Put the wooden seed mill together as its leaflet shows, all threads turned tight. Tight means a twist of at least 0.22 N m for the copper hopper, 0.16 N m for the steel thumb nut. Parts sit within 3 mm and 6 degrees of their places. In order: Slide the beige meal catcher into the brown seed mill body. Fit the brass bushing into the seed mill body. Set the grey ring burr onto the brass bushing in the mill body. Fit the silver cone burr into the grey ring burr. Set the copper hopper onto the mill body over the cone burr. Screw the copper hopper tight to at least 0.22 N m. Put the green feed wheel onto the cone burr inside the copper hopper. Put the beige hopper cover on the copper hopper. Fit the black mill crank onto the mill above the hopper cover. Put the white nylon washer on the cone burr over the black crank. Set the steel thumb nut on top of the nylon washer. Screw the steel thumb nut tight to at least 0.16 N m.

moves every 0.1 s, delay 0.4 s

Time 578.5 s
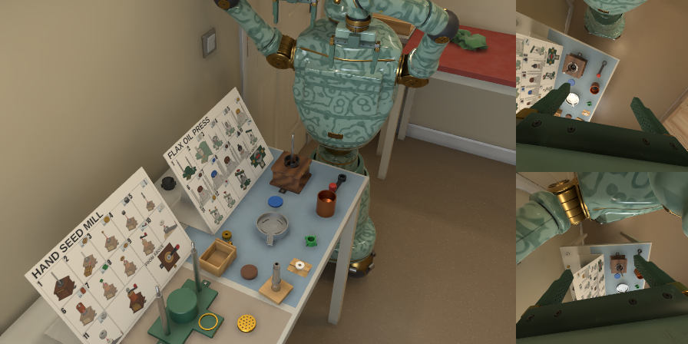C540 R527674638500600501595500469110e472658663 L566683578500600501595500470110e631656594

hold
B500501499
B500504495
B500509490
B500513484
R502499500 L502500500 B500517479
B499522474
B499526469
B500529464
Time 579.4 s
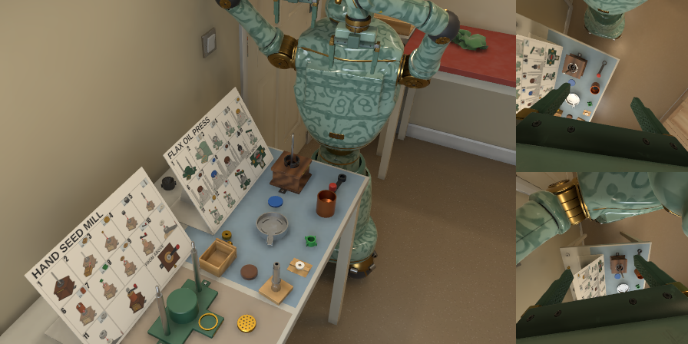C540 R529674638500600501594500466110e475658666 L566683578501600501594500467110e632656591

B501533460
B500538455
B500541451
B501544447
B501548443
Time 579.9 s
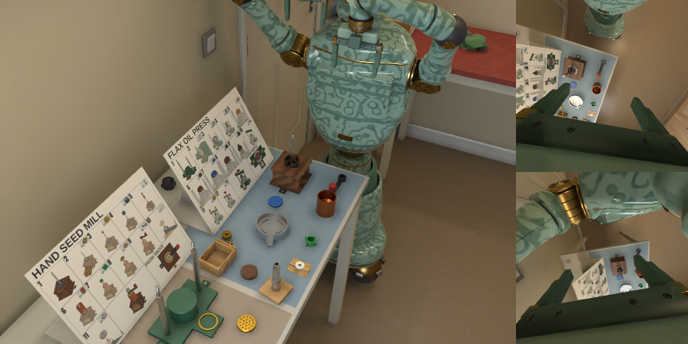C540 R538674641500600501589500455110e488658674 L567683576501600500590500455110e634656581

B501550440
B501552437
B501555434
B502558431
B502560428
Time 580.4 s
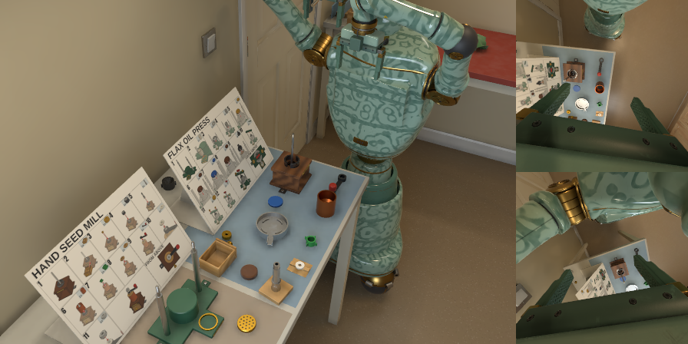C540 R554674642500600501578500438110e512658685 L570683573501600500579500438110e636656564

B502561427
B502562425
B502563424
R500500500 B502564423
B503565423
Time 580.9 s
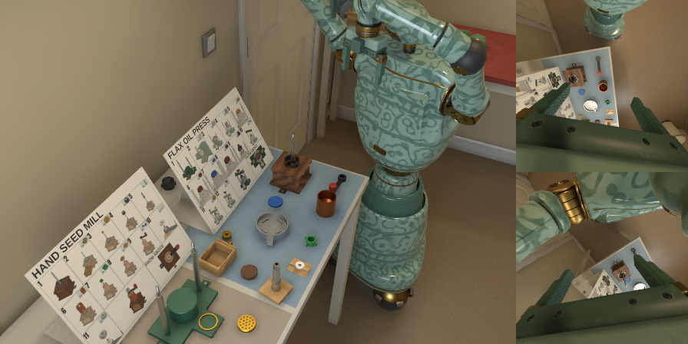C540 R574674639500600500559500420110e544658692 L571683568501600500560500420110e633656542

B503565422
B502564423
B502565422
L501499500 B502563424
B502563425
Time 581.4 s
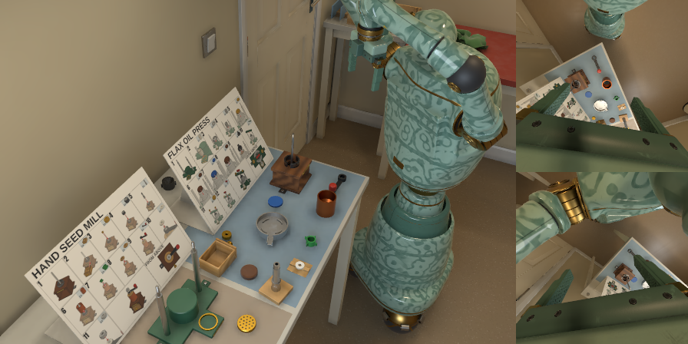C540 R594674629500600500534500406110e581658689 L571683562501600500534500406110e623656520

B502561426
B502559429
B502558430
B502555433
B501553437
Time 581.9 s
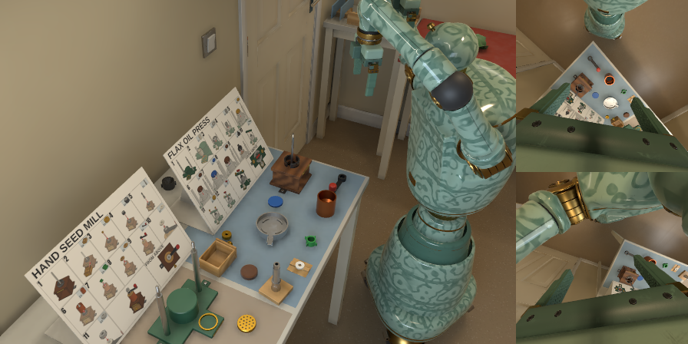C540 R611674615501600500506500400110e615658676 L570683557501600500506500400110e607656502

B501550441
B501547443
B501545446
B501541451
B500538455
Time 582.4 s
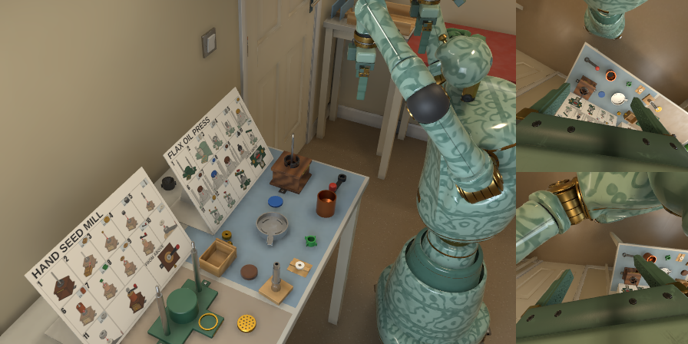C540 R621674599501600500481500402110e640658657 L567683553501600500481500402110e590656491

B500534460
B500530464
B500526469
B500522474
B500517479
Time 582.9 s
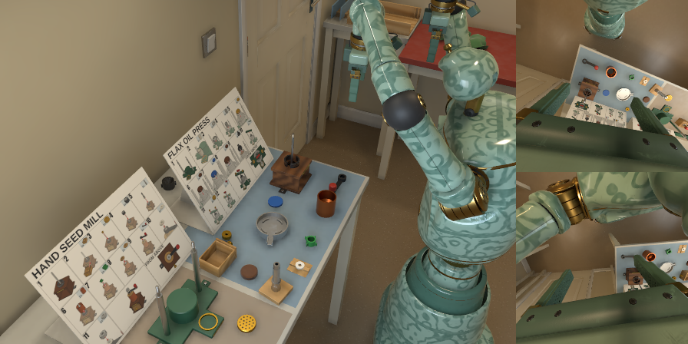C540 R626674586501600500464500407110e655658639 L564683551501600499464500407110e576656485

B500513484
B500509489
B500505494
hold
hold
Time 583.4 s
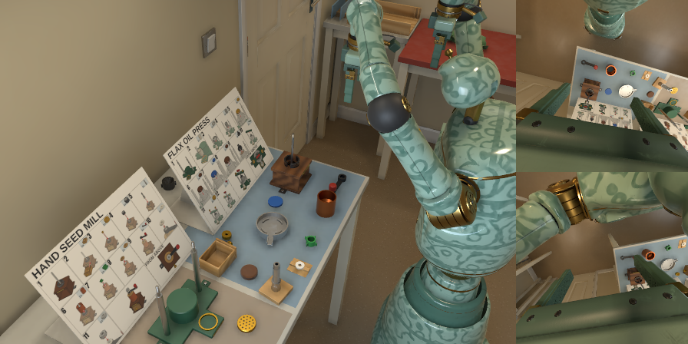C540 R627674579501600500455500411110e661658630 L563683550500600499455500410110e568656483

L499501499500500500466
L492508495
L483516489
L472525484500498500500
L465532480501496501500
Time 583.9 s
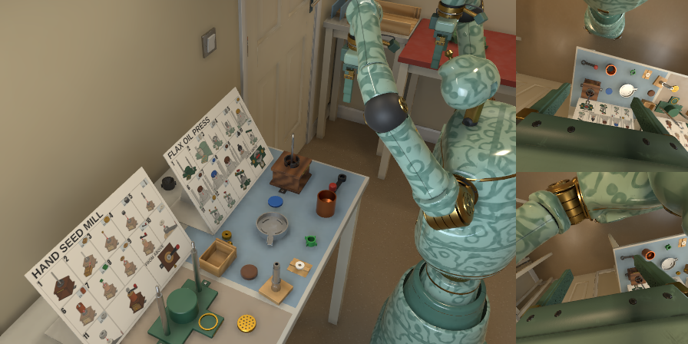C540 R627674579501600500454500411110e662658628 L563684550500600499454500411090e567656483

L462534478501490502500
L462534478501483503500
L462534478501477505500
L462534478501474506500
L461535478501472506500
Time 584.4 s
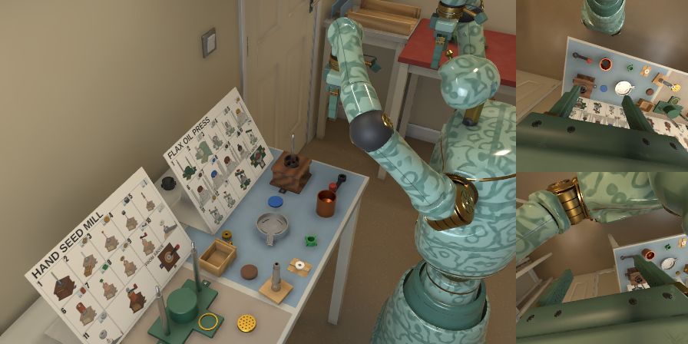C540 R627674579501600500454500411110e662658628 L547698541499600500461500408076e556665472

L461536478500471507500
L462536477499472507500
L463536477499472506500
L463536478498471506500
L463536477497471506500
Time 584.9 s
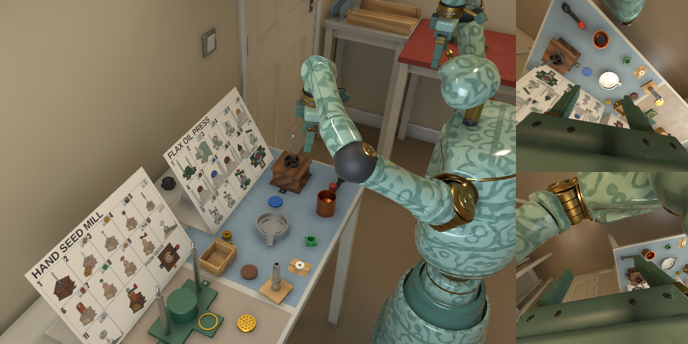C540 R627674579501600500454500411110e662658628 L526718529489599499509500400076e548676460

L464537477497472506500
L465537477497473505500
L465537477496474505500
L465537478496476504500
L465537479497483503500
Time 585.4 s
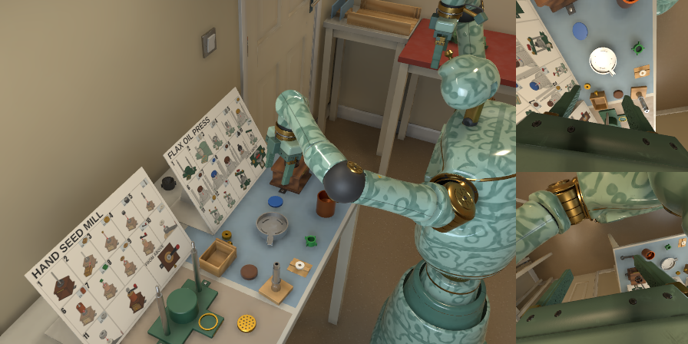C540 R627674579501600500454500411110e662658628 L506738517482597486559500419076e543686457

L464537479498490502500
L465536479
L467534481
L475526486
L483517491
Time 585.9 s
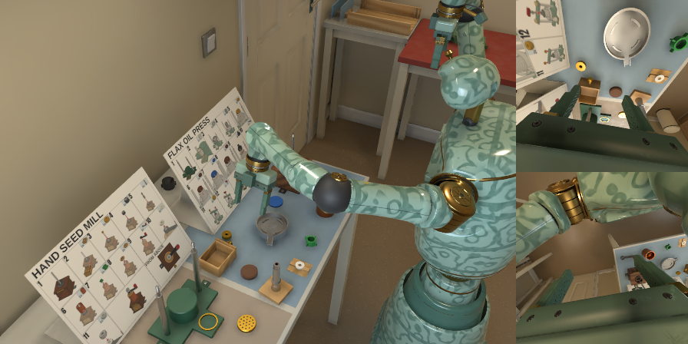C540 R627674579501600500454500411110e662658628 L486759505484595474584499446076e538698461

L492507496
hold
L500499500
hold
hold
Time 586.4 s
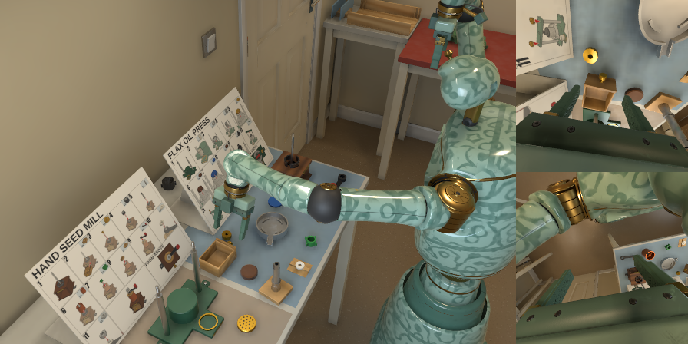C540 R627674579501600500454500411110e662658628 L475771498484595474585500447076e536707464

hold
hold
L501498501
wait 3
L501511500500500500466
L501522501
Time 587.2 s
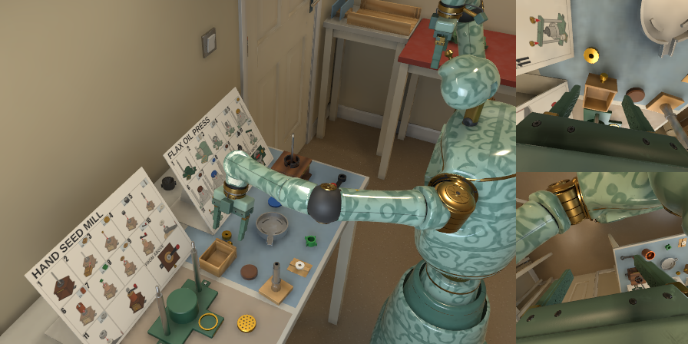C540 R627674579501600500454500411110e662658628 L475771498483595474584500446076e536707464

L501528501
L501528501
L501523501
L500515500
L500507500
hold
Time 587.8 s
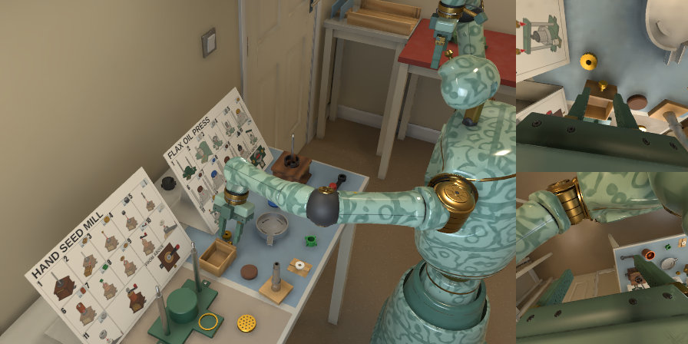C540 R627674579501600500454500411110e662658628 L475781499484595474584500446042e535713465

hold
L501499500500500500460
L501500500500500500460
L500500500500500500466
hold
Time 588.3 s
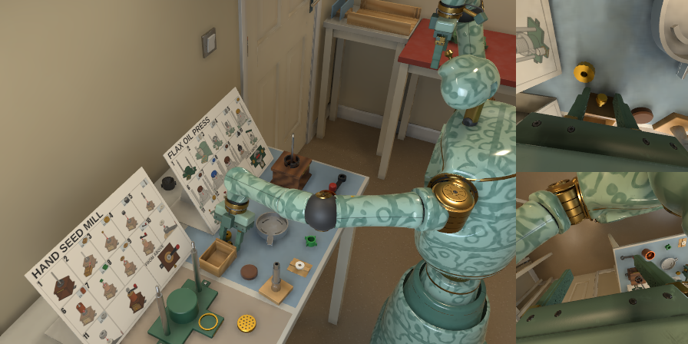C540 R627674579501600500454500411110e662658628 L475786499483595474584500446042e535715465

hold
hold
L502488500500501500500
L505475501500502500500
L516466505500507500500
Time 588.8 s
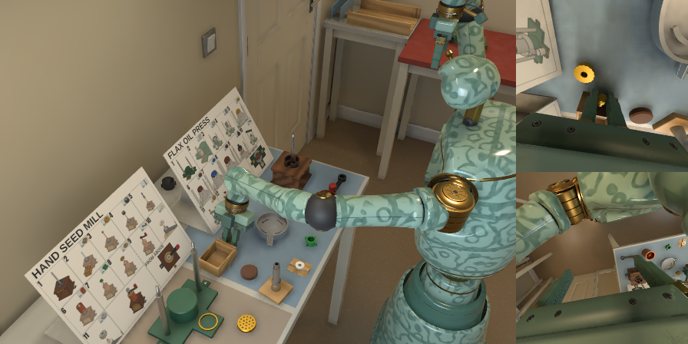C540 R627674579501600500454500411110e662658628 L475786499483595474584500446016e535715465

L528464510500513500500
L538468515500522500500
L543473517500529500500e508485474
L546478518499532500500e508488477
L548481519499532499500
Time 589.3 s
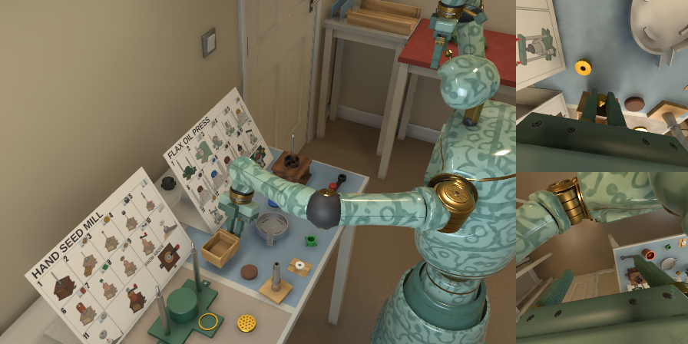C540 R627674579501600500454500411110e662658628 L481774501480595476578501437016e537706459

L548483520499532499500
L548484520500533500500
L550485520500534500500
L550485520500533499500
L551486520499533499500
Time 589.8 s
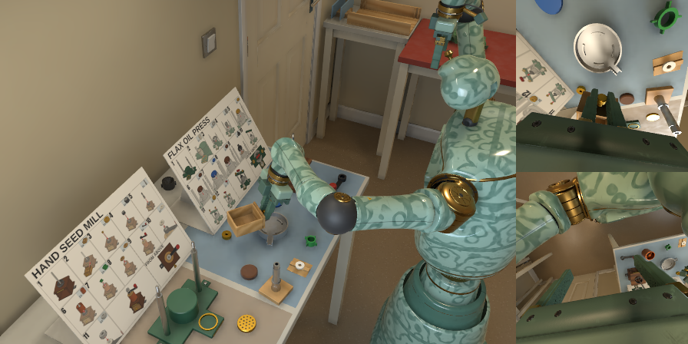C540 R627674579501600500454500411110e662658628 L506762511470595490531500405016e541699447

L551486521499532500500
L549487519500526500500
L545489517500519499500
L535492513500511499500
L524494509
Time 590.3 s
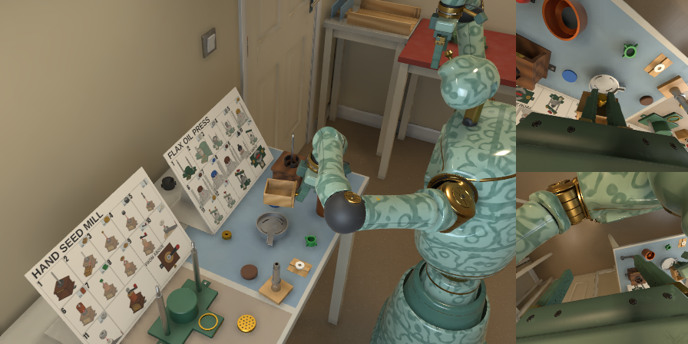C540 R627674579501600500454500411110e662658628 L533754522470595509471500404016e543694445

L513497505
L504499502500501500500
hold
hold
L506504509499500497500
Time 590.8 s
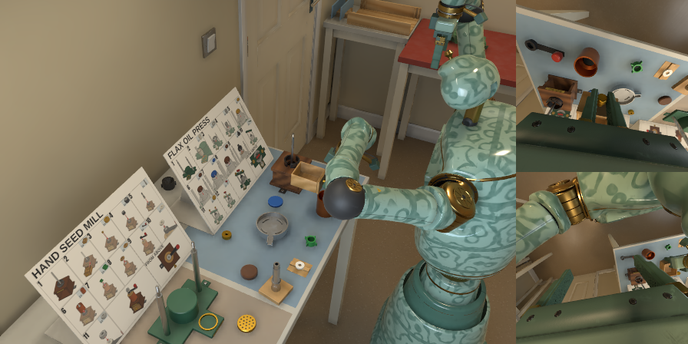C540 R627674579501600500454500411110e662658628 L549750527472595514454500411016e543690450

L511510519497500494500
L516516529495500490500
L519519536495500488500
L521521539495500487500
L521521539495500487500
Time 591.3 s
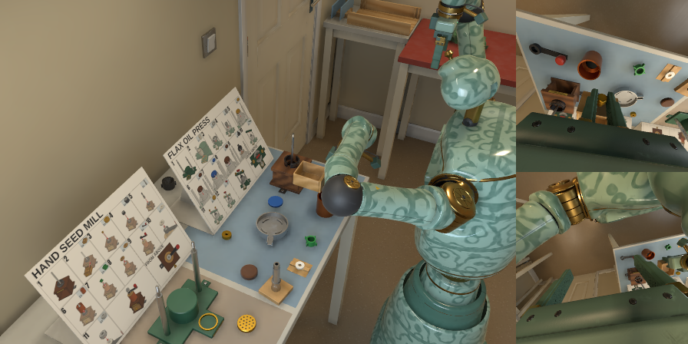C540 R627674578501600500454500411110e662658628 L551752531477597512453500411016e541690456

L517520535495500489500
L512519530496500491500
L504517523498500493500
L496516516499500496500
L489516512
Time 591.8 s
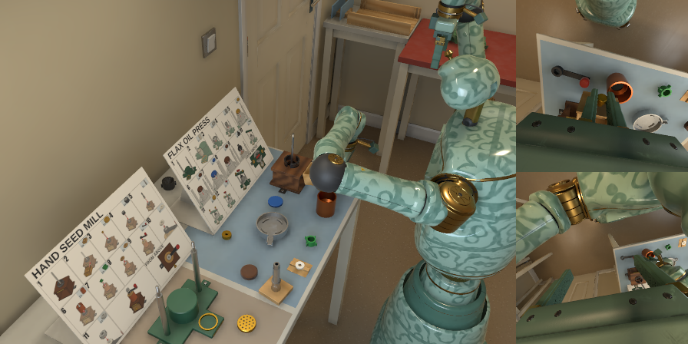C540 R627674579501600500454500411110e662658628 L561764551499600500454500411016e539697483

L486515509501500501500
L486512508503500504500
L487510507503500506500
L487508506504500508500
L487508506505500509500
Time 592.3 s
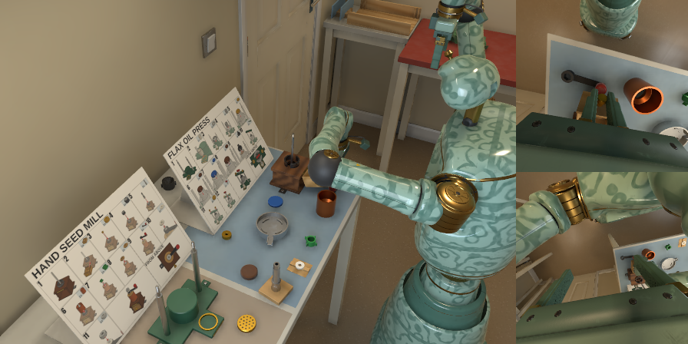C540 R627674579501600500454500411110e662658628 L559773560506600497454500411016e539704492

L486509507505499510500
L484510509505499510500
L483510510505500510500
L483509509505500510500
L485506508504500508500
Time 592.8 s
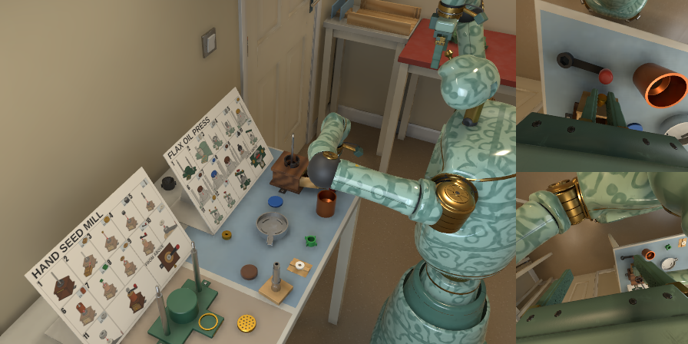C540 R627674579501600500454500411110e662658628 L552778564491600505454501411016e539706493

L487505507503500506500
L487504507503500505500
L489504506502500505500
L494502503501500503500
hold
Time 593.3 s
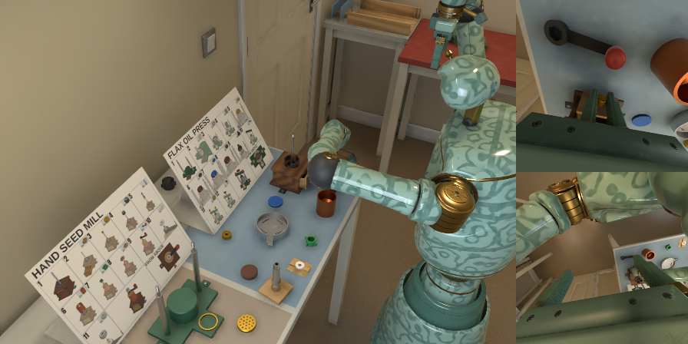C540 R627674579501600500454500411110e662658628 L543783569477596512454500411016e539708495

hold
hold
L498499501
L496499502
hold
L497500502501500500526
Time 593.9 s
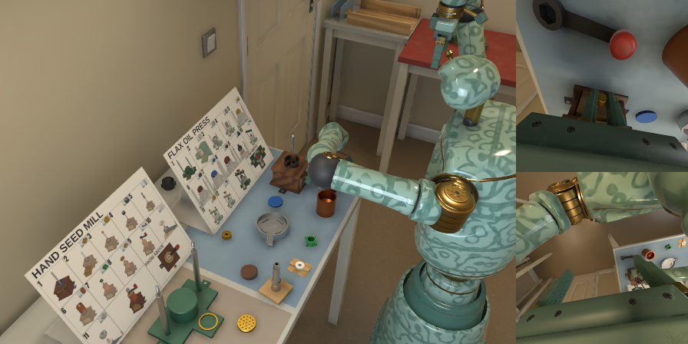C540 R627674579501600500454500411110e662658628 L540784570472595514454500411016e540708496

hold
hold
hold
hold
hold
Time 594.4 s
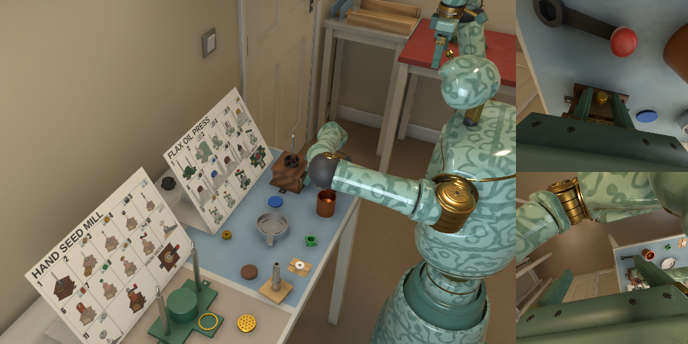C540 R627674579501600500454500411110e662658628 L540785571473595515454501411042e539709495

R498505510500503499460 L504489497
R496511521499508498460 L509479494
R496515527497517496460 L514473493
R496516529495526494463 L516470491499499501500
R496514526494532493500 L518465483499496500500
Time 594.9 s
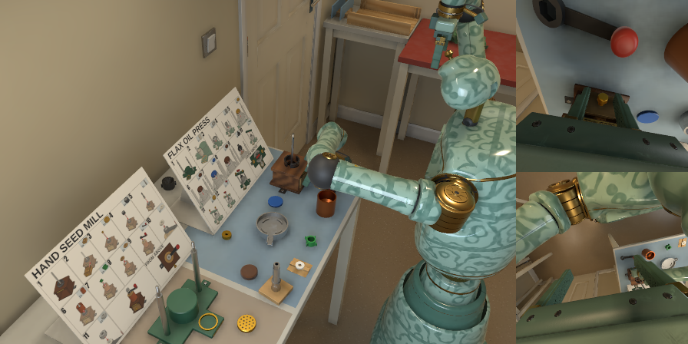C540 R627675580501600500453500412108e663659629 L540783570473595515454501411042e539707495

R496513522493534494500 L520463474499491498500
R496511519492535495500 L519463465499482496500
R495511518491534496500 L517467458498475495500
R494511518490534497500 L515469454498471494500
R494511519490535498500 L512471452499469494500
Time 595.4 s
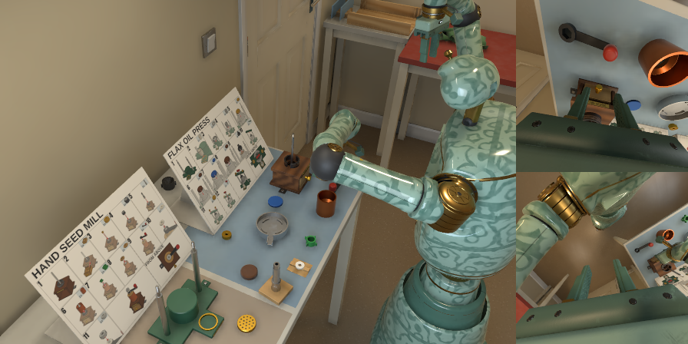C540 R625683594509599487417500444040e665670640 L549766562472595513460501408042e541695489

R494510519490535499500 L509472450500468493500
R493510519490534501500 L506472450500468493500
R492510520490535502500 L503472450501468493500
R492510521491535503500 L500472451502468494500
R492510521492534505500 L497471452502468494500
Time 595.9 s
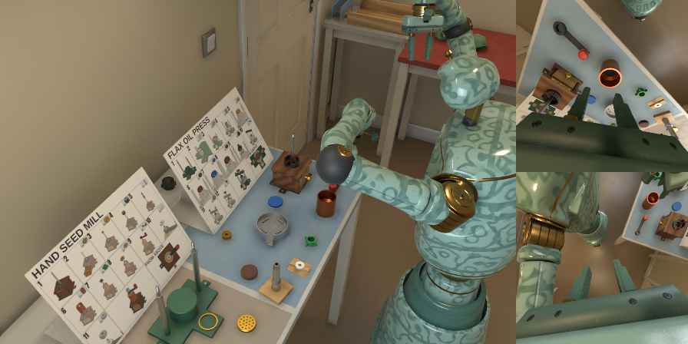C540 R622689605498594466400500507040e668687650 L555749538479598499512502401042e542686471

R491510522492535506500 L493470452503467494500
R491510523492535507500 L490470454504467495500
R491509524493535508500 L488469455504469495500
R491509526495535508500 L486469457503473496500
R492509527496535509500 L485469458502479498500
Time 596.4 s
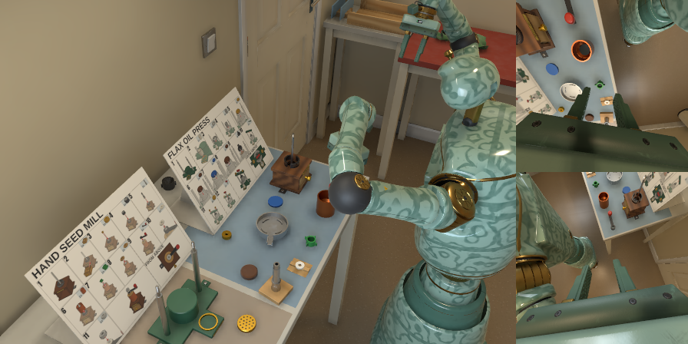C540 R617695617466586462425500566040e681701654 L554733512492600496566502425042e547686443

R492508527497535510500 L483470459501487499500
R493508528498535510500 L483473462500493499500
R493508529499534511500 L486479470
R494509532501534511500 L491486479
R495511536502532509500 L496493489
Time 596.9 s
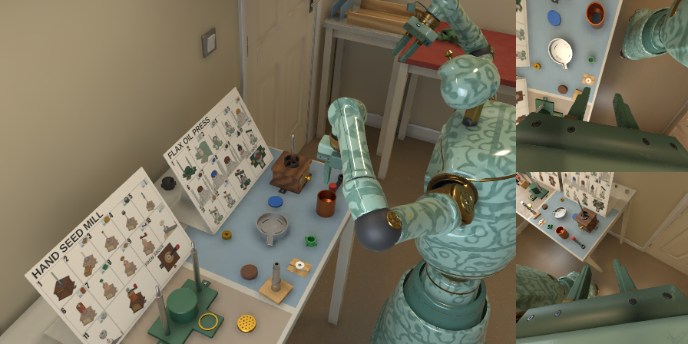C540 R612701631435575488481500598040e697711651 L545717490499600500591501459042e559688423

R494512537502528508500 L498498496
R494511531502518505500
R496508523502509502500 L500500500500500500500
R499504512
R500501504500501500500
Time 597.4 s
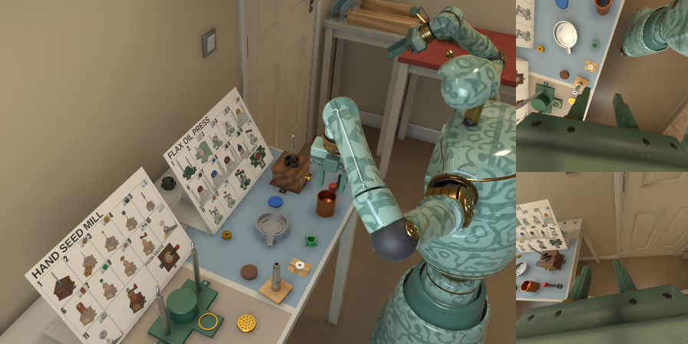C540 R609706649428562531539501592040e705715648 L541710480500600500592500462042e563688419

hold
hold
hold
R501500500
B500499501
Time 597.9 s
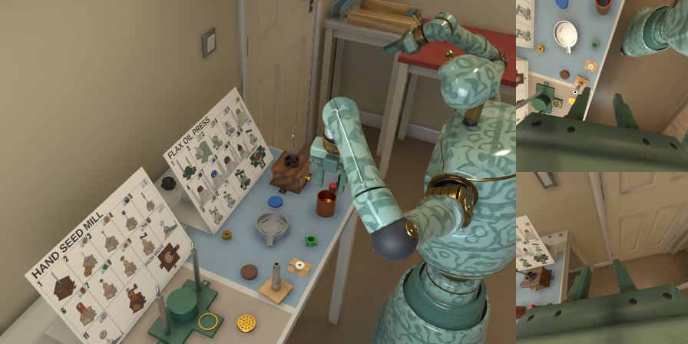C540 R608709655429560537547500588040e706715647 L541711480500600500592501462042e563688419

B501495507
B502489515
B502483523
B503477531
L501499500 B504471539
B505466545
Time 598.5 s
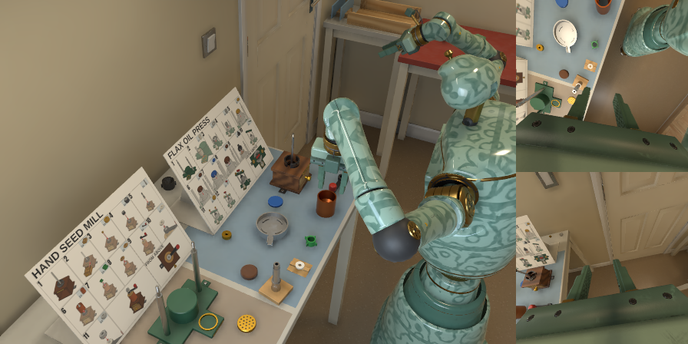C540 R605709656429560536545500589040e704715650 L542711479500600500593500464042e566688419

B507461552
B508456558
B508452564
B509449569
B510445573
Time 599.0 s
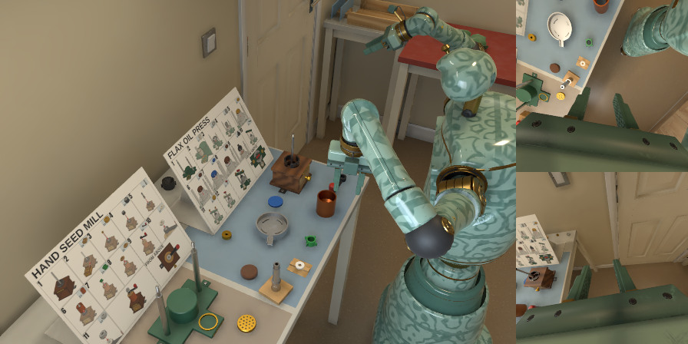C540 R589709662424560524531500595040e687715671 L554711478500600500598501478042e586688422

B511442577
B512441579
B512439581
B512438583
B512438584
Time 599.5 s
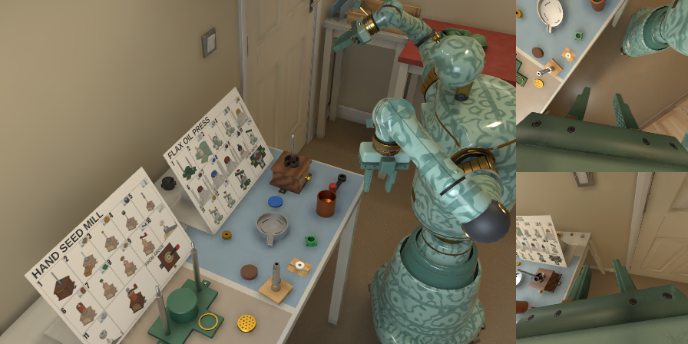C540 R560709667420560503504500600040e651715701 L573711480499600500600501505042e620688434

B512439583
B512439582
B511441579
B511443576
B511445574
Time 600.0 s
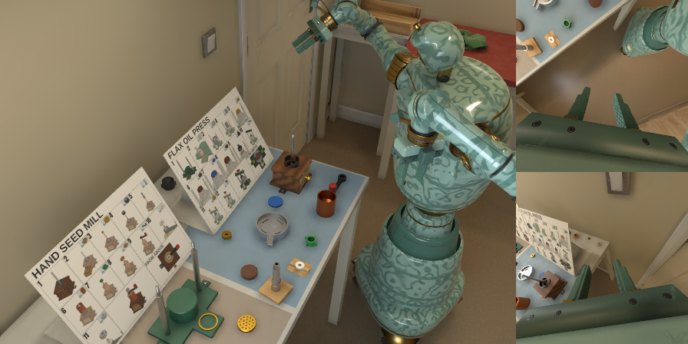C540 R524709662423560479473500596040e601715722 L595710488499600500594501535042e654688459

B510448570
B508451565
B507456559
B507460553
B506465547
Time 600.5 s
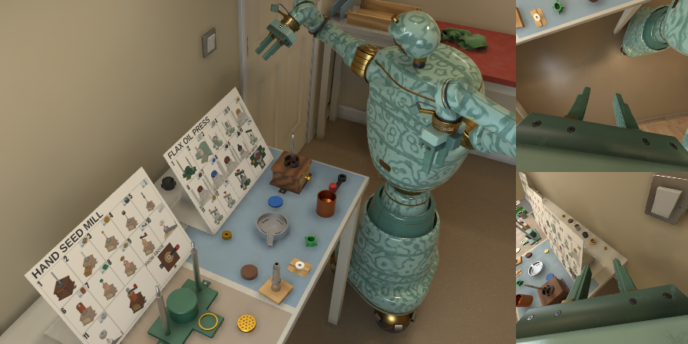C540 R494709647432560458447500585040e551715728 L612710501500600500580501560042e676688489

B505471539
B504476532
B502482524
B501488516
B501493508
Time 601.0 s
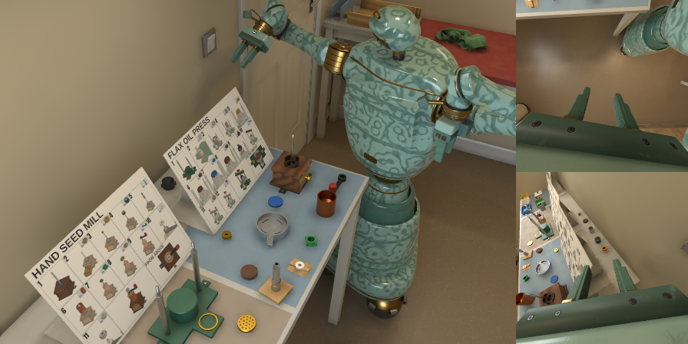C540 R477709634442561446432500573040e518715723 L620710512500600500567501574042e686688513

hold
hold
hold
hold
hold
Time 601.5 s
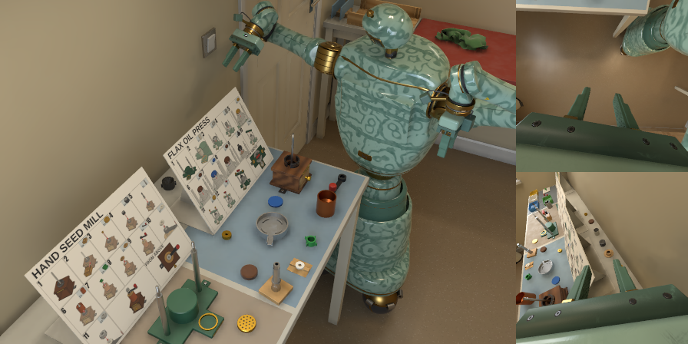C540 R473709629445560443428500570040e508715721 L622711516500600500563500578042e688688520

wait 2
R490506500
R479514500
R471526501501501500500
R467536501501502499500
R467542499502503498500
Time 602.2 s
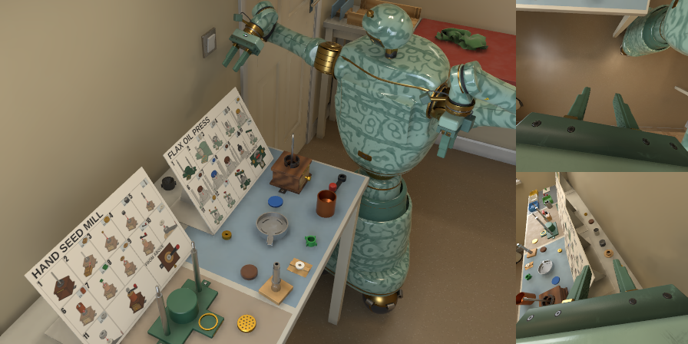C540 R473709629445560443428500570040e509716721 L622711516500600500563500578042e688688520

R469545497503505497500
R473547493503505497500
R476548489503506496500
R479550487504506496500
R481550486504506496500
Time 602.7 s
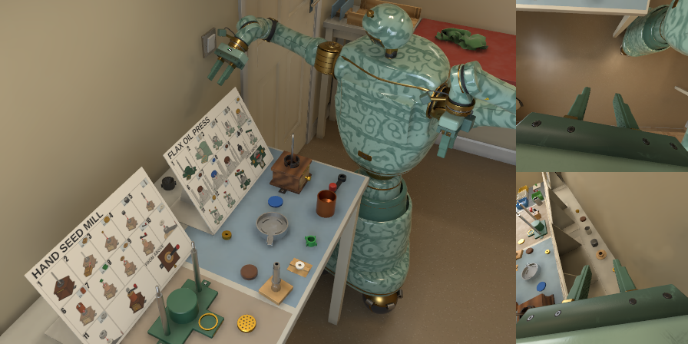C540 R456727629444563446431500572040e510717722 L622710516500600500563501578042e688688520

R483551485503506496500
R485551485503506496500
R486550487503505497500
R488546490502504497500
R492537494e492506486
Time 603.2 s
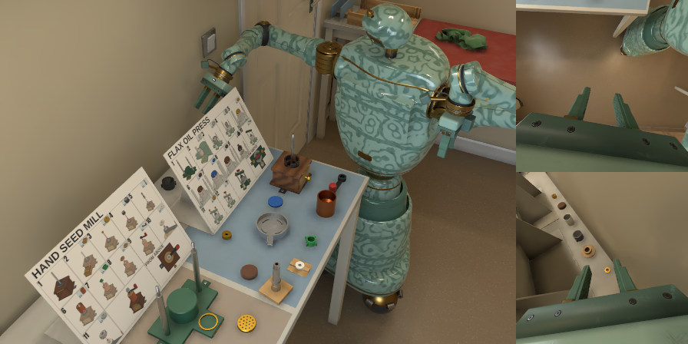C540 R444754623445571457439500579040e501718712 L622711515500600500563501578042e688688520

R495525496e495502491
R497512498
hold
hold
hold
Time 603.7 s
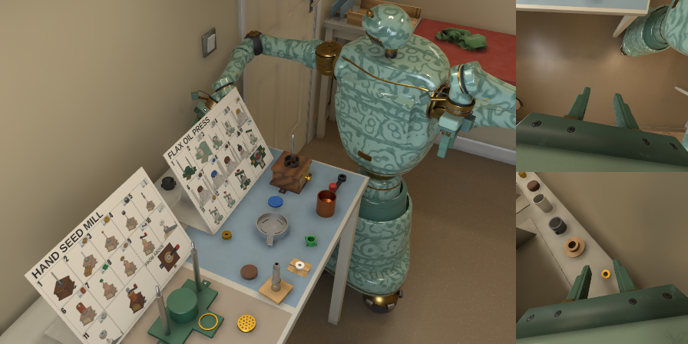C540 R438777618446575463444500583040e495722703 L622711515500600500563500578042e688688520

hold
R503510502500500500507
R504520503
R503520502
R502515501
R501509501
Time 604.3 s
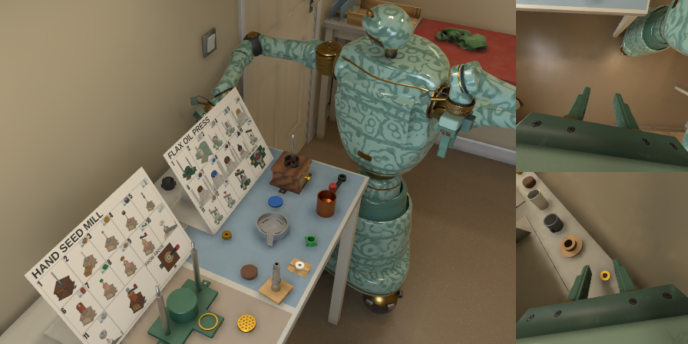C540 R437780617445575463444500583041e495722703 L622711515500600500563500578042e688688520

hold
hold
R500499500500500500460
R500499500500500500460
R501499500500500500461
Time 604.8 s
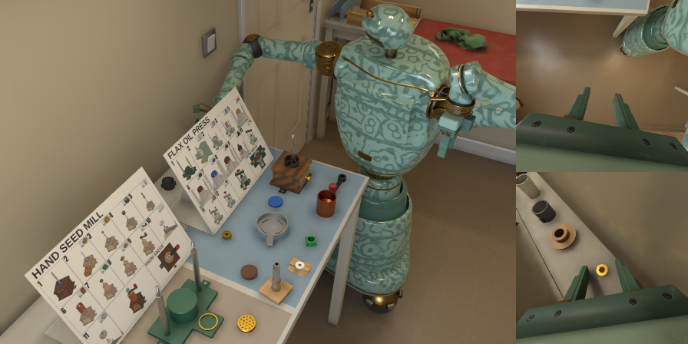C540 R439788618446575463444500583047e495724702 L622711515500600500563500578042e688688520

hold
hold
hold
R500488500
R500474500
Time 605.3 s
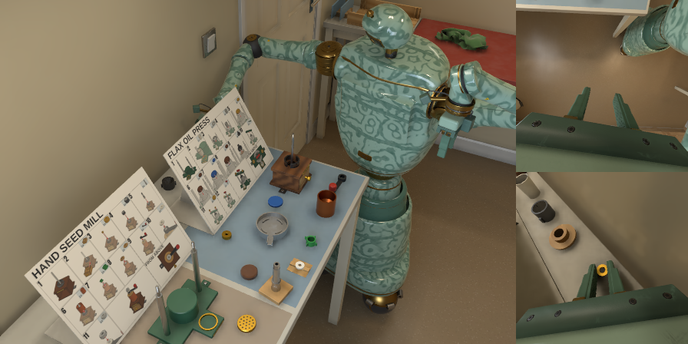C540 R439788618446575463444500583019e495724702 L622711516500600500563500578042e688688520

R501461500500499500500
R503453499500496500500
R505449498501492500500
R506447497500489500500
R508448495500485500500
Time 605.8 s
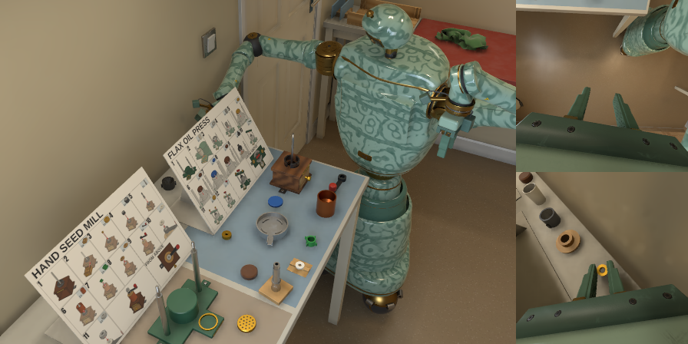C540 R439778618446575463444500583019e496722704 L622711516500600500563500578042e688688520

R511448493500482500500
R514448492500480500500
R517449490500479500500
R521451488500479500500
R525454486500480500500e494488489
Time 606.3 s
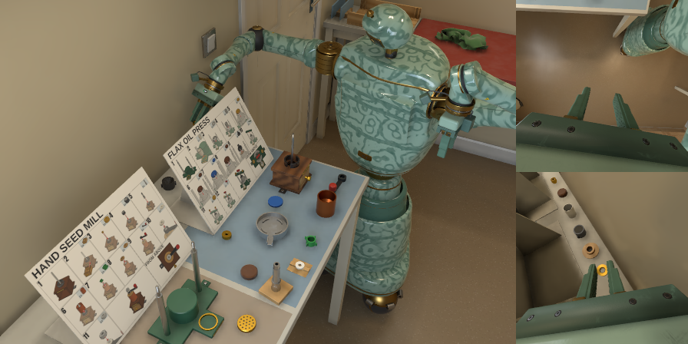C540 R442750616456575452426500567019e498717707 L622711516500600500563500578042e688688520

R530457484500480500500e493487487
R535462482500479500500e492488484
R541470479500479500500e492490484
R545476478500480500500e494491483
R549485478500480500500e494493485
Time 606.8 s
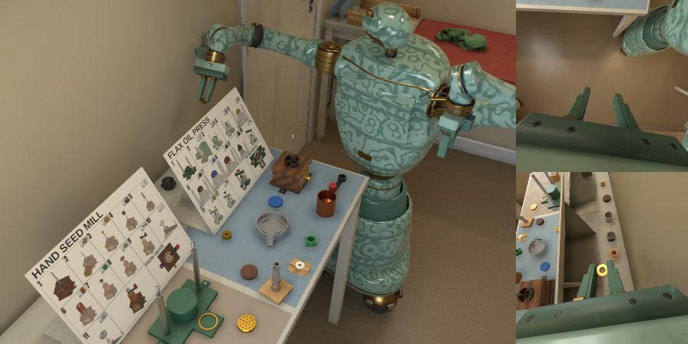C540 R454725609477575438406500535019e495712703 L622710516500600500563500578042e688687520

R551494478500479500500e494495486
R551502479500479499500e494498487
R551509480500479499500e495499487
R550514482500480500500
R550518483500480500500
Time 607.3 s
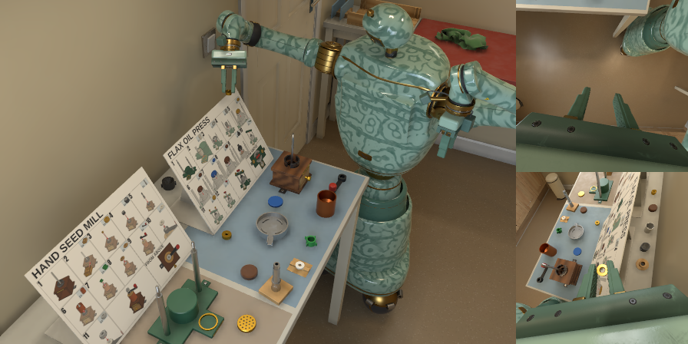C540 R479714596501576435400499497019e492708694 L622710516500600500563500578042e688687520

R549522484500482499500
R546524484500485499500
R543524485499489499500
R540523486499492500500
R531518489500496500500
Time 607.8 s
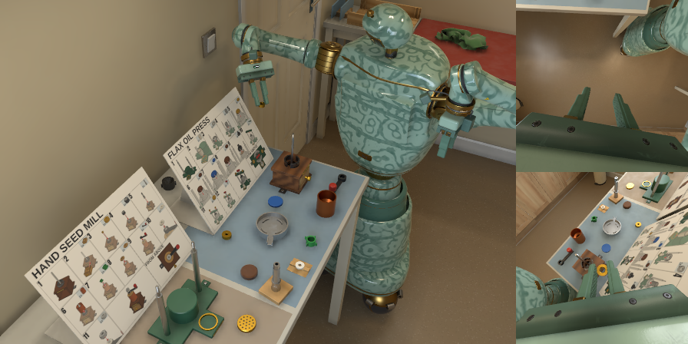C540 R506722586525576440408500461019e489708686 L622710516500600500563501578042e688688520

R520511492
R510506496
hold
hold
hold
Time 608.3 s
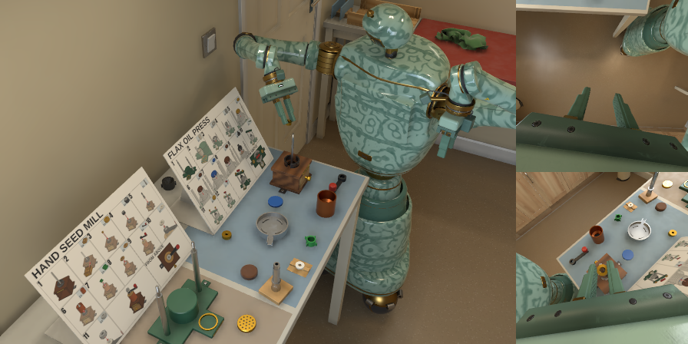C540 R524732579533576443413500450019e487711677 L622711515500600500563500578042e688688520

R502507496
R504514493
R504516495
R502515498
R501521500
R500528500e500509505
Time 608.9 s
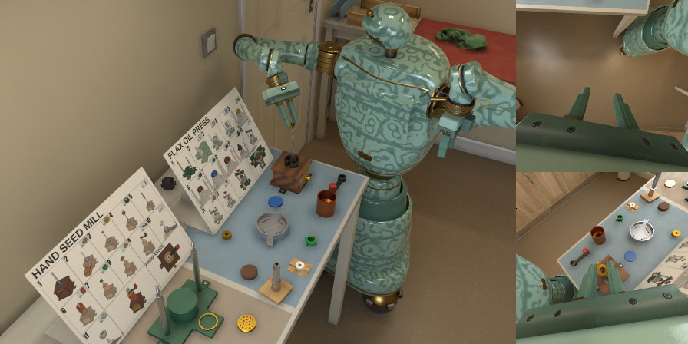C540 R525735578533576443413500450019e486713675 L622711516500600500563500578042e688688520

R500534500e500511505
R500536500e500514504
R500536500e500515504
R500531500e500513504
R500523500e500509503
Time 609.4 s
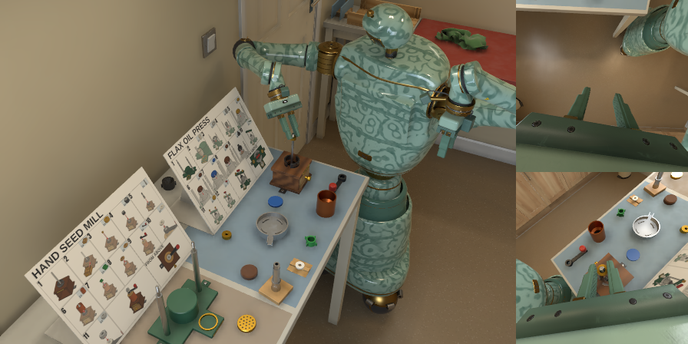C540 R526747577533576443413500450019e486717676 L622711516500600500563500578042e688688520

R500515500
R500507500
R500502500500500500515
hold
hold
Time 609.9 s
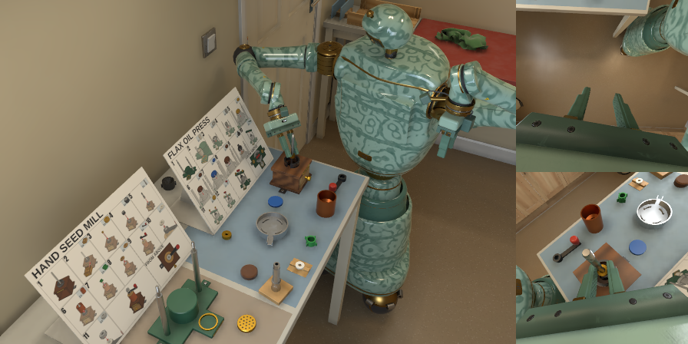C540 R526764577533576443414500450018e487723677 L622710515500600500563500578042e688688520

R500499501
hold
hold
hold
R500487500
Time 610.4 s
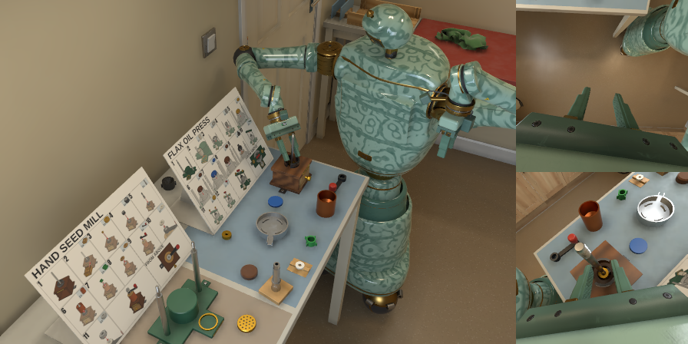C540 R526765577533576443414500450033e487724677 L622711515500600500563500578042e688688520

R500473500
R501460501
R501452501
R501450501
R499455501
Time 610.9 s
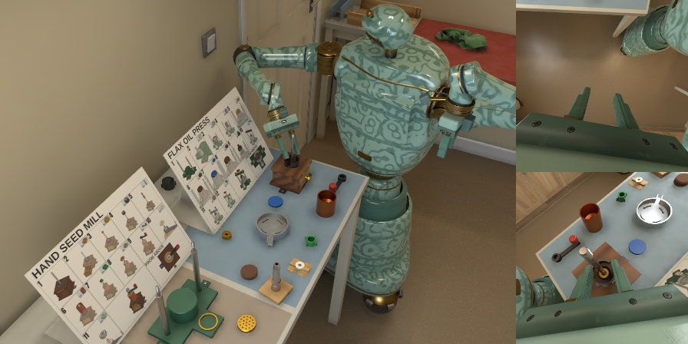C540 R526759577533576443413500450033e486722677 L622711515500600500563500578042e688688520

R489463503
R477469505500499500535
R464473506500501500500
R456474506500503500500
R451475505499506500500
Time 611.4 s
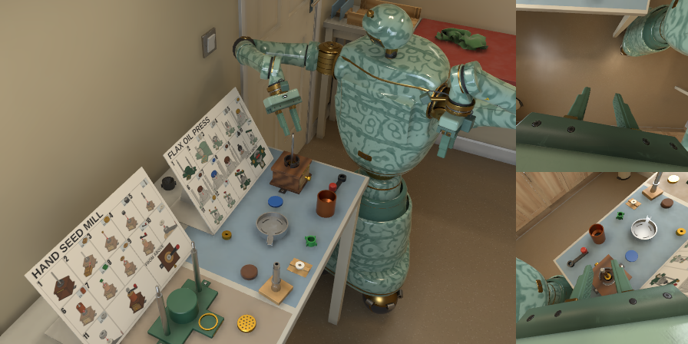C540 R524735577533576443413500450033e486712676 L623711515500600500563500578042e688688520

R449477504500509500500e502491506
R448479502500513500500e502490504
R447480500500515500500e501491499
R445482499500516500500e501490496
R445484497500517500500e500490491
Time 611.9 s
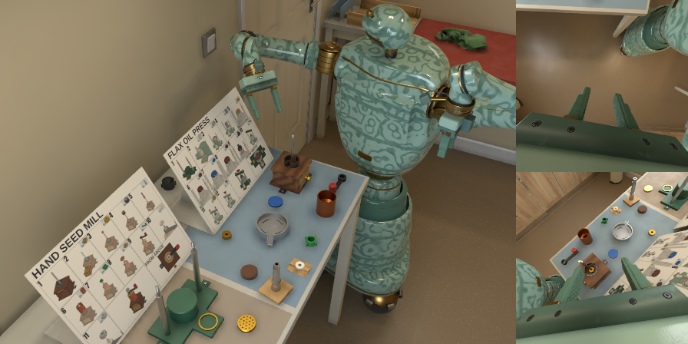C540 R500721580529575441410500457068e487708680 L622711516500600500563500578042e688688520

R445485494500517501500
R444488492500518501500
R443493489500518501500
R443500488499517501500
R445511487499517501500
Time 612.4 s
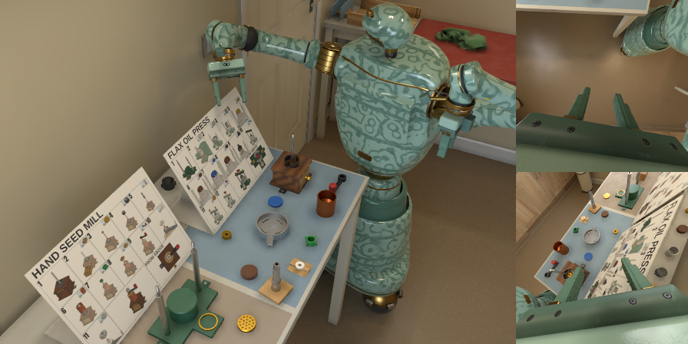C540 R471712580511575435401501484068e488703676 L622711516500600500563500578042e688688520

R448521486500518501500
R455531487500518501500
R461540489500518501500
R468546491500518501500
R474550493500517501500
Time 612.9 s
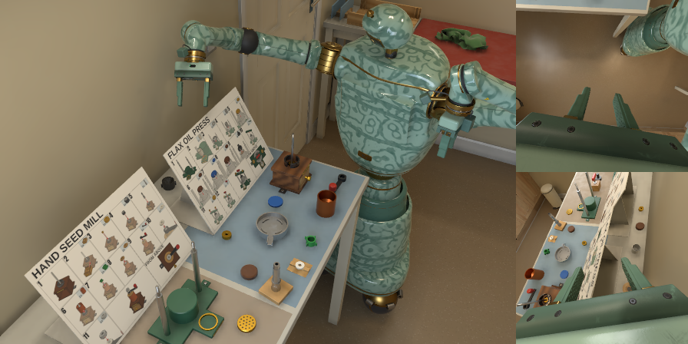C540 R441714574491575434401501515068e487701663 L622711516500600500563501578042e688688520

R479553495499516501500
R483554496499514501500
R487555497500511501500
R490555497500508500500
R493554498
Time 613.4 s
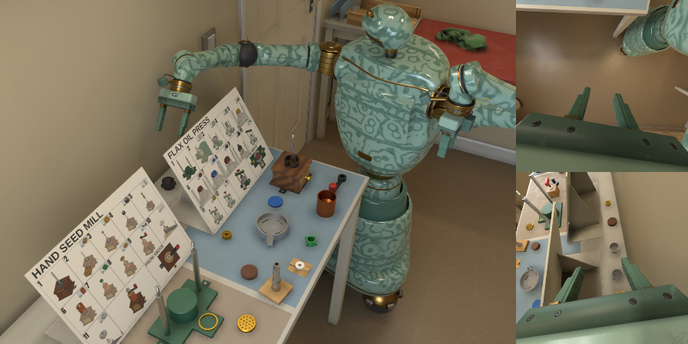C540 R425738570471575440410501544068e486712657 L622711515500600500563500578042e688688520

R495551499500502501500
R497539500
R499526500
R500512500
R501503500
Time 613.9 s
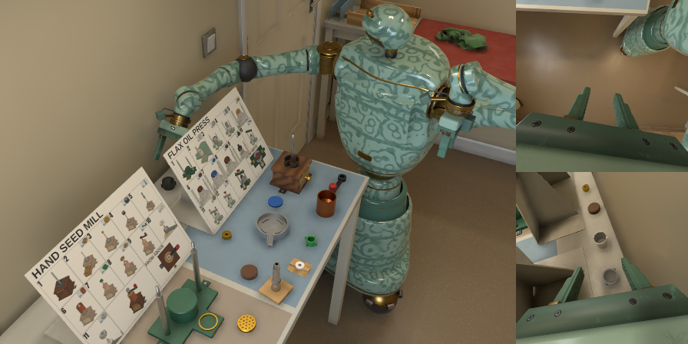C540 R420767569464575444417500555068e487725655 L622711515500600500563500578042e688688520

hold
hold
R500510503
R500520506
R500521505
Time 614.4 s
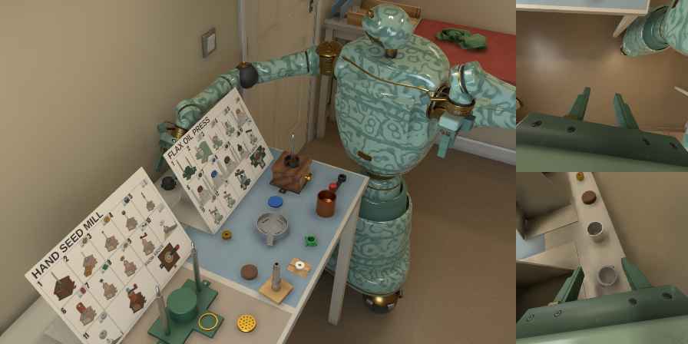C540 R419774569463574444417500555068e487729654 L622711515500600500563500578042e688688520

R500516502
R500509500
hold
hold
R500498501500500500460
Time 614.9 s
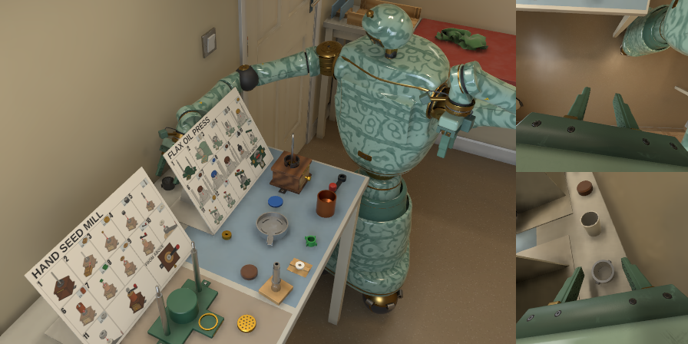C540 R419782570463574444417500555068e488732654 L622711516500600500563500578042e688688520

R500499501500500500460
R501499500500500500460
R501500500500500500490
R500500500500500500490
R500500500500500500490
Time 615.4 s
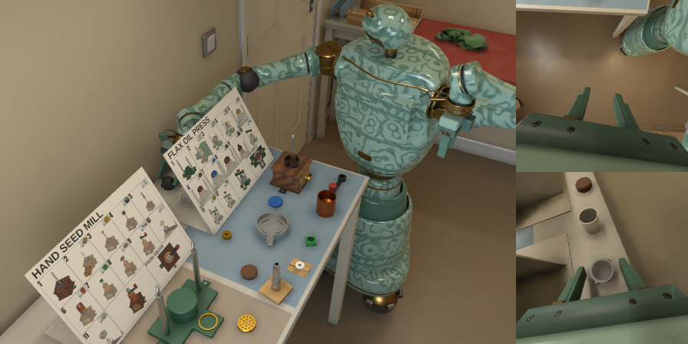C540 R419783570463574444417500555041e488733654 L622711515500600500563500578042e688688520

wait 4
R500487501
R501474501
R502459501
R503450502
R504445503
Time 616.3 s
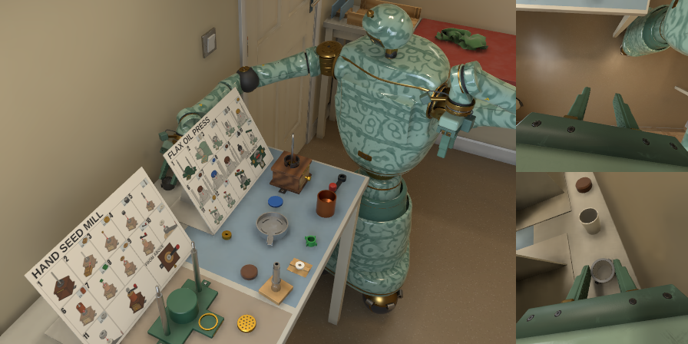C540 R419782570463575444417500555041e487732655 L622711515500600500563500578042e688688520

R507446504
R509446506500498500500
R512446507500496500500
R516447508500494500500
R519448508500492500500
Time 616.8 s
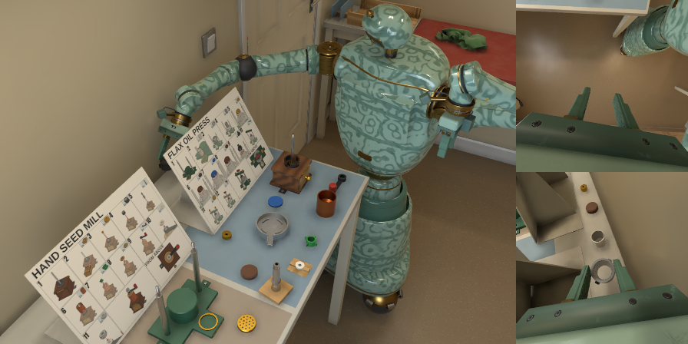C540 R421756571463574445417500555041e486720659 L622711515500600500563500578042e688688520

R523450509500490500500
R527452510499489500500
R533455511499488500500
R538460511500487500500
R544467509500487500500e503485517
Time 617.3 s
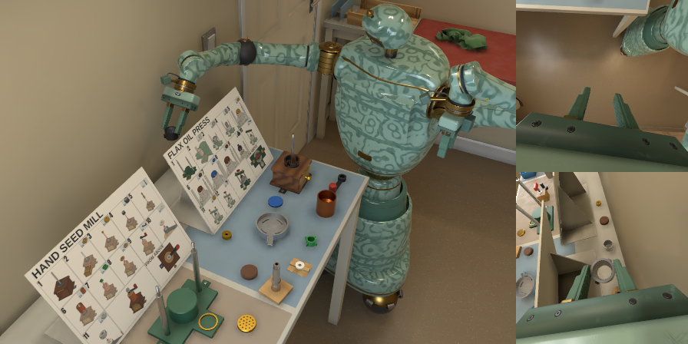C540 R430729575470575441411500545041e486708665 L622711515500600500563500578042e688688520

R548475506500488499500
R553485503500488499500
R556496499500487500500
R556505495500487500500
R555511494500488500500
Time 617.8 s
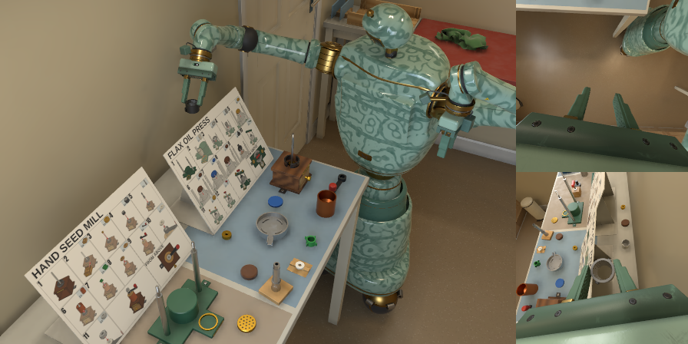C540 R451710580483574435403500525041e488701674 L622710516500600500563500578042e688687520

R555514495500488499500
R554516497500487499500
R553518498500487500500
R554518499500488500500
R554518500500489499500
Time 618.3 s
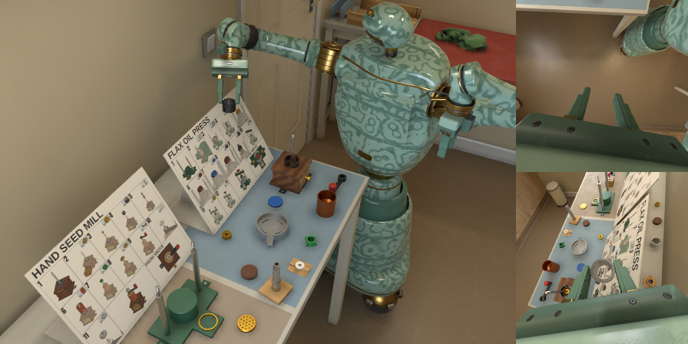C540 R480713577498574433400500503041e488703679 L622711515500600500563500578042e688687520

R553517501500491499500
R552516502500493500500e499500495
R548515502500495500500
R537511502
R525507502
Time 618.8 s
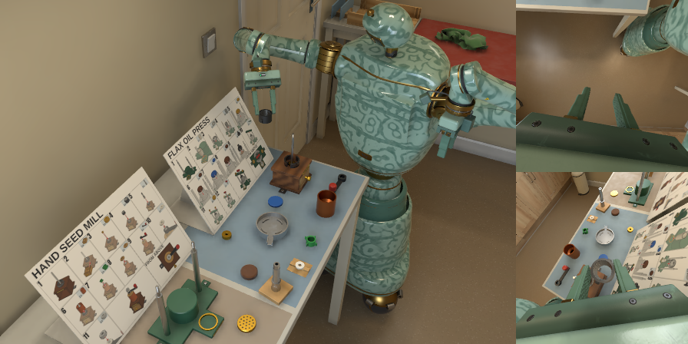C540 R508722576511574434401500484041e488707679 L622711515500600500563500578042e688687520

R513504502
R505501501
hold
hold
R500511499
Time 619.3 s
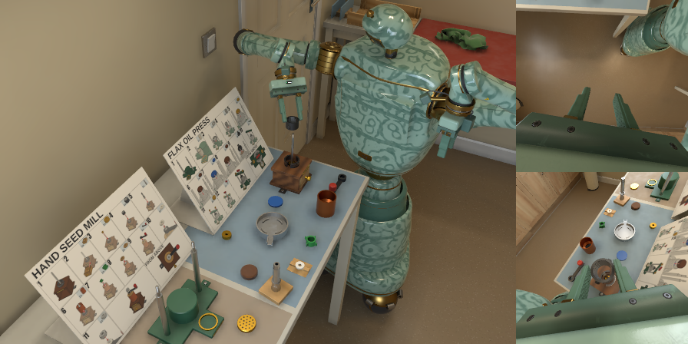C540 R525728577514574435402500479041e487707676 L622710515500600500563501578042e688688520

R500524498500499500500
R500534499
R500539500
R500541501
R500541501
R500536501e500513504
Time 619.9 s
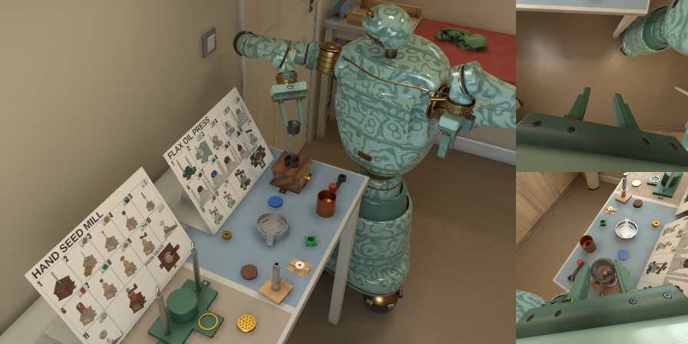C540 R525735576514574435402500478041e487711676 L622711515500600500563500578042e688688520

R501529501
R501520501
R500515501
R500513501
R500511500
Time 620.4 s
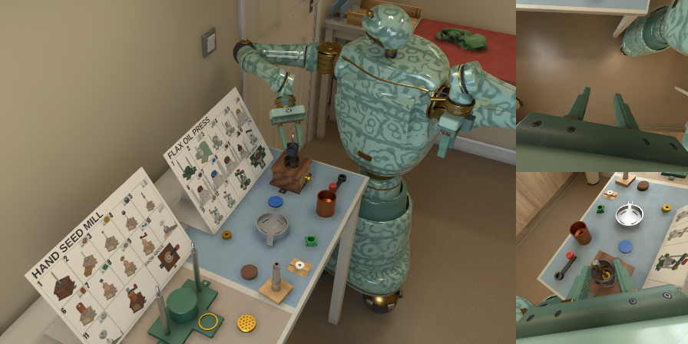C540 R525756577515574435402500478041e486720678 L622711515500600500563500578042e688688520

R500506500
R500502500500500500514
hold
hold
hold
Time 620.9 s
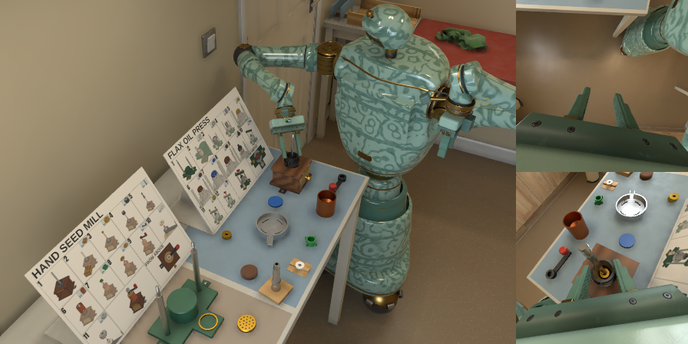C540 R526764577515574435402500478041e487723678 L622711516500600500563500578042e688688520

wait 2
R500488501
R500475501
R501461501
R501453501
R501451500
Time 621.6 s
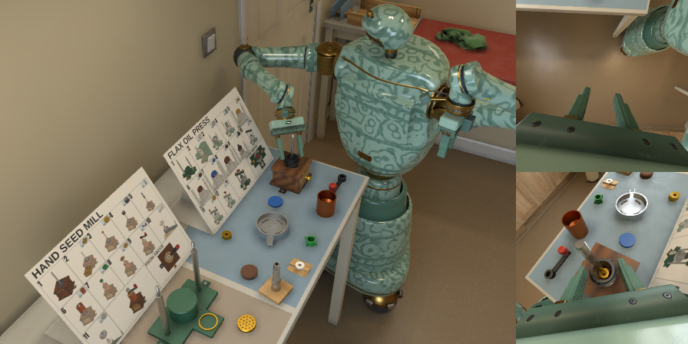C540 R526764577515575435402500478055e487722678 L622711515500600500563500578042e688688520

R500454502e501478498
R497461510501501500500e503479506
R493468520503502501500
R488473532508504502500
R482476540513506503500
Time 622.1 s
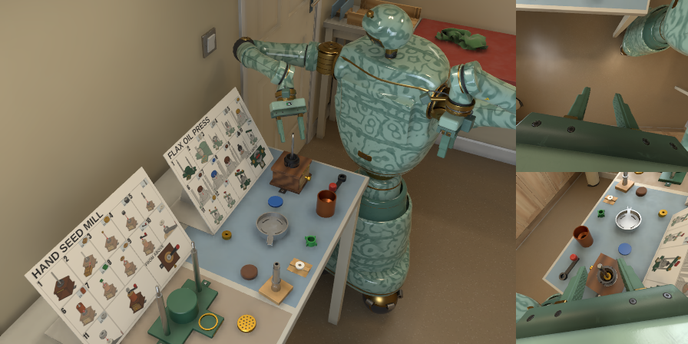C540 R526742577515574435402500478055e487712677 L622711515500600500563500578042e688688520

R477479544518508503500
R474480545520509503500
R471480544521510502500
R469481543521510501500
R467482542521509501500
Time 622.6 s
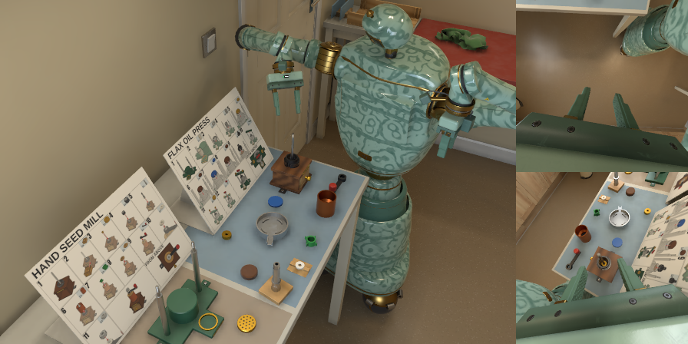C540 R519726592508583445401500486055e490703686 L622711516500600500563500578042e688688520

R466484542521509500500
R466487543520509500500
R467490543518508500500
R468493541512506500500
R470495538506503500500
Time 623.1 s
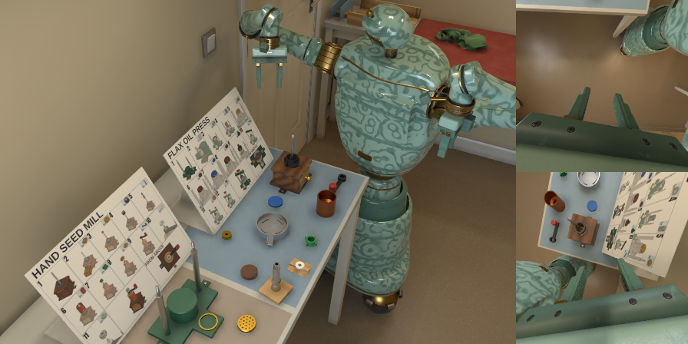C540 R503715616500598478400500502055e494695691 L622711516500600500563500578042e688688520

R477498530
R484500521
R491500510
R497500503
hold
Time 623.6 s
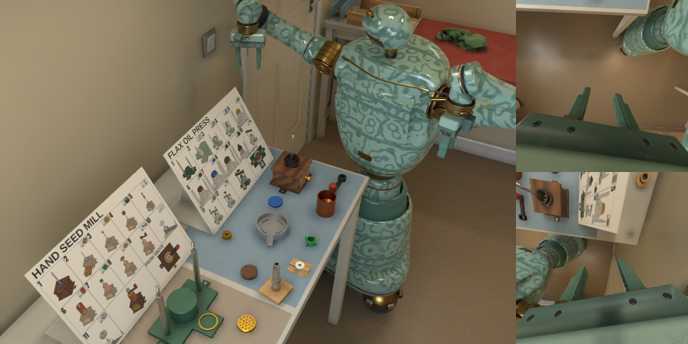C540 R487710637501600498401501512055e499691700 L622711516500600500563500578042e688688520

hold
hold
B500503495
B500509487
B500516478
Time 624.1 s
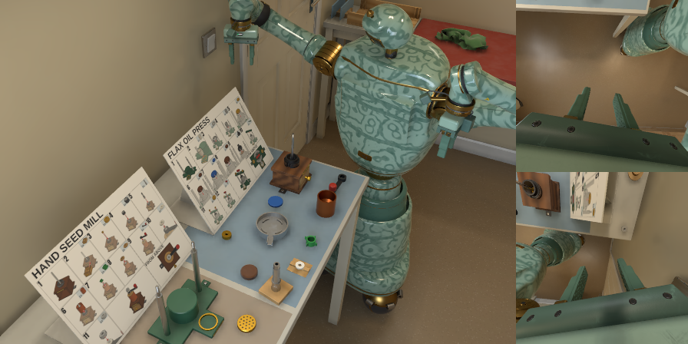C540 R484711641501600500401501512055e500691702 L622711516500600500563500578042e688688520

B499522468
B499528459
B500533451
B500539443
B500544437
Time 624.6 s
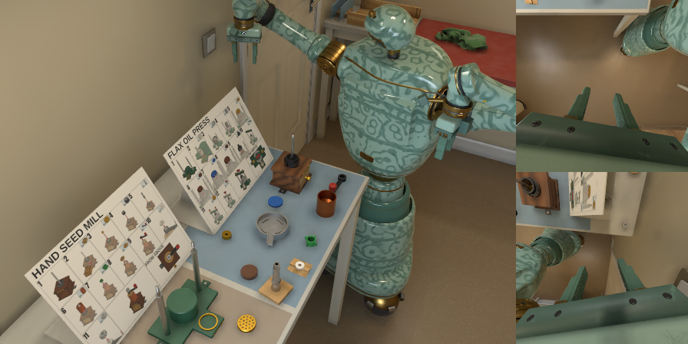C540 R489711646500600500402500519055e509691705 L619711511500600500568500574042e684688512

B501547431
B501550427
B501553423
B502555420
B502556419
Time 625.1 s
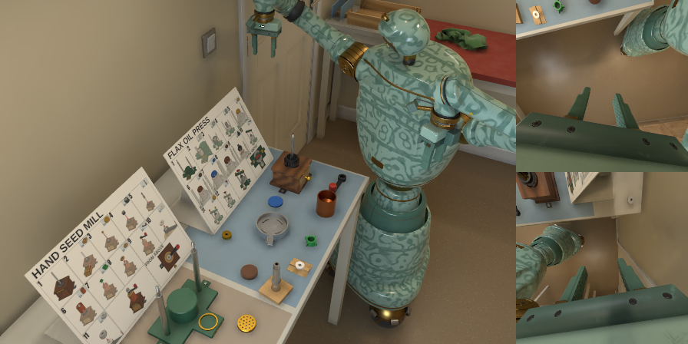C540 R508711659500600500408500540055e541691713 L606710500500600500582501557042e670688486

B501556418
B501555420
B501554422
B501551426
B501548431
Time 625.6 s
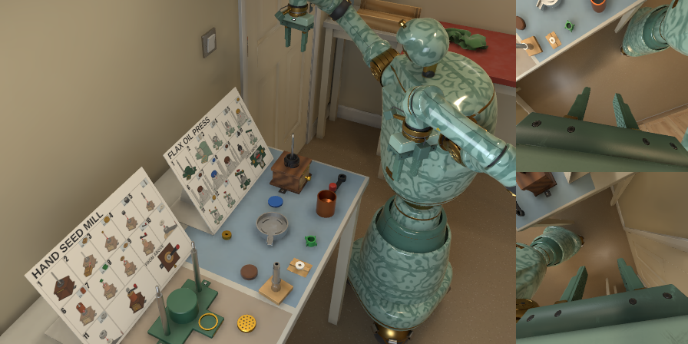C540 R538711670500600500424500565055e585691712 L584711488500600500595500530042e641688456

B501545435
B501540442
B500535449
B500530456
B500524465
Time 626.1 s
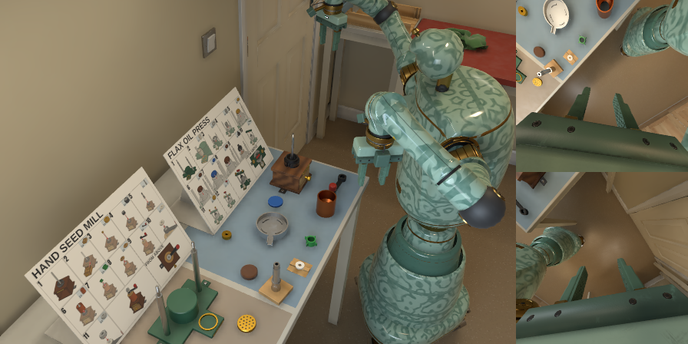C540 R567711671500600500445500583055e624691699 L563711484500600500600500503042e608688438

B499517475
B499510485
B500505493
hold
hold
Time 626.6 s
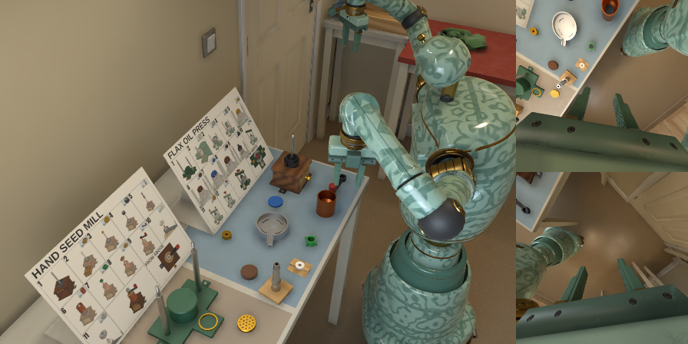C540 R583711668500600500458500591055e643691687 L550711484500600500599500488042e589688432

hold
hold
L493507496500500500505
L485516491
L477525486
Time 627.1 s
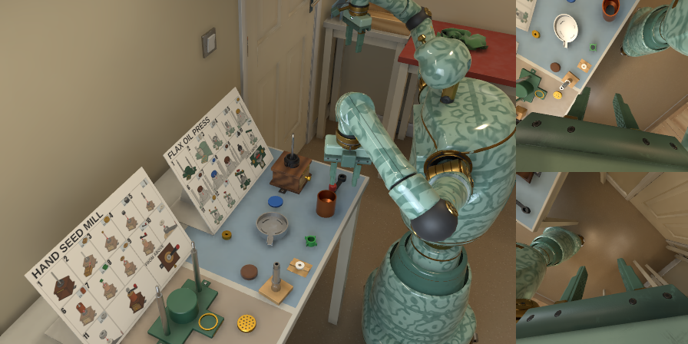C540 R584711668500600500459500591055e645691686 L549711485500600500599500487042e587688431

L471531483
L469534483
L468535483
L467535482
L467534480
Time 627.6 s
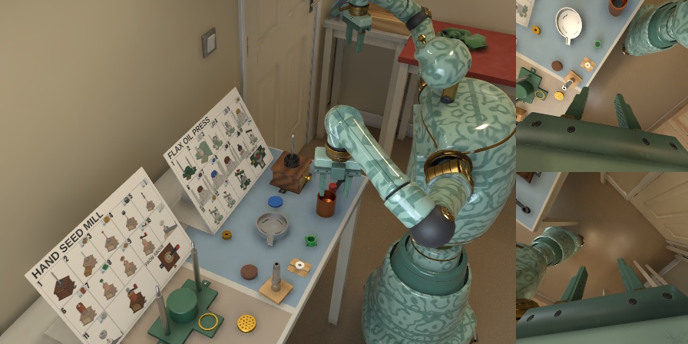C540 R584711668500600500459500591055e645691686 L540721479500600500599500487047e585693430

L466533478
L466532477
L468530479
L471528481
L478522486
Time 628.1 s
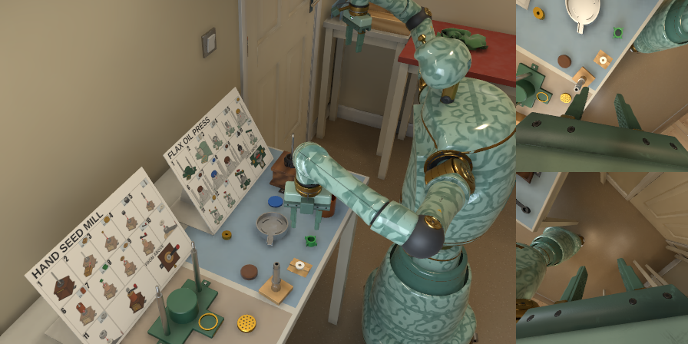C540 R584711668500600500459500591055e645691686 L522740469501600500599499487047e581700430

L485515490
L492507495
hold
hold
hold
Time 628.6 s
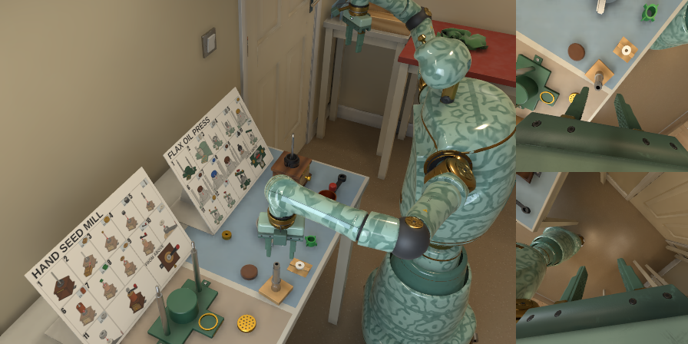C540 R584711668500600500459500591055e645691686 L509753461500600500599500487047e576703433

L501510501
L501521502
L500528502
L500528501
L500523500500500500500
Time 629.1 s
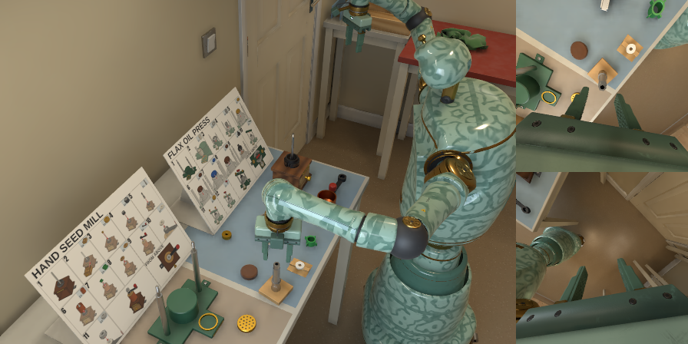C540 R584711668500600500459500591055e645691686 L508755461500600500599500487047e576704433

L501516500
L501508500
hold
hold
L500499500500500500460
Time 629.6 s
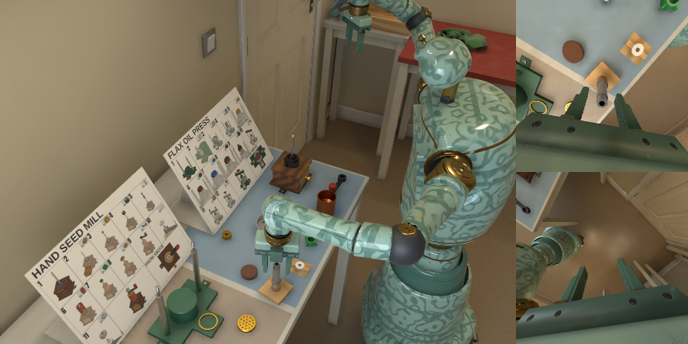C540 R584711668500600500459500591055e645691686 L508769461500600500599500487047e575709432

L500499500500500500460
L500500500500500500467
hold
hold
hold
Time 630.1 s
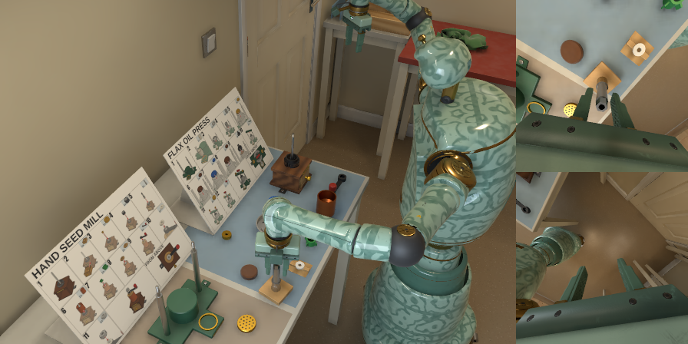C540 R584711668500600500459500591055e645691686 L508769461500600500599500487019e575709432

L501488500
L501477500
L501470504
L502469510
L503469523500501500500
L505470535500502500500e492482511
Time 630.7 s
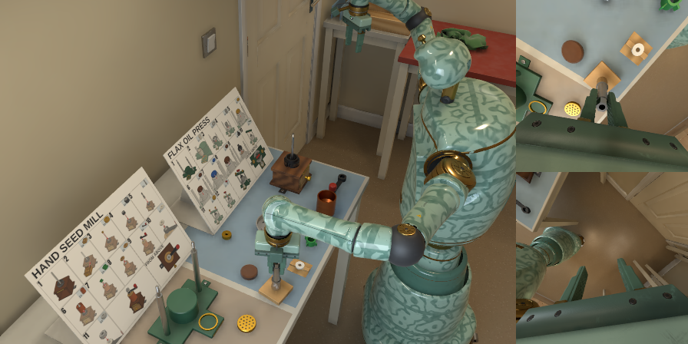C540 R584711668500600500459500591055e645691686 L508765461500600500599500487019e575708432

L506471543500503500500
L506471546500504500500
L507473548500505500500
L507475548500506500500
L507476549501506500500
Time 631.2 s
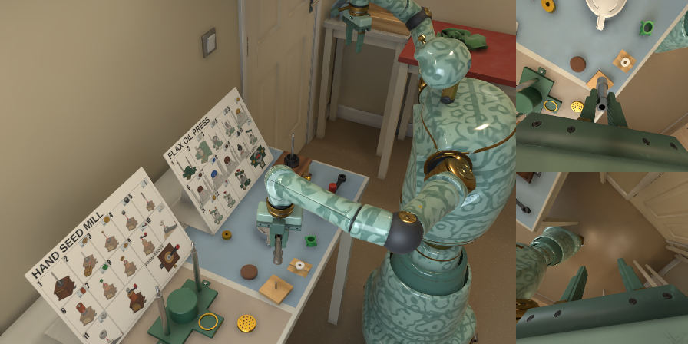C540 R584711668500600500459500591055e645691686 L510749475500600500599500484019e572700437

L506477549501505500500
L507478550500506500500
L507480550500506500500
L507481550501506500500
L507482551501505500500
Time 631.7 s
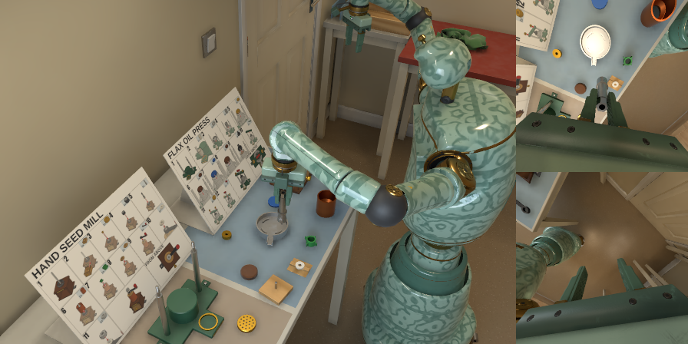C540 R584711668500600500459500591055e645691686 L514736501500600500597500475019e564691450

L507483551500505500500
L507485552500506500500
L508486552500506501500
L508487552501505501500
L507488552501505500500
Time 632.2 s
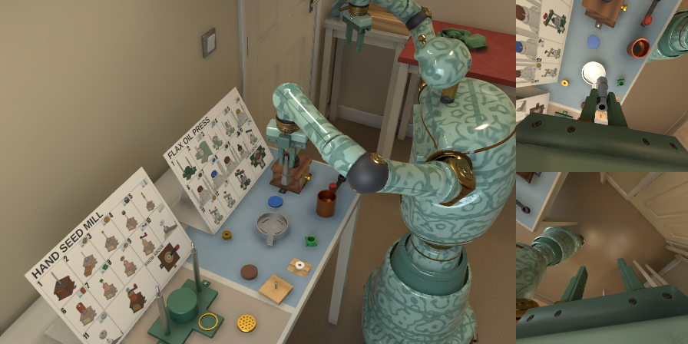C540 R584711668500600500459500591055e645691686 L517726529500600500594500465019e557683469

L507489552500504500500
L507490551500503501500
L507492548
L505494536
L503496524501500500500
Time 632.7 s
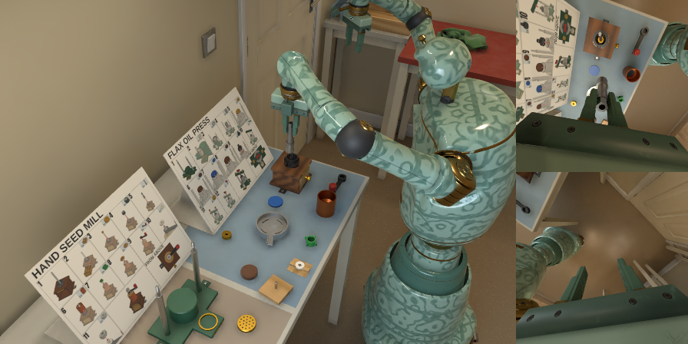C540 R584711668500600500459500591055e645691686 L521719558501600499590499456019e555678495

L501498511
hold
hold
hold
hold
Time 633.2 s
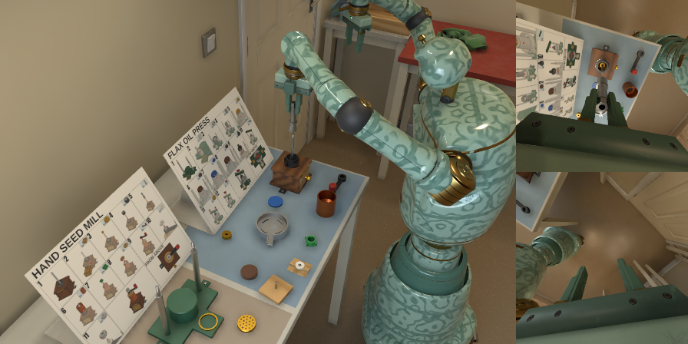C540 R584711668500600500459500591055e645691686 L524717575500600500589500454019e557678512

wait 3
L501498499
hold
L501499499
hold
L502503502
L504509507
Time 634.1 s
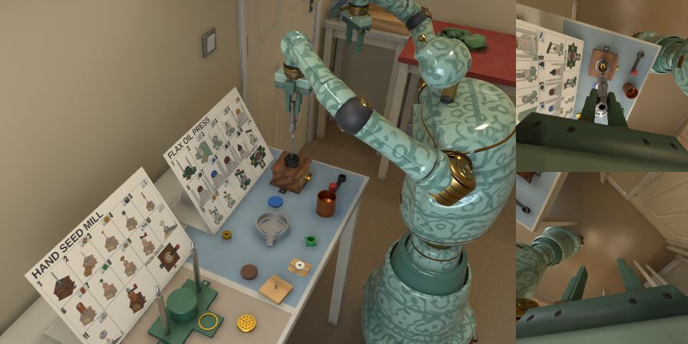C540 R584711668500600499459500591055e645691686 L524717575500600500589500454019e557677512

L504512509
L503512506
L502514503
L501517500
L500524499
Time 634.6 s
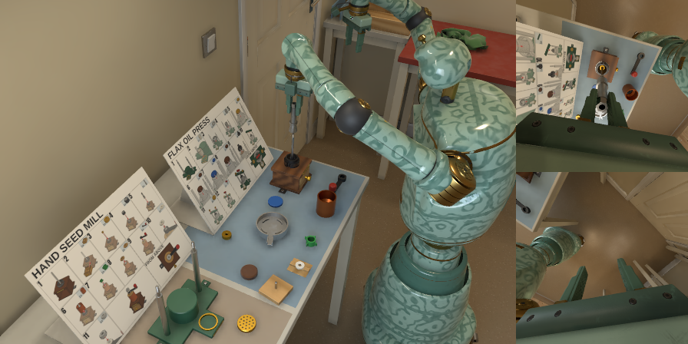C540 R584711668500600500459500591055e645691686 L525720577500600500589500454019e556679513

L500532500
L501537500
L500537499
L500533499
L501528500
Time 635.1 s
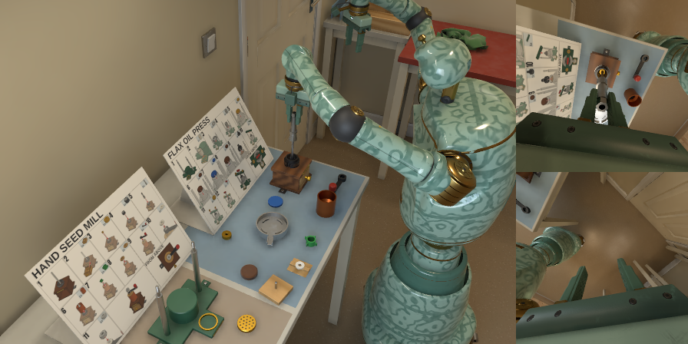C540 R584711668500600499459500591055e645691686 L525733578500600500589500454019e552686511

L500522500
L500516500
L501510500
hold
hold
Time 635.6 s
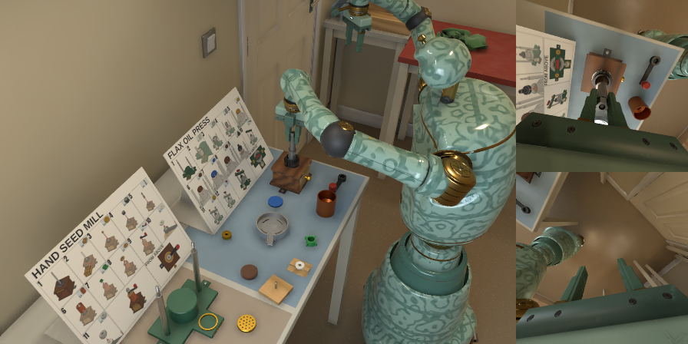C540 R584711668500600499459500591055e645691686 L525750578500600500589500454019e548695509

hold
hold
L501499499500500500514
hold
L500499500
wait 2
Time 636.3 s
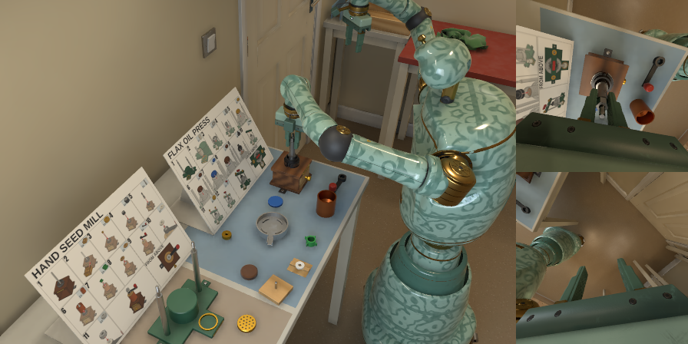C540 R584711668500600500459500591055e645691686 L525753578500600500589500454018e548697508

hold
L501489499
L501477499
L501466500
L502461499
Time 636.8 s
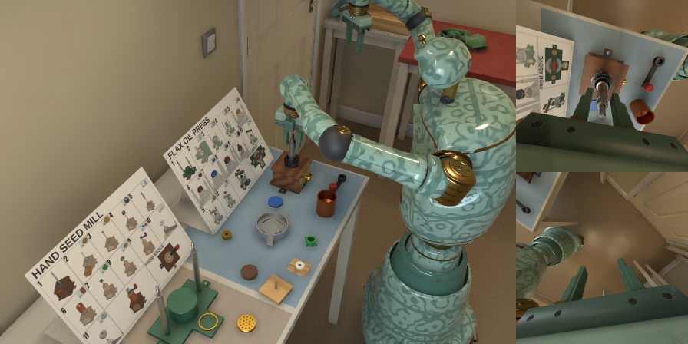C540 R584711668500600500459500591055e645691686 L525753578500600500589500454032e548697508

L507464492500498500500
L513474482500494500540
L519486471500485500540e499493467
L524498463500478500539e496502458
L525512462500474500500
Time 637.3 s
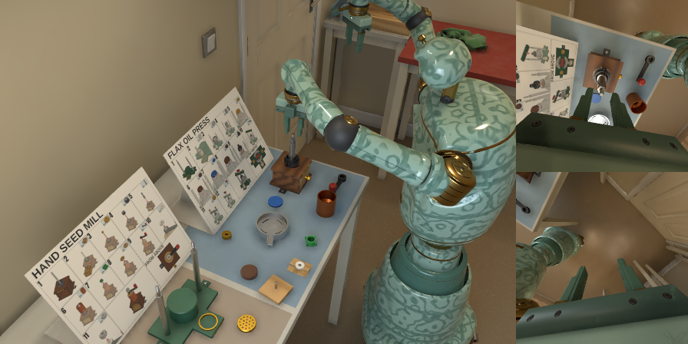C540 R584711669500600499459500591055e645691686 L526736576500600500589500455032e551687508

L525524464500473499500
L522532467500472499500
L520537470500471499500
L519540472500472499500
L518539474499473499500
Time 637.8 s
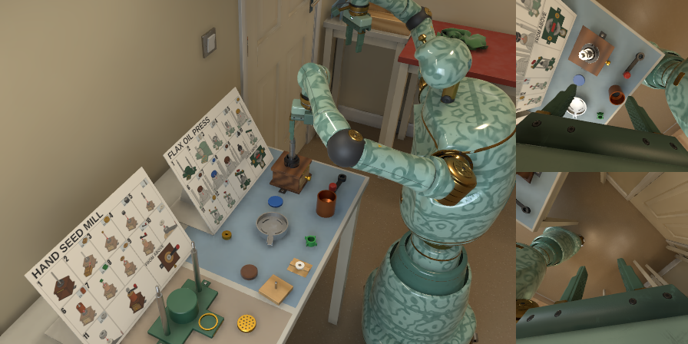C540 R584711668500600499459501591055e645691686 L538738559499600501600501493089e549689487

L516537477499478500500
L514534479500484500500
L511526484500491500500
L507518489500496499500
L504509495
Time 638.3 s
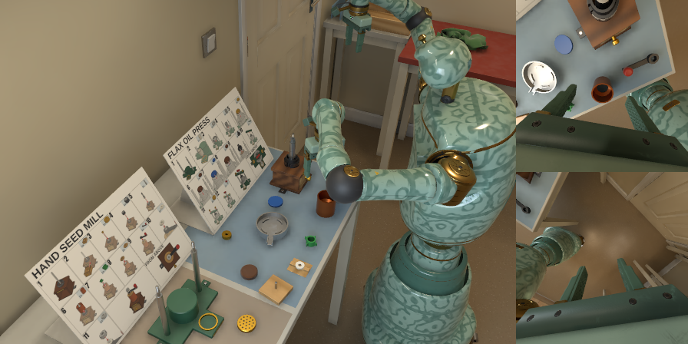C540 R584711668500600499459501591055e645691686 L548758544499600500591501541089e548703471

L502502498500500500500
hold
L500499500
hold
hold
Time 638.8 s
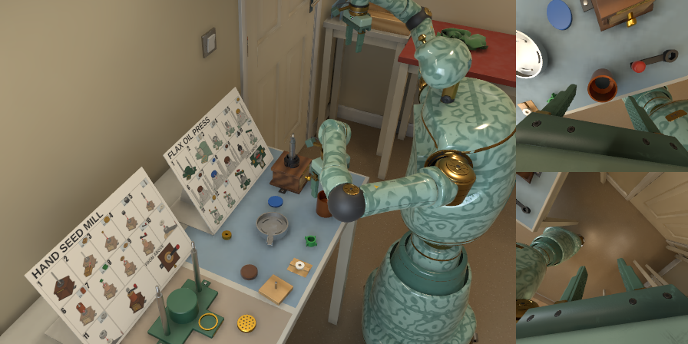C540 R584711668500600499459500591055e645691686 L551767539500600500587500549089e549709466

L501508500
L502516500
L502521500
L500521500
L500517499
L500512499
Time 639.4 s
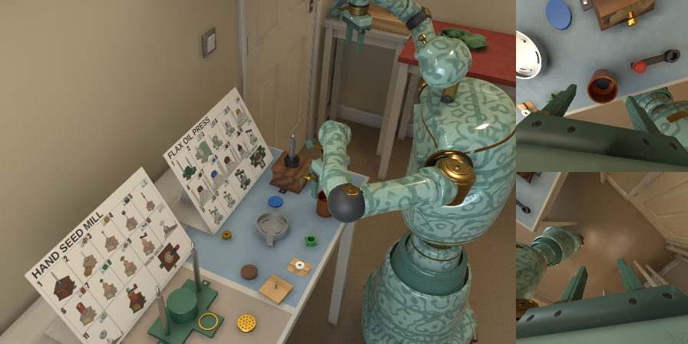C540 R584711668500600500459500591055e645691686 L551770539500600500587500549089e549711466

L501506500
hold
hold
L501499500500500500460
L500499500500500500460
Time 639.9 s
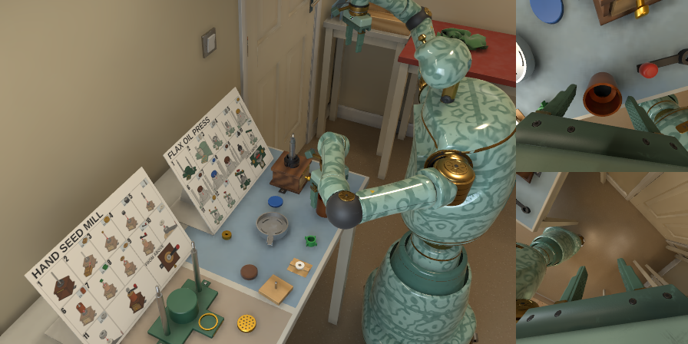C540 R584711668500600500459500591055e645691686 L551779539500600500587500549089e549716467

L500499500500500500460
L500500500500500500490
L501499500500500500490
L501499500500500500490
hold
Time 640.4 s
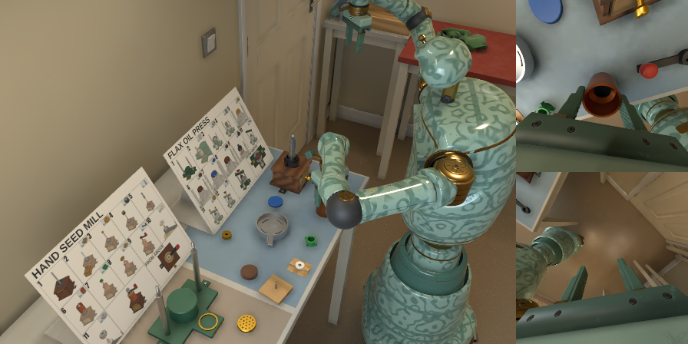C540 R584711668500600500459500591055e645691686 L551778539500600500587500549060e549716467

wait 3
L500488500
L499476502500498500500
L497465508500492500500
L494458515500485500500
L492454520500476500500
L491454523500470500500
L490456524501468500500
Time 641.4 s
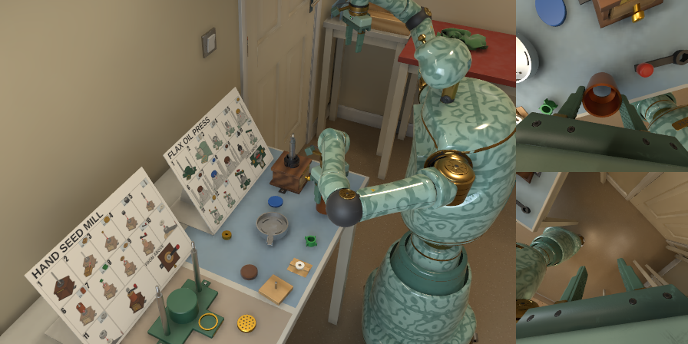C540 R584711668500600500459500591055e645691686 L551772540500600500586500551060e548711468

L489456525501468500500
L488457526500467500500
L487459528500468500500
L486461531501468500500
L485464532501469501500
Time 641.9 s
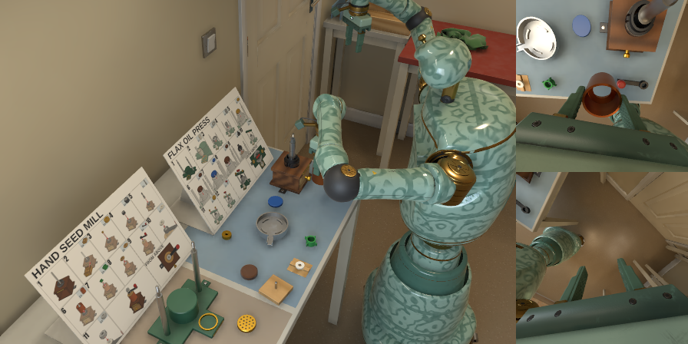C540 R584711668500600500459500591055e645691686 L546748551500600500550500587060e547699481

L483471534500474501500
L483479533500481500500
L486488527501490501500
L490495519501496501500
L495499509
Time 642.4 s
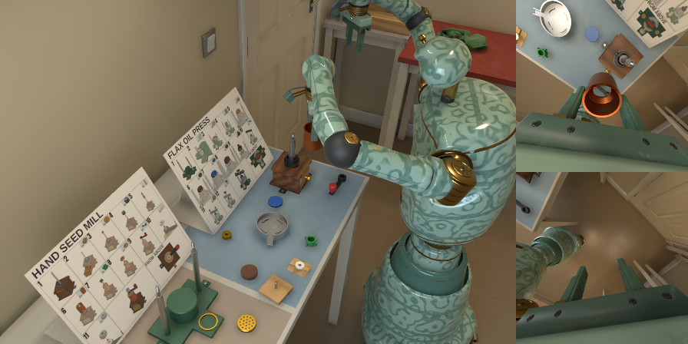C540 R584711668500600500459500591055e645691686 L538727568500600500493500600060e550687501

hold
L500499500
hold
hold
L491505498
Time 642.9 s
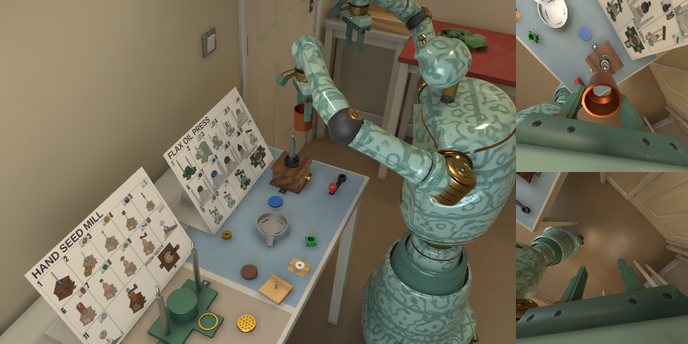C540 R584711668500600500459500591055e645691686 L533723579500600500479500598060e553685511

L482512496
L483519496
L487525497
L494532498
L498537499
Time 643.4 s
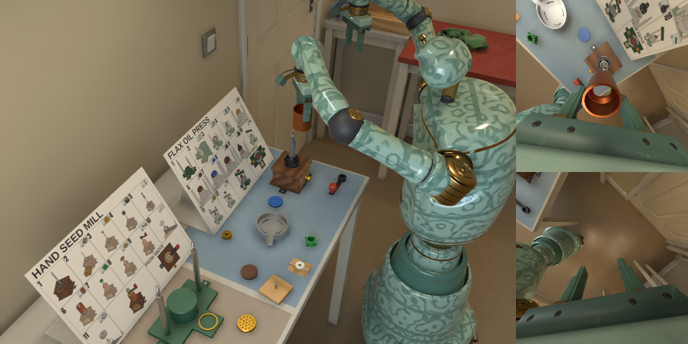C540 R585711668500600499459500591055e645691686 L530724578500600500479500598060e552686511

L500539499
L500538500e492526496
L501532500e493524499
L501526499
L500518499
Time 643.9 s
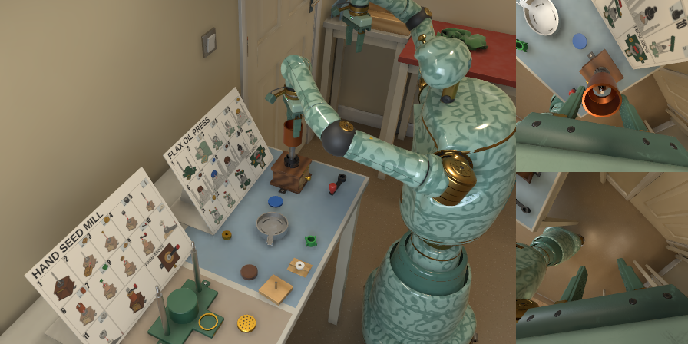C540 R584711668500600499459500591055e645691686 L525741577500600500479500598060e548698509

L501512500499500500500
L501506500
hold
hold
hold
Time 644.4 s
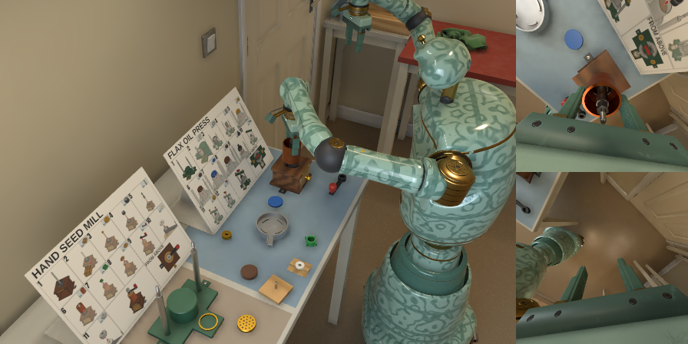C540 R584711668500600499459500591055e645691686 L525756577500600500479500598060e545706508

L502505500
L502505501
L502507501501500500500
L502509501
hold
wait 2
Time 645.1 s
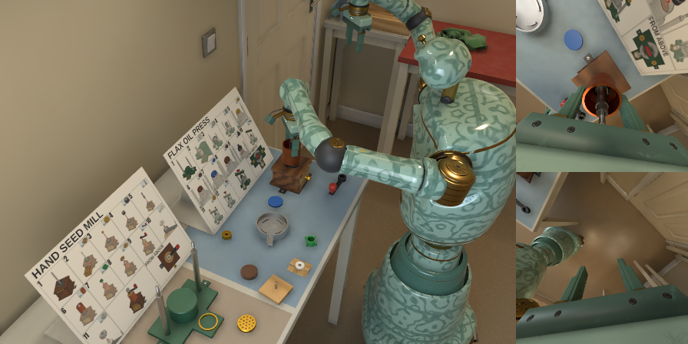C540 R584711668500600500459500591055e645691686 L525756577500600499479500598060e545706508

hold
L499502499500521500500
L499502499500542500500
L499502499500550500500
L499501499500551501500
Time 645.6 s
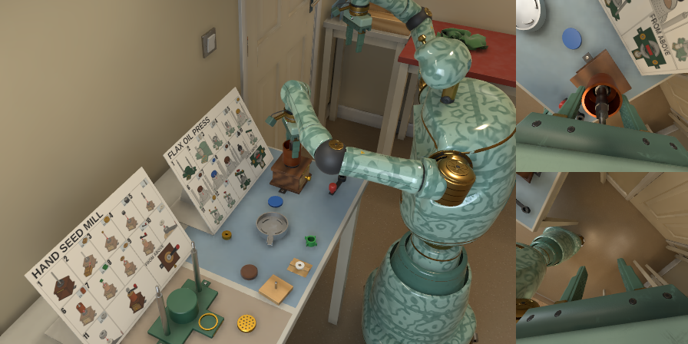C540 R585711668500600499459500591055e645691686 L526758578500600500479500598061e545708508

L499501499500551501500
L499501500500551501500
L499501500499551501500
L499501500499551501500
L499500500500550501500
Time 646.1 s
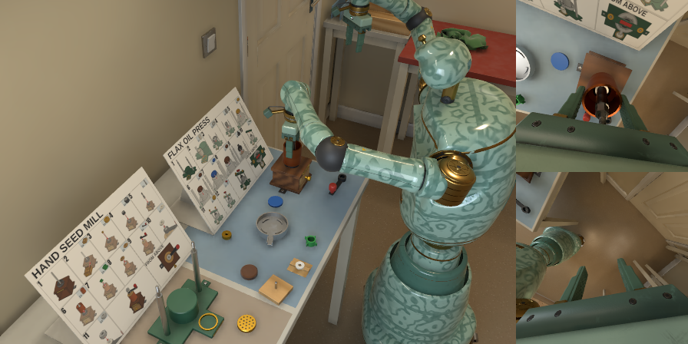C540 R585711668500600500459500591055e645691686 L526758578500600500554500584060e546704508

L499500500500551502500
L499500500500551502500
L499500500500550502500e501497499
L499500500500550502500
L499499500500551502500
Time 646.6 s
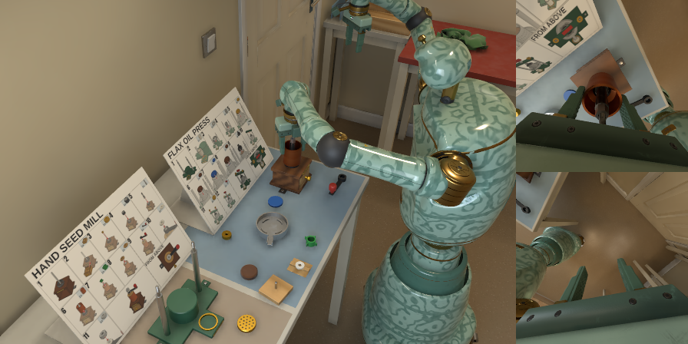C540 R584711668500600500459500591055e645691686 L526758578501600500600499506060e547700508

L499499500500550502500
L499499500500550502500
L500499500500550502500
L500499500501546502500
L500499500501529501500
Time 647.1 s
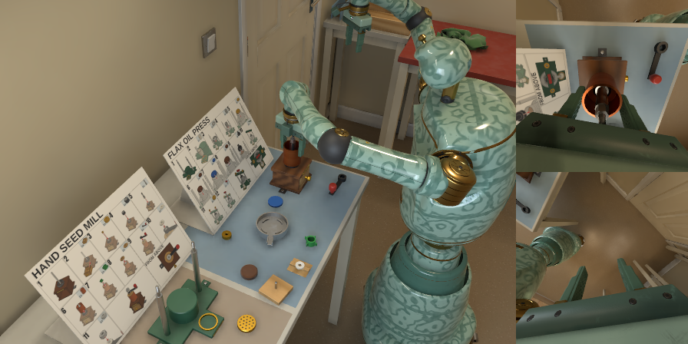C540 R584711668500600500459500591055e645691686 L526758578501600500563499422060e547698509

hold
hold
L500498500501500501500
L500499500501500500516
hold
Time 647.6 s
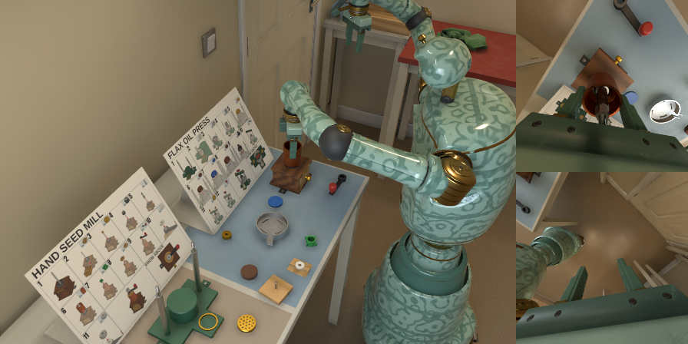C540 R584711668500600500459500591055e645691686 L525758578500600500495500400060e548696509

hold
hold
L500500499500497500500
L500500499500479500500
L500499500500459500500
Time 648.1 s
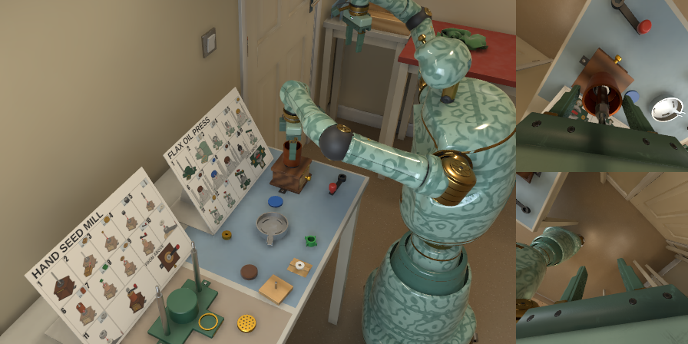C540 R584711668500600500459500591055e645691686 L525758578500600500495500400076e548697509

L501499500500450500500e498507499
L501500500501448500500
L501500499501448500500
L500499499500448500500
L501500500500448500500
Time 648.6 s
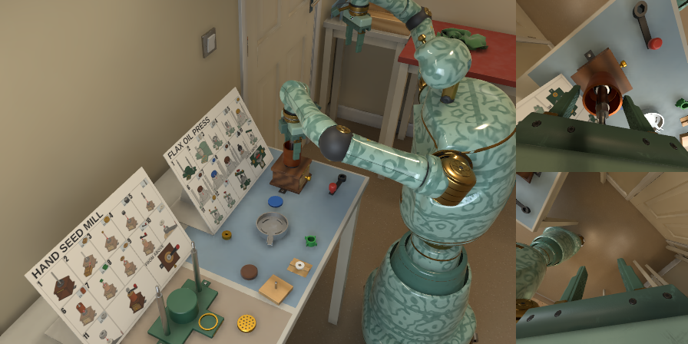C540 R584711668500600499459500591055e645691686 L525758578500600500544500410076e547698509

L501500500501448500500
L500500500501448500500
L500499500501447499500
L501499500500448499500
L501500499500448500500
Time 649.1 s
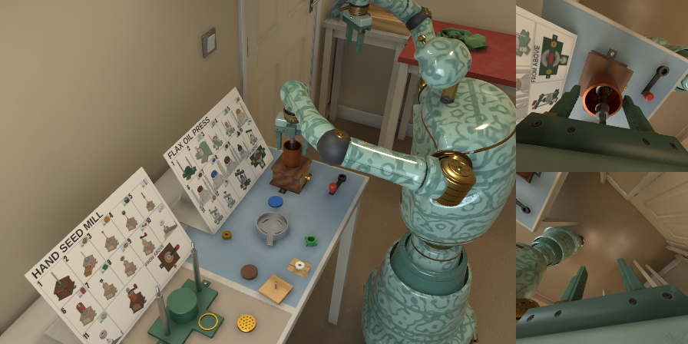C540 R584711668500600499459500591055e645691686 L525758578500600500599500487076e547700508

L501500500500448500500
L500500499501448500500e498510498
L500499500501448500500
L501500500500448500500
L501500500500448499500
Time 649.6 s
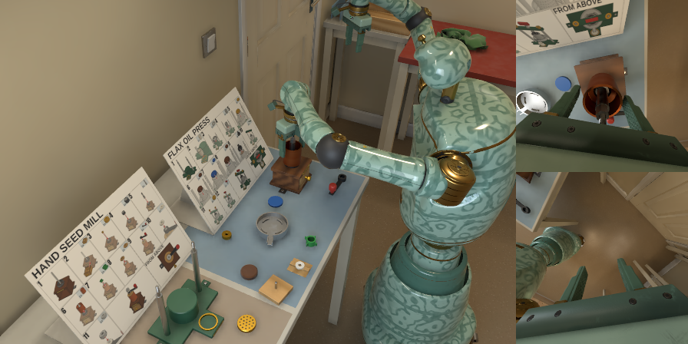C540 R584711668500600500459500591055e645691686 L525758578500600500565500576076e546703508

L500500500500448499500
L500499499500448500500
L501499500500449500500
L501500499501448500500
L500500500501448500500e499512499
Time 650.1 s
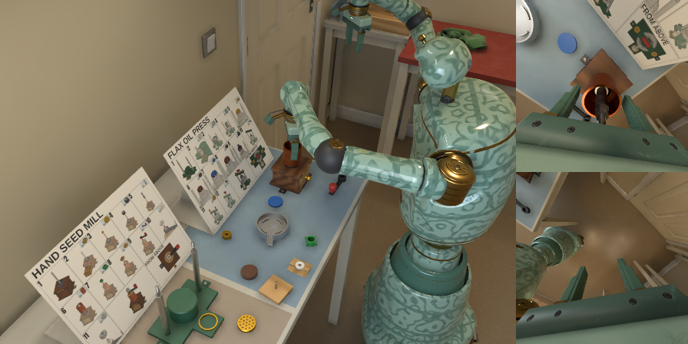C540 R584711668500600500459500591055e645691686 L525758578500600500473500596076e545707508

L500500499500448499500
L501500500500452499500
L501500500500470500500
L501499500500490500471
hold
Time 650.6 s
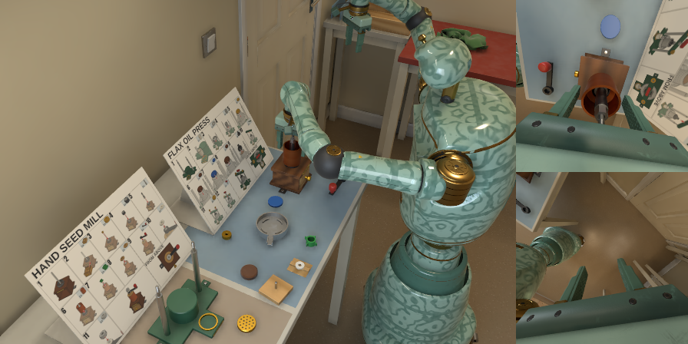C540 R584711668500600500459500591055e645691686 L525758578500600500405500531076e545712508

hold
hold
L499499500500504501500
L499499500500522501500
L499500500500541501500
L499500500500551501500
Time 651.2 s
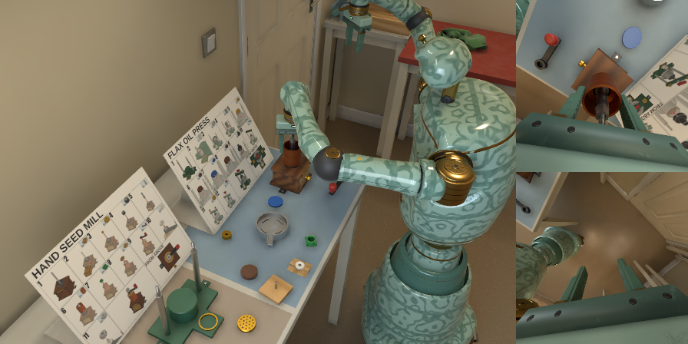C540 R584711668500600500459500591055e645691686 L526758578500600500400500505060e545714508

L499500500500552501500
L499500499500552502500
L499500499500552502500
L499500500500553502500e501493498
L499500500500553502500
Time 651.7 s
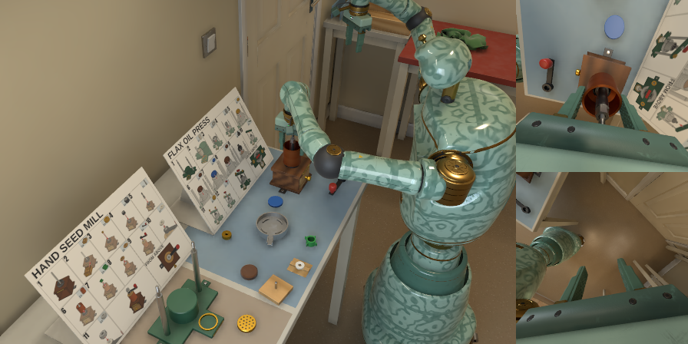C540 R584711668500600500459500591055e645691686 L526758578501600500421500562060e545710508

L500500500500552502500
L500500499500552501500
L500500499500552501500
L500500499500552501500
L500500499500552501500e500497501
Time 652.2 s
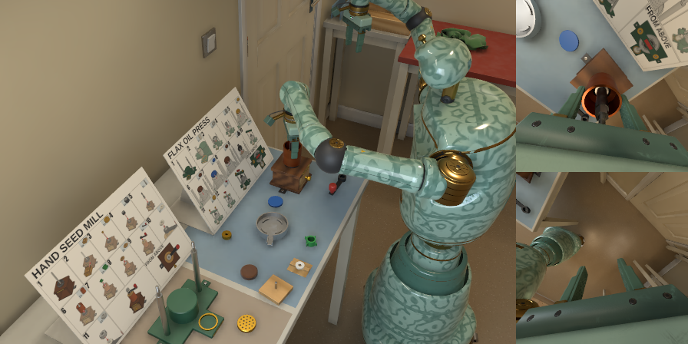C540 R584711668500600500459500591055e645691686 L526758578500600500508500600060e546705508

L500500499500552501500
L500500499499552501500
L499500499499552501500
L499500499499552501500
L499500499500552502500
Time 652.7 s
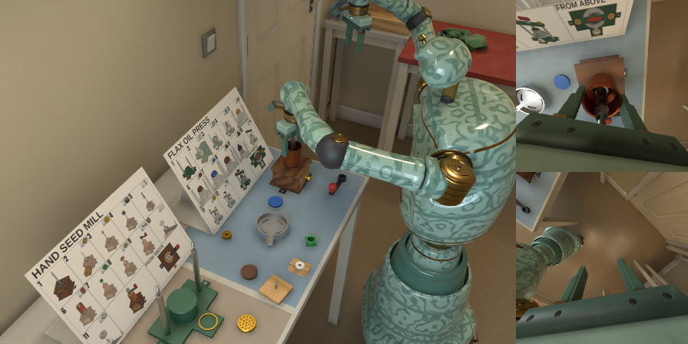C540 R584711668500600499459500591055e645691686 L526758578500600500587500549060e546703508

L499500499500552502500
L499500499500552502500
L499500499500552502500
L499500499500552502500
L499500499500553502500
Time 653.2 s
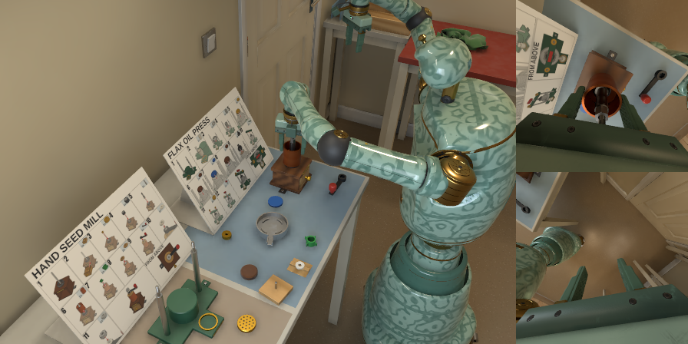C540 R584711668500600500459500591055e645691686 L526758578501600500589499455060e547699508

L499500499500549502500
L499500499500530501500
L499499499501510501500
hold
L499499500501500501500
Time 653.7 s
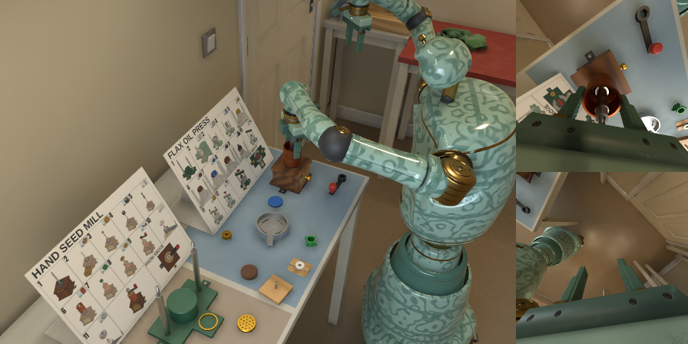C540 R584711668500600499459500591055e645691686 L526759578501600500512500401060e548697509

L499499500501500501516
hold
hold
hold
L500500500500496500500
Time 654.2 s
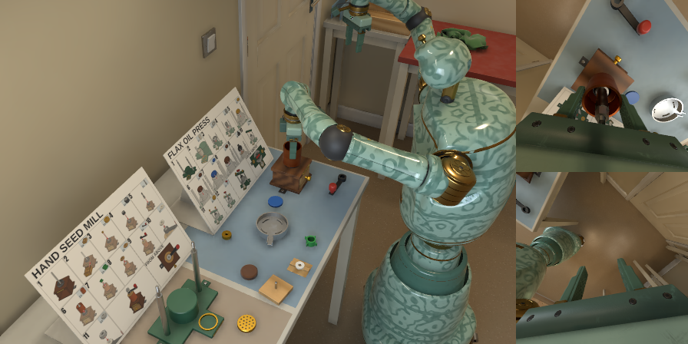C540 R584711668500600499459500591055e645691686 L526759578500600500495500400060e548697509

L500500499500477500500
L500500499500457500500e498507498
L501499500501448500500
L501500500501447499500
L501499500500447499500
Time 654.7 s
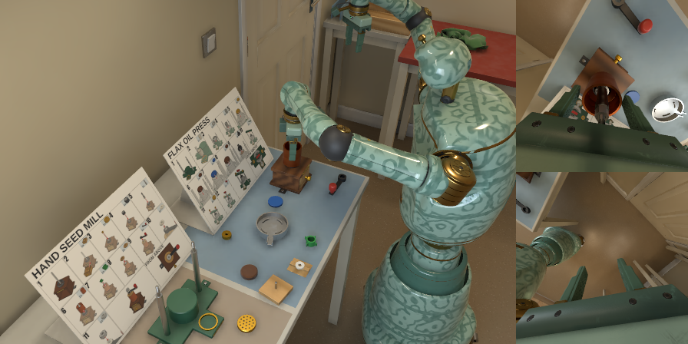C540 R584711668500600500459500591055e645691686 L525759578500600500501500400076e548697509

L500499499500446500500
L500500500500446500500
L501500500501447500500
L501500500501446500500
L500499499500447500500
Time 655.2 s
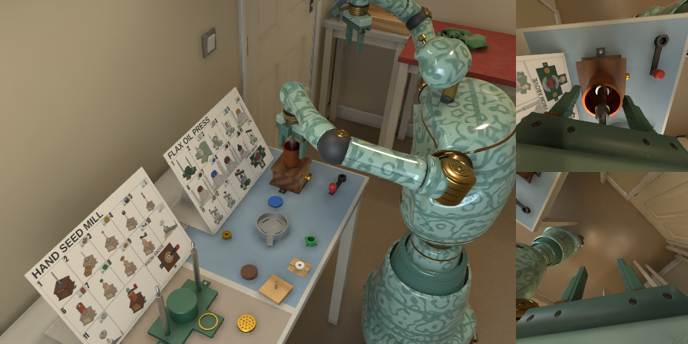C540 R584711668500600500459500591055e645691686 L525758578500600500583500444076e547700508

L500499499500447500500
L501500500501447500500
L501500500501446500500e498509498
L500499500500446499500
L500500500500447499500
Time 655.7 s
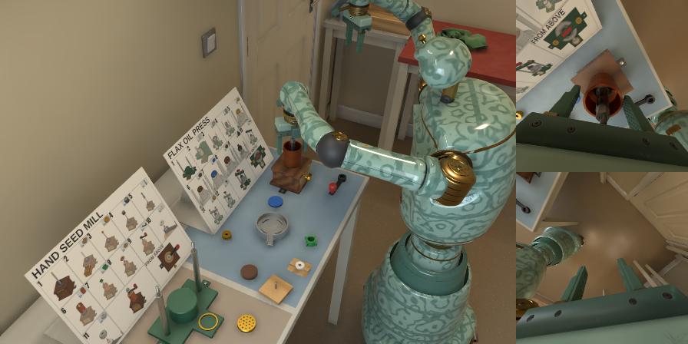C540 R584711668500600500459500591055e645691686 L525758578500600500592500540076e546702508

L501500500500447500500
L501499499500447500500
L501499499501447500500
L500500500501446500500e498511501
L500500500500446500500
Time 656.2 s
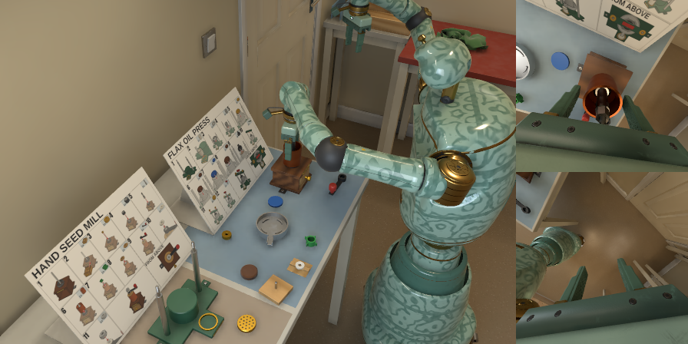C540 R584711668500600499459500591055e645691686 L525759578500600500515500599076e545706508

L501500500500447499500
L501500500500447499500
L500500499500447500500
L500499499500447500500
L501499500501446500500
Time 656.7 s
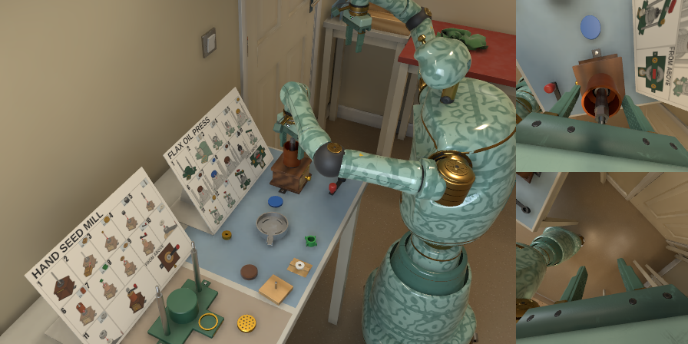C540 R584711668500600499459500591055e645691686 L525758578499600500424499565076e545711508

L501500500501450500500
L501500500500469500500
L500500500500489500471
hold
L499499499500500500500
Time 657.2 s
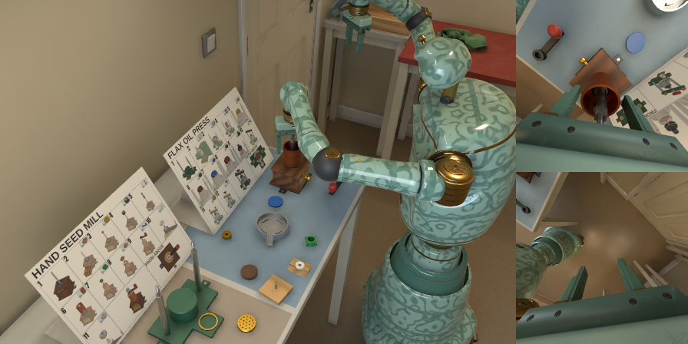C540 R584711668500600500459500591055e645691686 L525758578499600500404499472076e545715508

hold
L499499499500504500500
L499499499500523500500e500499499
L499500499500543500500
L499500499500552501500
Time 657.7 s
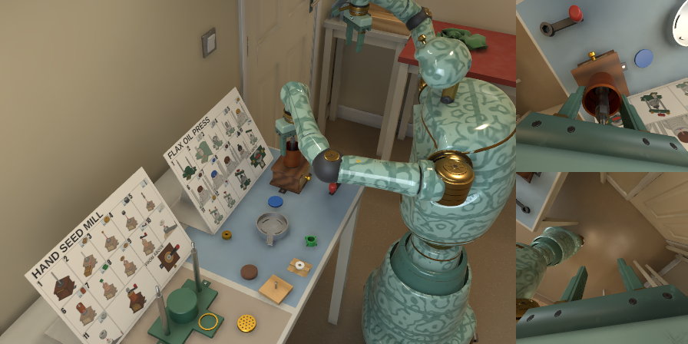C540 R585711668500600500459500591055e645691686 L526759578500600500411500454060e545716509

L499500499500554501500
L499500499499554501500
L499500499499554501500
L499500499499554501500
L499500499500554502500
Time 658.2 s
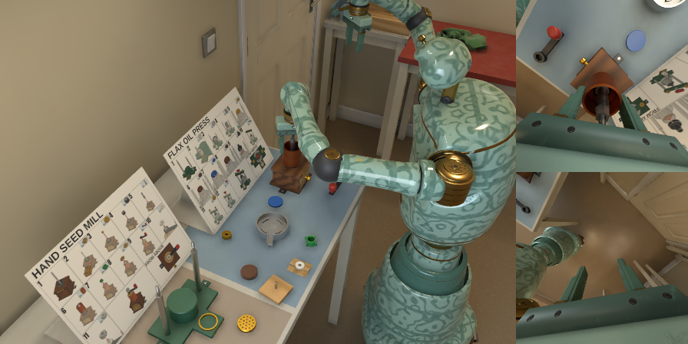C540 R585711668500600499459500591055e645691686 L526759578500600500401500514060e545713508

L499500499500555502500
L498500499500554502500
L498500499500554502500
L498500499500554502500
L498500499500554502500e501495498
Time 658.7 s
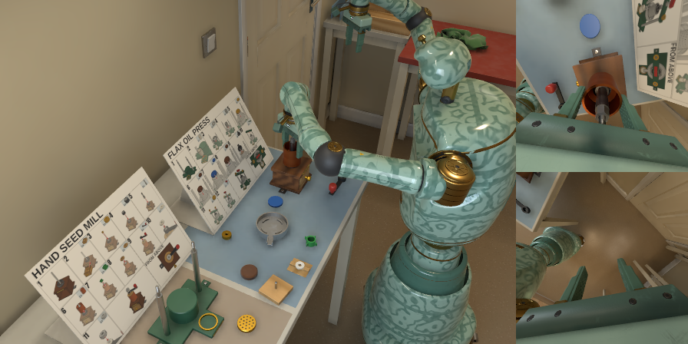C540 R584711668500600499459500591055e645691686 L526759578501600500458500591060e545708508

L499500499500554502500
L499500500500554502500
L499500500500554501500
L499500500500554501500
L499500500500553501500
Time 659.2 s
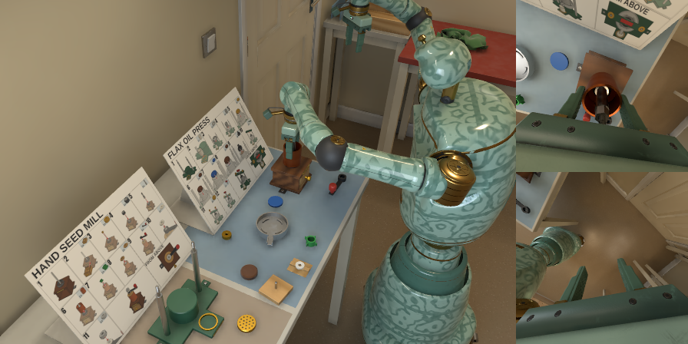C540 R584711668500600500459500591055e645691686 L526759578501600500554500584060e546704508

L499500500500553501500
L499500500500554502500
L499500500500553502500
L499500500501552501500
L499500500501543501500
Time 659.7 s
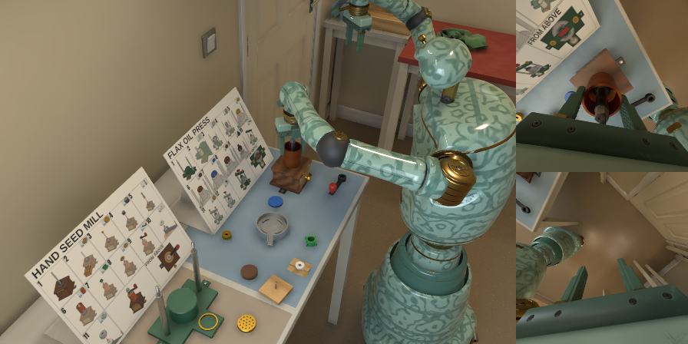C540 R584711668500600500459500591055e645691686 L526759578501600500600499499060e547700508

L499500500501534501500
L499499500501530501500
L500499500500531501500
L501499500500530501500
L501499500501529501500
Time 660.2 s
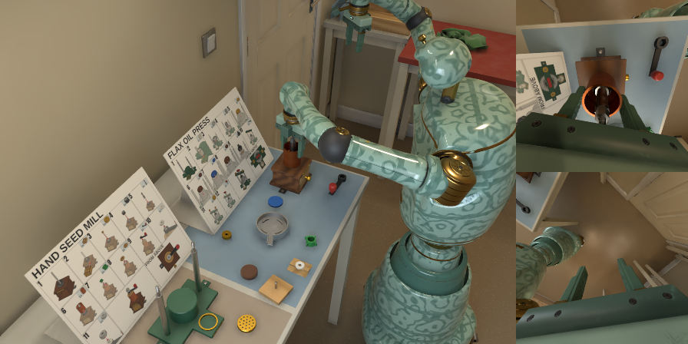C540 R585711668500600500459500591055e645691686 L525759578501600499564499423060e547698509

L501500500500531500500
L501500500500528500500
L501499500500518500500
Le499504498
hold
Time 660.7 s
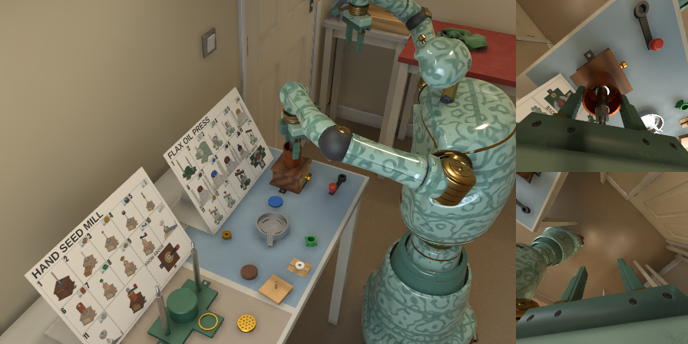C540 R584711668500600499459500591055e645691686 L525759578500600500516500401060e548697509

hold
L501499500501502500516
hold
hold
L500500499
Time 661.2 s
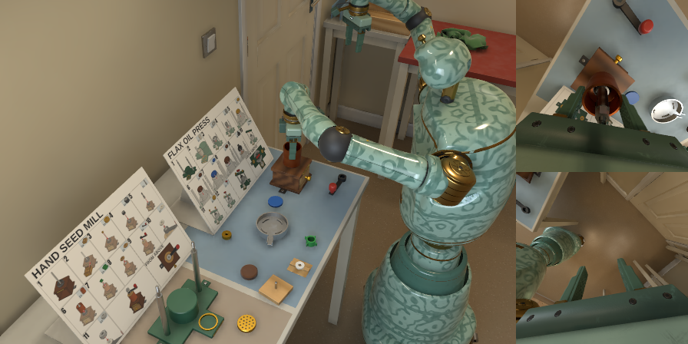C540 R584711668500600500459500591055e645691686 L525759578500600500497500400061e548698509

hold
hold
hold
L501487500
L501473500
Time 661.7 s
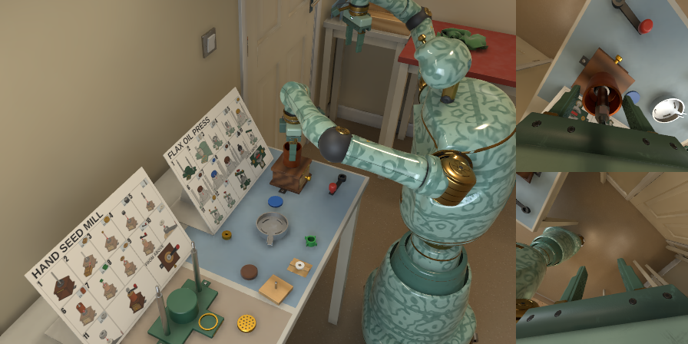C540 R584711668500600500459500591055e645691686 L525759578500600500495500400077e547698508

L501460500
L502453498
L503456492
L505465483
L507475467499500500500
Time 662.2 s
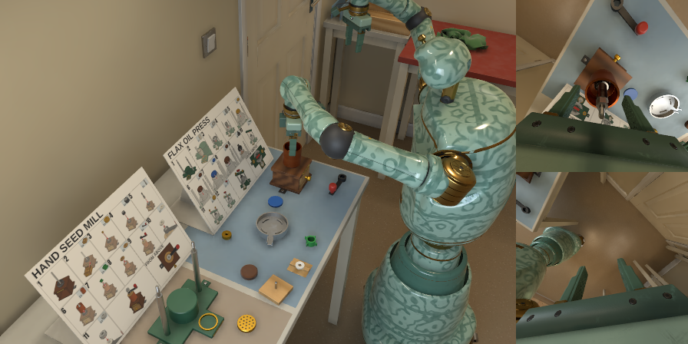C540 R584711668500600500459500591055e645691686 L525749578500600500495500400077e549692509

L509485454499500500480
L509498448500498500500
L509511447500497500500
L508523451499496500500
L507531455499496499500
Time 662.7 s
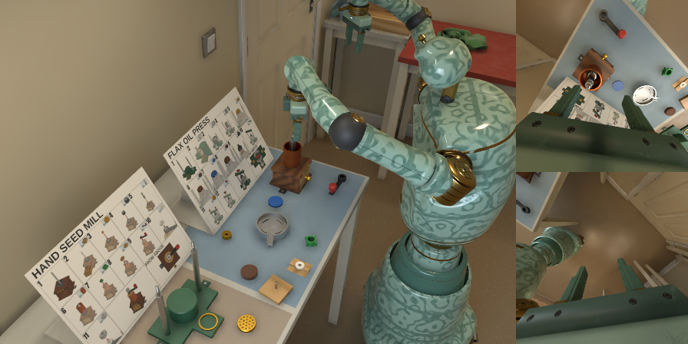C540 R584711669500600499459501591055e645691686 L528732565499600500495500400072e553682496

L506537458499495499500
L506539459500495499500
L506539460500497500500
L506538461
L506539461
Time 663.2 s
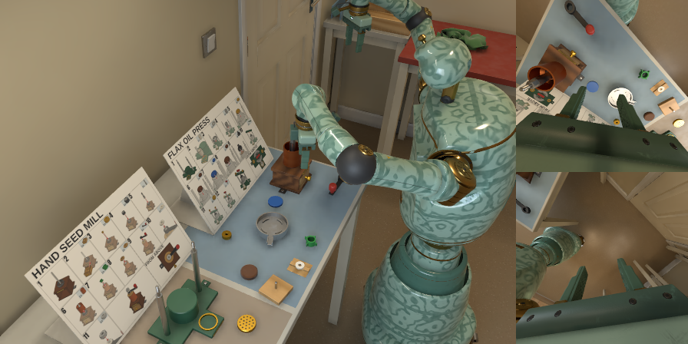C540 R584711668500600499459501591055e645691686 L531745539499600500502500400057e554689470

L506538461
L506536461
L506533463
L505525471
L503516480
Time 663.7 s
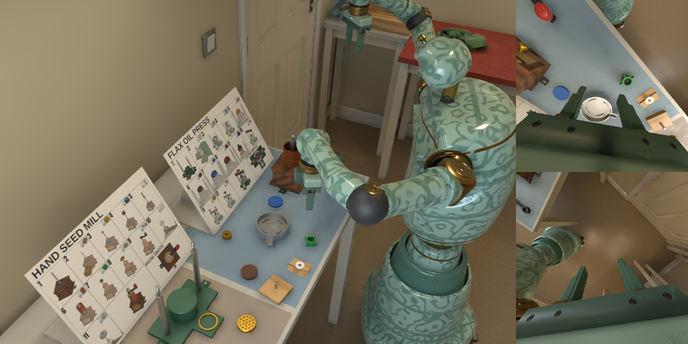C540 R584711668500600499459501591055e645691686 L534766518499600500505501400057e560701450

L502508490
L501502497
hold
hold
hold
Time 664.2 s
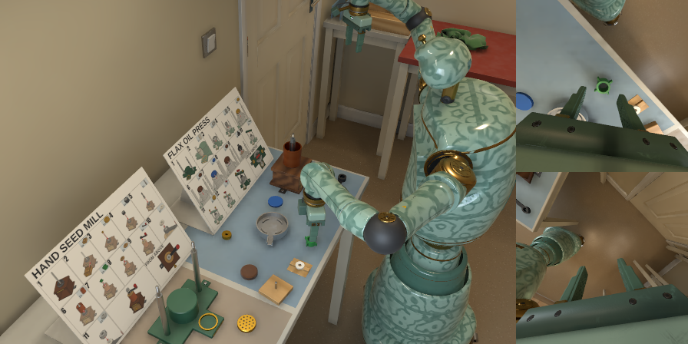C540 R584711668500600499459500591055e645691686 L536778504500600500505500400057e567708440

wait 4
L500510501
L500520501
L500521500
L500516500
L501508500
L501502500
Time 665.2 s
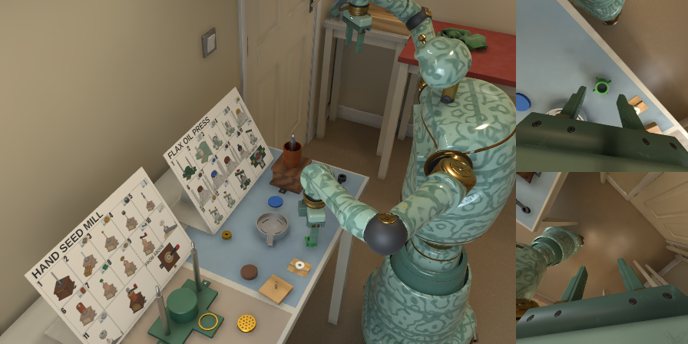C540 R584711668500600500459500591055e645691686 L536781505500600500505500400057e566710440

hold
L501500500499500500460
L501500500499500500460
L500499500500500500460
L500499500500500500490
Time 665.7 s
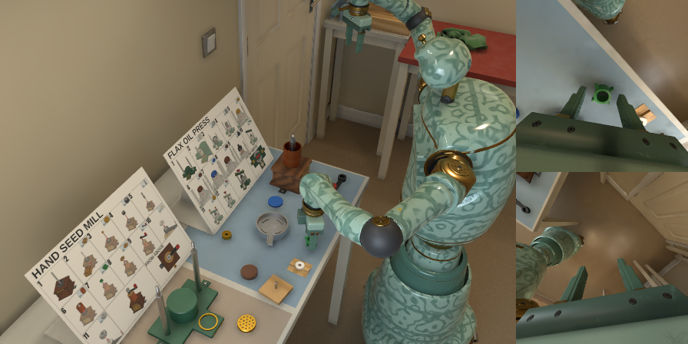C540 R584711668500600500459500591055e645691686 L536787505500600500505500400057e565712441

L500500500500500500490
L501500500500500500490
hold
hold
hold
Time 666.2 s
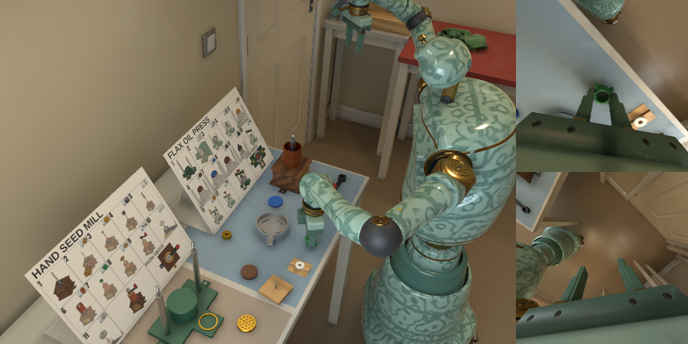C540 R584711668500600500459500591055e645691686 L536787505500600499505499400028e565711441

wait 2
L500487501
L499473504
L497462515
L495458527
L493458535
L492461539501499500500
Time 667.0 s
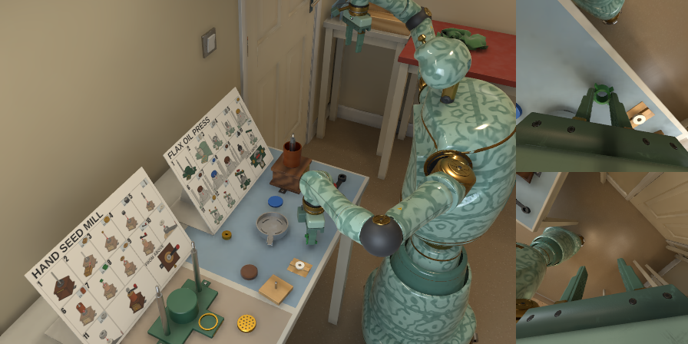C540 R584711668500600500459500591055e645691686 L536781505499600500505500400028e565709441

L492463541501497500500
L492464542501495500500
L491466544501494500500
L491467545500493500500
L491468546500493500500
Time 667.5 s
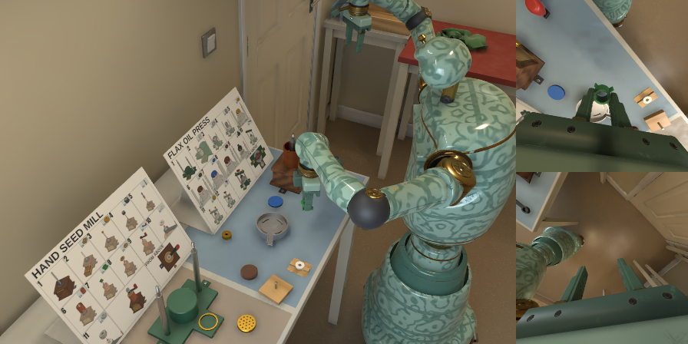C540 R584711668500600500459500591055e645691686 L532760524500600500507500400028e557698456

L491469547501493500500
L491471547501493501500
L491474547501494501500
L491477548500494501500
L491482547500495501500
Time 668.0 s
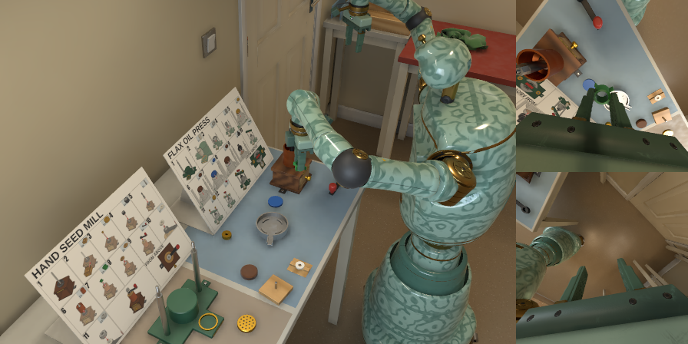C540 R584711668500600500459500591055e645691686 L527742549500600500520500402028e551688480

L492489537
L494495524501499501500
L497498511
L499500503
hold
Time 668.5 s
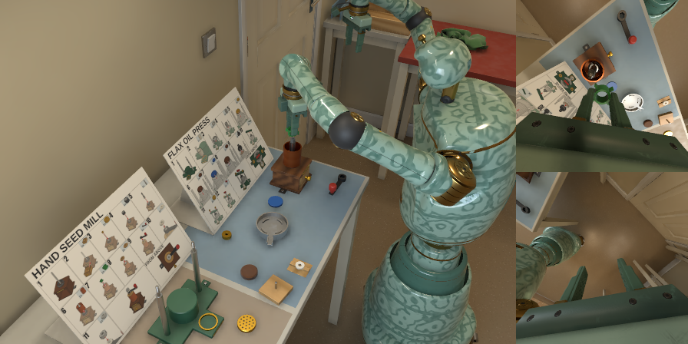C540 R584711669500600500459500591055e645691686 L523731573500600499529499404028e553683508

hold
hold
hold
L500500499
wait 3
L506509501500501500500
L511519503
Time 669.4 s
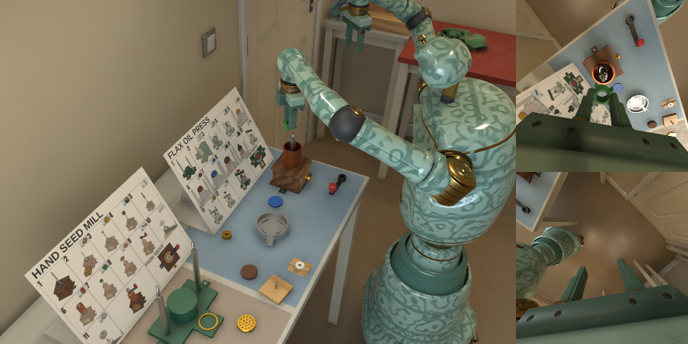C540 R584711668500600500459500591055e645691686 L522731576499600500529500404028e554684511

L509524503
L504526501
L501525500
L501522499
L501522500
L500524500
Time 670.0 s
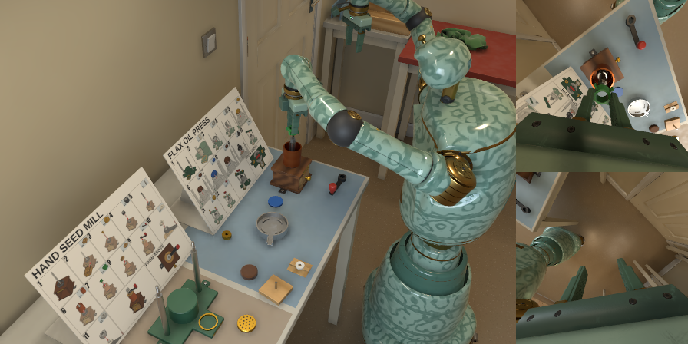C540 R584711668500600499459500591055e645691686 L525739577499600500529500404028e551688509

L500522499
L500519499500500500500
L501516500
L501513500
L501507499
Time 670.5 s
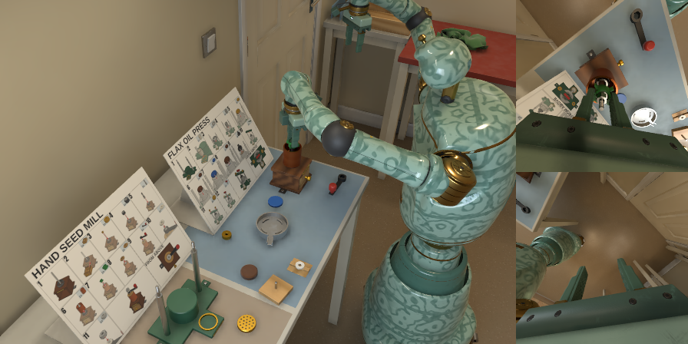C540 R584711668500600499459500591055e645691686 L525753577500600500529500404028e548695508

L500502499500500500510
L500500500500500500505
hold
hold
hold
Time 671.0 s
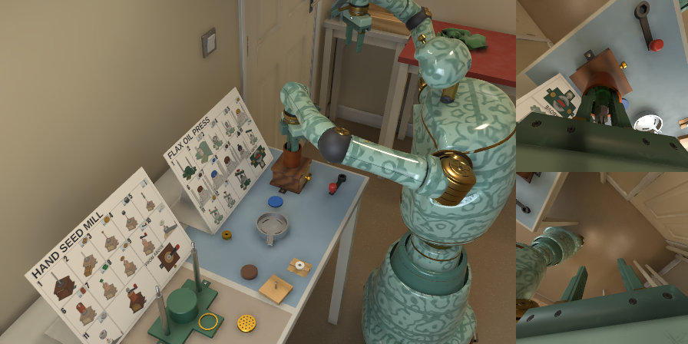C540 R584711668500600499459500591055e645691686 L525759577499600500528500404029e547698508

hold
R493499508501498499507 L500487499
R485499518501495499500 L500473499
R479499525501492498500 L500456499
R477499529502490497500 L500445497
R480499526503491498500 L502450493
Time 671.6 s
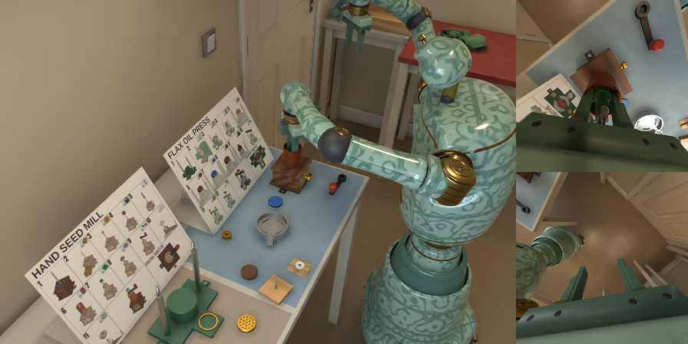C540 R583711670501600500458500591062e644691686 L526758578500600500528500404031e547698509

R485500519502495499500 L505466486
R492500510501498500500 L508473472
L511475458500498500500
L513476450500491500500
R501499499 L513479449499483499500
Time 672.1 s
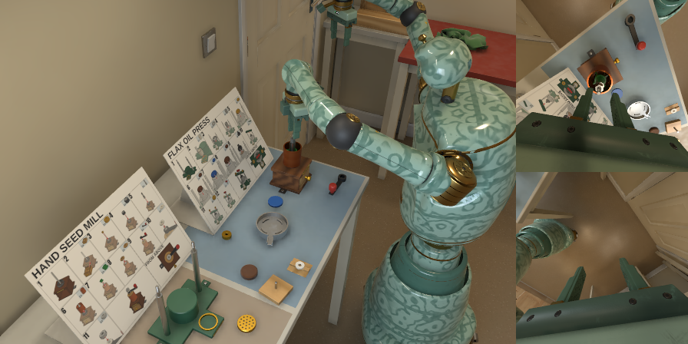C540 R573711683505600502446501584062e636685683 L526736574500600500529500404033e552685506

L513481448499474499500
L513482448500468499500
L512482446500466499500
L512484446500465499500
R500499500 L511486447499465499500
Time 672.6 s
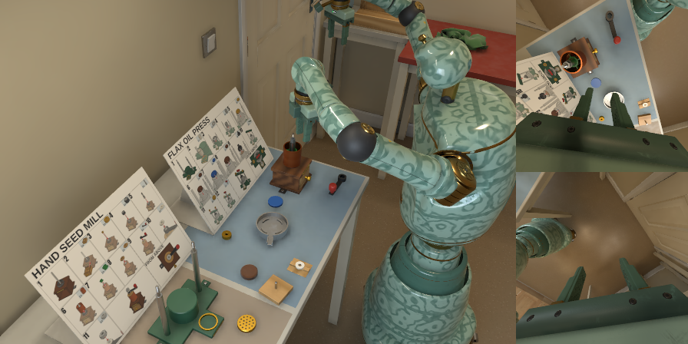C540 R572711684505600503446500584062e636685683 L532725549499600500550500414033e556678481

L510486447499465499500
L509487446499465499500
L510488445500465500500
L510490444500465500500
L510492445499466499500
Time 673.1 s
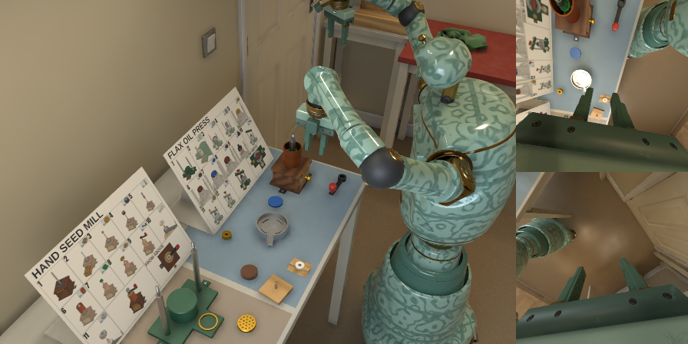C540 R572711684504600503446500584062e636685682 L537716521500600500592500461033e567678456

L509494447499472499500
L508495451499480500500
L507497462499489500500
L506499474499495499500
L503500487
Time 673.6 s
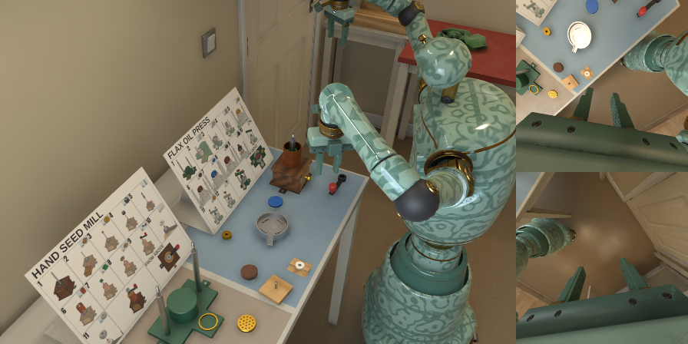C540 R572711684504600503446500584062e636685682 L542711491500600501598500521033e582683437

L501500495499499500500
L500499499
hold
hold
hold
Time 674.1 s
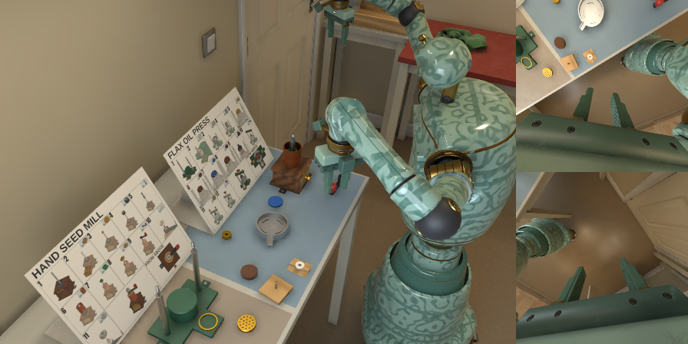C540 R572711684504600503446500584062e636685683 L544710479500600500595499531033e588687431

hold
R501499500
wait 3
B500499501
B500496507
R501500500 B500491515
B500486523
B501481531
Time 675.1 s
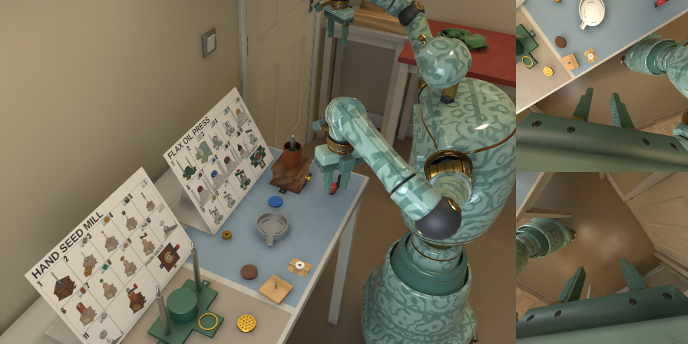C540 R572711684504600503446500584062e636685683 L544710479500600500595500532033e588686431

B501476538
B501471545
B502468551
B502464558
B502460564
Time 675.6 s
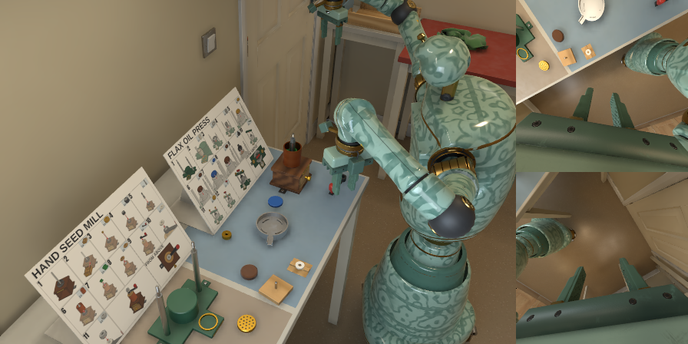C540 R563710684504600503439500579062e624685689 L551710477500600500592500539033e602686434

B503457569
B503455573
B503452577
B504450580
B504449581
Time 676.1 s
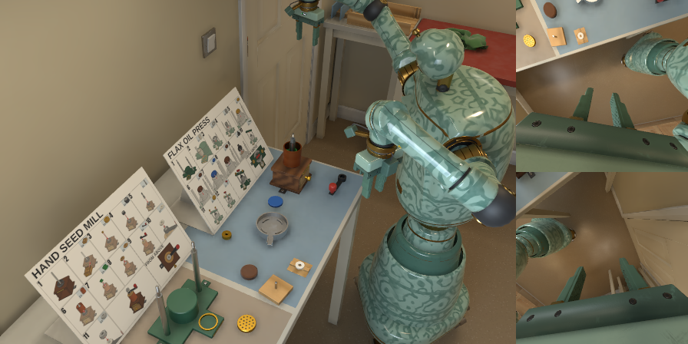C540 R538711680503600504424500564062e596685698 L571710476500600500582500558033e631686445

B504449582
B504448584
L500500500 B504448584
B504448583
B504450580
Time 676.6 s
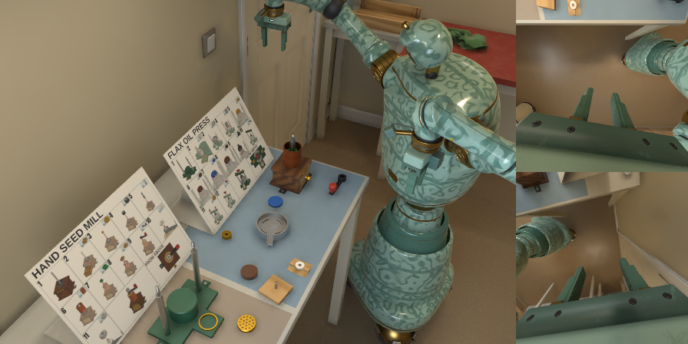C540 R506711667502600505408500539062e556685701 L597710481500600500561500579033e664686469

B504452577
B503454575
B503456570
B503459565
B502462560
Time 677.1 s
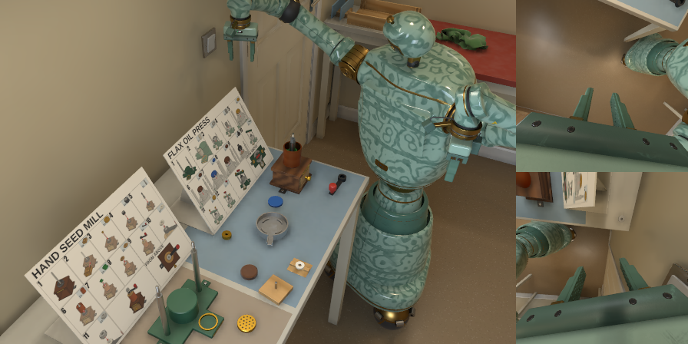C540 R479711643501600505400500509062e516685691 L622710494500600500534500594033e690686503

B501466555
B501471548
B501474541
B501479533
B501484526
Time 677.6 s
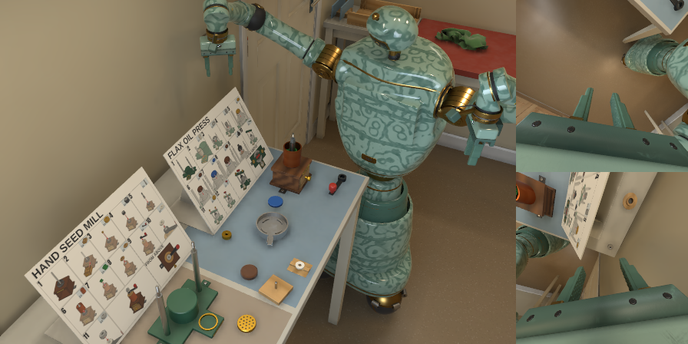C540 R463711618499600505401500484062e488685675 L639710509500600500509500600033e702686534

B500489518
B500493511
hold
hold
hold
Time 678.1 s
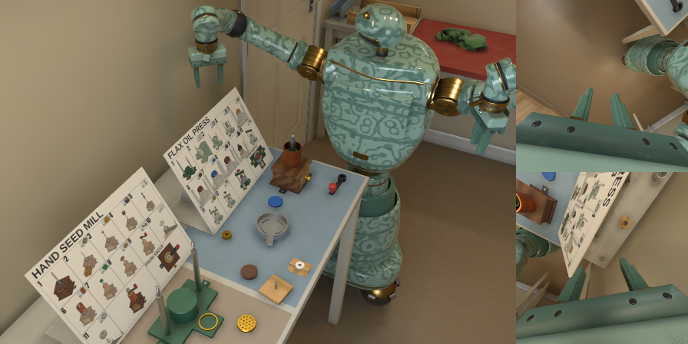C540 R457711604499600505404500471062e476685665 L646710519500600500496500600033e705686549

hold
hold
hold
hold
R493506495
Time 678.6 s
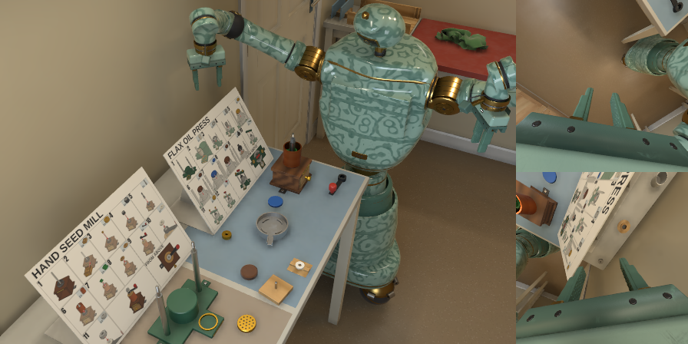C540 R457711603498600505405500470062e475685664 L646710520500600500495500600033e705686550

R484513488
R475522483
R469529481
R468535483
R470539486
R474544491
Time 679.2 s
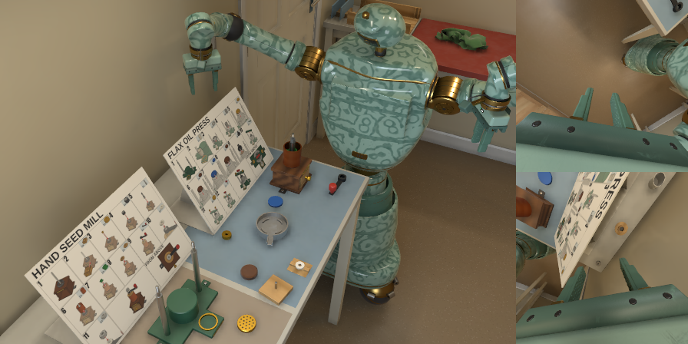C540 R450716598499600505405500470062e474687659 L646710520500600500495500600033e705686550

R479547494
R485549496
R489550497
R493552498
R495552499
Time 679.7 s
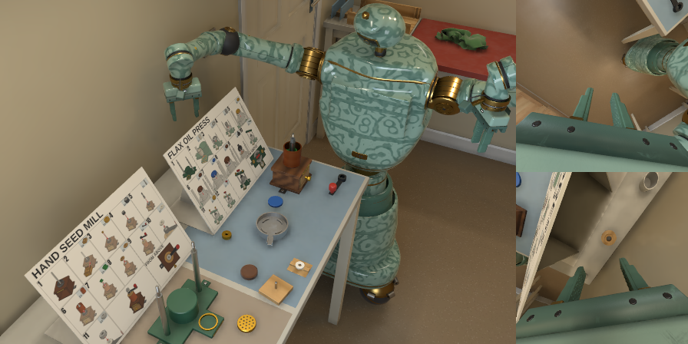C540 R436738592499600506405501470062e470697651 L646710520500600500495500600033e705686550

R496550499
R498546500
R500535500
R500523500500500500500
R500511500
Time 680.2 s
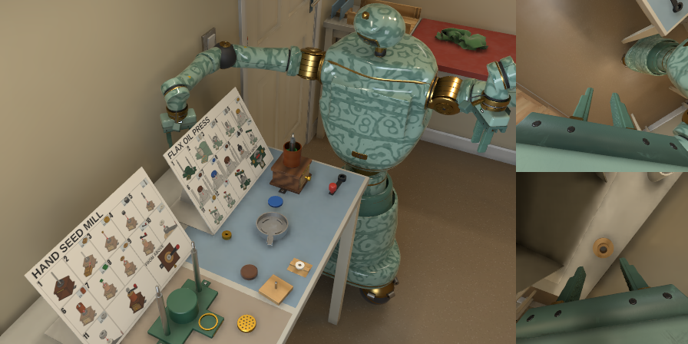C540 R431766591498600506405500470062e468709651 L646710520500600500495500600033e705686550

hold
R501500501
hold
R500502501
R499511503
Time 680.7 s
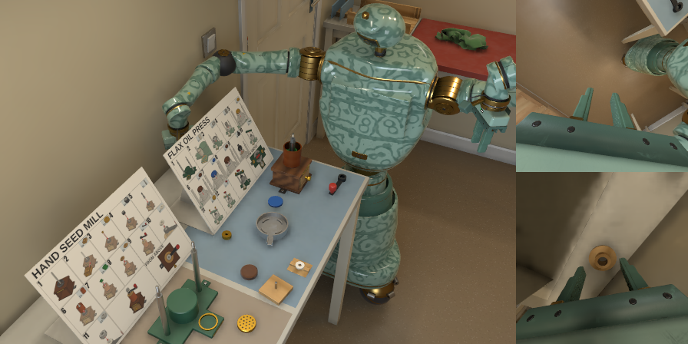C540 R431777591498600506405500470062e468714650 L646710520500600500495500600033e705686550

R498520505
R498521504
R499517502
R500509500
hold
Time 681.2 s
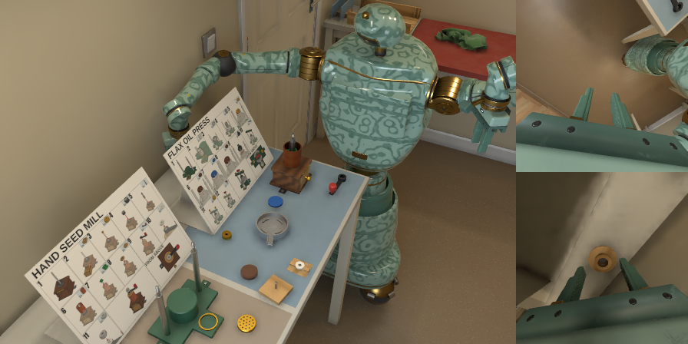C540 R431782592498600506405500470062e467716651 L646710520500600500495500600033e705686550

hold
R500499501500500500460
R500500501500500500460
R500500501500500500460
R500500500500500500490
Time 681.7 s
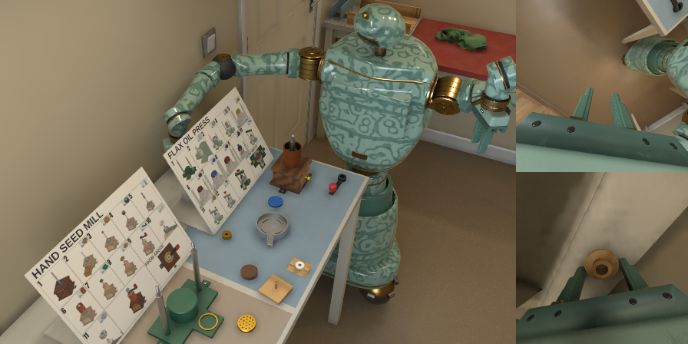C540 R431787592498600506405500470062e467718650 L646710520500600500495500600033e705686550

R500500500500500500490
R501500500500500500490
hold
R500500501
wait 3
R500487500
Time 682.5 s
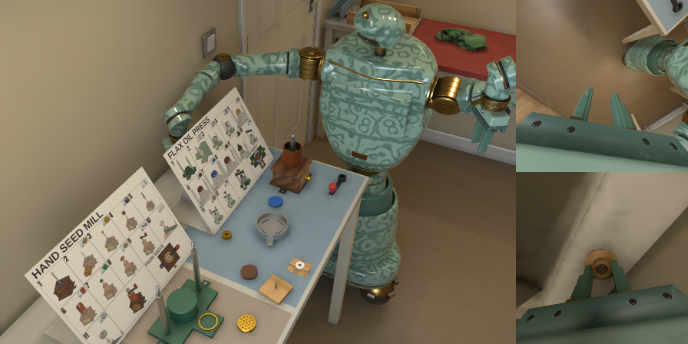C540 R431787592498600506405500470032e467718650 L646710520500600500495500600033e705686550

R500473500
R501459500
R503450501
R504445501
R505444500
R506444499500499500500
R508444499
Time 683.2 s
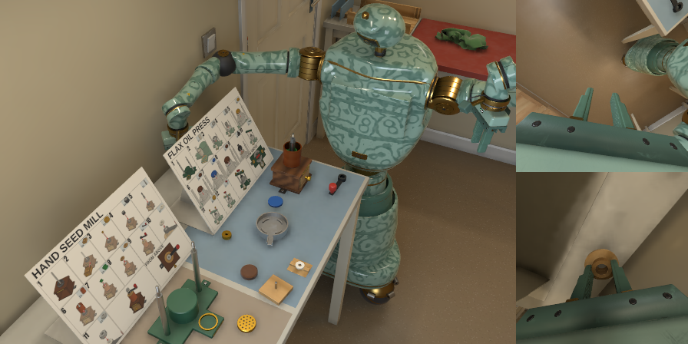C540 R431774592498600505405500470032e468711652 L646710520500600500495500600033e705686550

R511444500
R514445499501499500500
R518448498501498500500
R523449498501498500500
R532454498500498500500
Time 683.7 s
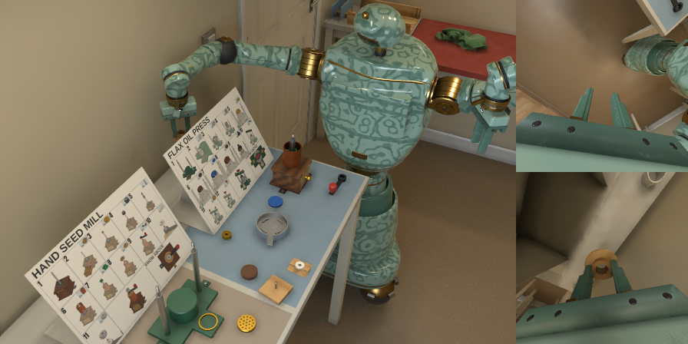C540 R434744592498600505405500469032e470699652 L646710520500600500495500600033e705686550

R539461497500498500500
R546474496501498500500
R552486496
R555497496500499499500
R555505496500499499500
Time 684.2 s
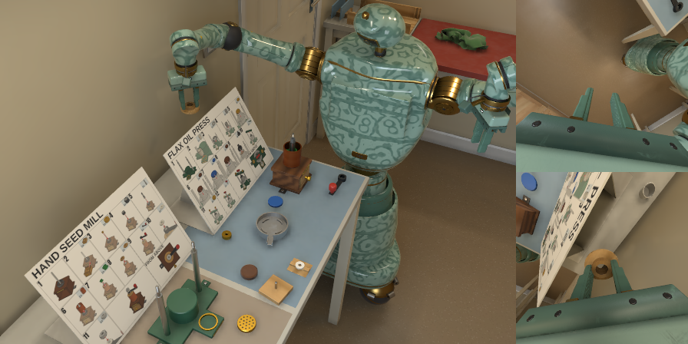C540 R446717591497600505406499467032e475685651 L646710520500600500495500600033e705686550

R555511497
R554515497
R554517498
R553517498
R553518498
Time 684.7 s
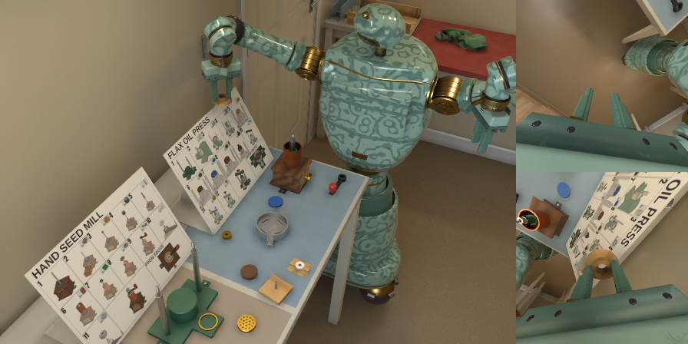C540 R474714588497600506406499465032e475685652 L646710520500600500495500600033e705686550

R553520499
R552520499
R548519499
R537515499
R525511500
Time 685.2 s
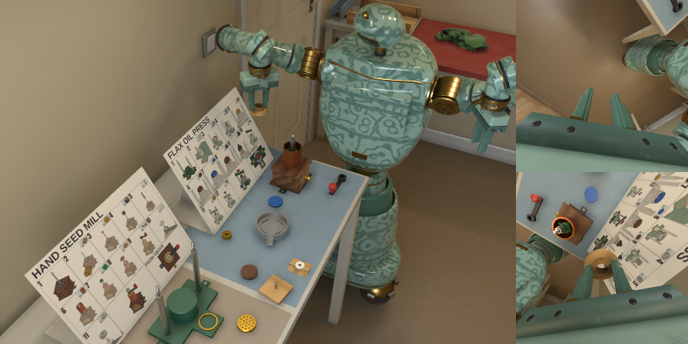C540 R503723586497600506407499465032e473691643 L646710520500600500495500600033e705686550

R513506501
hold
R501500500
hold
hold
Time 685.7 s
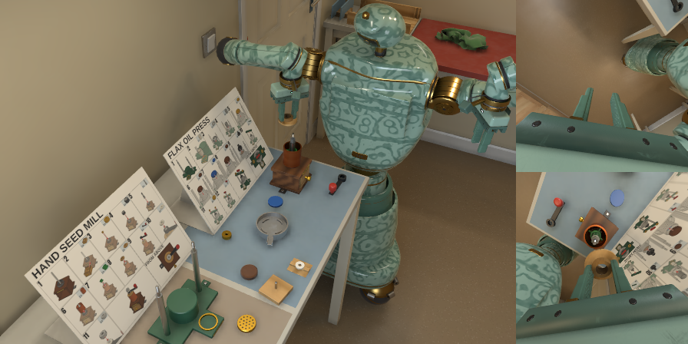C540 R522731585497600506407499464032e475695632 L646710520500600500495500600033e705686550

hold
R504504492
R507510484
R506517483
R504521487
R502522494
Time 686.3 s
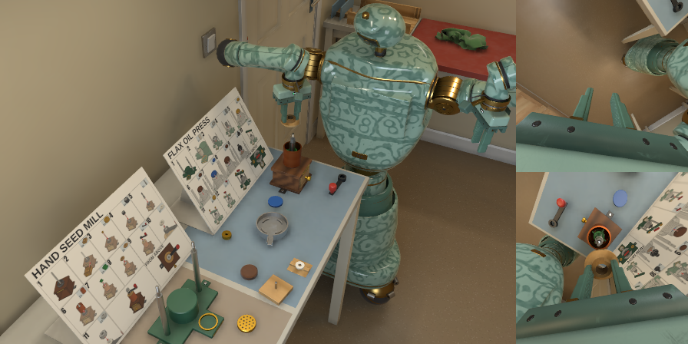C540 R523731585498600506407500464032e475695630 L646710520500600500495500600033e705686550

R501522499
R500522501
R500522500
R500518500
R500512501
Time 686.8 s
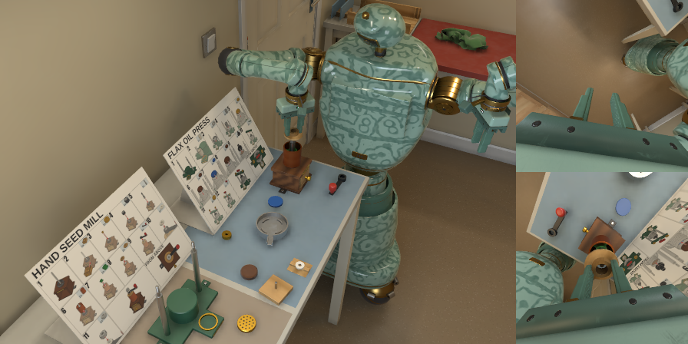C540 R525742578497600506407500464032e476701625 L646710520500600500495500600033e705686550

R500506501
R500502501500500500515
R500500500
hold
hold
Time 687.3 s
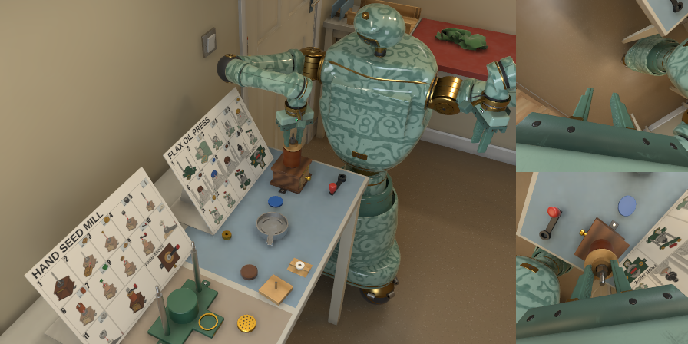C540 R525751578498600506407500464032e475706625 L646710520500600500495500600033e705686550

hold
hold
R500487501
R501474501
R502464501
R506462500500498500500
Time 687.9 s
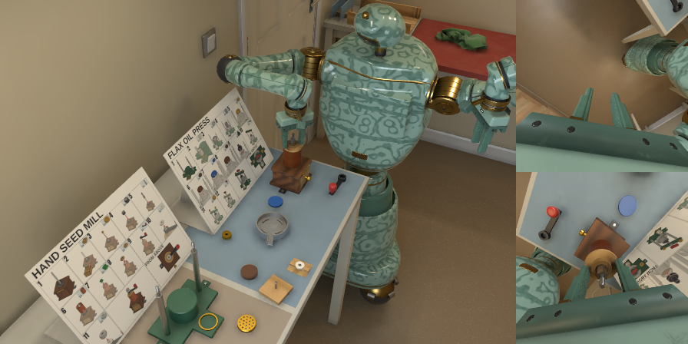C540 R525752578498600506407500464047e475706625 L646710520500600500495500600033e705686550

R519468499499491499500
R533480498498483499510
R540494498497474498500
R542506499496468497500
R538518501496465496500e511515476
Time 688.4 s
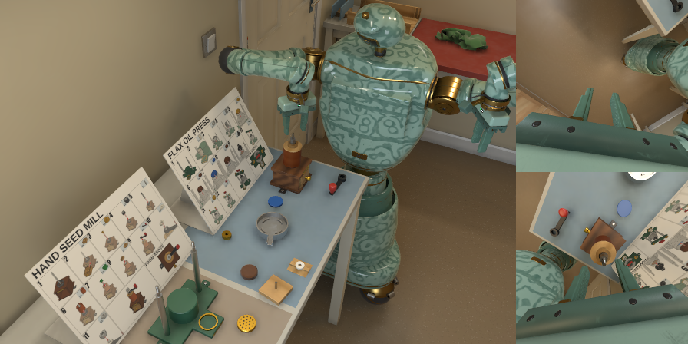C540 R529735578498600505409500459047e478696623 L646710520500600500495500600033e705686550

R533527502497464496500
R529533502497464496500
R526536502498464495500
R524537502499464494500
R522539502499464494500
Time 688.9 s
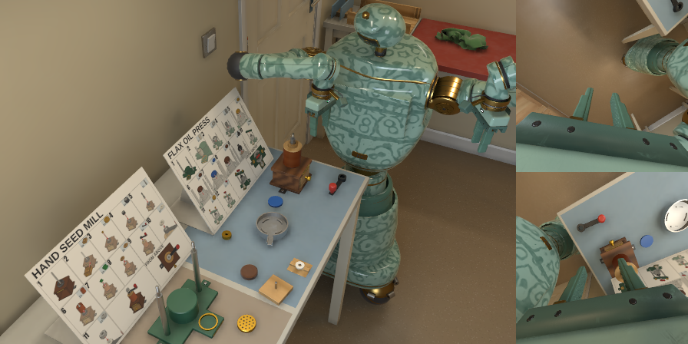C540 R549740577502600498446500416057e485699610 L646710520500600500495500600033e705686550

R521539503499464495500
R521539503500465495500
R520540502501469495500
R518539502501475496500
R514532502500485498500
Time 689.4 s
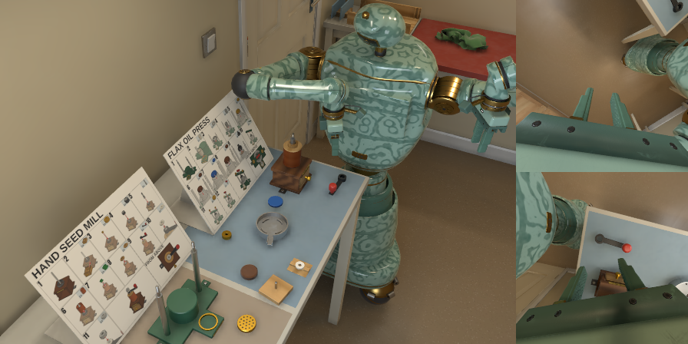C540 R562760578511599501511500401057e488711603 L646710520500600500495500600033e705686550

R510522501500494499500
R505511501
R502503501
hold
hold
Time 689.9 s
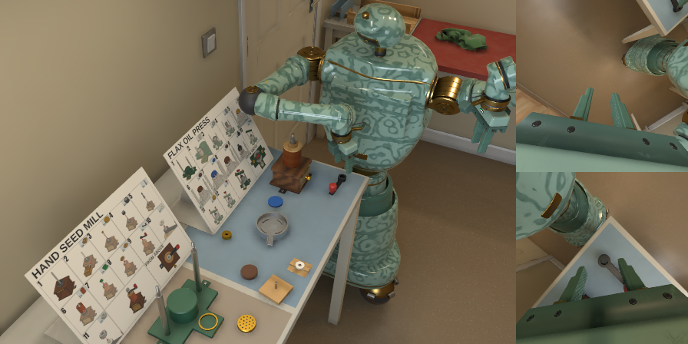C540 R570778579515599508547500412057e493721597 L647710520500600500495500600033e705686550

R498510499
R497521497
R497521498
R499516499e500513502
R500509500500501500500
hold
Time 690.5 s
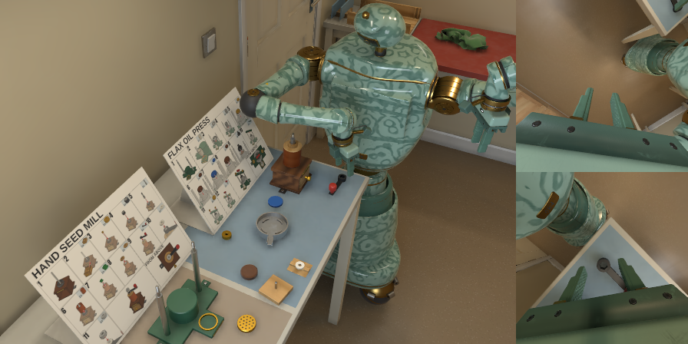C540 R570782579515599508547500412057e494724597 L647710520500600500495500600033e705686550

hold
R500501502500500500460
R500500502500500500460
R500500503501500500460
R500500502501499500474
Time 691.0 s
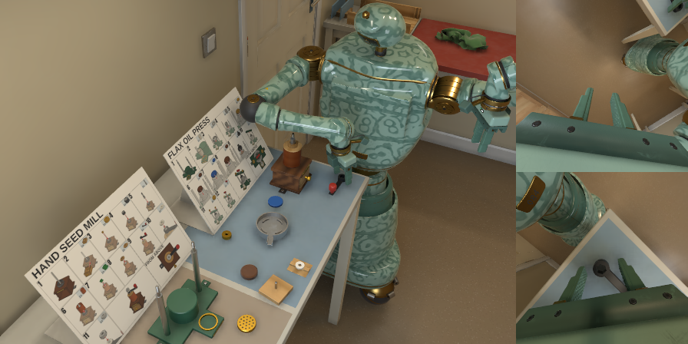C540 R570788578515599508547500411057e493728598 L647710520500600500495500600033e705686550

hold
hold
R500488500
R498474499
R495461496
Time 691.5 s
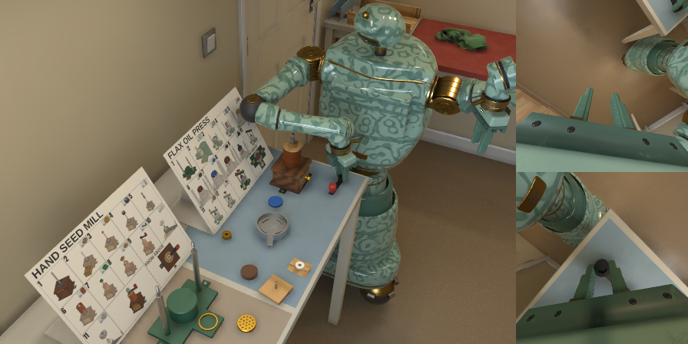C540 R570788578515599508547500412025e494728598 L646710520500600500495500600033e705686550

R492453493500501500500
R489449491500506500500
R488451490500512500500
R490459492501522500500
R492469494501531500500
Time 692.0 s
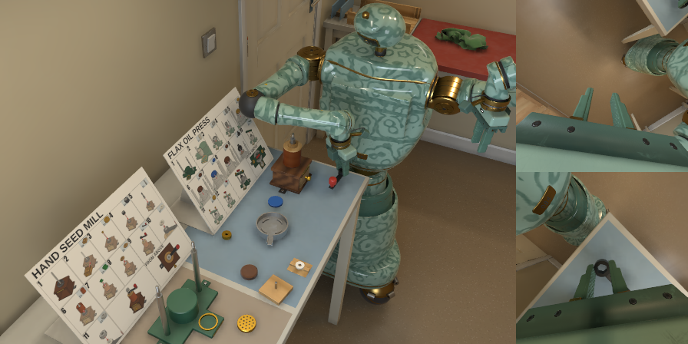C540 R568775577515598508547500412025e492718599 L646710520500600500495500600033e705686550

R493476495500535500500
R493479496500535500500
R493480496500536500500e497496504
R493481497500535500500
R493481498500535500500
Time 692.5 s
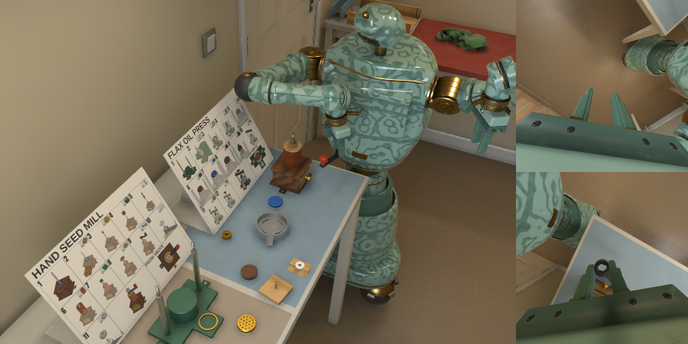C540 R563753572517598502510500401025e489708603 L646710520500600500495500600033e705686550

R492480498500536500500
R492480500500536500500
R491481501501535500500
R490482502501535500500
R489482503500535500500
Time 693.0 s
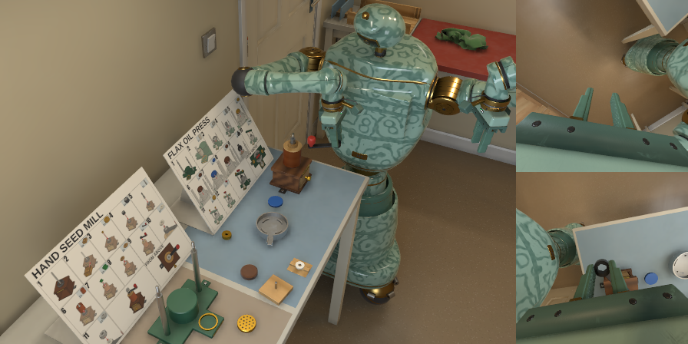C540 R559743570515598491446500416025e487704605 L646710520500600500495500600033e705686550

R488483505500536500500
R486485507500536500500e499492505
R484488509501536500500
R483491509501535500500
R481494509501535501500
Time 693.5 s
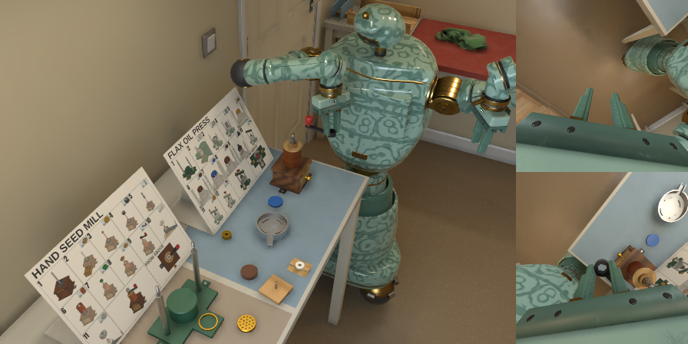C540 R553732571506598483405500468025e487698608 L646710520500600500495500600033e705686550

R480497510500535501500
R480500509500536500500
R479503508501535500500
R475506507501533500500
R473509507500530500500
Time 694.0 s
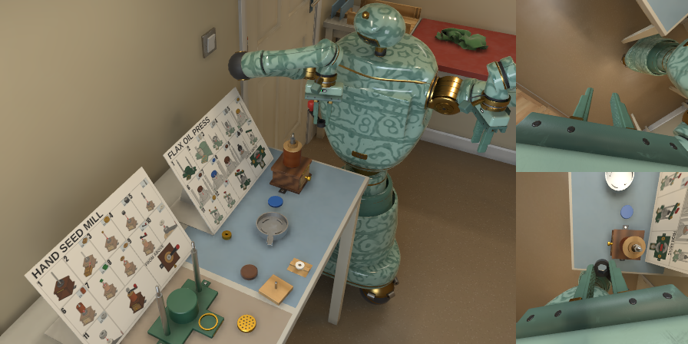C540 R544727575494599484406500534025e484695613 L646710520500600500495500600033e705686550

R476509506500520500500
R481508504500510501500
R490504502
R497501500500501500500
R500499500
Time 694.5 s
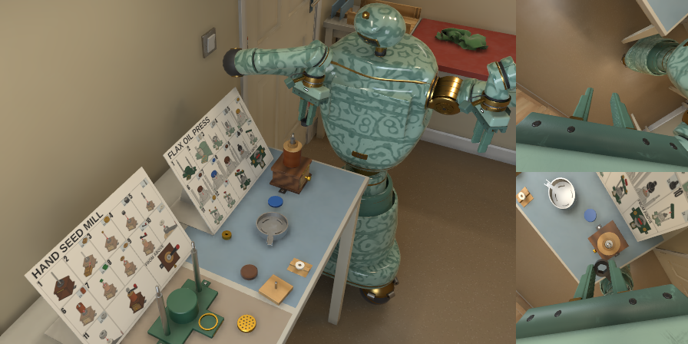C540 R531731579487599490442501582025e478698621 L646710520500600500495500600033e705686550

hold
R500500500
R496507497501498500500
R491514493501496500500
R492519494500496500500
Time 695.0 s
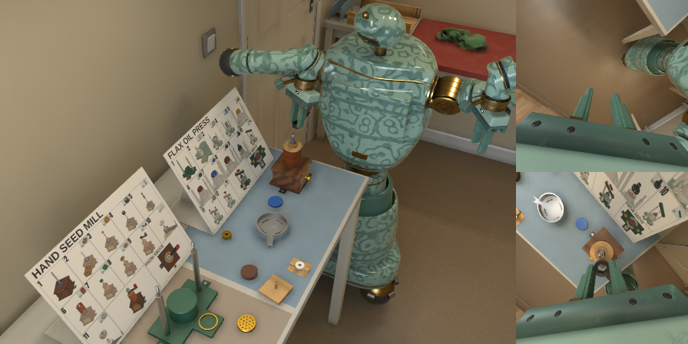C540 R527732580486599491447500585025e477699623 L646710520500600500495500600033e705686550

R497520498
R500516501
R500511501
R500510501
R500509501
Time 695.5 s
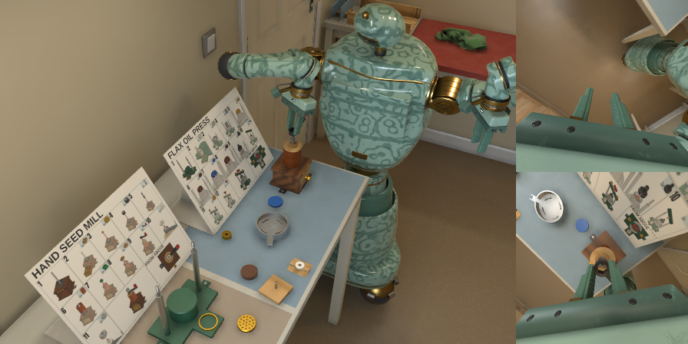C540 R525740578486599491443500582025e475704624 L646710520500600500495500600033e705686550

R500510501
R499510500502500500517
hold
R500508500
hold
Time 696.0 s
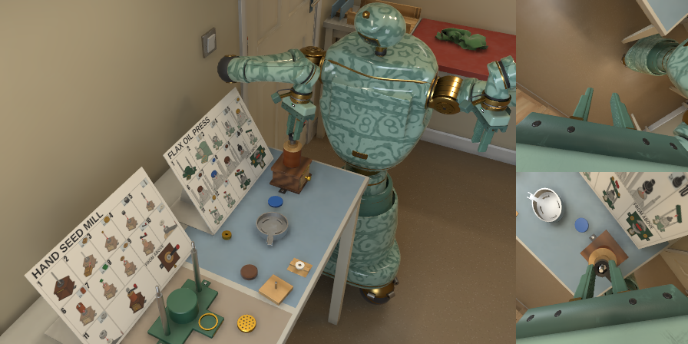C540 R525743578486598489443501582026e475706624 L647710520500600500495500600033e705686550

hold
hold
hold
hold
hold
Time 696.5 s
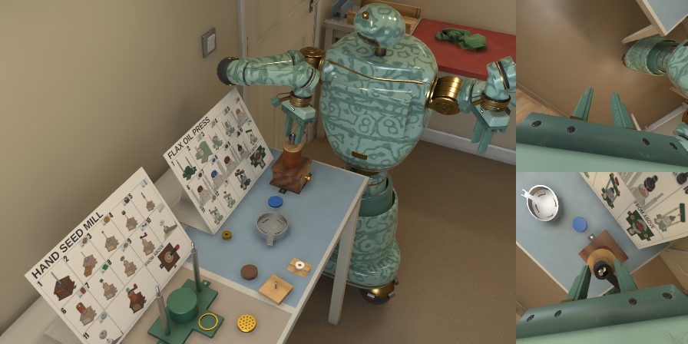C540 R525746578486599491443500582042e475707624 L647710520500600500495500600033e705686550

R500498501499491502500
R499497500498482503500
R499496501497475503500e496500509
R500497501496469503500
R500498501495467503500
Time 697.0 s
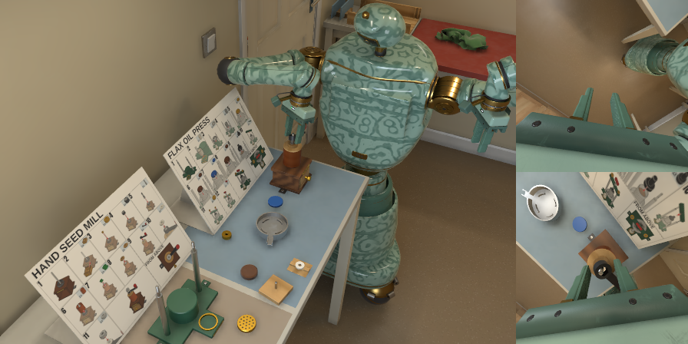C540 R525745578485598490439499579042e475707624 L646710520500600500495500600033e705686550

R501498501495467502500
R502499501495468502500
R502499501496469501500
R501500501496476500500
R501500501497483500500
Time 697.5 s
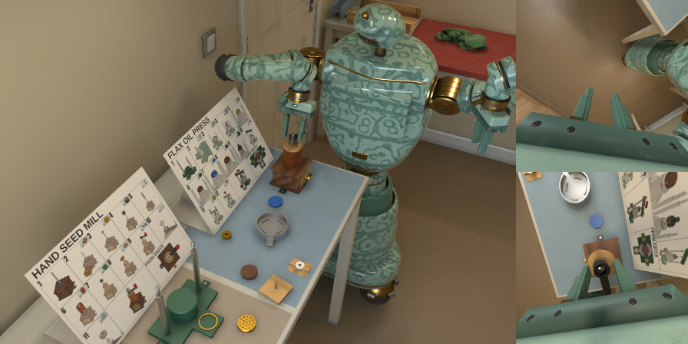C540 R525744578490596475406500535042e472707632 L646710520500600500495500600033e705686550

R501500501499491500500
R500500501500497500460
R500500501500500500460
R500499501500500500466
hold
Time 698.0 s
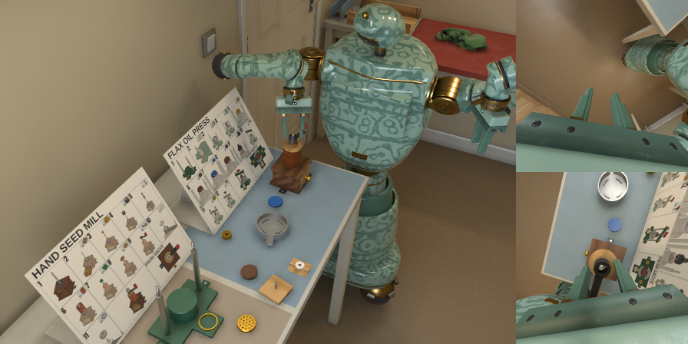C540 R525744578501595468400500496042e470710639 L646710520500600500495500600033e705686550

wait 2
R500499500506500500500
R501498500513500500500
R501496499517500499500
R501496499517500499500
R500497500515499500500
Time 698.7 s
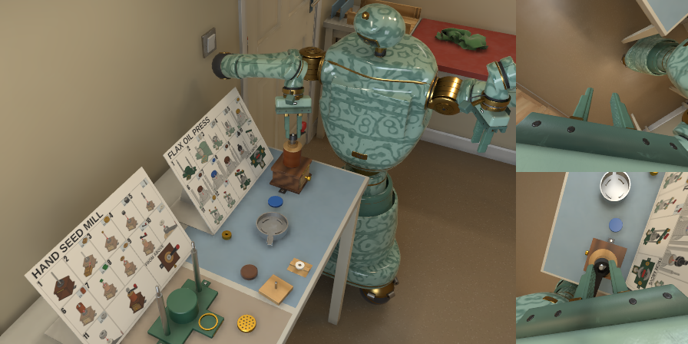C540 R525744579501595469400500495025e470710638 L646710520500600500495500600033e705686550

R500497500513499500500
R501498500508500500500
hold
R500499501
hold
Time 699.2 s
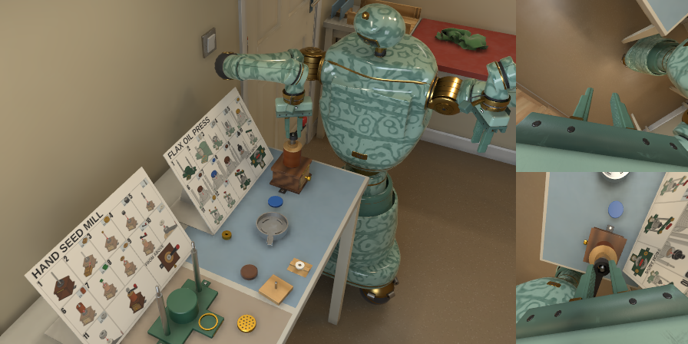C540 R525743578503600498400502495025e474704628 L646710520500600500495500600033e705686550

hold
hold
R500501500
R499503501
hold
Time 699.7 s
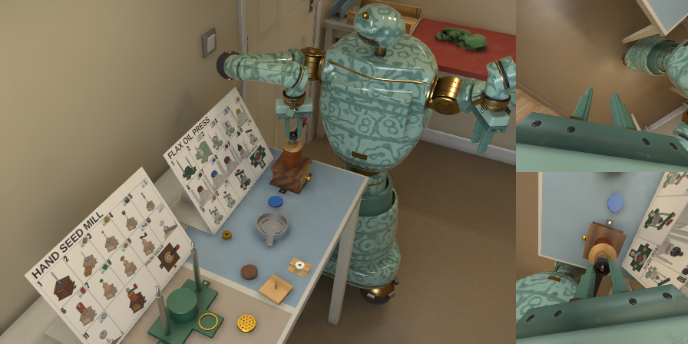C540 R525742578503600503400503495025e474704627 L646710520500600500495500600033e705686550

hold
hold
R500501500
R500502501
R500502501
hold
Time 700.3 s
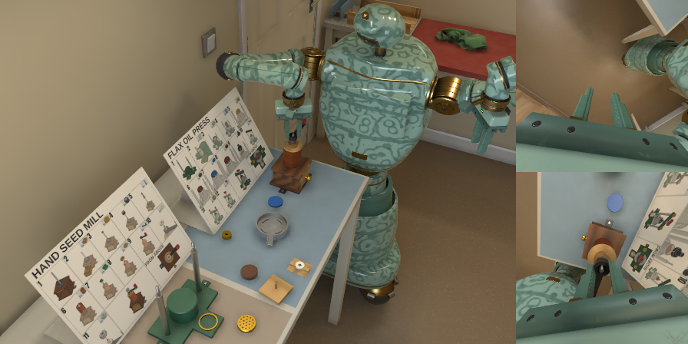C540 R525743578503600502400503495025e474704627 L646710520500600500495500600033e705686550

hold
hold
R501502501
R501505501
R500506500
R500505500
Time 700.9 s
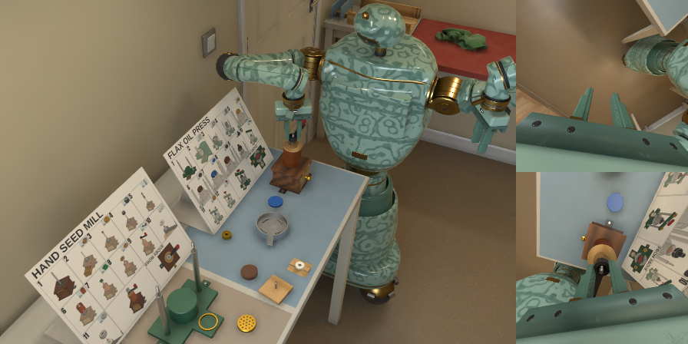C540 R525744578503600502400503495025e474705627 L646710520500600500495500600033e705686550

hold
R500500500500500500517
R500500500
hold
hold
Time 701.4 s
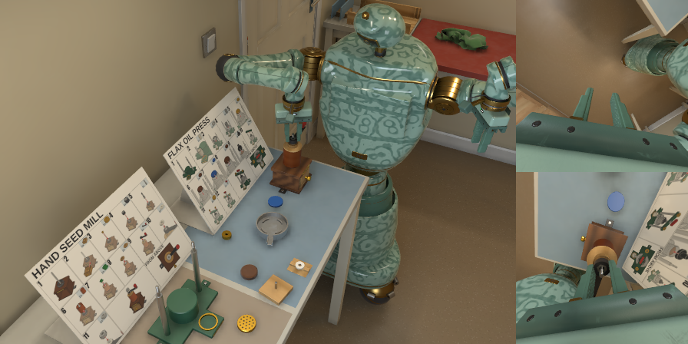C540 R525746578503600503400503495025e474706627 L646710520500600500495500600033e705686550

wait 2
R500488501
R499476502500499501500
R495467504500498501500
R488463507500496501500
R478461512499491501500
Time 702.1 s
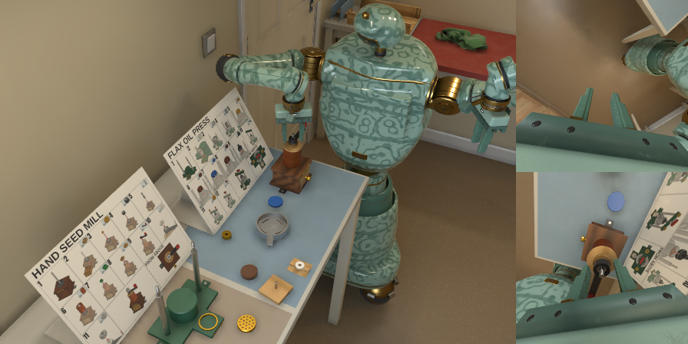C540 R525745578503600503400503495042e474705627 L646710520500600500495500600033e705686550

R470461516499485501500
R466462520499482501500
R465463523499481501500
R465465525499480501500
R465467526500480501500
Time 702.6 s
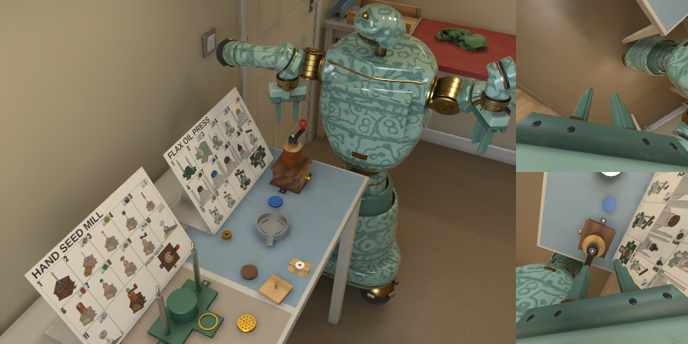C540 R516725583501600501402501481042e474693637 L646710520500600500495500600033e705686550

R465470527500483501500
R467475527500487501500
R473484523500492501500
R481492515
R490497507501499501500
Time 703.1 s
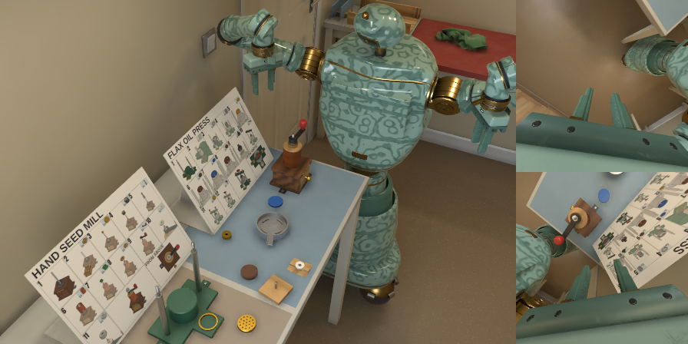C540 R497707596501600500414500449042e475684657 L646710520500600500495500600033e705686550

R496499502
hold
hold
B500501499
B501508489
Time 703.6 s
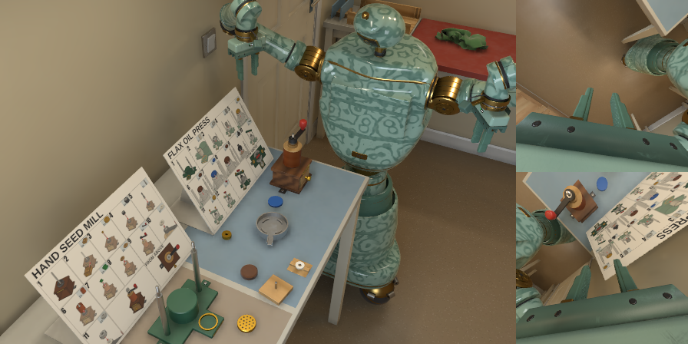C540 R489702603500600500419500442042e477682666 L646710520500600500495500600033e705686550

B502519472
B503529458
B503532454
B503526462
B501514480
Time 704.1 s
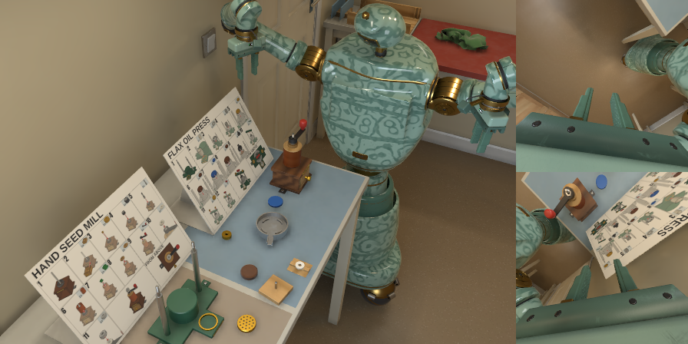C540 R489702606500600500416500445042e481682669 L644710517500600500499500600033e704686544

hold
R499500503 B500501498
B500502497
B500503496
B501504495
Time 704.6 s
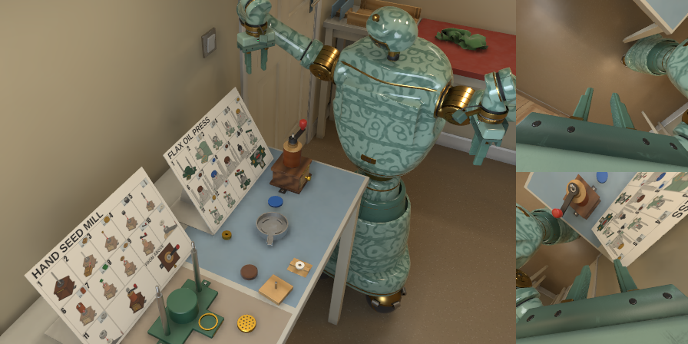C540 R495702613500600500411500455042e493682676 L639710508500600500510500600033e701686529

B501505493
B500505492
B500506491
B501507490
B501508489
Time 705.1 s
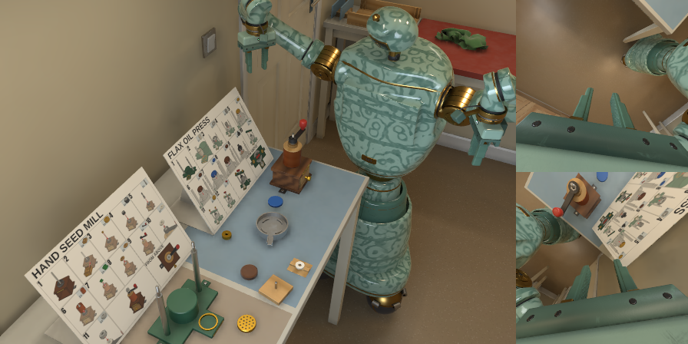C540 R496702614500600500410500456042e495682677 L638710506500600500511500599033e701686526

B501508488
B501509487
B500510486
B500510486
B501510485
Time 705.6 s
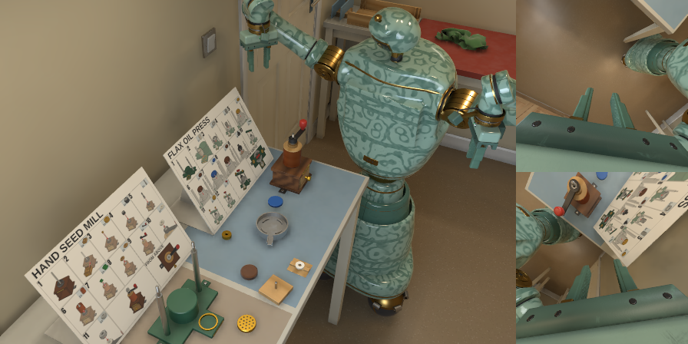C540 R498702616500600500408500460042e499682680 L636710503500600500515500599033e699686521

B501510485
B501511485
B501511484
B501511484
B501511485
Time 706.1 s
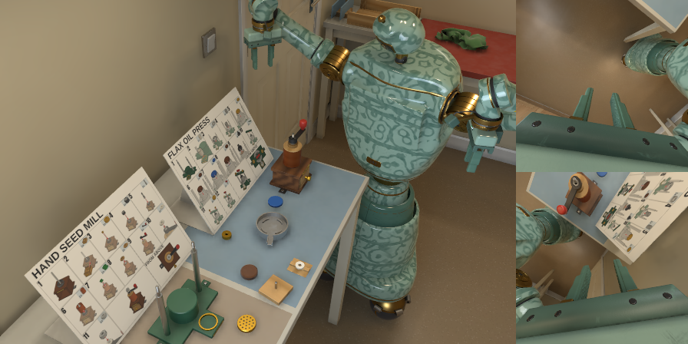C540 R501702620500600500406500465042e506682683 L633710499500600500521500598033e697686513

B501510485
B501510485
B501510486
B501510486
B500509487
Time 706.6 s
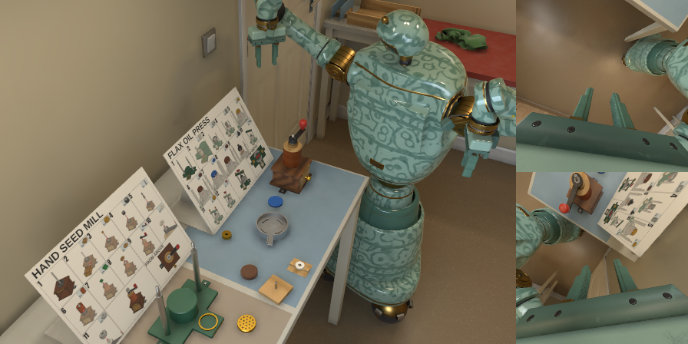C540 R505702623500600500404500470042e513682685 L629710494500600500526500596033e694686505

B500509487
B501508488
B501507490
B500507491
B500506491
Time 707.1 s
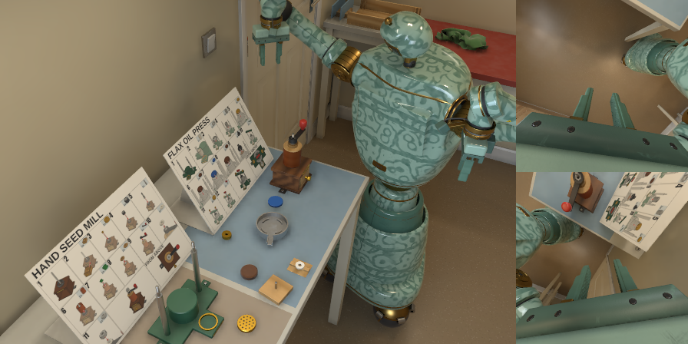C540 R508702625500600500403500475042e520682688 L626710491500600500531500595033e691686498

B501505493
B501504494
B500503495
B500502497
hold
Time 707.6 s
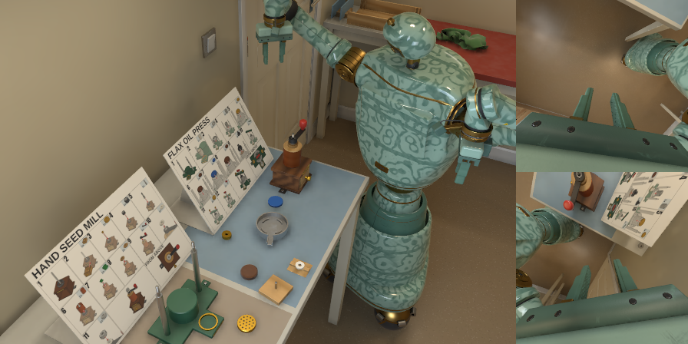C540 R511702627500600500402500479042e524682689 L623710489500600500534500594033e688686493

B500501499
hold
hold
hold
hold
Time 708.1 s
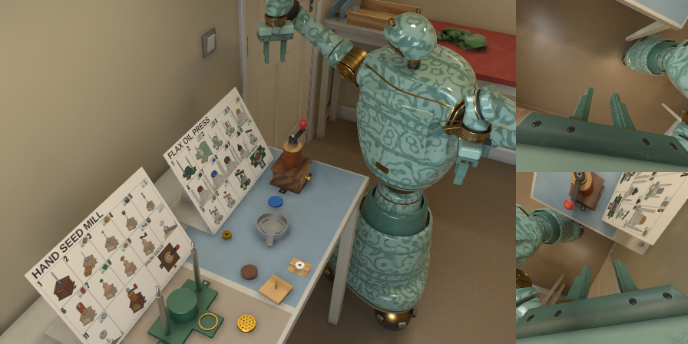C540 R511702627500600500402500480042e525682689 L622710488500600500535500593033e688686492

hold
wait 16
B498504495
B495513484
B491523472
B487531462
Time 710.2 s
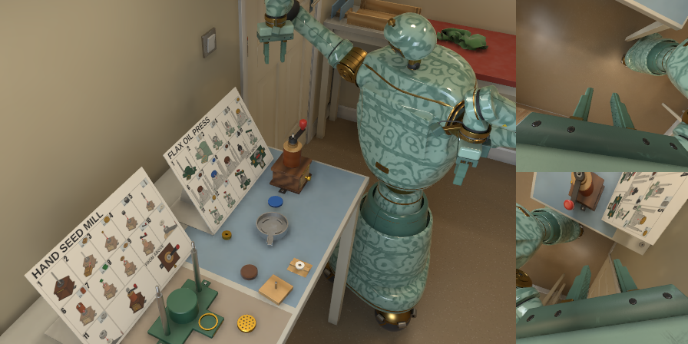C540 R511702627500600500402500480042e525682689 L622710488500600500536500593033e688686492

B486535457
B486536456
B488532461
B491524471
B494513484
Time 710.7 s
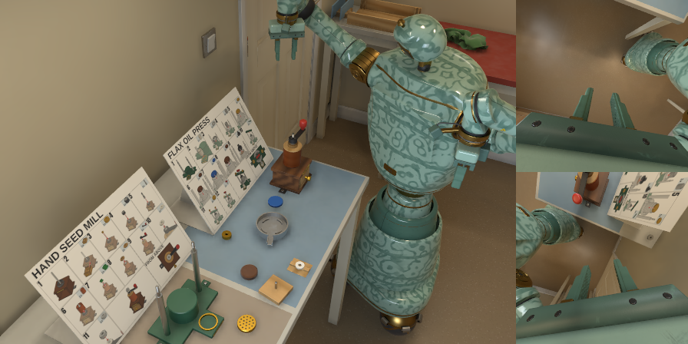C540 R525702634500600500400500491042e546682694 L620710483500600500546500589033e685686480

B499508490
B504512483
B507522467
B511532452
B514540442
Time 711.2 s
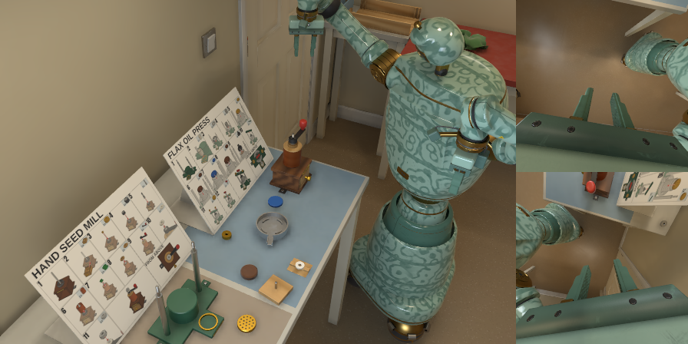C540 R537702639500600500400500500042e563682696 L617710480500600500554500584033e682686470

B516544435
B517545432
B516543435
B514539442
B511531454
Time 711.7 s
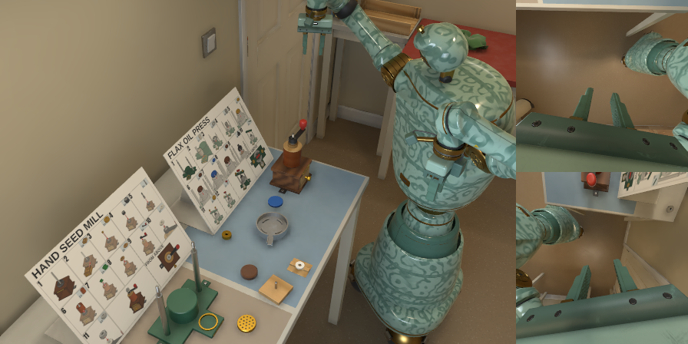C540 R547702642500600500402500518042e583682694 L597710470500600500568500573033e659686450

B507521469
B503510486
hold
hold
hold
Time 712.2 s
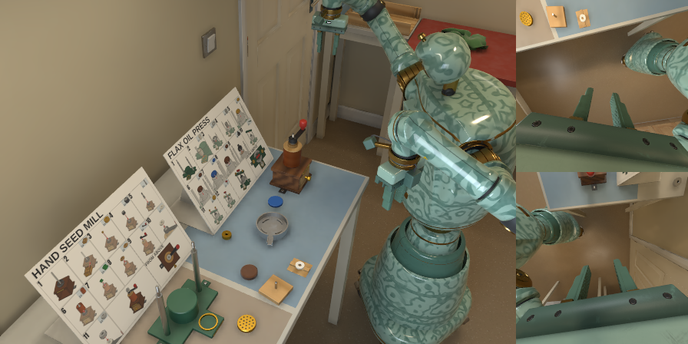C540 R557702643500600500407500537042e604682687 L574711465501600500581499559033e631686433

hold
L493507504500500500522
L485515508
L476524511
L470530513501500501500
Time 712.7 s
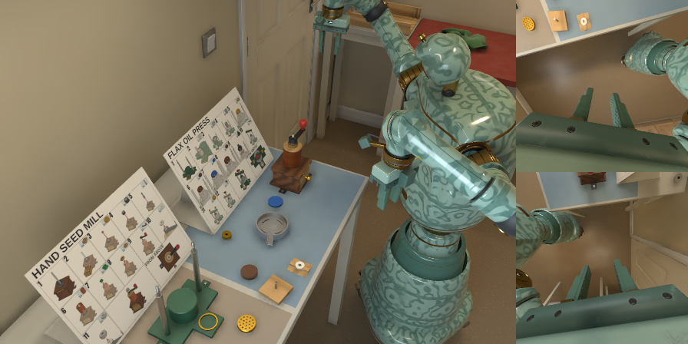C540 R558702643500600500407500537042e604682687 L573710465500600500581500558033e630686433

L468535513502500502500
L469537512
L469539511502500502500
L470540509
L471541507502500502500
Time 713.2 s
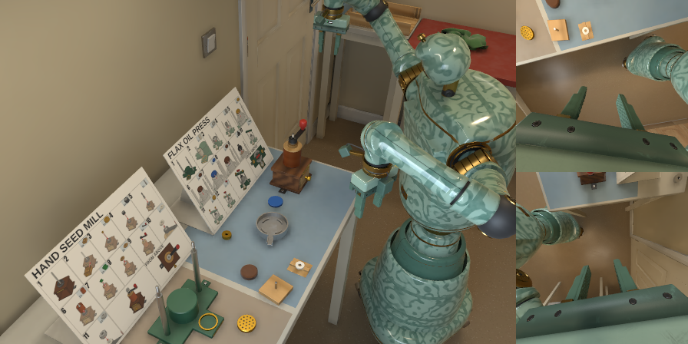C540 R558702643500600500407500537042e604682687 L560724471500600501581500558055e619690434

L472542507502500502500
L473543506502500502500
L474543506
L475544506501500502500
L476544505501500502500
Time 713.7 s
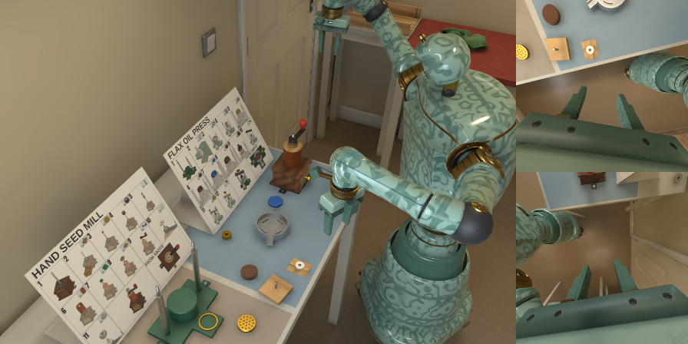C540 R558702643500600500407500537042e604682687 L544746477498600504582499558055e607698437

L477542504
L479539505
L485530504
L490520502
L495509501
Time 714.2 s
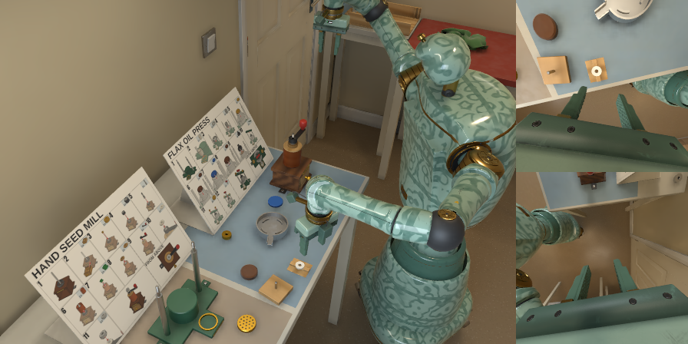C540 R558702643500600500407500537042e604682687 L531770480497600506582499558055e596708442

hold
hold
hold
L501509501
L501518502
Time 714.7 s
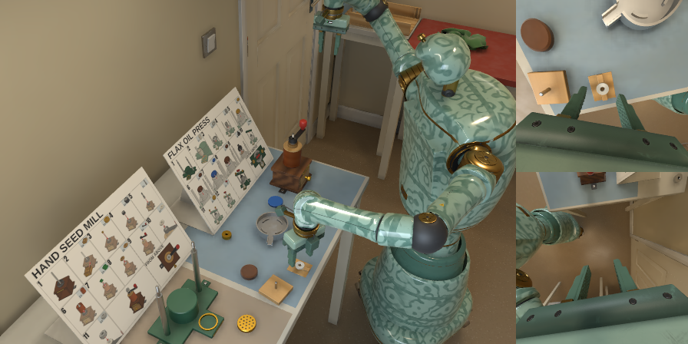C540 R558702643500600500407500537042e604682687 L526780481496600506582500558055e592713445

L500519501e499505501
L500514500
L501507500
hold
hold
L500499500500499501460
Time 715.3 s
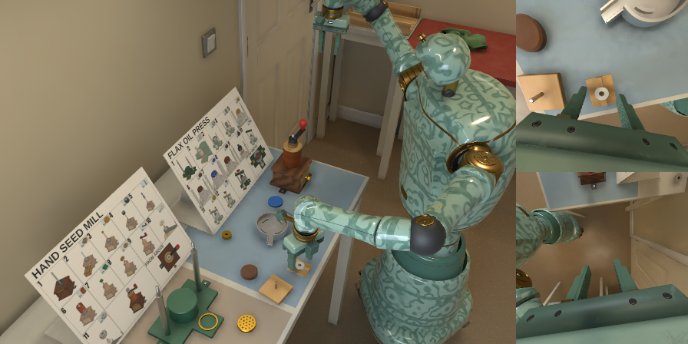C540 R558702643500600500407500537042e604682687 L526786482496600505582500558055e591715445

L500499500500500501460
L501499500500500500460
hold
hold
hold
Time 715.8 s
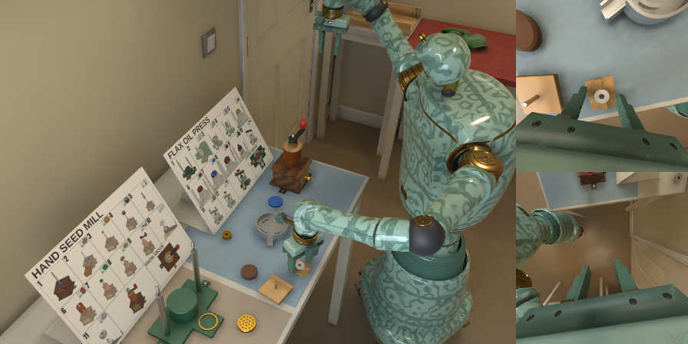C540 R558702643500600500407500537042e604682687 L526788482496600505581500558055e591715445

L500500500500500500469
hold
hold
hold
hold
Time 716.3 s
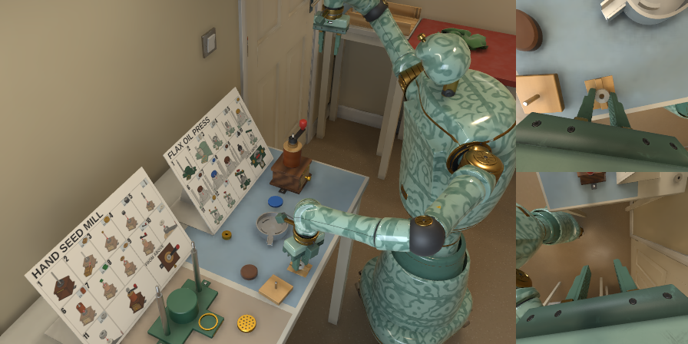C540 R558702643500600500407500537042e604682687 L526788482496600505581500558024e591715445

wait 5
L500489502
L500478506
L501470518
L502467529
L501466536
L501466540
L501468543
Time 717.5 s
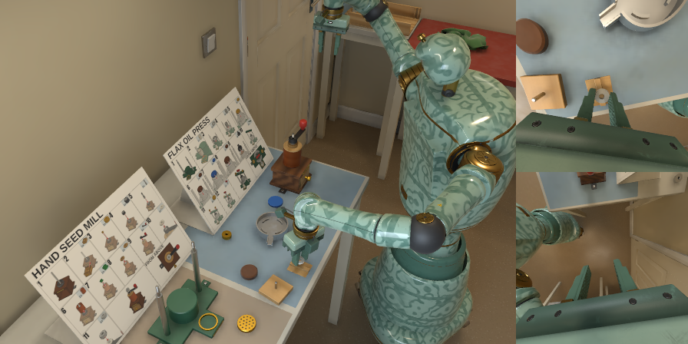C540 R558702643500600500407500537042e604682687 L526780485495600506581500558024e590712446

L501470544
L501471544
L501472544
L501473546
L501475546
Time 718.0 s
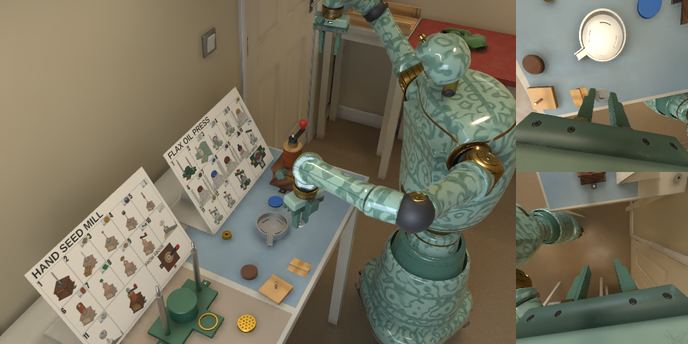C540 R558702643500600500407500537042e604682687 L527762507496600505581501558024e583703456

L501477547501501500500
L501478548
L500479549
L500481549
L501483549
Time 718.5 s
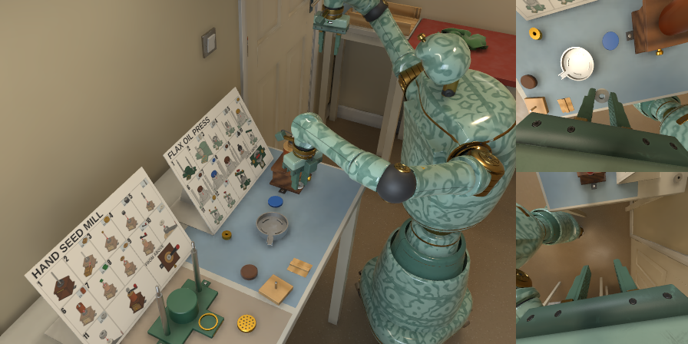C540 R558702644500600500407500537042e604682687 L527748532496600505582500558024e575695472

L500484550
L500486548
L500488545
L500491535
L500495523
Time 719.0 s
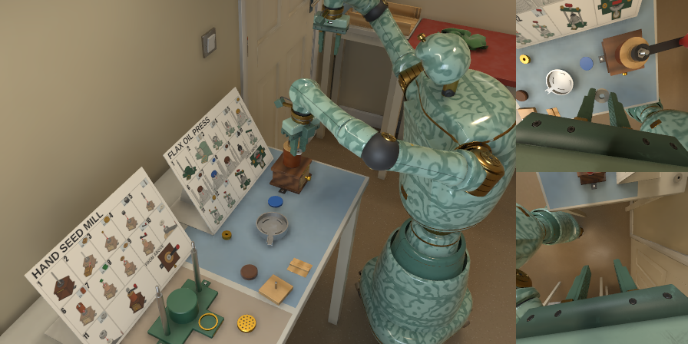C540 R558702643500600500407500537042e604682687 L527738559496600506582500558024e571689496

L500498511
L500499503
hold
hold
L498506503
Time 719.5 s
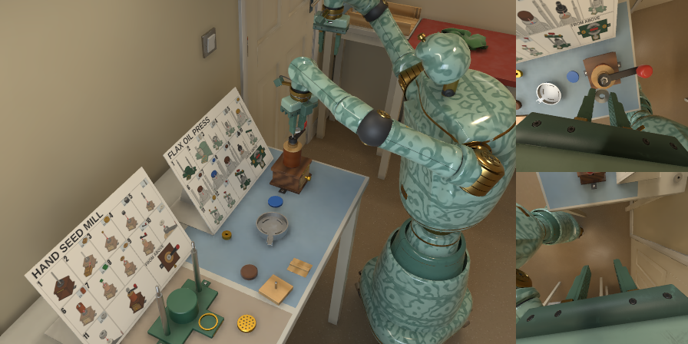C540 R558702644500600500407500537042e604682687 L527734575496600506582500558024e572688513

L495512506
L495513506
L497511504
L500511502
L500511500
L500509500
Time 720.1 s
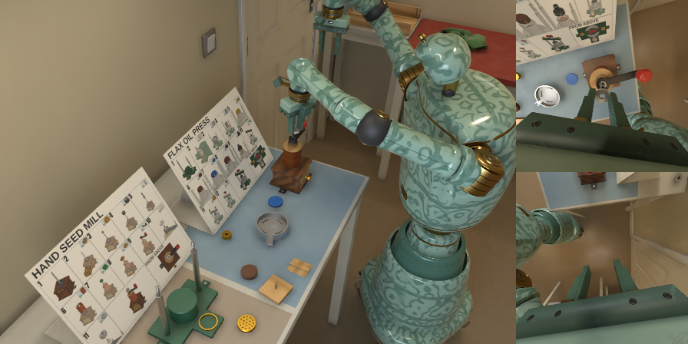C540 R558702644500600500407500537042e604682687 L526738577496600506582500558024e571691516

L501508500
L501505500
L500501499500500500515
hold
L501500500
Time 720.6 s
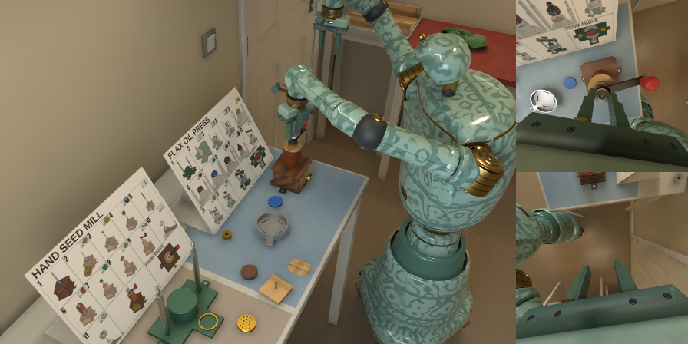C540 R558702644500600500407500537042e604682687 L525744578496600506582500558024e570694516

hold
hold
hold
hold
L500489500
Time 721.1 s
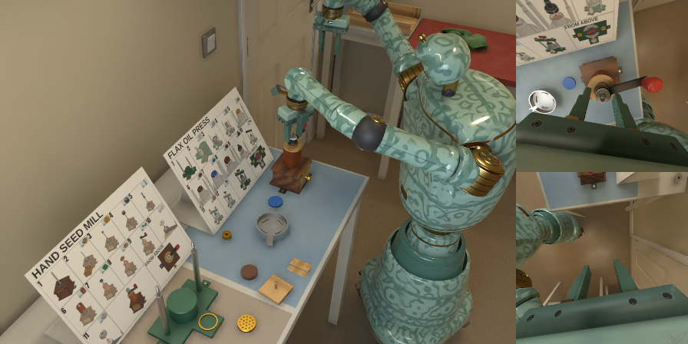C540 R558702644500600500407500537042e604682687 L525745578496600506582500558039e570694515

L501479498
L506477490
L512480479
L517483467500498500500
L521485458500494500500
L524488453499486499500
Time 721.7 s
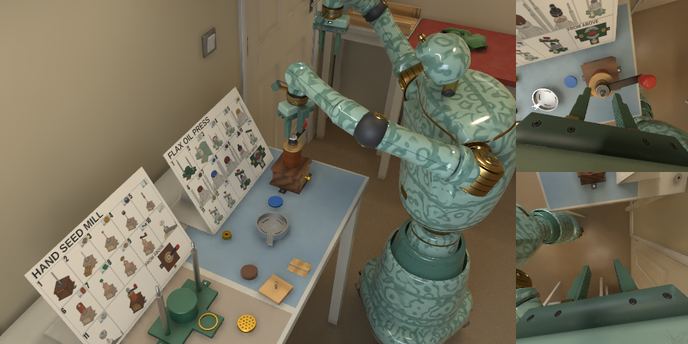C540 R558702644500600500407500537042e604682687 L526738576496600506582500558039e571690514

L524489452499479498500
L524489452499473498500
L523489452499469498500
L523490451499467498500
L523490451499467498500
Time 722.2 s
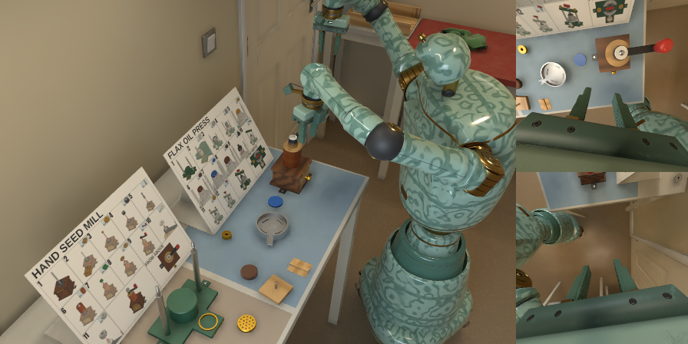C540 R558702643500600500407500537042e604682687 L537731554495600505569500572039e575683489

L523489452499468498500
L523489452500467498500
L523489451500467497500
L522488451500468497500
L521488451500467498500
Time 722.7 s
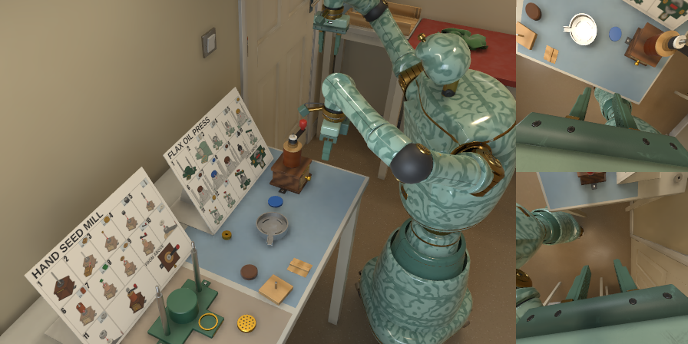C540 R558702643500600500407500537042e604682687 L548725528495600501518500598039e586681465

L521488452500467498500
L521487452500470498500
L521487451500475498500
L520488451500482498500
L519488452499489499500
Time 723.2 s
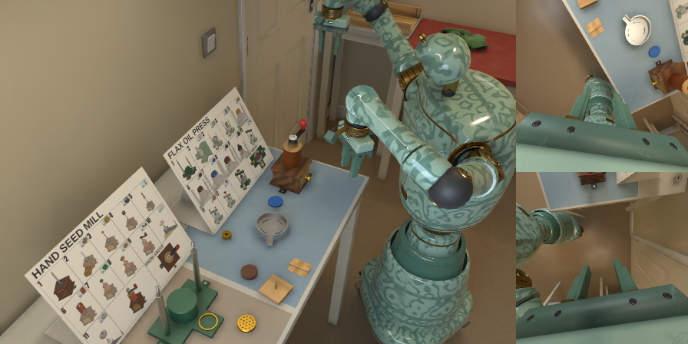C540 R558702643500600500407500537042e604682687 L559718502498600500458499591039e603683446

L518489454
L518490457
L514494466
L509497477
L505498488
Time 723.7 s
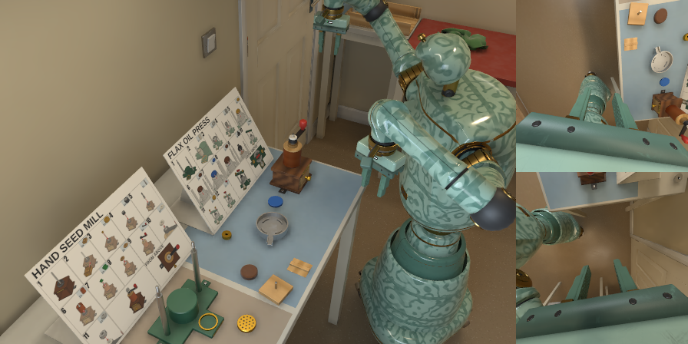C540 R558702643500600500407500537042e604682687 L569712476499600500434499575039e622686435

L502499496
hold
hold
hold
B499497506
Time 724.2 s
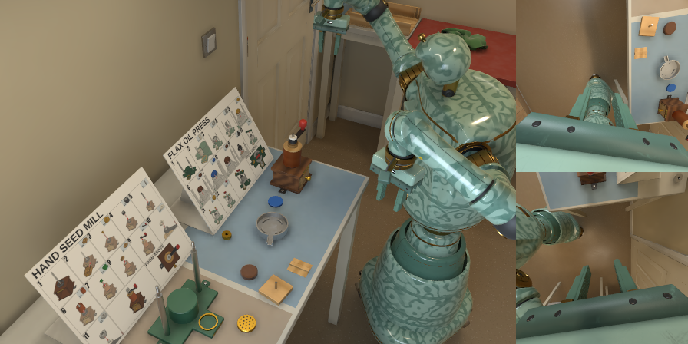C540 R558702643500600500407500537042e604682687 L574710465500600500434500575039e630688432

B498491517
B497484529
B496478541
B495472551
B494467561
B494463568
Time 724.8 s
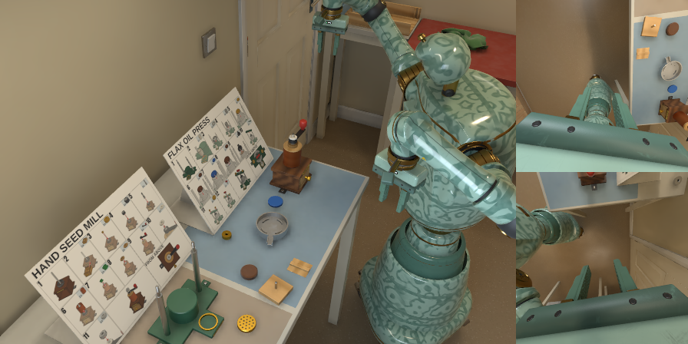C540 R556702642500600500406500534042e599682688 L578710465500600500431500573039e637688435

B494460573
B493458577
B493457578
B494458577
B494460573
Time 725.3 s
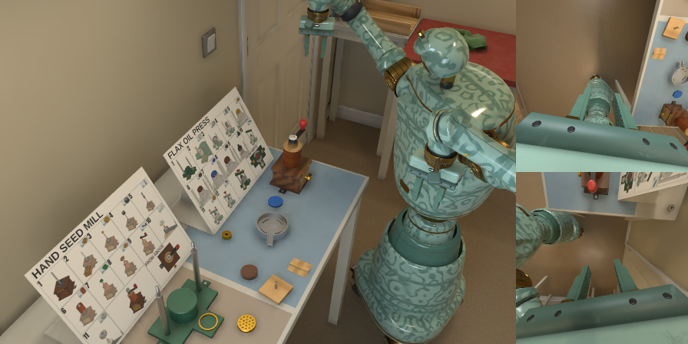C540 R542702635500600500401500513042e572682689 L602710467500600500417500556039e668688451

B494463567
B494467560
B495472552
B496478541
B497484529
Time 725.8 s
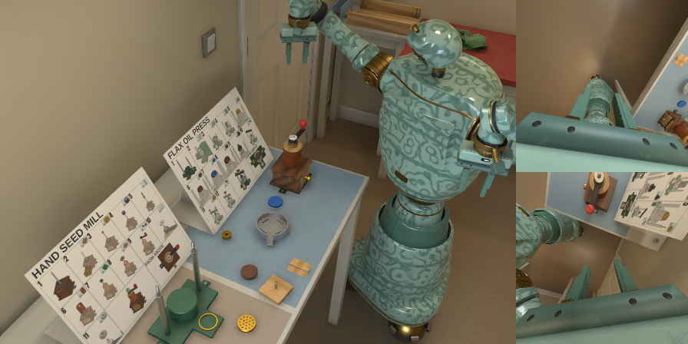C540 R527702622500600500401500485042e542682682 L631710477500600499405500531039e699688480

B498490517
hold
hold
hold
hold
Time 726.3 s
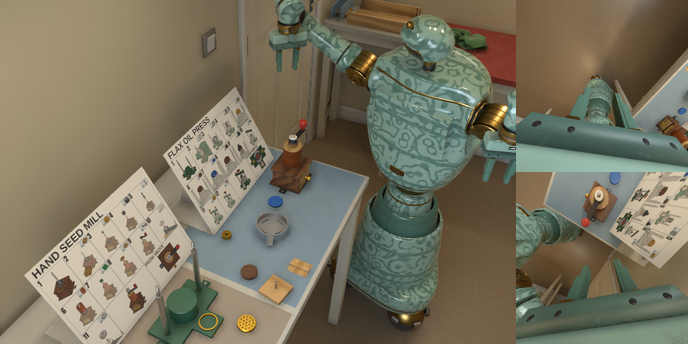C540 R520702613500600500405500469042e527682676 L646710486500600499401500515039e711688497

hold
R492507504500500500516
R481515506
R468520509
R458521510
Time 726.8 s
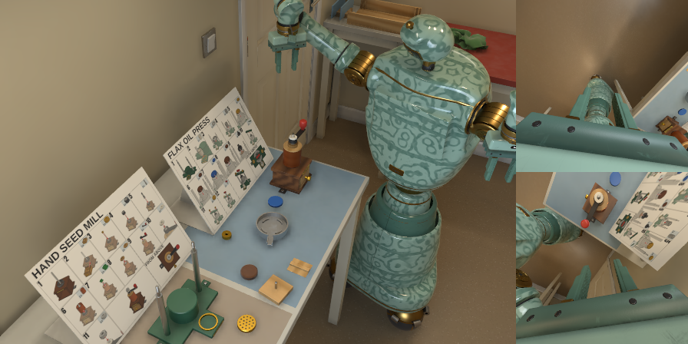C540 R520702613500600500405500469042e527682676 L647710487500600500401500515039e711688498

R452518512
R450515513
R450512516
R451512519
R454517522
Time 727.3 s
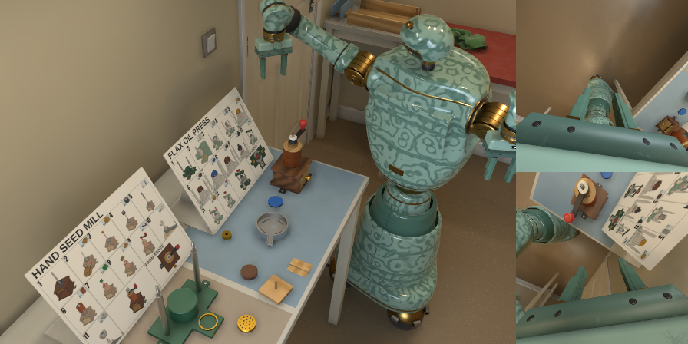C540 R505711617501600500405501469058e525688678 L647710487500600499401500515039e711688498

R458523523
R464531521
R469539519
R474544516500499501500
R477547513
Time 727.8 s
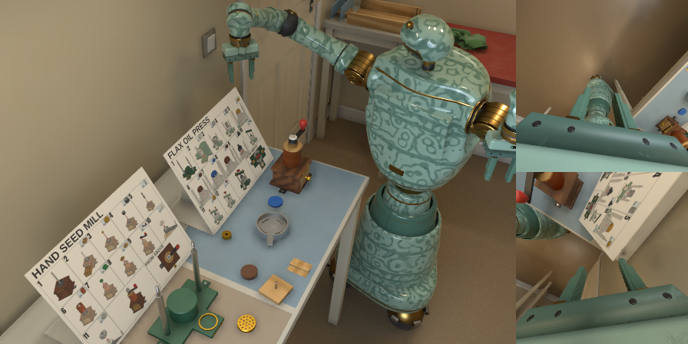C540 R479720627501600500405501469058e523691677 L647710487500600499401500515039e711688498

R480549511
R483550510
R485550508
R486551507
R487550505
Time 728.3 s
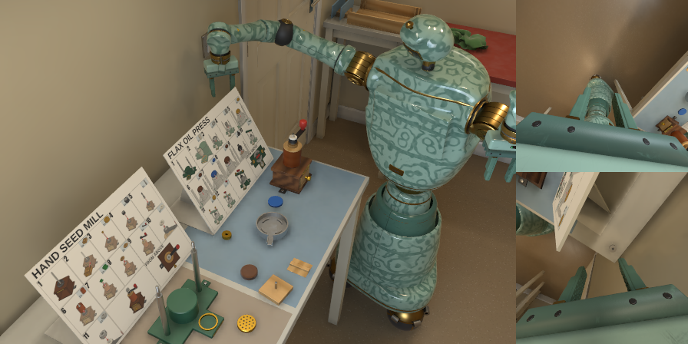C540 R464743636501600500405501468058e521702679 L647710487500600499401500515039e711688498

R488547504
R492536503
R495524502
R497511501
R499503500
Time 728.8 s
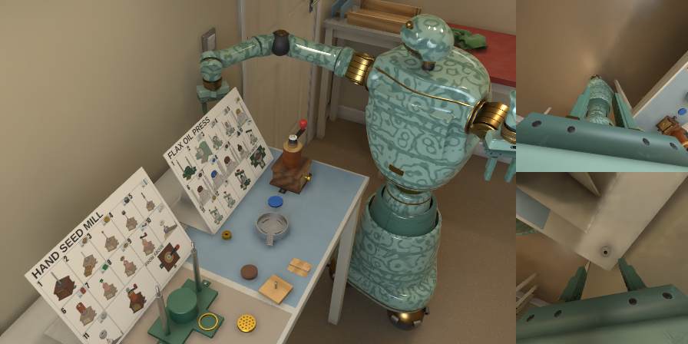C540 R457770641501600501405501468058e518711676 L647710487500600499401500515039e711688498

hold
hold
hold
hold
R503511498
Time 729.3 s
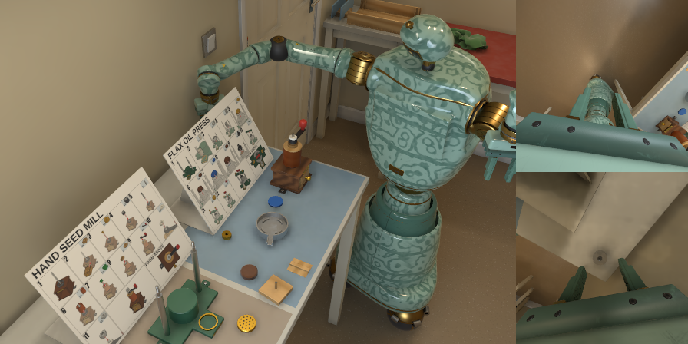C540 R454779641500600500405500468058e517713675 L647710487500600499401500515039e711688498

R505521497
R503522498
R501516499
R500508500
R500502500
hold
R500500500499500500460
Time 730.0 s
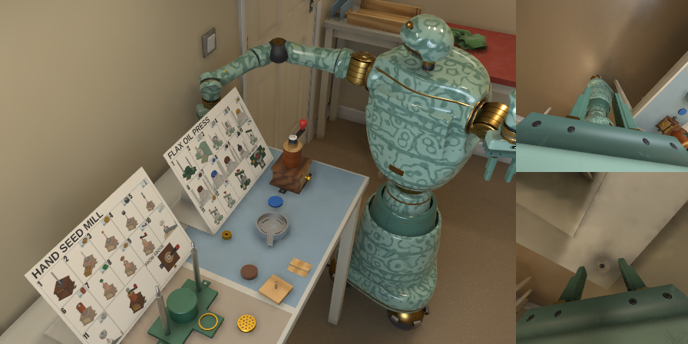C540 R456787641500600500405500468058e517716675 L647710487500600500401500515039e711688498

R500500500499500500460
R501499501500500500460
hold
hold
hold
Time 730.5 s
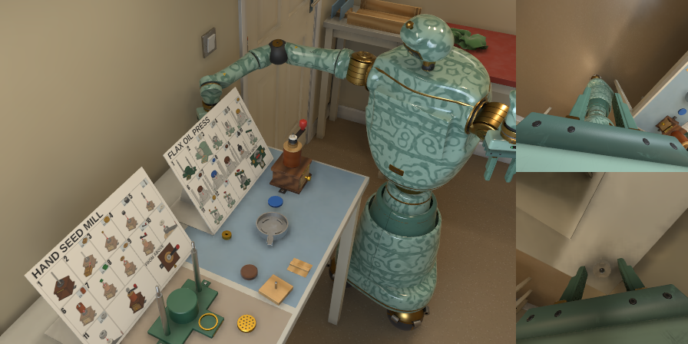C540 R456788640500600500405500468029e517716675 L647710487500600499401500515039e711688498

hold
hold
R500499499
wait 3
R500487501
R501474501
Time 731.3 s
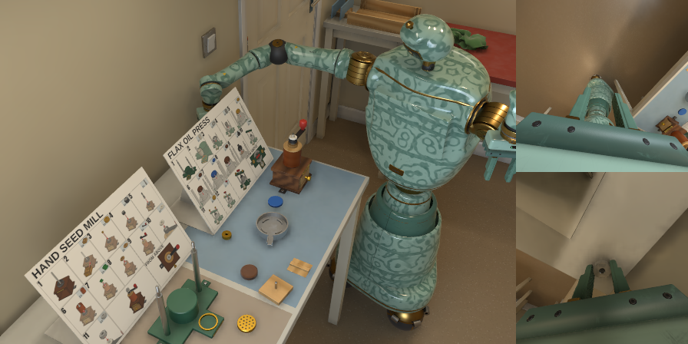C540 R456788640500600500405500468029e517716675 L647710487500600500401500515039e711688498

R504461501
R507453501
R512449501
R517449500
R523452500
R528454499501500500500
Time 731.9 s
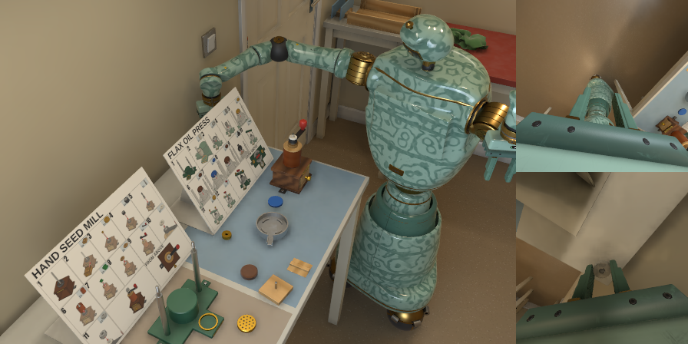C540 R456776640500600500405500468029e519712678 L647710487500600500401500515039e711688498

R532458497
R536461495500499499500
R540465492500495499500e507494509
R542469488501489499500
R542474481501479499500
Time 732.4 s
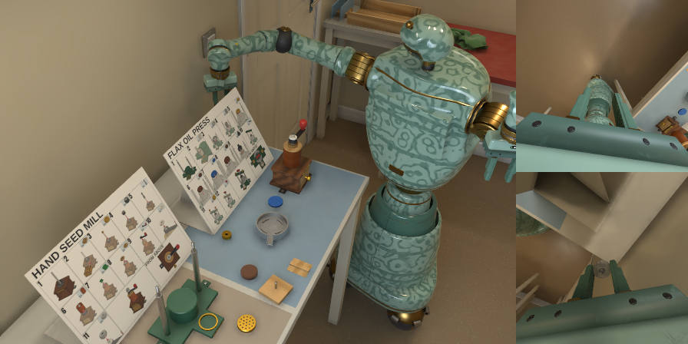C540 R468750640499600500405499468029e523708686 L647710487500600500401500515039e711688498

R542479474501471499500
R538486467501468499500
R533491460500467499500
R527496455500466499500
R524500452500466499500
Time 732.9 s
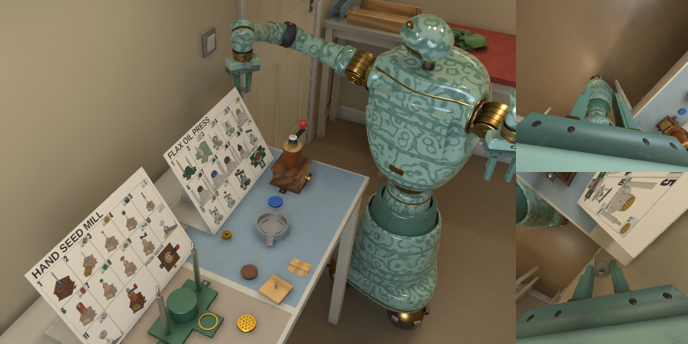C540 R489733632499600500415499447029e525704688 L647710487500600499401500515039e711688498

R522503450500466500500
R522505450499466500500
R524505451499466499500
R525505453499467499500
R527504457499473500500
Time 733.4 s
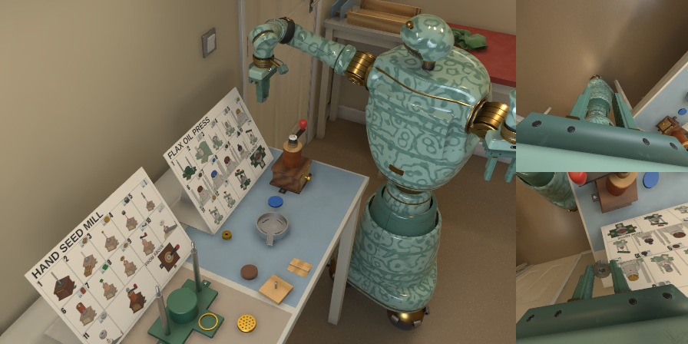C540 R504730609500600501462501408029e520695674 L647710487500600499401501515039e711688498

R528503463499481500500
R524502472499489499500
R517501481500495499500
R509501491
hold
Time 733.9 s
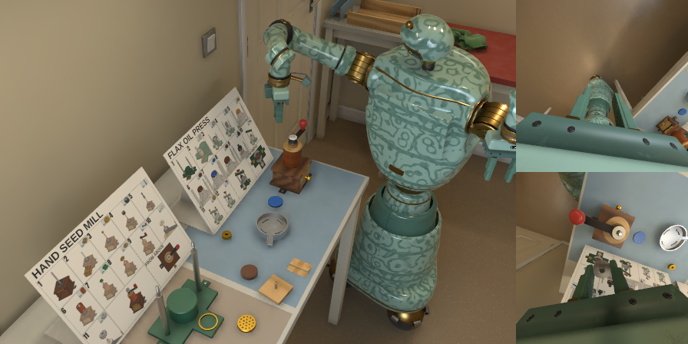C540 R516733584499600501516501401029e517690654 L647710486500600499401501515039e711688498

R501500500
hold
R502500500
R506506502
R509511503499500500500
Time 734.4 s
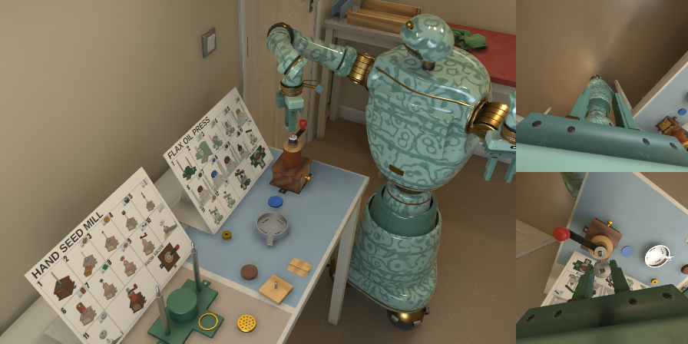C540 R522733577500600501523501403029e517689649 L647710487500600499401500515039e711688498

R507512503
R504511502
R502510501
R501509501
R501505501
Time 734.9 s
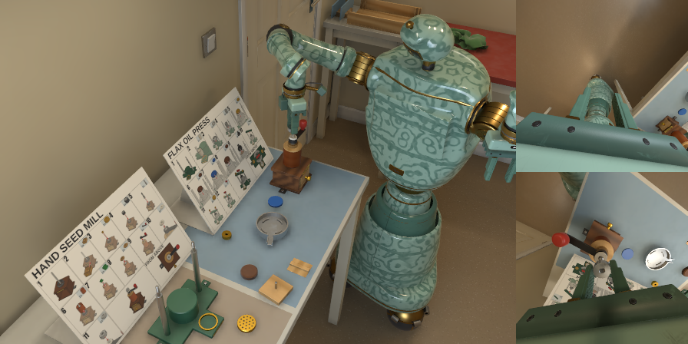C540 R525737578500600500523500403029e516691649 L647710487500600500401500515039e711688498

hold
hold
R501500500500522500500
R500500500500545499500
R500500500500553499500
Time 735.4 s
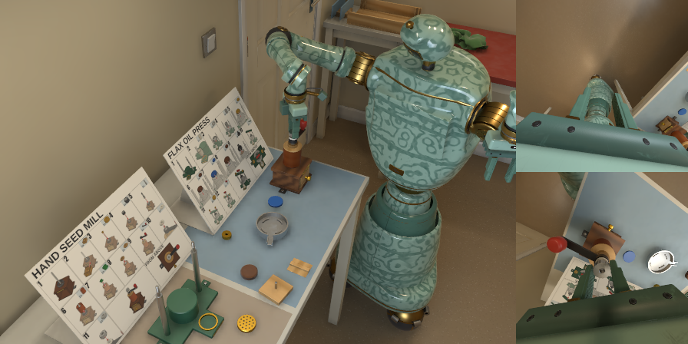C540 R525741578500600500523500403029e516693650 L647710487500600500401500515039e711688498

R500500501500554499500
R500500501500555499500
R500500501500554499500
R500500501500554500500
R501500501500554500500
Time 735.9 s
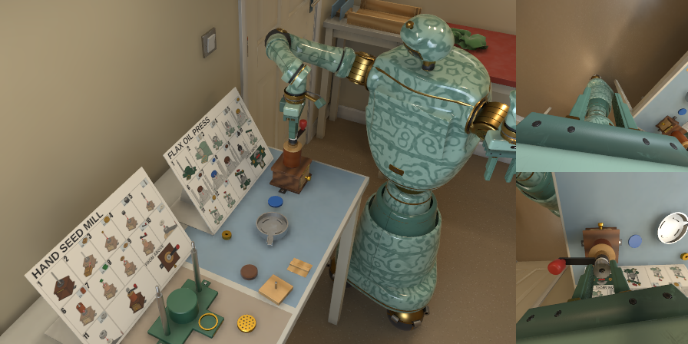C540 R525741578500600500452500412029e515695649 L647710487500600500401500515039e711688498

R501500501500554499500
R501500501500553499500
R501500501500554499500
R501500501500554499500
R501500501500554499500
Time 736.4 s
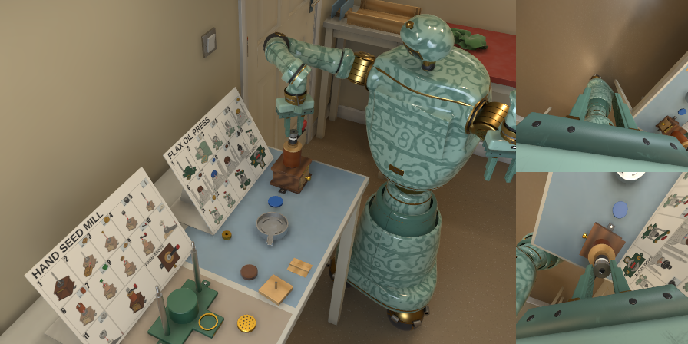C540 R525741578500600499400500494029e514699649 L647710486500600500401500515039e711688498

R501500501500554499500
R501500501499554498500
R501500501499553499500
R501500501500554499500
R501500501500554499500
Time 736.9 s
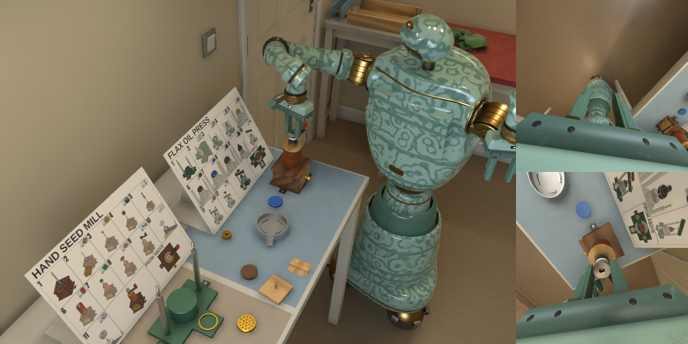C540 R525741578499600500443500582029e513702648 L647710486500600500401500515039e711688498

R501500501499554499500
R501500501499554499500
R501500501500554499500
R501500501500554499500
R501500501500554499500
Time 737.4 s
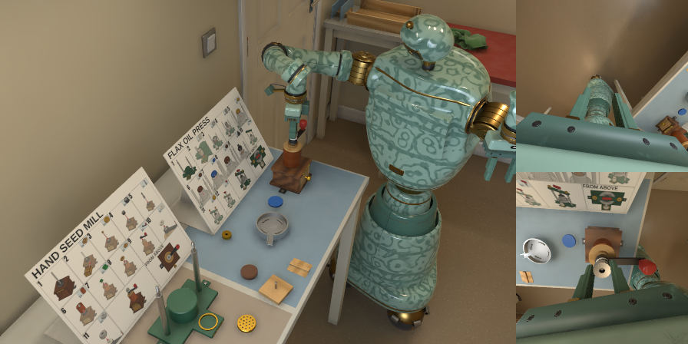C540 R525741578500600500539500592029e512707646 L647710486500600500401500515039e711688498

R501500501500550498500e499506500
R500500501499532499500
R500500501500511499500
R500500501500502499500
hold
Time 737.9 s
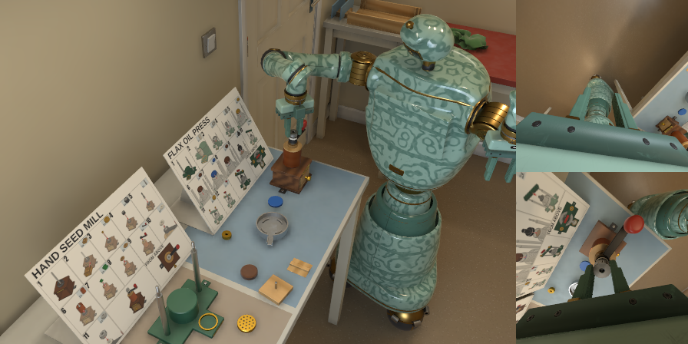C540 R525741578500600500598500518029e512711645 L647710486500600500401500515039e711688497

hold
R500500501500500500517
hold
hold
hold
R501499500500496500500
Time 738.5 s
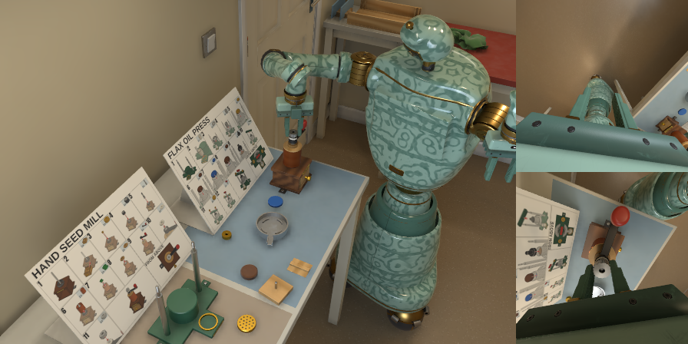C540 R525741578500600500600500507028e512711645 L647710486500600500401500515039e711688498

R501499500500477500500
R501499500500457500500
R500500500500448501500
R500500500500447501500
R500499501500447501500
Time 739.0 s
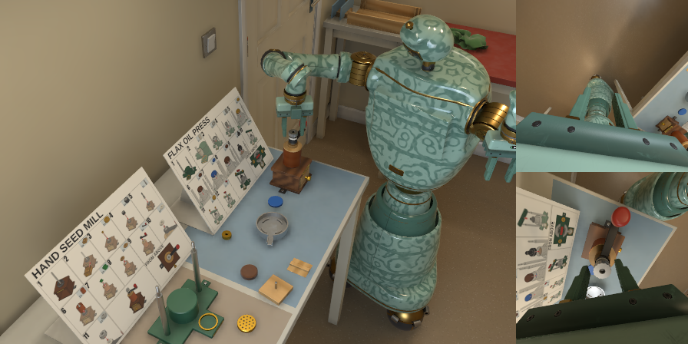C540 R525741578500600500599500514045e512710645 L647710487500600500401500515039e711688498

R500499501500446501500
R501499500500446501500
R501499500499447501500
R500499500499447500500
R500500501500447501500
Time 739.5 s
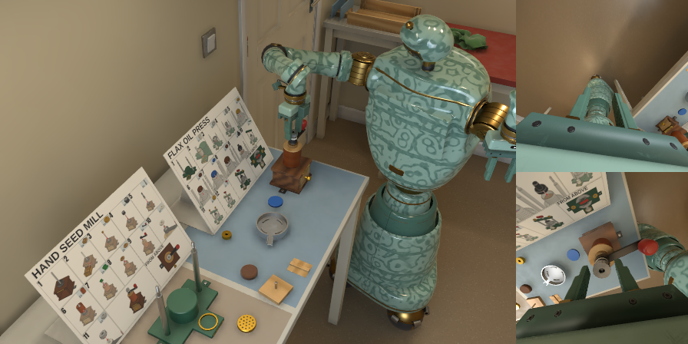C540 R525741578500600500544500590045e513705647 L647710487500600500401500515039e711688498

R500500501500447501500
R501499500500446501500
R500499500500447501500
R500499500500447501500
R500500500500446500500
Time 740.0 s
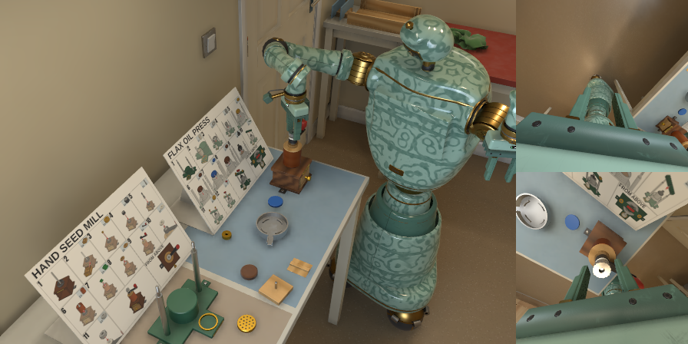C540 R525741578500600500448500586045e513701648 L647710487500600500401500515039e711688498

R501499501500446500500
R501499501500447501500
R500499501500446501500
R500500500500446501500
R500500500500447500500
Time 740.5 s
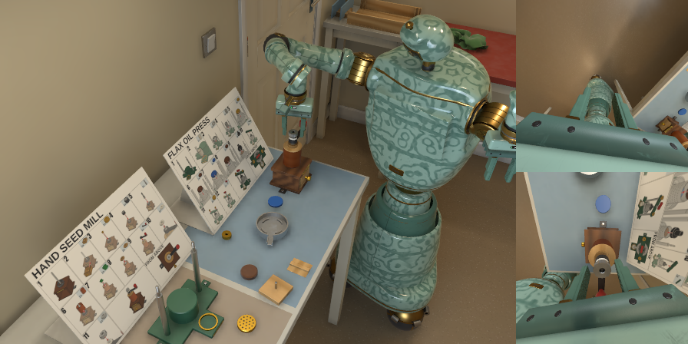C540 R525741578500600500400500502045e514697649 L647710487500600500401500515039e711688498

R501500500500447500500
R501499500500447501500
R500499501500446501500
R500499500500446501500
R500499500500446500500
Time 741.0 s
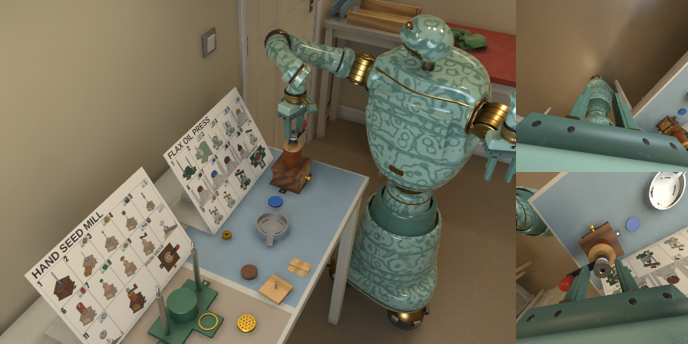C540 R525741578500600500445500417045e515695650 L647710487500600500401500515039e711688498

R501500501500451500500
R501500501500469501500
R500500500500489501471
R500499500500498500500
hold
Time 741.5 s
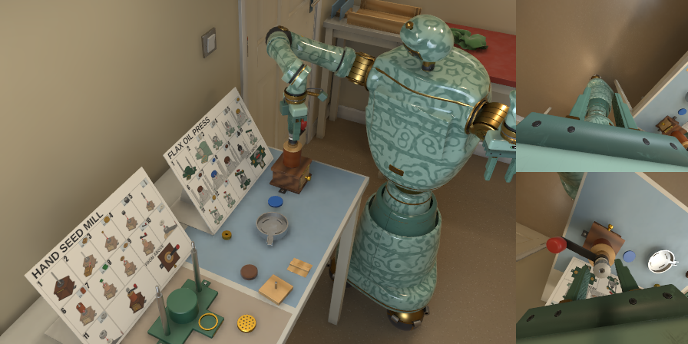C540 R525741578500600500541500409045e516692650 L647710487500600500401500515039e711688498

hold
R501499500500504500500
R501499500500523499500
R501499500500543499500
R501499500500552499500
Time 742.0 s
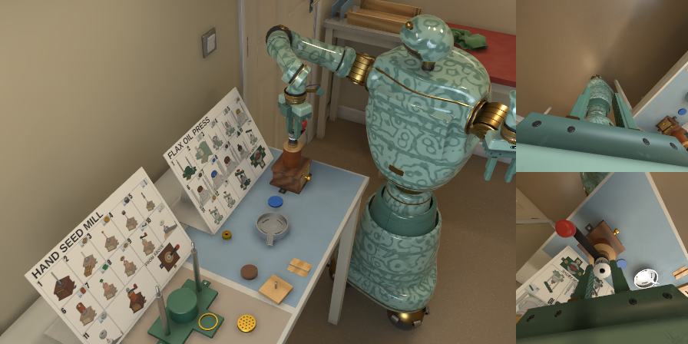C540 R525741578500600500557500418029e516692650 L647710487500600500401500515039e711688498

R501499500499553499500
R501499500499554499500
R501499501500554499500
R501499501499553499500
R501499501499554499500
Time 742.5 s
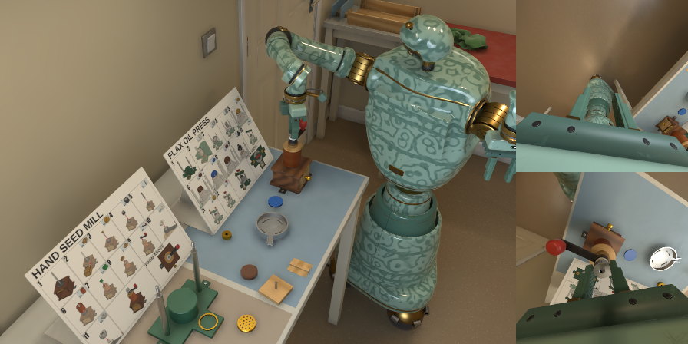C540 R525741578500600500498500400028e515694650 L647710487500600500401500515039e711688498

R501499501500553499500
R501499501500553499500
R501500501500554499500
R501500501500554499500
R501500501499554499500
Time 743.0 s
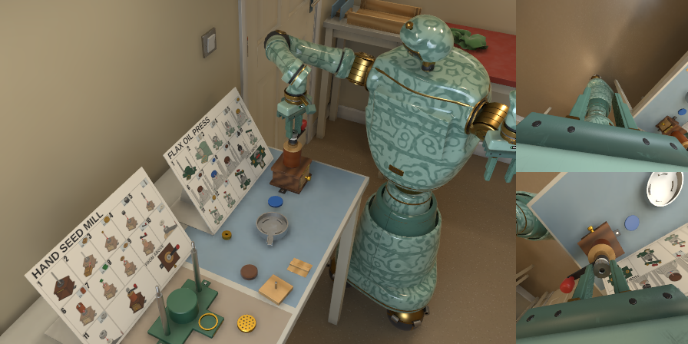C540 R525741578500600500414500449028e514697649 L647710486500600500401500515039e711688498

R501500501499553498500e499504500
R501500501500553498500
R501500501500554499500
R501500501500554499500
R501500501499553498500
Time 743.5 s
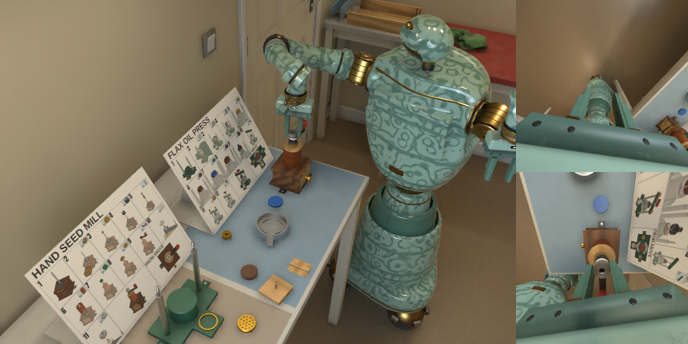C540 R525741578499600500411499545028e514700648 L647710486500600500401500515039e711688498

R501500501499553498500
R501500501499554499500
R501500501500553499500
R501500501500553499500
R501500501499554499500
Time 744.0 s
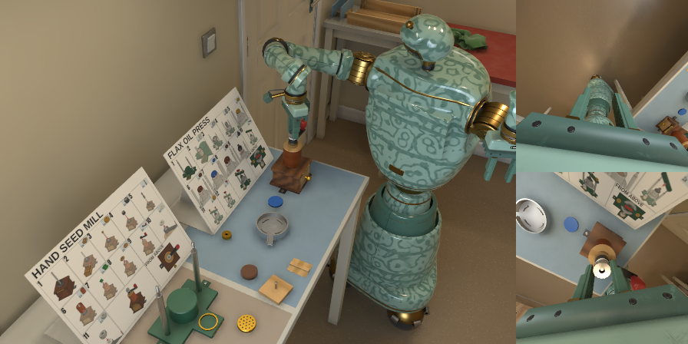C540 R525741578500600500491500600028e513703647 L647710486500600500401500515039e711688498

R501500501499554499500
R501500501500554499500
R501500501500549499500
R501500501499531499500
hold
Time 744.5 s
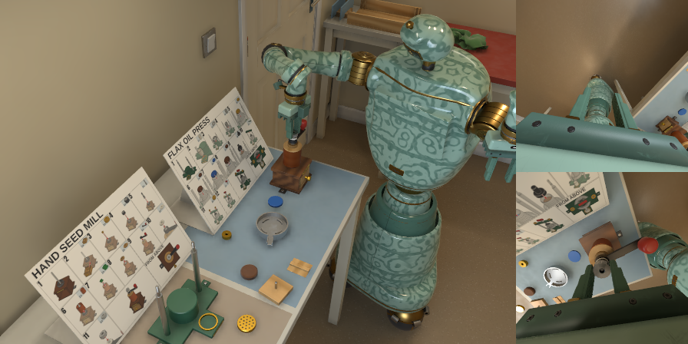C540 R525741578500600500579501561028e512708646 L647710486500600500401500515039e711688498

R500500501500502499500
hold
hold
R500500501500499499517
hold
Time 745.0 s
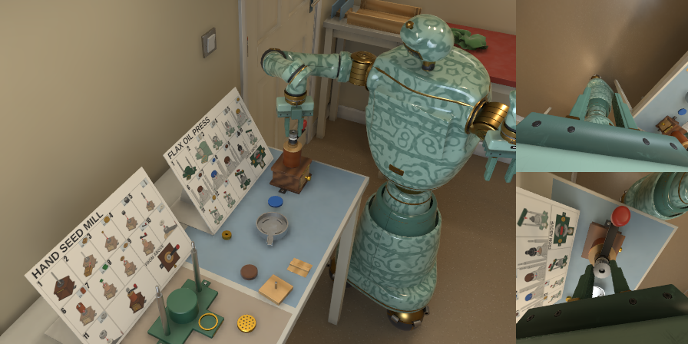C540 R525741578499600499600501507028e512711645 L647710486500600500401500515039e711688498

hold
R501499500
R501499500500496500500
R501499500500478501500
R500499500500458501500
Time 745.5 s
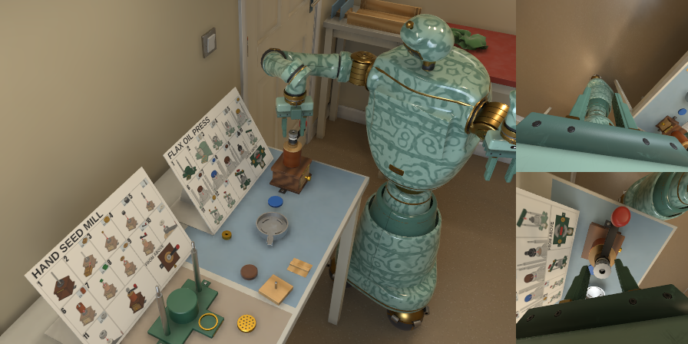C540 R525742578500600499600500508045e512711646 L647710487500600500401500515039e711688498

R500499501500448501500
R501500501500446501500
R501500500500447501500
R500499500500447501500
R500499500500446501500
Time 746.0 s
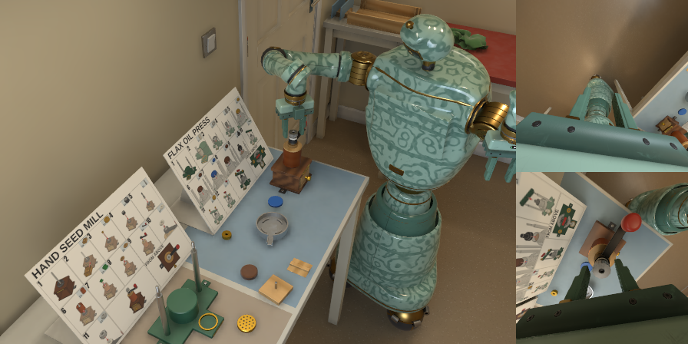C540 R525741578500600500588500548045e512708646 L647710487500600500401500515039e711688498

R500499501500446501500
R501499501500447500500
R501499500500447500500
R500500500500446501500
R500500500500446501500
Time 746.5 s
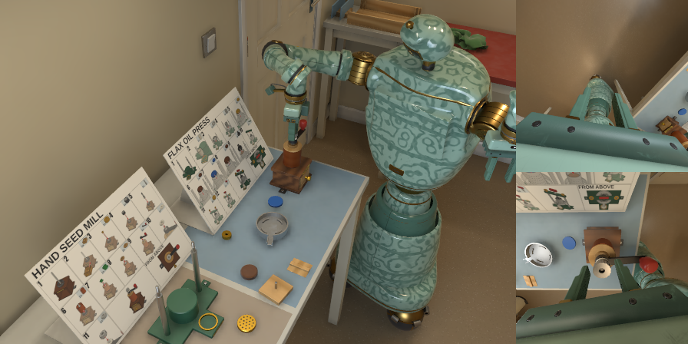C540 R525741578500600500506500600045e513703648 L647710487500600500401500515039e711688498

R500499501500447501500
R500499500499447501500
R501499500500446500500
R500500501500446501500
R500500501500447501500
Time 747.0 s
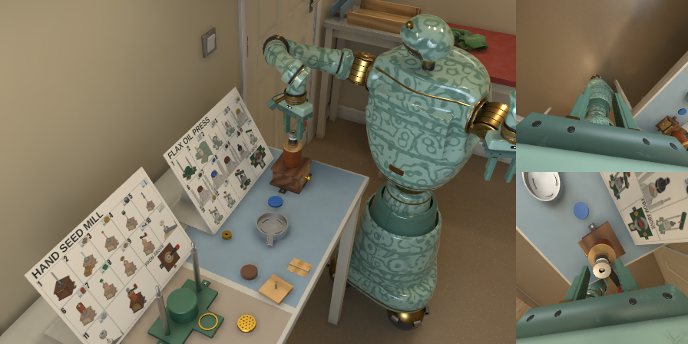C540 R525742578500600500419500558045e514699649 L647710487500600500401500515039e711688498

R500499500500447500500
R501499500500447500500
R501499500500446501500
R500500501500446501500
R500499501500447501500
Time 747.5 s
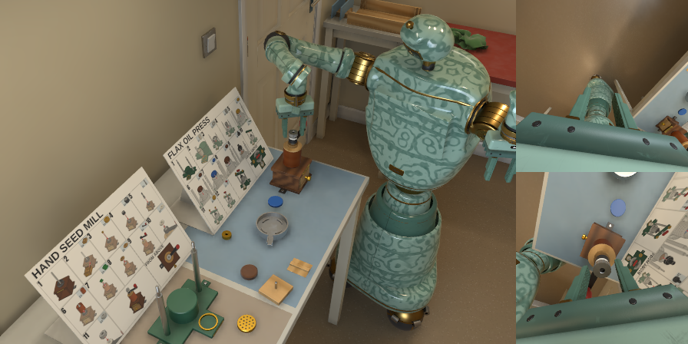C540 R525742578500600500407500463045e515696649 L647710487500600500401500515039e711688498

R500500500500447501500
R501500500500446500500
R501499500500446500500
R500499500500450501500
R500500501500469501500
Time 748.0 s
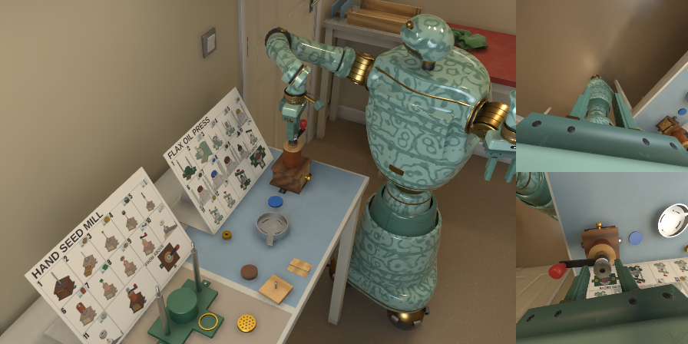C540 R525741578500600499482499402045e516693650 L647710487500600500401500515039e711688498

R501499501500489500471
hold
R500499500500500500500
hold
R500499500500504500500
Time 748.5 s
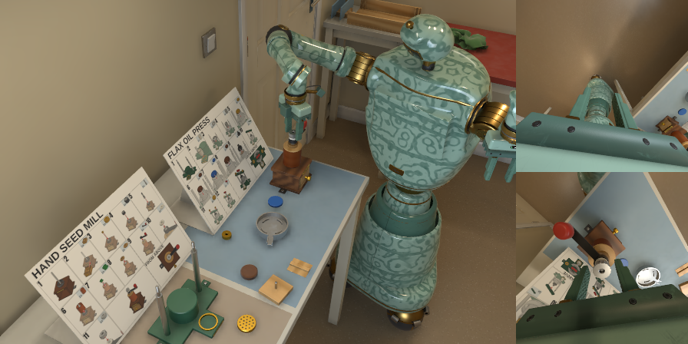C540 R525742578500600499556500417043e516692650 L647710487500600500401500515039e711688498

R500499500500523500500
R500499500500542500500
R500499500500552499500
R500499500500554499500
R500500500500554499500
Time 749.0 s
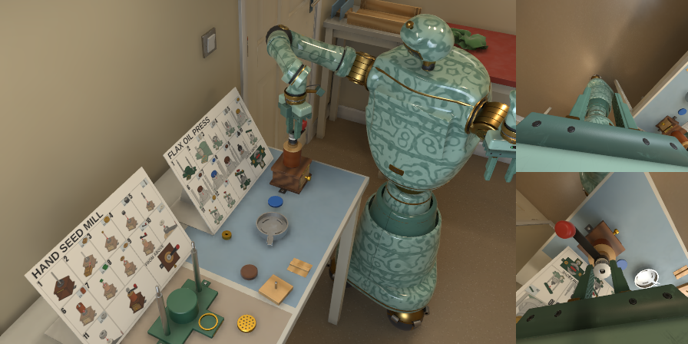C540 R525741578500600499551499414028e516692650 L647710487500600499401500515039e711688498

R500500501500553499500
R500500501500554499500
R500500501500554499500
R500500501499554499500
R500500501499553499500
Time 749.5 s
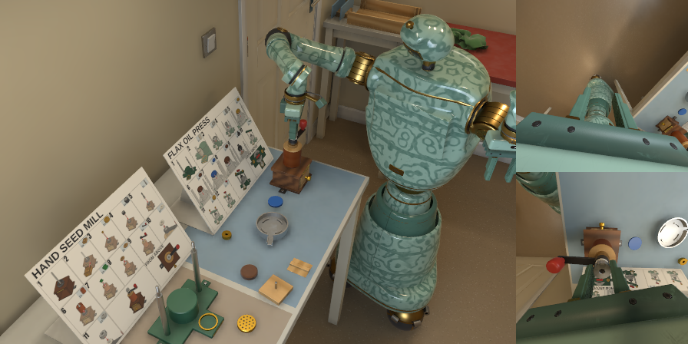C540 R525742578500600500459500409028e515695649 L647710487500600499401500515039e711688498

R500500501500553499500
R501500502500553499500
R501500502500554499500
R501500502500554498500
R501500502500554498500
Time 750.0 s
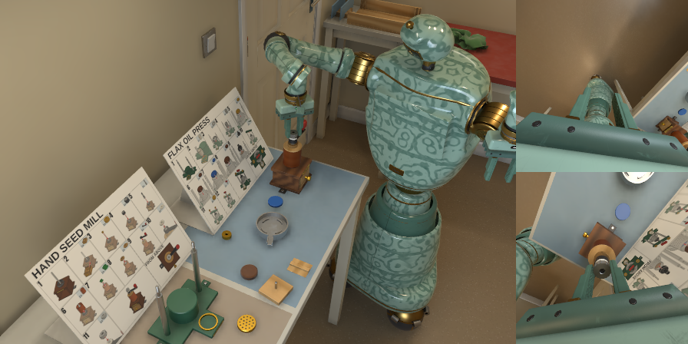C540 R525742578500600499401500486028e514698649 L647710486500600500401500515039e711688498

R501500501500553498500
R501500501500553498500
R501500501499554498500
R502500501499554499500e499505500
R502500501500553499500
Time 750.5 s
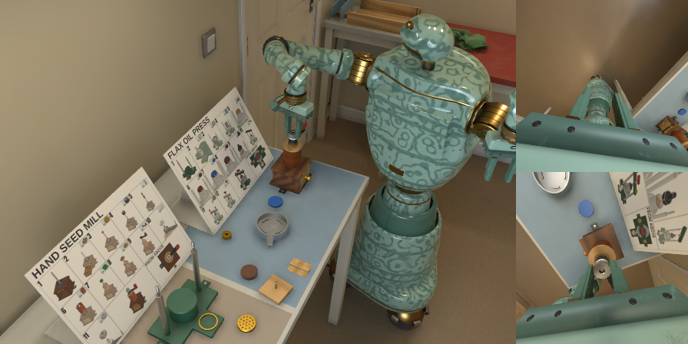C540 R525742578499600500436500577028e513702648 L647710486500600500401500515039e711688498

R501500501499553499500
R501500501499553499500
R501500501499553499500
R501500500499553499500
R501500500499554498500
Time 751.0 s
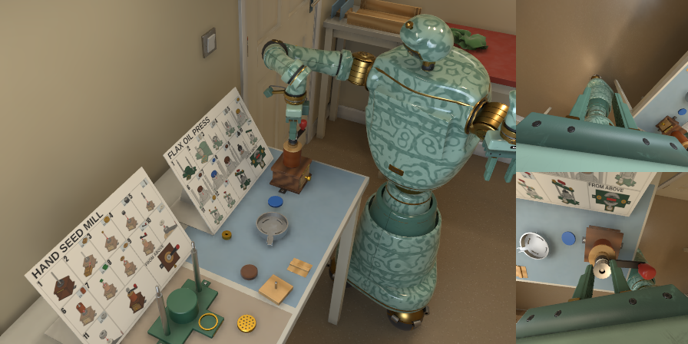C540 R525742578499600500531500595028e513705647 L647710487500600500401500515039e711688498

R501500500499550498500
R501500500500531499500
R501500500500511499500
hold
hold
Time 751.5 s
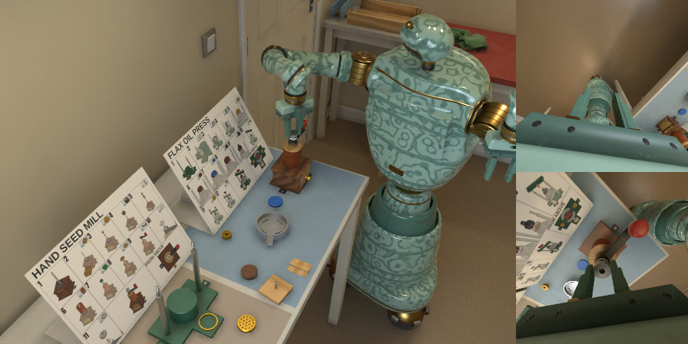C540 R525742578500600499597500526028e512710646 L647710487500600499401500515039e711688498

R500500500500499500517
hold
R501499500
R501499501500500499500
R500499501500497499500
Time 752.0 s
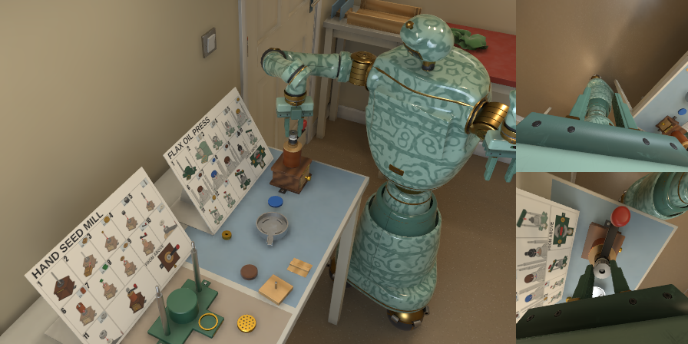C540 R525742578500600499600500507033e512710646 L647710487500600499401500515039e711688498

R500500500500478500500
R500500500500457501500
R500499500500448501500
R501499501500447501500
R501499501500447501500
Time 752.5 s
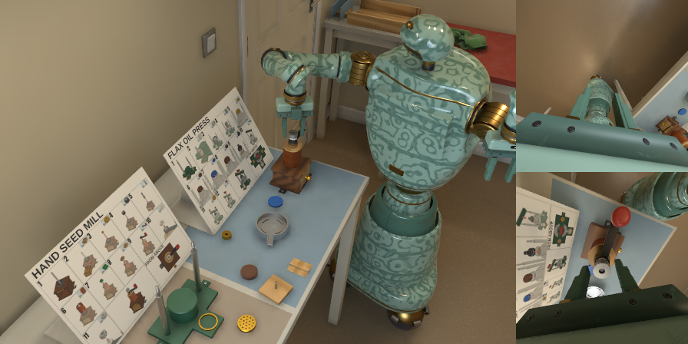C540 R525742578500600500599500514045e512710646 L647710487500600500401500515039e711688498

R500499500500447501500
R500499500500446501500
R500500500499446501500
R500500500499446500500
R501499501500447500500
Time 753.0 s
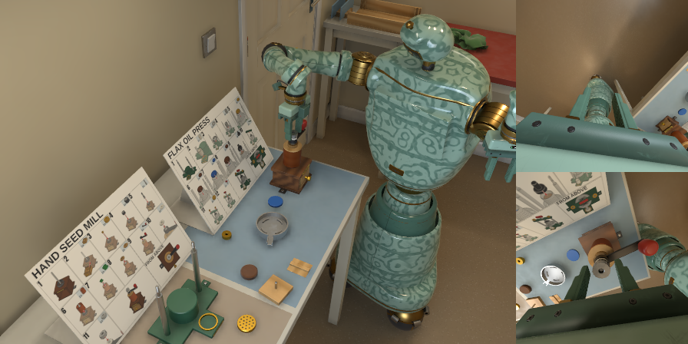C540 R525742578500600500545500589045e513705647 L647710487500600500401500515039e711688498

R501499501500447501500
R500499500500447501500
R500500500500447501500
R500499500500446501500
R501499501500446501500
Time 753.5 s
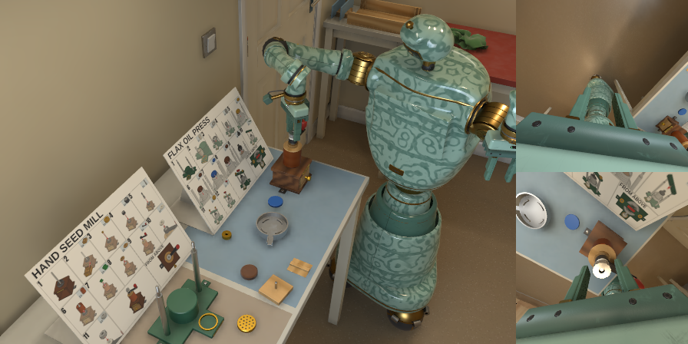C540 R525742578500600500448501585045e513701648 L647710487500600500401500515039e711688498

R501499500499446501500
R500500501500447500500
R500500501500447500500
R500500500500446501500
R500499500500446501500
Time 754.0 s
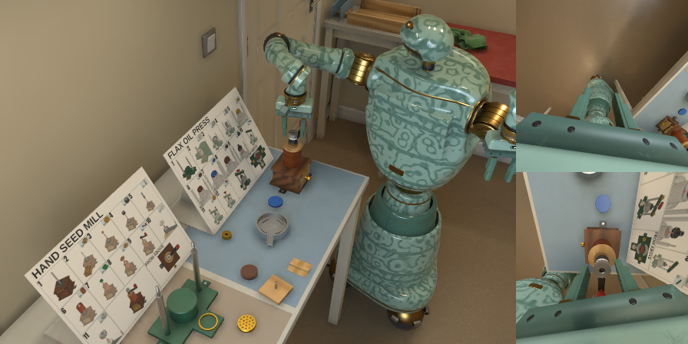C540 R525742578500600500400500502045e514697649 L647710487500600500401500515039e711688498

R501499501500447501500
R501499500500447501500
R500500500500446501500
R500500500500447500500
R500499501500447500500
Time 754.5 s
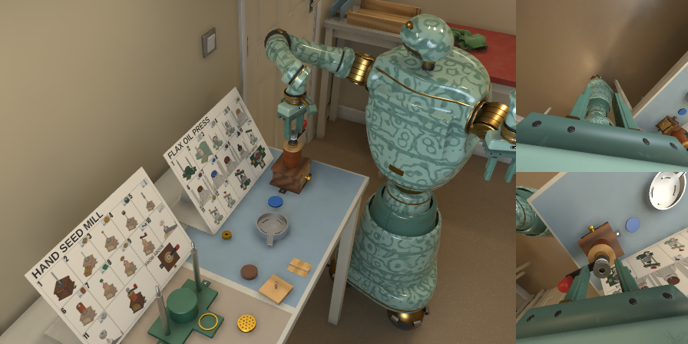C540 R525742578500600500445500417045e515694650 L647710487500600500401500515039e711688498

R500499501500450501500
R501500500500469501500
R501499500500489500471
hold
hold
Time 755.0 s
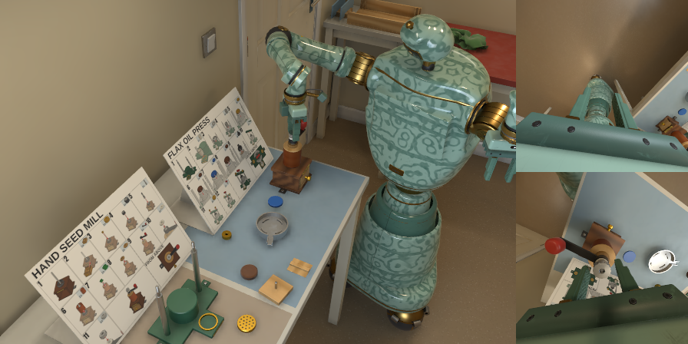C540 R525742578500600499541499409045e516692650 L647710487500600500401500515039e711688498

hold
R500499500500504500500
R500499500500523500500
R500499500500542500500
R500499500500551499500
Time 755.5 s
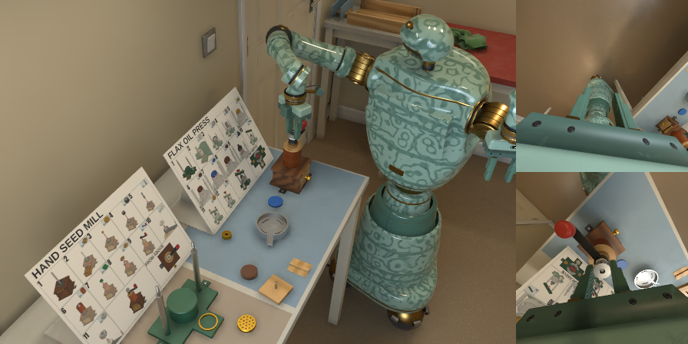C540 R525742578500600499557499418028e516692650 L647710487500600500401500515039e711688498

R500499500500553499500
R500499500500554499500
R500499501500554499500
R500499501500554499500
R500499501500553499500
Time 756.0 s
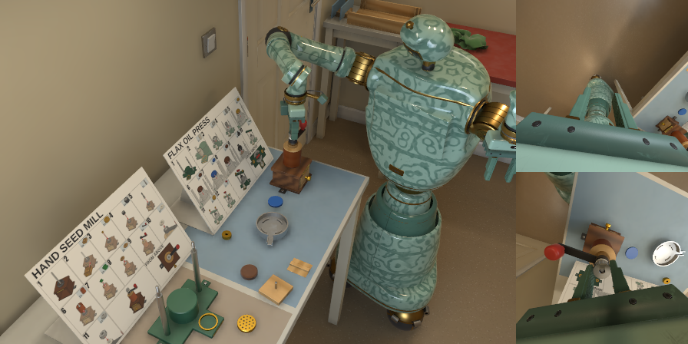C540 R525742578500600500488500401028e515694650 L647710487500600500401500515039e711688498

R500499501500554499500
R500499501500554499500
R501499501500554499500
R501499501500554499500
R501500501500553499500e499504499
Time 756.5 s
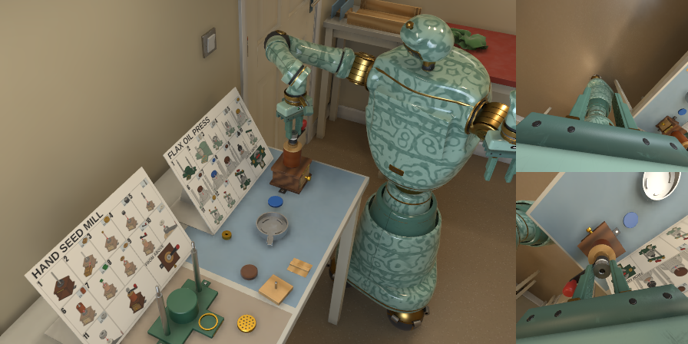C540 R525742578500600500410500457028e514697649 L647710486500600500401500515039e711688498

R501500501500553499500
R501500501500553499500
R501500501499554499500
R501500501499554498500
R501500501499554498500
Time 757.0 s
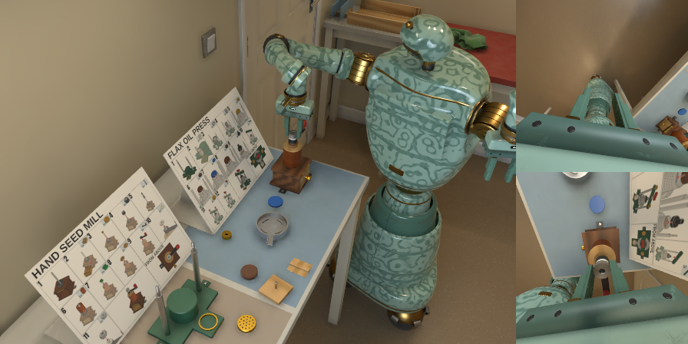C540 R525742578499600500416499554028e514700648 L647710487500600500401500515039e711688498

R501500501499553499500
R501500501499553499500
R501500501499553499500
R501500501499553499500
R501500500499554499500
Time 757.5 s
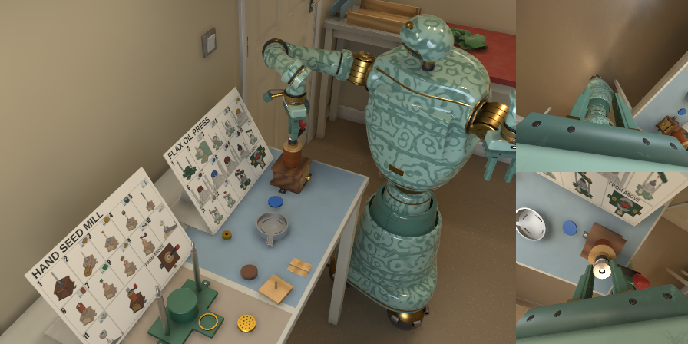C540 R525742578499600500501500600028e513703647 L647710486500600500401500515039e711688498

R501500500499554499500
R501500500499553499500
R501500500499550499500
R501500500499531499500
R501500500500511499500
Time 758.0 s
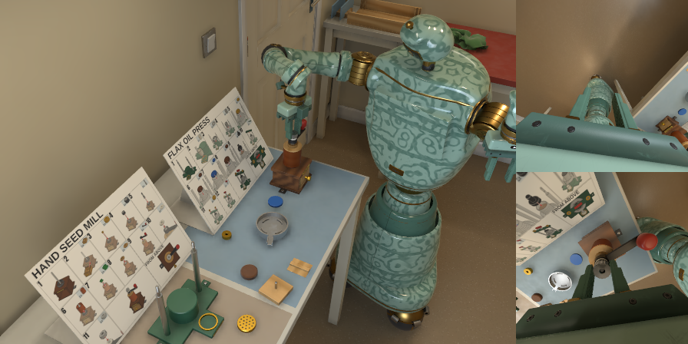C540 R525742578499600500585501553028e512708646 L647710487500600500401500515039e711688498

hold
hold
R500500500500500499517
hold
hold
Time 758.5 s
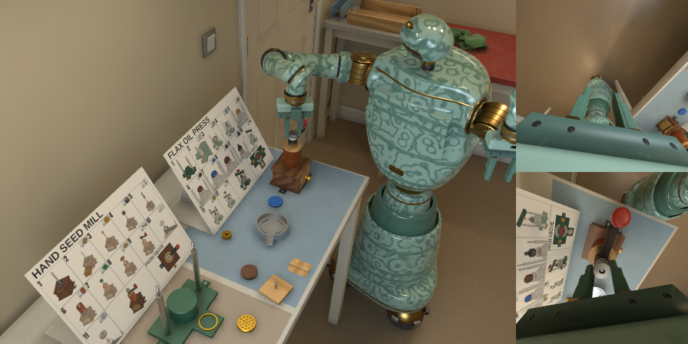C540 R525742578499600500600501507028e512711645 L647710487500600499401500515039e711688498

R501499501
R501499501500496500500
R500499501500477501500
R500499500500457501500
R501499500499448501500
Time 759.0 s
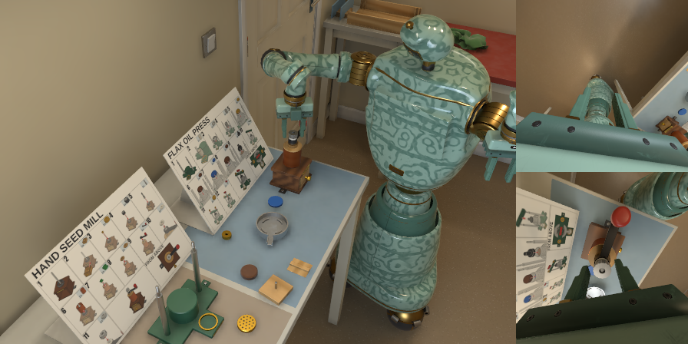C540 R525742578500600500600500507045e512711645 L647710487500600500401500515039e711688498

R501500500500447500500
R500500501500447501500
R500499500500447501500
R501499500500446501500
R501499500500446501500
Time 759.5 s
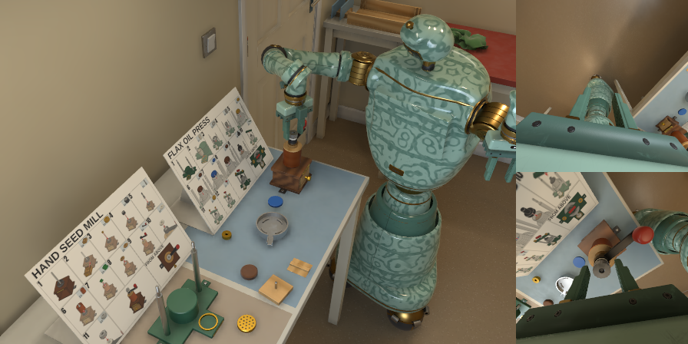C540 R525742578500600500569500572045e512707647 L647710487500600499401500515039e711688498

R500499501500447501500
R500500501500447500500
R500500500500446500500
R500499500499447501500
R501499501500447501500
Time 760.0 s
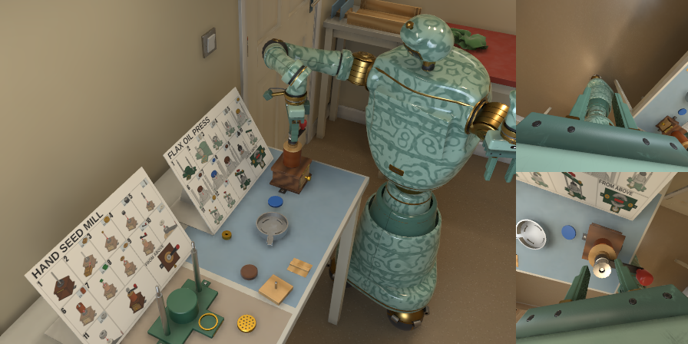C540 R525742578500600500476500597045e513702648 L647710487500600500401500515039e711688498

R500499501500446501500
R500499500500447501500
R500500500500447501500
R501500500500446500500
R501499500500446500500
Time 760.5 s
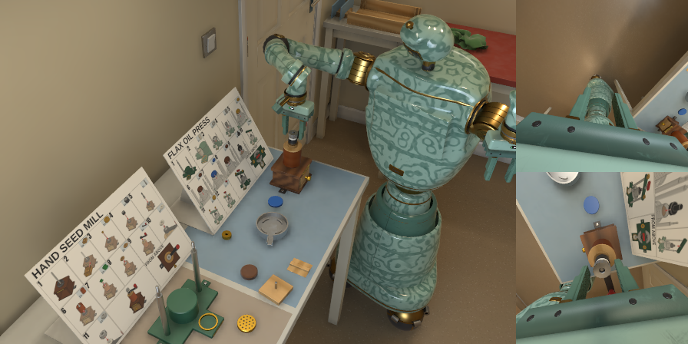C540 R525742578500600500405500531045e514699649 L647710487500600500401500515039e711688498

R500499501500446501500
R500499500500446501500
R500500501500447500500
R501500500500447500500
R500500500500447501500
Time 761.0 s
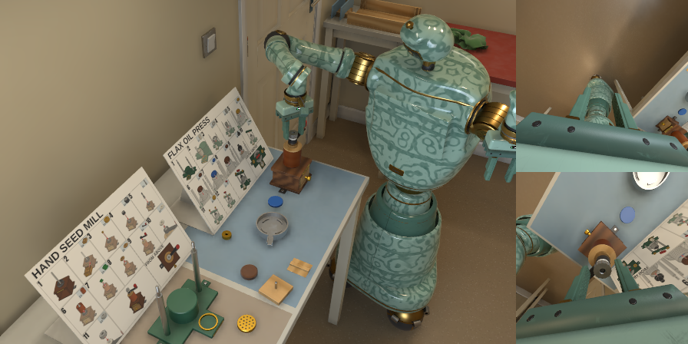C540 R525742578500600500423500436045e515696649 L647710487500600500401500515039e711688498

R501499500500446501500
R501499501500446501500
R500499501500451501500
R500500501500469500500
R500499500500489500471
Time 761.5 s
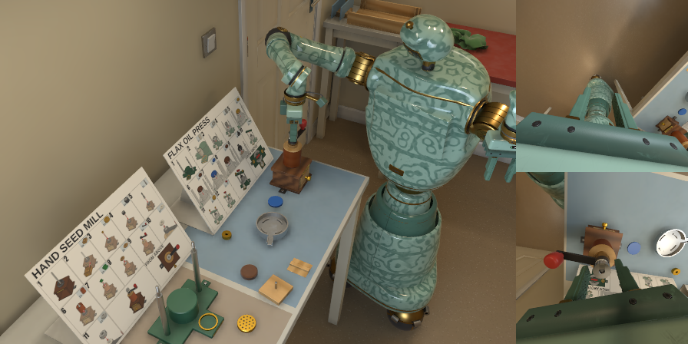C540 R525742578500600500513500401045e516693650 L647710487500600500401500515039e711688498

hold
hold
hold
R501500500500504500500
R501500500500522500500
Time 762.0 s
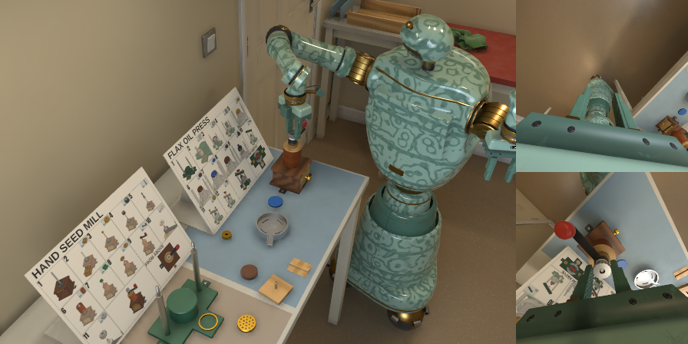C540 R525742578500600500557500418029e516692650 L647710487500600500401500515039e711688498

R500500500500542499500
R500500500500552499500
R500500500500553499500
R500500500500553499500
R500500500500553499500
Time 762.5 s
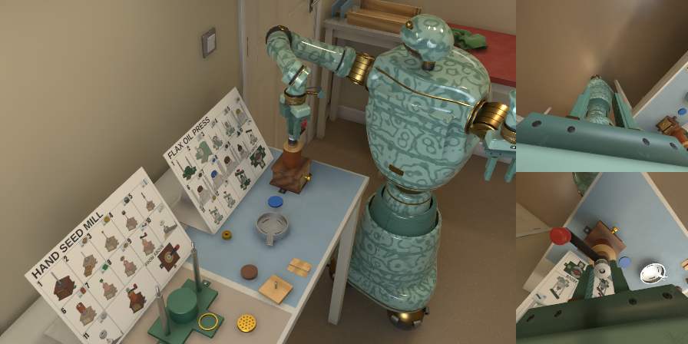C540 R525742578500600500527500404028e516693650 L647710487500600499401500515039e711688498

R500500501499553499500
R500500501499553499500e500501501
R500500501500553499500
R501500501500554499500
R501500501500553499500
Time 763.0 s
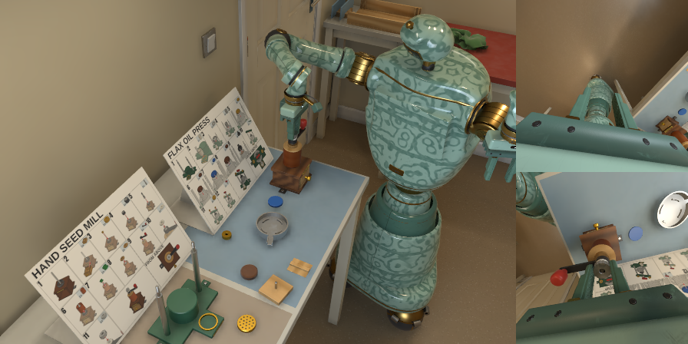C540 R525742578500600500434500425028e515696649 L647710487500600500401500515039e711688498

R501500501500553499500
R501500501500554499500
R501500501500553498500
R501500501500553498500
R501500501500553498500
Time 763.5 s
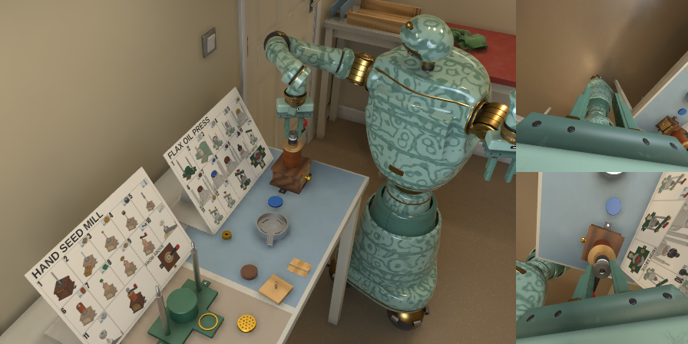C540 R525742578499600499401499515028e514697649 L647710486500600500401500515039e711688498

R501500501499553499500
R501500501499553499500
R501500501499554499500
R501500501499554498500
R501500501499553498500
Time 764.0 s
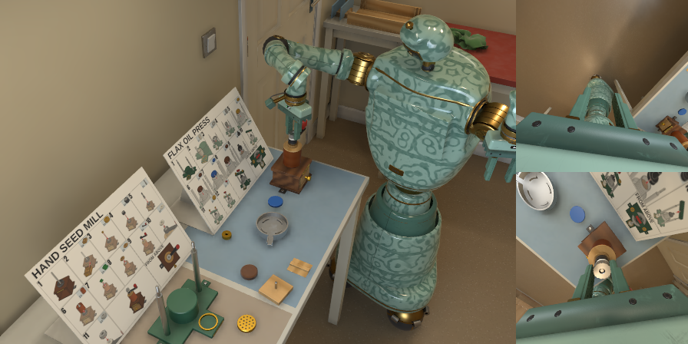C540 R525742578499600500459500591028e513701648 L647710486500600500401500515039e711688498

R501500501499551499500
R501500501500543499500
R501500501500534499500
R501500501500529499500
R501500501500529500500
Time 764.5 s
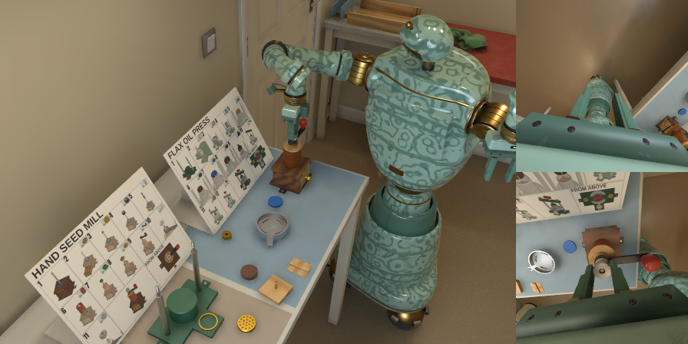C540 R525742578500600500553500585028e513705647 L647710486500600500401500515039e711688498

R501500501500529500500
R501499501500529499500
R501499501500528499500
R501499500500526500500
R501500500500517500500
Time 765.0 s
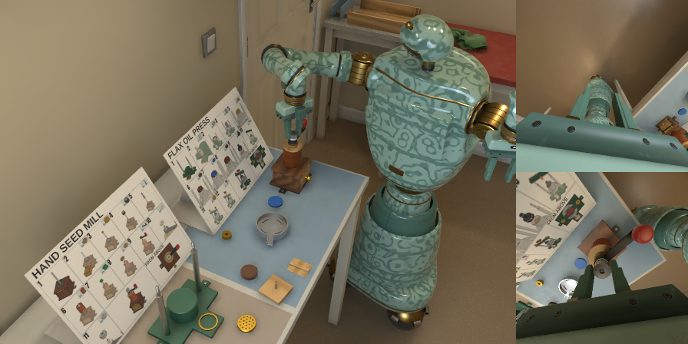C540 R525742578500600499591501542030e512708647 L647710486500600500401500515039e711688498

R500500500500507500500
hold
hold
hold
hold
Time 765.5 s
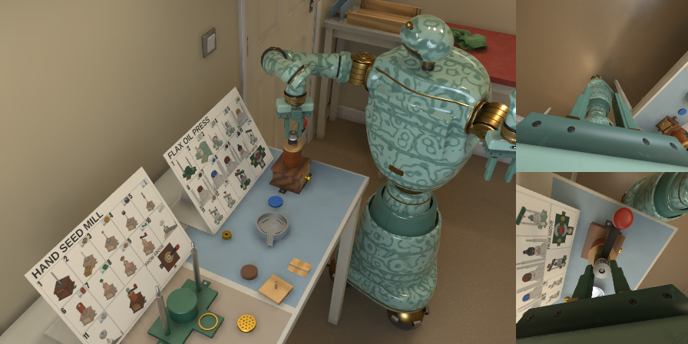C540 R525742578500600500600500508029e512710646 L647710487500600500401500515039e711688498

R500500501500506500500
R500500501500511500500
R500500500500509500500
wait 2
R500499500500500500516
hold
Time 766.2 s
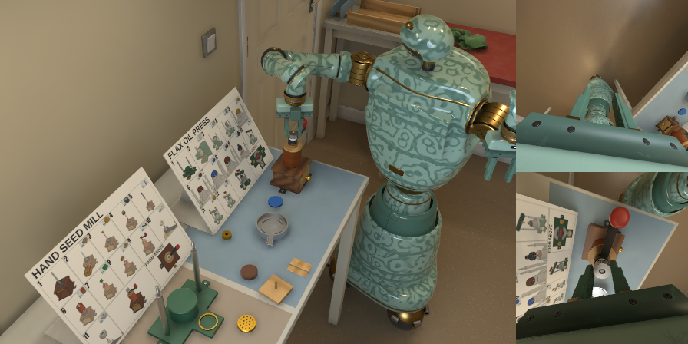C540 R525742578500600500600500499029e512710646 L647710487500600500401500515039e711688498

hold
hold
R501498501
R501488501
R501474500
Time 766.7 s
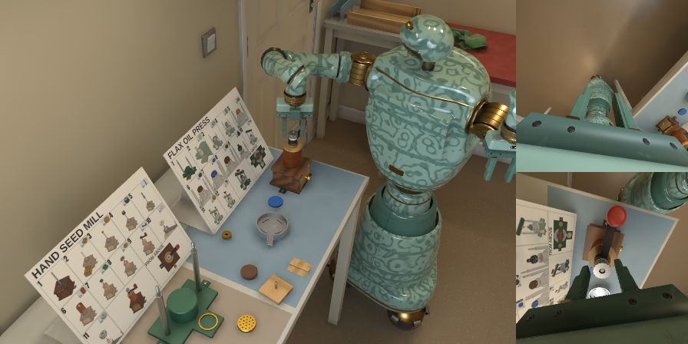C540 R525742578500600500600500498045e512710645 L647710487500600500401500515039e711688498

R506461498
R512454495
R522457490
R528464487
R526475488
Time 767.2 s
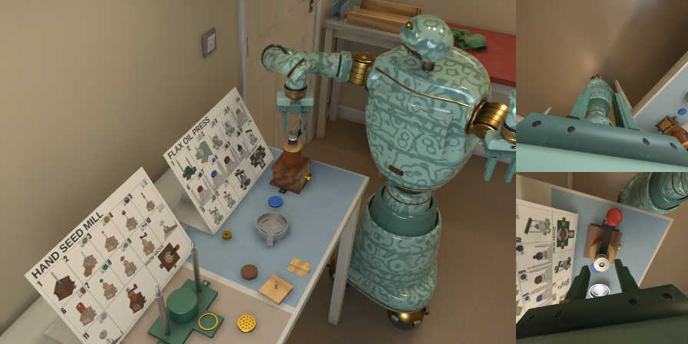C540 R526732578500600500600500497045e513704644 L647710487500600499401500515039e711688498

R519485491500500499500e507486487
R510493496
R503498499
hold
hold
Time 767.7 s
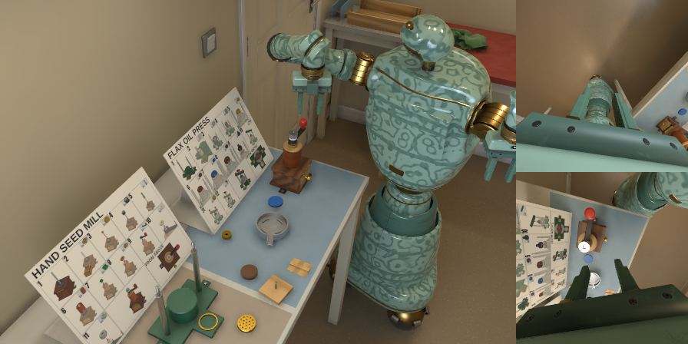C540 R538715572500600500600500497045e517691634 L647710486500600500401500515039e711688498

hold
hold
hold
hold
hold
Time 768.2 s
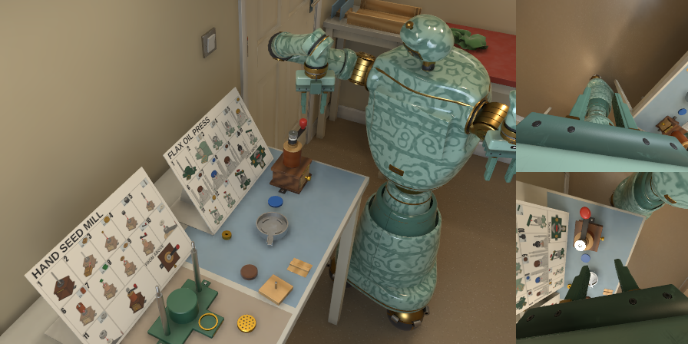C540 R538715571500600500600500497045e518690634 L647710487500600500401500515039e711688498

hold
hold
hold
hold
hold
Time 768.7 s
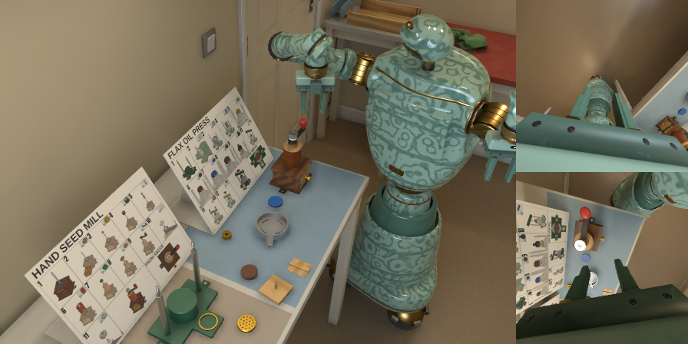C540 R538715571500600500600500497045e518690634 L647710487500600500401500515039e711688498

done
